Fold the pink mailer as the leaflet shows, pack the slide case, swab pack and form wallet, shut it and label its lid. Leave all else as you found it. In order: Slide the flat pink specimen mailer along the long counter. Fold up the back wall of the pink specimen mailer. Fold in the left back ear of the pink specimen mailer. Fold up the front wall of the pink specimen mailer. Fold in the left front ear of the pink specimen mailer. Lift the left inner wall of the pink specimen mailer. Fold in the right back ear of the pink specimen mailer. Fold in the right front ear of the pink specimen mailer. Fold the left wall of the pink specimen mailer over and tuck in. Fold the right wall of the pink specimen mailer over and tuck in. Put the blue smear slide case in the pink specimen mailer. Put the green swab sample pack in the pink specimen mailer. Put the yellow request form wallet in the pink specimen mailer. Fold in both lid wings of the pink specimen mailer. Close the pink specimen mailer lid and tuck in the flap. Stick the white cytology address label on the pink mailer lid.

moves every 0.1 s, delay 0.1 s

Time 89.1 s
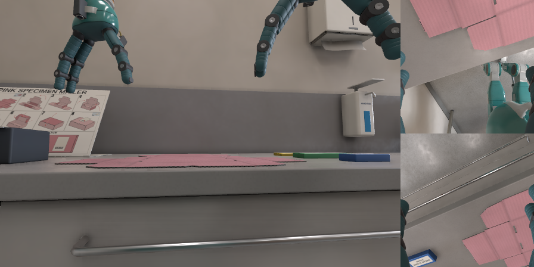C496 R533471303500600500404500529126t500425646i512574647m488574647e593427260 L445468331499600500595501470126t500575645i512426647m488426647e386437293 E517496

hold
R500497500e501503503 L500497500
R500491499e502506508 L500491499e500500504
R500485499501500500500e501504510 L500484499501500500500e500498506
R500479500e499499509 L499479500e501491505
R500473499e496493507 L499472499501500500500e503486504
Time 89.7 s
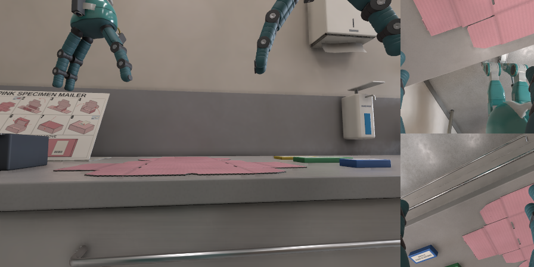C496 R532470302500600501404499529126t500425646i512574647m488574647e593434263 L445467330500600501595501470126t500575645i512426647m488426647e387441294 E517496

R499473499501500499500e495490505 L499472499e503484503
R499477499e496487502 L499477499e502483501
R500477500e496485500 L500477499e501481499
R500477500e496484498 L500477499501500500500e501479498
R500477499e496482496 L500477499e501478496
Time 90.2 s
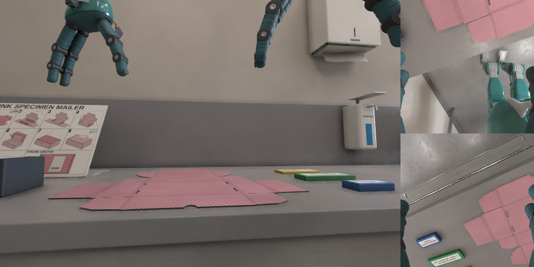C496 R532469301500600502404500529126t500425646i512574647m488574647e591440263 L444466328500600501595500470126t500575645i512426647m488426647e387445293 E517496

R500480499501500500500e496484495 L500480499e501480496
R500481499e496485495 L499481500e502482497
R499481500e494485494 L500481500e502481496
R500481500e492486494 L500481500e503480494
R501484501499500500500e491489493 L500484501e504480493
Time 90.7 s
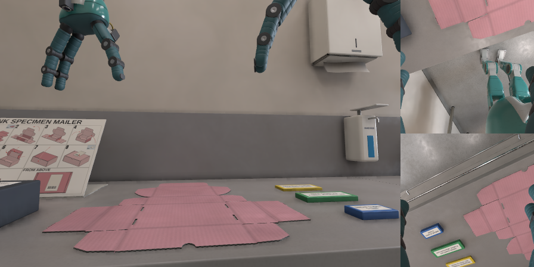C496 R531472298500600503404499529126t500425646i512574647m488574647e586446257 L444469326500600502595500470126t500575645i512426647m488426647e388448289 E517496

R501492502498500500500e490493492 L501492503499500500500e504482492
R501501504498500500500e492502496 L501501505498500501500e504490495
R501505504e497508501 L501505504
hold
R500498500 L500498500
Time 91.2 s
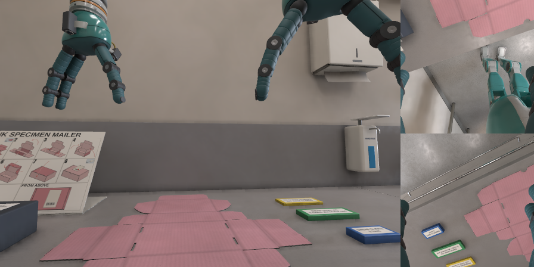C496 R531481300500600499404500529126t500425646i512574647m488574647e583455256 L444478327499600499595501470126t500575645i512426647m488426647e390452287 E517496

R499495498501500500500
E500520
hold
hold
hold
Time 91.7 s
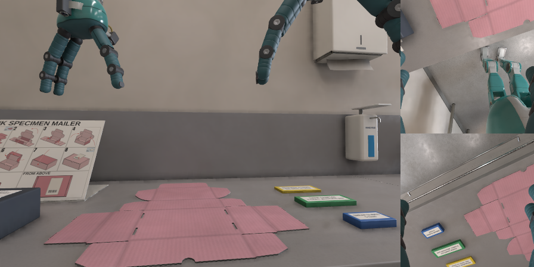C499 R531478299500600500404500529126t500425646i512574647m488574647e583453255 L444475327499600500595501470126t500575645i512426647m488426647e390450286 E517500

hold
hold
hold
E494510
E479536
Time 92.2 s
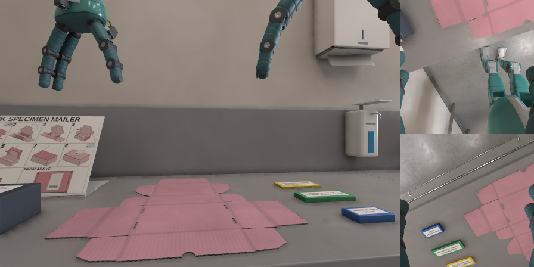C500 R531478299500600500404500529126t500425646i512574647m488574647e583453256 L444475326499600500595501470126t500575645i512426647m488426647e390450286 E517500

E460567
E446591
E443595
E454577
hold
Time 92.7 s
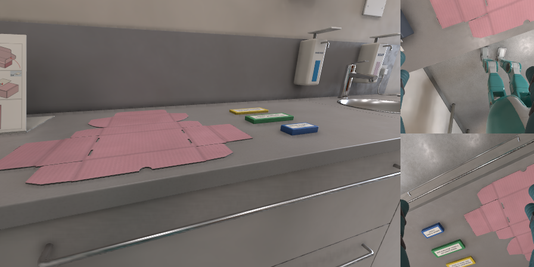C524 R512467305500600500400500504126t500425646i512574647m488574647e573442276 L420464311499600500600501494126t500575645i512426647m488426647e377439258 E503524

hold
hold
hold
hold
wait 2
B500499502
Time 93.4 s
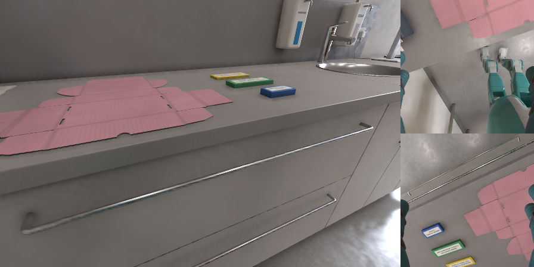C528 R508465306500600500400500500126t500425646i512574647m488574647e570440280 L417462308499600500600501498126t500575645i512426647m488426647e376437254 E500529

B500497512
B501493528
B502488544
B503485556
B503483564
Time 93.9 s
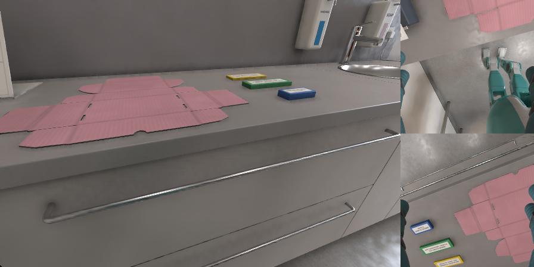C528 R508465306500600500400500500126t500425646i512574647m488574647e571440278 L417462308499600500600501498126t500575645i512426647m488426647e377437256 E500529

B504481568
B504482567
B503484562
B502486553
B502489541
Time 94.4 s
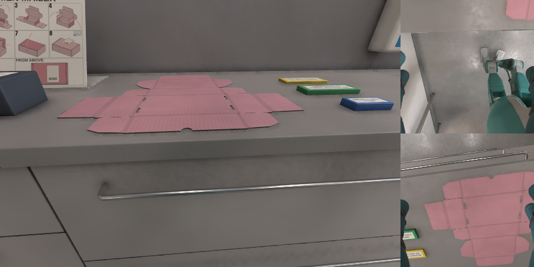C528 R508465306500600500400500500126t500425646i512574647m488574647e571440278 L417462308499600500600501498126t500575645i512426647m488426647e376437256 E500529

B501493526
hold
hold
hold
hold
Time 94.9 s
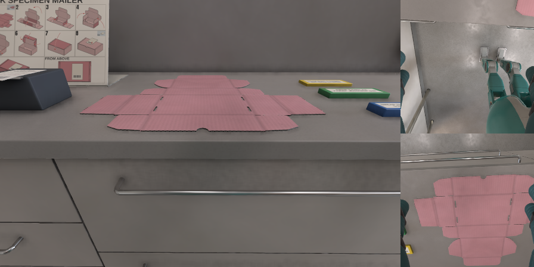C528 R508465306500600500400500500126t500425646i512574647m488574647e570440280 L417462308499600500600501498126t500575645i512426647m488426647e376437254 E500529

hold
hold
Lt500492504i500504502m500504502
Lt500462511i500514506m500514506
Lt500430507i500537510m500537510
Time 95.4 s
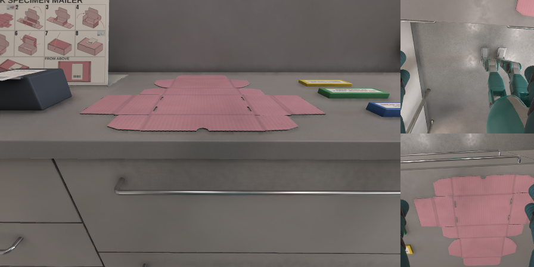C528 R508465306500600500400500500126t500425646i512574647m488574647e570440280 L417462308499600500600501498119t500566650i512430648m488430648e376437254 E500529

Lt500407489i500558507m500558507
Lt500419476i500547504m500547504
Li500529500m500529500
hold
Lt500483488
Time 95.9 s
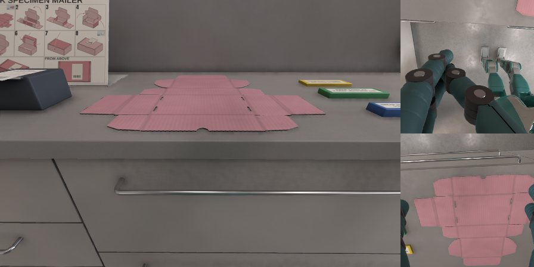C528 R508465306500600500400500500126t500425646i512574647m488574647e570440280 L417462308499600500600501498000t500478643i512475657m488475657e376437254 E500529

Rt500501500i500499500m500499500 Lt500485490
R503503504501499500500t500509500i500491500m500491500 L501502503500498499500i500510499m500510499
R507508511503497500500t500512500i500488500m500488500e509496497 L502506507499494498500t500487490i500509500m500509500e502497500
R510511515505496500500t500511500i500489500m500489500e513493494 L503511512498490496500e503494500
R511511516506496500500t500508499i500491499m500491499e513493494 L504513516498486494500t500488490e504495502
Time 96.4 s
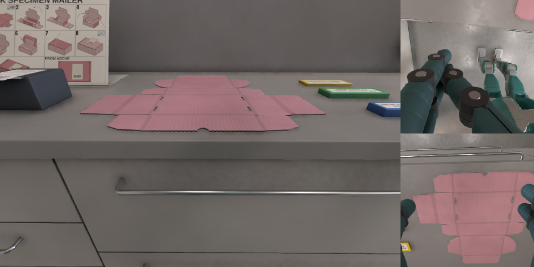C528 R510467310500600503400500497112t500435646i512564647m488564647e572439280 L417463310501600499600499505000t500477643i512473658m488473658e377436254 E500529

R511512517506496500500t500506500i500496500m500496500e513494494 L505515519498483493500t500486489i500511499m500511499
R512514518506496499500i500497500m500497500e513496495 L505516520497482493500t500484487i500512499m500512499
R512514519506496499500t500504502i500493501m500493501e513499496 L505515520497483494500t500484487
R512514520506495500500t500499500i500499500m500499500e512505498 L505516519498483494500t500484486
R513514520506495500500t500504500i500495500m500495500e512508498 L505516519498483493500t500485487
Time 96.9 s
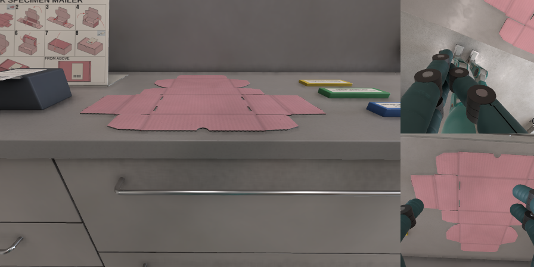C528 R516474320500599514401502490096t500442647i512555647m488555647e579437277 L421471320514599496593488536000t500480643i512476658m488476658e380437258 E500529

R513513519507496500500t500517500i500488500m500488500 L505515519498483493500i500511499m500511499
R513515519507496500500t500504500i500498500m500498500 L505517519498483494500t500484486
R513515519506495499500t500496499i500505499m500505499 L505516519498483494500t500481484
R513514519506495499500 L505516519498483493500t500481482i500511499m500511499
R513514520507496500500 L505516519498483493500t500484485
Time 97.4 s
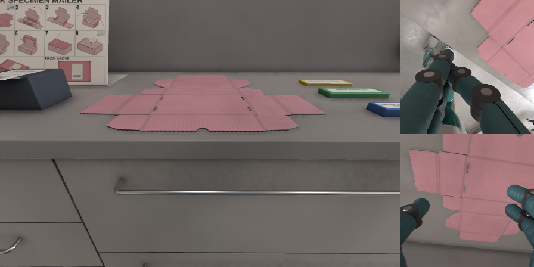C528 R524483332499596527402505480092t500445646i512554647m488554647e586443275 L424481332529596498572479567000t500480643i512477658m488477658e382444263 E500529

R512514520507496500500 L505516519498483493500t500481483i500510499m500510499
R513514519507495500500t500499500i500501500m500501500 L505515519498482493500t500484485
R513514519507495500500 L505516519497482494500
R513515519506495499500 L505516519497483494500t500484484
R513514520506496499500 L506516519498483493500t500481482
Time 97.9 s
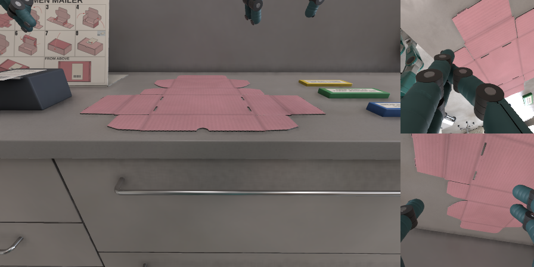C528 R531490342497593537404507473097t500443646i512556646m488556646e591448274 L427489341539592504546477586000t500481642i512477658m488477658e384448267 E500529

R513514520507496500500 L505516518498483493500t500482484
R513515519507495500500 L505516518498483494500t500482483
R513515519506495500500 L506516519498483494500i500508499m500508499
R513514519506496500500 L505516519498483493500
R513514519507496500500 L505516519498483493500t500482482
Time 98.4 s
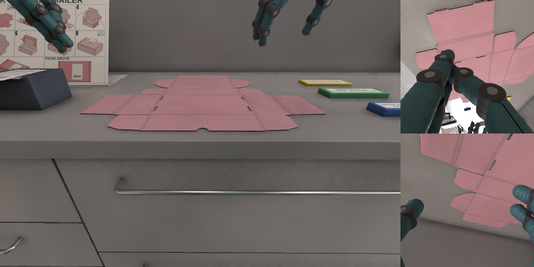C528 R538499354493587548407512466097t500442646i512557646m488557646e596455273 L431499353548586515510478597000t500482642i512478658m488478658e387455271 E500529

R513514520507495499500 L505515519498483493500t500482482
R513515520506495499500 L506516518498483494500t500483482
R512515519506495500500 L506516518498483494500
R513514519507496500500 L505516519498482493500
R513514520507496500500 L506516519498482493500t500482483
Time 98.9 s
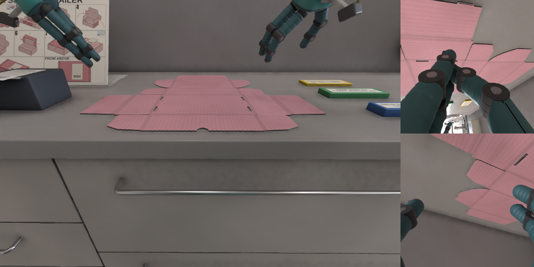C528 R545506364490582557410517460097t500442646i512557646m488557646e598460272 L434507362552582526479483596000t500483641i512479658m488479658e390460273 E500529

R513514520507495500500 L506516518497483494500t500483484
R513515519507495500500 L506516518497483494500
R513515519506496499500 L506515519498483493500
R512514519506496499500 L506516519498483493500
R511513518506496500500 L505517519498483494500
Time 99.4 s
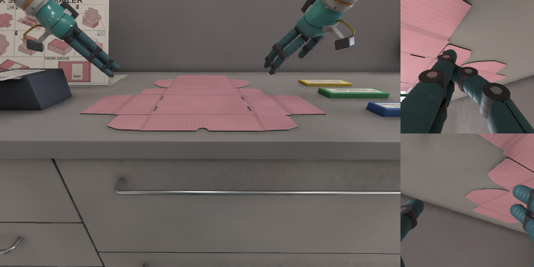C528 R553514376485574566414523454097t500442646i512557646m488557646e599468272 L438516374551576540444494583000t500484641i512480657m488480657e396467277 E500529

R511512516506496500500 L505514516498485495500t500479481
R510511515505496500500 L505510512499488496500t500482484
R508508512504497500500 L503506507500493497500t500481483
hold
L499500501500499500500t500479481
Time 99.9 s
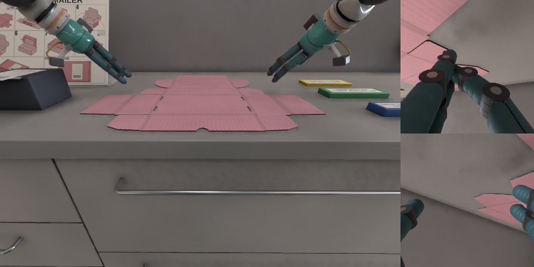C528 R557519383481568570417527451097t500442646i512557646m488557646e598473272 L440521380548574547430500572000t500484642i512480658m488480658e399470278 E500529

Lt500482483
Lt500482484
R500506500 L500505499t500480482
R500513500 L500513499
R500519500 L500519500t500481483
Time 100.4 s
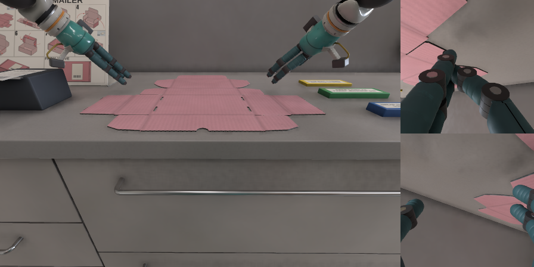C528 R557522383481568570417527451097t500442646i512557646m488557646e597474273 L440523380548574547430500571000t500483642i512480658m488480658e399471278 E500529

R501519500 L500520501
R500515500 L501515500t500484485
R500508500 L500508500t500482483
R500505500 Li500507499
L500506500i500508499
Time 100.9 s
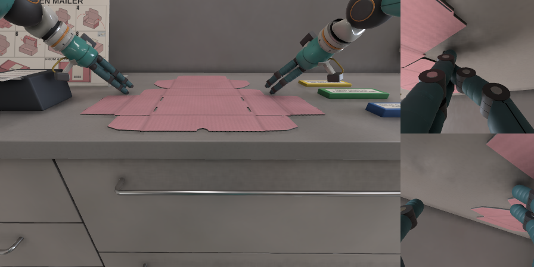C528 R557527383481568571417527451097t500442646i512556646m488557646e597478273 L440528380548574548430500571000t500483641i512480658m488480658e400475279 E500529

Lt500483484i500509498
Ri500502501 L499505500t500481483i500510498
R501504501i500503501 L499505500i500511498
Lt500481483i500511498
Ri500503500 Li500512498
R500504494i500504500 L499504493t500480481i500512498
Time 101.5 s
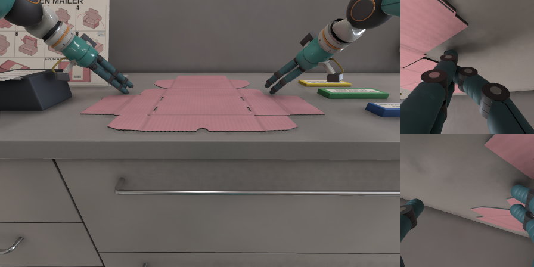C528 R557527383480568570417526451096t500442646i512555647m488557646e597478273 L440528380548574547430501571000t500484642i512481657m488480657e401475279 E500529

R500503481 L499504481t500482482i500513498
R501503469i500506500 L499503469t500481482i500513498
R501503462i500507499 L500503461499501501500i500512498
R501503460i500508499 L500503459t500483484i500505499
R501503460 L500503459i500502500
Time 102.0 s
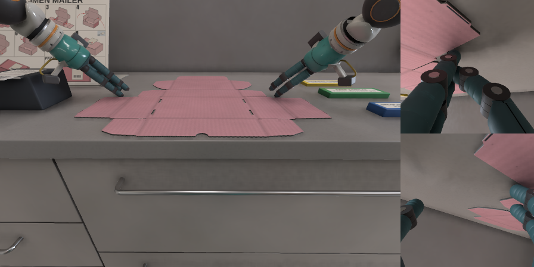C528 R557527369480568571416526452096t500442646i512554647m488557646e609476263 L440528367548574548429500571000t500484641i512484657m488480657e384468269 E500529

R500504460i500507499 L501503459i500502500
R500504460 L501503458
R500504462 L501503461499502500500
R500504466i500506499 L501504466
R500504476 L500504477
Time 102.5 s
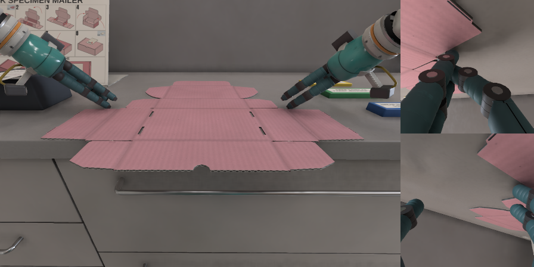C528 R556527350480568571417526452097t500442646i512557647m488557646e618475254 L439528348548574547430500571000t500484641i512482657m488480657e374462259 E500529

L500504489t500482483
Ri500505499 Lt500484486
Lt500482484
R501504499 Li500504499
R500497499 L499500506499500500500i500503500
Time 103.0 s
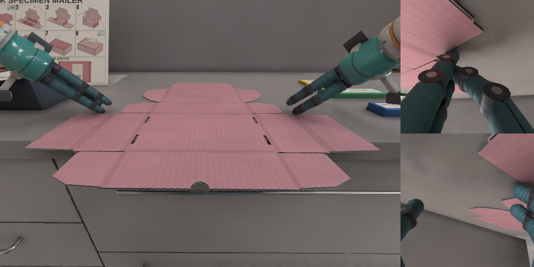C528 R556527345480568571417526451097t500442646i512557647m488557646e620474251 L439528343548574547430500572000t500484641i512483657m488480657e371460256 E500529

R498486500 L498494517498499498500
R485480496i500501500 L499492529496498494500
R467485486i500497500 L502496534492497489500
R456494479500500499500i500496501 L504503533490497486500t500484484
R453497477 L505503533490497485500
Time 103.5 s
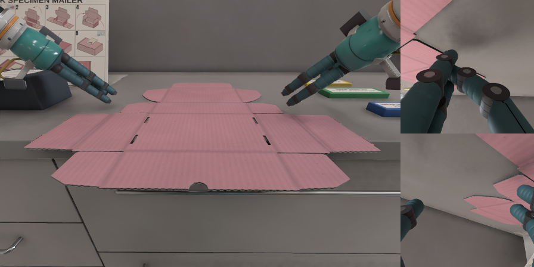C528 R549521341481568570417527451099t500442646i512560646m488557646e618472253 L440526353554572543429512570000t500483640i512481657m488480658e376466262 E500529

R452499476 L505502529491497486500t500483484
R452500476499499500500i500499500 L504503523493497489500t500484485
R452500476i500499500 L502502515496498493500t500484486m500505499
R452500475 Lt500485486
R451500475 L499502501
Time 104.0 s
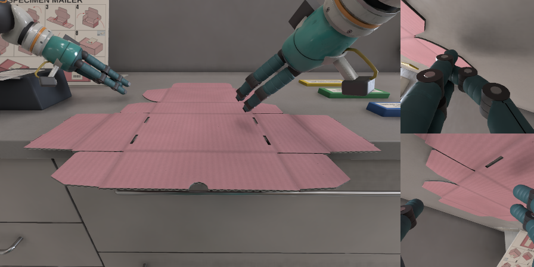C528 R520520327481569570418527450097t500442646i512557647m488557646e602480268 L443526366569564535433538563000t500483641i512481657m488480657e390477273 E500529

R451500476499499499500e458507525
R452499476e455505524
R452500476e452506521 Lt500484485
R460506480 L500501500t500483484
R473511487 Lt500481482
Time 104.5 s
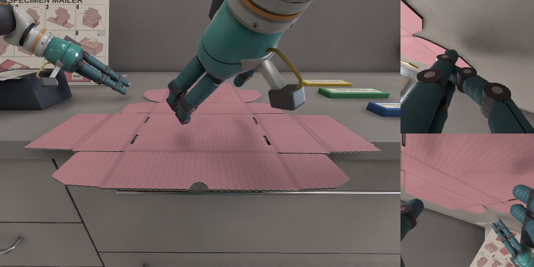C528 R494519314481570569418528449097t500442646i512557647m488557646e578484280 L443527366568564535432538563000t500483640i512481657m488480657e390477272 E500529

R486516493 Lt500485486
R495514497 Lt500482483
R500512499 Lt500485487
R500511499
R500510499
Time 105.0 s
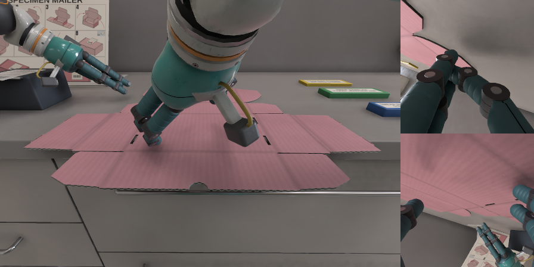C528 R489526311481570569418528449097t500442646i512557647m488557646e574489280 L443527367568564535432538563000t500483641i512481657m488480657e390477272 E500529

R501511499
R501512501 Lt500482483
R501510502 Lt500485486
R500506502i500502500 Lt500484486
hold
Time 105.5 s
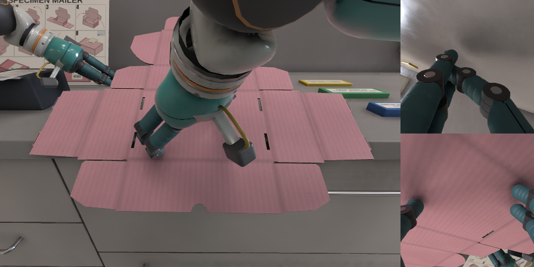C528 R488530311480570569418527449097t500442646i512556647m488557646e575491279 L443527367568564535432538563000t500483640i512481657m488480657e390477273 E500529

Lt500484486
hold
Ri500503500
hold
Rt500501500 L502500501
L511501501501501498500
Ri500504500 L522502501502502495500t500484486
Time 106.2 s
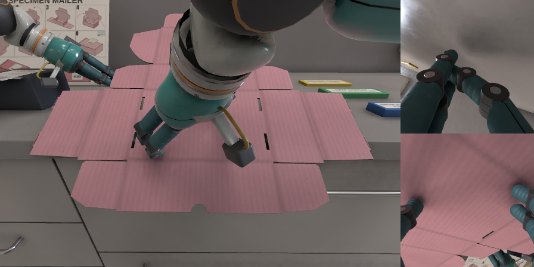C528 R488530311480570569418527449097t500442646i512555647m488557646e575491279 L444527367569564535432538563000t500482641i512481657m488480657e391478273 E500529

L529503502503503493500t500485486
L532503503503503493500t500484485
L533503503503503493500t500483485
Ri500504499 L532501503504504492500t500484486
Rt500501500 L527495503506503490500t500486488
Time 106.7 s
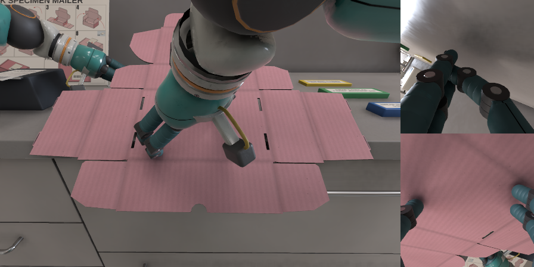C528 R488530311480570569418527449097t500442645i512556647m488557646e575491279 L461528367578552534442543569000t500482641i512481657m488480657e398485276 E500529

Ri500504499 L520489503508502487500t500486488
Ri500504500 L513485503508502487500
Rt500501500 L507487502507501489500
L503492502504500493500
L501498501
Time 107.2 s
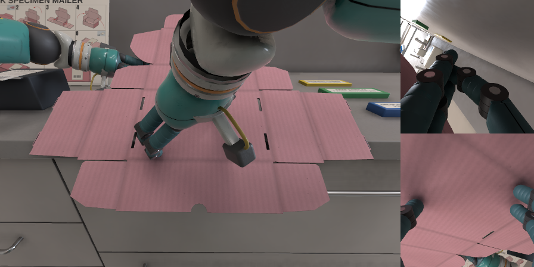C528 R488530311480570569418527449098t500442645i512557646m488557646e575491279 L469521368588530536453545576000t500482641i512481657m488480657e400492275 E500529

Lt500485487
Lt500482484
Lt500485487
Ri500502500
hold
Ri500501501 L499501501t500484487
Lt500482485
Lt500485489
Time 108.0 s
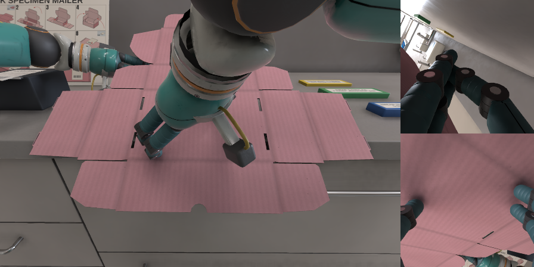C528 R488530311480570569418527449098t500442645i512557646m488557646e575491279 L469521368589529536454545576000t500482641i512481657m488480657e400492275 E500529

Lt500484487
Lt500486490m500505499
R501506502498499501500i500501500 Lt500486489
R502510503496498504500t500502500 Lt500484487
R503514504493497508500t500502501 Lt500486488
R504517505489496511500t500503501 Lt500486487m500507499
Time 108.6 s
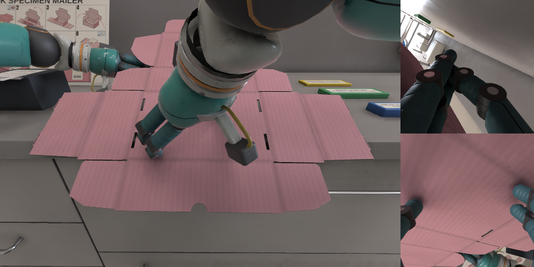C528 R488531311475571566419521446099t500441645i512556647m488557646e580492278 L469521369589529536454545577000t500481641i512480658m488479657e401492275 E500529

R505518505486497512500 Lt500485487m500508499
R506518505485498513500t500505501 Lm500509499
R505517503491499514500 Lt500484486m500510499
R505517500500499514500t500505501i500503500 Lt500486487m500510498
R504516498505500512500t500505502 Lt500484486m500511498
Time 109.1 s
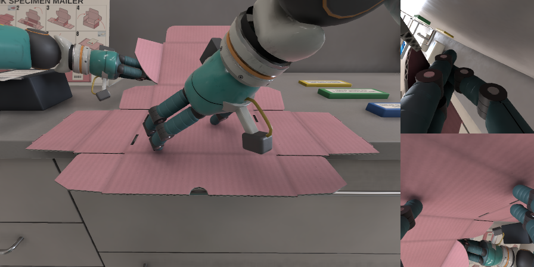C528 R490531313454570555420494440098t500441645i512557646m488557646e592495270 L469522368589529536454545576000t500481641i512480658m488481657e401493275 E500529

R502515497506500509500 Lm500512498
R501514497503499506500 Lt500486488m500513497
Lt500485486m500515497
Ri500500501 Lt500484486m500516496
Lt500486487
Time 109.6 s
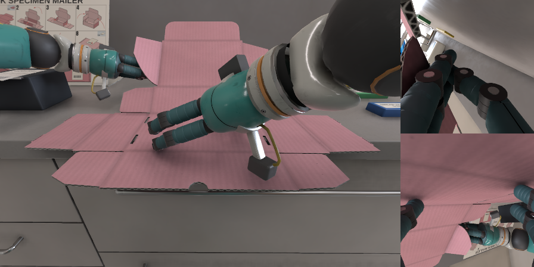C528 R490531312447558562421492440098t500442646i512558646m488557646e596501265 L469521368589529536454545577000t500481641i512480658m488483657e401492275 E500529

Lt500484485m500516496
L501495498501502501500t500486487
R500515500 L501489493503505503500t500483485m500516496
R500516500 L501482487506509505500t500484485
Ri500499500 L502478481508513506500t500483485m500517496
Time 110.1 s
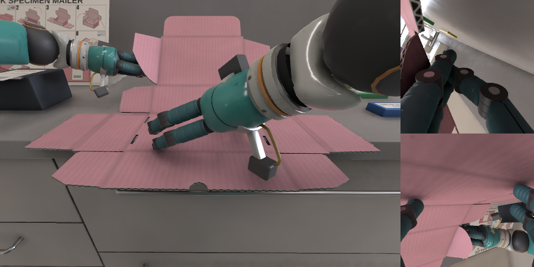C528 R490531312447558562421492439098t500442646i512557647m488557646e596501265 L469518366590530532457541581000t500481640i512480658m488485656e398490274 E500529

R500517499 L503478477509516508500t500484485m500518496
Ri500499499 L503480474509518509500t500483485m500519496
L504484473510520509500m500521495
L504489473511522510500i500506499m500517496
Ri500498500 L504496474513523511500t500483485i500507499m500504499
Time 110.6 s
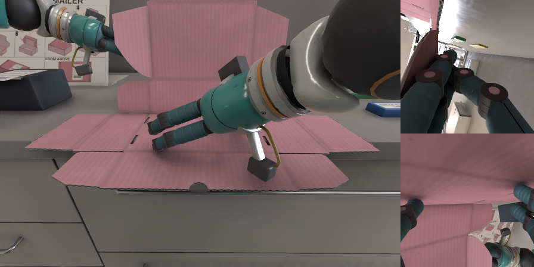C528 R490531312447557562421492440098t500442646i512558646m488557646e596502265 L471507351591540509483519597000t500481641i512480657m488484657e395481275 E500529

Rt500504500 L504503476515522510500t500484486i500506499m500499500
Ri500498501 L503510478517521508500t500484486i500504500
R500517499 L503515481519520507500t500484486m500501500
Rt500505501i500497501 L503517486520519507500i500505499m500501500
L503518492522518506500t500485487i500507499m500501500
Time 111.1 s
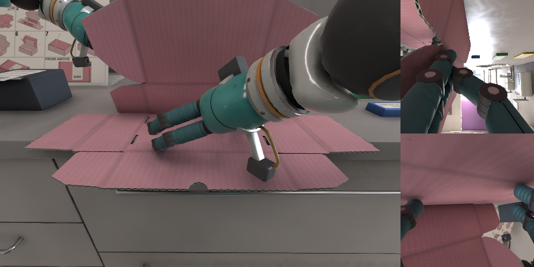C528 R490531312447557562421492439098t500442645i512557646m488557646e596502265 L472510339584553490518490598000t500480640i512479658m488480657e394480275 E500529

Ri500497501 L503518495523517505500t500484486i500506499
L503518497523515505500t500485487m500502500
L504517494521514505500m500503500
L504516489518512505500
L503514489514509504500t500485488
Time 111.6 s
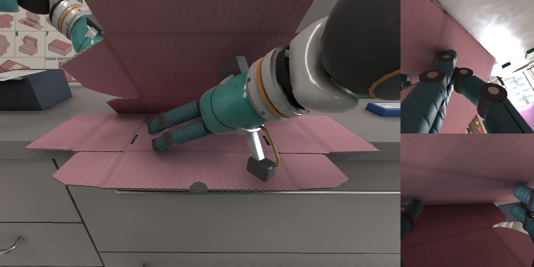C528 R490531312446557562421492439098t500442645i512557646m488557646e596502265 L474520335575566492550453573000t500481641i512481657m488481657e392482273 E500529

Rt500506502i500497502 L503515490509507503500i500504499
R501518500 L503516492504504502500t500485488i500504499m500499500
Rt500507502 Lt500484487i500504499m500499500
L502513500493498500500t500485487i500505499m500499500
Rt500507501 L500509508486492499500i500505498m500501500
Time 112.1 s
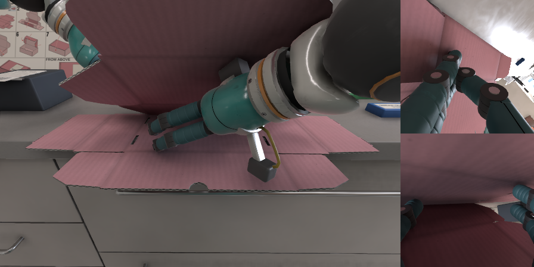C528 R490532312446557562421492439098t500442646i512557647m488557646e596502265 L474521333573569495556445562000t500483642i512486657m488488656e391482273 E500529

R500518500 L498506515481487498500t500485488i500506497m500501500
R500517500 L495502518478484497500t500484488m500501500
Ri500496500 L495499519477482497500t500486489i500502498m500501500
L495498518477481498500t500485487i500498500m500501500
L494501516478481499500t500489491i500504499m500503500
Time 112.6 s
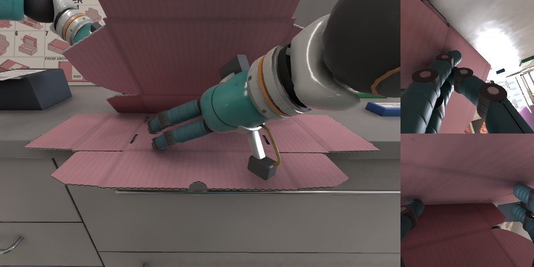C528 R490531312446557562421492439098t500442646i512557647m488557646e596502265 L473521339577563490537469588000t500480640i512485656m488483657e397482276 E500529

L492503516479480499500t500489490i500502501
L487505516481479499500t500489491i500505500
R500518499i500495501 L482507516483478499500t500488490i500503500m500506499
L477511515484479500500t500489492i500502500
L472514513486482501500t500488491i500503500
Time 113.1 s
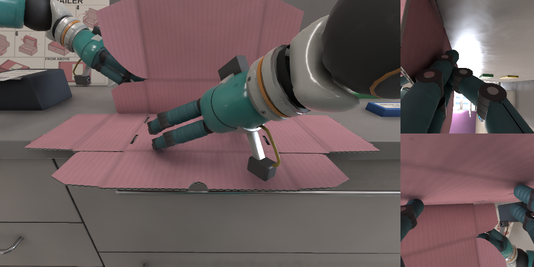C528 R490531312446557562421492439098t500442646i512558646m488557646e596502265 L467522347580559497500505600000t500480640i512483657m488481657e399482277 E500529

Ri500494501 L471515510487486501500t500488490i500504499m500504500
R500519500 L473514508488488501500t500486488i500503500m500503500
L482511506492492501500t500490492i500502500m500505499
Li500501500
L499503502t500489491
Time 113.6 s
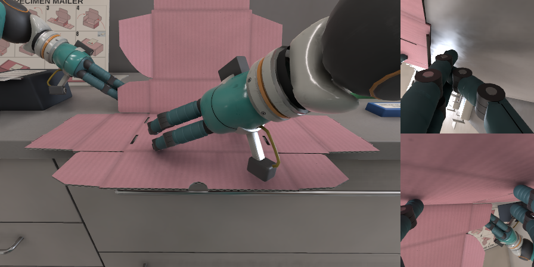C528 R490531312446557562421492439098t500442646i512557646m488557646e596502265 L453529352579561504474527593000t500479640i512480657m488481657e397483276 E500529

Lt500486489i500502499m500502500
Rt500507501 Lt500487491i500502498m500504500
Ri500493501 Lt500488492m500504500
L500502502m500503500
L500503503t500491494i500500499
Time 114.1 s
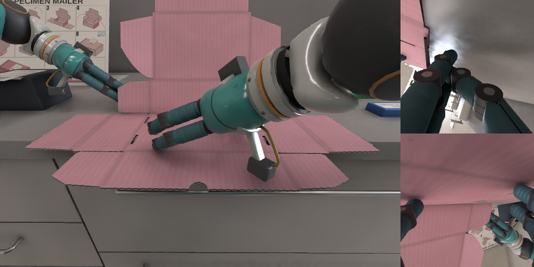C528 R490531312446557562421492439098t500442646i512557646m488557646e596502265 L454529352579561504474527593000t500478641i512481657m488479658e397483276 E500529

Lt500490493i500502499
Lt500490493i500502500
R500519500495500500500 Lt500492495m500504499
Lt500489492m500504499
Ri500492501 Lt500493495i500503501m500502499
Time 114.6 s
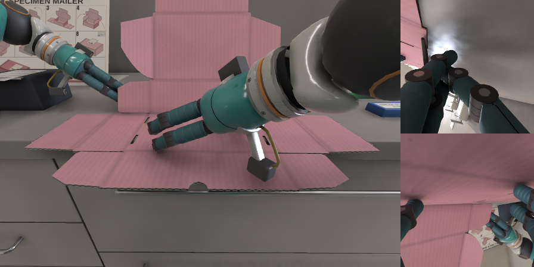C528 R490531312446557562421492439098t500442645i512557646m488557646e596502265 L454529353579561504474527593000t500476641i512480656m488477658e398483276 E500529

Lt500493494i500505500m500508498
Rt500508501 Lt500494495i500503501
Lt500493494i500503500m500508498
L499501497500499500500t500493494m500506499
L497500491i500501500m500509499
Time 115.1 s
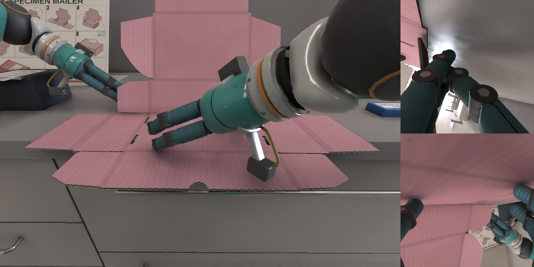C528 R490531312446557562421492439098t500442645i512557646m488557646e596502265 L454529352579561504474527593000t500477641i512478658m488481656e396483276 E500529

L496500485501499500500t500492494m500505500
L497498481502499500500t500492495m500508499
Ri500491501 L499497479503497501500t500488490i500504499m500506500
L503494478505495501500t500489490m500505500e468488475
L508492475508494502500i500505499m500506500
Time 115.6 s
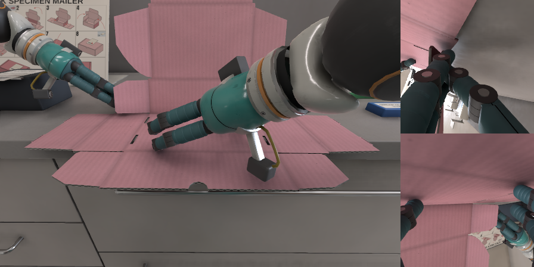C528 R490531312446557562421492439098t500442645i512557646m488557646e596502265 L453528343578562510470522593000t500477641i512479657m488479657e380480265 E500529

L514491474511492504500i500507499m500505499
Ri500491502 L521492477511489507500t500492494m500507499
Rt500509501i500491502 L525493481509488507500t500490493
L524497488504488504500t500491494i500505500m500507498e502468504
L521502494500488501500t500489492m500507498e507478509
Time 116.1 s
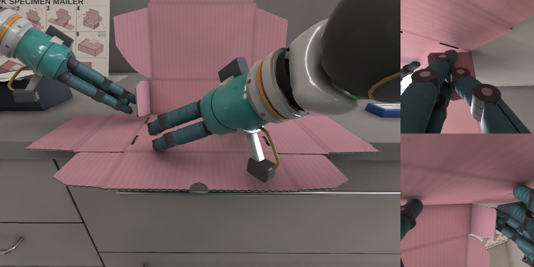C528 R490532312446557562421492439098t500442645i512557646m488557646e596502265 L461524331566566536451501587000t500478641i512481657m488479658e372465258 E500529

L518504498499488501500t500488492m500507497e509492510
L519505502499488502500t500489493e510507512
L521506508498487502500t500491495
Ri500490501 L519506511498488502500m500506498
L513502512499491501500t500492495m500504499
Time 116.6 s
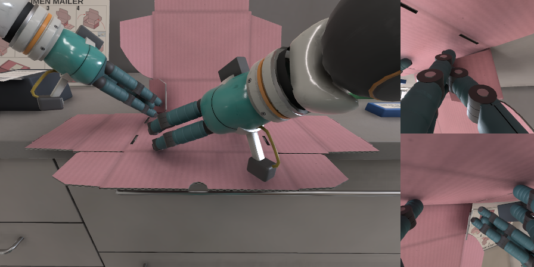C528 R490531312446557562421492439098t500442645i512557647m488557646e596502265 L472526331553569549432500573000t500477641i512478658m488482656e379468265 E500529

Rt500510502 L501501505500498500500t500493496i500508498
L487499495501506499500m500505500
L479499491501511498500i500507498
L478498497500513498500i500502498m500506500
L480498504500513498500t500495497i500503499m500510499
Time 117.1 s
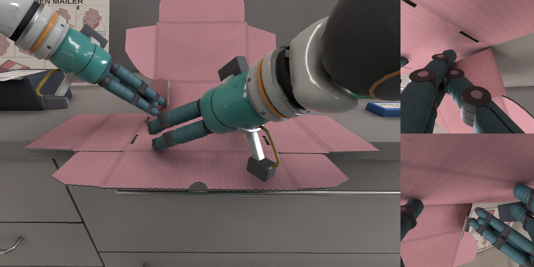C528 R490531312446557562421492439098t500442646i512557646m488557646e596502265 L468525330557568546437501577000t500475641i512480657m488480657e375464261 E500529

R501519500 L481498506501513497500i500504499m500509500
L481503510501514498500i500504500m500508500e493523492
Ri500489501 L481507518502516498500t500496498m500507499e499538498
Ri500489502 L482510523502518498500i500503501m500507498e508540506
L488510530499515497500i500504501m500510497e519531517
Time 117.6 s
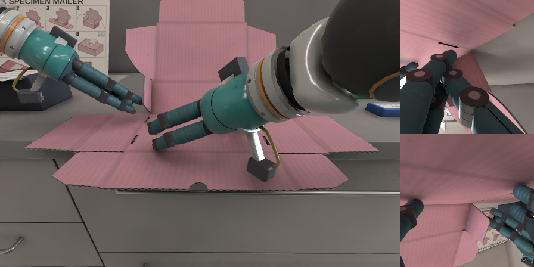C528 R490531312446557562421492439098t500442646i512557646m488557646e596502265 L459525334569564532457502590000t500476642i512480656m488476658e372472258 E500529

L497507538495508496500i500502501
L506507541493504497500i500502500
Rt500511501 L516505536494502498500m500502499
L523505526495501499500i500506499m500504499
L522500513499504500500t500495496i500507499m500504500
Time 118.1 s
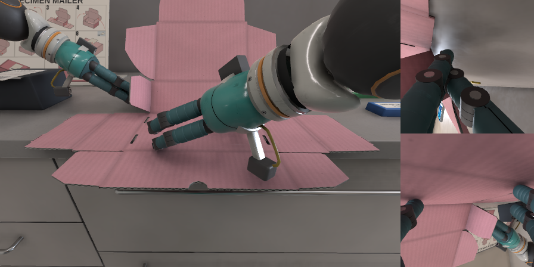C528 R490531312446557562421492439098t500442646i512557647m488557646e596502265 L462528352578561514473512596000t500476642i512476658m488480656e394483275 E500529

Ri500488501 L517494501502508500500m500504500
L511491492503511499500i500507498
L507490488503513499500t500493495i500506498m500504500
L503493488503513499500i500506498
L501496491503510499500i500506497m500503500
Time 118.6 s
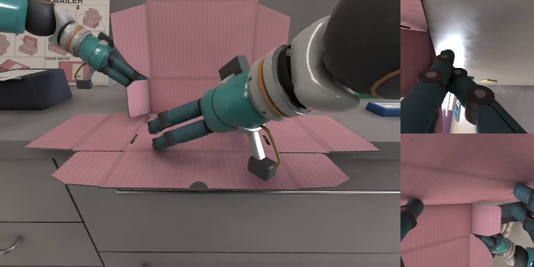C528 R490531312446557562421492439098t500442646i512557647m488557646e596502265 L469523349580560501492509599000t500477642i512477658m488480657e399482277 E500529

L500499496501505500500m500502500
Ri500487501 L499501500500502500500m500503500
hold
L500502501t500493496m500504500
Rt500510501 Li500504499m500503500
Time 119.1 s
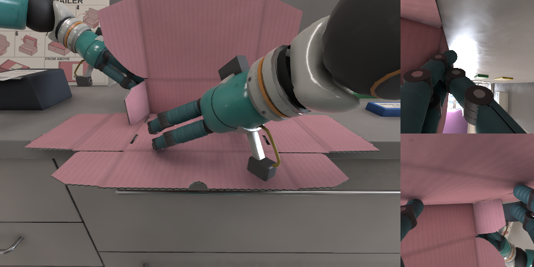C528 R490531312446557562421492439098t500442646i512557647m488557646e596502265 L469522347581559497499506600000t500476641i512481655m488477658e400482278 E500529

Lt500494496i500504500m500504500
Ri500487501 L498502503499499500500t500496497
L495503506498496500500
L488503507498493500500i500504500
L470503503499494500500t500494496i500503501
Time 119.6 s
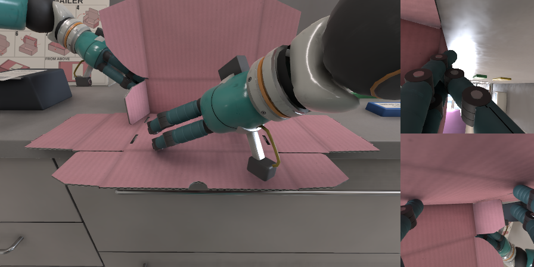C528 R490531312446557562421492439098t500442645i512557647m488557646e596502265 L469523348581559498497508600000t500476642i512480656m488476658e399482278 E500529

Ri500486501 L459503494500496499500t500494495
L466503478501496497500t500494496m500504499
L479503464502495495500t500493496i500503500m500504498
L486502455503494494500i500502500m500506499
L487503451504494493500i500502500m500509498
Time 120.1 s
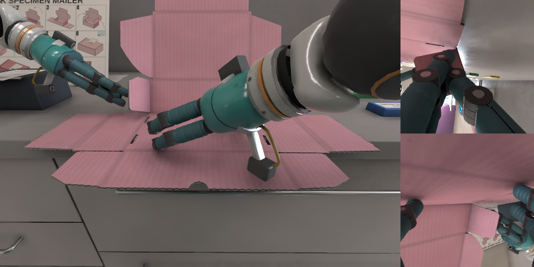C528 R490531312446557562421492439098t500442645i512557646m488557646e596502265 L453524340583556507487507599000t500476642i512478658m488478657e381483265 E500529

R501514500 L487503449503495492500t500496497i500503500m500510499
R501508500 L487503448503495492500i500506499m500509499
R501501500494501498500 L487502448504495493500i500505499m500509499
R500495501493502496500i500489500m500497500 L487502448504495493500t500494496m500507500
R502492506489507495500t500509499i500492499m500489500 L488507449504494492500t500493496i500508499e483487449
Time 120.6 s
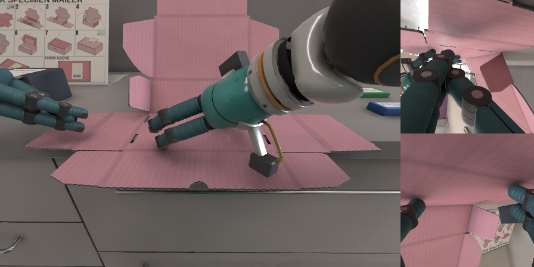C528 R491530312449561560420491440086t500449646i512547647m488557646e595498267 L444524309588542523474502597000t500476642i512478657m488479657e357479228 E500529

R507490511485514494500t500506499i500489499m500487500 L490514450504493490500i500508499e488489453
R510494512483519494500i500488499m500487500 L495528460504492489500t500494496i500508499m500505499
R512498513482521495500t500505500i500489500m500487500 L500542474505490488500t500495497m500506499
R513500514482521495500t500506500i500495500m500488500 L509544485506490488500
R513499515482521495500t500508500i500497500m500489500 L520538492505491490500m500507499
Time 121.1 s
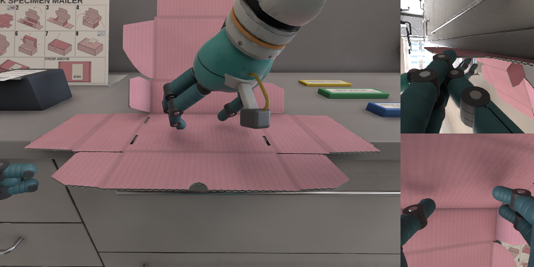C528 R496527318472582551405486470061t500457646i512532646m488539646e585490276 L441537290589521541458500591000t500477643i512480657m488477658e356493206 E500529

R514500515482521495500t500510500m500495500 L531525498503494494500m500507498
R514500515482521494500t500505500m500496500 L539510503t500495496m500507498
R513503514483520495500t500505500 L543501506t500494496m500507498
R512508513485518496500t500508498i500493499m500493499 L542500507m500506497
R508513508490512497500t500501500i500500501m500499500 L536500506t500492494m500506497
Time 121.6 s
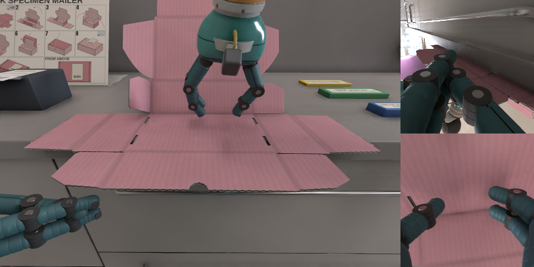C528 R504528325496596527401493512047t500467646i512531646m488531646e574485281 L461544290587513548452500588000t500478643i512480657m488477658e364511210 E500529

R503514503496505498500t500500501 L527499504t500493495
R501511501499501499500t500498501i500503501 L516500501t500493496m500509497
R500505500t500499500 L506501500m500507499
Lm500506500
Ri500502500 Lt500495497
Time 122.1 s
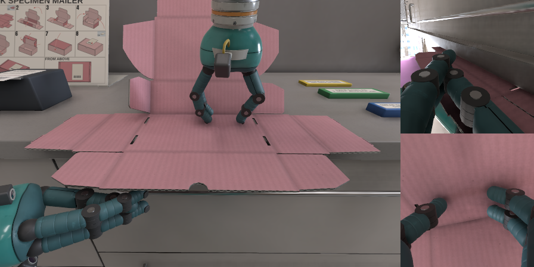C528 R505531327500598521402496520044t500469646i512529646m488530646e572486281 L471544292587513547452500588000t500476642i512479657m488481655e367513215 E500529

hold
Lm500511499
Lm500507500
Ri500503501 L500500499m500509500
Lm500507499
L500500499t500495497m500506499
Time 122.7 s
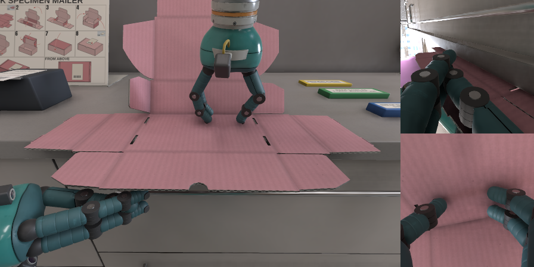C528 R505531326500598521402496520044t500469645i512529646m488530646e572486281 L471544292587513547452500588000t500477642i512479657m488479658e366513215 E500529

Lm500502500
Ri500504501 Lm500507499
R500504500t500499501 Lm500507499
R500507500i500504502 Lt500495496m500505500
R500510500 Lm500506499
R500513500 Lt500495495m500507499
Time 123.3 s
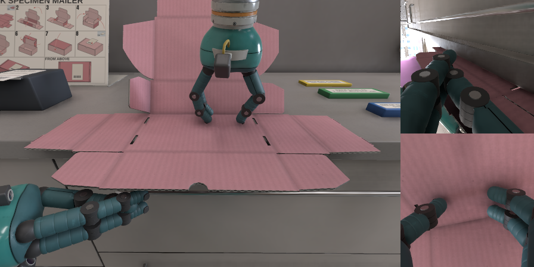C528 R505532327500598521402496520044t500469645i512529646m488530646e572486281 L471544291587513547452500588000t500477642i512480657m488478658e366513215 E500529

R501515500i500505502 Lt500494494m500509499
R501516500 Lt500493493m500507499
R501517500i500506502 Lt500492492m500506499
Lt500491491m500505500
Ri500507502 Lm500503500
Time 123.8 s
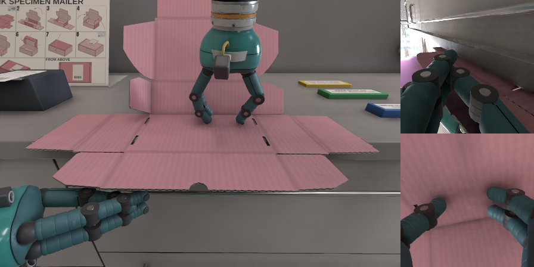C528 R505532327500598521402496520044t500468645i512529646m488530646e571487282 L471544291587513547452500588000t500478641i512481657m488480657e367514215 E500529

Lt500489490m500502500
Rt500500501 Lm500502500
R501517500i500508503 L500497502t500488489m500505499
L500490500500499501500t500490491
L499482499499498502500t500488489
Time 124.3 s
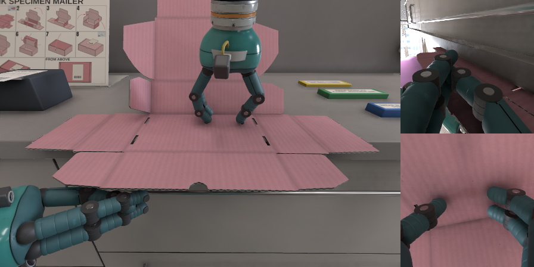C528 R505532327501598521402496520044t500468645i512529646m488530646e571486282 L471543291587514547452500588000t500479641i512481657m488480658e366512215 E500529

L499476501497497504500t500486487m500501500
Ri500509503 L500472504496497506500t500489490m500502500
L501469507495499508500t500485486m500502500
L501470510494500509500t500484485m500504500
Ri500510503 L500477514494500509500m500505499
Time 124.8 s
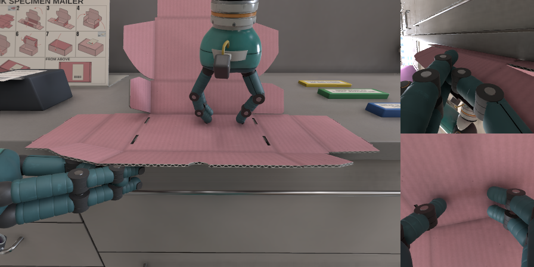C528 R505532327500598521402496520044t500468645i512529646m488530646e572486282 L471530292583527549449500586000t500479640i512481657m488479658e360489229 E500529

L499483516495499509500t500478484m500507499
L498486517495500509500m500508499
L499489518494501509500t500479485
Ri500511503 L499491520494500509500t500483487m500509498
L499492521495501509500t500483486m500510498
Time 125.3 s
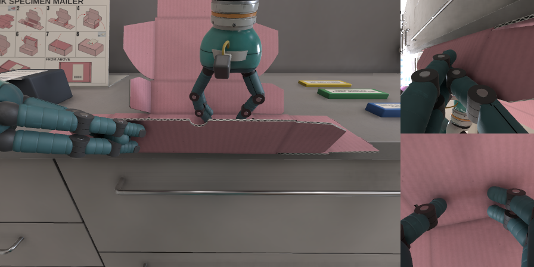C528 R505532327500598521402496520044t500469645i512529646m488530646e571486282 L470522299577545545449500586000t500476641i512479657m488476658e363464244 E500529

Rt500499502i500511504 L499494524495502508500t500485488m500511497
L500496527495503507500t500486488
L500499529495504507500t500491491m500510497
Ri500512503 L499503531496505506500t500493493i500508499m500510497
L499507530498506505500t500492493m500512497
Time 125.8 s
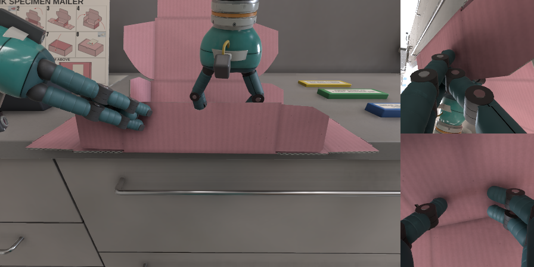C528 R505531327500598521402496520044t500469646i512530647m488530646e572486282 L470520310572559536454501589000t500475640i512477657m488478656e377441258 E500529

L499510526498505505500i500509498m500507499
Rt500498500 L499511521498504505500i500511497m500505500
Ri500510502 L499511518499503504500t500490491i500512497
L498508512501500502500t500493493i500516496m500507500
Rt500497500 L498503500502496500500t500493493i500523496
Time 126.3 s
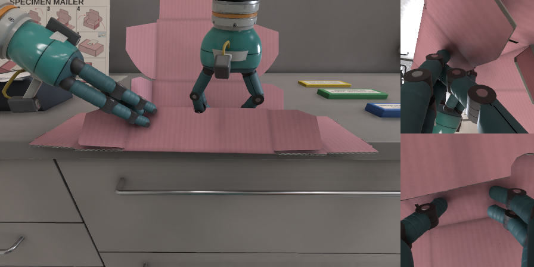C528 R505532328500598522402495521045t500469646i512531647m488530646e572487282 L470522319571564528463502593000t500475640i512470657m488479657e389434265 E500529

Ri500509502 L499498487504493497500t500491491i500527495m500509498
Rt500497501 L499495476505491495500t500490492m500507498
Ri500509502 L498495471504492494500t500489490i500521495m500505499
L498500475505494494500t500491492i500514497
L499504479505496493500t500492493i500507499m500505500
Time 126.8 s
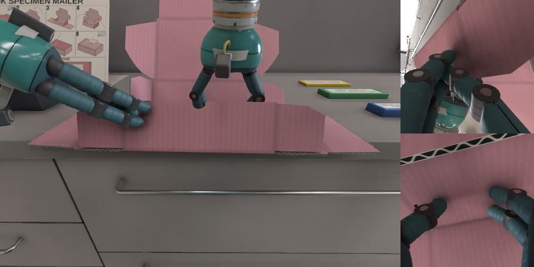C528 R505531327499598521402495521045t500469645i512531647m488530646e572487282 L470520307572557540451501587000t500477640i512480656m488481656e369451251 E500529

L497506482505498492500t500491491i500506500m500505500
Ri500509502 L493507486505499492500t500492492m500507500
L489508488505500492500i500512498m500505500
Rt500497502 L483508491505501497500i500510499
L476508495504501503500t500490492i500508499m500503500
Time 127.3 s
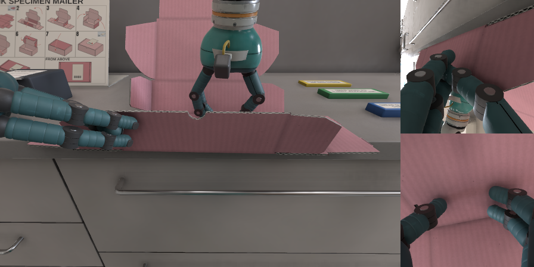C528 R505532327500598521402495521045t500469645i512531646m488530646e572487281 L467522298577543546449500586000t500479640i512479657m488480658e361467239 E500529

Ri500508502 L476507499503502509500t500488491i500508499
L478507502502503514500t500489492i500507500m500503499
L481506504502503515500
L484506504502502514500t500489492i500507500m500502498
L489505503501501510500t500491493i500506499m500501499
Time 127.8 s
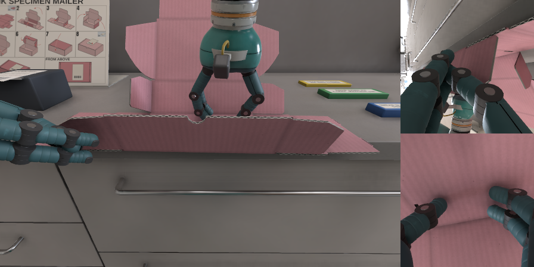C528 R505532327500598521402496521045t500469646i512531646m488530646e571486282 L454526298569555547454484587000t500479641i512476658m488481657e360453235 E500529

Rt500496501 L495503502t500489491i500508499
Ri500507502 Lt500487488i500509499m500501500
Lt500489491i500510499
Li500510498m500503500
R501517499 Lt500491493i500510498m500502501
Lt500489492i500509497
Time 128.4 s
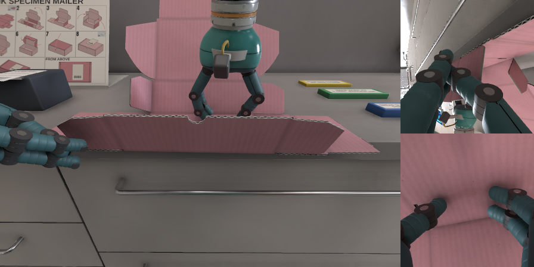C528 R505532327500598521402496521045t500468645i512531646m488530646e571486282 L452527298566559547456480588000t500479641i512476658m488482656e361451235 E500529

L501501503t500491493i500509497m500501500
Lt500488491m500502500
R501518499 Lt500487489i500503499m500504500
Lt500489492i500504500
Ri500507503 Lt500490493i500504500
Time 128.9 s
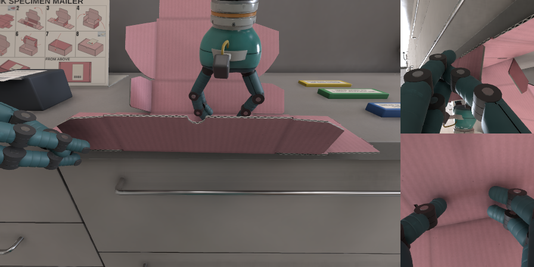C528 R505532327500598522402496521045t500468645i512531646m488530646e571486282 L452527298566559547456480588000t500477640i512478656m488478658e361451236 E500529

L500501503i500505500m500503499
L499501507499501500500t500492495
L498500513499502500500t500490493i500505500m500504498
L498499519498504499500t500492495i500505500m500507497
L499498523497506499500t500490493i500505500m500507498
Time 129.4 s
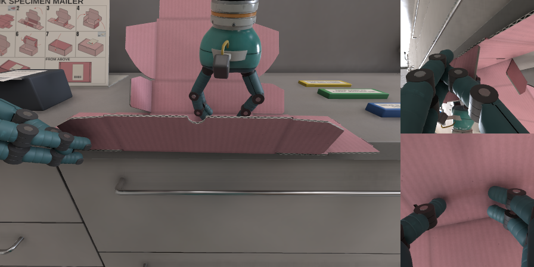C528 R505532327500598522402495521045t500468645i512530647m488530646e572486282 L452527301567559545457481588000t500476640i512476657m488479657e362450238 E500529

L501496528496509500500t500490491m500511497
L504495531494512500500t500492492i500506500m500506500e536466539
L510494531493514500500i500506500e541474542
L517494529492516501500t500490490e540485539
L524497523491517501500t500492492m500510499e536499536
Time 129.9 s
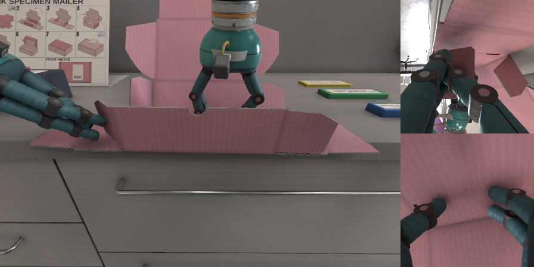C528 R505531327500598522402495521045t500468645i512530647m488530646e572487282 L455523315575562523478490597000t500476640i512473658m488480657e382435260 E500529

L528498519493517502500t500489489i500507499m500508500e533507532
Ri500508502 L530503513495518502500t500492492i500507499m500507500e529513529
L531506507497518502500t500491492i500509498m500505500e526517525
Rt500498502 L530508499499516503500t500489491i500507498m500503500e522515520
L527505495500514503500t500487490i500507498m500503499
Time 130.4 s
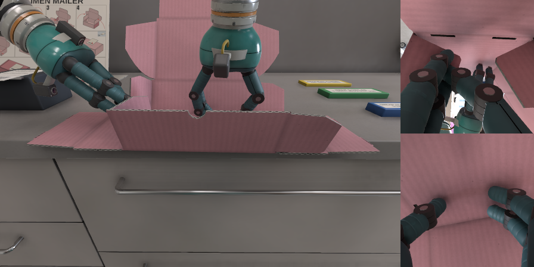C528 R505531327500598521402495521045t500468645i512531647m488530646e572486282 L469523321575566494509500600000t500478640i512477657m488480658e395440272 E500529

L521506492500510502500i500507499
L513503494500506501500t500489492i500509499m500503499
L498501500500499500500t500491494i500506500m500502498
L484499507500492498500t500489492i500508499
L473496509500486497500i500508500m500502499
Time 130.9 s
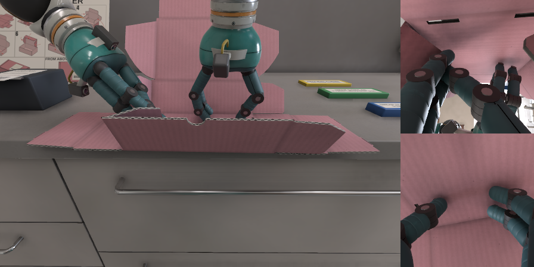C528 R505531327501598521402496521045t500469646i512531647m488530646e571486282 L477525317571569483524500597000t500477640i512477657m488480657e401442276 E500529

Ri500506502 L466495508501482497500t500492493i500508500m500503500
Rt500496501 L463495500503478496500t500491492
L463496490504476495500t500490491i500506499
R501518499 L466495480504476491500t500490491i500504499m500504500
L470494475504477488500i500505499m500502501
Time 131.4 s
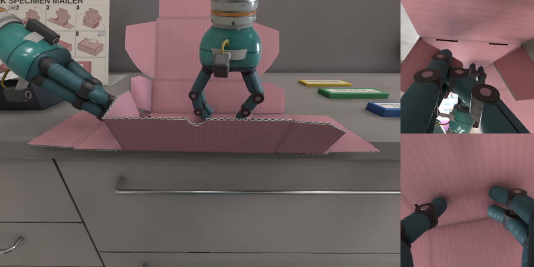C528 R505531327501598521402496521045t500469646i512531646m488530646e571486282 L459522318577563512488495599000t500477640i512474658m488481656e381440261 E500529

L474495477504479489500i500507498m500503501
L478495480504482491500m500502500e471517452
L481496482503485492500t500489492i500505498m500502500
L485497485502488493500i500504498m500505499
L487498488502490495500i500504499
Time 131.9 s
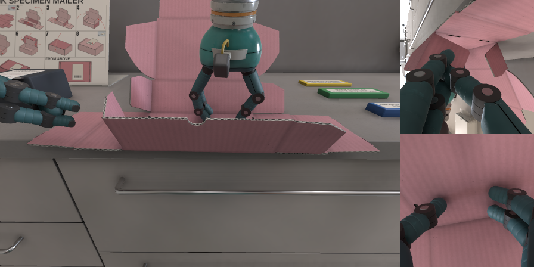C528 R505531327500598521402496521045t500468646i512531647m488530646e571486282 L445518306576544548449495586000t500477640i512477656m488477658e359451229 E500529

L489498489502491495500t500492494i500507499m500504499
L489499488502491495500t500490493i500505500m500506498
Ri500506502 L489498488502490494500t500492494m500508497
L488497488502489494500t500490493
Rt500496500 L489498490502490495500t500492494i500506500
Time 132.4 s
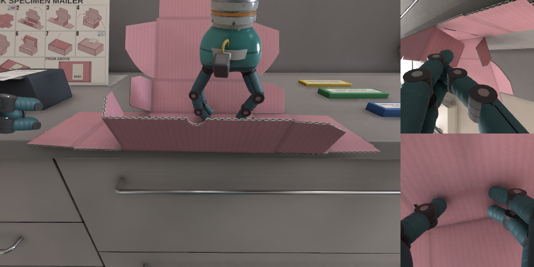C528 R505531327500598522402496521045t500468646i512531646m488530646e572486282 L438516299569534563433499574000t500475640i512476657m488480656e356451217 E500529

L493500496501494497500t500492493m500505499
Li500506500m500506500
Rt500497501i500506503 Lt500493493i500505500
L500501501t500492492m500506500
L500501501t500493493i500509499m500502501
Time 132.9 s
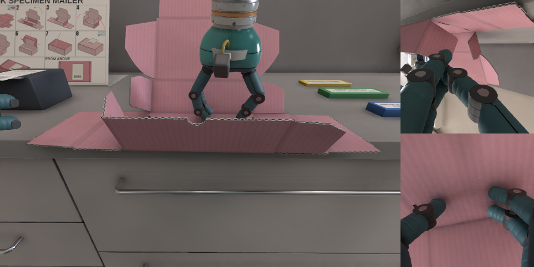C528 R505531327500598522402495520046t500468645i512530646m488530646e572486282 L435515297565531569427500569000t500476640i512475658m488480656e356450215 E500529

Rt500498502 Lt500510504i500496500m500490501
Lt500543516i500473498m500474500
Lt500575514i500459494m500452493
Lt500594501i500458492m500448490
Lt500566491i500467490
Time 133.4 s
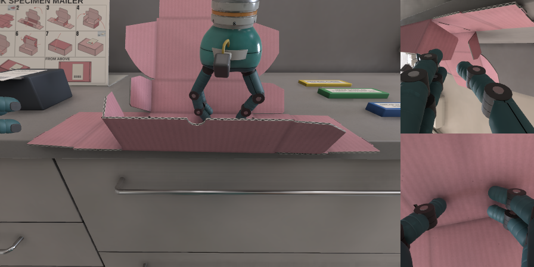C528 R505531327500598522402495521045t500468645i512531647m488530646e572486282 L435515297565531569427500569061t500527656i512449655m488449656e356450215 E500529

Lt500534490i500482493
Lt500513495i500491496m500488495
Lt500504499m500490496
L501505499502502500500t500495499i500505499m500502497
Rt500498501 L503516490509507502500t500487500i500512499m500511498
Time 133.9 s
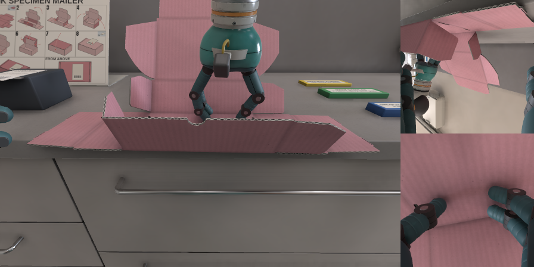C528 R505531327500598522402495521045t500468645i512531647m488530646e572486282 L435515297565531569427500569126t500577645i512425647m488426648e356450215 E500529

Ri500506502 L505528480516513503500m500512499
L506536474519516504500t500491499i500508499m500506498
L507542475518516504500t500498501i500501500m500499500e498535515
L506548486513512502500t500505500m500499500e501542520
L506546500508507501500t500500499i500501500m500502500
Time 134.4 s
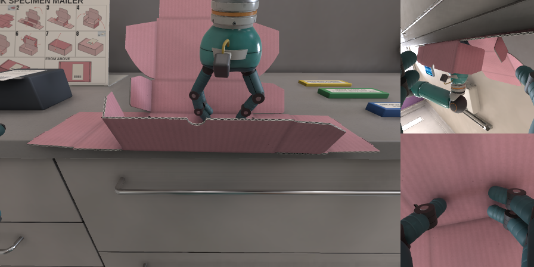C528 R505531327500598522402495521045t500468645i512531647m488530646e572486282 L438533285580516558447473580110t500564646i512438647m488436647e355468222 E500529

L506532513t500497499i500503499
L507515523t500495499m500503499
L507505525t500486502i500509501m500509501
L505500521500501502500t500501500i500500501m500500499
L499491513502503507500t500502500i500499500m500499500
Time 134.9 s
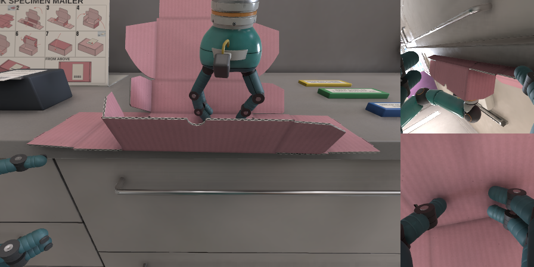C528 R505531327500598522402495521045t500468645i512531647m488530646e572486282 L442544293582513555450469581097t500557646i512443647m488443647e358478229 E500529

L495484506504505512500t500505499
L494481503506507514500
L494481504506508515500t500499500i500500499m500501500
Rt500499501 L495482505506509515500t500495500i500504500m500505500
L497484507507509515500t500491501i500507501m500507501
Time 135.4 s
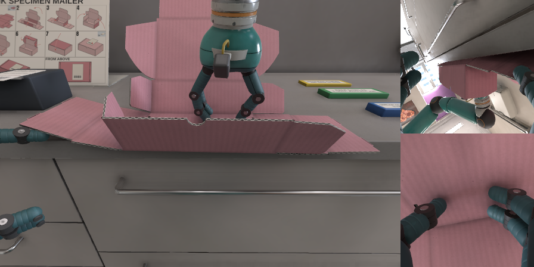C528 R505531327500598522402495521045t500468645i512531647m488530646e572486282 L440535296583528548470451582102t500560646i512441646m488441647e356464227 E500529

L498486508507508515500t500500499i500500501m500501500
L498487508506508516500i500498500
L499487509506509516500t500506499m500497499
L499487510507509515500t500503500i500499500m500499500
L501487510507508515500t500496501i500504500m500504500
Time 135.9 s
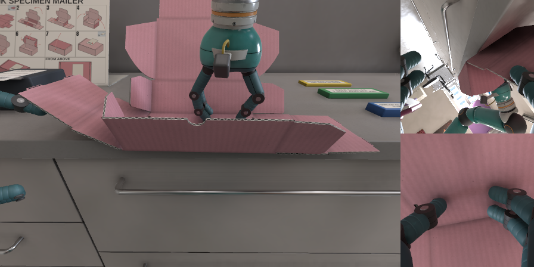C528 R505531327500598522402495521045t500469645i512531647m488530646e572486282 L439528299579546539500436577098t500558645i512442647m488443647e358453228 E500529

L503487510506508515500t500499500i500502500m500501500e507479509
L504487510506509515500e508477511
L505487510507509515500m500500499e509478511
Ri500506501 L506488509507509515500t500497500i500503500m500504500e509479511
Rt500498501 L507486510507509515500t500490501i500508501m500509501e510478511
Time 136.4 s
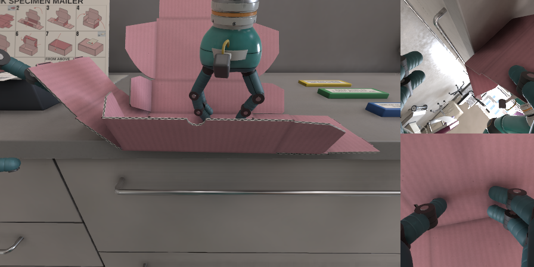C528 R505531327500598521402495521045t500469645i512531647m488530646e572486282 L440522302571562535527431567094t500556646i512444647m488444647e361444231 E500529

L509487509506509515500t500501500i500501500m500500501e511481513
Ri500505502 L512486508506509516500t500503500m500501500e512482513
L513487507506508516500t500505499i500498499m500498499e513481513
Ri500504502 L513487508507508515500t500503499e513484513
L514489509507509515500i500501500e513488515
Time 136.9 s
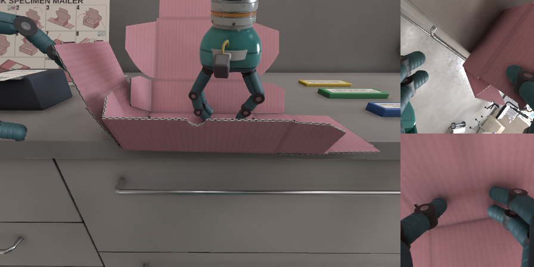C528 R505532327501598521402496521045t500469645i512531646m488530646e571486282 L444514306555576533557436551088t500553646i512447647m488448647e367434238 E500529

R501518499 L515491511506509516500t500500499m500501500e514493519
L516491512507508516500t500495500i500503500m500504500e515494520
Ri500504503 L516493511507508515500t500490500i500507500m500507500
L516495510506508515500t500487500i500510500m500510500
L516498509506508516500t500504500i500499500m500499500
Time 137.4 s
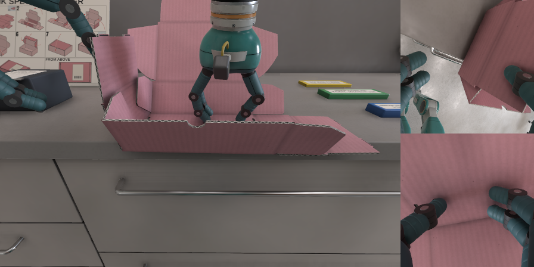C528 R505532327500598522402496521045t500468645i512531646m488530646e571486281 L452509311537585537581450532081t500548645i512450647m488451646e376429247 E500529

L516500509507509516500t500509500i500497500m500496500
L515502509506509515500t500513500
L514502508506508514500t500510500m500497500
L511501507505506511500t500496500i500506500m500507500
L504495505502503506500t500487500i500512500m500512500
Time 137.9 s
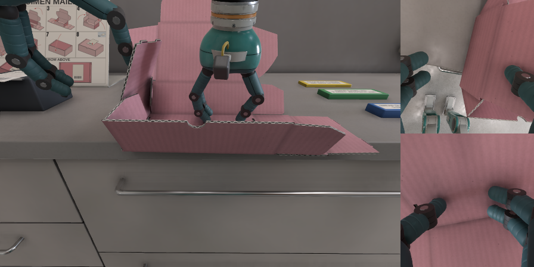C528 R505532327500598522402495520045t500468645i512530647m488530646e571487281 L460508315517588544596475512084t500552646i512450647m488450646e392421259 E500529

L497487504500501503500t500487500i500512500m500512500
L494479505500503503500i500512500m500512500e497489489
L496475507500506506500t500494500i500510500m500506500
L501477508499510510500i500505500m500505500
L506480509499513512500t500495500i500504500m500505500
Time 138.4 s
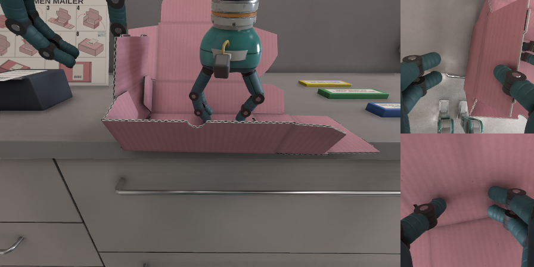C528 R505531327500598522402495520045t500468645i512530647m488530646e572486282 L459498317512589544599485504053t500536646i512466647m488465647e393416256 E500529

L507483509499513513500t500498500m500502500
L507485508499513513500t500492499i500508499m500507499
Rt500499501 L506488507499510510500t500485496i500513497m500512497
L504492505499507507500t500499500i500500499m500501500
Ri500505502 Li500496501
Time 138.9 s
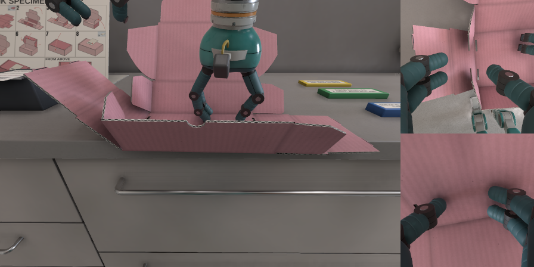C528 R505531327500598522402495520045t500468645i512531647m488530646e572486282 L462489320502591541598506482032t500524644i512476645m488475645e401412258 E500529

L500501503500501501500t500508502
hold
L500501502
R501516499t500500501 L506502503
R501508499 L524507506
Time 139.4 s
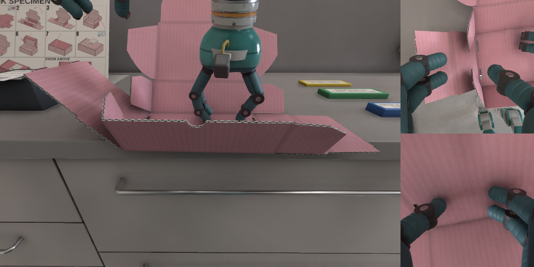C528 R505531327500598522402495520045t500468645i512531647m488530646e572486282 L463488320501591541598508480044t500531645i512470647m488470646e401412258 E500529

R501496499t500493501i500512501m500506500 L541511509e539498519
R501478499t500482500i500522500m500515500 L548511510
R502460499501500501500t500476499i500527498m500522500 L543509507
R505453497501498503500t500478499i500520498m500523500 L524507503
R510457496502495507500t500487499i500510499e522478497
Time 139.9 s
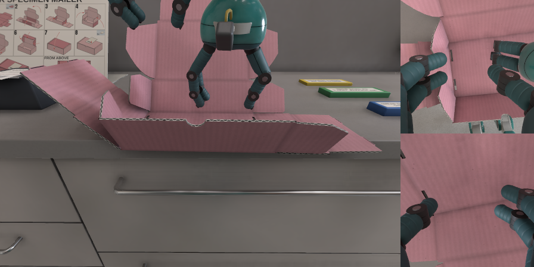C528 R506519326499598521402495520083t500450646i512553647m488546647e573479282 L483493323501591541598508480044t500531645i512470647m488470646e420412267 E500529

R518467494503489514500i500502500e542490488
R525479491504485519500
R529489489505483521500 L501503500499500500500
R528493490506482521500 L501507500
R527497492506482521500 L499521500
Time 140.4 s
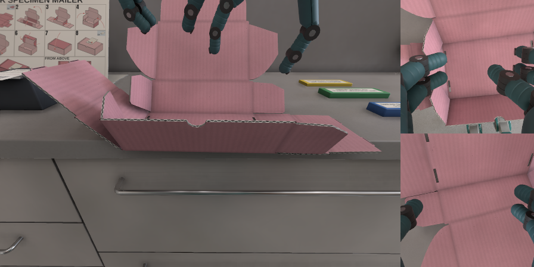C528 R517504322464590525407464494100t500441645i512558647m488558647e600482270 L484493323501591541598508480044t500531645i512470647m488470646e420413267 E500529

R527502496507482521500 L499536500
R528510502510482520500 L500544500e510515513
R529517510513483518500 L500547500e512516513
R527528521515484516500 L500547499
R525536528517486513500 L500546499
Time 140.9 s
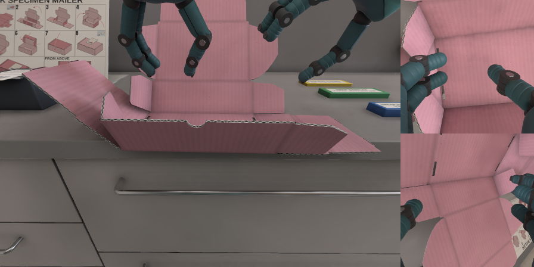C528 R532507323427565523433439457100t500441645i512558647m488558646e612498251 L484513324501591541598508480044t500531645i512470647m488470646e425421274 E500529

R523538528517489510500 L499544500
R518530523515492508500 L500535500
R509517512508496504500 L500520499
R502506503503499501500
hold
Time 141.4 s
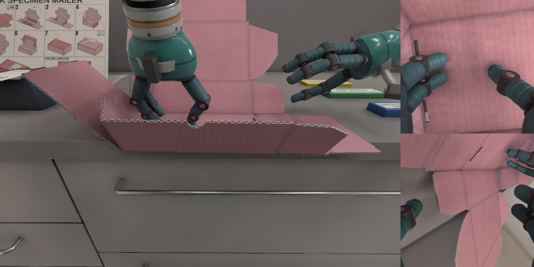C528 R541520334415547524450443435100t500441645i512558647m488558647e608509249 L484530323501591541598508480044t500531645i512470647m488470646e428429278 E500529

hold
hold
hold
R500502500
L500501499
hold
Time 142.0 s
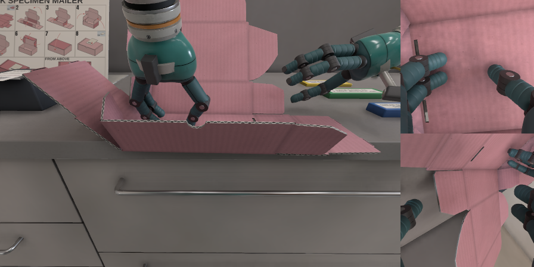C528 R541521334415547524450444434100t500441645i512558647m488558647e608509249 L484530323501591541598508480044t500531645i512470647m488470646e428430279 E500529

Lm500499501
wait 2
L499504500
L499506500m500499500
L500509500
L500512500
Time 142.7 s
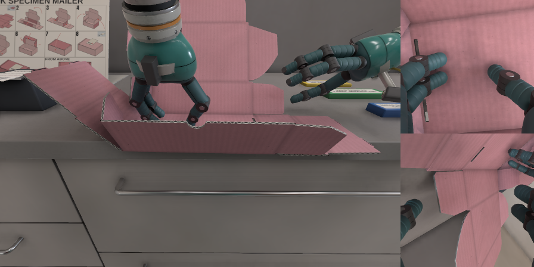C528 R541521334415547524450444434100t500441645i512558647m488558647e607509249 L484530323501591541598508480044t500531645i512470647m488469646e428430279 E500529

L499513500m500499501
L498514500
L498514500t500502501
hold
Lm500501502
Lt500503502
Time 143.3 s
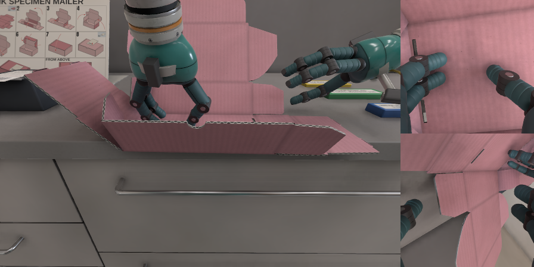C528 R541521334415547524450443434100t500441645i512558647m488558647e607509249 L484531324501591542598508480044t500530645i512470647m488468646e428430279 E500529

Lt500504502
R493500502 L498515500m500502503
R482502502
R475504502 Lt500505502
R474504502 L498515500
R481501496 L498514500
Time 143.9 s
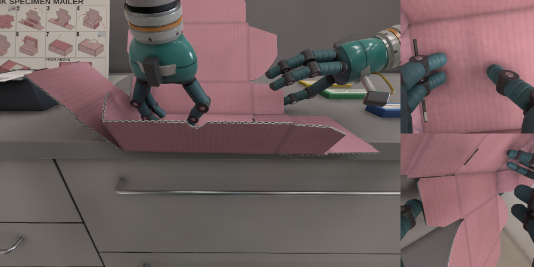C528 R531523334415547524450443434100t500441645i512558647m488558647e604511251 L484530324501591542598508480044t500531646i512470647m488469647e429430279 E500529

R491497487 Lt500505501
R493495479 Lm500501502
R490493476
R482496482 Lt500505501
R474500492
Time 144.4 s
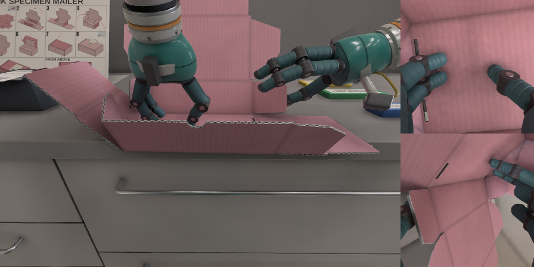C528 R526520325415547525450444434102t500439645i512558647m488558647e607513247 L484530323501591542598508480044t500531646i512470647m488470647e428430279 E500529

R469502499t500502501
R468502502
R470503503t500503501
R474503503 Lt500505501
R492501503
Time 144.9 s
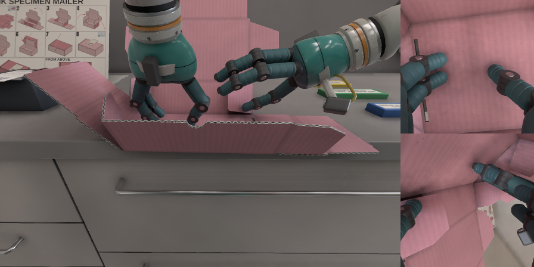C528 R509521324415547524450444434099t500442646i512558647m488558647e600516252 L484530324501591542598508480044t500532646i512470647m488470647e428430279 E500529

R513499501 Lm500500502
R533497500
R546496499 Lm500499502
R550496497497500500500t500499499 Lm500499501
R547496495494501501500t500498499 Lm500498501
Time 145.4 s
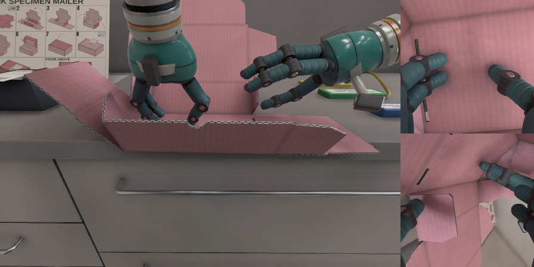C528 R524520323415547524450443435098t500443646i512558647m488558647e606514247 L484530324501591542598509480044t500532646i512470647m488470647e428430279 E500529

R535497492489504502500
R521498488482507503500t500499500e516489489
R511499486477508503500
R506500485476508503500 L499515500
R503501485476508503500
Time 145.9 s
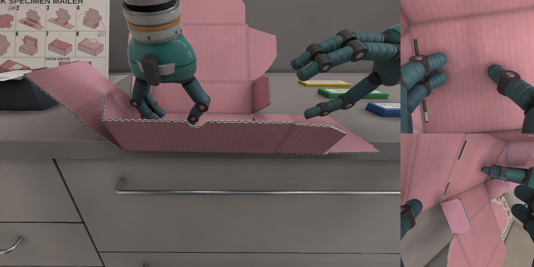C528 R538518316415549519447425460100t500441645i512558647m488558647e615508239 L484530324501591542598508480044t500531645i512470647m488470646e428430279 E500529

R503501485476509503500
R503501485476509503500
R503501485476508504500 Lm500498502
R503501486476508504500
R503501486476509503500
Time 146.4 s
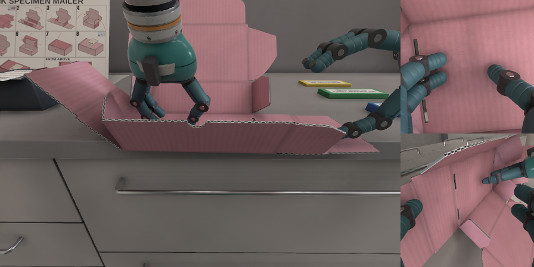C528 R539518306414550509451413511100t500441645i512558647m488558647e620504234 L484530324501591542598508480044t500531645i512470647m488470646e428430279 E500529

R502501485476509503500
R500502485477508504500e507493492 Lt500506502
R490503490482506503500 Lm500498503
R479504496489504502500
R476504500
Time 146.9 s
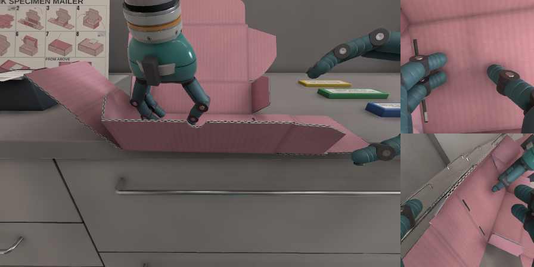C528 R535519299412547503460422547100t500441645i512558647m488558647e622503232 L484530324501591542598508480044t500531646i512470647m488470647e428430279 E500529

R479503502499500500500
R487501509 Lt500506501m500498502
R494497518
R495495525
R492495528
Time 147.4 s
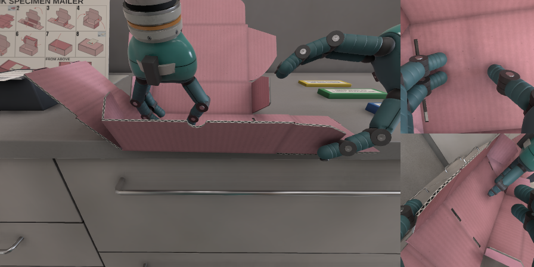C528 R528518305412547502460422548100t500441645i512558647m488558647e617504240 L484530324501591542598508480044t500531646i512470647m488470647e428430279 E500529

R484498522 Lt500507501
R475500513 Lm500497502
R469502506
R468503503
R469504502t500504501e488503511
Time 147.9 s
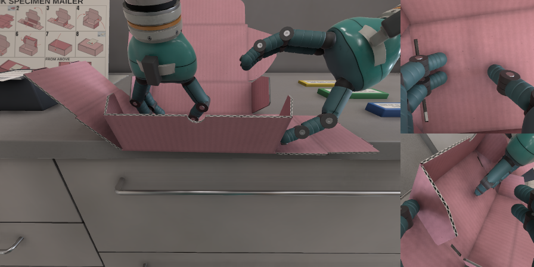C528 R516517311412548502458423548105t500436644i512558647m488558647e609506250 L484530324500591542598509480044t500531645i512470647m488469647e428430279 E500529

R471505501
R490503500t500510502
R522499501t500505501 Lm500500501
R545496502 L500515500
R553496503t500499500
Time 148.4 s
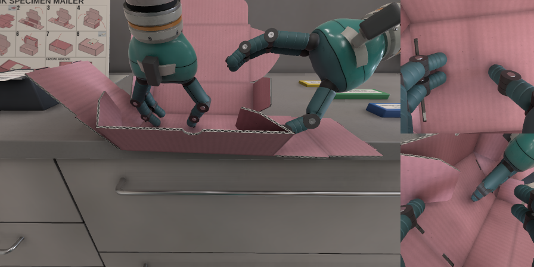C528 R519517311412547502459422548097t500444646i512558647m488558647e611505249 L484530324501591542598509480045t500532645i512470647m488468647e428430279 E500529

R546498504496502501500t500497500
R535500505490505501500t500495499i500501500m500502500 Lm500500502
R523503506483507502500t500488499i500510500m500510500 Lm500501502
R514506507479509502500t500486500i500512501m500512501
R508509507476511502500i500512500m500512500
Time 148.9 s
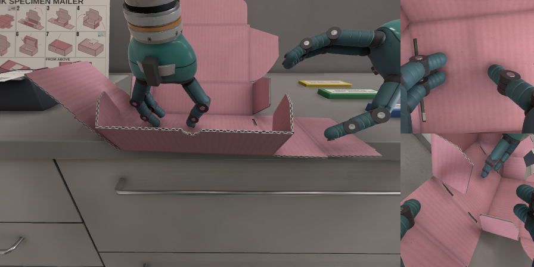C528 R537517312411545501467434568116t500433646i512566647m488566647e616502244 L484530324501591542598509480045t500532645i512470647m488468647e428430279 E500529

R506509508474512502500i500508500m500508500e501495503 Lt500506502
R504509508474512502500t500496500 Lm500501502
R503509508474512502500 Lm500502502
R502509508474511503500 Lt500506501m500502501
R502509508474511503500
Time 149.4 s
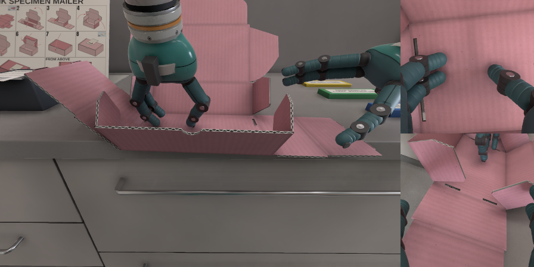C528 R539522316409541499488475596126t500425646i512575647m488574647e616501245 L484530324501591542598508480045t500531646i512470647m488468647e428430279 E500529

R502509507475511502500
R502508506478510502500 Lt500505501m500503501
R502506505485507501500
R501504503494503500500
hold
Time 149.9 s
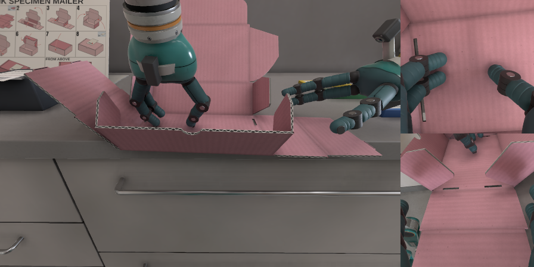C528 R540525318407538500502507600126t500425646i512575647m488574647e615501246 L484530324501591542598509480045t500532645i512470647m488468647e428430279 E500529

hold
Lm500504501
hold
R500501502 Lt500504501
hold
R500501503
Lm500505501
Lt500504502
hold
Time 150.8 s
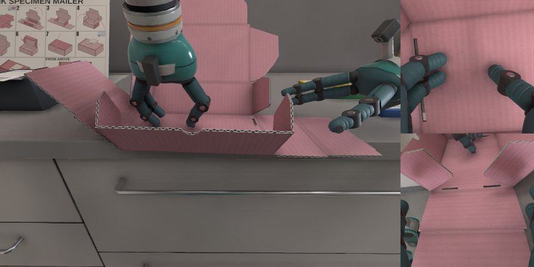C528 R540525318407538500502507600126t500425646i512575647m488574647e615501247 L484530324501591542598508480045t500531646i512470647m488468647e428430279 E500529

hold
Rt500494497i500506497m500506497 Lm500506501
Rt500484490i500516491m500516491 Lt500504501
Rt500477483i500524485m500524485
Rt500479483i500523484m500523484
Lm500506500
Lm500507500
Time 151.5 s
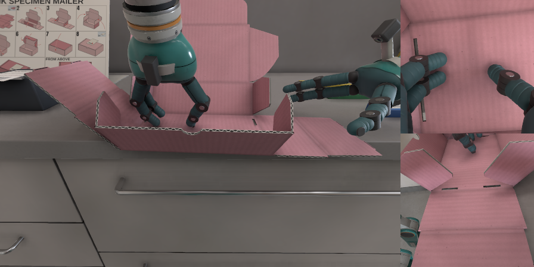C528 R540525318407538500502507600126t500402629i512598633m488598632e615501247 L484530324501591542598508480045t500532646i512470647m488468647e428430279 E500529

hold
Rt500499499
R496504502501500500500
R480511504503501500500 Lt500503501
R465518506505502500500e490512505
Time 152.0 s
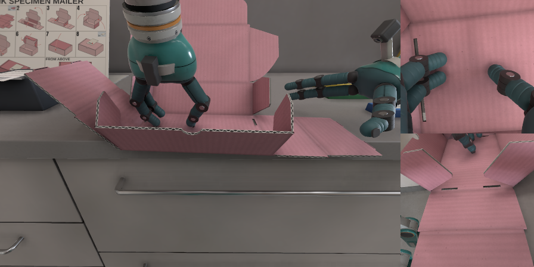C528 R539525318407538500503506600126t500398626i512602629m488601629e615502247 L484530324501591542598508480045t500532646i512470647m488468647e428430279 E500529

R460518506506502500500e488513506 Lm500508500
R464515506505502500500e487512506
R471509505503502500500
R478503503t500505504i500493504m500494503
R488500501499500500500i500496503m500494504
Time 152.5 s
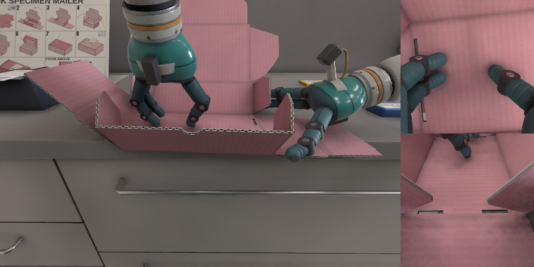C528 R519532321408537507506497600126t500398626i512603628m488601629e607508251 L484530324501591542598508480045t500532645i512470647m488469647e428430279 E500529

R495498500498499500500t500500501i500499500m500494503
R498496500496500500500t500500501i500500501m500499500 Lm500509500
R497494500495500501500t500503502i500495503m500497502
R497494499496499501500t500505503
R497494499496499500500i500493505
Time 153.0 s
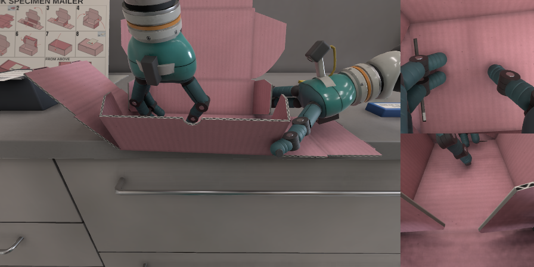C528 R517531320407537506507502600126t500400628i512601630m488594634e607507251 L484530324501591542598508480045t500532645i512470647m488468647e428430279 E500529

R497494500496499500500t500503502i500495503m500497501 Lt500502501
R498496500m500498501 Lm500510500
R499498501499499500500t500502502i500496503m500498501
R499499501t500502502m500499501
Ri500497502
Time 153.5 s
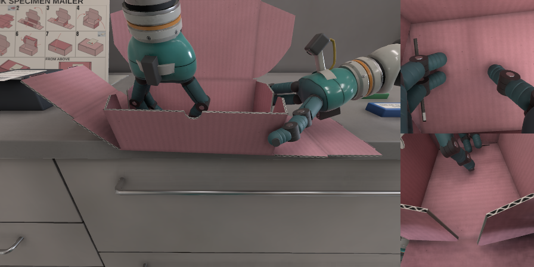C528 R516528320407537503506507600126t500404630i512595633m488591636e607506252 L484530324501591542598508480045t500532645i512470647m488469647e428430279 E500529

Rm500498501
Rt500502502i500495503 L500500502499500500500m500510499
L500499501
Rt500503502 L500493501500500499500t500507500i500494500m500499500
Rt500503502i500496502m500498501 L500475500t500514500i500485500m500481501
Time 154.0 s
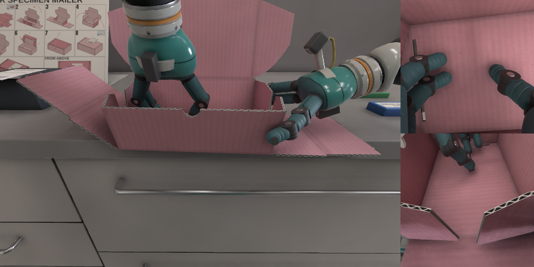C528 R516528319407537503506507600126t500405631i512593634m488588637e607506252 L484529323500591541598509480043t500533646i512470647m488477646e427428278 E500529

L500460500t500521499i500478500m500471501
Ri500497502 L500452500t500521500i500476500m500470500
Rm500499501 L499450500499499499500t500515499e489476483
L496449499498498498500
Ri500497502 L491455495497496494500m500496499
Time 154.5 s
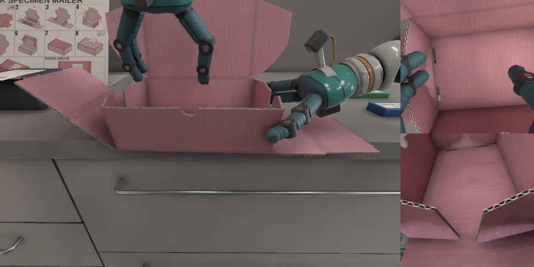C528 R516528319407537503506507600126t500406632i512591635m488587638e607506252 L483505323502591541598507481097t500558646i512443647m488444647e420416270 E500529

Rt500502502 L480471490494491487500t500501500
Rm500499501 L471488485491486482500
Rt500503502i500497502 L467502483490484479500
Rt500504502i500496502m500498501 L467509482490484479500
Rt500504502i500495503m500497502 L467511481489485479500e449520474
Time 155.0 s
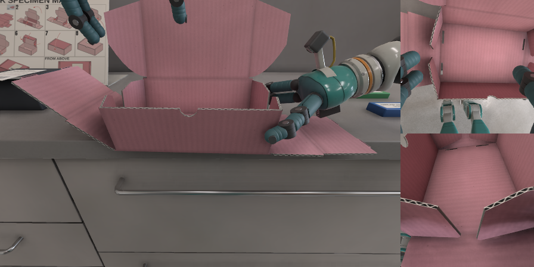C528 R516528319407537503506507600126t500408634i512590636m488586639e607506252 L470495316522593531597476503101t500560646i512442647m488442647e393419259 E500529

L467512481489485478500e450523469
Rt500501501i500497502m500497502 L466512481490484478500e454524465
Ri500499500 L466513481490484478500e457526461
Rt500499500i500501499m500499500 L467512481490484478500e462528459
L467512481490484479500
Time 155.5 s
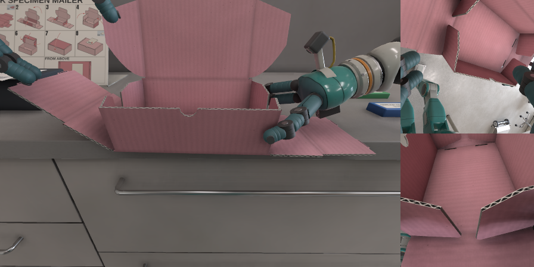C528 R516528319407537503506507600126t500409634i512588637m488584640e607506252 L453500305551583524574444538101t500560646i512441647m488442647e368433238 E500529

Rm500501499 L467512481490484479500
Rm500502499 L467512481490484479500
Ri500499501 L467512481490484479500
Ri500500501m500502499 L468514480490485478500
Rm500502499 L468517480489485478500
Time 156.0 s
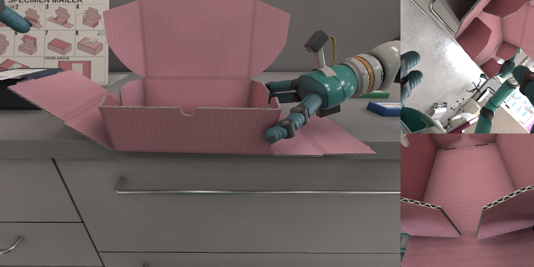C528 R516528319407537503506507600126t500408634i512589636m488586639e607506252 L435506295573562530531432566101t500560646i512441647m488442647e358443214 E500529

L472524483490486481500
Ri500499500 L485537491494491487500
L497545500497495493500
L507540508
L513528512
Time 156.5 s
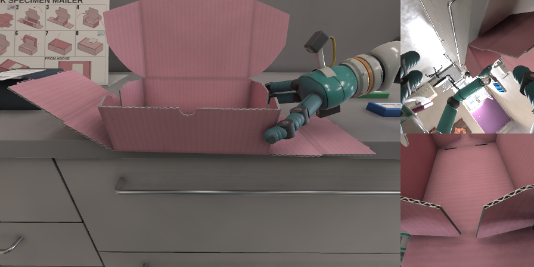C528 R516528319407537503506507600126t500407634i512589636m488587638e607506252 L426523291581546537500437577101t500560646i512441647m488442647e357447219 E500529

L518513515
L520504517
L519500516
L515499514500501502500t500498500m500501500
L509496510502502505500t500493501i500503501m500505501
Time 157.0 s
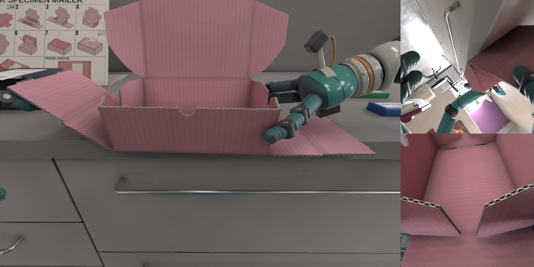C528 R516528319407537503506507600126t500407634i512589636m488587638e607506252 L435528298581546537500436577101t500560646i512441647m488442647e360449230 E500529

L504491507504504508500t500499500i500499500m500501500
L503488506506507511500t500493501i500504501m500505501
L504486508507508514500t500488500i500509500m500509500e505486503
L504485509507508515500t500484500i500513501m500512501e506485504
Ri500499501 L504485509507508515500t500487499i500511500m500511500e507482505
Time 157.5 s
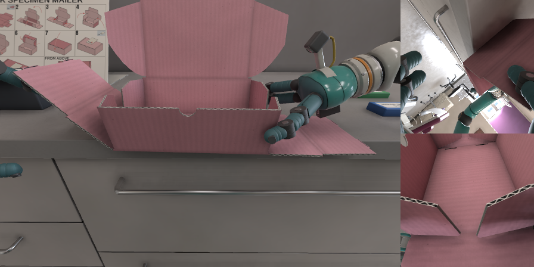C528 R516528319407537503506507600126t500407634i512590636m488587638e607506252 L439523303574558534522431569083t500549646i512447648m488449647e363442233 E500529

L506486507507509515500t500510499i500496499m500494499e509482508
L508486507507509515500m500491499e511481510
L510486506507509515500e513477511
L512486506507508515500i500498499m500498499e515475511
L513487506507508516500e518475513
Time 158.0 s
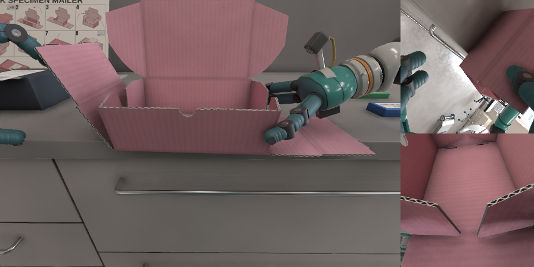C528 R516528319407537503506507600126t500407634i512591636m488587638e607506252 L442515307560573532552434554091t500554646i512447647m488446647e369431238 E500529

L513487506507509516500m500501500e520475514
L514488507507509515500e523476515
L515490508506508514500e523480515
L513491507505506512500e519485512
L509495506504504509500e513491510
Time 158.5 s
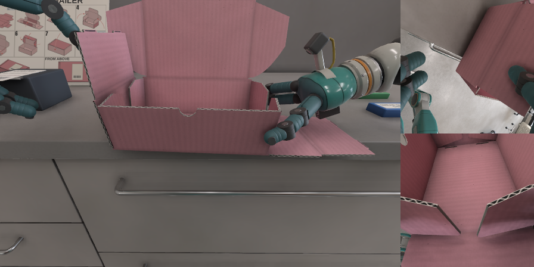C528 R516528319407537503506507600126t500407634i512591636m488587638e607506252 L449509310543584534576446536090t500555645i512447646m488447646e380420245 E500529

L505497503t500500499
L502499501501501501500
hold
Lt500501500
hold
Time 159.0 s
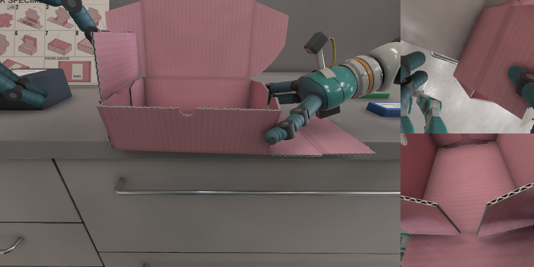C528 R516528319407537503506507600126t500407634i512591636m488587638e607506252 L451508312539585536580450532090t500554645i512447646m488447646e382418247 E500529

Lt500501501
L500499499
Lt500500501
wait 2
Ri500496503m500499501
Rt500505503i500492505m500495503
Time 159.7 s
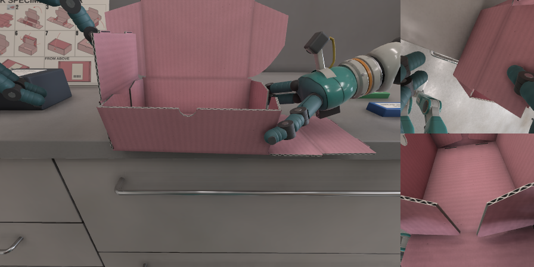C528 R516528319407537503506507600126t500407634i512591636m488587638e607506252 L451508311539585536580450532089t500554646i512447646m488447646e382418246 E500529

Rt500510506i500487507m500490505
Rt500513507i500485507m500488505 Lt500501499
Rm500490504
Rt500509504i500491504m500490504
R500500499t500507503m500490504
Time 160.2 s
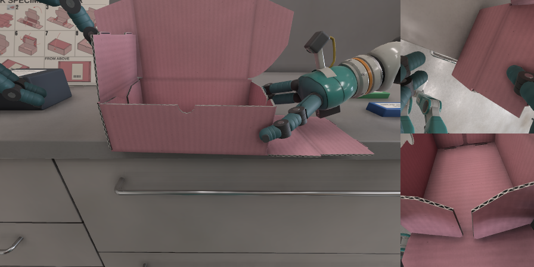C528 R516528319407537503506507600126t500417639i512578642m488578642e607506252 L451508311539585536580450532089t500553645i512447646m488447646e382418246 E500529

Rt500512506i500488506m500484507 Lt500502500
R501500500t500509506i500491505m500487507 L501500500500501501500t500499500i500501500m500501500
Rt500507505i500495504m500490506 L503499502502502504500t500495500i500505500m500505500e503499504
R500500500t500506504i500498502m500493504 L505499504504504507500t500489501i500509501m500508501e506499507
Rt500506504i500499501m500494503 L508500506505507511500t500486500i500511500m500511500e510498512
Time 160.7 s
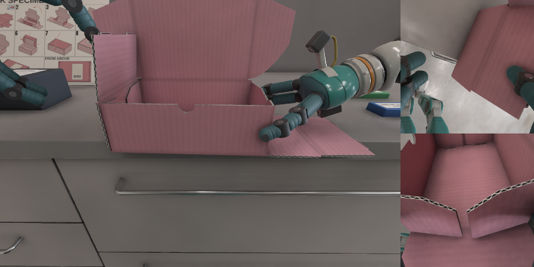C528 R517528319407537503506507600126t500416640i512576645m488577645e608506252 L451507312537585536582451530086t500552645i512448646m488448646e383418247 E500529

Rt500505503i500499501m500495502e499501501 L510500507506508514500t500504500i500498500m500499500e513500515
R500499500m500495502 L513501507507508516500t500510500e514503518
Rt500505502i500499500m500496501 L514502506508509516500t500514500e518501519
Rt500504502 L515505506508509515500t500512499i500497500m500497500e526497520
Ri500499500m500496501 L516509506507508514500t500510499
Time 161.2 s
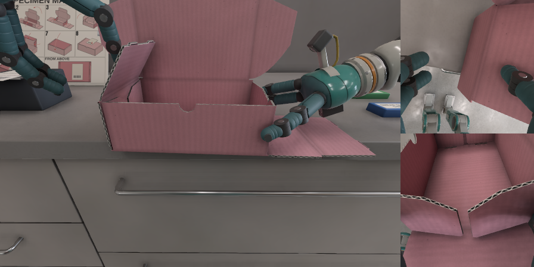C528 R517528319407537503506507600126t500416640i512579644m488579644e608506252 L457508316519588543596474510082t500549646i512450647m488451647e393418257 E500529

Rm500496502 L517512505506507513500t500508499m500499500
Rt500504502i500498501m500495503 L515518503504506512500
Rt500505502i500497501m500492503 L512519502503504507500t500503500
R499500500m500494502 L508516500502502503500t500501500
Rt500504502i500498501m500495502 L503510500t500498500
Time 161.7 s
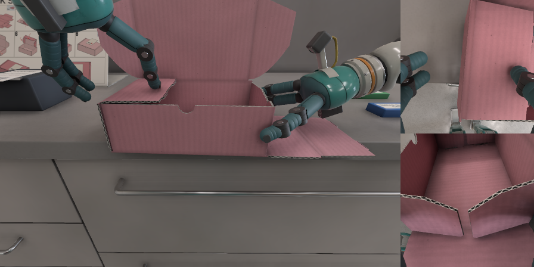C528 R517528319407537503506507600126t500416641i512579644m488579644e607506252 L464515318508586550600492499091t500558645i512450647m488450647e404419265 E500529

Ri500498501m500492503 Lt500497501
Rt500507504i500495503m500489505 L499501500t500496501
Rt500508504i500494503m500487505 Lt500496501
Ri500495502m500489504 Lt500495500
Rt500506503i500497501m500492503 Lt500495500
R500499499t500505502i500499500m500494502 Lt500495500
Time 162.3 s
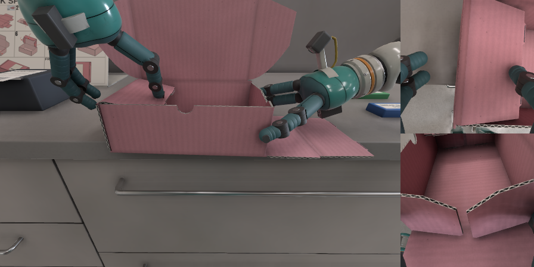C528 R517528319407537503506507600126t500416640i512577645m488577645e607506252 L465517318507586550600493498088t500555645i512450647m488450647e406420267 E500529

Rm500495502 Lt500495500
R500499499t500504502i500501500m500496502
Rm500496502 Lt500495501
Rt500503502m500496502
Rm500496502 Lt500495501i500501500m500501500
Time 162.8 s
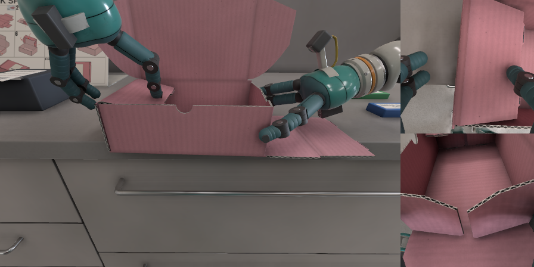C528 R517528319407537503506507600126t500417641i512580644m488579644e608506251 L465517318507586550600493498085t500552645i512450647m488450647e406420267 E500529

Lt500489500i500510500m500510500
Lt500488500i500512500m500512500
Rm500497501 L501501501499500500500i500512500m500512500
L502501501498501499500t500493500i500512500m500512500
Ri500499500 L502500501498501498500t500495500i500512500m500512500
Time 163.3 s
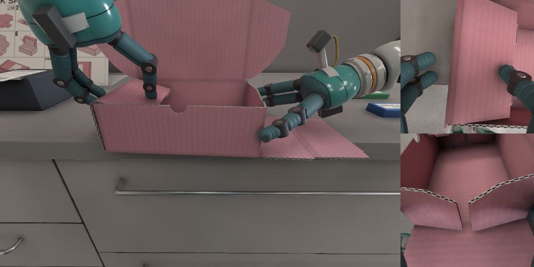C528 R517528319407537503506507600126t500417641i512579644m488578645e608506252 L465518318508587549600492498064t500542646i512461647m488461647e406421267 E500529

Rt500502501 L502500501t500491500i500511500m500511500
L502501501499501499500t500489500i500505500m500505500
L502501501499501498500t500488500i500504500m500501500
L503501501498501498500t500497499i500504499m500505499
L503501501t500493498i500509498m500511498
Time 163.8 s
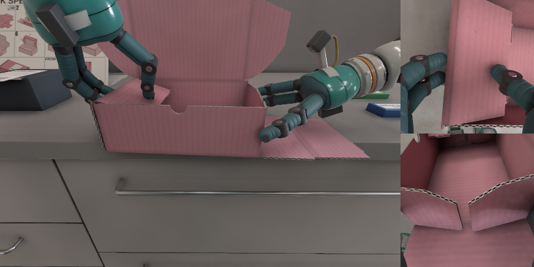C528 R517528319407537503506507600126t500417641i512579644m488578645e608506252 L466517318512588547599489497046t500533646i512471647m488469647e404421267 E500529

L504501501499501499500t500487495i500514496m500516496
L504501501499502498500t500487496
L504500501498502498500t500486496i500515496m500517496
L504500501498501498500t500491498i500513497m500515497
L505500500499501498500t500495500i500510499m500512498
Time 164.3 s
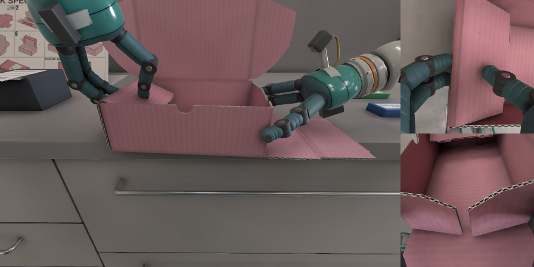C528 R517528319407537503506507600126t500416640i512580643m488579644e608506251 L467518319514589544599487495030t500524643i512478645m488476646e404421267 E500529

L505500500t500500501i500506500m500508499
L504503500500501501500t500503501i500503500m500505499e508498503
L504509500500501504500t500504501
L503514500500501506500t500499500i500506498m500508498
L501516499500500507500t500492498i500510497m500511497
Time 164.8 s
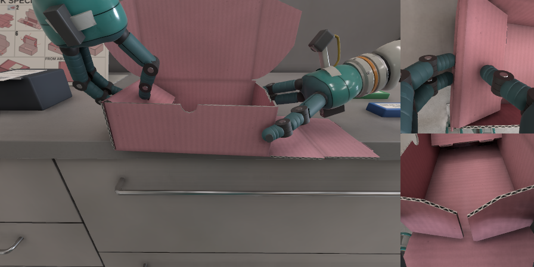C528 R517527319407537503506507600126t500416640i512580643m488579644e608506252 L468519319512589544599489495028t500524643i512480646m488478646e407421269 E500529

L500514499500500506500t500490498i500511497m500512497
L500510499499500504500t500492498i500510497
L500508499499501503500t500492498i500513497m500513497
L501508499500501503500t500493498i500512497m500513497
L501509499500500502500i500512497
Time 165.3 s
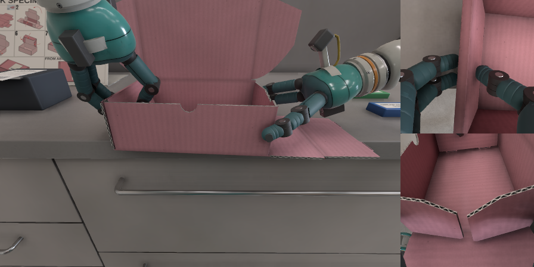C528 R517527319407537503506507600126t500416640i512580643m488579644e608505251 L466524319504590544600499495012t500515642i512486644m488485645e412423271 E500529

L502510499t500495499i500511497m500511497
L503509499t500498500i500509498m500508498
Lt500500501i500506499m500506499
Lt500502502i500504500m500504500
Lt500504502i500502500m500502500
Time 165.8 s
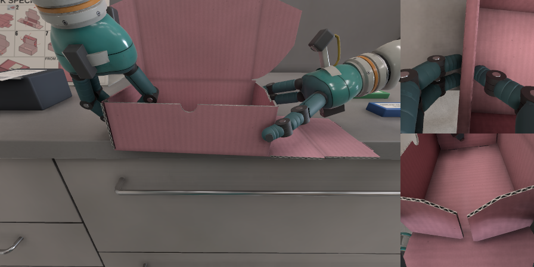C528 R517527319407537503506507600126t500416640i512580643m488579644e608506252 L466527319502590544600500495009t500514642i512488645m488488645e413424273 E500529

L503502499500501500500t500505502i500501500m500501500
Lt500500499i500504499m500504499
L502502500t500487495i500512495m500511496
L501502500t500476488i500520490m500520491
L500501500t500476488i500521490m500521490
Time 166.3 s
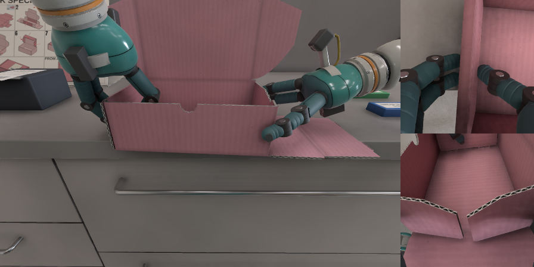C528 R517527319407537503506507600126t500416640i512580643m488579644e608505251 L466527319502590544600501495009t500514642i512489645m488488645e413424273 E500529

L500500499t500481491i500523490m500522490
L500500499i500522490
L500500500t500481490
L499501500t500480489
L499501500
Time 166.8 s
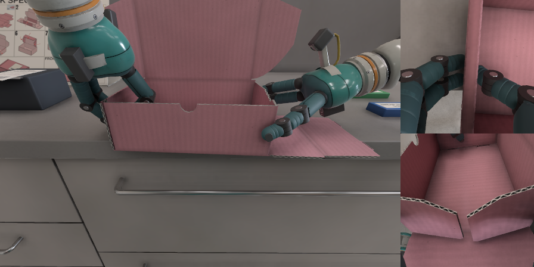C528 R517527319407537503506507600126t500416640i512580643m488579644e608505252 L465527319502590544600500495003t500512642i512492645m488491645e412424272 E500529

Le496503500
hold
hold
Lt500482491i500519491m500518492
Lt500481490i500520490m500519491
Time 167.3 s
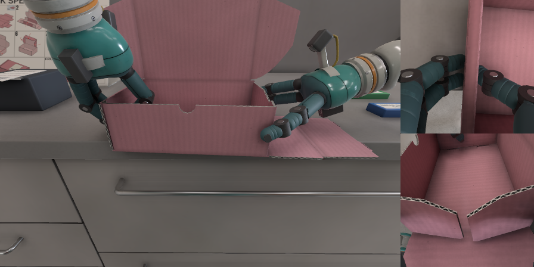C528 R517528319407537503506507600126t500416640i512580643m488579644e608506252 L464528319502590544600500495003t500512642i512492645m488491645e411425272 E500529

Lt500480489i500521489m500520490
Rt500502501m500497501 Lt500482491i500519490m500518491
Rt500501500i500499500m500499500 L500500500t500487494i500515493m500514493
Rt500499499i500501499m500501499 Lt500491496i500512494m500511495
Rt500498498i500503498m500503498 L501500500t500493497i500510495m500509496
R502500500t500496498i500504498m500504498 Lt500496499i500508497m500507498
R510499500t500496497i500505497m500506497
R520498499t500506504i500496503m500496502 Lt500499500i500504499m500503499
R526497495t500508505i500495503
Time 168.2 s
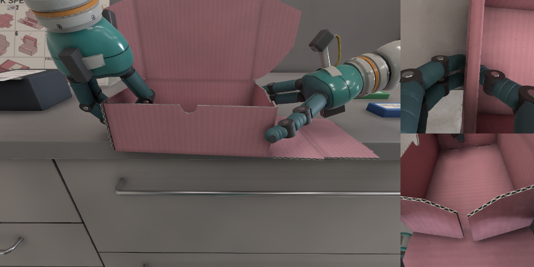C528 R519527319407537503506507600126t500412638i512584641m488583641e609505251 L465527319502590544600500495005t500514643i512492645m488491646e411425272 E500529

R527495488t500507504 Lm500502499
R518491472t500501501i500498501m500500501 Lt500499500i500503499
R507483462t500503501i500497501m500498501 Lt500497500i500504499m500503499
R496467474i500499501m500499501e518480488
R486458492i500497502m500496502
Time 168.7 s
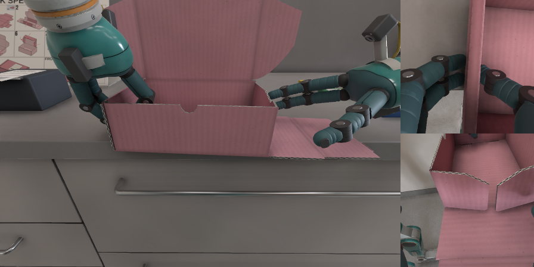C528 R529522308407537503506507600126t500419642i512579644m488580644e619502240 L465527319502590544600500494006t500515644i512492645m488491646e410425272 E500529

R470467502500500502500t500506503i500494503m500494503 Lt500496499i500505498m500504499
R456480505500500504500t500501501i500498501m500498501
R449491505500500505500t500499500i500501499m500502499
R447496505500500505500 Lt500495498i500505498m500504499
R446498505500500505500e472510526
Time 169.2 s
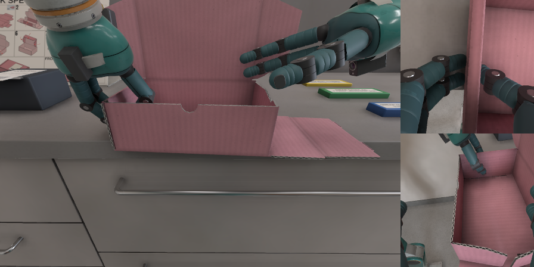C528 R511507307406533503506507600126t500423644i512576646m488575646e614499249 L465527319502590544600500495006t500515644i512492646m488492646e411425272 E500529

R446499505500501505500e471508525
R447499504500501505500i500501500e468509523 Lt500494498i500506498m500505498
R447499504501501505500e465510522 Lt500493498i500507498m500506498
R446498505501501505500e463508521 Lt500493497
R450501505500501505500e464508518 Lt500496499i500505499m500503499
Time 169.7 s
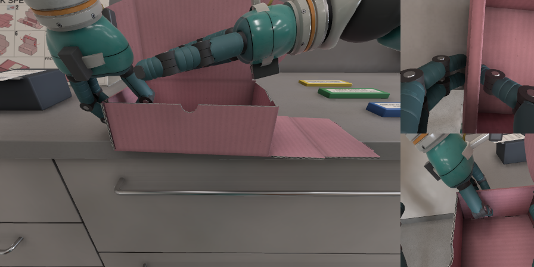C528 R481506309403524503505507600126t500421643i512578644m488578645e597504263 L465527319502590544600500495005t500514644i512492646m488492646e411425272 E500529

R466506503 Lt500495498i500505498m500504499
R482511502500501502500 Lm500503499
R494506501 Lt500494498m500504499
Lt500493497i500506497m500505498
R500500500 Lt500492497i500507497m500506498
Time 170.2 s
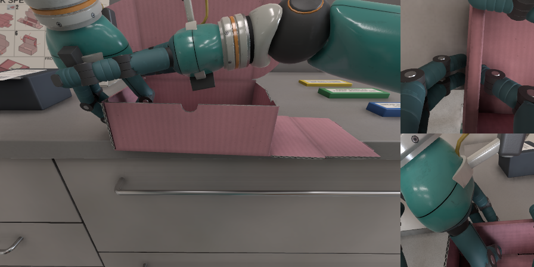C528 R465508311402518504506507600126t500421643i512578644m488578645e585508267 L465527319502590544600500495005t500515644i512493646m488492646e410425272 E500529

hold
R500501500 Lt500494498i500505498m500504498
R501504500 Lt500493498i500506498
R500506501 Lt500492497i500507497m500505498
R500507501 Lm500506498
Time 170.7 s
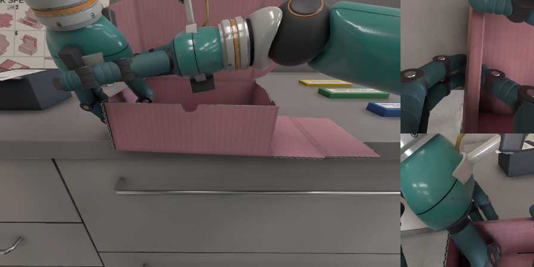C528 R465510311402519504506507600126t500421643i512578644m488578645e585508267 L465527319502590544600500495005t500515644i512493646m488492646e410425272 E500529

R500507500
R500507500
R500509500 Lt500493498i500506498m500505499
R501511500 Lt500495498i500505498m500503499
R501513500
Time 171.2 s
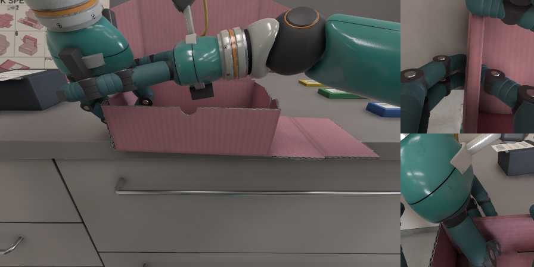C528 R465512311402518505506505600126t500421643i512578644m488578644e584511266 L465527319502590544600500495005t500515645i512493646m488492647e411425273 E500529

R500515500 Lt500493497i500506498m500504498
R501516501 Lt500492497m500505498
R501515501 Lt500491496i500507497m500506497
Lm500506498
hold
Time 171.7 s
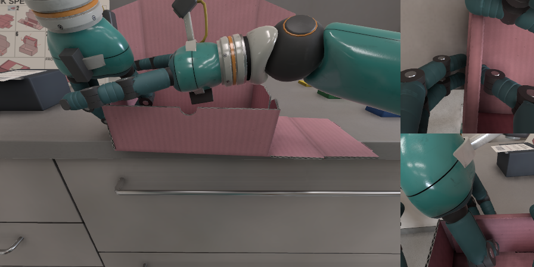C528 R464513311402517506506501600126t500421643i512578644m488578644e583512266 L465527319502590544600500495005t500514644i512493646m488492646e411425273 E500529

Li500507497
R501514501
R501516501
R501518501
R501519501
R501519501
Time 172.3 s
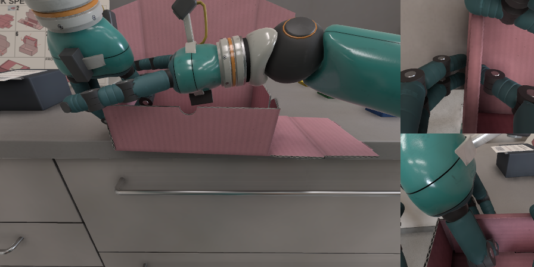C528 R464513311402517506506499600126t500421643i512578644m488578644e583513265 L465527319502590544600500495005t500514644i512493646m488492646e411425273 E500529

R501520501
hold
R502520501
R502521501
hold
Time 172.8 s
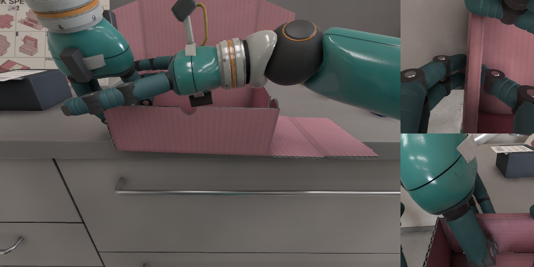C528 R464514311402516506506497600126t500421643i512578644m488578644e583513265 L465527319502590544600500495005t500514644i512493646m488492646e411425273 E500529

hold
R501521501
hold
hold
R502519501m500499500
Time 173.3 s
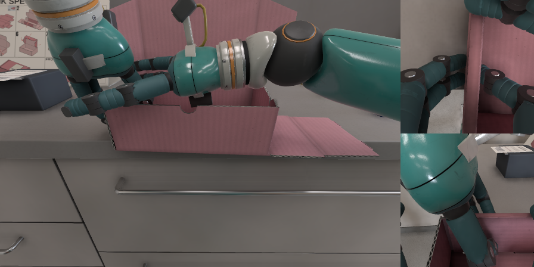C528 R464514311402516507506497600126t500421643i512578644m488578644e583514265 L464527319502590544600500495005t500514644i512493646m488492646e411425273 E500529

R501512501 Lt500483492i500513494m500512495
R502501500t500506502i500495502m500496502
R510487500t500513502i500487502m500490503 L501500500t500494498i500504499m500504499
R520475499i500487502 L502499500500500501500t500501500i500499500m500499500
R535475496i500489501m500490502 L503500500500499502500t500503500i500497500m500497500
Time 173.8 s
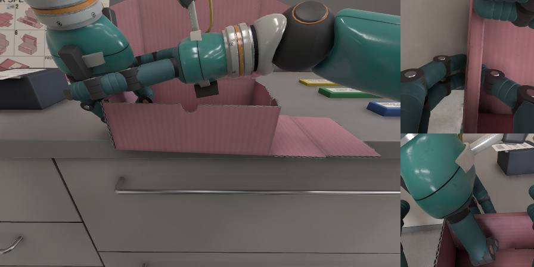C528 R469507310402519505506505600120t500432645i512567647m488571646e588508266 L465527318502590544600501495006t500515645i512492646m488492647e411424272 E500529

R548487492t500507500m500489500 L504501501499499502500t500504500i500496500m500496500
R553495491i500496500m500495500e538497474 L503501501499499502500t500504500i500496500m500495500
R553497491499499500500t500501501i500497500m500496500e536496472 L503501501499499502500t500512500i500484500m500484500
R553497491t500499500i500497500m500498500 L502502501499499502500t500520501i500477501m500477500
R553497491t500501500 L502503501499499502500t500520501i500476501m500476500
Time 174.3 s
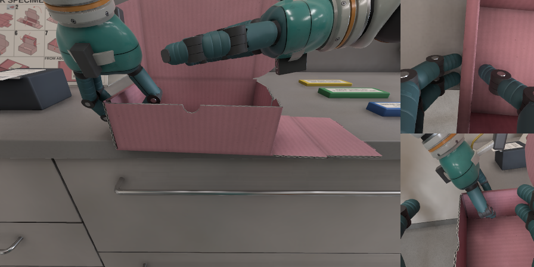C528 R494503306402519505506507600108t500437646i512561647m488562647e604506256 L466526319498590543600504497024t500524645i512483646m488482647e414424273 E500529

R553498490t500499500i500499500m500499500 L503503500499499502500t500512500m500484500
R552499490500500500500t500506501i500495501m500495501 L503502500499499502500
R549507485502504500500t500501500i500500499m500499500 L502502501500499502500
R545517480503509501500t500506500i500497500m500496500 L502502501500499502500
R537528474505515502500t500499499i500502499m500502499e523504433 L503502500499499502500
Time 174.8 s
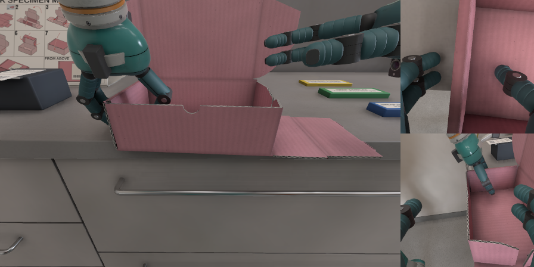C528 R525504298402518512513504599101t500440646i512558647m488558647e623504229 L468527319493590542600508499059t500539645i512463647m488462647e419424275 E500529

R529535471507519502500i500502500e516508426 L503501500499499502500
R525539469508520501500 L503502500499499503500
R524541469507521501500m500501500 L502502501
R524540471507521502500 L502500501500499501500
R522542473507519502500 L501501501500499501500
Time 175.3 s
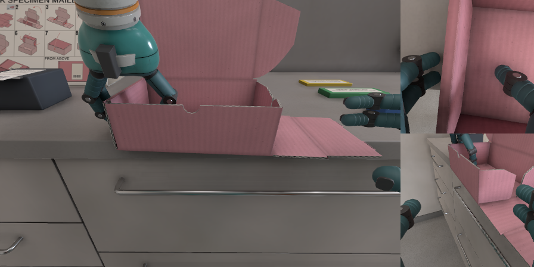C528 R540524283415512551550492586104t500439645i512560647m488560646e622512186 L469527320489590541599512500060t500539645i512463647m488462647e422425275 E500529

R515548483505514501500 L501502500499500501500
R507550496502508500500
R500535511
R496518521 L500502501
R494507524e503507527 L500505500
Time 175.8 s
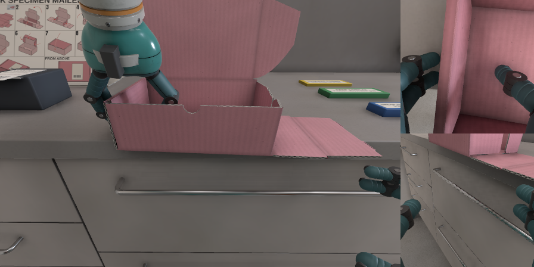C528 R543544284423508563562488578104t500439645i512560647m488560647e607527175 L469527320488591541599513500060t500539645i512463647m488462647e423425276 E500529

R495503521e504504524 L500509500
R497501513e504501514
R499501504 L500503500
Lt500500501
hold
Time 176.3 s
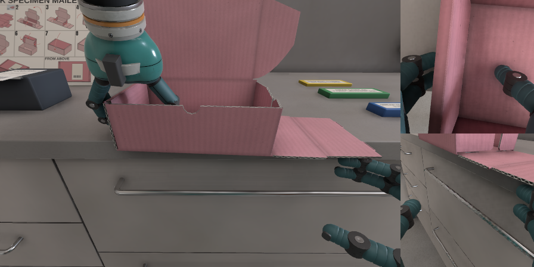C528 R542545289422509563562488578104t500439645i512560647m488560647e609528182 L469529320489591541599512500059t500539645i512463647m488462647e424426277 E500529

L499502500
L499504500
L499507500
L499509500t500501500
L499510500
hold
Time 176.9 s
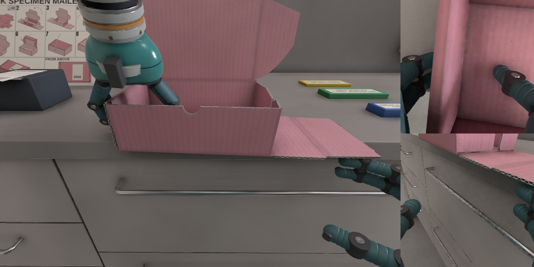C528 R542545289422509563562488578104t500439645i512560647m488560647e609528182 L470530320490591541599511500057t500537645i512463647m488462647e423427277 E500529

hold
L497509499t500504502
Lt500505502
hold
Lt500506502
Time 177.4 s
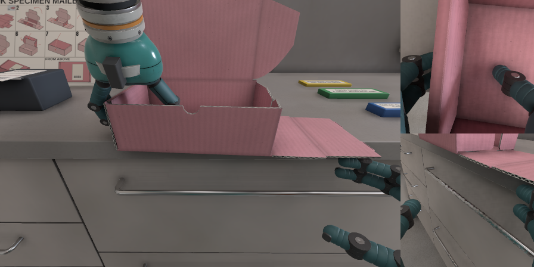C528 R542545289422509563562488578104t500439645i512560647m488560647e609528182 L470530320491591541600510500057t500537645i512463647m488462647e423427277 E500529

R501499501 L498510500
R503494501502498497500 Lt500506502
R507489501503495493500 Lt500507502
R510483501504492490500
R511479501505490487500t500501500
R510479502506489486500t500505501i500497501m500497501 Lt500508502
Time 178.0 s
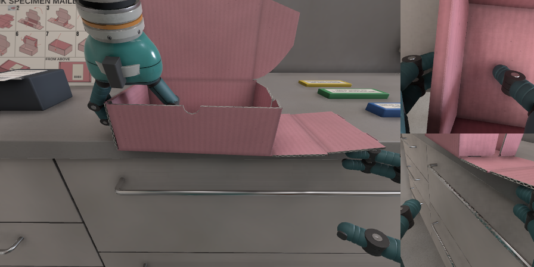C528 R545539289419515556553478582104t500439645i512560647m488560647e618520187 L470530320491591541600510500057t500537645i512463647m488462647e422427277 E500529

R507481503506489486500t500509501i500494501m500493501
R506484505505489486500t500513501i500491501m500490501 Lt500509501
R504485507505489486500t500511501i500492501m500491501
R504486508506489486500t500494499i500503499m500504499e515473526 Lt500509501
R503487507506488486500i500504499m500504499e512475525 Lt500510501
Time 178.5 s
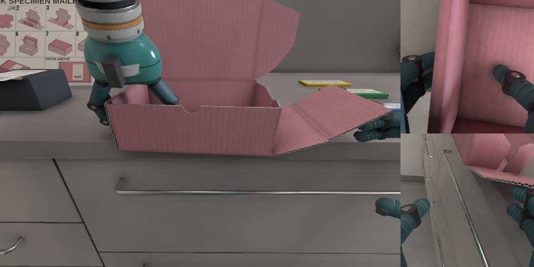C528 R549530291415533541526458587083t500452647i512552648m488551648e628505199 L470530320491591541600510500058t500538645i512463647m488462647e422427277 E500529

R503487508505488486500t500492499m500505499
R502486509505489486500i500504498
R500486509505489486500i500504499
R499486509506489486500i500504499 Lt500510501
R499486510506489486500
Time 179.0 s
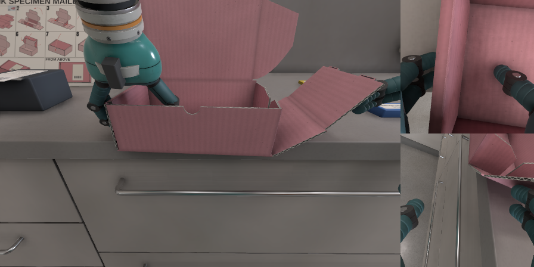C528 R550523294419552527494447584096t500443646i512555646m488556647e631494213 L470530320491591541600510500059t500538645i512463647m488462647e422427277 E500529

R498486510505488486500t500501500i500501500
R495486511505488486500t500505500i500496500m500497500
R493486512505489486500t500509501i500493501m500494501 Lt500510501
R491486512505489486500t500512501i500491501m500492501
R490485512505489486500t500499500i500501500m500499500
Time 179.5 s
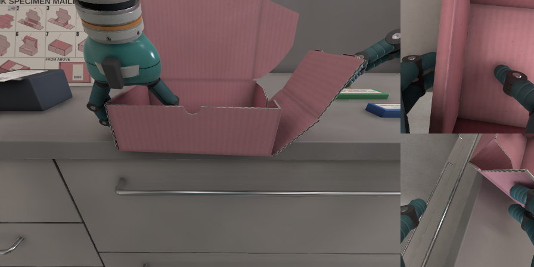C528 R547516299431570517462445574086t500449646i512551647m488553647e629486230 L470530320491591541599510500059t500539645i512463647m488462647e422427277 E500529

R488486513505489486500t500498500i500501500m500500499
R487487513506489486500t500494499i500506499m500503499
R486489513506489486500i500506499
R485490513505489486500t500500499i500502500m500499500
R484491513505489487500i500501500
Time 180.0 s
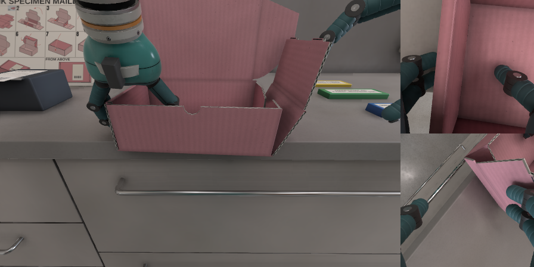C528 R540509305449585512433452557088t500447646i512551646m488552647e620481250 L470530320491591541599510500059t500539645i512463647m488462647e422427277 E500529

R484493513505489487500
R484496512505489486500
R484498511505489486500 Lt500509502
R484500511506489486500
R485503511506489486500
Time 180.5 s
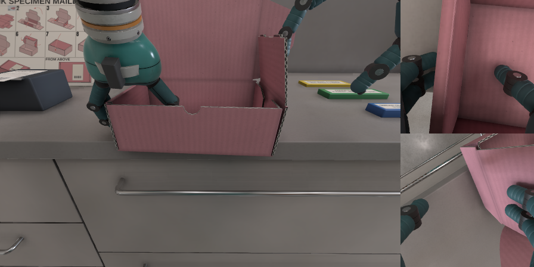C528 R533506310468594511414466538086t500448645i512551647m488551647e609477263 L470530320491591541599510500059t500539645i512463647m488462647e422427277 E500529

R485506510505489486500 Lt500509501
R485509510505489486500
R484514509505490487500
R484519507504492489500 Lt500509501
R488521505502495493500i500503500
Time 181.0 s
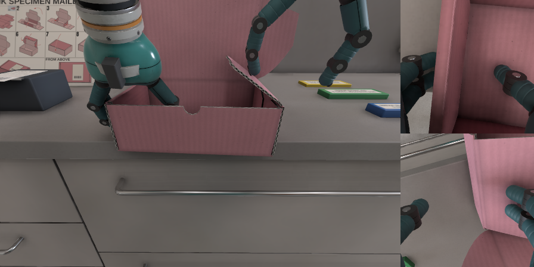C528 R525510315490598517402487516085t500448645i512549646m488551647e596474274 L470530320491591541600510500059t500539645i512463647m488462647e422427277 E500529

R492519503501497497500
R496512502 Lt500508501
Ri500502500
R501502502
hold
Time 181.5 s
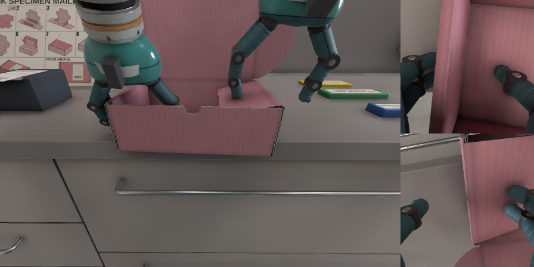C528 R521517316495598519401493510086t500448645i512552646m488551647e591476276 L470530320491591541600510500059t500538645i512463647m488462647e422427277 E500529

Ri500499500
R500501501t500503500i500497500m500497500
R499501501t500512500i500488500m500489500 Lt500508501
Ri500487500m500488500
R498501502499499501500i500487501m500488500
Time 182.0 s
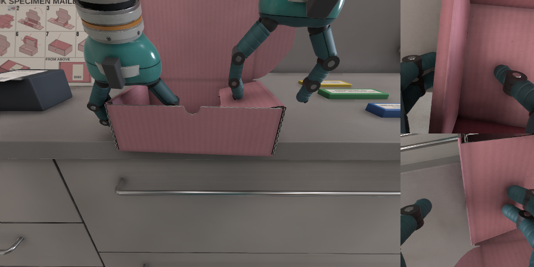C528 R521517316495598519401493511071t500457645i512547646m488543647e591476276 L470530320491591541600510500059t500539645i512463647m488462647e422427277 E500529

R497502502498499502500t500504500i500487501m500488500
R497502502498499502500t500503500i500488500m500488500 Lt500507501
R497502501499499501500t500509500i500488500m500490500
R497502501499499501500t500511500i500488500m500495500
R497502501498498501500t500504500i500496500m500499500
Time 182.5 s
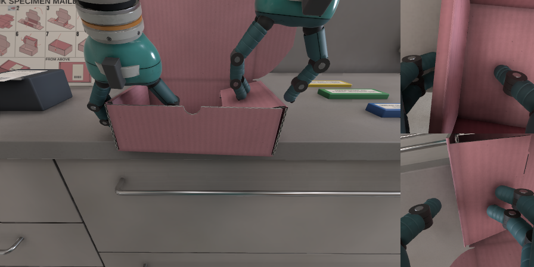C528 R519517316491598516401489509049t500466645i512536647m488528647e591477276 L470530320491591541600510500059t500538645i512463647m488462647e423427277 E500529

R497502501498498502500t500507499i500492499m500492499
R497502501t500517495i500484496m500484496 L499511500
R497502501499499501500t500528490i500476494m500477493
R497502502498499502500i500478494m500482494
R496501502t500492503i500504502m500511502
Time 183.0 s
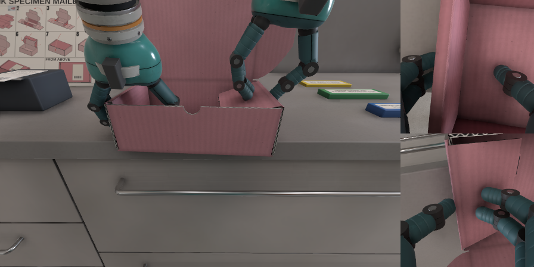C528 R518517316488598513401486507017t500481642i512517643m488512642e590478276 L470530320491591541600510500058t500538645i512463647m488462647e422427277 E500529

R493501502499499502500t500489504i500511505m500519505
R493502501499498502500t500488504i500514505m500521505 Lt500508502
R496503501t500494502i500509503m500506501
R498506502499500498500i500503501m500499500
R500511502499500495500t500509498i500493499m500492499
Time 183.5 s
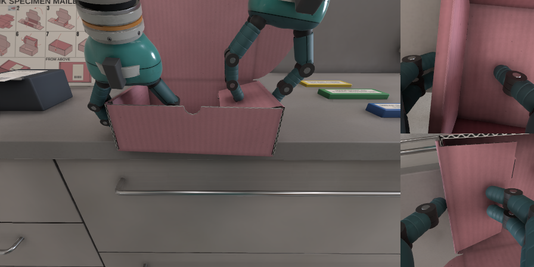C528 R516518316486598511401485506043t500468647i512529648m488528647e589479277 L470530320491591541600510500058t500538645i512463647m488462647e422427277 E500529

R501514502500500493500t500520493i500484495m500485496
R502514501500500493500t500524491i500480494m500483495
R501512501500500494500t500518494i500484495m500489497
R499510501499499496500t500516495i500488497m500492498
R498509501499499497500t500515496i500491498m500493498 Lt500509502
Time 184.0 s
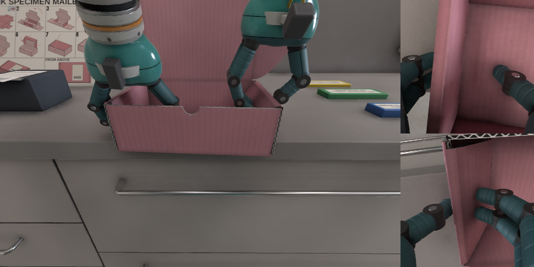C528 R518523316497599511400497506017t500481642i512515644m488514643e585479278 L470530320491591541600510500057t500537645i512463647m488462647e422427277 E500529

R498509501500500497500t500516495i500492498m500493498
R498512501t500516495i500493498m500493498
R498517501t500516494i500492498 Lt500509501
R499518501t500518493i500490497m500492498
Ri500489497
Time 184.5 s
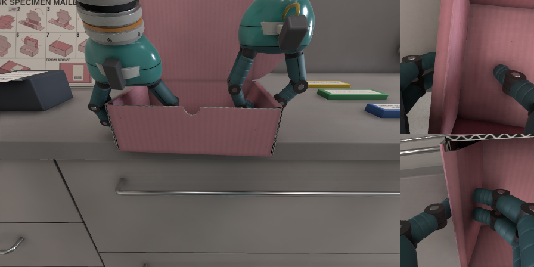C528 R518525317500599512400499506015t500481643i512513643m488512643e585480279 L470530320491590542600510500058t500538645i512463647m488462647e422427277 E500529

Rt500520492m500491498 Lt500509501
Rt500521491i500488496m500490497
R499513501
R500508501
R500501500t500523490i500486495m500488496 L499510500
R501500500i500485495
Rt500524489i500484494m500487495
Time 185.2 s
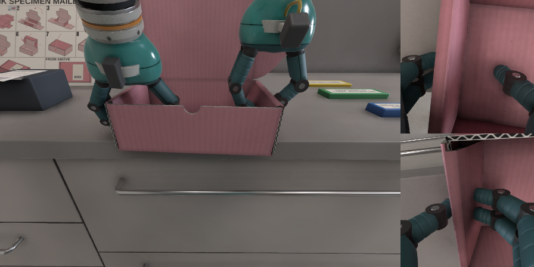C528 R518524316500599511400499506014t500482643i512514644m488513643e585479278 L470530320491591541600509500058t500538645i512463647m488462647e422427277 E500529

R501501500t500525488i500482493m500485494
R502502500t500526487i500481492m500483493 L499509500
R503502500i500480492 L499510500
R503502500
R503502500 L499511500
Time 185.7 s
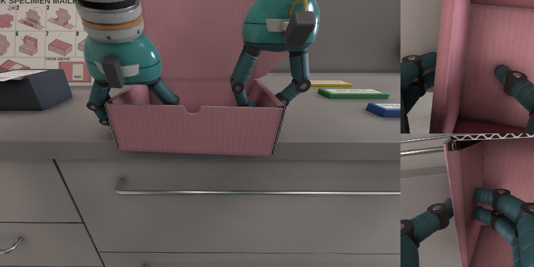C528 R519524316499599511400499506013t500484643i512514644m488513643e586479278 L470530320491591541599510500059t500539645i512463647m488462647e423427277 E500529

Rt500525487i500479491m500482493 L499512500
R503502501 Lt500507501
R503502501
hold
Lt500506501
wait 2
R503502501499500502500
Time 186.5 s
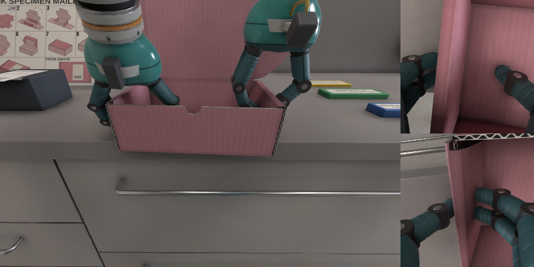C528 R519524316499599511400498506013t500484643i512514644m488513644e587479278 L470530320491591542600510500059t500539645i512463647m488462647e422427277 E500529

R504501501500500505500 Lt500505502
R504501501500500507500
R503501501500500507500i500478490m500481491
R503501501500500507500
R503501501500500506500 Lt500506501
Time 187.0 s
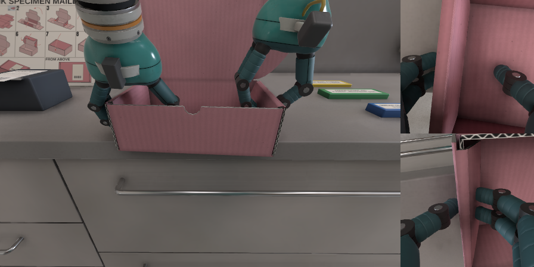C528 R519524316486598512401486506012t500485643i512515645m488514644e592482274 L470530320492591542600509500059t500538645i512463647m488462647e422427277 E500529

R502500501500500504500
Rt500523488i500477489m500479490
hold
hold
hold
R501500501500500498500t500512495i500488495m500489496
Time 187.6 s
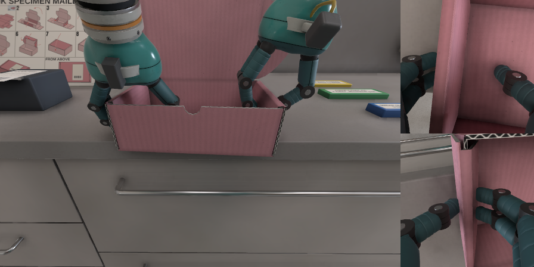C528 R520524316483598512402482506012t500485643i512515645m488514644e594483273 L470530320491591541600509500059t500539645i512463647m488462647e422427277 E500529

R500500501499500497500t500499500i500499500m500499500
R499500501499500495500t500499500i500501500m500501500
R497500501499500493500t500499500i500502500m500502500
R496500502499500492500
R497500502500500493500
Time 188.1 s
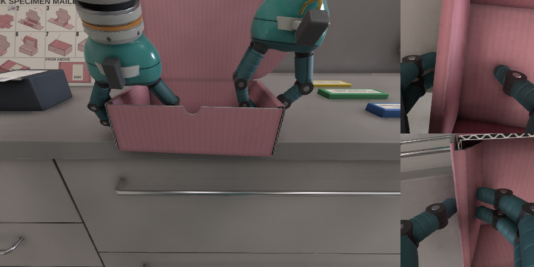C528 R519524316493599511400493506019t500481644i512518646m488517645e588480277 L470530320491591541600510500059t500538645i512463647m488462647e422427277 E500529

R497500502500500494500t500502499
R497501502500500496500t500499499i500504500m500504500
R498503502500500498500t500495500i500507500m500507501
R498507501t500494500i500508500m500509501
R498509501t500493501i500507501m500509502
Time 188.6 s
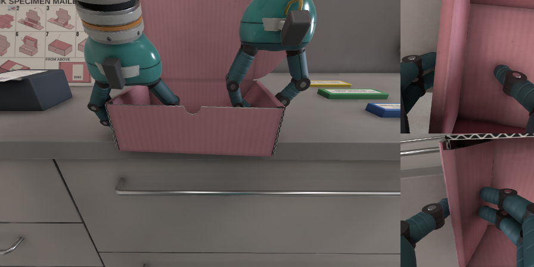C528 R518525316500599511400499506031t500476644i512524646m488523646e585480278 L470530320491591542600510500059t500538645i512463647m488462647e422427277 E500529

R498509502t500494501m500505501
R499508502i500504501m500501501
R499507501t500505499i500496499m500495499
R499505501i500495499
Rt500506499
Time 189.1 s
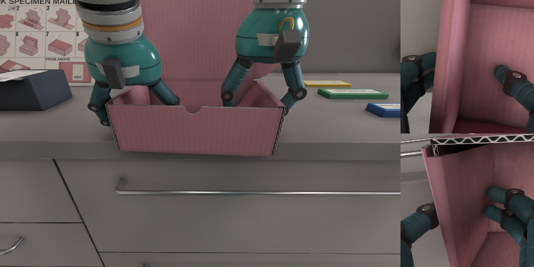C528 R517528316500599511400499506037t500473645i512528646m488526646e584481278 L470530320491591542600510500059t500538645i512463647m488462647e422427277 E500529

Rt500505500i500496500m500496500
Rt500505499m500496499
Rt500507499i500496500m500495499
R500501501t500508498i500495499m500495499
R501501502t500509498i500494499m500495499
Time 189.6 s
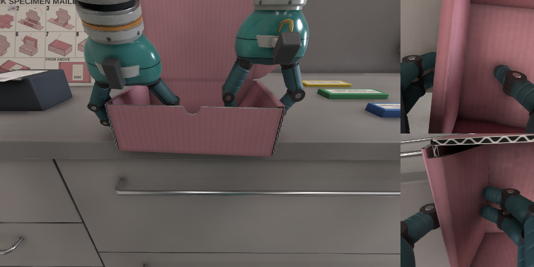C528 R517528316500599511400499506030t500476645i512523646m488522646e584481278 L470530320491591542600510500059t500538645i512463647m488462647e422427277 E500529

R501501502t500510498i500494499m500494499 Lt500506502
R502500501t500510498i500494499m500494499
R502500501t500511497i500494499m500493499
R502500501t500512496i500493498m500493498
R503500501t500512496i500492498m500492498
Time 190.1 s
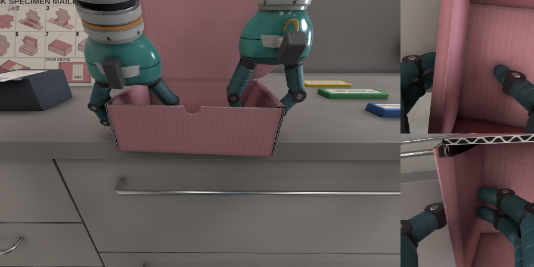C528 R518528316500599511400499506021t500481644i512519646m488518646e586481278 L470530320491591541600509500058t500538645i512463647m488462647e422427277 E500529

R504500501t500512495i500491497m500491497
Rt500513495i500490497m500489497
R504500502t500513495i500488496m500488496
Rm500487496
Rt500514495i500487496
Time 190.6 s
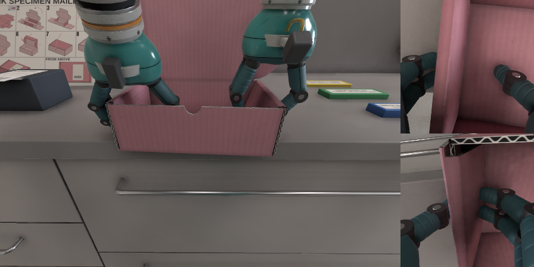C528 R519528316499599511400498505019t500483644i512520646m488519646e587481277 L470530320492591542600509500059t500538646i512463647m488462647e422427277 E500529

R503500501t500514494i500486495m500485495
hold
Rt500515493i500484495m500484494 Lt500506501
Rt500516493m500483494
Rt500517492i500483494
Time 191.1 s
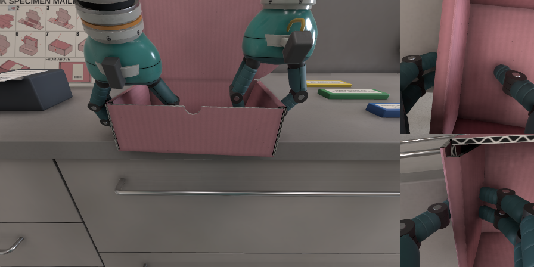C528 R519528316499599511400498505018t500483644i512519646m488518646e587481277 L470530320492591541600509500059t500539646i512463647m488462647e422427277 E500529

R503500502500500501500
R503500502500500504500t500518491i500483493m500482493
R503499501500500507500t500520490i500482493m500481493e513500494
R503499501500500509500
R502499501500500511500t500520490i500484494m500482493 Lt500506501
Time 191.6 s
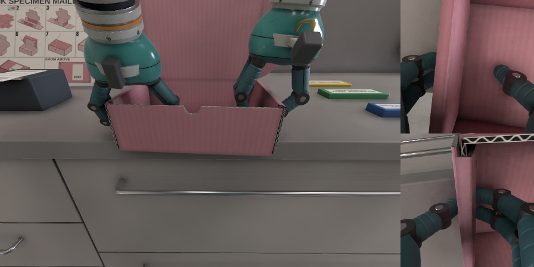C528 R520528316490599511401489505006t500488643i512511644m488511644e592482275 L470530320492591541600509500058t500538645i512463647m488462647e422427277 E500529

R501499501501500512500t500520490i500487495 Lt500506501
R500499501501500512500t500520490m500486494
R500499501500500511500t500521489i500487495m500484493
R500499501500500510500t500522489i500485494m500483492
R499499501500500507500t500522488i500484493m500481491
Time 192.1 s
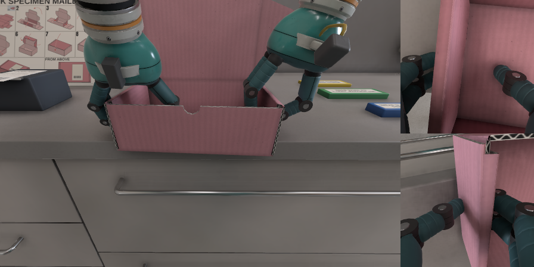C528 R520528316470594512405469506004t500490642i512510645m488510645e600487268 L470530320491591541600510500058t500538645i512463647m488462647e422427277 E500529

R498499501500500504500t500523488i500483492m500480490
R498499501
Rt500524487i500482491m500479489
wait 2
R497499501500500497500 Lt500507502
R497499501500500493500
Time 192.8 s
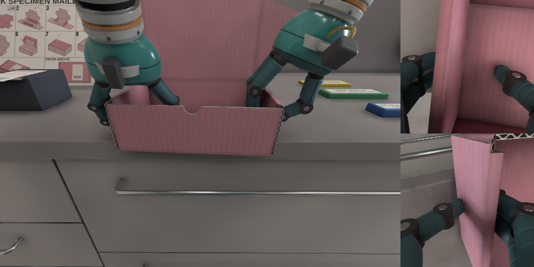C528 R521528316467594512406466506003t500490643i512510645m488510646e601487267 L470530320491591541600510500058t500538645i512463647m488462647e422427277 E500529

R497499501499500490500
R498499501499500487500
R498500500499500486500
R498500500499500486500 Lt500507501
R499500500499500487500
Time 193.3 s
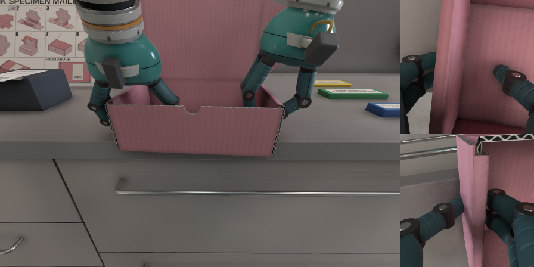C528 R520528316488599511401487506003t500490643i512510645m488510645e591482275 L470530320491591541600510500059t500538645i512463647m488462647e422427277 E500529

R499501500499500490500
R500501500500500494500
hold
hold
hold
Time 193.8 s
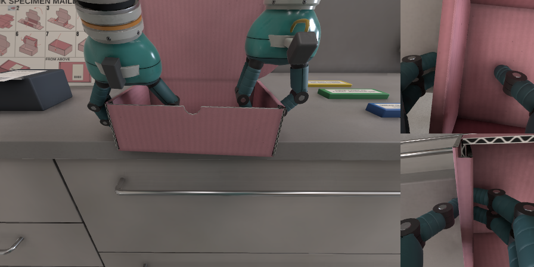C528 R520528316499599511400499505003t500489644i512510644m488509645e588481277 L470530320492591541600509500059t500538645i512463647m488462647e422427277 E500529

R501504500
R501506500 L498511499
R501509500t500525485
R501512500
R501514500
R501516500
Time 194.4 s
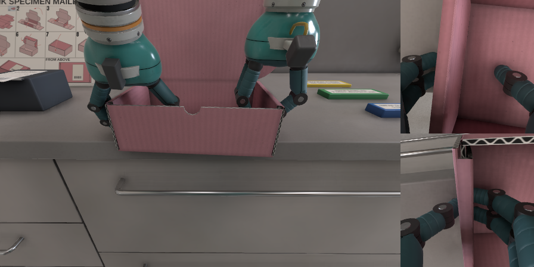C528 R520529316499599512400499505003t500489643i512509644m488509644e588481277 L470530320491590542600510500059t500539645i512463647m488462647e422427277 E500529

R501517500
R502518500498500499500
Lt500506502
hold
hold
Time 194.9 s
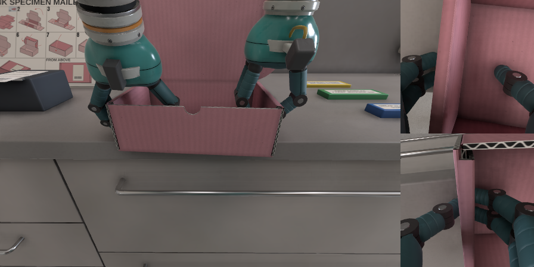C528 R520529316499599512400498505003t500490642i512510644m488509644e588481277 L470530321491590542600509500059t500538645i512463647m488462647e422428277 E500529

R501508500 L500505500
R500501500 L501498500
R500500500 L501486499t500506501
L501471497
L499457495501503502500t500498499
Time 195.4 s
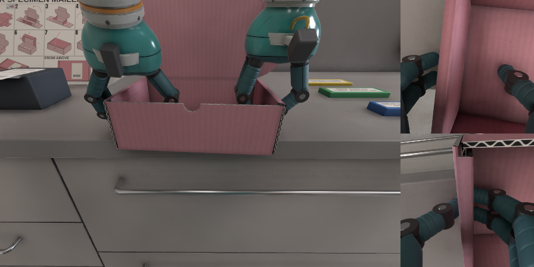C528 R520528315500599511400499505003t500490643i512510644m488510644e587480277 L470523319489591541599512500064t500544647i512463647m488462647e421422274 E500529

L496454493501506501500t500500499i500504500m500504500e486471477
L491462493502513501500t500491499i500505500m500505500
L486474494503519502500t500488499i500505500m500505500
L483483495504524502500i500506500m500505500
R500502500 L482488495504527501500t500495500i500505500m500505500
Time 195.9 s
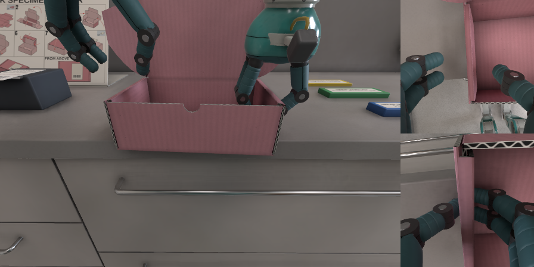C528 R520528316500599511400499505003t500490643i512510644m488510644e587480277 L464504316499588547595515473048t500533646i512468647m488467647e406413262 E500529

L481492496504529501500t500497499i500503499m500503499
L480493497504529502500t500489497i500509497m500509498
L481494497504528502500t500497499i500503499m500502499
L481494497505528501500t500492498i500507499m500507499e460520475
L480495497505528501500t500504502i500497501m500498501
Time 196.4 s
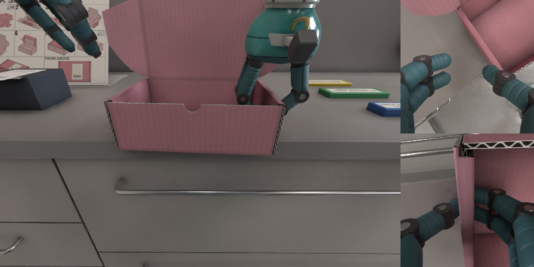C528 R520528316500599511400499505003t500490643i512510644m488510644e587480277 L454499314523585548568522430034t500526644i512475645m488474645e383419248 E500529

L480494497505529502500i500497501
L481493498505529502500e472523479
L481493499505528502500e475524482
L480494498504528503500
L481494498505528503500
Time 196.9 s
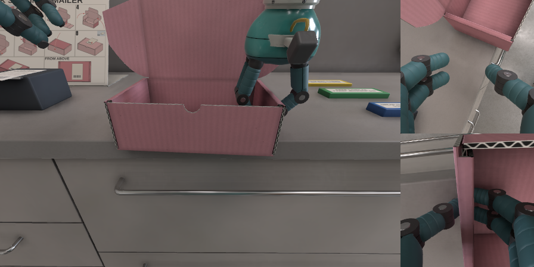C528 R520528316500599511400499505003t500490643i512510644m488510644e587480277 L444494312544582537522530407039t500529646i512473646m488472646e369431236 E500529

L484496498504525502500
L487497499503520501500
L493498499502511501500
hold
L501501500
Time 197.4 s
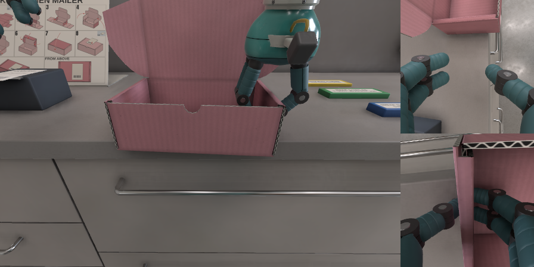C528 R520528316500599511400499505003t500490643i512510644m488510644e587481277 L439492311552581527494535406039t500529646i512472646m488472646e366434234 E500529

hold
hold
Ri500481491
hold
R500502500
L500501500
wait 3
B503500500
B513499500
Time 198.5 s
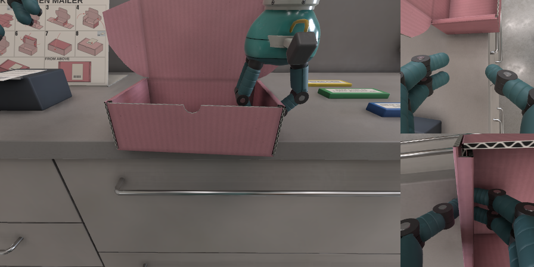C528 R520528316500599511400499505003t500490643i512510644m488510644e587481277 L439493311551581527494535406039t500529646i512472646m488472646e366434235 E500529

L500501502 B527497500
L500502505499501500500 B541496500
B551495499
B557494499
R501502501 B559494499
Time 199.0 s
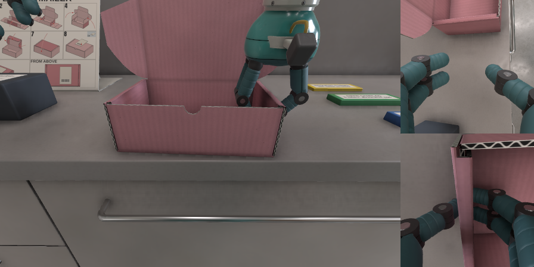C528 R520528315500599511400499505003t500490643i512510644m488510644e588481280 L439493311552582526493534406039t500529646i512472646m488472646e366434238 E500529

B558494500
B554495500
B546495500
B534496499
B521498500
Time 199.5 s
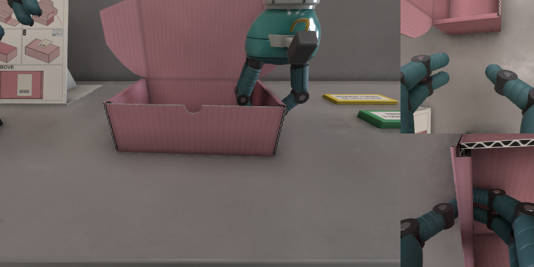C528 R520528315500599510400499505003t500490643i512510644m488510644e588480278 L439493311552582526493534406039t500529646i512472646m488472646e366434235 E500529

hold
hold
hold
hold
hold
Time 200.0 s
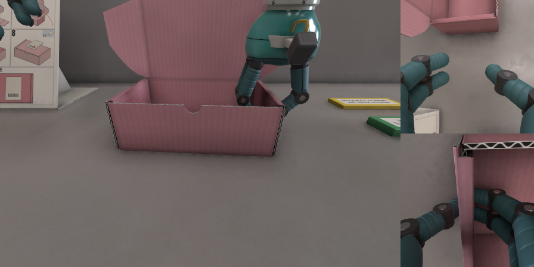C528 R520528316500599511400499505003t500489643i512510644m488509644e588481277 L439493311552582526493534406039t500529646i512472646m488472646e366434235 E500529

hold
hold
R500500501
R500500509500498500500t500520489i500485493m500484493
R500500517500497500500t500517492i500488495m500487495
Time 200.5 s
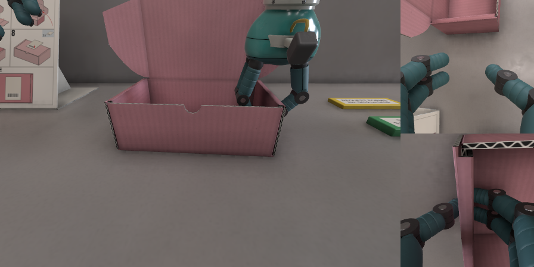C528 R520528316500599511400499505003t500489643i512510644m488509644e587481277 L439493311552582526493534406039t500529646i512472646m488472646e366434235 E500529

R501500520500496500500t500514494i500490496m500489496
R501500519500496500500t500510495i500493497m500492497
R500501512t500504498i500497499m500497499
R500501504t500500499i500501500m500501500
Rt500499500i500502500m500502500
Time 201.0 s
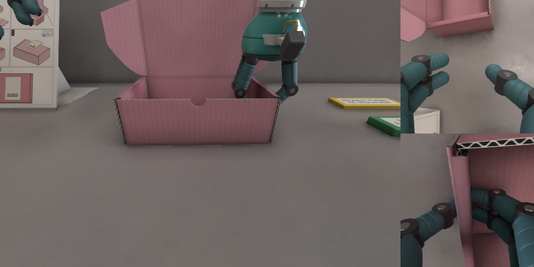C528 R520528324499599511400499499007t500487644i512511645m488511645e584480278 L439493311552582526493534406039t500529646i512472646m488472646e366434234 E500529

Rt500498500i500503500m500503500
Rt500496500i500504500m500504500
Rt500490501i500509501m500509501
hold
Ri500507501m500507501
Rt500497501i500504501
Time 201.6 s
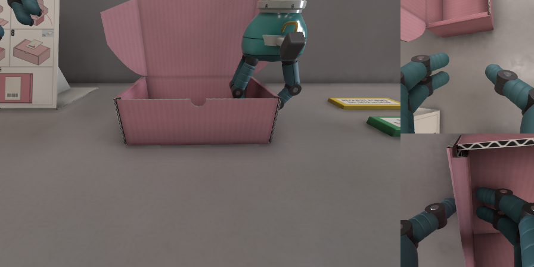C528 R520528324499599511400499500024t500478644i512519645m488520646e584480278 L439493311552582526493534406039t500529646i512472646m488472646e366434234 E500529

hold
hold
R500498500
R500489500
R500476500
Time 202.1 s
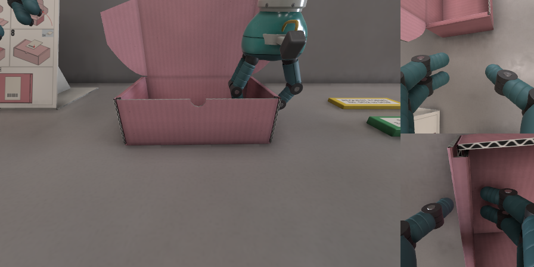C528 R521526324499599511400499500029t500476645i512522646m488522646e584479279 L439493311552582526493534406039t500529646i512472646m488472646e366434234 E500529

R500462500
R502454499500501500500t500495500i500505500m500505500
R512461494500507500500t500487500i500513500m500513500e509470498
R522474489499514500500t500482500i500519500m500519500e520474492
R528487486499517500500i500515500m500515500e525483488
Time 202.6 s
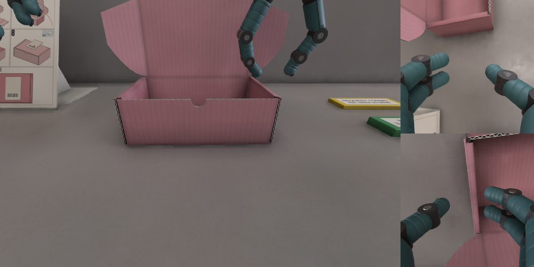C528 R524508322500599511400499507043t500469645i512529646m488529646e586468279 L439493311552581526493534406039t500529646i512472646m488472646e366434234 E500529

R530496485499518500500e528486485
R530499485499519500500e528489484
R530499485499519500500e526494483
R530500485499518500500
R530498486500518500500
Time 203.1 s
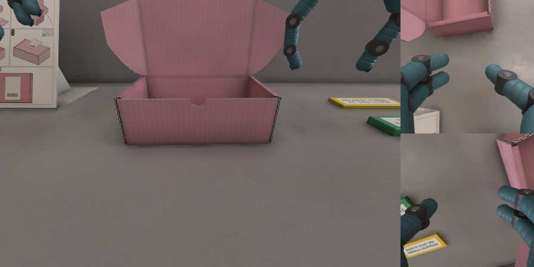C528 R540505314503600509409499541066t500458645i512541646m488541646e600461271 L439493311552582526493534406039t500529646i512472646m488472646e366434234 E500529

R530500485499518500500
R530499485499518501500
R530499485499519500500
R530499485499519500500
R530499486500518500500
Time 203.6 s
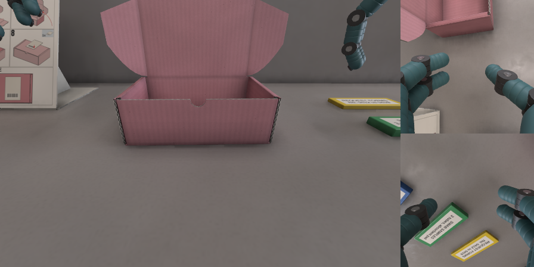C528 R559505305505600506431499573066t500458645i512541646m488541646e615459257 L439493311552582526493534406039t500529646i512472646m488472646e366434234 E500529

R530499485500518500500
R530499485499518500500
R530499486499518500500
R530499486499518500500
R530499485499519500500
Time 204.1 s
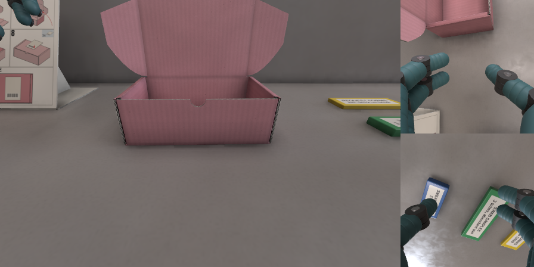C528 R575504297507600503460500592066t500458645i512541646m488541646e624455242 L439493311552582526493534406039t500529646i512472646m488472646e366434234 E500529

R530499485500519500500
R530501485500518500500
R530507485499518500500
R528515486499517500500
R519521491500511500500
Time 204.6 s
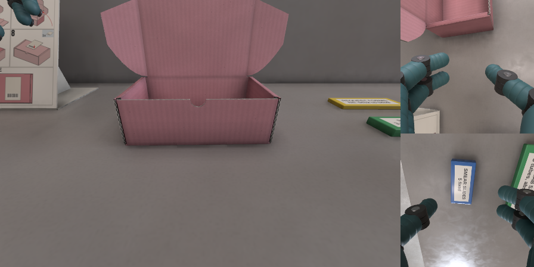C528 R592508289507600500494501600066t500458645i512541646m488541646e630450227 L439493311552581526493534406039t500529646i512472646m488472646e366434234 E500529

R509522496500505500500
R502515499
hold
R500500500
hold
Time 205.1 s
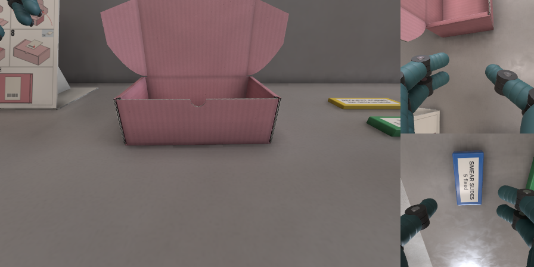C528 R594514288507600499499501600066t500458645i512541646m488541646e630451225 L439493311552582526493534406039t500529646i512472646m488472646e366434234 E500529

hold
hold
hold
R500499500
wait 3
R501517503500501500500
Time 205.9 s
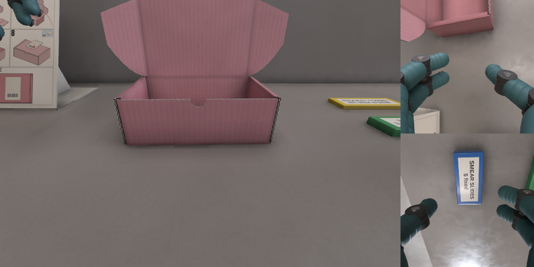C528 R594514288507600500498501600066t500458645i512541646m488541646e630451225 L439493311552582526493534406039t500529646i512472646m488472646e366434234 E500529

R503533506501502500500
R502534504
R501526502
R500522501
R500519500
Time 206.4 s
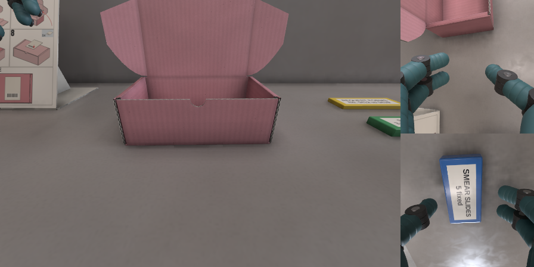C528 R595529290507600500500500600066t500458645i512541646m488541646e631457227 L439493311552582526493534406039t500529646i512472646m488472646e366434234 E500529

R500512499
R500504500
hold
Rt500504500i500496500m500496500
Rt500505500i500495500m500495500
Rt500505500i500495500m500495500
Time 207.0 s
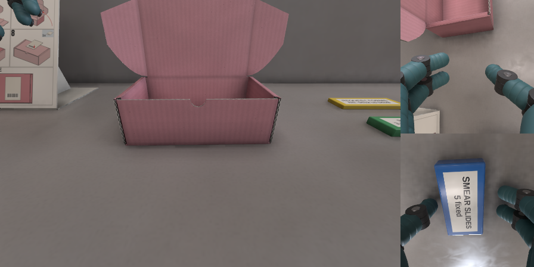C528 R595532289507600500500500600061t500460645i512539646m488539646e631458228 L439493311552582526493534406039t500529646i512472646m488472646e366434234 E500529

Rt500505500i500495500m500495500
Rt500505500i500495500m500495500
Rt500505500i500495500m500495500
Rt500505500i500495500m500495500
Rt500505500i500495500m500495500
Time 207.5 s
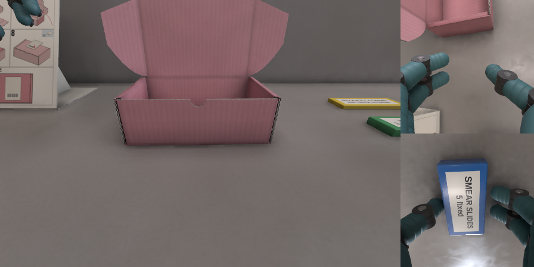C528 R595532289507600500500500600048t500467645i512532647m488532647e631458228 L439493311552582526493534406039t500529646i512472646m488472646e366434234 E500529

Rt500505500i500495500m500495500
Rt500505500i500495500m500495500
Rt500501500i500499500m500499500
Rt500505499i500496499m500496499
Rt500511497i500492498m500493498
Rt500514496i500490498m500490498
Ri500490498
Rt500514497i500489498m500489498
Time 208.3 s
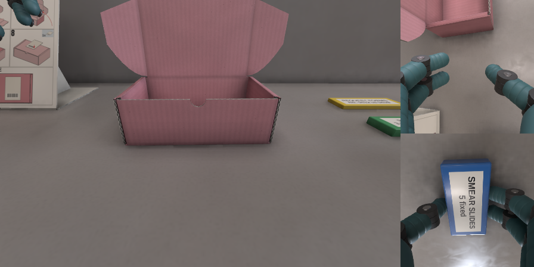C528 R595532289507600500500500600040t500471645i512529646m488528647e631458228 L439493311552582526493534406039t500529646i512472646m488472646e366434234 E500529

hold
hold
Rt500513496
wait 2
R500482500
R499463500
R495452501
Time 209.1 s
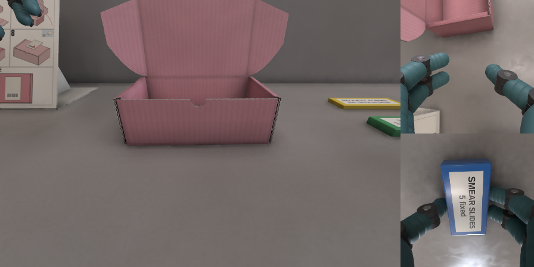C528 R595527289507600500500500600040t500471645i512529647m488528647e631455226 L439493311552582526493534406039t500529646i512472646m488472646e366434234 E500529

R489451503
R477457509
R465468514e488503534
R455483517
R450493518
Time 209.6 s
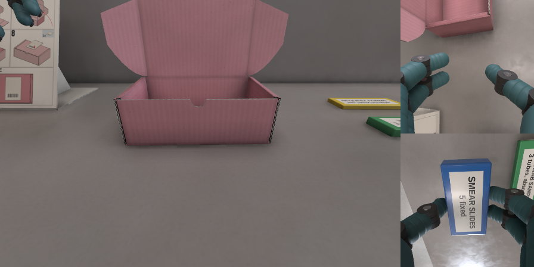C528 R583505294507600500500500600040t500471645i512529647m488528647e626454239 L439493311552582526493534406039t500529646i512472646m488472646e366434235 E500529

R449498518
R449499518
R449501518e467501540
R449501519e465494536
R449499519501499501500e462497534
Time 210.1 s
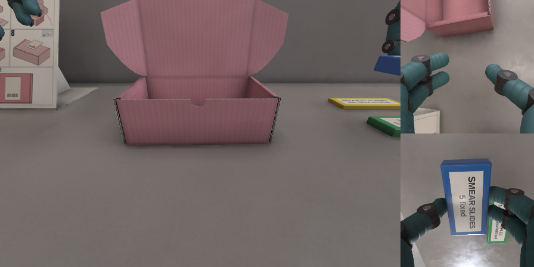C528 R555504304508600500500500600040t500471645i512529647m488528647e609457263 L439493311552582526493534406039t500529646i512472646m488472646e366434234 E500529

R448500518e460496532
R448500518e458490528
R449500518e455493525
R449499518e453498522
R449500518e451500520
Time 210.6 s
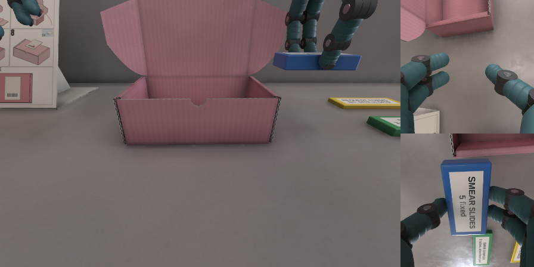C528 R526504314507600500499500600040t500471645i512529647m488528647e584455279 L439493311552582526493534406039t500529646i512472646m488472646e366434234 E500529

R449501519e449500517
R449501519500499501500e448500513
R450504517
R455514515
R471531511
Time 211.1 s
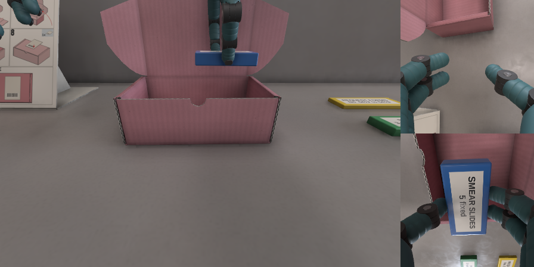C528 R501505323507600499499501600040t500471645i512529647m488528647e561455285 L439493311552582526493534406039t500529646i512472646m488472646e366434234 E500529

R487545506
R497550502
R500545500
R500531500
R500517500e500505499
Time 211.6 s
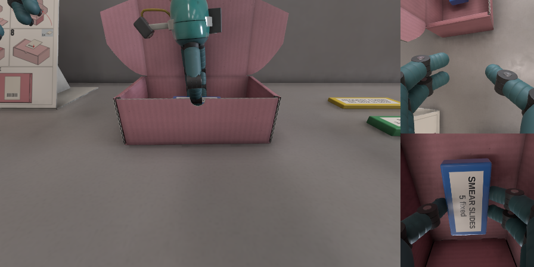C528 R493526326507600499498501600040t500471645i512529647m488528647e552467286 L439493311552582526493534406039t500529646i512472646m488472646e366434234 E500529

R500506500e500499499
R501501500
hold
R500500500
Rt500510498i500492498m500492498
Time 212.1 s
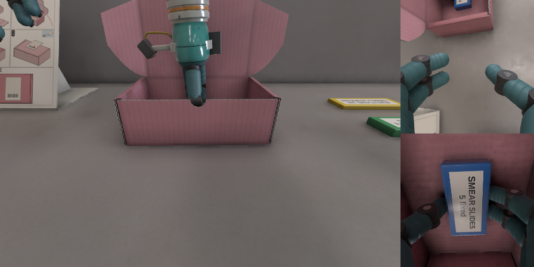C528 R493531326507600500498500600040t500471645i512529647m488528647e552469286 L439493311552582526493534406039t500529646i512472646m488472646e366434234 E500529

Rt500503499i500497499m500497499
Rt500499500i500501500m500501500
Rt500498500i500502500m500502500
Rt500497500i500503500m500503500
Rt500496500i500504500m500504500
Rt500493500i500506500m500506500
Rt500495500
hold
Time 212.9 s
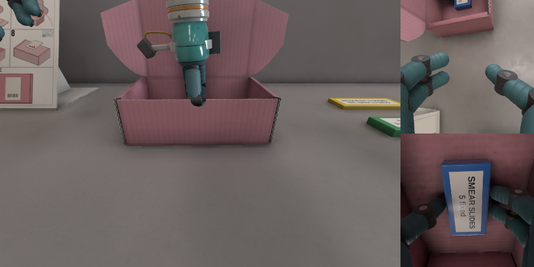C528 R493531326506600500498500600053t500465646i512534647m488534647e552469286 L439493311552582526493534406039t500529646i512472646m488472646e366434234 E500529

hold
R500498500
R500488500
R500475500
R500460500
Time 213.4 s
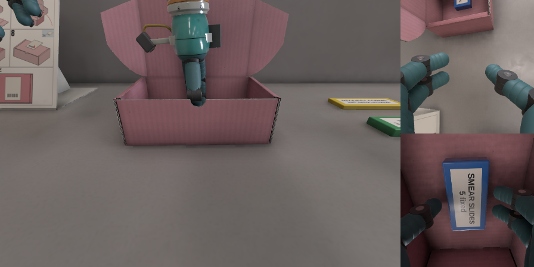C528 R493526326506600500498500600056t500463645i512536647m488536647e552466286 L439493311552582526493534406039t500529646i512472646m488472646e366434234 E500529

R502451500t500496500i500504500m500504500
R512452499t500489500i500510500m500511500
R524461499t500490500m500510500
R538477498e535486497
R550492497
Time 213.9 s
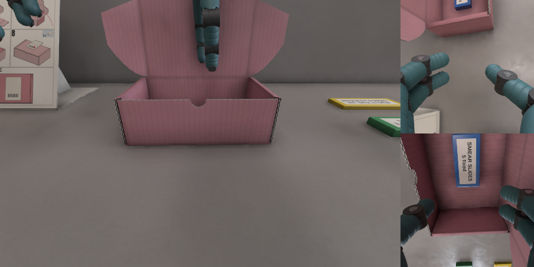C528 R500505326506600500498500600074t500454646i512545647m488545647e557456285 L439493311552582526493534406039t500529646i512472646m488472646e366434234 E500529

R555500497
R555500497
R554500497500500499500
R554500497
R554501497e540497481
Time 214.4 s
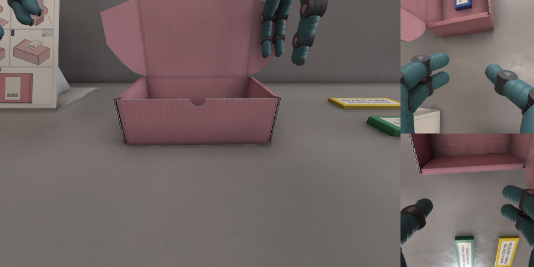C528 R530504324507600501498499600076t500453645i512546647m488546647e583456280 L439493311552582526493534406039t500529646i512472646m488472646e366434234 E500529

R554500497
R554500497
R554500497
R554500497
R554500497
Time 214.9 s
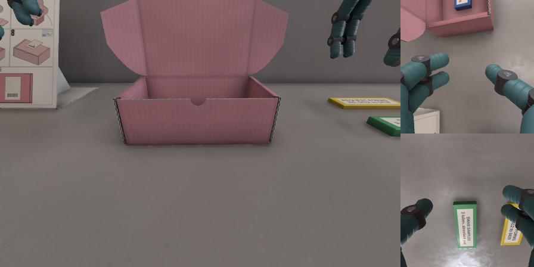C528 R559504322507600501498499600076t500453645i512546647m488546647e604455268 L439493311552582526493534406039t500529646i512472646m488472646e366434234 E500529

R554500498
R554501498e521496477
R552508497e518497478
R546515497
R530521499
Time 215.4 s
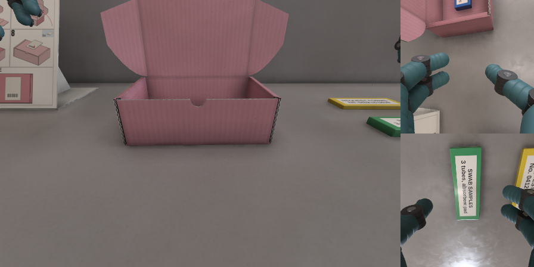C528 R591507321507600501498499600076t500453645i512546647m488546647e618455252 L439493311552581526493534406039t500529646i512472646m488472646e366434234 E500529

R513525499
R503516500
hold
hold
hold
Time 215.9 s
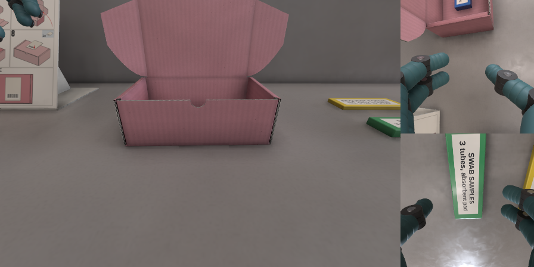C528 R594514321507600501498499600076t500453645i512546647m488546647e619457251 L439493311552582526493534406039t500529646i512472646m488472646e366434234 E500529

R499517502499501500500
R498533504500502500500
R499534504500502500500
R500525502
R500521500
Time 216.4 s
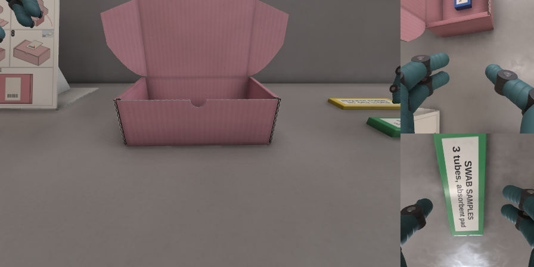C528 R594527322507600500501500600076t500453645i512546647m488546647e619463252 L439493311552582526493534406039t500529646i512472646m488472646e366434234 E500529

R500519500
R500512500
hold
hold
Rt500504500i500496500m500496500
Rt500505500i500495500m500495500
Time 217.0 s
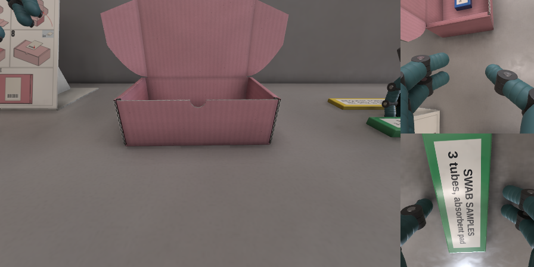C528 R594532322507600500501500600076t500453645i512546647m488546647e619465253 L439493311552582526493534406039t500529646i512472646m488472646e366434234 E500529

Rt500505500m500495500
Rt500505500i500495500m500495500
Rt500505500i500495500m500495500
Rt500505500i500495500m500495500
Rt500505500i500495500m500495500
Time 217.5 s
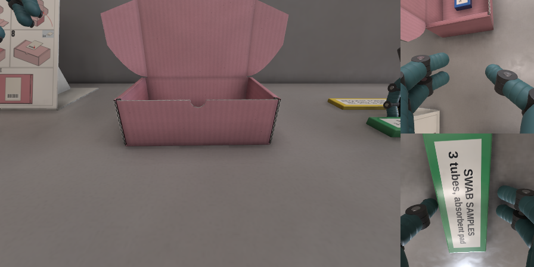C528 R594532322507600500501500600062t500460645i512539647m488539647e619465253 L439493311552582526493534406039t500529646i512472646m488472646e366434234 E500529

Rt500505500i500495500m500495500
Rt500505500i500495500m500495500
Rt500505500i500495500m500495500
Rt500501500i500499500m500499500
Rt500506499i500496499m500496499
Rt500511498i500492499m500492499
Rt500514497i500490498m500490498
Ri500490498m500490498
Rt500514497i500489498m500489498
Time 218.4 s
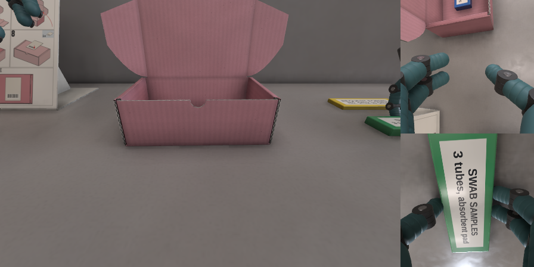C528 R594532322507600500501500600050t500466645i512533647m488533646e619465253 L439493311552582526493534406039t500529646i512472646m488472646e366434234 E500529

hold
Rt500514497
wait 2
R500482500
R499462500e501482499
R495451500e499477500
R489451500
R476456502
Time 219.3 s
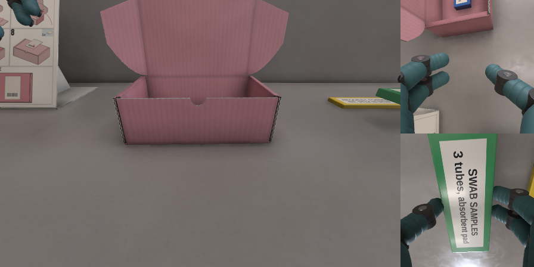C528 R591513322507600501501499600050t500466645i512533647m488533646e618457253 L439492311552582526493534406039t500529646i512472646m488472646e366434234 E500529

R462469502
R451483502
R447493502
R446498502500499500500
R446499503e473499523
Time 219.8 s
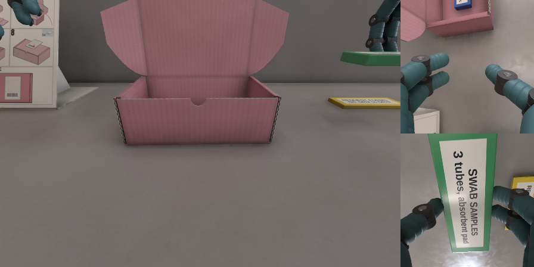C528 R566504323507600500500500600050t500466645i512533647m488533646e608455264 L439493311552582526493534406039t500529646i512472646m488472646e366434234 E500529

R446500503e470498523
R445500502e468500523
R445501502e466502522
R446500503e463500521
R446500502500499501500
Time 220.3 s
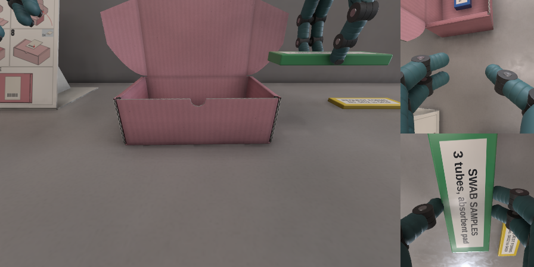C528 R536504324507600500500500600050t500466645i512533647m488533646e589455277 L439493311552582526493534406039t500529646i512472646m488472646e366434234 E500529

R446501502
R446499503
R445500502
R445501502
R448504502501499500500
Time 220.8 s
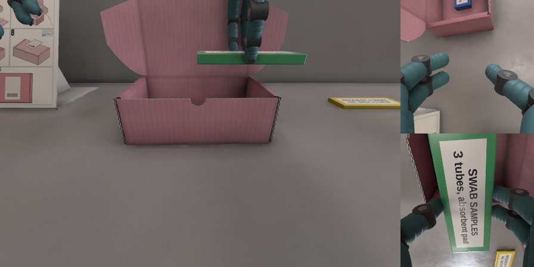C528 R506504325507600499499501600050t500466645i512533647m488533646e564455285 L439493311552582526493534406039t500529646i512472646m488472646e366434234 E500529

R459519502e463506503
R473536501e476515502
R487545501e490523501
R497544501e498524501
R501531500e502516500
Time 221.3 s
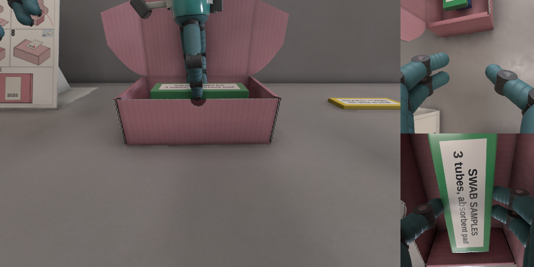C528 R493522326507600500498500600050t500466645i512533647m488533646e552464286 L439493311552582526493534406039t500529646i512472646m488472646e366434234 E500529

R500517500e501509500
R499506500
hold
hold
R501500500
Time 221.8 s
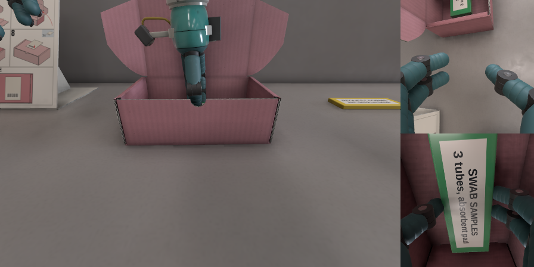C528 R493527326507600500498500600050t500466645i512533647m488533646e552467286 L439493311552582526493534406039t500529646i512472646m488472646e366434234 E500529

Rt500511498i500492499m500492499
Rt500504500i500497500m500497500
Rt500499500i500501500m500501500
Rt500498500i500502500m500502500
Rt500497500i500503500m500503500
Rt500496500i500504500m500504500
Rt500493500i500506500m500506500
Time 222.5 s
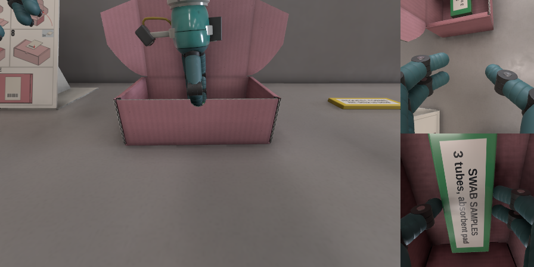C528 R493527326507600500498500600056t500463646i512536647m488536647e552467286 L439493311552582526493534406039t500529646i512472646m488472646e366434234 E500529

Rt500495500
hold
hold
R500497500
R500484500
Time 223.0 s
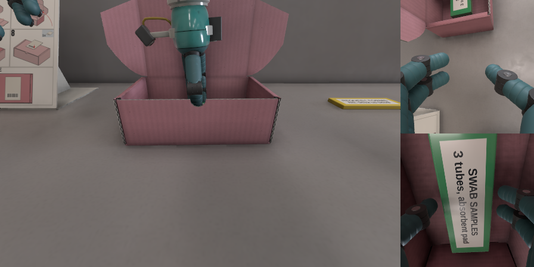C528 R493526326507600500498500600066t500458646i512541647m488541647e552466286 L439493311552582526493534406039t500529646i512472646m488472646e366434234 E500529

R500469500
R502457500
R507453500
R524464500
R542480500e538488497
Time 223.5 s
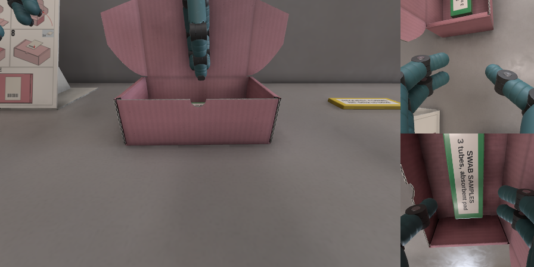C528 R495507326507600501498499600066t500458646i512541647m488541647e553458285 L439493311552582526493534406039t500529646i512472646m488472646e366434234 E500529

R553493500e547494495
R555498500
R554500500
R554500500
R554500500
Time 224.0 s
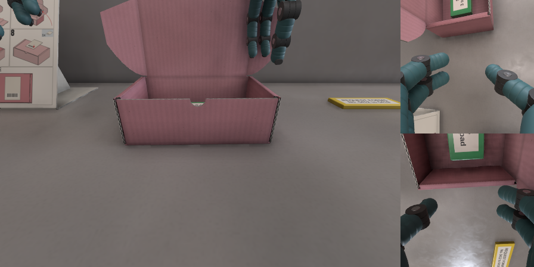C528 R524504326506600501498499600066t500458646i512541647m488541647e577455282 L439493311552582526493534406039t500529646i512472646m488472646e366434234 E500529

R554500501
R554500501e535497481
R554500502t500496500i500504500m500504500
R553500508t500493500i500507500m500507500
R551501515
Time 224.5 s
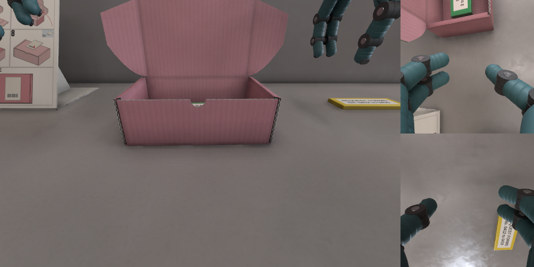C528 R556504328506600501498500600072t500455646i512544647m488544647e600455270 L439493311552582526493534406039t500529646i512472646m488472646e366434235 E500529

R548500524500501500500
R545500530
R543500532500501499500
R541500532500501499500
R538503530
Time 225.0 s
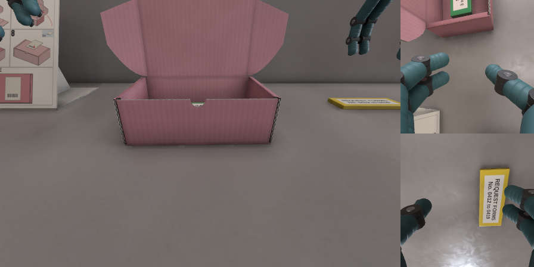C528 R582504343506600500500500600080t500451646i512548647m488548647e598456272 L439493311552582526493534406039t500529646i512472646m488472646e366434234 E500529

R534507527
R527515521501501499500
R516525514
R507524507
R502512503
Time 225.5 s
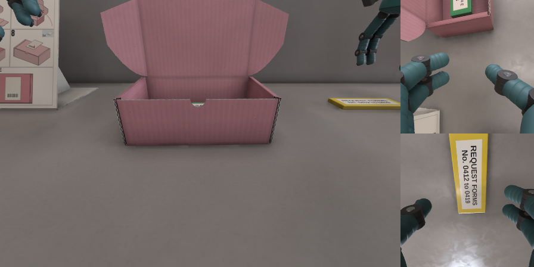C528 R594513352507600500501500600080t500451646i512548647m488548647e589459277 L439493311552582526493534406039t500529646i512472646m488472646e366434234 E500529

hold
hold
hold
R500518503
R499534506
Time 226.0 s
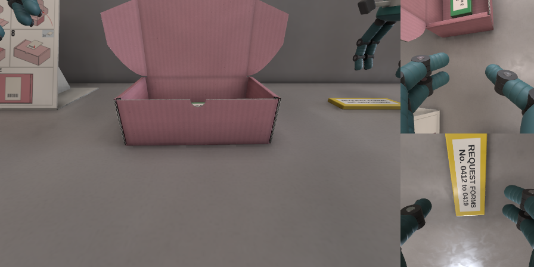C528 R594517353507600500501500600080t500451646i512548647m488548647e587463278 L439493311552582526493534406039t500529646i512472646m488472646e366434234 E500529

R499534505
R500525503
R500521501
R499520500
R500512500
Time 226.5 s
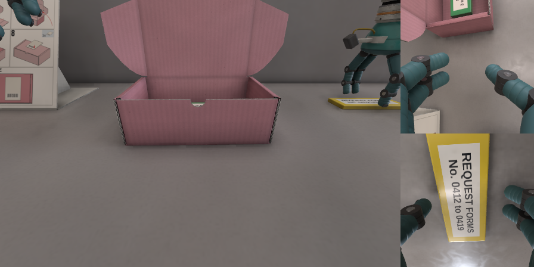C528 R594532354507600500501500600080t500451646i512548647m488548647e584470280 L439493311552582526493534406039t500529646i512472646m488472646e366434234 E500529

hold
hold
Rt500505500i500496500m500496500
Rt500506500i500495500m500495500
hold
Ri500495500m500495500
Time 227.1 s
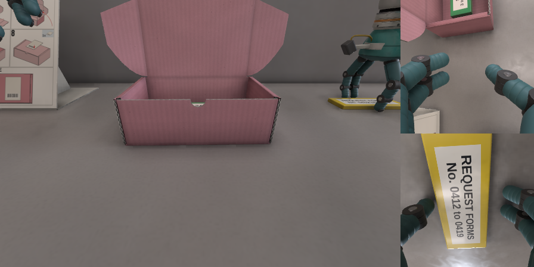C528 R594533354507600501501499600071t500456646i512545647m488544647e584471280 L439493311552582526493534406039t500529646i512472646m488472646e366434234 E500529

Rt500504500i500495500m500495500
Rt500504500i500495500m500495500
Rt500504500i500495500m500495500
Rt500505500i500495500m500495500
Rt500505500i500495500m500495500
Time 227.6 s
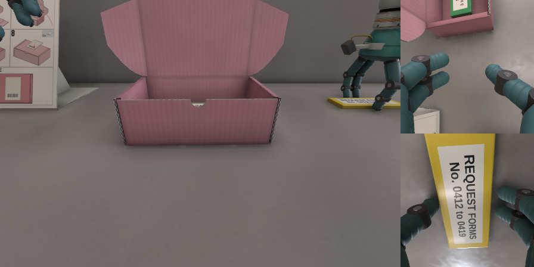C528 R594533354507600500501499600060t500461646i512539647m488537647e584471280 L439493311552582526493534406039t500529646i512472646m488472646e366434234 E500529

Rt500505500i500495500m500495500
Rt500500499i500495500m500499500
Ri500495500
Rt500503500i500499500m500498500
Rt500509499i500496499m500494499
Rt500515498i500493499m500490498
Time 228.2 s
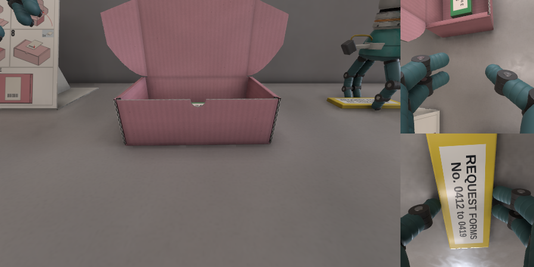C528 R594533354507600500501499600056t500463645i512535647m488535647e584471280 L439493311552582526493534406039t500529646i512472646m488472646e366434234 E500529

Rt500515497i500490498m500489498
Rm500488498
Rt500514497i500489498
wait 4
R500488500
R499473500
R498458499e504475499
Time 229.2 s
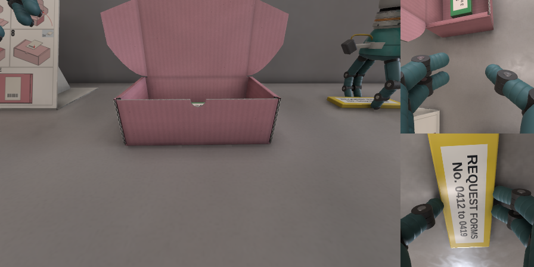C528 R594531354507600500501500600053t500465645i512535646m488535647e584470279 L439493311552582526493534406039t500529646i512472646m488472646e366434234 E500529

R495452496e506472497
R488453489e518475491
R478462481
R469475474499499500500
R462486469
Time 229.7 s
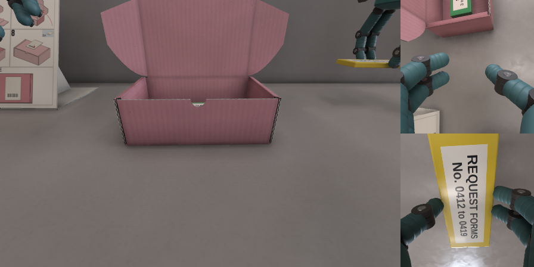C528 R587506349507600501500499600053t500465645i512535646m488535647e595456274 L439493311552582526493534406039t500529646i512472646m488472646e366434234 E500529

R458495466
R457499466500499501500
R456501468e507497494
R454501471
R450500479
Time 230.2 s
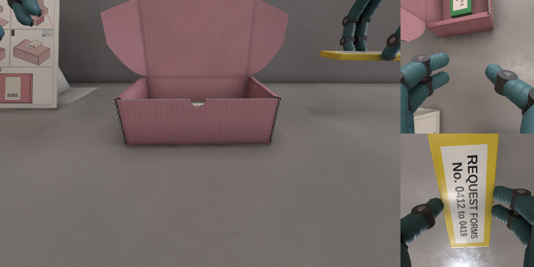C528 R564504331507600501499499600053t500465645i512535646m488535647e601455269 L439493311552582526493534406039t500529646i512472646m488472646e366434234 E500529

R447502488
R445500496
R445499499
R445500500e462498519
R446500500500499500500e460497517
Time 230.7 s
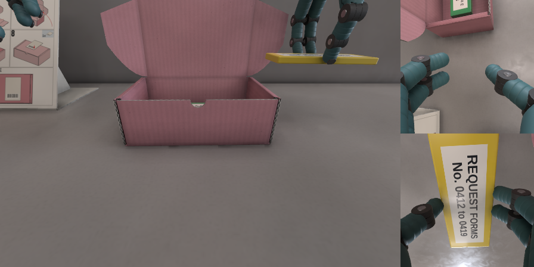C528 R534504326507600500499500600053t500465645i512535646m488535647e585456279 L439493311552582526493534406039t500529646i512472646m488472646e366434234 E500529

R446500500e458499514
R445499500e456499511
R445501500e454499509
R447504500e454501506
R457516500e462508504
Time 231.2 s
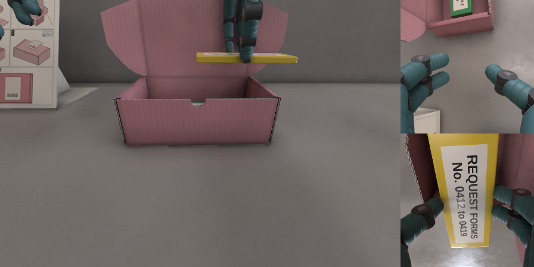C528 R504504326507600500498500600053t500465645i512535646m488535647e559455285 L439493311552582526493534406039t500529646i512472646m488472646e366434235 E500529

R469531500e473516502
R483540500e487521501
R495536500
R500525500
R500513500
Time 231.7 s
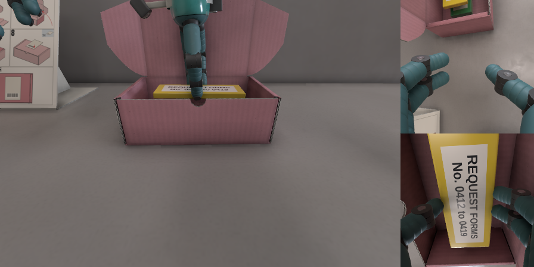C528 R493521326507600500498500600053t500465645i512535646m488535647e552464286 L439493311552582526493534406039t500529646i512472646m488472646e366434234 E500529

R500505500
hold
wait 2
Rt500508499i500494499m500493499
Rt500501500i500499500m500499500
Rt500499500i500501500m500501500
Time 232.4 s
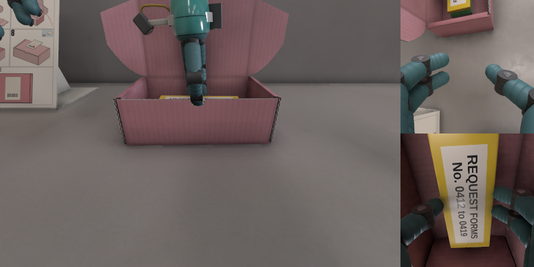C528 R493523326507600500498500600053t500465646i512535646m488535647e552465286 L439493311552582526493534406039t500529646i512472646m488472646e366434234 E500529

Rt500498500i500503500m500503500
Rt500497500i500504500m500504500
Rt500493500i500507500m500507500
Ri500505500
Rm500504500
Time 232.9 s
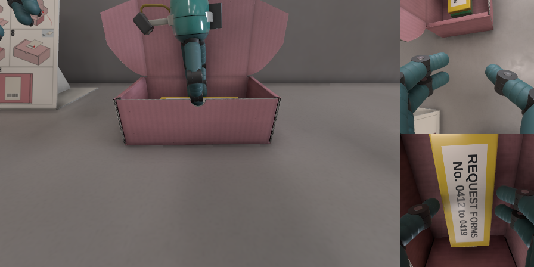C528 R493523326507600500498500600067t500458646i512541646m488541647e552465286 L439493311552582526493534406039t500529646i512472646m488472646e366434234 E500529

hold
Ri500501500
R500495499
R502485499
R504471499500499500500
R507459498500497500500
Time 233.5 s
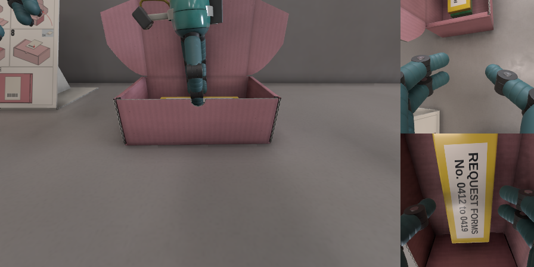C528 R493518326507600500498500600069t500456646i512543646m488543647e553461286 L439493311552582526493534406039t500529646i512472646m488472646e366434234 E500529

R510457496501491501500t500507500i500492500m500493500
R513466494502480501500t500512500i500488500m500488500e520480497
R516477493503471501500t500512500i500488500m500488500
R518483493503464502500t500512500i500488500m500488500
R520487493503461502500t500502500i500499500m500499500
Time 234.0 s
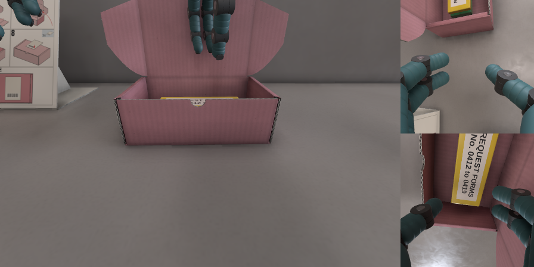C528 R499501324505600505470496595051t500466646i512533646m488534647e562453284 L439493311552582526493534406039t500529646i512472646m488472646e366434234 E500529

R520487493503460502500t500506499i500496500m500496499
R520488493503459502500t500505500i500495500m500494500
R520489493503459502500i500495500m500495500
R520489493503459502500i500495500m500495500e531499489
R520489493503459502500t500504499
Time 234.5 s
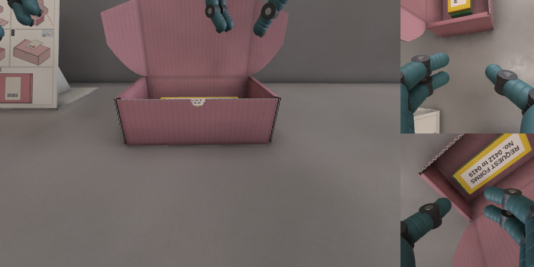C528 R511493319492599512410487541033t500475646i512525646m488525647e583453279 L439493311552582526493534406039t500529646i512472646m488472646e366434234 E500529

R518489494503463502500t500501500
R514492495502471502500
R509495497502481501500
R504498499501491500500
hold
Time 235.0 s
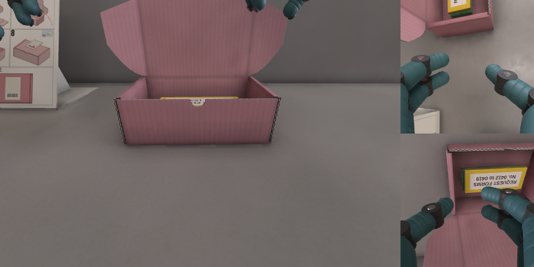C528 R518489317482598510402483490030t500476646i512523646m488523647e591454276 L439493311552582526493534406039t500529646i512472646m488472646e366434234 E500529

hold
R503498502502492500500 L506494506497497502500t500496500i500503500m500503500
R507496505504482499500 L512488512493493504500t500495500i500505500m500505500
R512493509507472499500 L515484517491491505500t500499500i500500501m500500501
R515492510509464499500 L516483519490490506500t500493498i500505499m500505499
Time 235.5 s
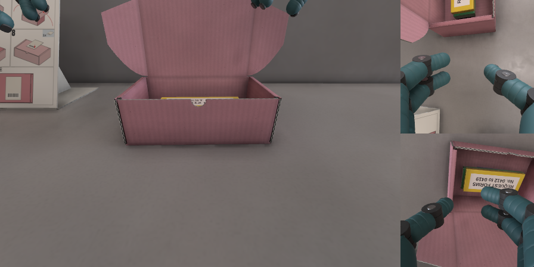C528 R520487318481598511406485469030t500476646i512523646m488523647e593454275 L442489314547585524498528404033t500525646i512475646m488475646e372430242 E500529

R516491510510460499500 L518482521489489506500t500499500i500502500m500502500
R515490511511459498500e510499494 L519481524488488506500t500493499i500505499m500505499
R515490512511459498500e508498495 L517485528491491506500t500502501i500500501m500500501
R515491512510459498500 L514490530494494504500i500499500
R514491515510461499500 L512496529496496502500m500499500e531497525
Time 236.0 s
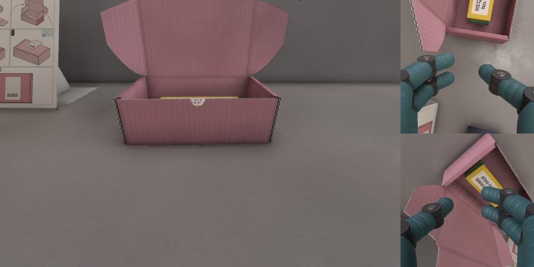C528 R527483324474596513447498415030t500476646i512523646m488523646e597455272 L451481326534593515514511402025t500521645i512478646m488478646e386423256 E500529

R511491519509465499500 L510501527498497502500t500501500
R505494526507474499500 L508506523
R498498532505484499500 L506511519500499500500
R492508530503492499500 L505515513
R489517524 L505517506
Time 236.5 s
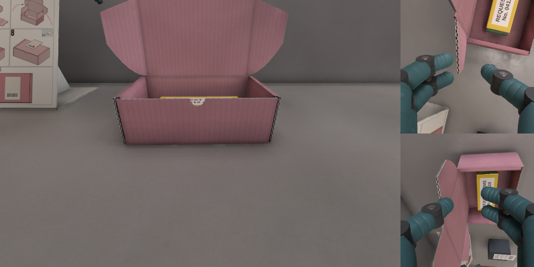C528 R532479336469594511500512401030t500476646i512523646m488523646e592455275 L456482339531594512518507402029t500524645i512477646m488477646e399425267 E500529

R490523514 L505515502
R492524506 L505514501
R494520502 L505512501
R495514501t500505500i500496500m500496500 L504511501t500496500i500503500m500503500
R497507501m500495500 Lt500495500i500504500m500504500
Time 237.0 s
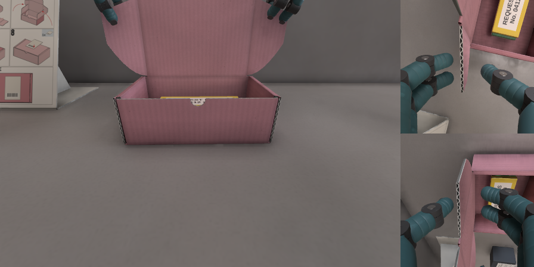C528 R527490343469594512502513401030t500476646i512523646m488523646e586461279 L459491341531594513518507402029t500524645i512477646m488477646e401429270 E500529

Rt500505500i500495500 L500502501t500495500i500504500
R500500500t500505500i500495500m500495500 Lt500495500i500504500m500504500
Rt500505500i500495500m500495500 Lt500495500i500504500m500504500
Rt500505500i500495500m500495500 Lt500495500i500504500m500504500
Rt500505500i500495500m500495500 Lt500495500i500504500m500504500
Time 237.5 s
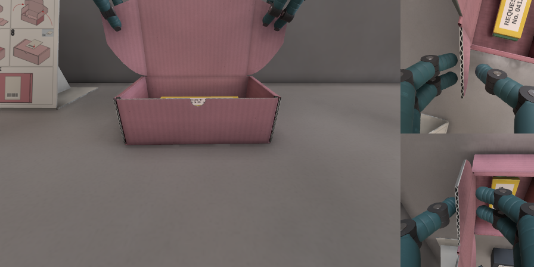C528 R526492344469594512502513401015t500484646i512516646m488516647e586461279 L460492341531594513518507402016t500516645i512483646m488483646e401429270 E500529

Rt500505500i500495500m500495500 Lt500495500i500504500m500504500
Rt500506500i500495500m500495500 Lt500495500i500504500m500504500
Rt500500499i500495500m500495500 Lt500495500i500504500m500504500
Rt500499500i500495500m500495500 Lt500495500i500504500m500504500
Ri500495500m500495500 L500500500t500501500i500504500m500504500
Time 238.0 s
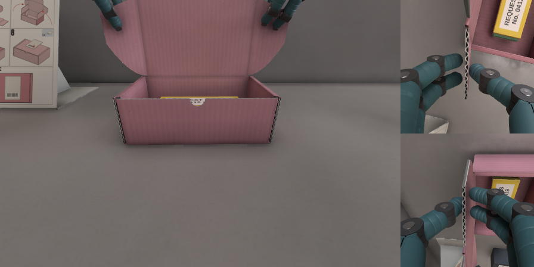C528 R526492344469594512502513401003t500490646i512510647m488510647e586461279 L460492341531594513518507402005t500510646i512488646m488488646e401429270 E500529

Rt500506498i500496498m500497498 Lt500502500i500504500m500504500
Rt500518491i500488494m500489494 Li500499500m500505500
Rt500528483i500481489m500481489 Li500499500m500505500
Rt500529481i500478487m500479488 Lt500493497i500505498m500504498
Rt500528482i500478487m500479488 Lt500481491i500515494m500511494
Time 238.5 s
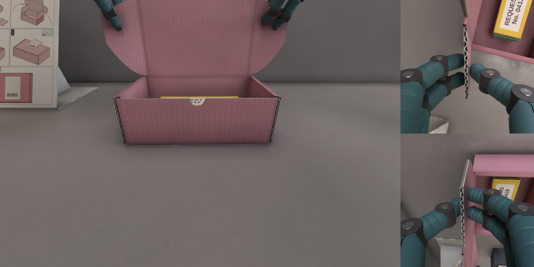C528 R526492343469594512502513401000t500491644i512506646m488505645e586461279 L460492341531594513518507402002t500511646i512489647m488493647e401429270 E500529

Lt500471483i500522489m500519489
Lt500471481i500522488m500522487
Lt500471481i500522488m500523487
hold
Lt500472482
Li500523488
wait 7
L500499499
hold
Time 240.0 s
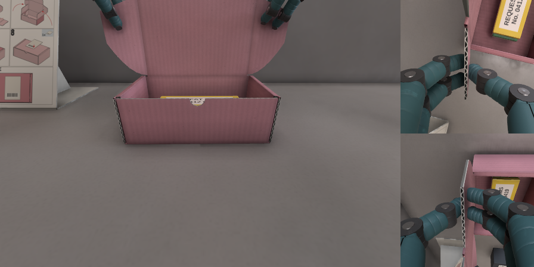C528 R526492343469594512502513401000t500491644i512506645m488505645e586461279 L460492341531594513518507402000t500507645i512493646m488494646e401429270 E500529

hold
hold
R500500499498506501500 L500500499498495499500
R500500497496512502500e503497498 L501500497496488498500
R500500495494518502500 L501499496494482498500
R499499494493522503500 L502499495493479497500e503491497
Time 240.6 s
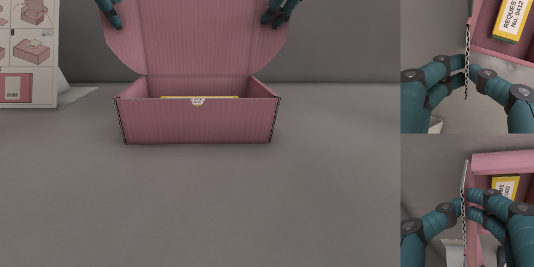C528 R526492343469594511489508401000t500491644i512505645m488505645e587460278 L460492340531594513530503405000t500507645i512493645m488494646e401428269 E500529

R499501494492525503500 L503501494492478497500
R498501494492525503500 L503500494493477497500
R497499494493525503500 L503499494493477496500
R497500493493525504500 L503500494493476496500
R497500493493526504500t500527483i500481489m500476487 L505500494493476496500
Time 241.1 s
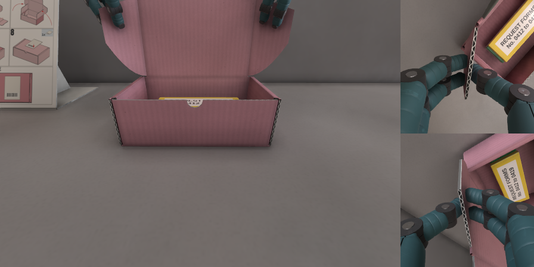C528 R525492340469594512450495413000t500492644i512504645m488507645e589461278 L461492338531594513564490423000t500507645i512494645m488493646e402424268 E500529

R497501494493526503500e505498497 L505500495493476496500e504490495
R496501495493525504500e504497497 L505500495493476495500i500520489m500525486e505489495
R495501495493525504500 L505501495494476495500
R495501495493526504500 L505501496494477496500
R495502495493526504500 L504501496493477496500
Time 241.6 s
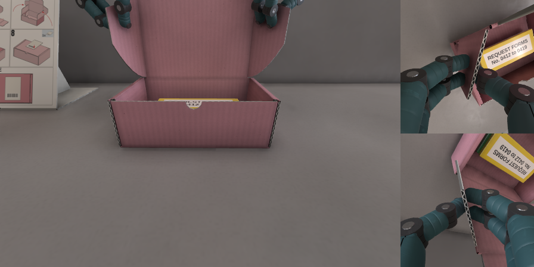C528 R523492336469594515415479451000t500492644i512504645m488507646e591461276 L464492335531594516591476465000t500508645i512496645m488492646e405418265 E500529

R496502496492525504500t500526484m500474485 L504501497493476495500t500471481i500518490
R495502496492525505500 L505501497493476495500
R495502496493526505500 L505502498494477495500t500470480i500516491e502496498
R495502497493525504500 L504502497495478495500e500497498
R495503497494523504500 L502504496498482496500e497497496
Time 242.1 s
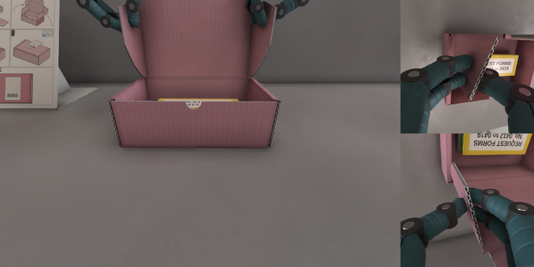C528 R520492334468593518405469494000t500493643i512505645m488508646e591461276 L467492333531593519595468504000t500509646i512497644m488492646e407415264 E500529

R496504496498519504500t500524486m500472484 L501506494503488497500i500514492e492497493
R499508493506510502500 L500509492509494499500e490495490
R501511491513502500500 L499512490514499500500e493491488
R501514490517498499500 L499514489516501500500e499488488
R501516491517498500500i500479487m500471483 L499515490516501500500e510482488
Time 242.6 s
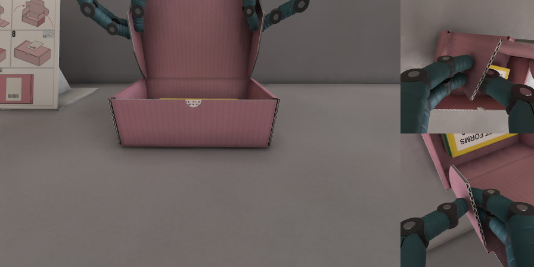C528 R518494331469588535408462513000t500494643i512505646m488509646e599464272 L468495330530587539591462515000t500510646i512498644m488492646e405410258 E500529

R501515494514499500500 L500514493513501500500i500513493e520481492
R501514496510500500500 L501514492508501500500e522485495
R501513497508500500500 L500514490505501500500e500502502
R501513497508500500500 L500513492506501500500e474520508
R501515496512499499500e509510493 L499514495511501500500
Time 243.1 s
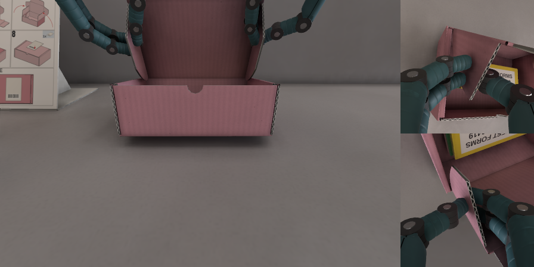C528 R518499327468577554408460502000t500494643i512506646m488509646e606468267 L468500326529577556592462505000t500510645i512497643m488492646e406407257 E500529

R501517496516499499500 L498514496515501501500e459546515
R501518496517499499500t500522487i500478487m500471483 L499513497517501501500e466548515
R500521496517498498500 L499515498517502501500t500468479i500513494m500526485e477548516
R501519497514498498500 L500513499515502501500e482542513
R501516499510499498500 L500510499512501500500e485536509
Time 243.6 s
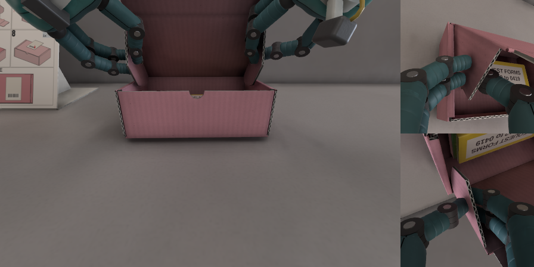C528 R518505325468560573408463489000t500494643i512506646m488509646e610475263 L468506324529561573593464493000t500509645i512497644m488492646e393426264 E500529

R501512501505500499500 L500505500507501500500e490523504
L500502500e495509501
Le498501499
R501506502
R501505502499500499500t500517491i500481490m500476487 Lt500474484i500511495m500521488
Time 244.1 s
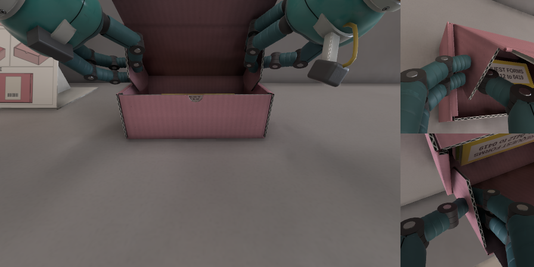C528 R518508324467552579407465484000t500494643i512506646m488509646e610480261 L468509323529553580593467488000t500509645i512496644m488492646e389436266 E500529

R501506502499498497500t500507497i500493497m500490496 L500500500500502502500t500489495i500504498m500509496
R501505502499497495500t500499500i500501500m500501500 L499499500500504504500t500501500i500499500m500499500
R501503502500496494500t500498500i500502500m500502500 L499498501500505505500t500502500i500498500m500498500
R501502502500496493500t500497500i500502499m500503500 L499498501501504505500t500503500i500497500m500497500e498498497
R500500501500496493500t500496500i500503500m500503500 L500498500501504506500t500504500i500496500m500497500
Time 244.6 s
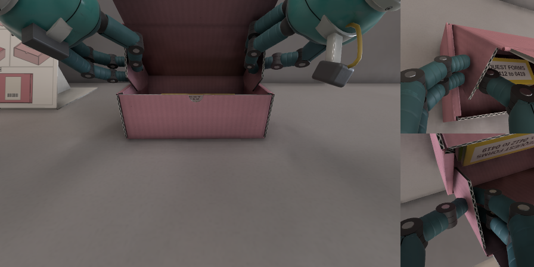C528 R519508324467553578406472480001t500492643i512508646m488511647e611478261 L468508323530554579595473483002t500511646i512494644m488490647e389435265 E500529

R501498499501496494500t500490501i500510500m500507500 L499499498500504506500t500509500i500489502m500491500e497499497
R504494491501496495500t500487502 L497494491500504505500i500487502m500490500
R508488483501497495500t500492502i500506500m500503500 L493488482501503504500t500502500i500492502m500496500
R512484478502497496500t500489501i500510500m500509500 L489485478502503504500t500507500i500489501m500492500
R515486479501497497500t500485500i500516500m500516500 L486486478501503503500t500515500i500485501m500486500
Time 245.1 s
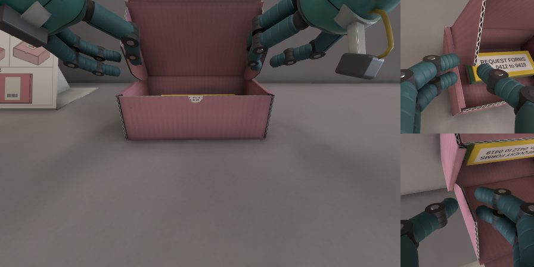C528 R521504319468555577405482473021t500479645i512517646m488517646e615471258 L465504318530555578595482476020t500519646i512482646m488481647e384432259 E500529

R518492486500499498500t500488500 L484491486i500486500e484493478
R519497495 L482498494e496484482
R521501499 L480502498e499480483
R521499499t500499500 L479499499e492490480
R519501498 L481501499
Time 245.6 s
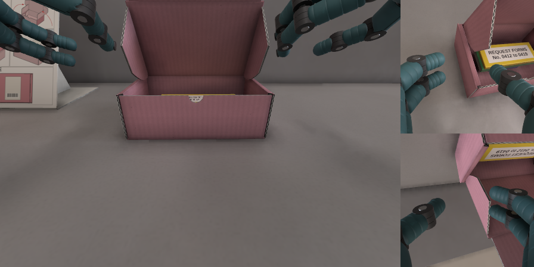C528 R532501314468555577405485472049t500467645i512532646m488533647e623465246 L455501313530555578595485474049t500534646i512467646m488467647e378425248 E500529

R510500499 L488500499
R503501500 L496501500
R501501501
hold
hold
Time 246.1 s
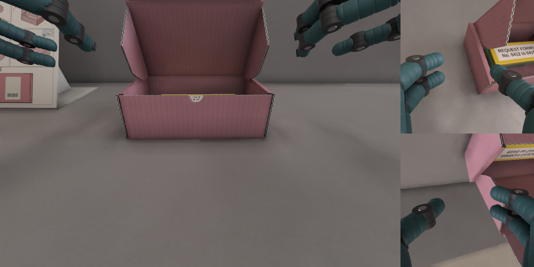C528 R536501313468555577405485472050t500466645i512533646m488533647e625463243 L451501313530555578595485474050t500534646i512467646m488467647e376426245 E500529

R500499500 L500500501500502500500m500499500
R502490500500499500500e500499499 L500502505501509499500t500509500i500491500m500491500e481522490
R503480501500499499500t500497500i500503500m500502500e502484494 L499504511502517498500t500517500i500483500m500483500e472535482
R502476504499495496500 L496506516503524497500t500524500i500475500m500476500e476533482
R501470508499491493500m500502500 L497502520504530497500t500524500i500476500m500476500e488518490
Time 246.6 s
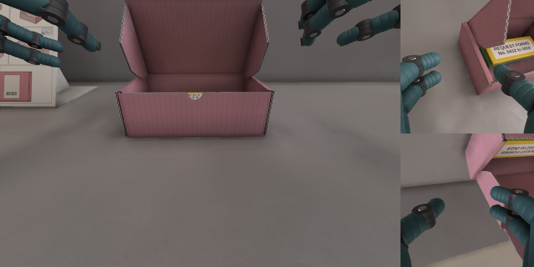C528 R536494314467555577406486470052t500465645i512534646m488534647e625456241 L452502316544553572589483457071t500545646i512457647m488457647e367436239 E500529

R500481510496488490500 L498511521503532497500t500517499
R499477513497485487500 L499506523504532495500
R496481515496483486500 L498508522502531495500e520499534
R494484515496481485500 L499507521502531496500t500501500e529499543
R494486514496481485500 L500504522503530496500e531509545
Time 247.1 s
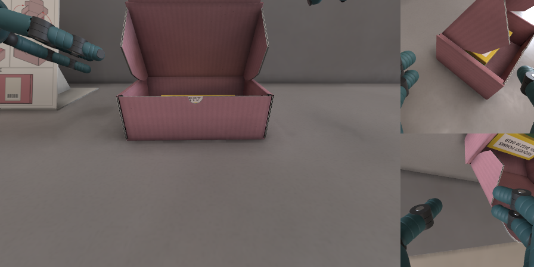C528 R536484319462566565414501449055t500464645i512535646m488535646e623450244 L452506326578547541554482418111t500565645i512437647m488437647e371439248 E500529

R495487514496482486500 L500505521503529496500e532520544
R494489514496482486500 L500507519502527497500
R493487515497481485500 L500505518502524497500
R493486515497481484500 L500503511501516498500
R493487515496481484500
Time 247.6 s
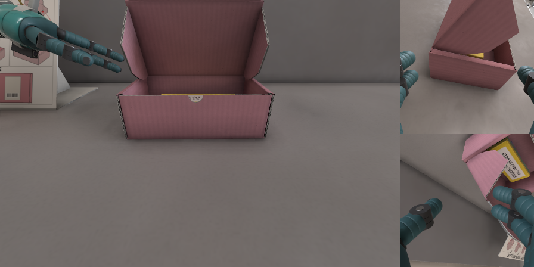C528 R532477327463580546440517422055t500464645i512535646m488535646e613446256 L453508336591541497503485401112t500566646i512437647m488436647e390450271 E500529

R492486514496481485500 L499499501
R491487514496481485500
R490488514497482484500
R488488515497482485500
R482489512497484487500
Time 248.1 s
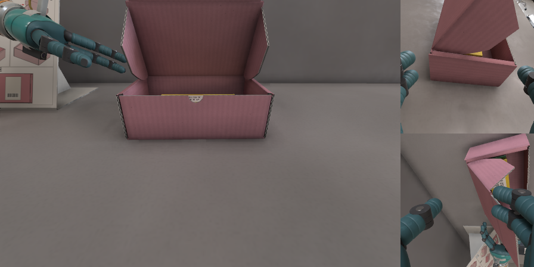C528 R528470334475593528478523405055t500464645i512535646m488535646e595441270 L453508337591540492498485401112t500566646i512437647m488436647e393453274 E500529

R474492509498488490500
R466496506499493493500 L504502499
R462499503500496496500e463492508 L509505499e506497503
R459501501e466493506 L515509499e509498505
R458500500 L521511498e509501505
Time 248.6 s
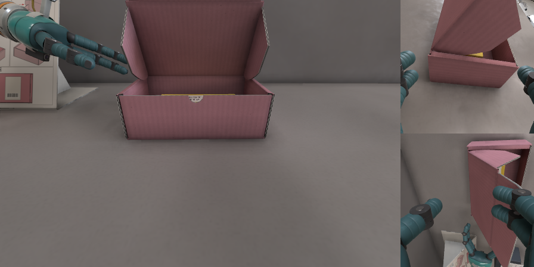C528 R513467339486597520501520402055t500464645i512535646m488535646e573436278 L455509336591540492498485401112t500566646i512437647m488436647e394452274 E500529

R459502499 L524513498e508504505
R461501499 L524512499e508504505
R465502499 L520512498e507505505
R470501500 L516508499e505503504
R481500500 L509504499e503502502
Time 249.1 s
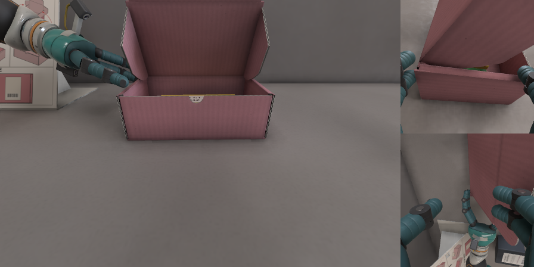C528 R491468338486597520501520402055t500464645i512535646m488535646e554434280 L467516335591540492498485401112t500566646i512437647m488436647e398454277 E500529

Le501501501
hold
Lm500501500
hold
L500502500t500499500
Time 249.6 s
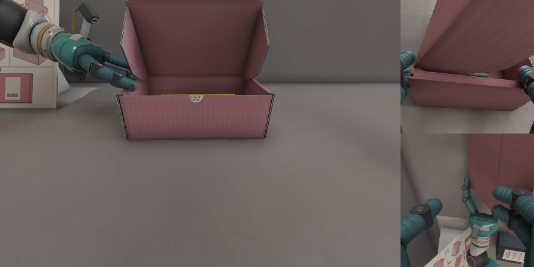C528 R487468338486597520501521402055t500464645i512535646m488535646e549434280 L469517335591540492498485401113t500566646i512437647m488435647e399455278 E500529

L500505500
L500507500
L500508500501500500500
L499509500
Lm500501500
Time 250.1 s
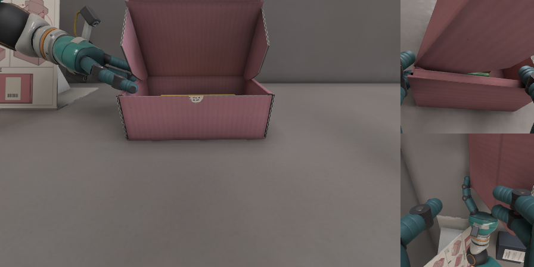C528 R487468338486597521501521402055t500464645i512535646m488535646e549434280 L469518335592539492498484401114t500567645i512437647m488436647e400456278 E500529

L499509499t500497501
hold
L498508499t500496501
hold
Lt500495501
R500502495 L498509499
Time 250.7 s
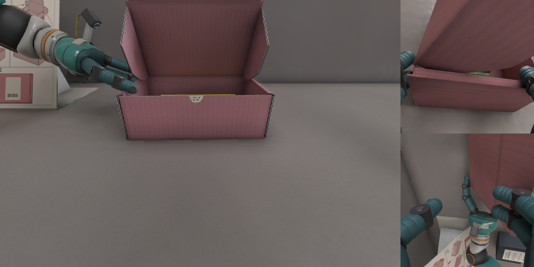C528 R487468338486597520501521402055t500464645i512535646m488535646e549434280 L469518335592539491498483402114t500567645i512437647m488435646e400456278 E500529

R500507487
R500513480 Lt500495502
R500516475501500500500 L498509500
R500519473502500500500 Lt500494502
R500521474502500500500 L498510500m500502501
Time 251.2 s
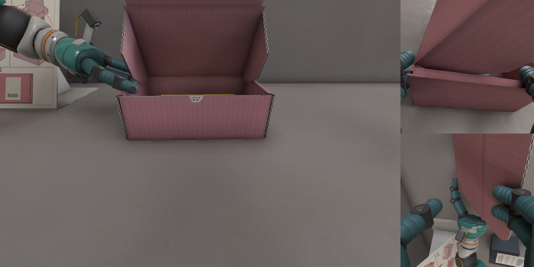C528 R487474328486597522501522403055t500464645i512535646m488535646e557436281 L469518335592539491498482402114t500567645i512437647m488435646e400457278 E500529

R500523476503500500500 Lt500493502
R500525479506500500500
R500528486510500500500e516505499 Lt500492502
R500530493514500500500i500503501
R500530505512500500500 Lt500491502m500502500
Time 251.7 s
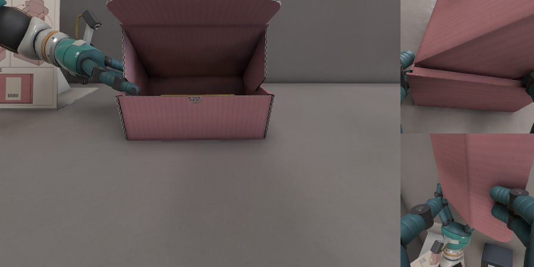C528 R487488317486592537501538407053t500464645i512532645m488535646e569441281 L469519335592539491498483402113t500566645i512437647m488435647e400457279 E500529

R500530518i500506502 L498509500
R499526523497500498500 L498510501
R499521521489501496500i500505502
R499515516487501496500 Lm500503501
R499511512488501496500i500500501 Lt500492502m500503501
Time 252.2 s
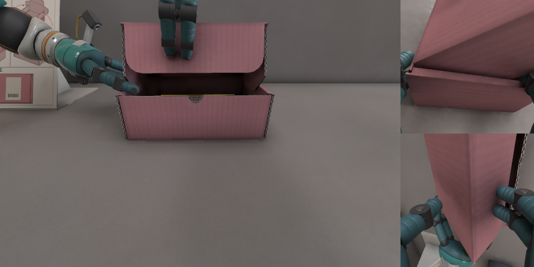C528 R487499324489594531502532405057t500464645i512539647m488537646e566447283 L469519335592539491498482402113t500566645i512437647m488435646e400457279 E500529

R500508509492501497500i500498500 Lm500504501
R500504506i500497500
Ri500496500m500497501
Ri500495499m500496500 Lt500491502
Rm500496500
Ri500495499m500496500 L497503500m500504501
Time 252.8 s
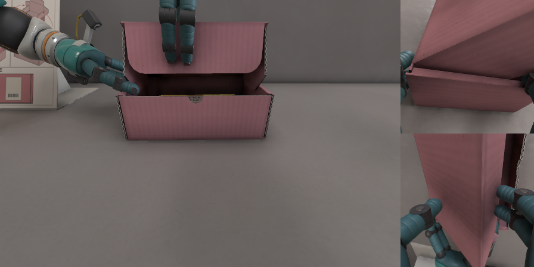C528 R487502326492597522502522403057t500463645i512538647m488537647e560449284 L469519335592539491498482402113t500566645i512437647m488435646e400457279 E500529

Ri500495500m500496500 L495494501
R501504501505501499500 L489489502m500505501
R501509496511501499500i500496500 L483488501m500506501
R501514492513500500500 L486493500t500499500
R501518490511500500500 L494497501t500501500
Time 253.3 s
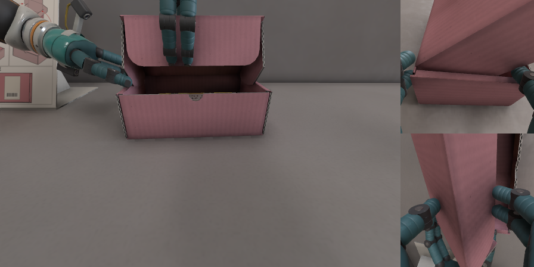C528 R487503325493595530501530405056t500461645i512534647m488535647e562448284 L465515335591540492498485401105t500559647i512436647m488436647e397453276 E500529

R500516490502500500500t500503501i500499500e503502500 Lt500506499
R500513491489500500500 L500502500t500507499
R500510493482500500500t500503500i500497500m500497500
R500509495480500500500t500506499i500495499m500495499 Lt500503499
R500507497480500499500t500506499 Lm500502500
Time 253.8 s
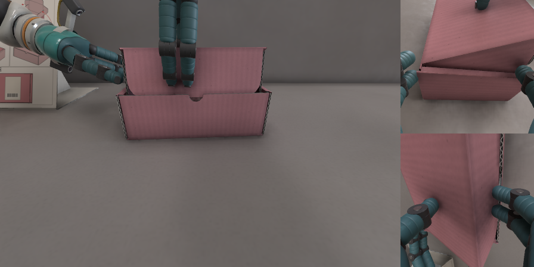C528 R487509320493596526501527404057t500460646i512534647m488534647e564450284 L463514336591540492498486401110t500564646i512436647m488438647e397453276 E500529

R500505499479500499500t500507499i500496499m500496499 Lm500501500
R500505500480500500500 Lm500497500
R500505500483500500500t500504500
R500505499488499500500i500499500m500498500
Rt500499501i500506501m500506501
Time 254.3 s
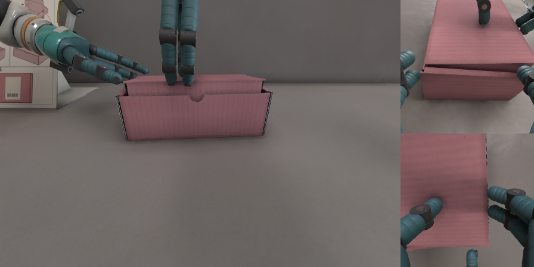C528 R487511319493599491501491400048t500464645i512529646m488530646e555456285 L463514336591540492498486401111t500565646i512436647m488437647e397453276 E500529

R499502499498500500500m500506501
hold
Ri500503500
hold
hold
L500501501
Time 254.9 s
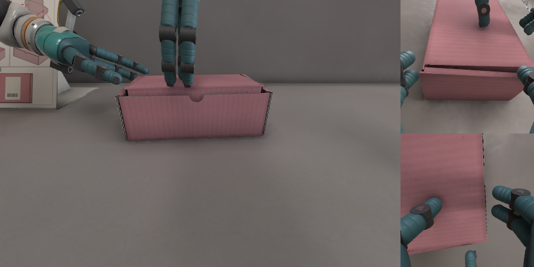C528 R487511318494599489501489401055t500463646i512536647m488535647e555456285 L463514336591540492498486401111t500565646i512436647m488436647e397454276 E500529

hold
L500501500
hold
Rt500500499 L500501500
R500504500
R500507500
R499509500
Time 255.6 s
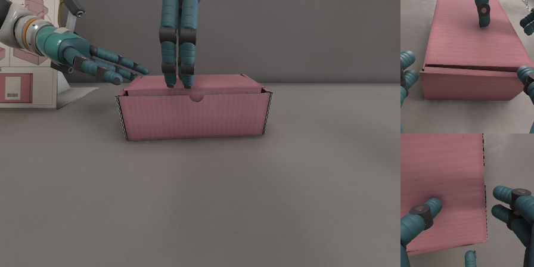C528 R487512318494599489501489401055t500463645i512536647m488535647e555457285 L464514336591540492498486401111t500565646i512436647m488436647e397454276 E500529

hold
R500504500t500500501
R500504500
hold
R500505500
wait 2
R500496499t500499501 L496487501
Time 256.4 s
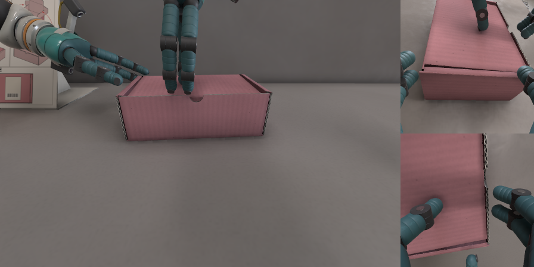C528 R487513319493599489501490401054t500464645i512536647m488535647e555458286 L464515336591540492498486401111t500565646i512436647m488436647e397454276 E500529

R500487500498501500500t500504501i500496500m500496500 L491472501499500500500
R501480502498503501500t500512500i500488500m500488500 L484460498498497498500
R502480504499507503500t500512500i500488500m500488500 L478459494495493497500t500495500i500504500m500503500
R505483507499511505500t500513500i500488500m500488500 L470470487490485494500t500487500i500512500m500511500
R506486509499514506500t500513500i500487500m500487500 L466484480486477490500
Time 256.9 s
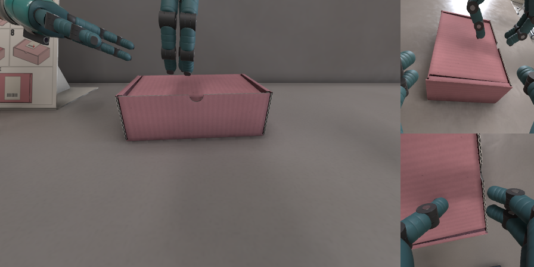C528 R488506319491599488496488401038t500472646i512527647m488527647e556455285 L457499335593538496503482402110t500564646i512437647m488437647e391445271 E500529

R507491510498517507500t500513500i500488500m500487500 L464494477484473488500i500511500m500511500
R508495510498518508500t500502499i500497499m500498499e520500498 L465497476484473488500t500496500i500512500m500511500
R509497511499519508500t500510496i500492497m500492497 L466500476484473488500t500497500i500512500m500511500
R509497511499520508500t500503500i500496500m500496500 L467500476483474488500t500495500i500512500m500511500
R508498511499519508500t500507498i500495499m500494499 L466500477483474489500t500492500i500512500m500511500e472509439
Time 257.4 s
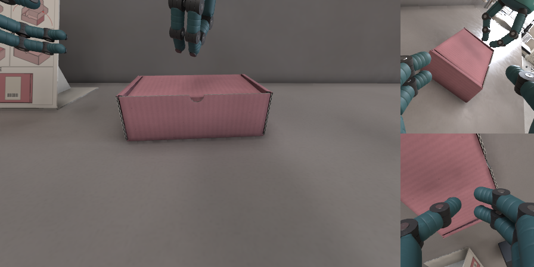C528 R492501325473596492464482409009t500488644i512514645m488513645e568455284 L435495323590521537543447427078t500551646i512457647m488455647e365441237 E500529

R508498511498519508500t500515493i500488495m500488495 L466499477484473489500t500491500i500512500m500512500
R508498511498519508500t500499501i500499501m500499501 L466499477484473489500t500491500i500512500m500512500
R508497511499519508500t500503499i500497499m500497499 L467498477484473489500t500492500i500512500m500512500
R509498511499519508500t500492504i500504503m500504503 L467499478483473489500t500489500i500505500m500507500e497507441
R508499510499519508500 L467499478483473488500t500488500i500505500m500506500
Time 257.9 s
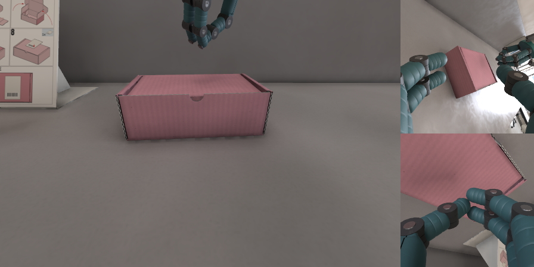C528 R496499332457590503437472428000t500494643i512508645m488507645e578457282 L416494311565522572554420475049t500539646i512474647m488472647e357446202 E500529

R508498511499519508500 L467499478484473488500t500488500m500504500
R508499511498519508500t500498501e517500494 L467499479484473489500t500497499i500505499m500505499
R507497510499519508500 L467498480483473489500t500488496i500511497m500512497
R507497510499519508500 L467498479483473489500t500496499i500502499m500503499
R507498510499518507500 L466499479483473489500t500488497i500506498m500507498e512499470
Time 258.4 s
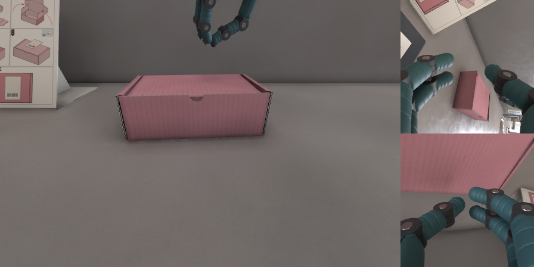C528 R499498337449584516421461452004t500489645i512510646m488509647e586458279 L398494301533535588537410522031t500527645i512479646m488479646e360449180 E500529

R507499509499516506500 L467499481484474489500t500502502i500495501m500495501
R505499507499514506500 L471499484486477490500
R504500506499511505500 L478499487489482493500t500505502
R503499504500506503500 L488499493494490496500i500497501m500497501
R501500502500502501500
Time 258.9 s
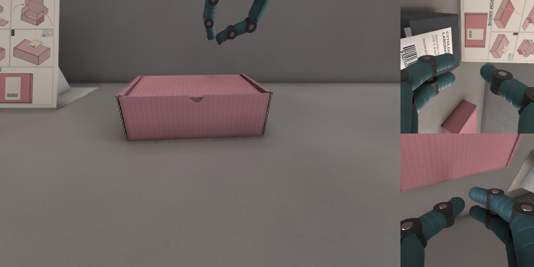C528 R503497342445578530416450478004t500489645i512510647m488509647e592459276 L381494290501557582501418557028t500524645i512478646m488478646e365448169 E500529

hold
hold
hold
L500500500
B496498500
B487491500
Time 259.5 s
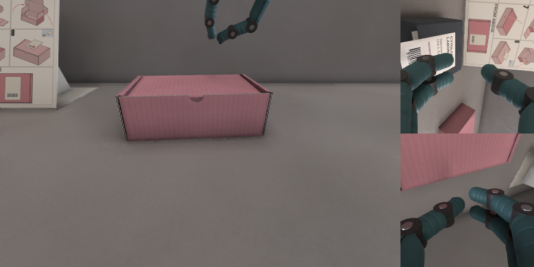C528 R503497343445578531416450478004t500489645i512510647m488509647e592459276 L380494290501557582500418557030t500524645i512477646m488477647e365448169 E500529

R501499498 B475483500
B466477500
B462474500
B466477500
B476484500
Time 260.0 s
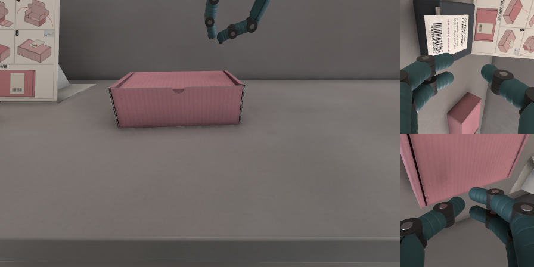C528 R503497343445578531416450478004t500489645i512510647m488509647e592459275 L380493290501557582500418557030t500524645i512477646m488477647e366448168 E500529

B490493500
hold
hold
hold
hold
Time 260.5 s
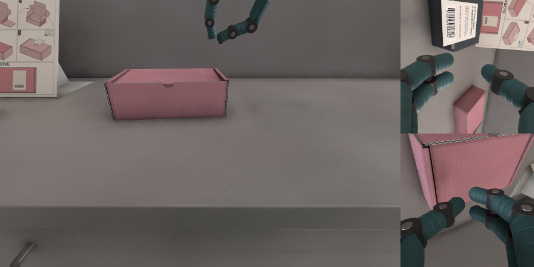C528 R503497343446578531416450478004t500489645i512510647m488510647e592459275 L380494290501557582500418557030t500524645i512477646m488477647e366448168 E500529

hold
hold
hold
hold
hold
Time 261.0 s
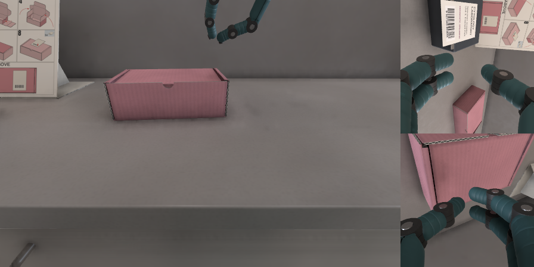C528 R503497343445578531416450478004t500489645i512510647m488510647e592459276 L380494290501557582500418557030t500524645i512477646m488477647e365448169 E500529

L496510502
L491523505
L486536508
L484543511
L488541518
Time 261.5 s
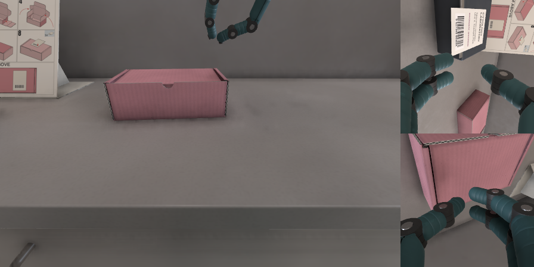C528 R503497343445578531416450478004t500489645i512510647m488509647e592459276 L376505293501557582500418557030t500524645i512477646m488477647e362451175 E500529

L494533525
L498519525
L500507519499500500500
L500501513
L500500509
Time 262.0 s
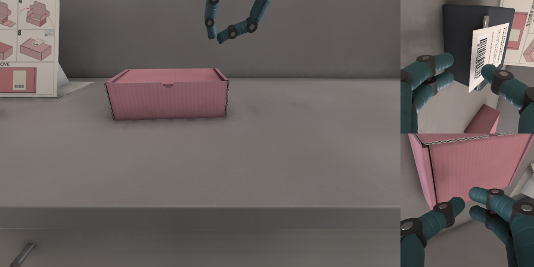C528 R503497343446578531416450478004t500489645i512510647m488510647e592459276 L373517304501557582501418557030t500524645i512477646m488477647e357456187 E500529

L500500505
L500500502
hold
Lt500496500i500504500m500504500
Li500505500m500505500
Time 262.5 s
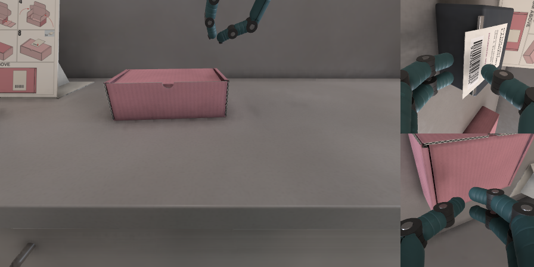C528 R503497343445578531416450478004t500489645i512510647m488509647e592459276 L373517307501557582501418557029t500524645i512478646m488478647e357455190 E500529

Lt500496500m500505500
Lt500496500i500505500m500505500
Lt500496500i500505500m500505500
Lt500496500i500505500m500505500
Lt500496500i500505500m500505500
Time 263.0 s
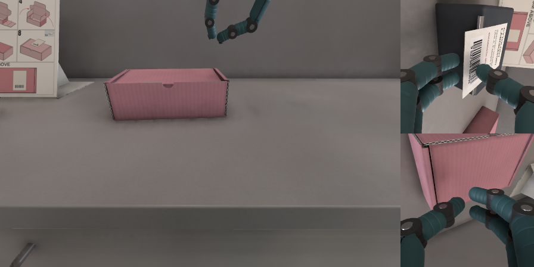C528 R503497343445578531416450478004t500489645i512510647m488510647e592459276 L373517307501557582501418557016t500518645i512484646m488484647e357455190 E500529

Lt500496500i500505500m500505500
Lt500496500i500505500m500505500
Lt500496500i500505500m500505500
Lt500496500i500505500m500506500
Lt500501500i500505500m500505500
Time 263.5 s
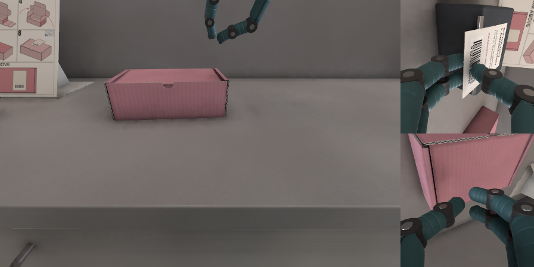C528 R503497343445578531416450478004t500489645i512510647m488510647e592459276 L373517307501557582501418557003t500512646i512492647m488492647e357455190 E500529

Lt500498499i500501499m500501499
Lt500495498i500503498m500503498
Lt500493497
Lt500492497i500505498m500504498
Lt500492497m500505498
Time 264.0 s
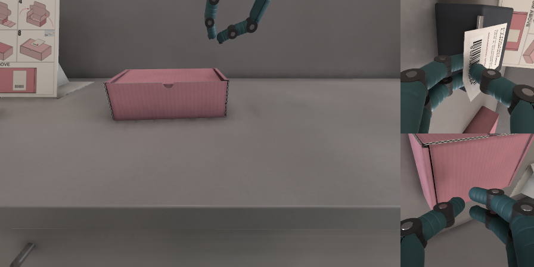C528 R503497343445578531416450478004t500489645i512510647m488510647e592459276 L373517307501557582501418557000t500510645i512494646m488495646e357455190 E500529

Lt500492497i500506498
L500501499t500492497m500506498
Lt500491496i500507497m500506497
Lt500490496i500507497
Lt500489495i500508496m500507497
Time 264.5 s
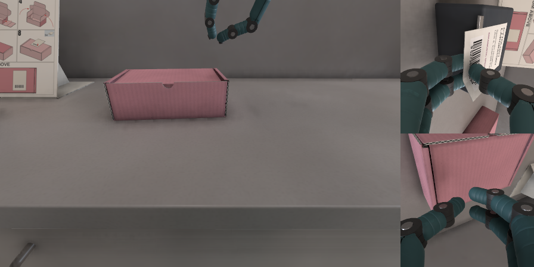C528 R503497343445578531416450478004t500489645i512510647m488509647e592459276 L373517306501557582501418557000t500510645i512494646m488496645e357455190 E500529

Lt500488495i500509496m500507497
Lt500487494m500508496
Li500510495
Lt500487494m500508496
R499500503 L500497498
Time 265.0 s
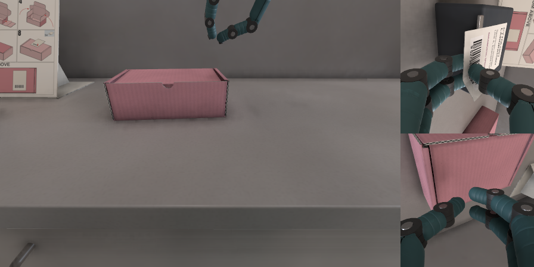C528 R503497343445578531416450478004t500489645i512510647m488510647e592459276 L373517307501557582501418557000t500510645i512495646m488497645e357455190 E500529

R498501506 L500493497
R497501507500499500500 L500487495
R497501506 L500480493
R498501506 L499470496t500493497i500504499m500506498
R498502507 L501464500i500503499m500506497
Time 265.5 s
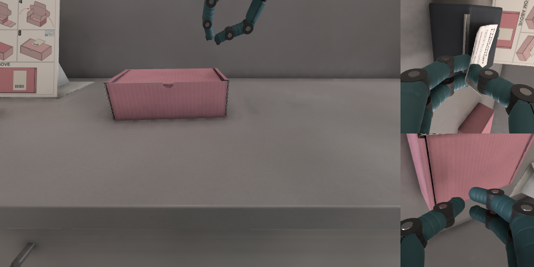C528 R502498346445578530416450477004t500489645i512510647m488510647e589460278 L373508304501557582500418557000t500508644i512497645m488496645e358451186 E500529

R497502507 L511464505501500500500
R497501507500499500500 L522469509501499500500
R498501507 L535480514501499500500
R498502507 L545492518502499500500
R498502507 L549499520
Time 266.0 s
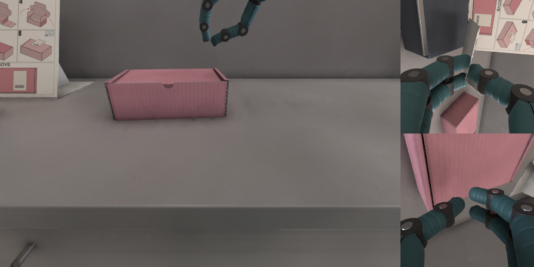C528 R500498350445578530417450477004t500489645i512510647m488510647e586461279 L385495309500556583500417556000t500508644i512497645m488496645e358449189 E500529

R498501507 L550500520502499500500
R497501507500499500500 L550501520
R497501507 L550500520501499500500
R498502507 L550500519502499500500e518480563
R498501507 L549501519502499499500e525480563
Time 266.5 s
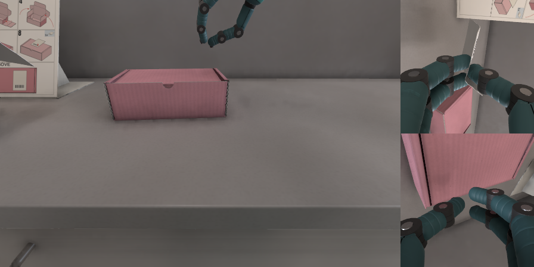C528 R499499354445578529417450476004t500489645i512510647m488510647e581462281 L416494321498553585499415553000t500508644i512497645m488496645e362438226 E500529

R498501507 L549500520501499499500
R497501507500499500500 L549500520501499500500
R497501507 L549501519502498500500
R498502507 L549501519e543493550
R498502507 L549500520501499500500e546493544
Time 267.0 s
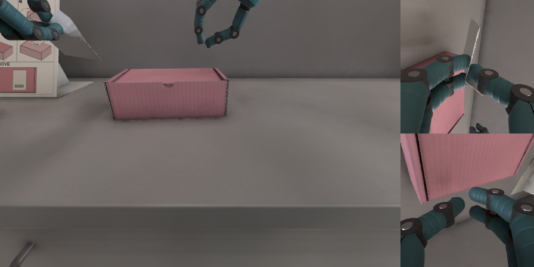C528 R497500358444578528417450475004t500489645i512510647m488510647e577463282 L443494331496550586498414550000t500508644i512496645m488496645e382432257 E500529

R498502507500500499500 L549499520502499500500e547497539
R498502507500499499500 L549500519502499500500e548501535
R497501507 L549500519502499500500e548502530
R497502507 L550500520e549504526
R497501506 L550500520502499500500e549506522
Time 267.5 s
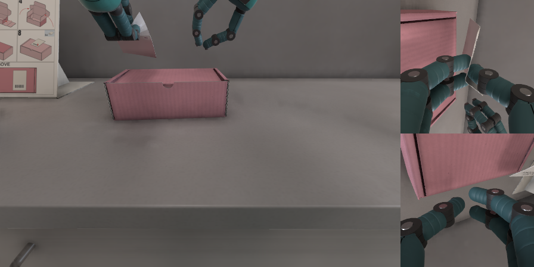C528 R496501361445579528417451474004t500489645i512510647m488510647e571463284 L470494342494548588497412548000t500508644i512496645m488496645e408432275 E500529

R498502506 L549501520e549509519
R498501507500499500500 L546503518502499500500e546510515
R497502507 L532507512t500492496m500508496
R497500507 L516508506t500490495i500505498m500509495
L504505503t500492497i500504499m500508497
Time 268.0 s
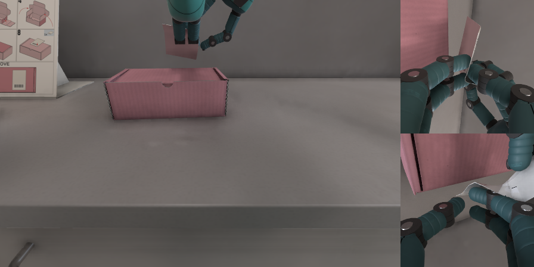C528 R495502365445579527417451474004t500489645i512509646m488510647e565463285 L490496349492545589496411545000t500508644i512496645m488497645e428436282 E500529

L501503500m500508496
Lt500491496i500505498m500509496
Lt500490495i500507497m500510495
Ri500502501 Lt500489494m500511494
Lt500489495i500508497m500512494 B496505500
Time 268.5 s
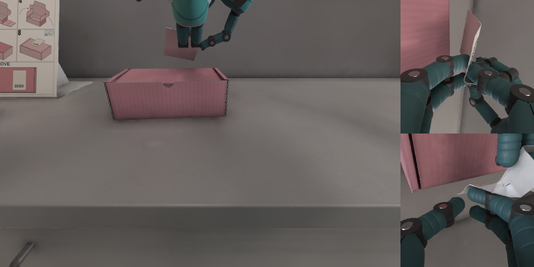C528 R495502365444579527417451473003t500489645i512509646m488510647e565463285 L490497349493545589496411545000t500507644i512496646m488496646e428437282 E500529

Ri500503501 B490512500
B486515499
B488513499
hold
Ri500503501
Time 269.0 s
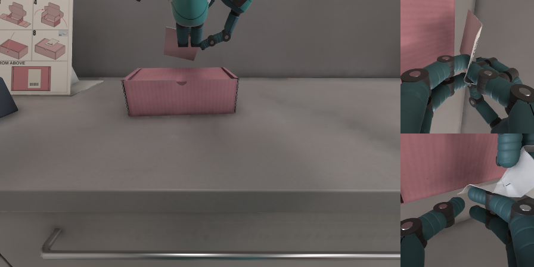C528 R495501365445579528417451473004t500489645i512509647m488510647e566463286 L490496349493545589496411545000t500507644i512497646m488497645e429437283 E500529

hold
R501501501500500500500i500504500
hold
hold
hold
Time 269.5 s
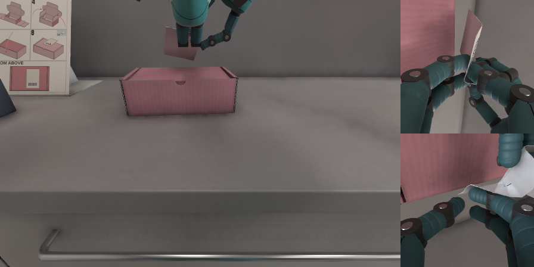C528 R495501365445579527417451473004t500489645i512510646m488510647e566463285 L490496349493545589496411545000t500507644i512497646m488497645e429437282 E500529

Ri500504501
hold
Ri500503502
R502499500
R509497502
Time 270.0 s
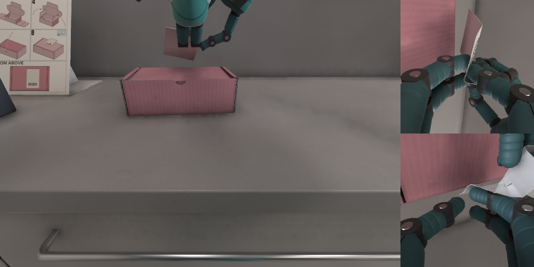C528 R495502365444579527417451473004t500489645i512511647m488510647e566463285 L490497349493545589496411545000t500507644i512497646m488497645e428437282 E500529

R516495504
R519494505
R518494505
R510497502i500498499 Li500509496
Ri500497499 Lt500492497i500506497m500507497
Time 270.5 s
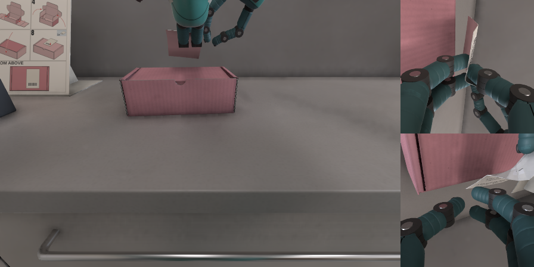C528 R503499367445579528417451473006t500489645i512513648m488510647e569463285 L491497349493545589496411545000t500507644i512496646m488498645e428437282 E500529

L499500500
hold
L500501499500500499500
L502504497501500496500
L503507495501499493500
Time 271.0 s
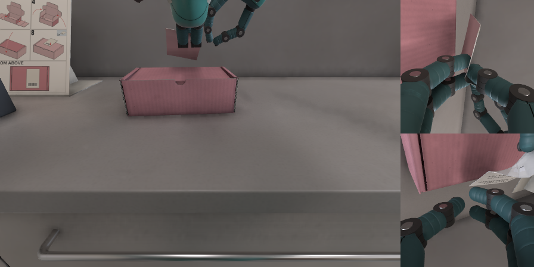C528 R503499367445579527417451473004t500489645i512510647m488510647e569463284 L491497349494545589495411545000t500507645i512496646m488498646e428437282 E500529

R500500500 L504510494501499491500
L503511494501500492500
L502512495
R497501499 L501511497500500499500
R486504497 L501511497
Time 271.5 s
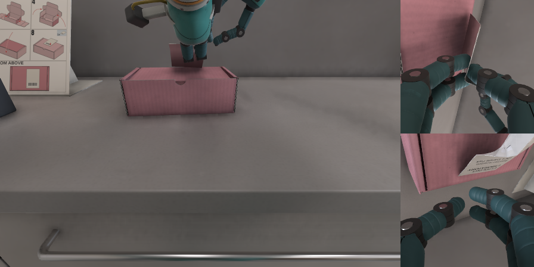C528 R502499367445579527417451473004t500489645i512510647m488510647e569463285 L492503346498545590484411544000t500507645i512496646m488498646e427443284 E500529

R475508494 L500510496
R470509493 L499509496
R472510493 L500506498e503500500
R478512494 Le503499500
R486513495
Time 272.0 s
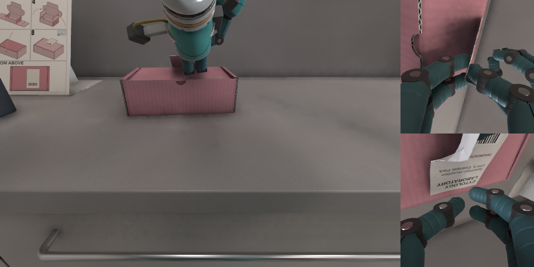C528 R489504364445579527417451473004t500489645i512510647m488510647e564465285 L492507345498544590484411544000t500507645i512496646m488498646e427445284 E500529

R493509497
hold
R500500500
hold
hold
hold
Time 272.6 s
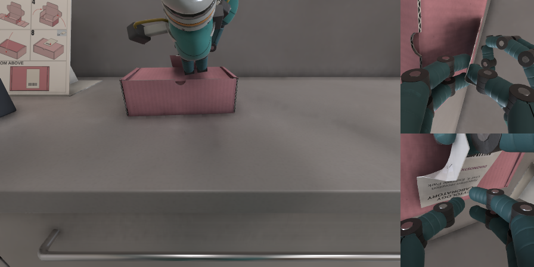C528 R487507363445579527417451473004t500489645i512510647m488510647e562466286 L492507345498545590484411544000t500507645i512496646m488498646e427445284 E500529

hold
hold
R500502500
R500509499
R500515499
R500517500 L500500500
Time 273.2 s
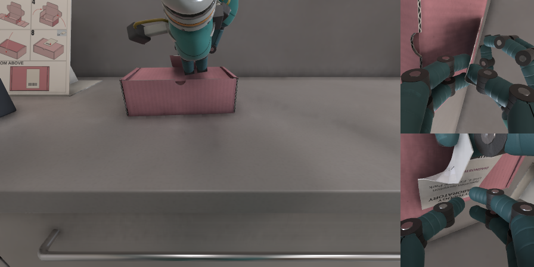C528 R487510362445579527417451473004t500489645i512510647m488510647e563469285 L492507345498545590484411544000t500507645i512496646m488498646e428445284 E500529

R500514500
R500510500
Li500508497m500508496
Rt500495503
Rt500493503
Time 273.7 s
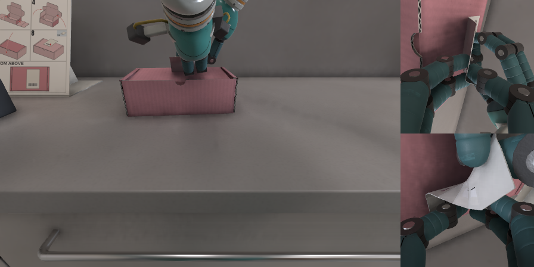C528 R487513363444578528417451473000t500493643i512510647m488510647e563471285 L492507345498545589484411544000t500507645i512496646m488498645e427445284 E500529

Rt500492504
R499504499t500491504
Rt500490505
Rt500489505
Rt500488505 Lt500495498i500505498m500505498
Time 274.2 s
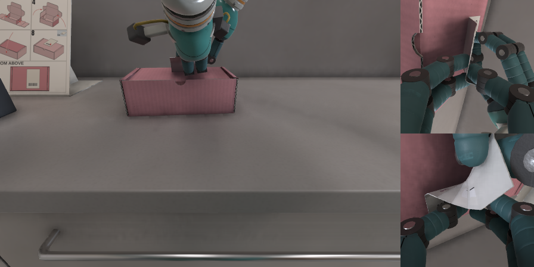C528 R487513363444578528417451473000t500493644i512510647m488510647e563470285 L492507345498545589484412544000t500507645i512496647m488498645e427445284 E500529

Rt500488505 Lt500499499i500501499m500501499
Rt500487505 Lt500501500i500499500m500499500
Lt500502500i500498500m500497500
Rt500486505 Lt500504500i500497500m500496500
Lt500506500i500493500m500492500
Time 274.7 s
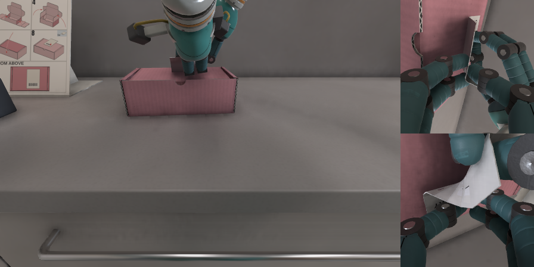C528 R487513363444578528417451473001t500492645i512510647m488510647e563470285 L492507345498545589484411544000t500509645i512494647m488497646e427445284 E500529

Rt500485505 Lt500506500i500490499m500488500
Rt500485504 Li500490499m500487501
Rt500484504 Li500496499m500489501
Lm500492501
Rt500484505 Li500502500m500495501
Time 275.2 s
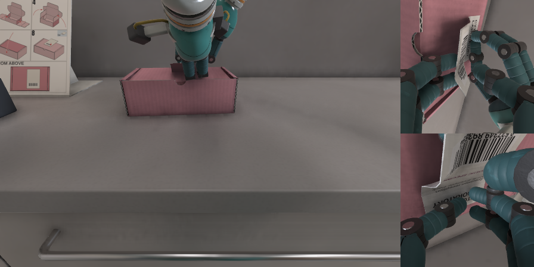C528 R486513363444578528417450473003t500490645i512510647m488510647e563470286 L492507345498545590484411544016t500516645i512483646m488483646e428445284 E500529

Rt500484505 Li500503500
Lm500500501
Lm500501501
Rt500484505 L501500500m500502500
L501499496m500503500
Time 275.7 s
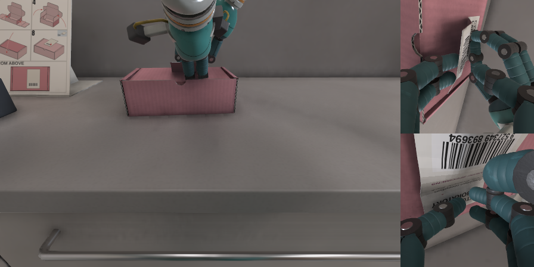C528 R486513363444578528417450473003t500490645i512510647m488510647e563470286 L492507345498545590484411544016t500516645i512485646m488480647e427445284 E500529

L501498490m500503500
L501496484m500504499
L499494482497503498500m500505498
L485493489491508495500i500499500m500505498
L472493498486513493500m500505497e441482480
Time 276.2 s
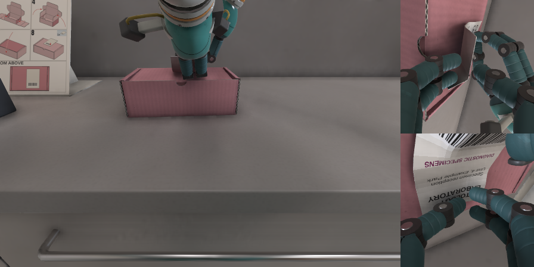C528 R487512362444578528417450473003t500490645i512510647m488510647e563470285 L491506339499546589484412545015t500516645i512486646m488482648e425444284 E500529

L462494506483516492500m500504498e434482472
L461495510483516491500m500504498e439486468
L465496511484514492500t500500501
Rt500485505 L468495511486513493500m500502499
L473501515489511493500m500499500
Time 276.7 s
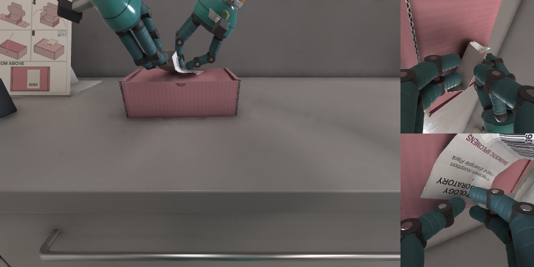C528 R486513362444578528417450473004t500489645i512510647m488510647e563470285 L473504343529569567490433574013t500516645i512485646m488487646e393435268 E500529

Rt500486505 L479508521493507495500m500498501
L486512522496504498500
L492513517
L497509511
hold
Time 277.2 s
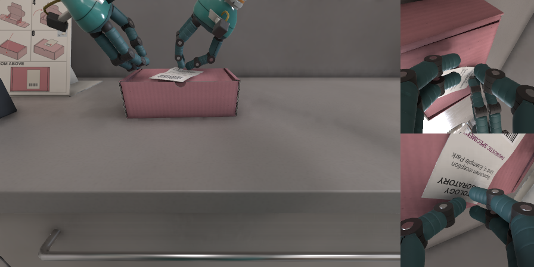C528 R486513362444578528417450473003t500490645i512510647m488510647e563470285 L464509351539573556493441581014t500516646i512485646m488486646e392438269 E500529

hold
hold
L501500503496501500500
Rt500486504 L502500504492502501500
L505500505489504502500
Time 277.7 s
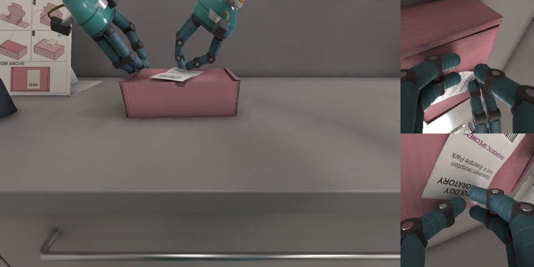C528 R486513362444578528417450473003t500490645i512510647m488510647e563470285 L465508352540575553494444583014t500516646i512485646m488486647e394438270 E500529

L507499506485506503500
L508499507483508503500
L509500506483508502500
L508503505485507502500
L507506504487505502500
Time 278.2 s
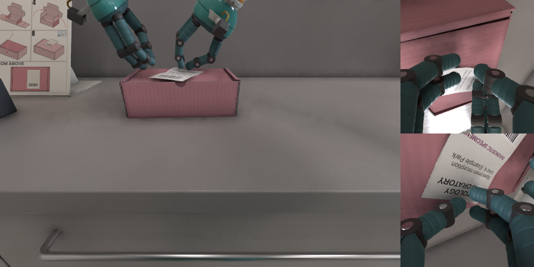C528 R486513362444578528417450473003t500490645i512510647m488510647e563470285 L469508354541588524508470595014t500516646i512485646m488486647e405446279 E500529

L505508502492503502500
L502507501498501501500
hold
L499502501
hold
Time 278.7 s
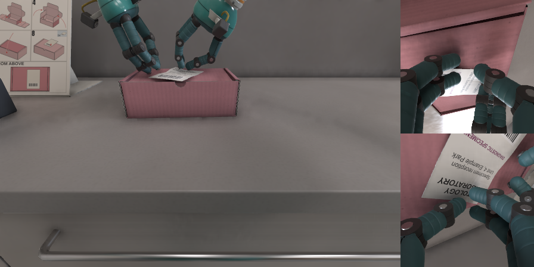C528 R486513362444578528417450473003t500490645i512510647m488510647e563470285 L471511354540590514512479597014t500516646i512485646m488486647e409449281 E500529

hold
hold
Rt500486505
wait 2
L501503501500499500500
L502504499500498500500
L504504496499495500500
L506503495499493500500i500499501
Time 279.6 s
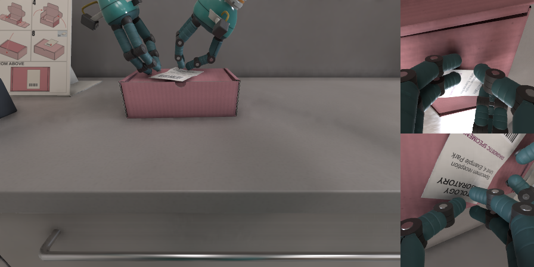C528 R486513362444578528417450473003t500490645i512510647m488510647e563470285 L472512353539590516508479598012t500516646i512487645m488486647e408448281 E500529

L507502494500492500500
L507501494500492500500i500497502
L508501494500493499500i500495502
L508502495500493499500i500495502
L508502495500492500500
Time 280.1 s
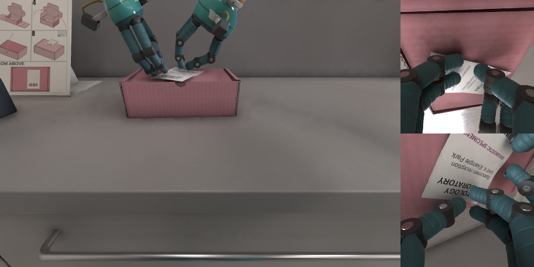C528 R486513362444578528417450473003t500490645i512510647m488510647e563470285 L475512350537590521495479598012t500516646i512488645m488486647e407445279 E500529

L508502496499492500500i500494503
L509502496499493500500i500492503
L507502497500494500500
L505502498i500491503
L502502500i500491503
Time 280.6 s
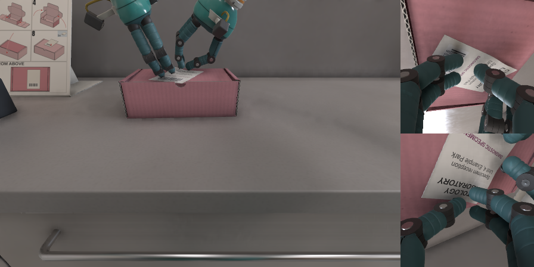C528 R486513362444578528418450473003t500490645i512510647m488510647e563470285 L478512347534590526483479596013t500516646i512487646m488486647e409440279 E500529

hold
Rt500487505 Li500491503
L500502501
L500497500499500500500i500491503
Rt500486504 L499492498
L498488498i500495502
L497486498i500504499e497489495
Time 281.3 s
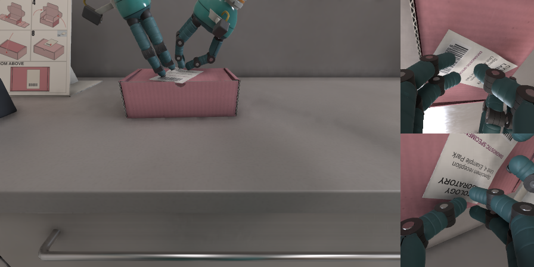C528 R486513362444578528417450473002t500490645i512510647m488510647e563470285 L478508346534591526482479596017t500516646i512478649m488486647e408438278 E500529

Li500506498
L500499500i500507497
hold
Li500502499
R501506501
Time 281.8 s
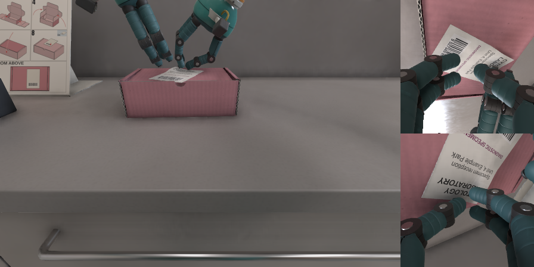C528 R486513362444578528417450473003t500490645i512510647m488510647e563470286 L477506346534590526482479596014t500516646i512485646m488486647e408436277 E500529

R501496500 L496501502500501498500
R501486498499501500500t500482504i500504500m500505500 L492502503500503497500
R502479490499509504500t500478502i500511500m500511500 L490502503500504497500
R502478479499517508500t500492499m500511500 L490501502499504497500
R505488471498521511500t500503497 L491501501499504497500
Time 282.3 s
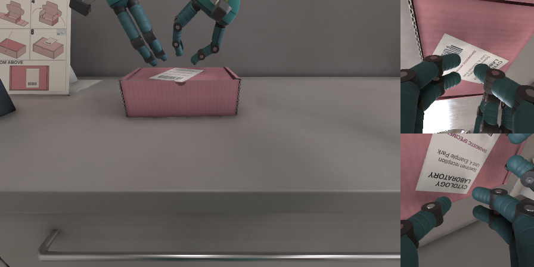C528 R487505359444576532417447481029t500470649i512516647m488515647e567467285 L474506346539589524486480597014t500516646i512485646m488486647e404438276 E500529

R505499468497523512500t500509497 L491503502500503497500
R504504467496525513500e533511488 L492504503500503497500
R504503466496526514500e525526489 L492504502499503498500
R504502466496526514500e518528490 L492504502499503498500
R505500466496527514500t500501500 L492504502500503498500
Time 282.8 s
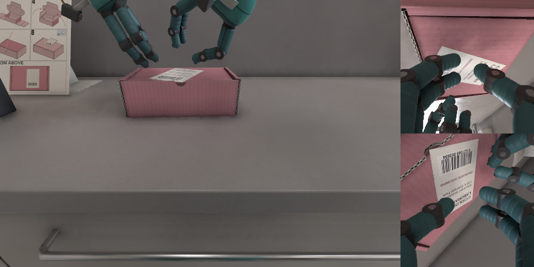C528 R490504340448565556435428523027t500477645i512521647m488521647e589474277 L470507348545587520492482598014t500516646i512485646m488486647e399443275 E500529

R503501466497528514500 L492505502500503497500
R503503466497528514500 L492505501499503497500
R500507474497525513500 L494505501499503498500
R496514485497520511500 L498505501
R492521496498513507500 L499507501
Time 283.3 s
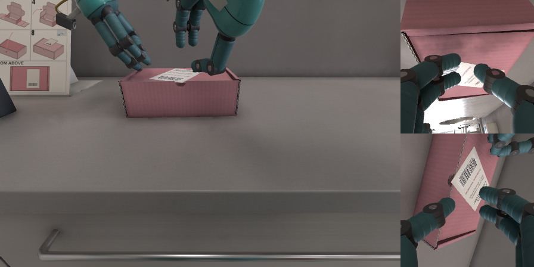C528 R491506325464558573472418550026t500478645i512521647m488521647e585487276 L467509348550585517496483598014t500516646i512485646m488486647e397447275 E500529

R490523506 L500506500
R491520509 L500506500
R493515508500500500500 L499506500
R496509505 L499505500
R499504502
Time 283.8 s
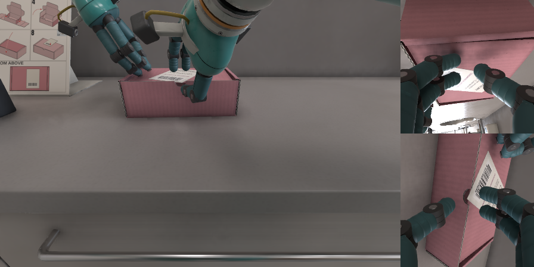C528 R487515329466557575476418552026t500478645i512521647m488521647e580493276 L466511348550585517496483598013t500516646i512485646m488486647e397448275 E500529

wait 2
Li500499501
L500504500
L500506500
L499507500
L499507501
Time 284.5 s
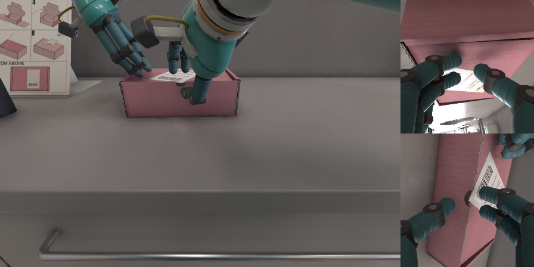C528 R487515329466557575476418552026t500478645i512521647m488521647e580494277 L467511348550585517496483598013t500516646i512486646m488486647e397448276 E500529

L499507501i500498502
Li500497502
Li500496503
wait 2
R499499502 L499508502i500495503
R498499503 Li500494503
R497500505 L499508501
R497500506 Li500494504
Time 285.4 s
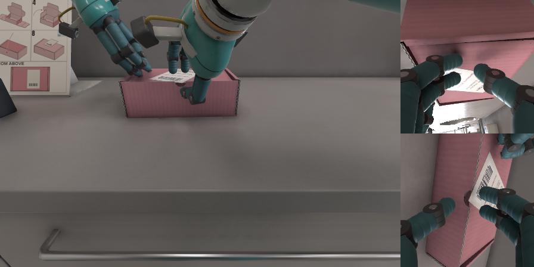C528 R486515329466557575476418552026t500478645i512521647m488521647e580494277 L466512348550585517496483598013t500516646i512487646m488486647e397449276 E500529

R497499506 Li500493504
R498499506
R498499506 Li500492504
R499499505
R499500505
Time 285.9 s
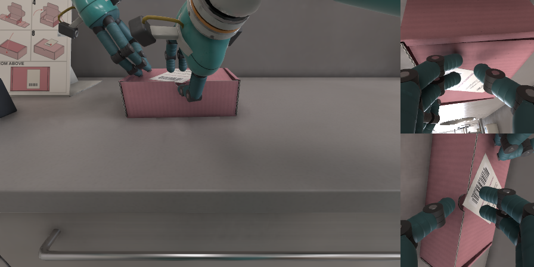C528 R485515332466557575476418552026t500478645i512521647m488521647e578493278 L466511348550585517496483598013t500516646i512487646m488486647e397449276 E500529

R500500506e499496502 Li500491504
R499500506e499495502
R500500505
Li500490504
R500500502
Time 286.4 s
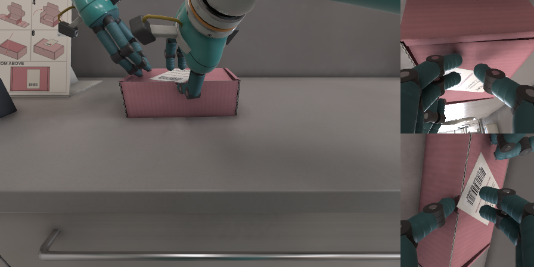C528 R485515334466557575476418552026t500478645i512521647m488521647e578492278 L466511348550585517496483598013t500516646i512486646m488486647e397449276 E500529

hold
Li500490504
Li500489504
hold
hold
R500501502
R500501503 Li500488503
R500501501
Rt500501500
Li500488504
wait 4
R500500501 Li500488505
R500499502
R500497502 Li500487505
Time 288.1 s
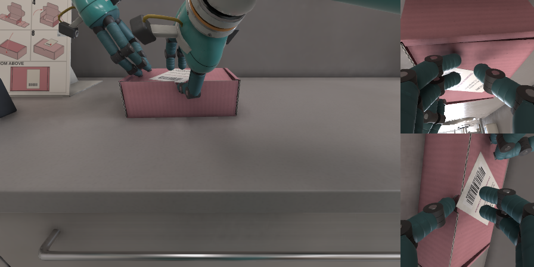C528 R485515334466557575476418552026t500478646i512521647m488521647e578492278 L466511349550585517496482598013t500516646i512485646m488486647e397449276 E500529

R500496502
R499496503
R499496504
R499496504
R499496504t500504499
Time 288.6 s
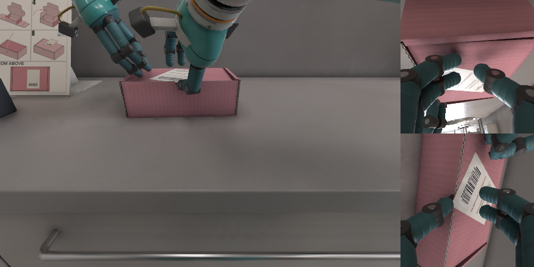C528 R485513334466557574476418552029t500476646i512521647m488521647e578490279 L466511349550585518496482598013t500516646i512486647m488486647e397449276 E500529

R499497505
R500498505 Li500486504
R499498505
R499498505t500503499
R499498504
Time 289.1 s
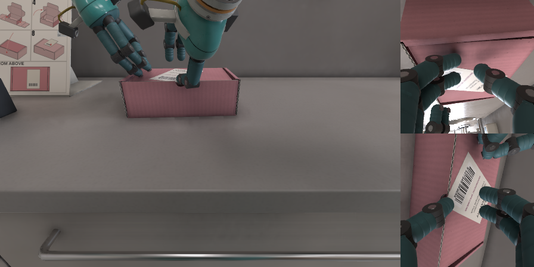C528 R484511336466558574476418553028t500476646i512521647m488521647e577489279 L466511349550585518496482598013t500516646i512485647m488486647e397449276 E500529

hold
Rt500505499
Rt500506499 Li500486504
hold
R499499502t500507498
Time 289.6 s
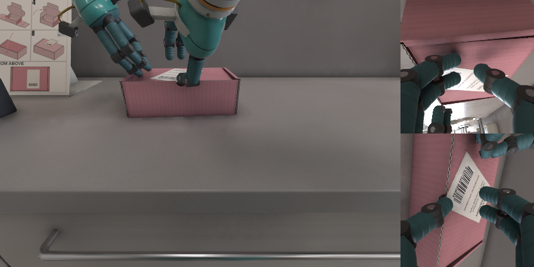C528 R484510336466558574476418553029t500475646i512521647m488521647e577489279 L466511349550585518496482598013t500516646i512485647m488486647e397449276 E500529

R499497502t500507498
R499496502t500508498
R499496502
R499496502
R499495502t500509498
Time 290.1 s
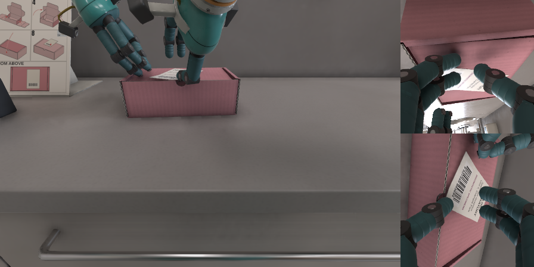C528 R484509336466558574476418553028t500476646i512521647m488521647e577488279 L466511349550585518496482598013t500516646i512485647m488486647e397448276 E500529

Rt500509497
R499497502
Rt500509497
Rt500509497
hold
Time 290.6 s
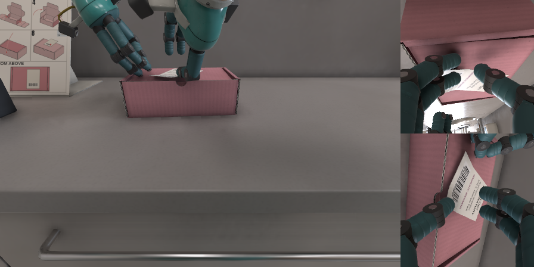C528 R484508336466558574476419553026t500478645i512521647m488521647e577488280 L466511349550585518496482598013t500516646i512485647m488486647e397449276 E500529

R499499503499500501500
R499498504497500502500
R499498505495500503500
R500498505493500503500
R500498506493500503500t500505499 Li500485504
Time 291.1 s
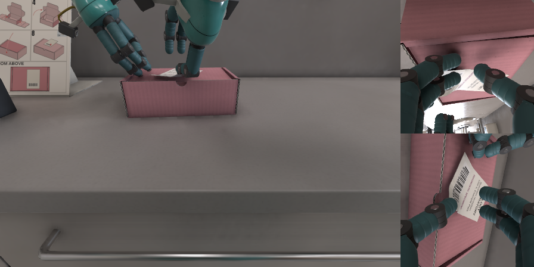C528 R484508337465563570478422559023t500481644i512521647m488521647e577487280 L466511349550585518495482598013t500516646i512485647m488486647e397449276 E500529

R501498506493500503500t500503500
R502499506493501502500t500501500
R502499506493501502500t500499500
R502499506493500502500t500499500
R503499507492500503500t500499500
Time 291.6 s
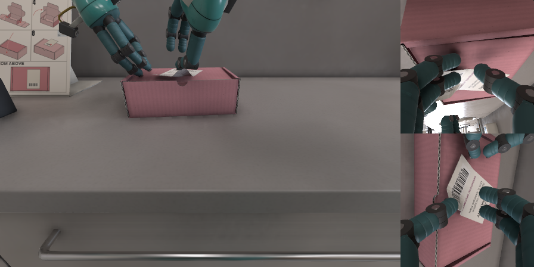C528 R485506338462570561482430569024t500481645i512521647m488521647e576485281 L466511349550585518495482598014t500516646i512485647m488486647e397449276 E500529

R502499506493500503500
R502499506494500502500t500501500
R502499504496500501500t500501500
hold
hold
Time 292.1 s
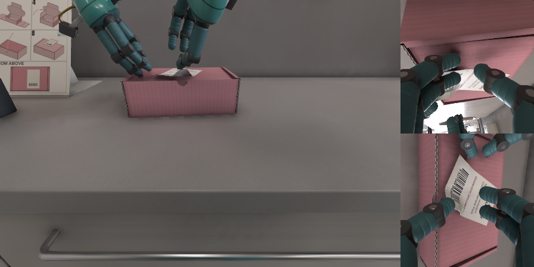C528 R485506340459574554484436575027t500478646i512521647m488521647e576484281 L467511349550585518495482598014t500516646i512485647m488486647e397449276 E500529

hold
R503501503500500502500
R504501503500500505500
R506500504501501506500e511504495
R506500504501501506500
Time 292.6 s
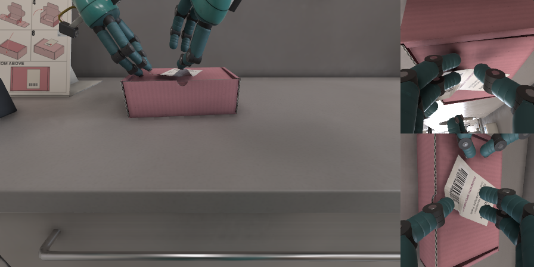C528 R486505340454571554489435575027t500477646i512521647m488521647e579485280 L467511349550585518495482598014t500516646i512485647m488486647e397449276 E500529

R505500504501500506500
R505502503500500506500t500504499
hold
R503501503
hold
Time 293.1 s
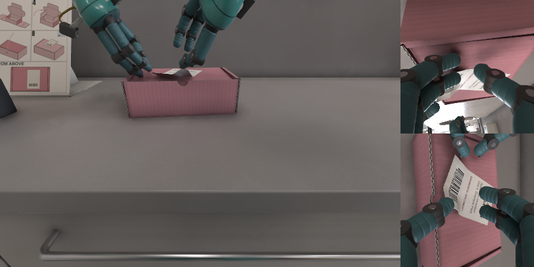C528 R487505340449567554494434575027t500477646i512521647m488521647e582488278 L467511349550585518495482598014t500516646i512485647m488486647e397449276 E500529

hold
Rt500504499
R502500502
R502499502t500505498 Li500486503
R502498503
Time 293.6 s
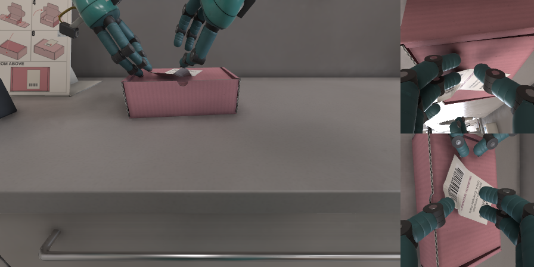C528 R487505340449567554494434575026t500478646i512521647m488521647e582488278 L467511349550585518495482598014t500516646i512485647m488486647e397449276 E500529

R502497503 Li500486504
R502497502
R502497502t500503499
Rt500500501
Rt500497501 Li500487504
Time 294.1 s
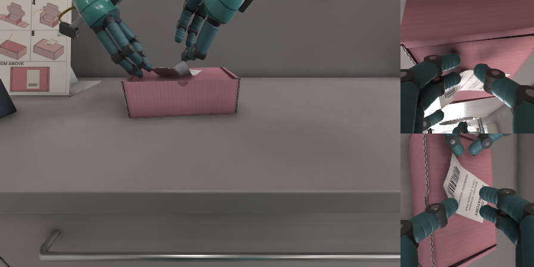C528 R488503341449567555494434575023t500481644i512521647m488521647e582487278 L467511349550585518495482598014t500516646i512484646m488486647e397449276 E500529

hold
hold
Li500487505
hold
hold
R499501500
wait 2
R500501500500499500500t500499500
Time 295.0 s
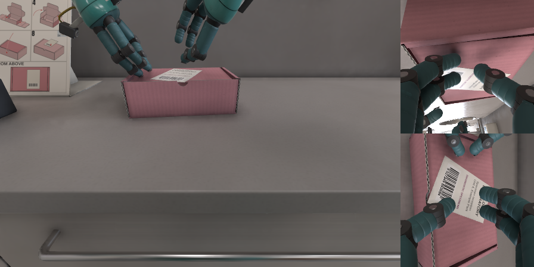C528 R488503341449567555494434575026t500478645i512521647m488521647e582487278 L467511349550585518495482598013t500516646i512485647m488486647e397449276 E500529

R499502499500494497500t500496500i500504500m500504500
R499502497500489494500
R498503496500486492500
R497503495500485491500
R497504495500484491500t500499500
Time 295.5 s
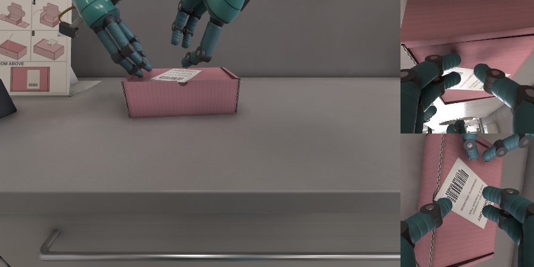C528 R487505339447572544472436571033t500474645i512525647m488525647e582483279 L466511349550585518495482598013t500516646i512485647m488486647e397449276 E500529

R497504495500483491500
R497504495500483491500 Li500487504
R496504495499484491500
R496507496498484491500
R496510497498483492500
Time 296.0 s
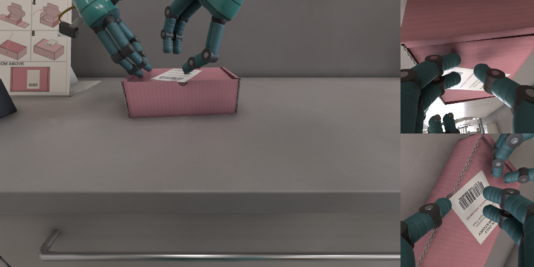C528 R485507335449581527441444558034t500474645i512525647m488525647e577479281 L466511349550585518495482598013t500516646i512485647m488486647e397449276 E500529

R496514499496486494500
R495516501494489496500
R496516503494491497500
R497514503496493498500
R498509501498496499500
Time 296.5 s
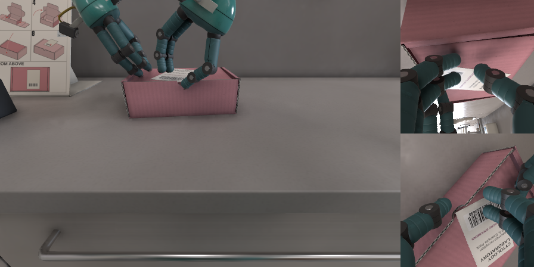C528 R483515335451587510426453548034t500474645i512525647m488525647e569480283 L467511349550585518495482598013t500516646i512485647m488486647e397449276 E500529

R499503501499499500500
L499509499
hold
Li500487503
R500501502
R500501504
R499501505
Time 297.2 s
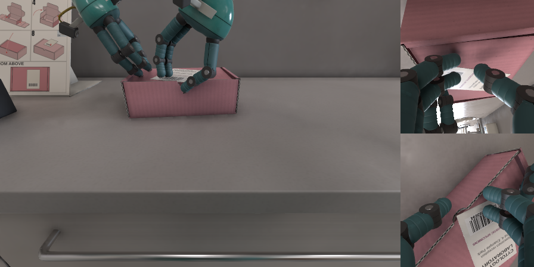C528 R483516335451587508425453547034t500474645i512525647m488525647e569480283 L467511349550585518495482598014t500516646i512485646m488486647e397449276 E500529

R498501505
R498501504 Li500487504
R499500504 L499509499
hold
R500499502
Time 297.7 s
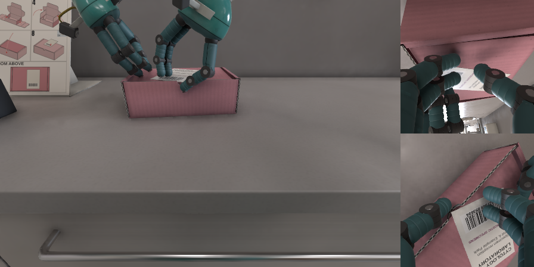C528 R483516337451587508425453547034t500474645i512525647m488525647e567479284 L467511349550585518495482598014t500516646i512485646m488486647e397449276 E500529

R500499502
R500498502
Li500488504
R499498502
R499498502t500501500
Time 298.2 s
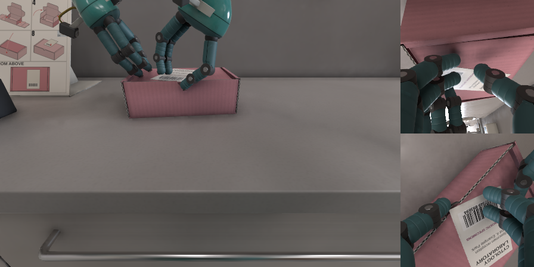C528 R483515337451587508425453547035t500473645i512525647m488525647e566479284 L467511349550585518495482598014t500516646i512485646m488486647e397449276 E500529

R498497502
R498497502
R498496502t500502500
R498497503
R498497503
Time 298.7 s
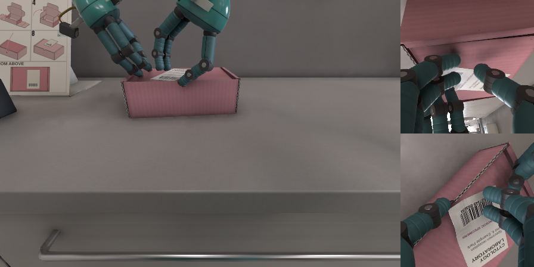C528 R482513338451587508425453547035t500473646i512525647m488525647e565477284 L467511349550585518495482598014t500516646i512485646m488486647e397449276 E500529

R498497504 Li500488505
R497497505t500503500
R498498506
R499499507
R500500507t500502499 Li500487504
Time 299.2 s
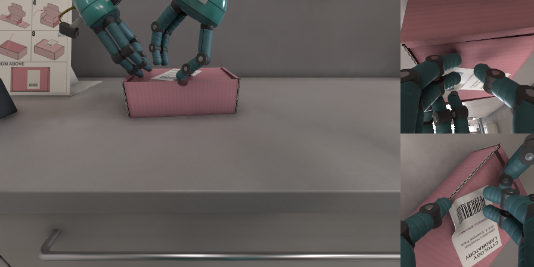C528 R481511339451587508425453547034t500474646i512525647m488525647e563476285 L467511349550585518495482598013t500516646i512486647m488486647e397449276 E500529

R500501506
hold
R500501501500500500500
R500501500 Li500486503
hold
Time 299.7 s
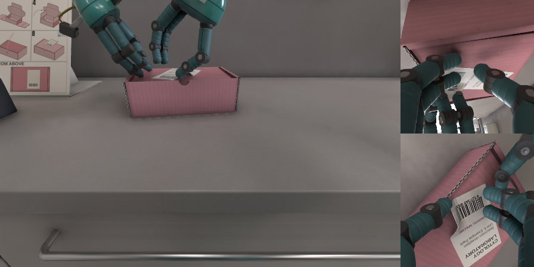C528 R481511340451587508425453548033t500475645i512525647m488525647e562476285 L467511349550585518495482598013t500516646i512486647m488486647e397449276 E500529

Rt500499500
hold
hold
R500501501
R500501502
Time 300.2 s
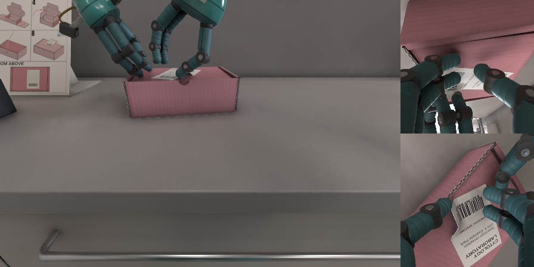C528 R481511340451587508425453547033t500474645i512525647m488525647e563476285 L467511349550585518495482598014t500516646i512485646m488486647e397449276 E500529

R501501503
R501501504
R501501505500500499500
R500501501500500500500
R499501499500500500500
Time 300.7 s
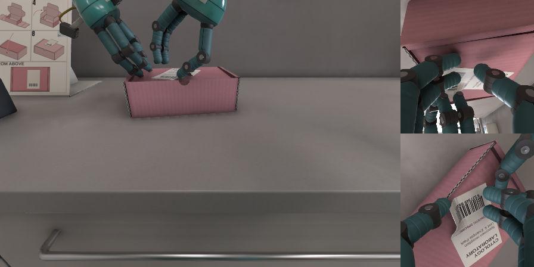C528 R481511341451587508425454548035t500473645i512525647m488525647e562475285 L467511349550585518495482598013t500516646i512485646m488486647e397449276 E500529

Rt500500501
hold
hold
hold
Rt500498500 L499510499
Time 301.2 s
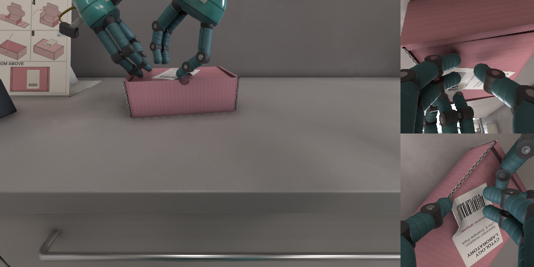C528 R481511341451587508425454548033t500475646i512525647m488525647e562476285 L467511349550585518495482598013t500516646i512485646m488486647e397449276 E500529

L499512499
Rt500499500 L499514498
L499515499i500486505
hold
L498515500
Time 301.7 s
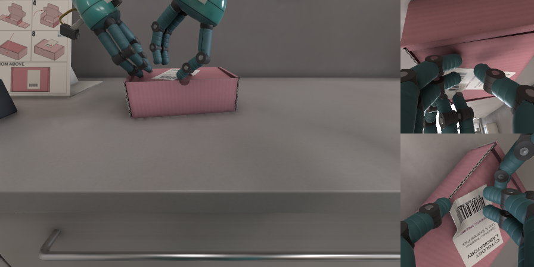C528 R481511340451587508425454548035t500473646i512525647m488525647e562476285 L467512349550585518495482598013t500516646i512486645m488486647e397449276 E500529

Li500484506
hold
hold
L498516500i500483506
R499499503500498500500 Li500482507
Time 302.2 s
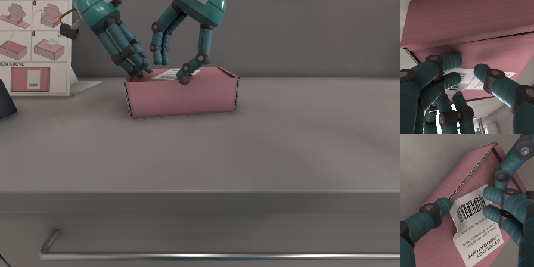C528 R481511340451587508425454548035t500473646i512525647m488525647e562476285 L467512349550585518495482598013t500516646i512486645m488486647e397449276 E500529

R499499505501497499500
R498500506501496499500
R499500506501494499500 Li500481507
R499500506502492498500
R499500506504491497500 Li500480507
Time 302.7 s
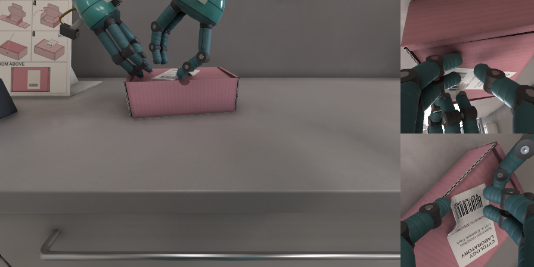C528 R480510342452588505420454539035t500473646i512525647m488525647e558474286 L467512349550585518495482598013t500516646i512487646m488486647e397449276 E500529

R500501505504492497500 L499516500
R501500505503495498500
Li500479506
R500501502500499500500
R500501502
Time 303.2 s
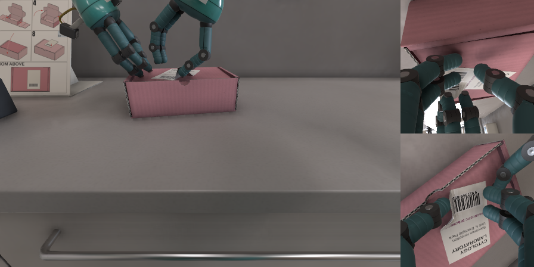C528 R481511343454589505416455529035t500473646i512525647m488525647e557473286 L467512349550585518495482598013t500516646i512486646m488486647e397449276 E500529

R499501502500500500500 Li500478506
R500501502501500499500t500502499i500498499m500499499
R502502503502498498500t500508498i500494499m500494499
R503502504503496498500t500506500i500494500m500495500 Li500477506
R503502503503496497500
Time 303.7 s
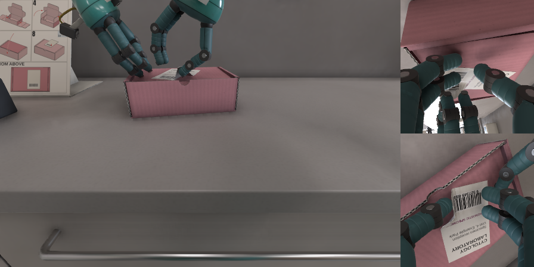C528 R481511344456590506414456527028t500477645i512522646m488522646e557473286 L467512349550585518495482598013t500516646i512486646m488486647e397449276 E500529

R503503503503497497500t500503501i500496501m500496501
R503503503503498497500t500505500i500495500m500495500
R503504502502499497500t500505500i500494500m500495500
R503503501501499497500t500505500i500494500m500494500 Li500477505
R503503501t500505500i500494500m500495500 Li500476505
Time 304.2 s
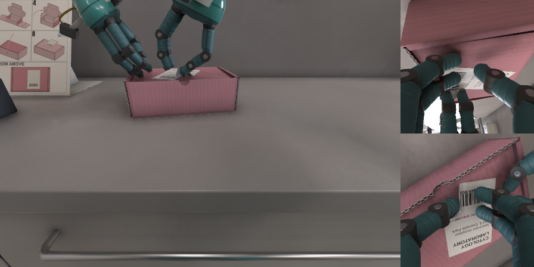C528 R483512344461591509411460520015t500484645i512515647m488516647e557472286 L467512349550585518495482598013t500516646i512486646m488486647e397449276 E500529

R502502501t500505500i500494500m500495500
R502503501t500505500i500494500m500494500
Rt500505500i500494500m500495500
Rt500505500i500495500m500494500
Rt500502499i500497499m500498499 Li500476506
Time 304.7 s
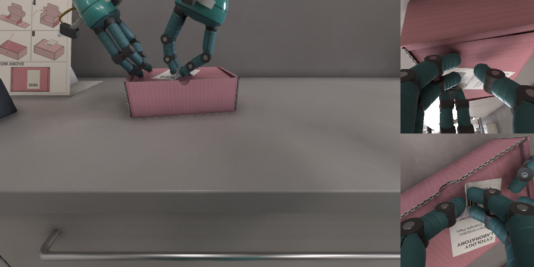C528 R484513344461592509410460520000t500491646i512507647m488508647e558473286 L467512349550585518495482598013t500516646i512485646m488486647e397449276 E500529

Rt500508496i500492496m500494497
Rt500515492i500487493m500489494
Rt500519489i500485492m500487493
Rt500518490m500488494
Ri500485493
Rt500517491
hold
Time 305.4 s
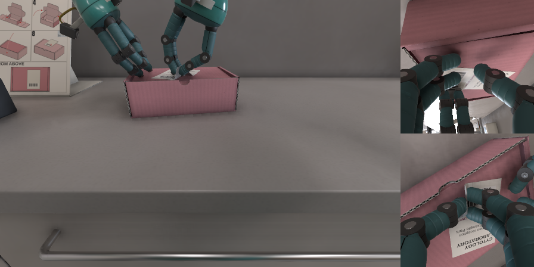C528 R484513344461592509410460520000t500493644i512505646m488505645e558473286 L467511349550585518495482598013t500516646i512485646m488486647e397449276 E500529

R500500502499500500500t500516492i500486493m500489495
R501499502497500500500t500515492
R501498502496500500500i500487494m500490496
R501497503494500501500t500514493
R501495504493500502500
R501495504493500502500
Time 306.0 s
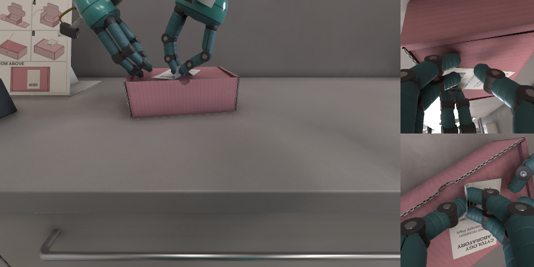C528 R484512344461592504411461523000t500493645i512506647m488505646e555472286 L467511349550585518495482598014t500516646i512485646m488486647e397449276 E500529

R501494503494500501500
R501493502496500501500
R500501501501500500500
Li500477506
Li500478506
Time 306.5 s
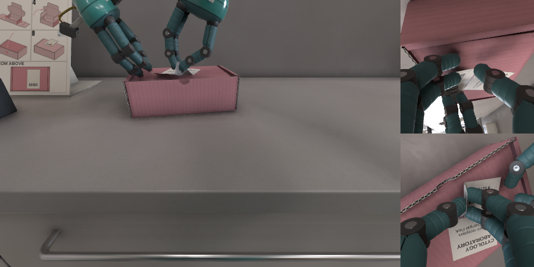C528 R484511345459591497412461525000t500493645i512505647m488505646e551470286 L467511349550585518495482598014t500516646i512484646m488486647e397449276 E500529

hold
hold
hold
R501502501501501503500t500517492i500487494m500489495
R502501501502501507500t500518490i500486493m500488494
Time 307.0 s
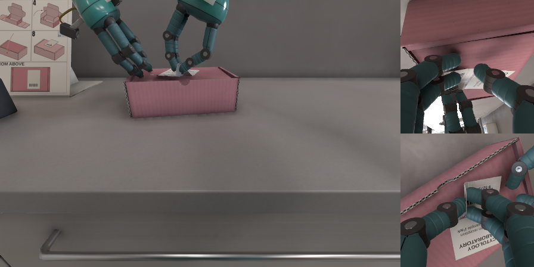C528 R484512345459591497411461525000t500493645i512505647m488505646e551470286 L467512349550585518495482598014t500516646i512485646m488486647e397449276 E500529

R504501500502502509500
R504500500502502510500
R504500501502502510500 Li500478506
R505500501501502509500
R505500501501501507500
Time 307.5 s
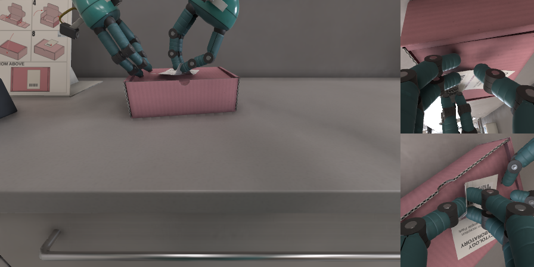C528 R486511344444582503421445527000t500493645i512505647m488505646e565479284 L467511349550585518495482598013t500516646i512485646m488486647e397449276 E500529

R504499501501500504500
hold
R502501501499500500500
hold
hold
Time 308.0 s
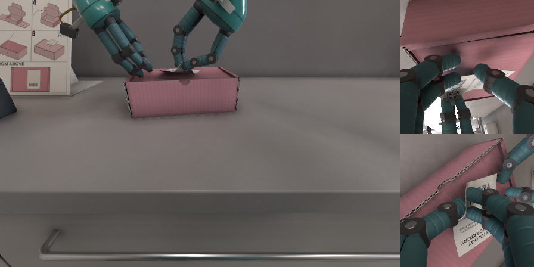C528 R487510344439579505424440526000t500493645i512505647m488505646e567481284 L467511349550585518495482598013t500516646i512485646m488486647e397449276 E500529

hold
R501500501
R501499502
R501498503
R501497503
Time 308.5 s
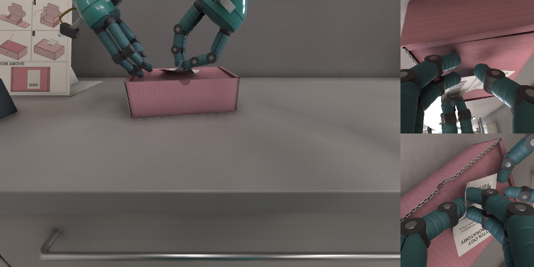C528 R487510344439579504425440527000t500493645i512505647m488505646e567480284 L467511349550585518495482598013t500516646i512485646m488486647e397449276 E500529

R500496503
R500496503
R500496504 Li500479506
R500496504
R500496504
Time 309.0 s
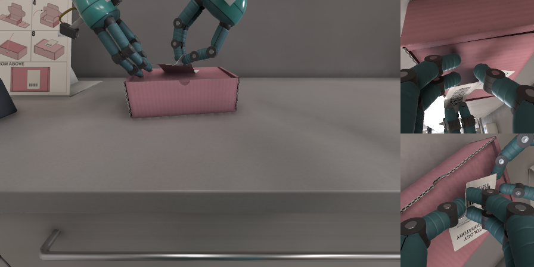C528 R487507346439579504424440527000t500493645i512505647m488505646e565478284 L467511349550585518495482598013t500516646i512485646m488486647e397449276 E500529

R500496505
R501496505
R501496505
R501496504
R501495504
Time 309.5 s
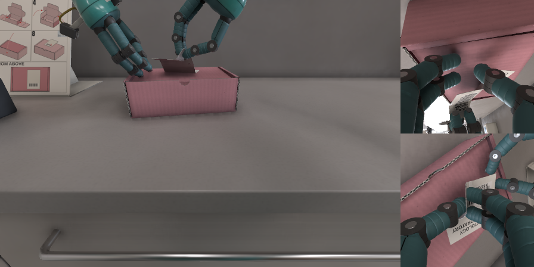C528 R487505347439579504424441527000t500493645i512505647m488505646e564476285 L467511349550585518495482598013t500516646i512485646m488486647e397449276 E500529

R501494503
R501494503
R501494503 Li500479506
R501496503
R500497503
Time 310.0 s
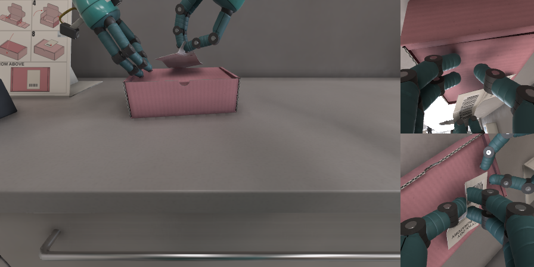C528 R488502349439579504424440527000t500493645i512505647m488505646e562474285 L467511349550585518495482598013t500516646i512485646m488486647e397449276 E500529

R500497503
hold
hold
hold
hold
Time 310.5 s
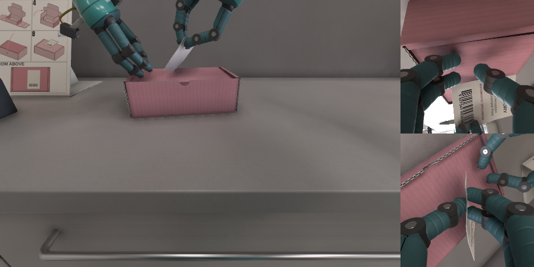C528 R488500349439579504424440527000t500493645i512505647m488505646e562473285 L467511349550585518495482598013t500516646i512485646m488486647e397449276 E500529

hold
R500502503
R500502504
hold
hold
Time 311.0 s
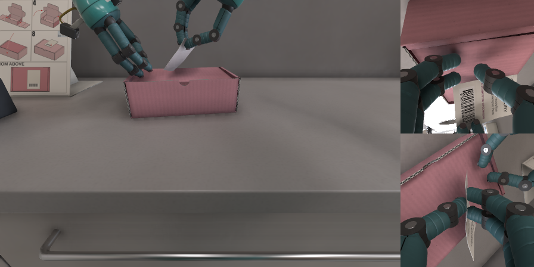C528 R488501350439579504424441527000t500493645i512505647m488505646e561473286 L467511349550585518495482598013t500516646i512485646m488486647e397449276 E500529

hold
R501502500503496499500t500515492i500487494
R502502499505491499500t500514493i500488495m500489495
R504502498506489498500t500513493i500489495m500490495
R504502498507488498500
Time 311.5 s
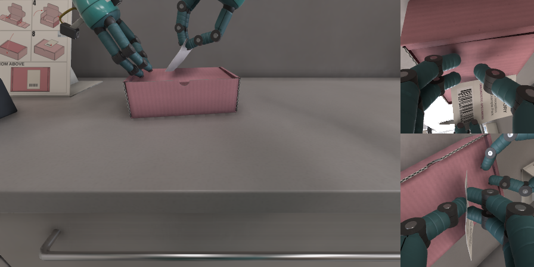C528 R489501349440580503422440517000t500493645i512505647m488505646e562473285 L467511349550585518495482598013t500516646i512485646m488486647e397449276 E500529

R505503498508486497500t500513494m500491496
R505503498508486497500t500512494i500490495
R505503498507488498500
R505505498506490498500i500490496
R506507500503494499500
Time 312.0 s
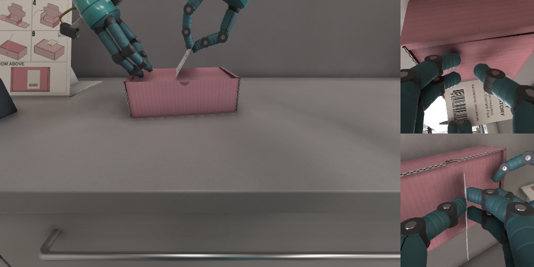C528 R492502346443582501418444487000t500493645i512505647m488505646e564473285 L467511349550585518495482598013t500516646i512485647m488486647e397449276 E500529

R507511502
R507513503500499500500
R507513503
R507512503
R506513503e506503499
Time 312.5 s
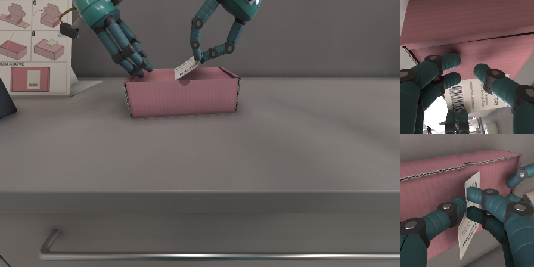C528 R496508347443582501419444484000t500493645i512505647m488505646e567477284 L467511349550585518495482598013t500516646i512485647m488486647e397449276 E500529

R504513503
R502512502
R501510502
R501507502
hold
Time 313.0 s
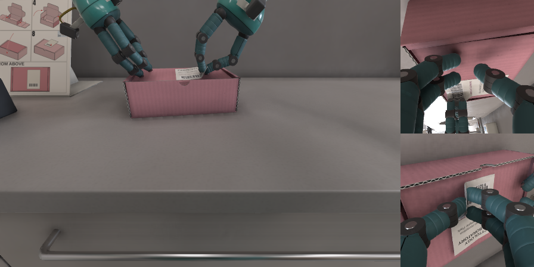C528 R497513347443582501418444484000t500493645i512505647m488505646e568479284 L467511349550585518495482598014t500516646i512485647m488486647e397449276 E500529

R500503502
hold
hold
R499501501 L499510500
R498501501 L500503501
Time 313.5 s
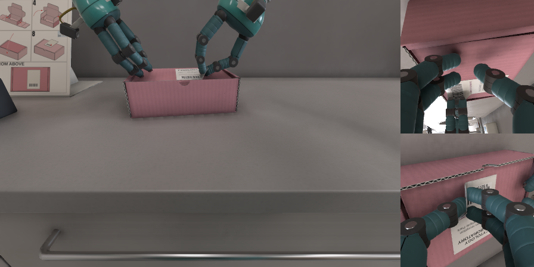C528 R497513347443582501418444484000t500493645i512505647m488505646e568479284 L467511349550585518495482598013t500516646i512485647m488486647e397449276 E500529

R497501501 L503497502501502501500
L508492503504504502500
R498502500 L515493508510507504500i500490501
L522496514516510506500i500508498
L526500516518512507500i500517495
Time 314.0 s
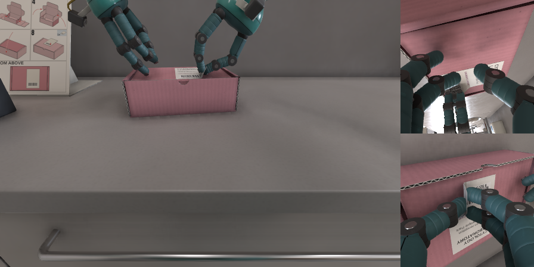C528 R497513347444583501418444484000t500493645i512505647m488505646e568479283 L473507353547585525507468595022t500516646i512467652m488486647e402446277 E500529

R500502500 L526502516519513508500i500517495
L525501516519513508500t500500499i500511496
L525501515518512507500
L525503516517511507500
L523505515516510506500i500501500
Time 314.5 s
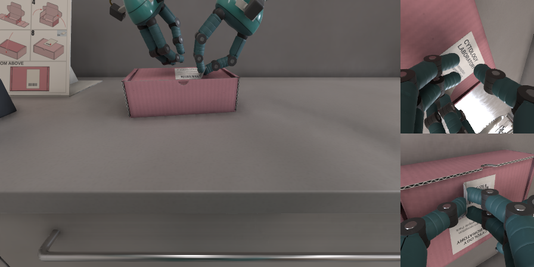C528 R497513347444583501418444484000t500493645i512505647m488505646e568479283 L486507362543579543534442574014t500516645i512484647m488486647e412446281 E500529

L517507511510507503500i500501500
L509509507504502501500
L504507503
hold
hold
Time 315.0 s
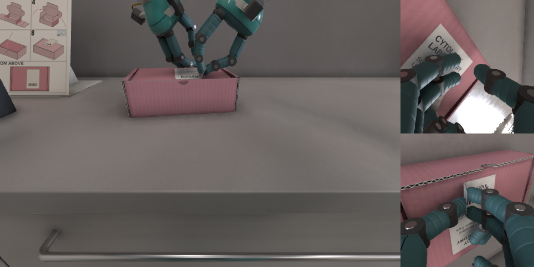C528 R497513347444583501418444484000t500493645i512505647m488505646e568479283 L492509365543576548540436566013t500516645i512485647m488486647e416448283 E500529

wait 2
R500502499 L499503500
R500502498
hold
L500501499
hold
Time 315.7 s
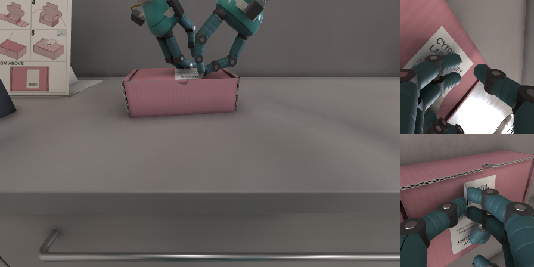C528 R497513346443582501418444484000t500493645i512505647m488505646e569479283 L491510365543576548539436566013t500516645i512485647m488486647e416448283 E500529

hold
L500504500
L500510500
L500512500
L500510500
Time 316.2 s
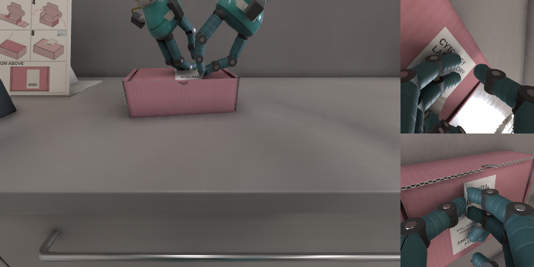C528 R497513346443582501418444485000t500493645i512505647m488505646e569479283 L491511365543576548539436566012t500516645i512487646m488486647e416449283 E500529

Li500496501
Li500494502
Li500492503m500498501
Li500491503m500497501
L501507501500501500500i500490504
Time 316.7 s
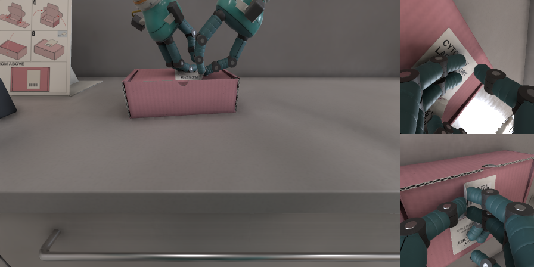C528 R497513347443582501418444485000t500493645i512505647m488505646e569479284 L491512365543576548539436566010t500516645i512490645m488487646e416449283 E500529

Li500489504m500496501
Li500488504
Li500488504m500496501
L500507501i500487504
Li500486504m500496501
Li500485504
Rt500511495 L500507501i500485504m500496501
Li500484504
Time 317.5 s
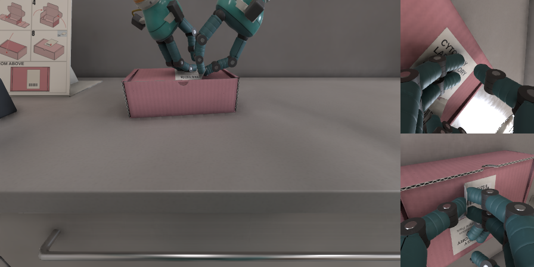C528 R497513346443582501419444485000t500493645i512505647m488505646e569479284 L491511365543576548540436566012t500516645i512488646m488485646e416449283 E500529

Li500484504
Rt500506498i500495498m500496498 L500507500i500484504m500497501
R499499500t500501500i500499500m500499500 Li500483504
R499498500t500498500i500502500m500502500 L500507500
R500497500t500497500i500503500m500503500 Li500483504
R501496500t500496500i500504500m500504500 Li500483504m500498501
R501495501t500492499i500510499m500508500 L500506500i500482504
R501495501t500491499i500510500m500509501
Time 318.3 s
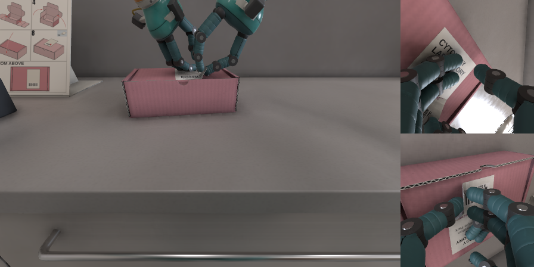C528 R497512346444583500418444485003t500488646i512508647m488507646e569479284 L492511365543576548540436565014t500516645i512487646m488484647e416449283 E500529

R502496501t500493499i500507500 L499507499m500500501
Rt500495499 Lm500502499
Ri500501500m500502500 Li500484504
Rt500500499
Rt500502499m500501500
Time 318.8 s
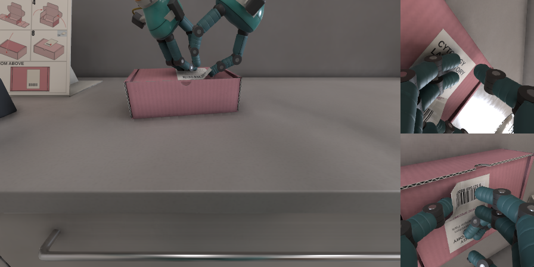C528 R497511346443582500419444484023t500477646i512517647m488516647e569478284 L492511365544576548540435565014t500516645i512484646m488485647e416449283 E500529

Rt500503499
Rt500503499 L499509500
Rt500503499 L499511500i500485504
Rt500503500 L499512500
Rt500504500 L499513500
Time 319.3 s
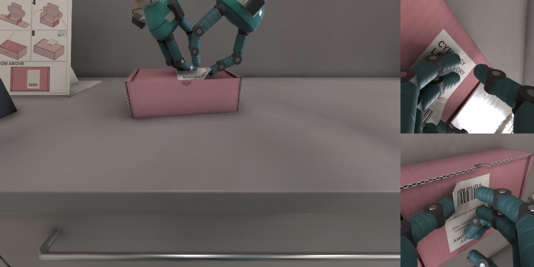C528 R497511346443582501419444484021t500478645i512517647m488517647e569478284 L492511365544576549540435565014t500516645i512485646m488485646e416449283 E500529

hold
hold
hold
Li500482504
Li500481505
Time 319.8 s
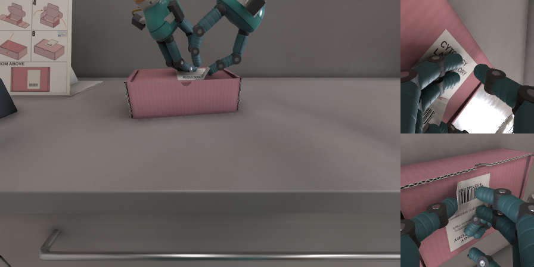C528 R497511346443582501418444484018t500482645i512517647m488517647e569478284 L492511365543576548540436565013t500516645i512487646m488485646e416449283 E500529

L500512501
R502500502 L500513501
R504499502 Li500480505
R506498502t500500499
R507497503t500500499 Li500479505
R508497503t500501499 Li500478505
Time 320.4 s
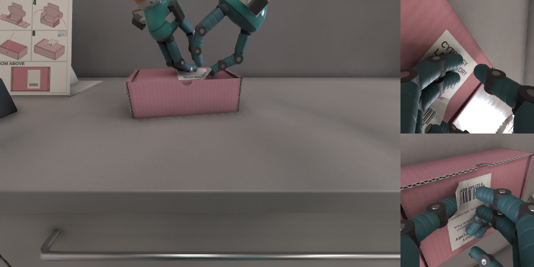C528 R498511346443582500419444484020t500480646i512517647m488517647e570478284 L492511365543576548540436565013t500516645i512487646m488485646e416449283 E500529

R507497503
R507497502
R506497502 Li500477504
Rt500501500
L498514501
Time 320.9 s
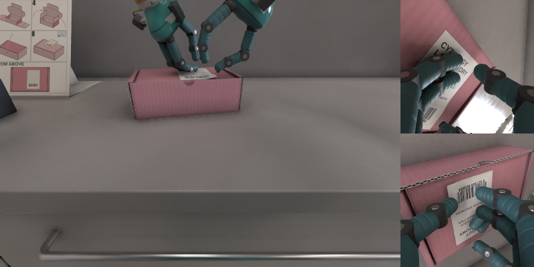C528 R501510347443582501419444484019t500481645i512517647m488517647e571477283 L492511365543576548540436565013t500516645i512487646m488485646e416449283 E500529

Li500476504
hold
Li500475504
R500500502
R499499503 Li500474505
hold
Li500473505
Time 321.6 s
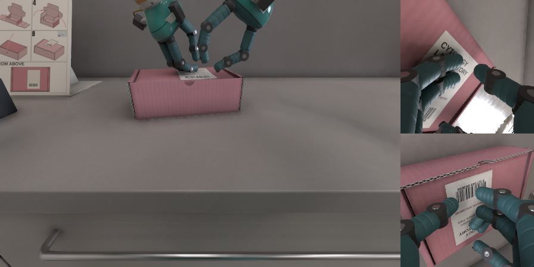C528 R501509347443582501418444484018t500482645i512517647m488517647e570477284 L492511365543576548540436565013t500516645i512487646m488485646e417449284 E500529

hold
Li500472505
Rt500502500i500498500m500498500
Rt500502499i500497499m500498499 L498511501
Rt500501500i500498500m500498500 L499508500i500471505
R500500502t500503499i500497499m500497499 L497504498499498499500
R500500502500501500500t500500501i500501500m500500501 L495501495498497498500
R499500500503504497500t500502499i500497499m500498499 L491499492497495497500
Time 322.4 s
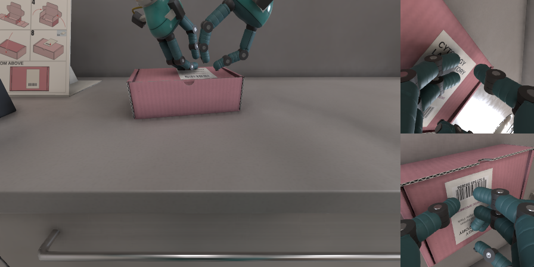C528 R501509347443582501418444485013t500484645i512514646m488514646e570477283 L491510364544576549538435566016t500516645i512481648m488485646e415447282 E500529

R497501498506507494500t500499501i500501501m500501501 L486498489497492497500
R495502498509510492500i500501500 L482500485497488495500i500483501
R495503498510511491500t500499501 L478501482496485493500i500488501
R494503498510512490500 L476502480495484493500i500493500
R495502498510512490500 L476502480495485493500i500498500
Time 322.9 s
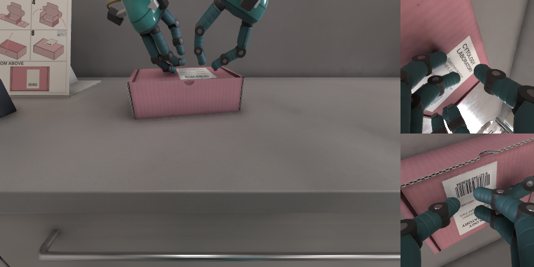C528 R499510347459588524409460493014t500484645i512515646m488515647e575476282 L481507357539574555515436576022t500516645i512469650m488485646e407438277 E500529

R494502498511512490500 L477502481496485492500i500502500
R494503499511512490500 L478503482496485493500i500505499e482491487
R494504498510512490500 L481504484497487494500i500508499e485495490
R495505498510512491500 L485506488497489495500i500512497
R496507498507509493500 L491509493498493497500i500511497
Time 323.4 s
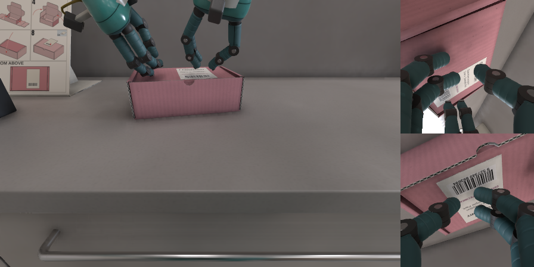C528 R497510347481587546403476506014t500484645i512515646m488515647e573473283 L471508349534573560489440579019t500516645i512474649m488485646e398434271 E500529

R498508499504505496500 L497511497i500509498
R499507499502502498500 L500510499
hold
R500502500
R500502501
Li500496502
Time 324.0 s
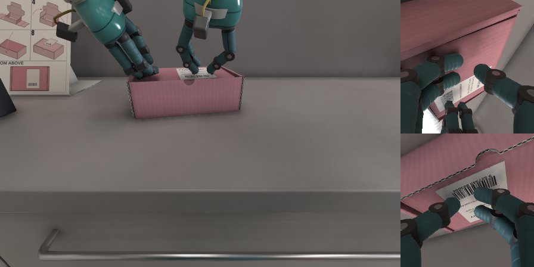C528 R496513346490584553403481512014t500484645i512515646m488515647e570474284 L469511347533573560485441579012t500516645i512488645m488485646e396436271 E500529

L499505501
L499507501i500495502
L499508501
L499509502i500493503
L499508502i500491504
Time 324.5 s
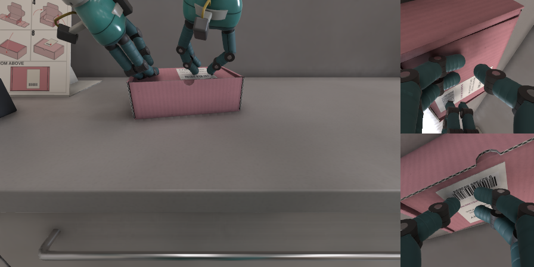C528 R496513346490585552403481512014t500484645i512515646m488515647e570474284 L469512347533572560485441579011t500516645i512490644m488485646e396437271 E500529

Li500489504
Li500488505
Li500486505
Li500485505
R500503501 L499508502i500484506
R500506501 L499509502i500483506
R500509501499500500500 Li500482506
R500509500 L499509503499500500500i500481506
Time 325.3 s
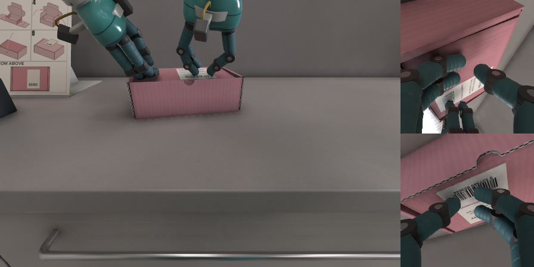C528 R496514346490584553403481512014t500485645i512515646m488515647e570474284 L469512347533572561485441579011t500516645i512491644m488485646e396437271 E500529

R499509500 Li500479506
L499510503i500478506
Rt500498501 Li500477507
R499508500i500499501 L499509503i500476507
R499507500t500498502 Li500474507
R498506501t500497502 Li500473507
R498506504 L499509502i500472507
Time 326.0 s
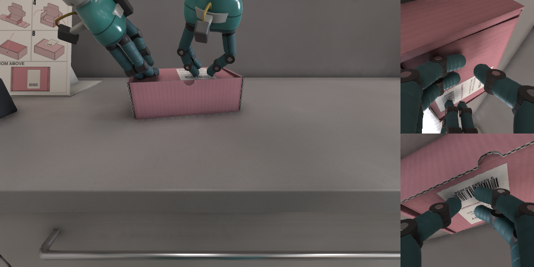C528 R496514346490584553403481512013t500485645i512515647m488515647e570474284 L469512348533573560485441579011t500516645i512490645m488485646e396437272 E500529

R497505509i500499500 Li500471507
R496505517 L499509502
R495504523 L499509502i500470506
R495504525t500497501i500501500 Li500469506
R496504525t500496501
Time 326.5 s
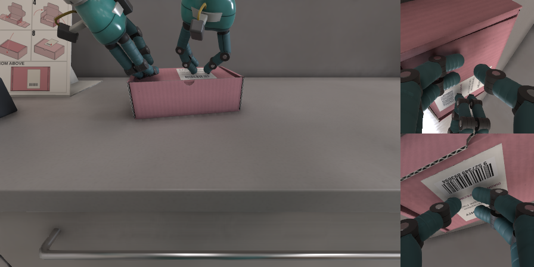C528 R494513354490585552403481512012t500485645i512513646m488515647e564473286 L469511348533572561485441579012t500516645i512488646m488485646e396437271 E500529

R496505525i500502501 Li500469505
R495505525t500496502 Li500469505
R495505525t500496502i500502501 L500510501i500468505
R495505523
R492506515
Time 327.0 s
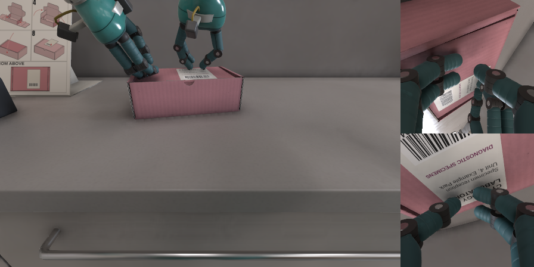C528 R492513365490585552403481512013t500484645i512514647m488515647e556472286 L469511348533572561485441579013t500516645i512487646m488485646e396437271 E500529

R488506505i500502500 Li500468505
R491507494i500501500 L500511500
R497508484
R502507479i500499500
R504506478
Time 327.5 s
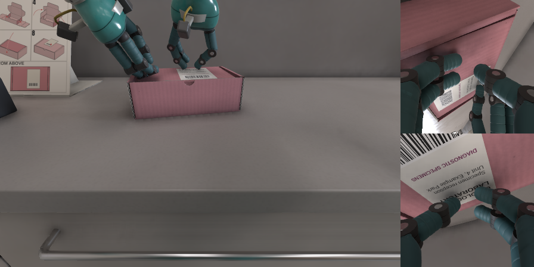C528 R489513361490584553403481512014t500484646i512516647m488515647e555472286 L469511348533572561485441579013t500516645i512486647m488485646e396436271 E500529

R505506478 L500510500i500467504
R505506478
R505506478498500500500
R504506478t500496501
R504506482 Li500469504
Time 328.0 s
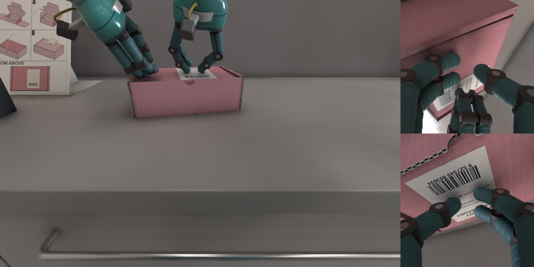C528 R492513351490585552402481512014t500485646i512515647m488515647e563474285 L469510348533572561485441579014t500516645i512484647m488485646e396436271 E500529

R503506486 L500510499
R502506492
L500511499
Li500470504
hold
Rt500495501
Ri500500499 Li500471504
L500510499
R500504500 L500505500
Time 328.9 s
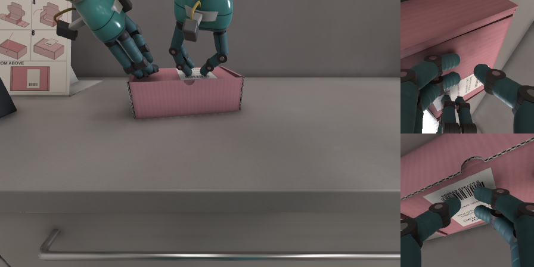C528 R493513346490585552403481512014t500484645i512515646m488515647e566475285 L469510348533572561485441579014t500516645i512484647m488485646e396436271 E500529

R501500501t500491502i500504500m500504500 L499498500t500504500i500467503m500496500
R506484501t500481501i500512500m500512499 L497484496t500513500i500459499m500488500e498487492
R514466500t500470500i500520501m500520500 L494472489t500518500i500457495m500483500e493480485
R523459498t500480499i500520501m500520500 L490468481i500469493e485480478
R531466497t500492499 L485473473t500508500i500509499m500491500e480485475
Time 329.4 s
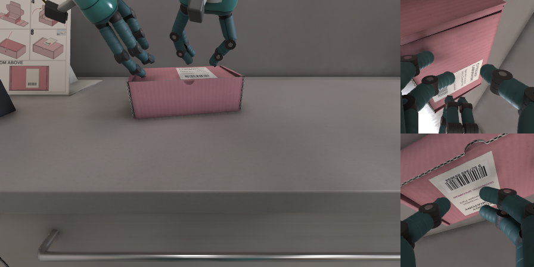C528 R495505346490585552403481512040t500468646i512525646m488525647e568471284 L468502346533573560485441579047t500526645i512449648m488476646e394431267 E500529

R533467498t500501500i500507500 L484474471i500525501e477486471
R533470498t500503500 L484478472i500527502e478490472
R521481499 L490486482e487494482
R507495500 Li500507500
hold
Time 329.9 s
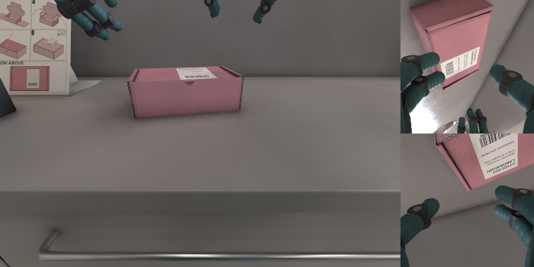C528 R511488345489585552403481512061t500460645i512538647m488538647e580463281 L460489332533573560485441579051t500534645i512464647m488467646e383424253 E500529

hold
hold
hold
R500502499 L500501500
R500503499 L500501500
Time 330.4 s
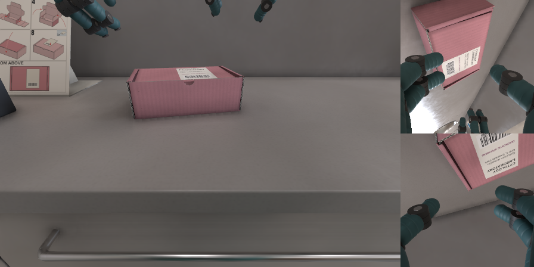C528 R511488345490585552403481512061t500461645i512538647m488538647e580462281 L460489332533573560485441580050t500534645i512466647m488467646e383424253 E500529

R501503499
hold
hold
hold
hold
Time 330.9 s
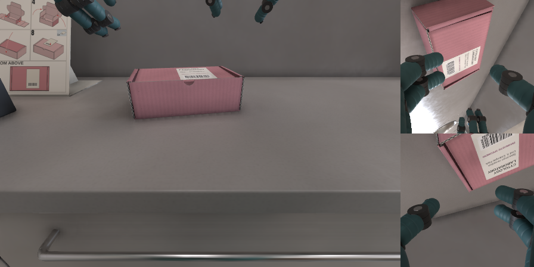C528 R511489344490585552403481512061t500461645i512538647m488538647e581463281 L460489332533573560485441580050t500534645i512466647m488467646e383424253 E500529

hold
hold
hold
hold
hold
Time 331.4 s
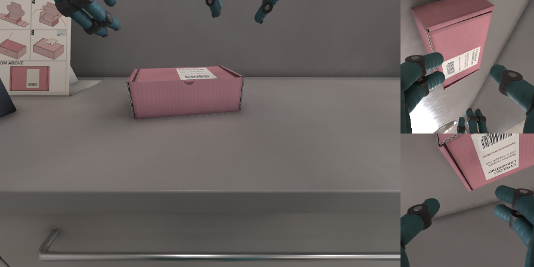C528 R511489344490585551403481512061t500461645i512538647m488538647e581463281 L460489332533573560485442580050t500534645i512466647m488467646e383424253 E500529

done
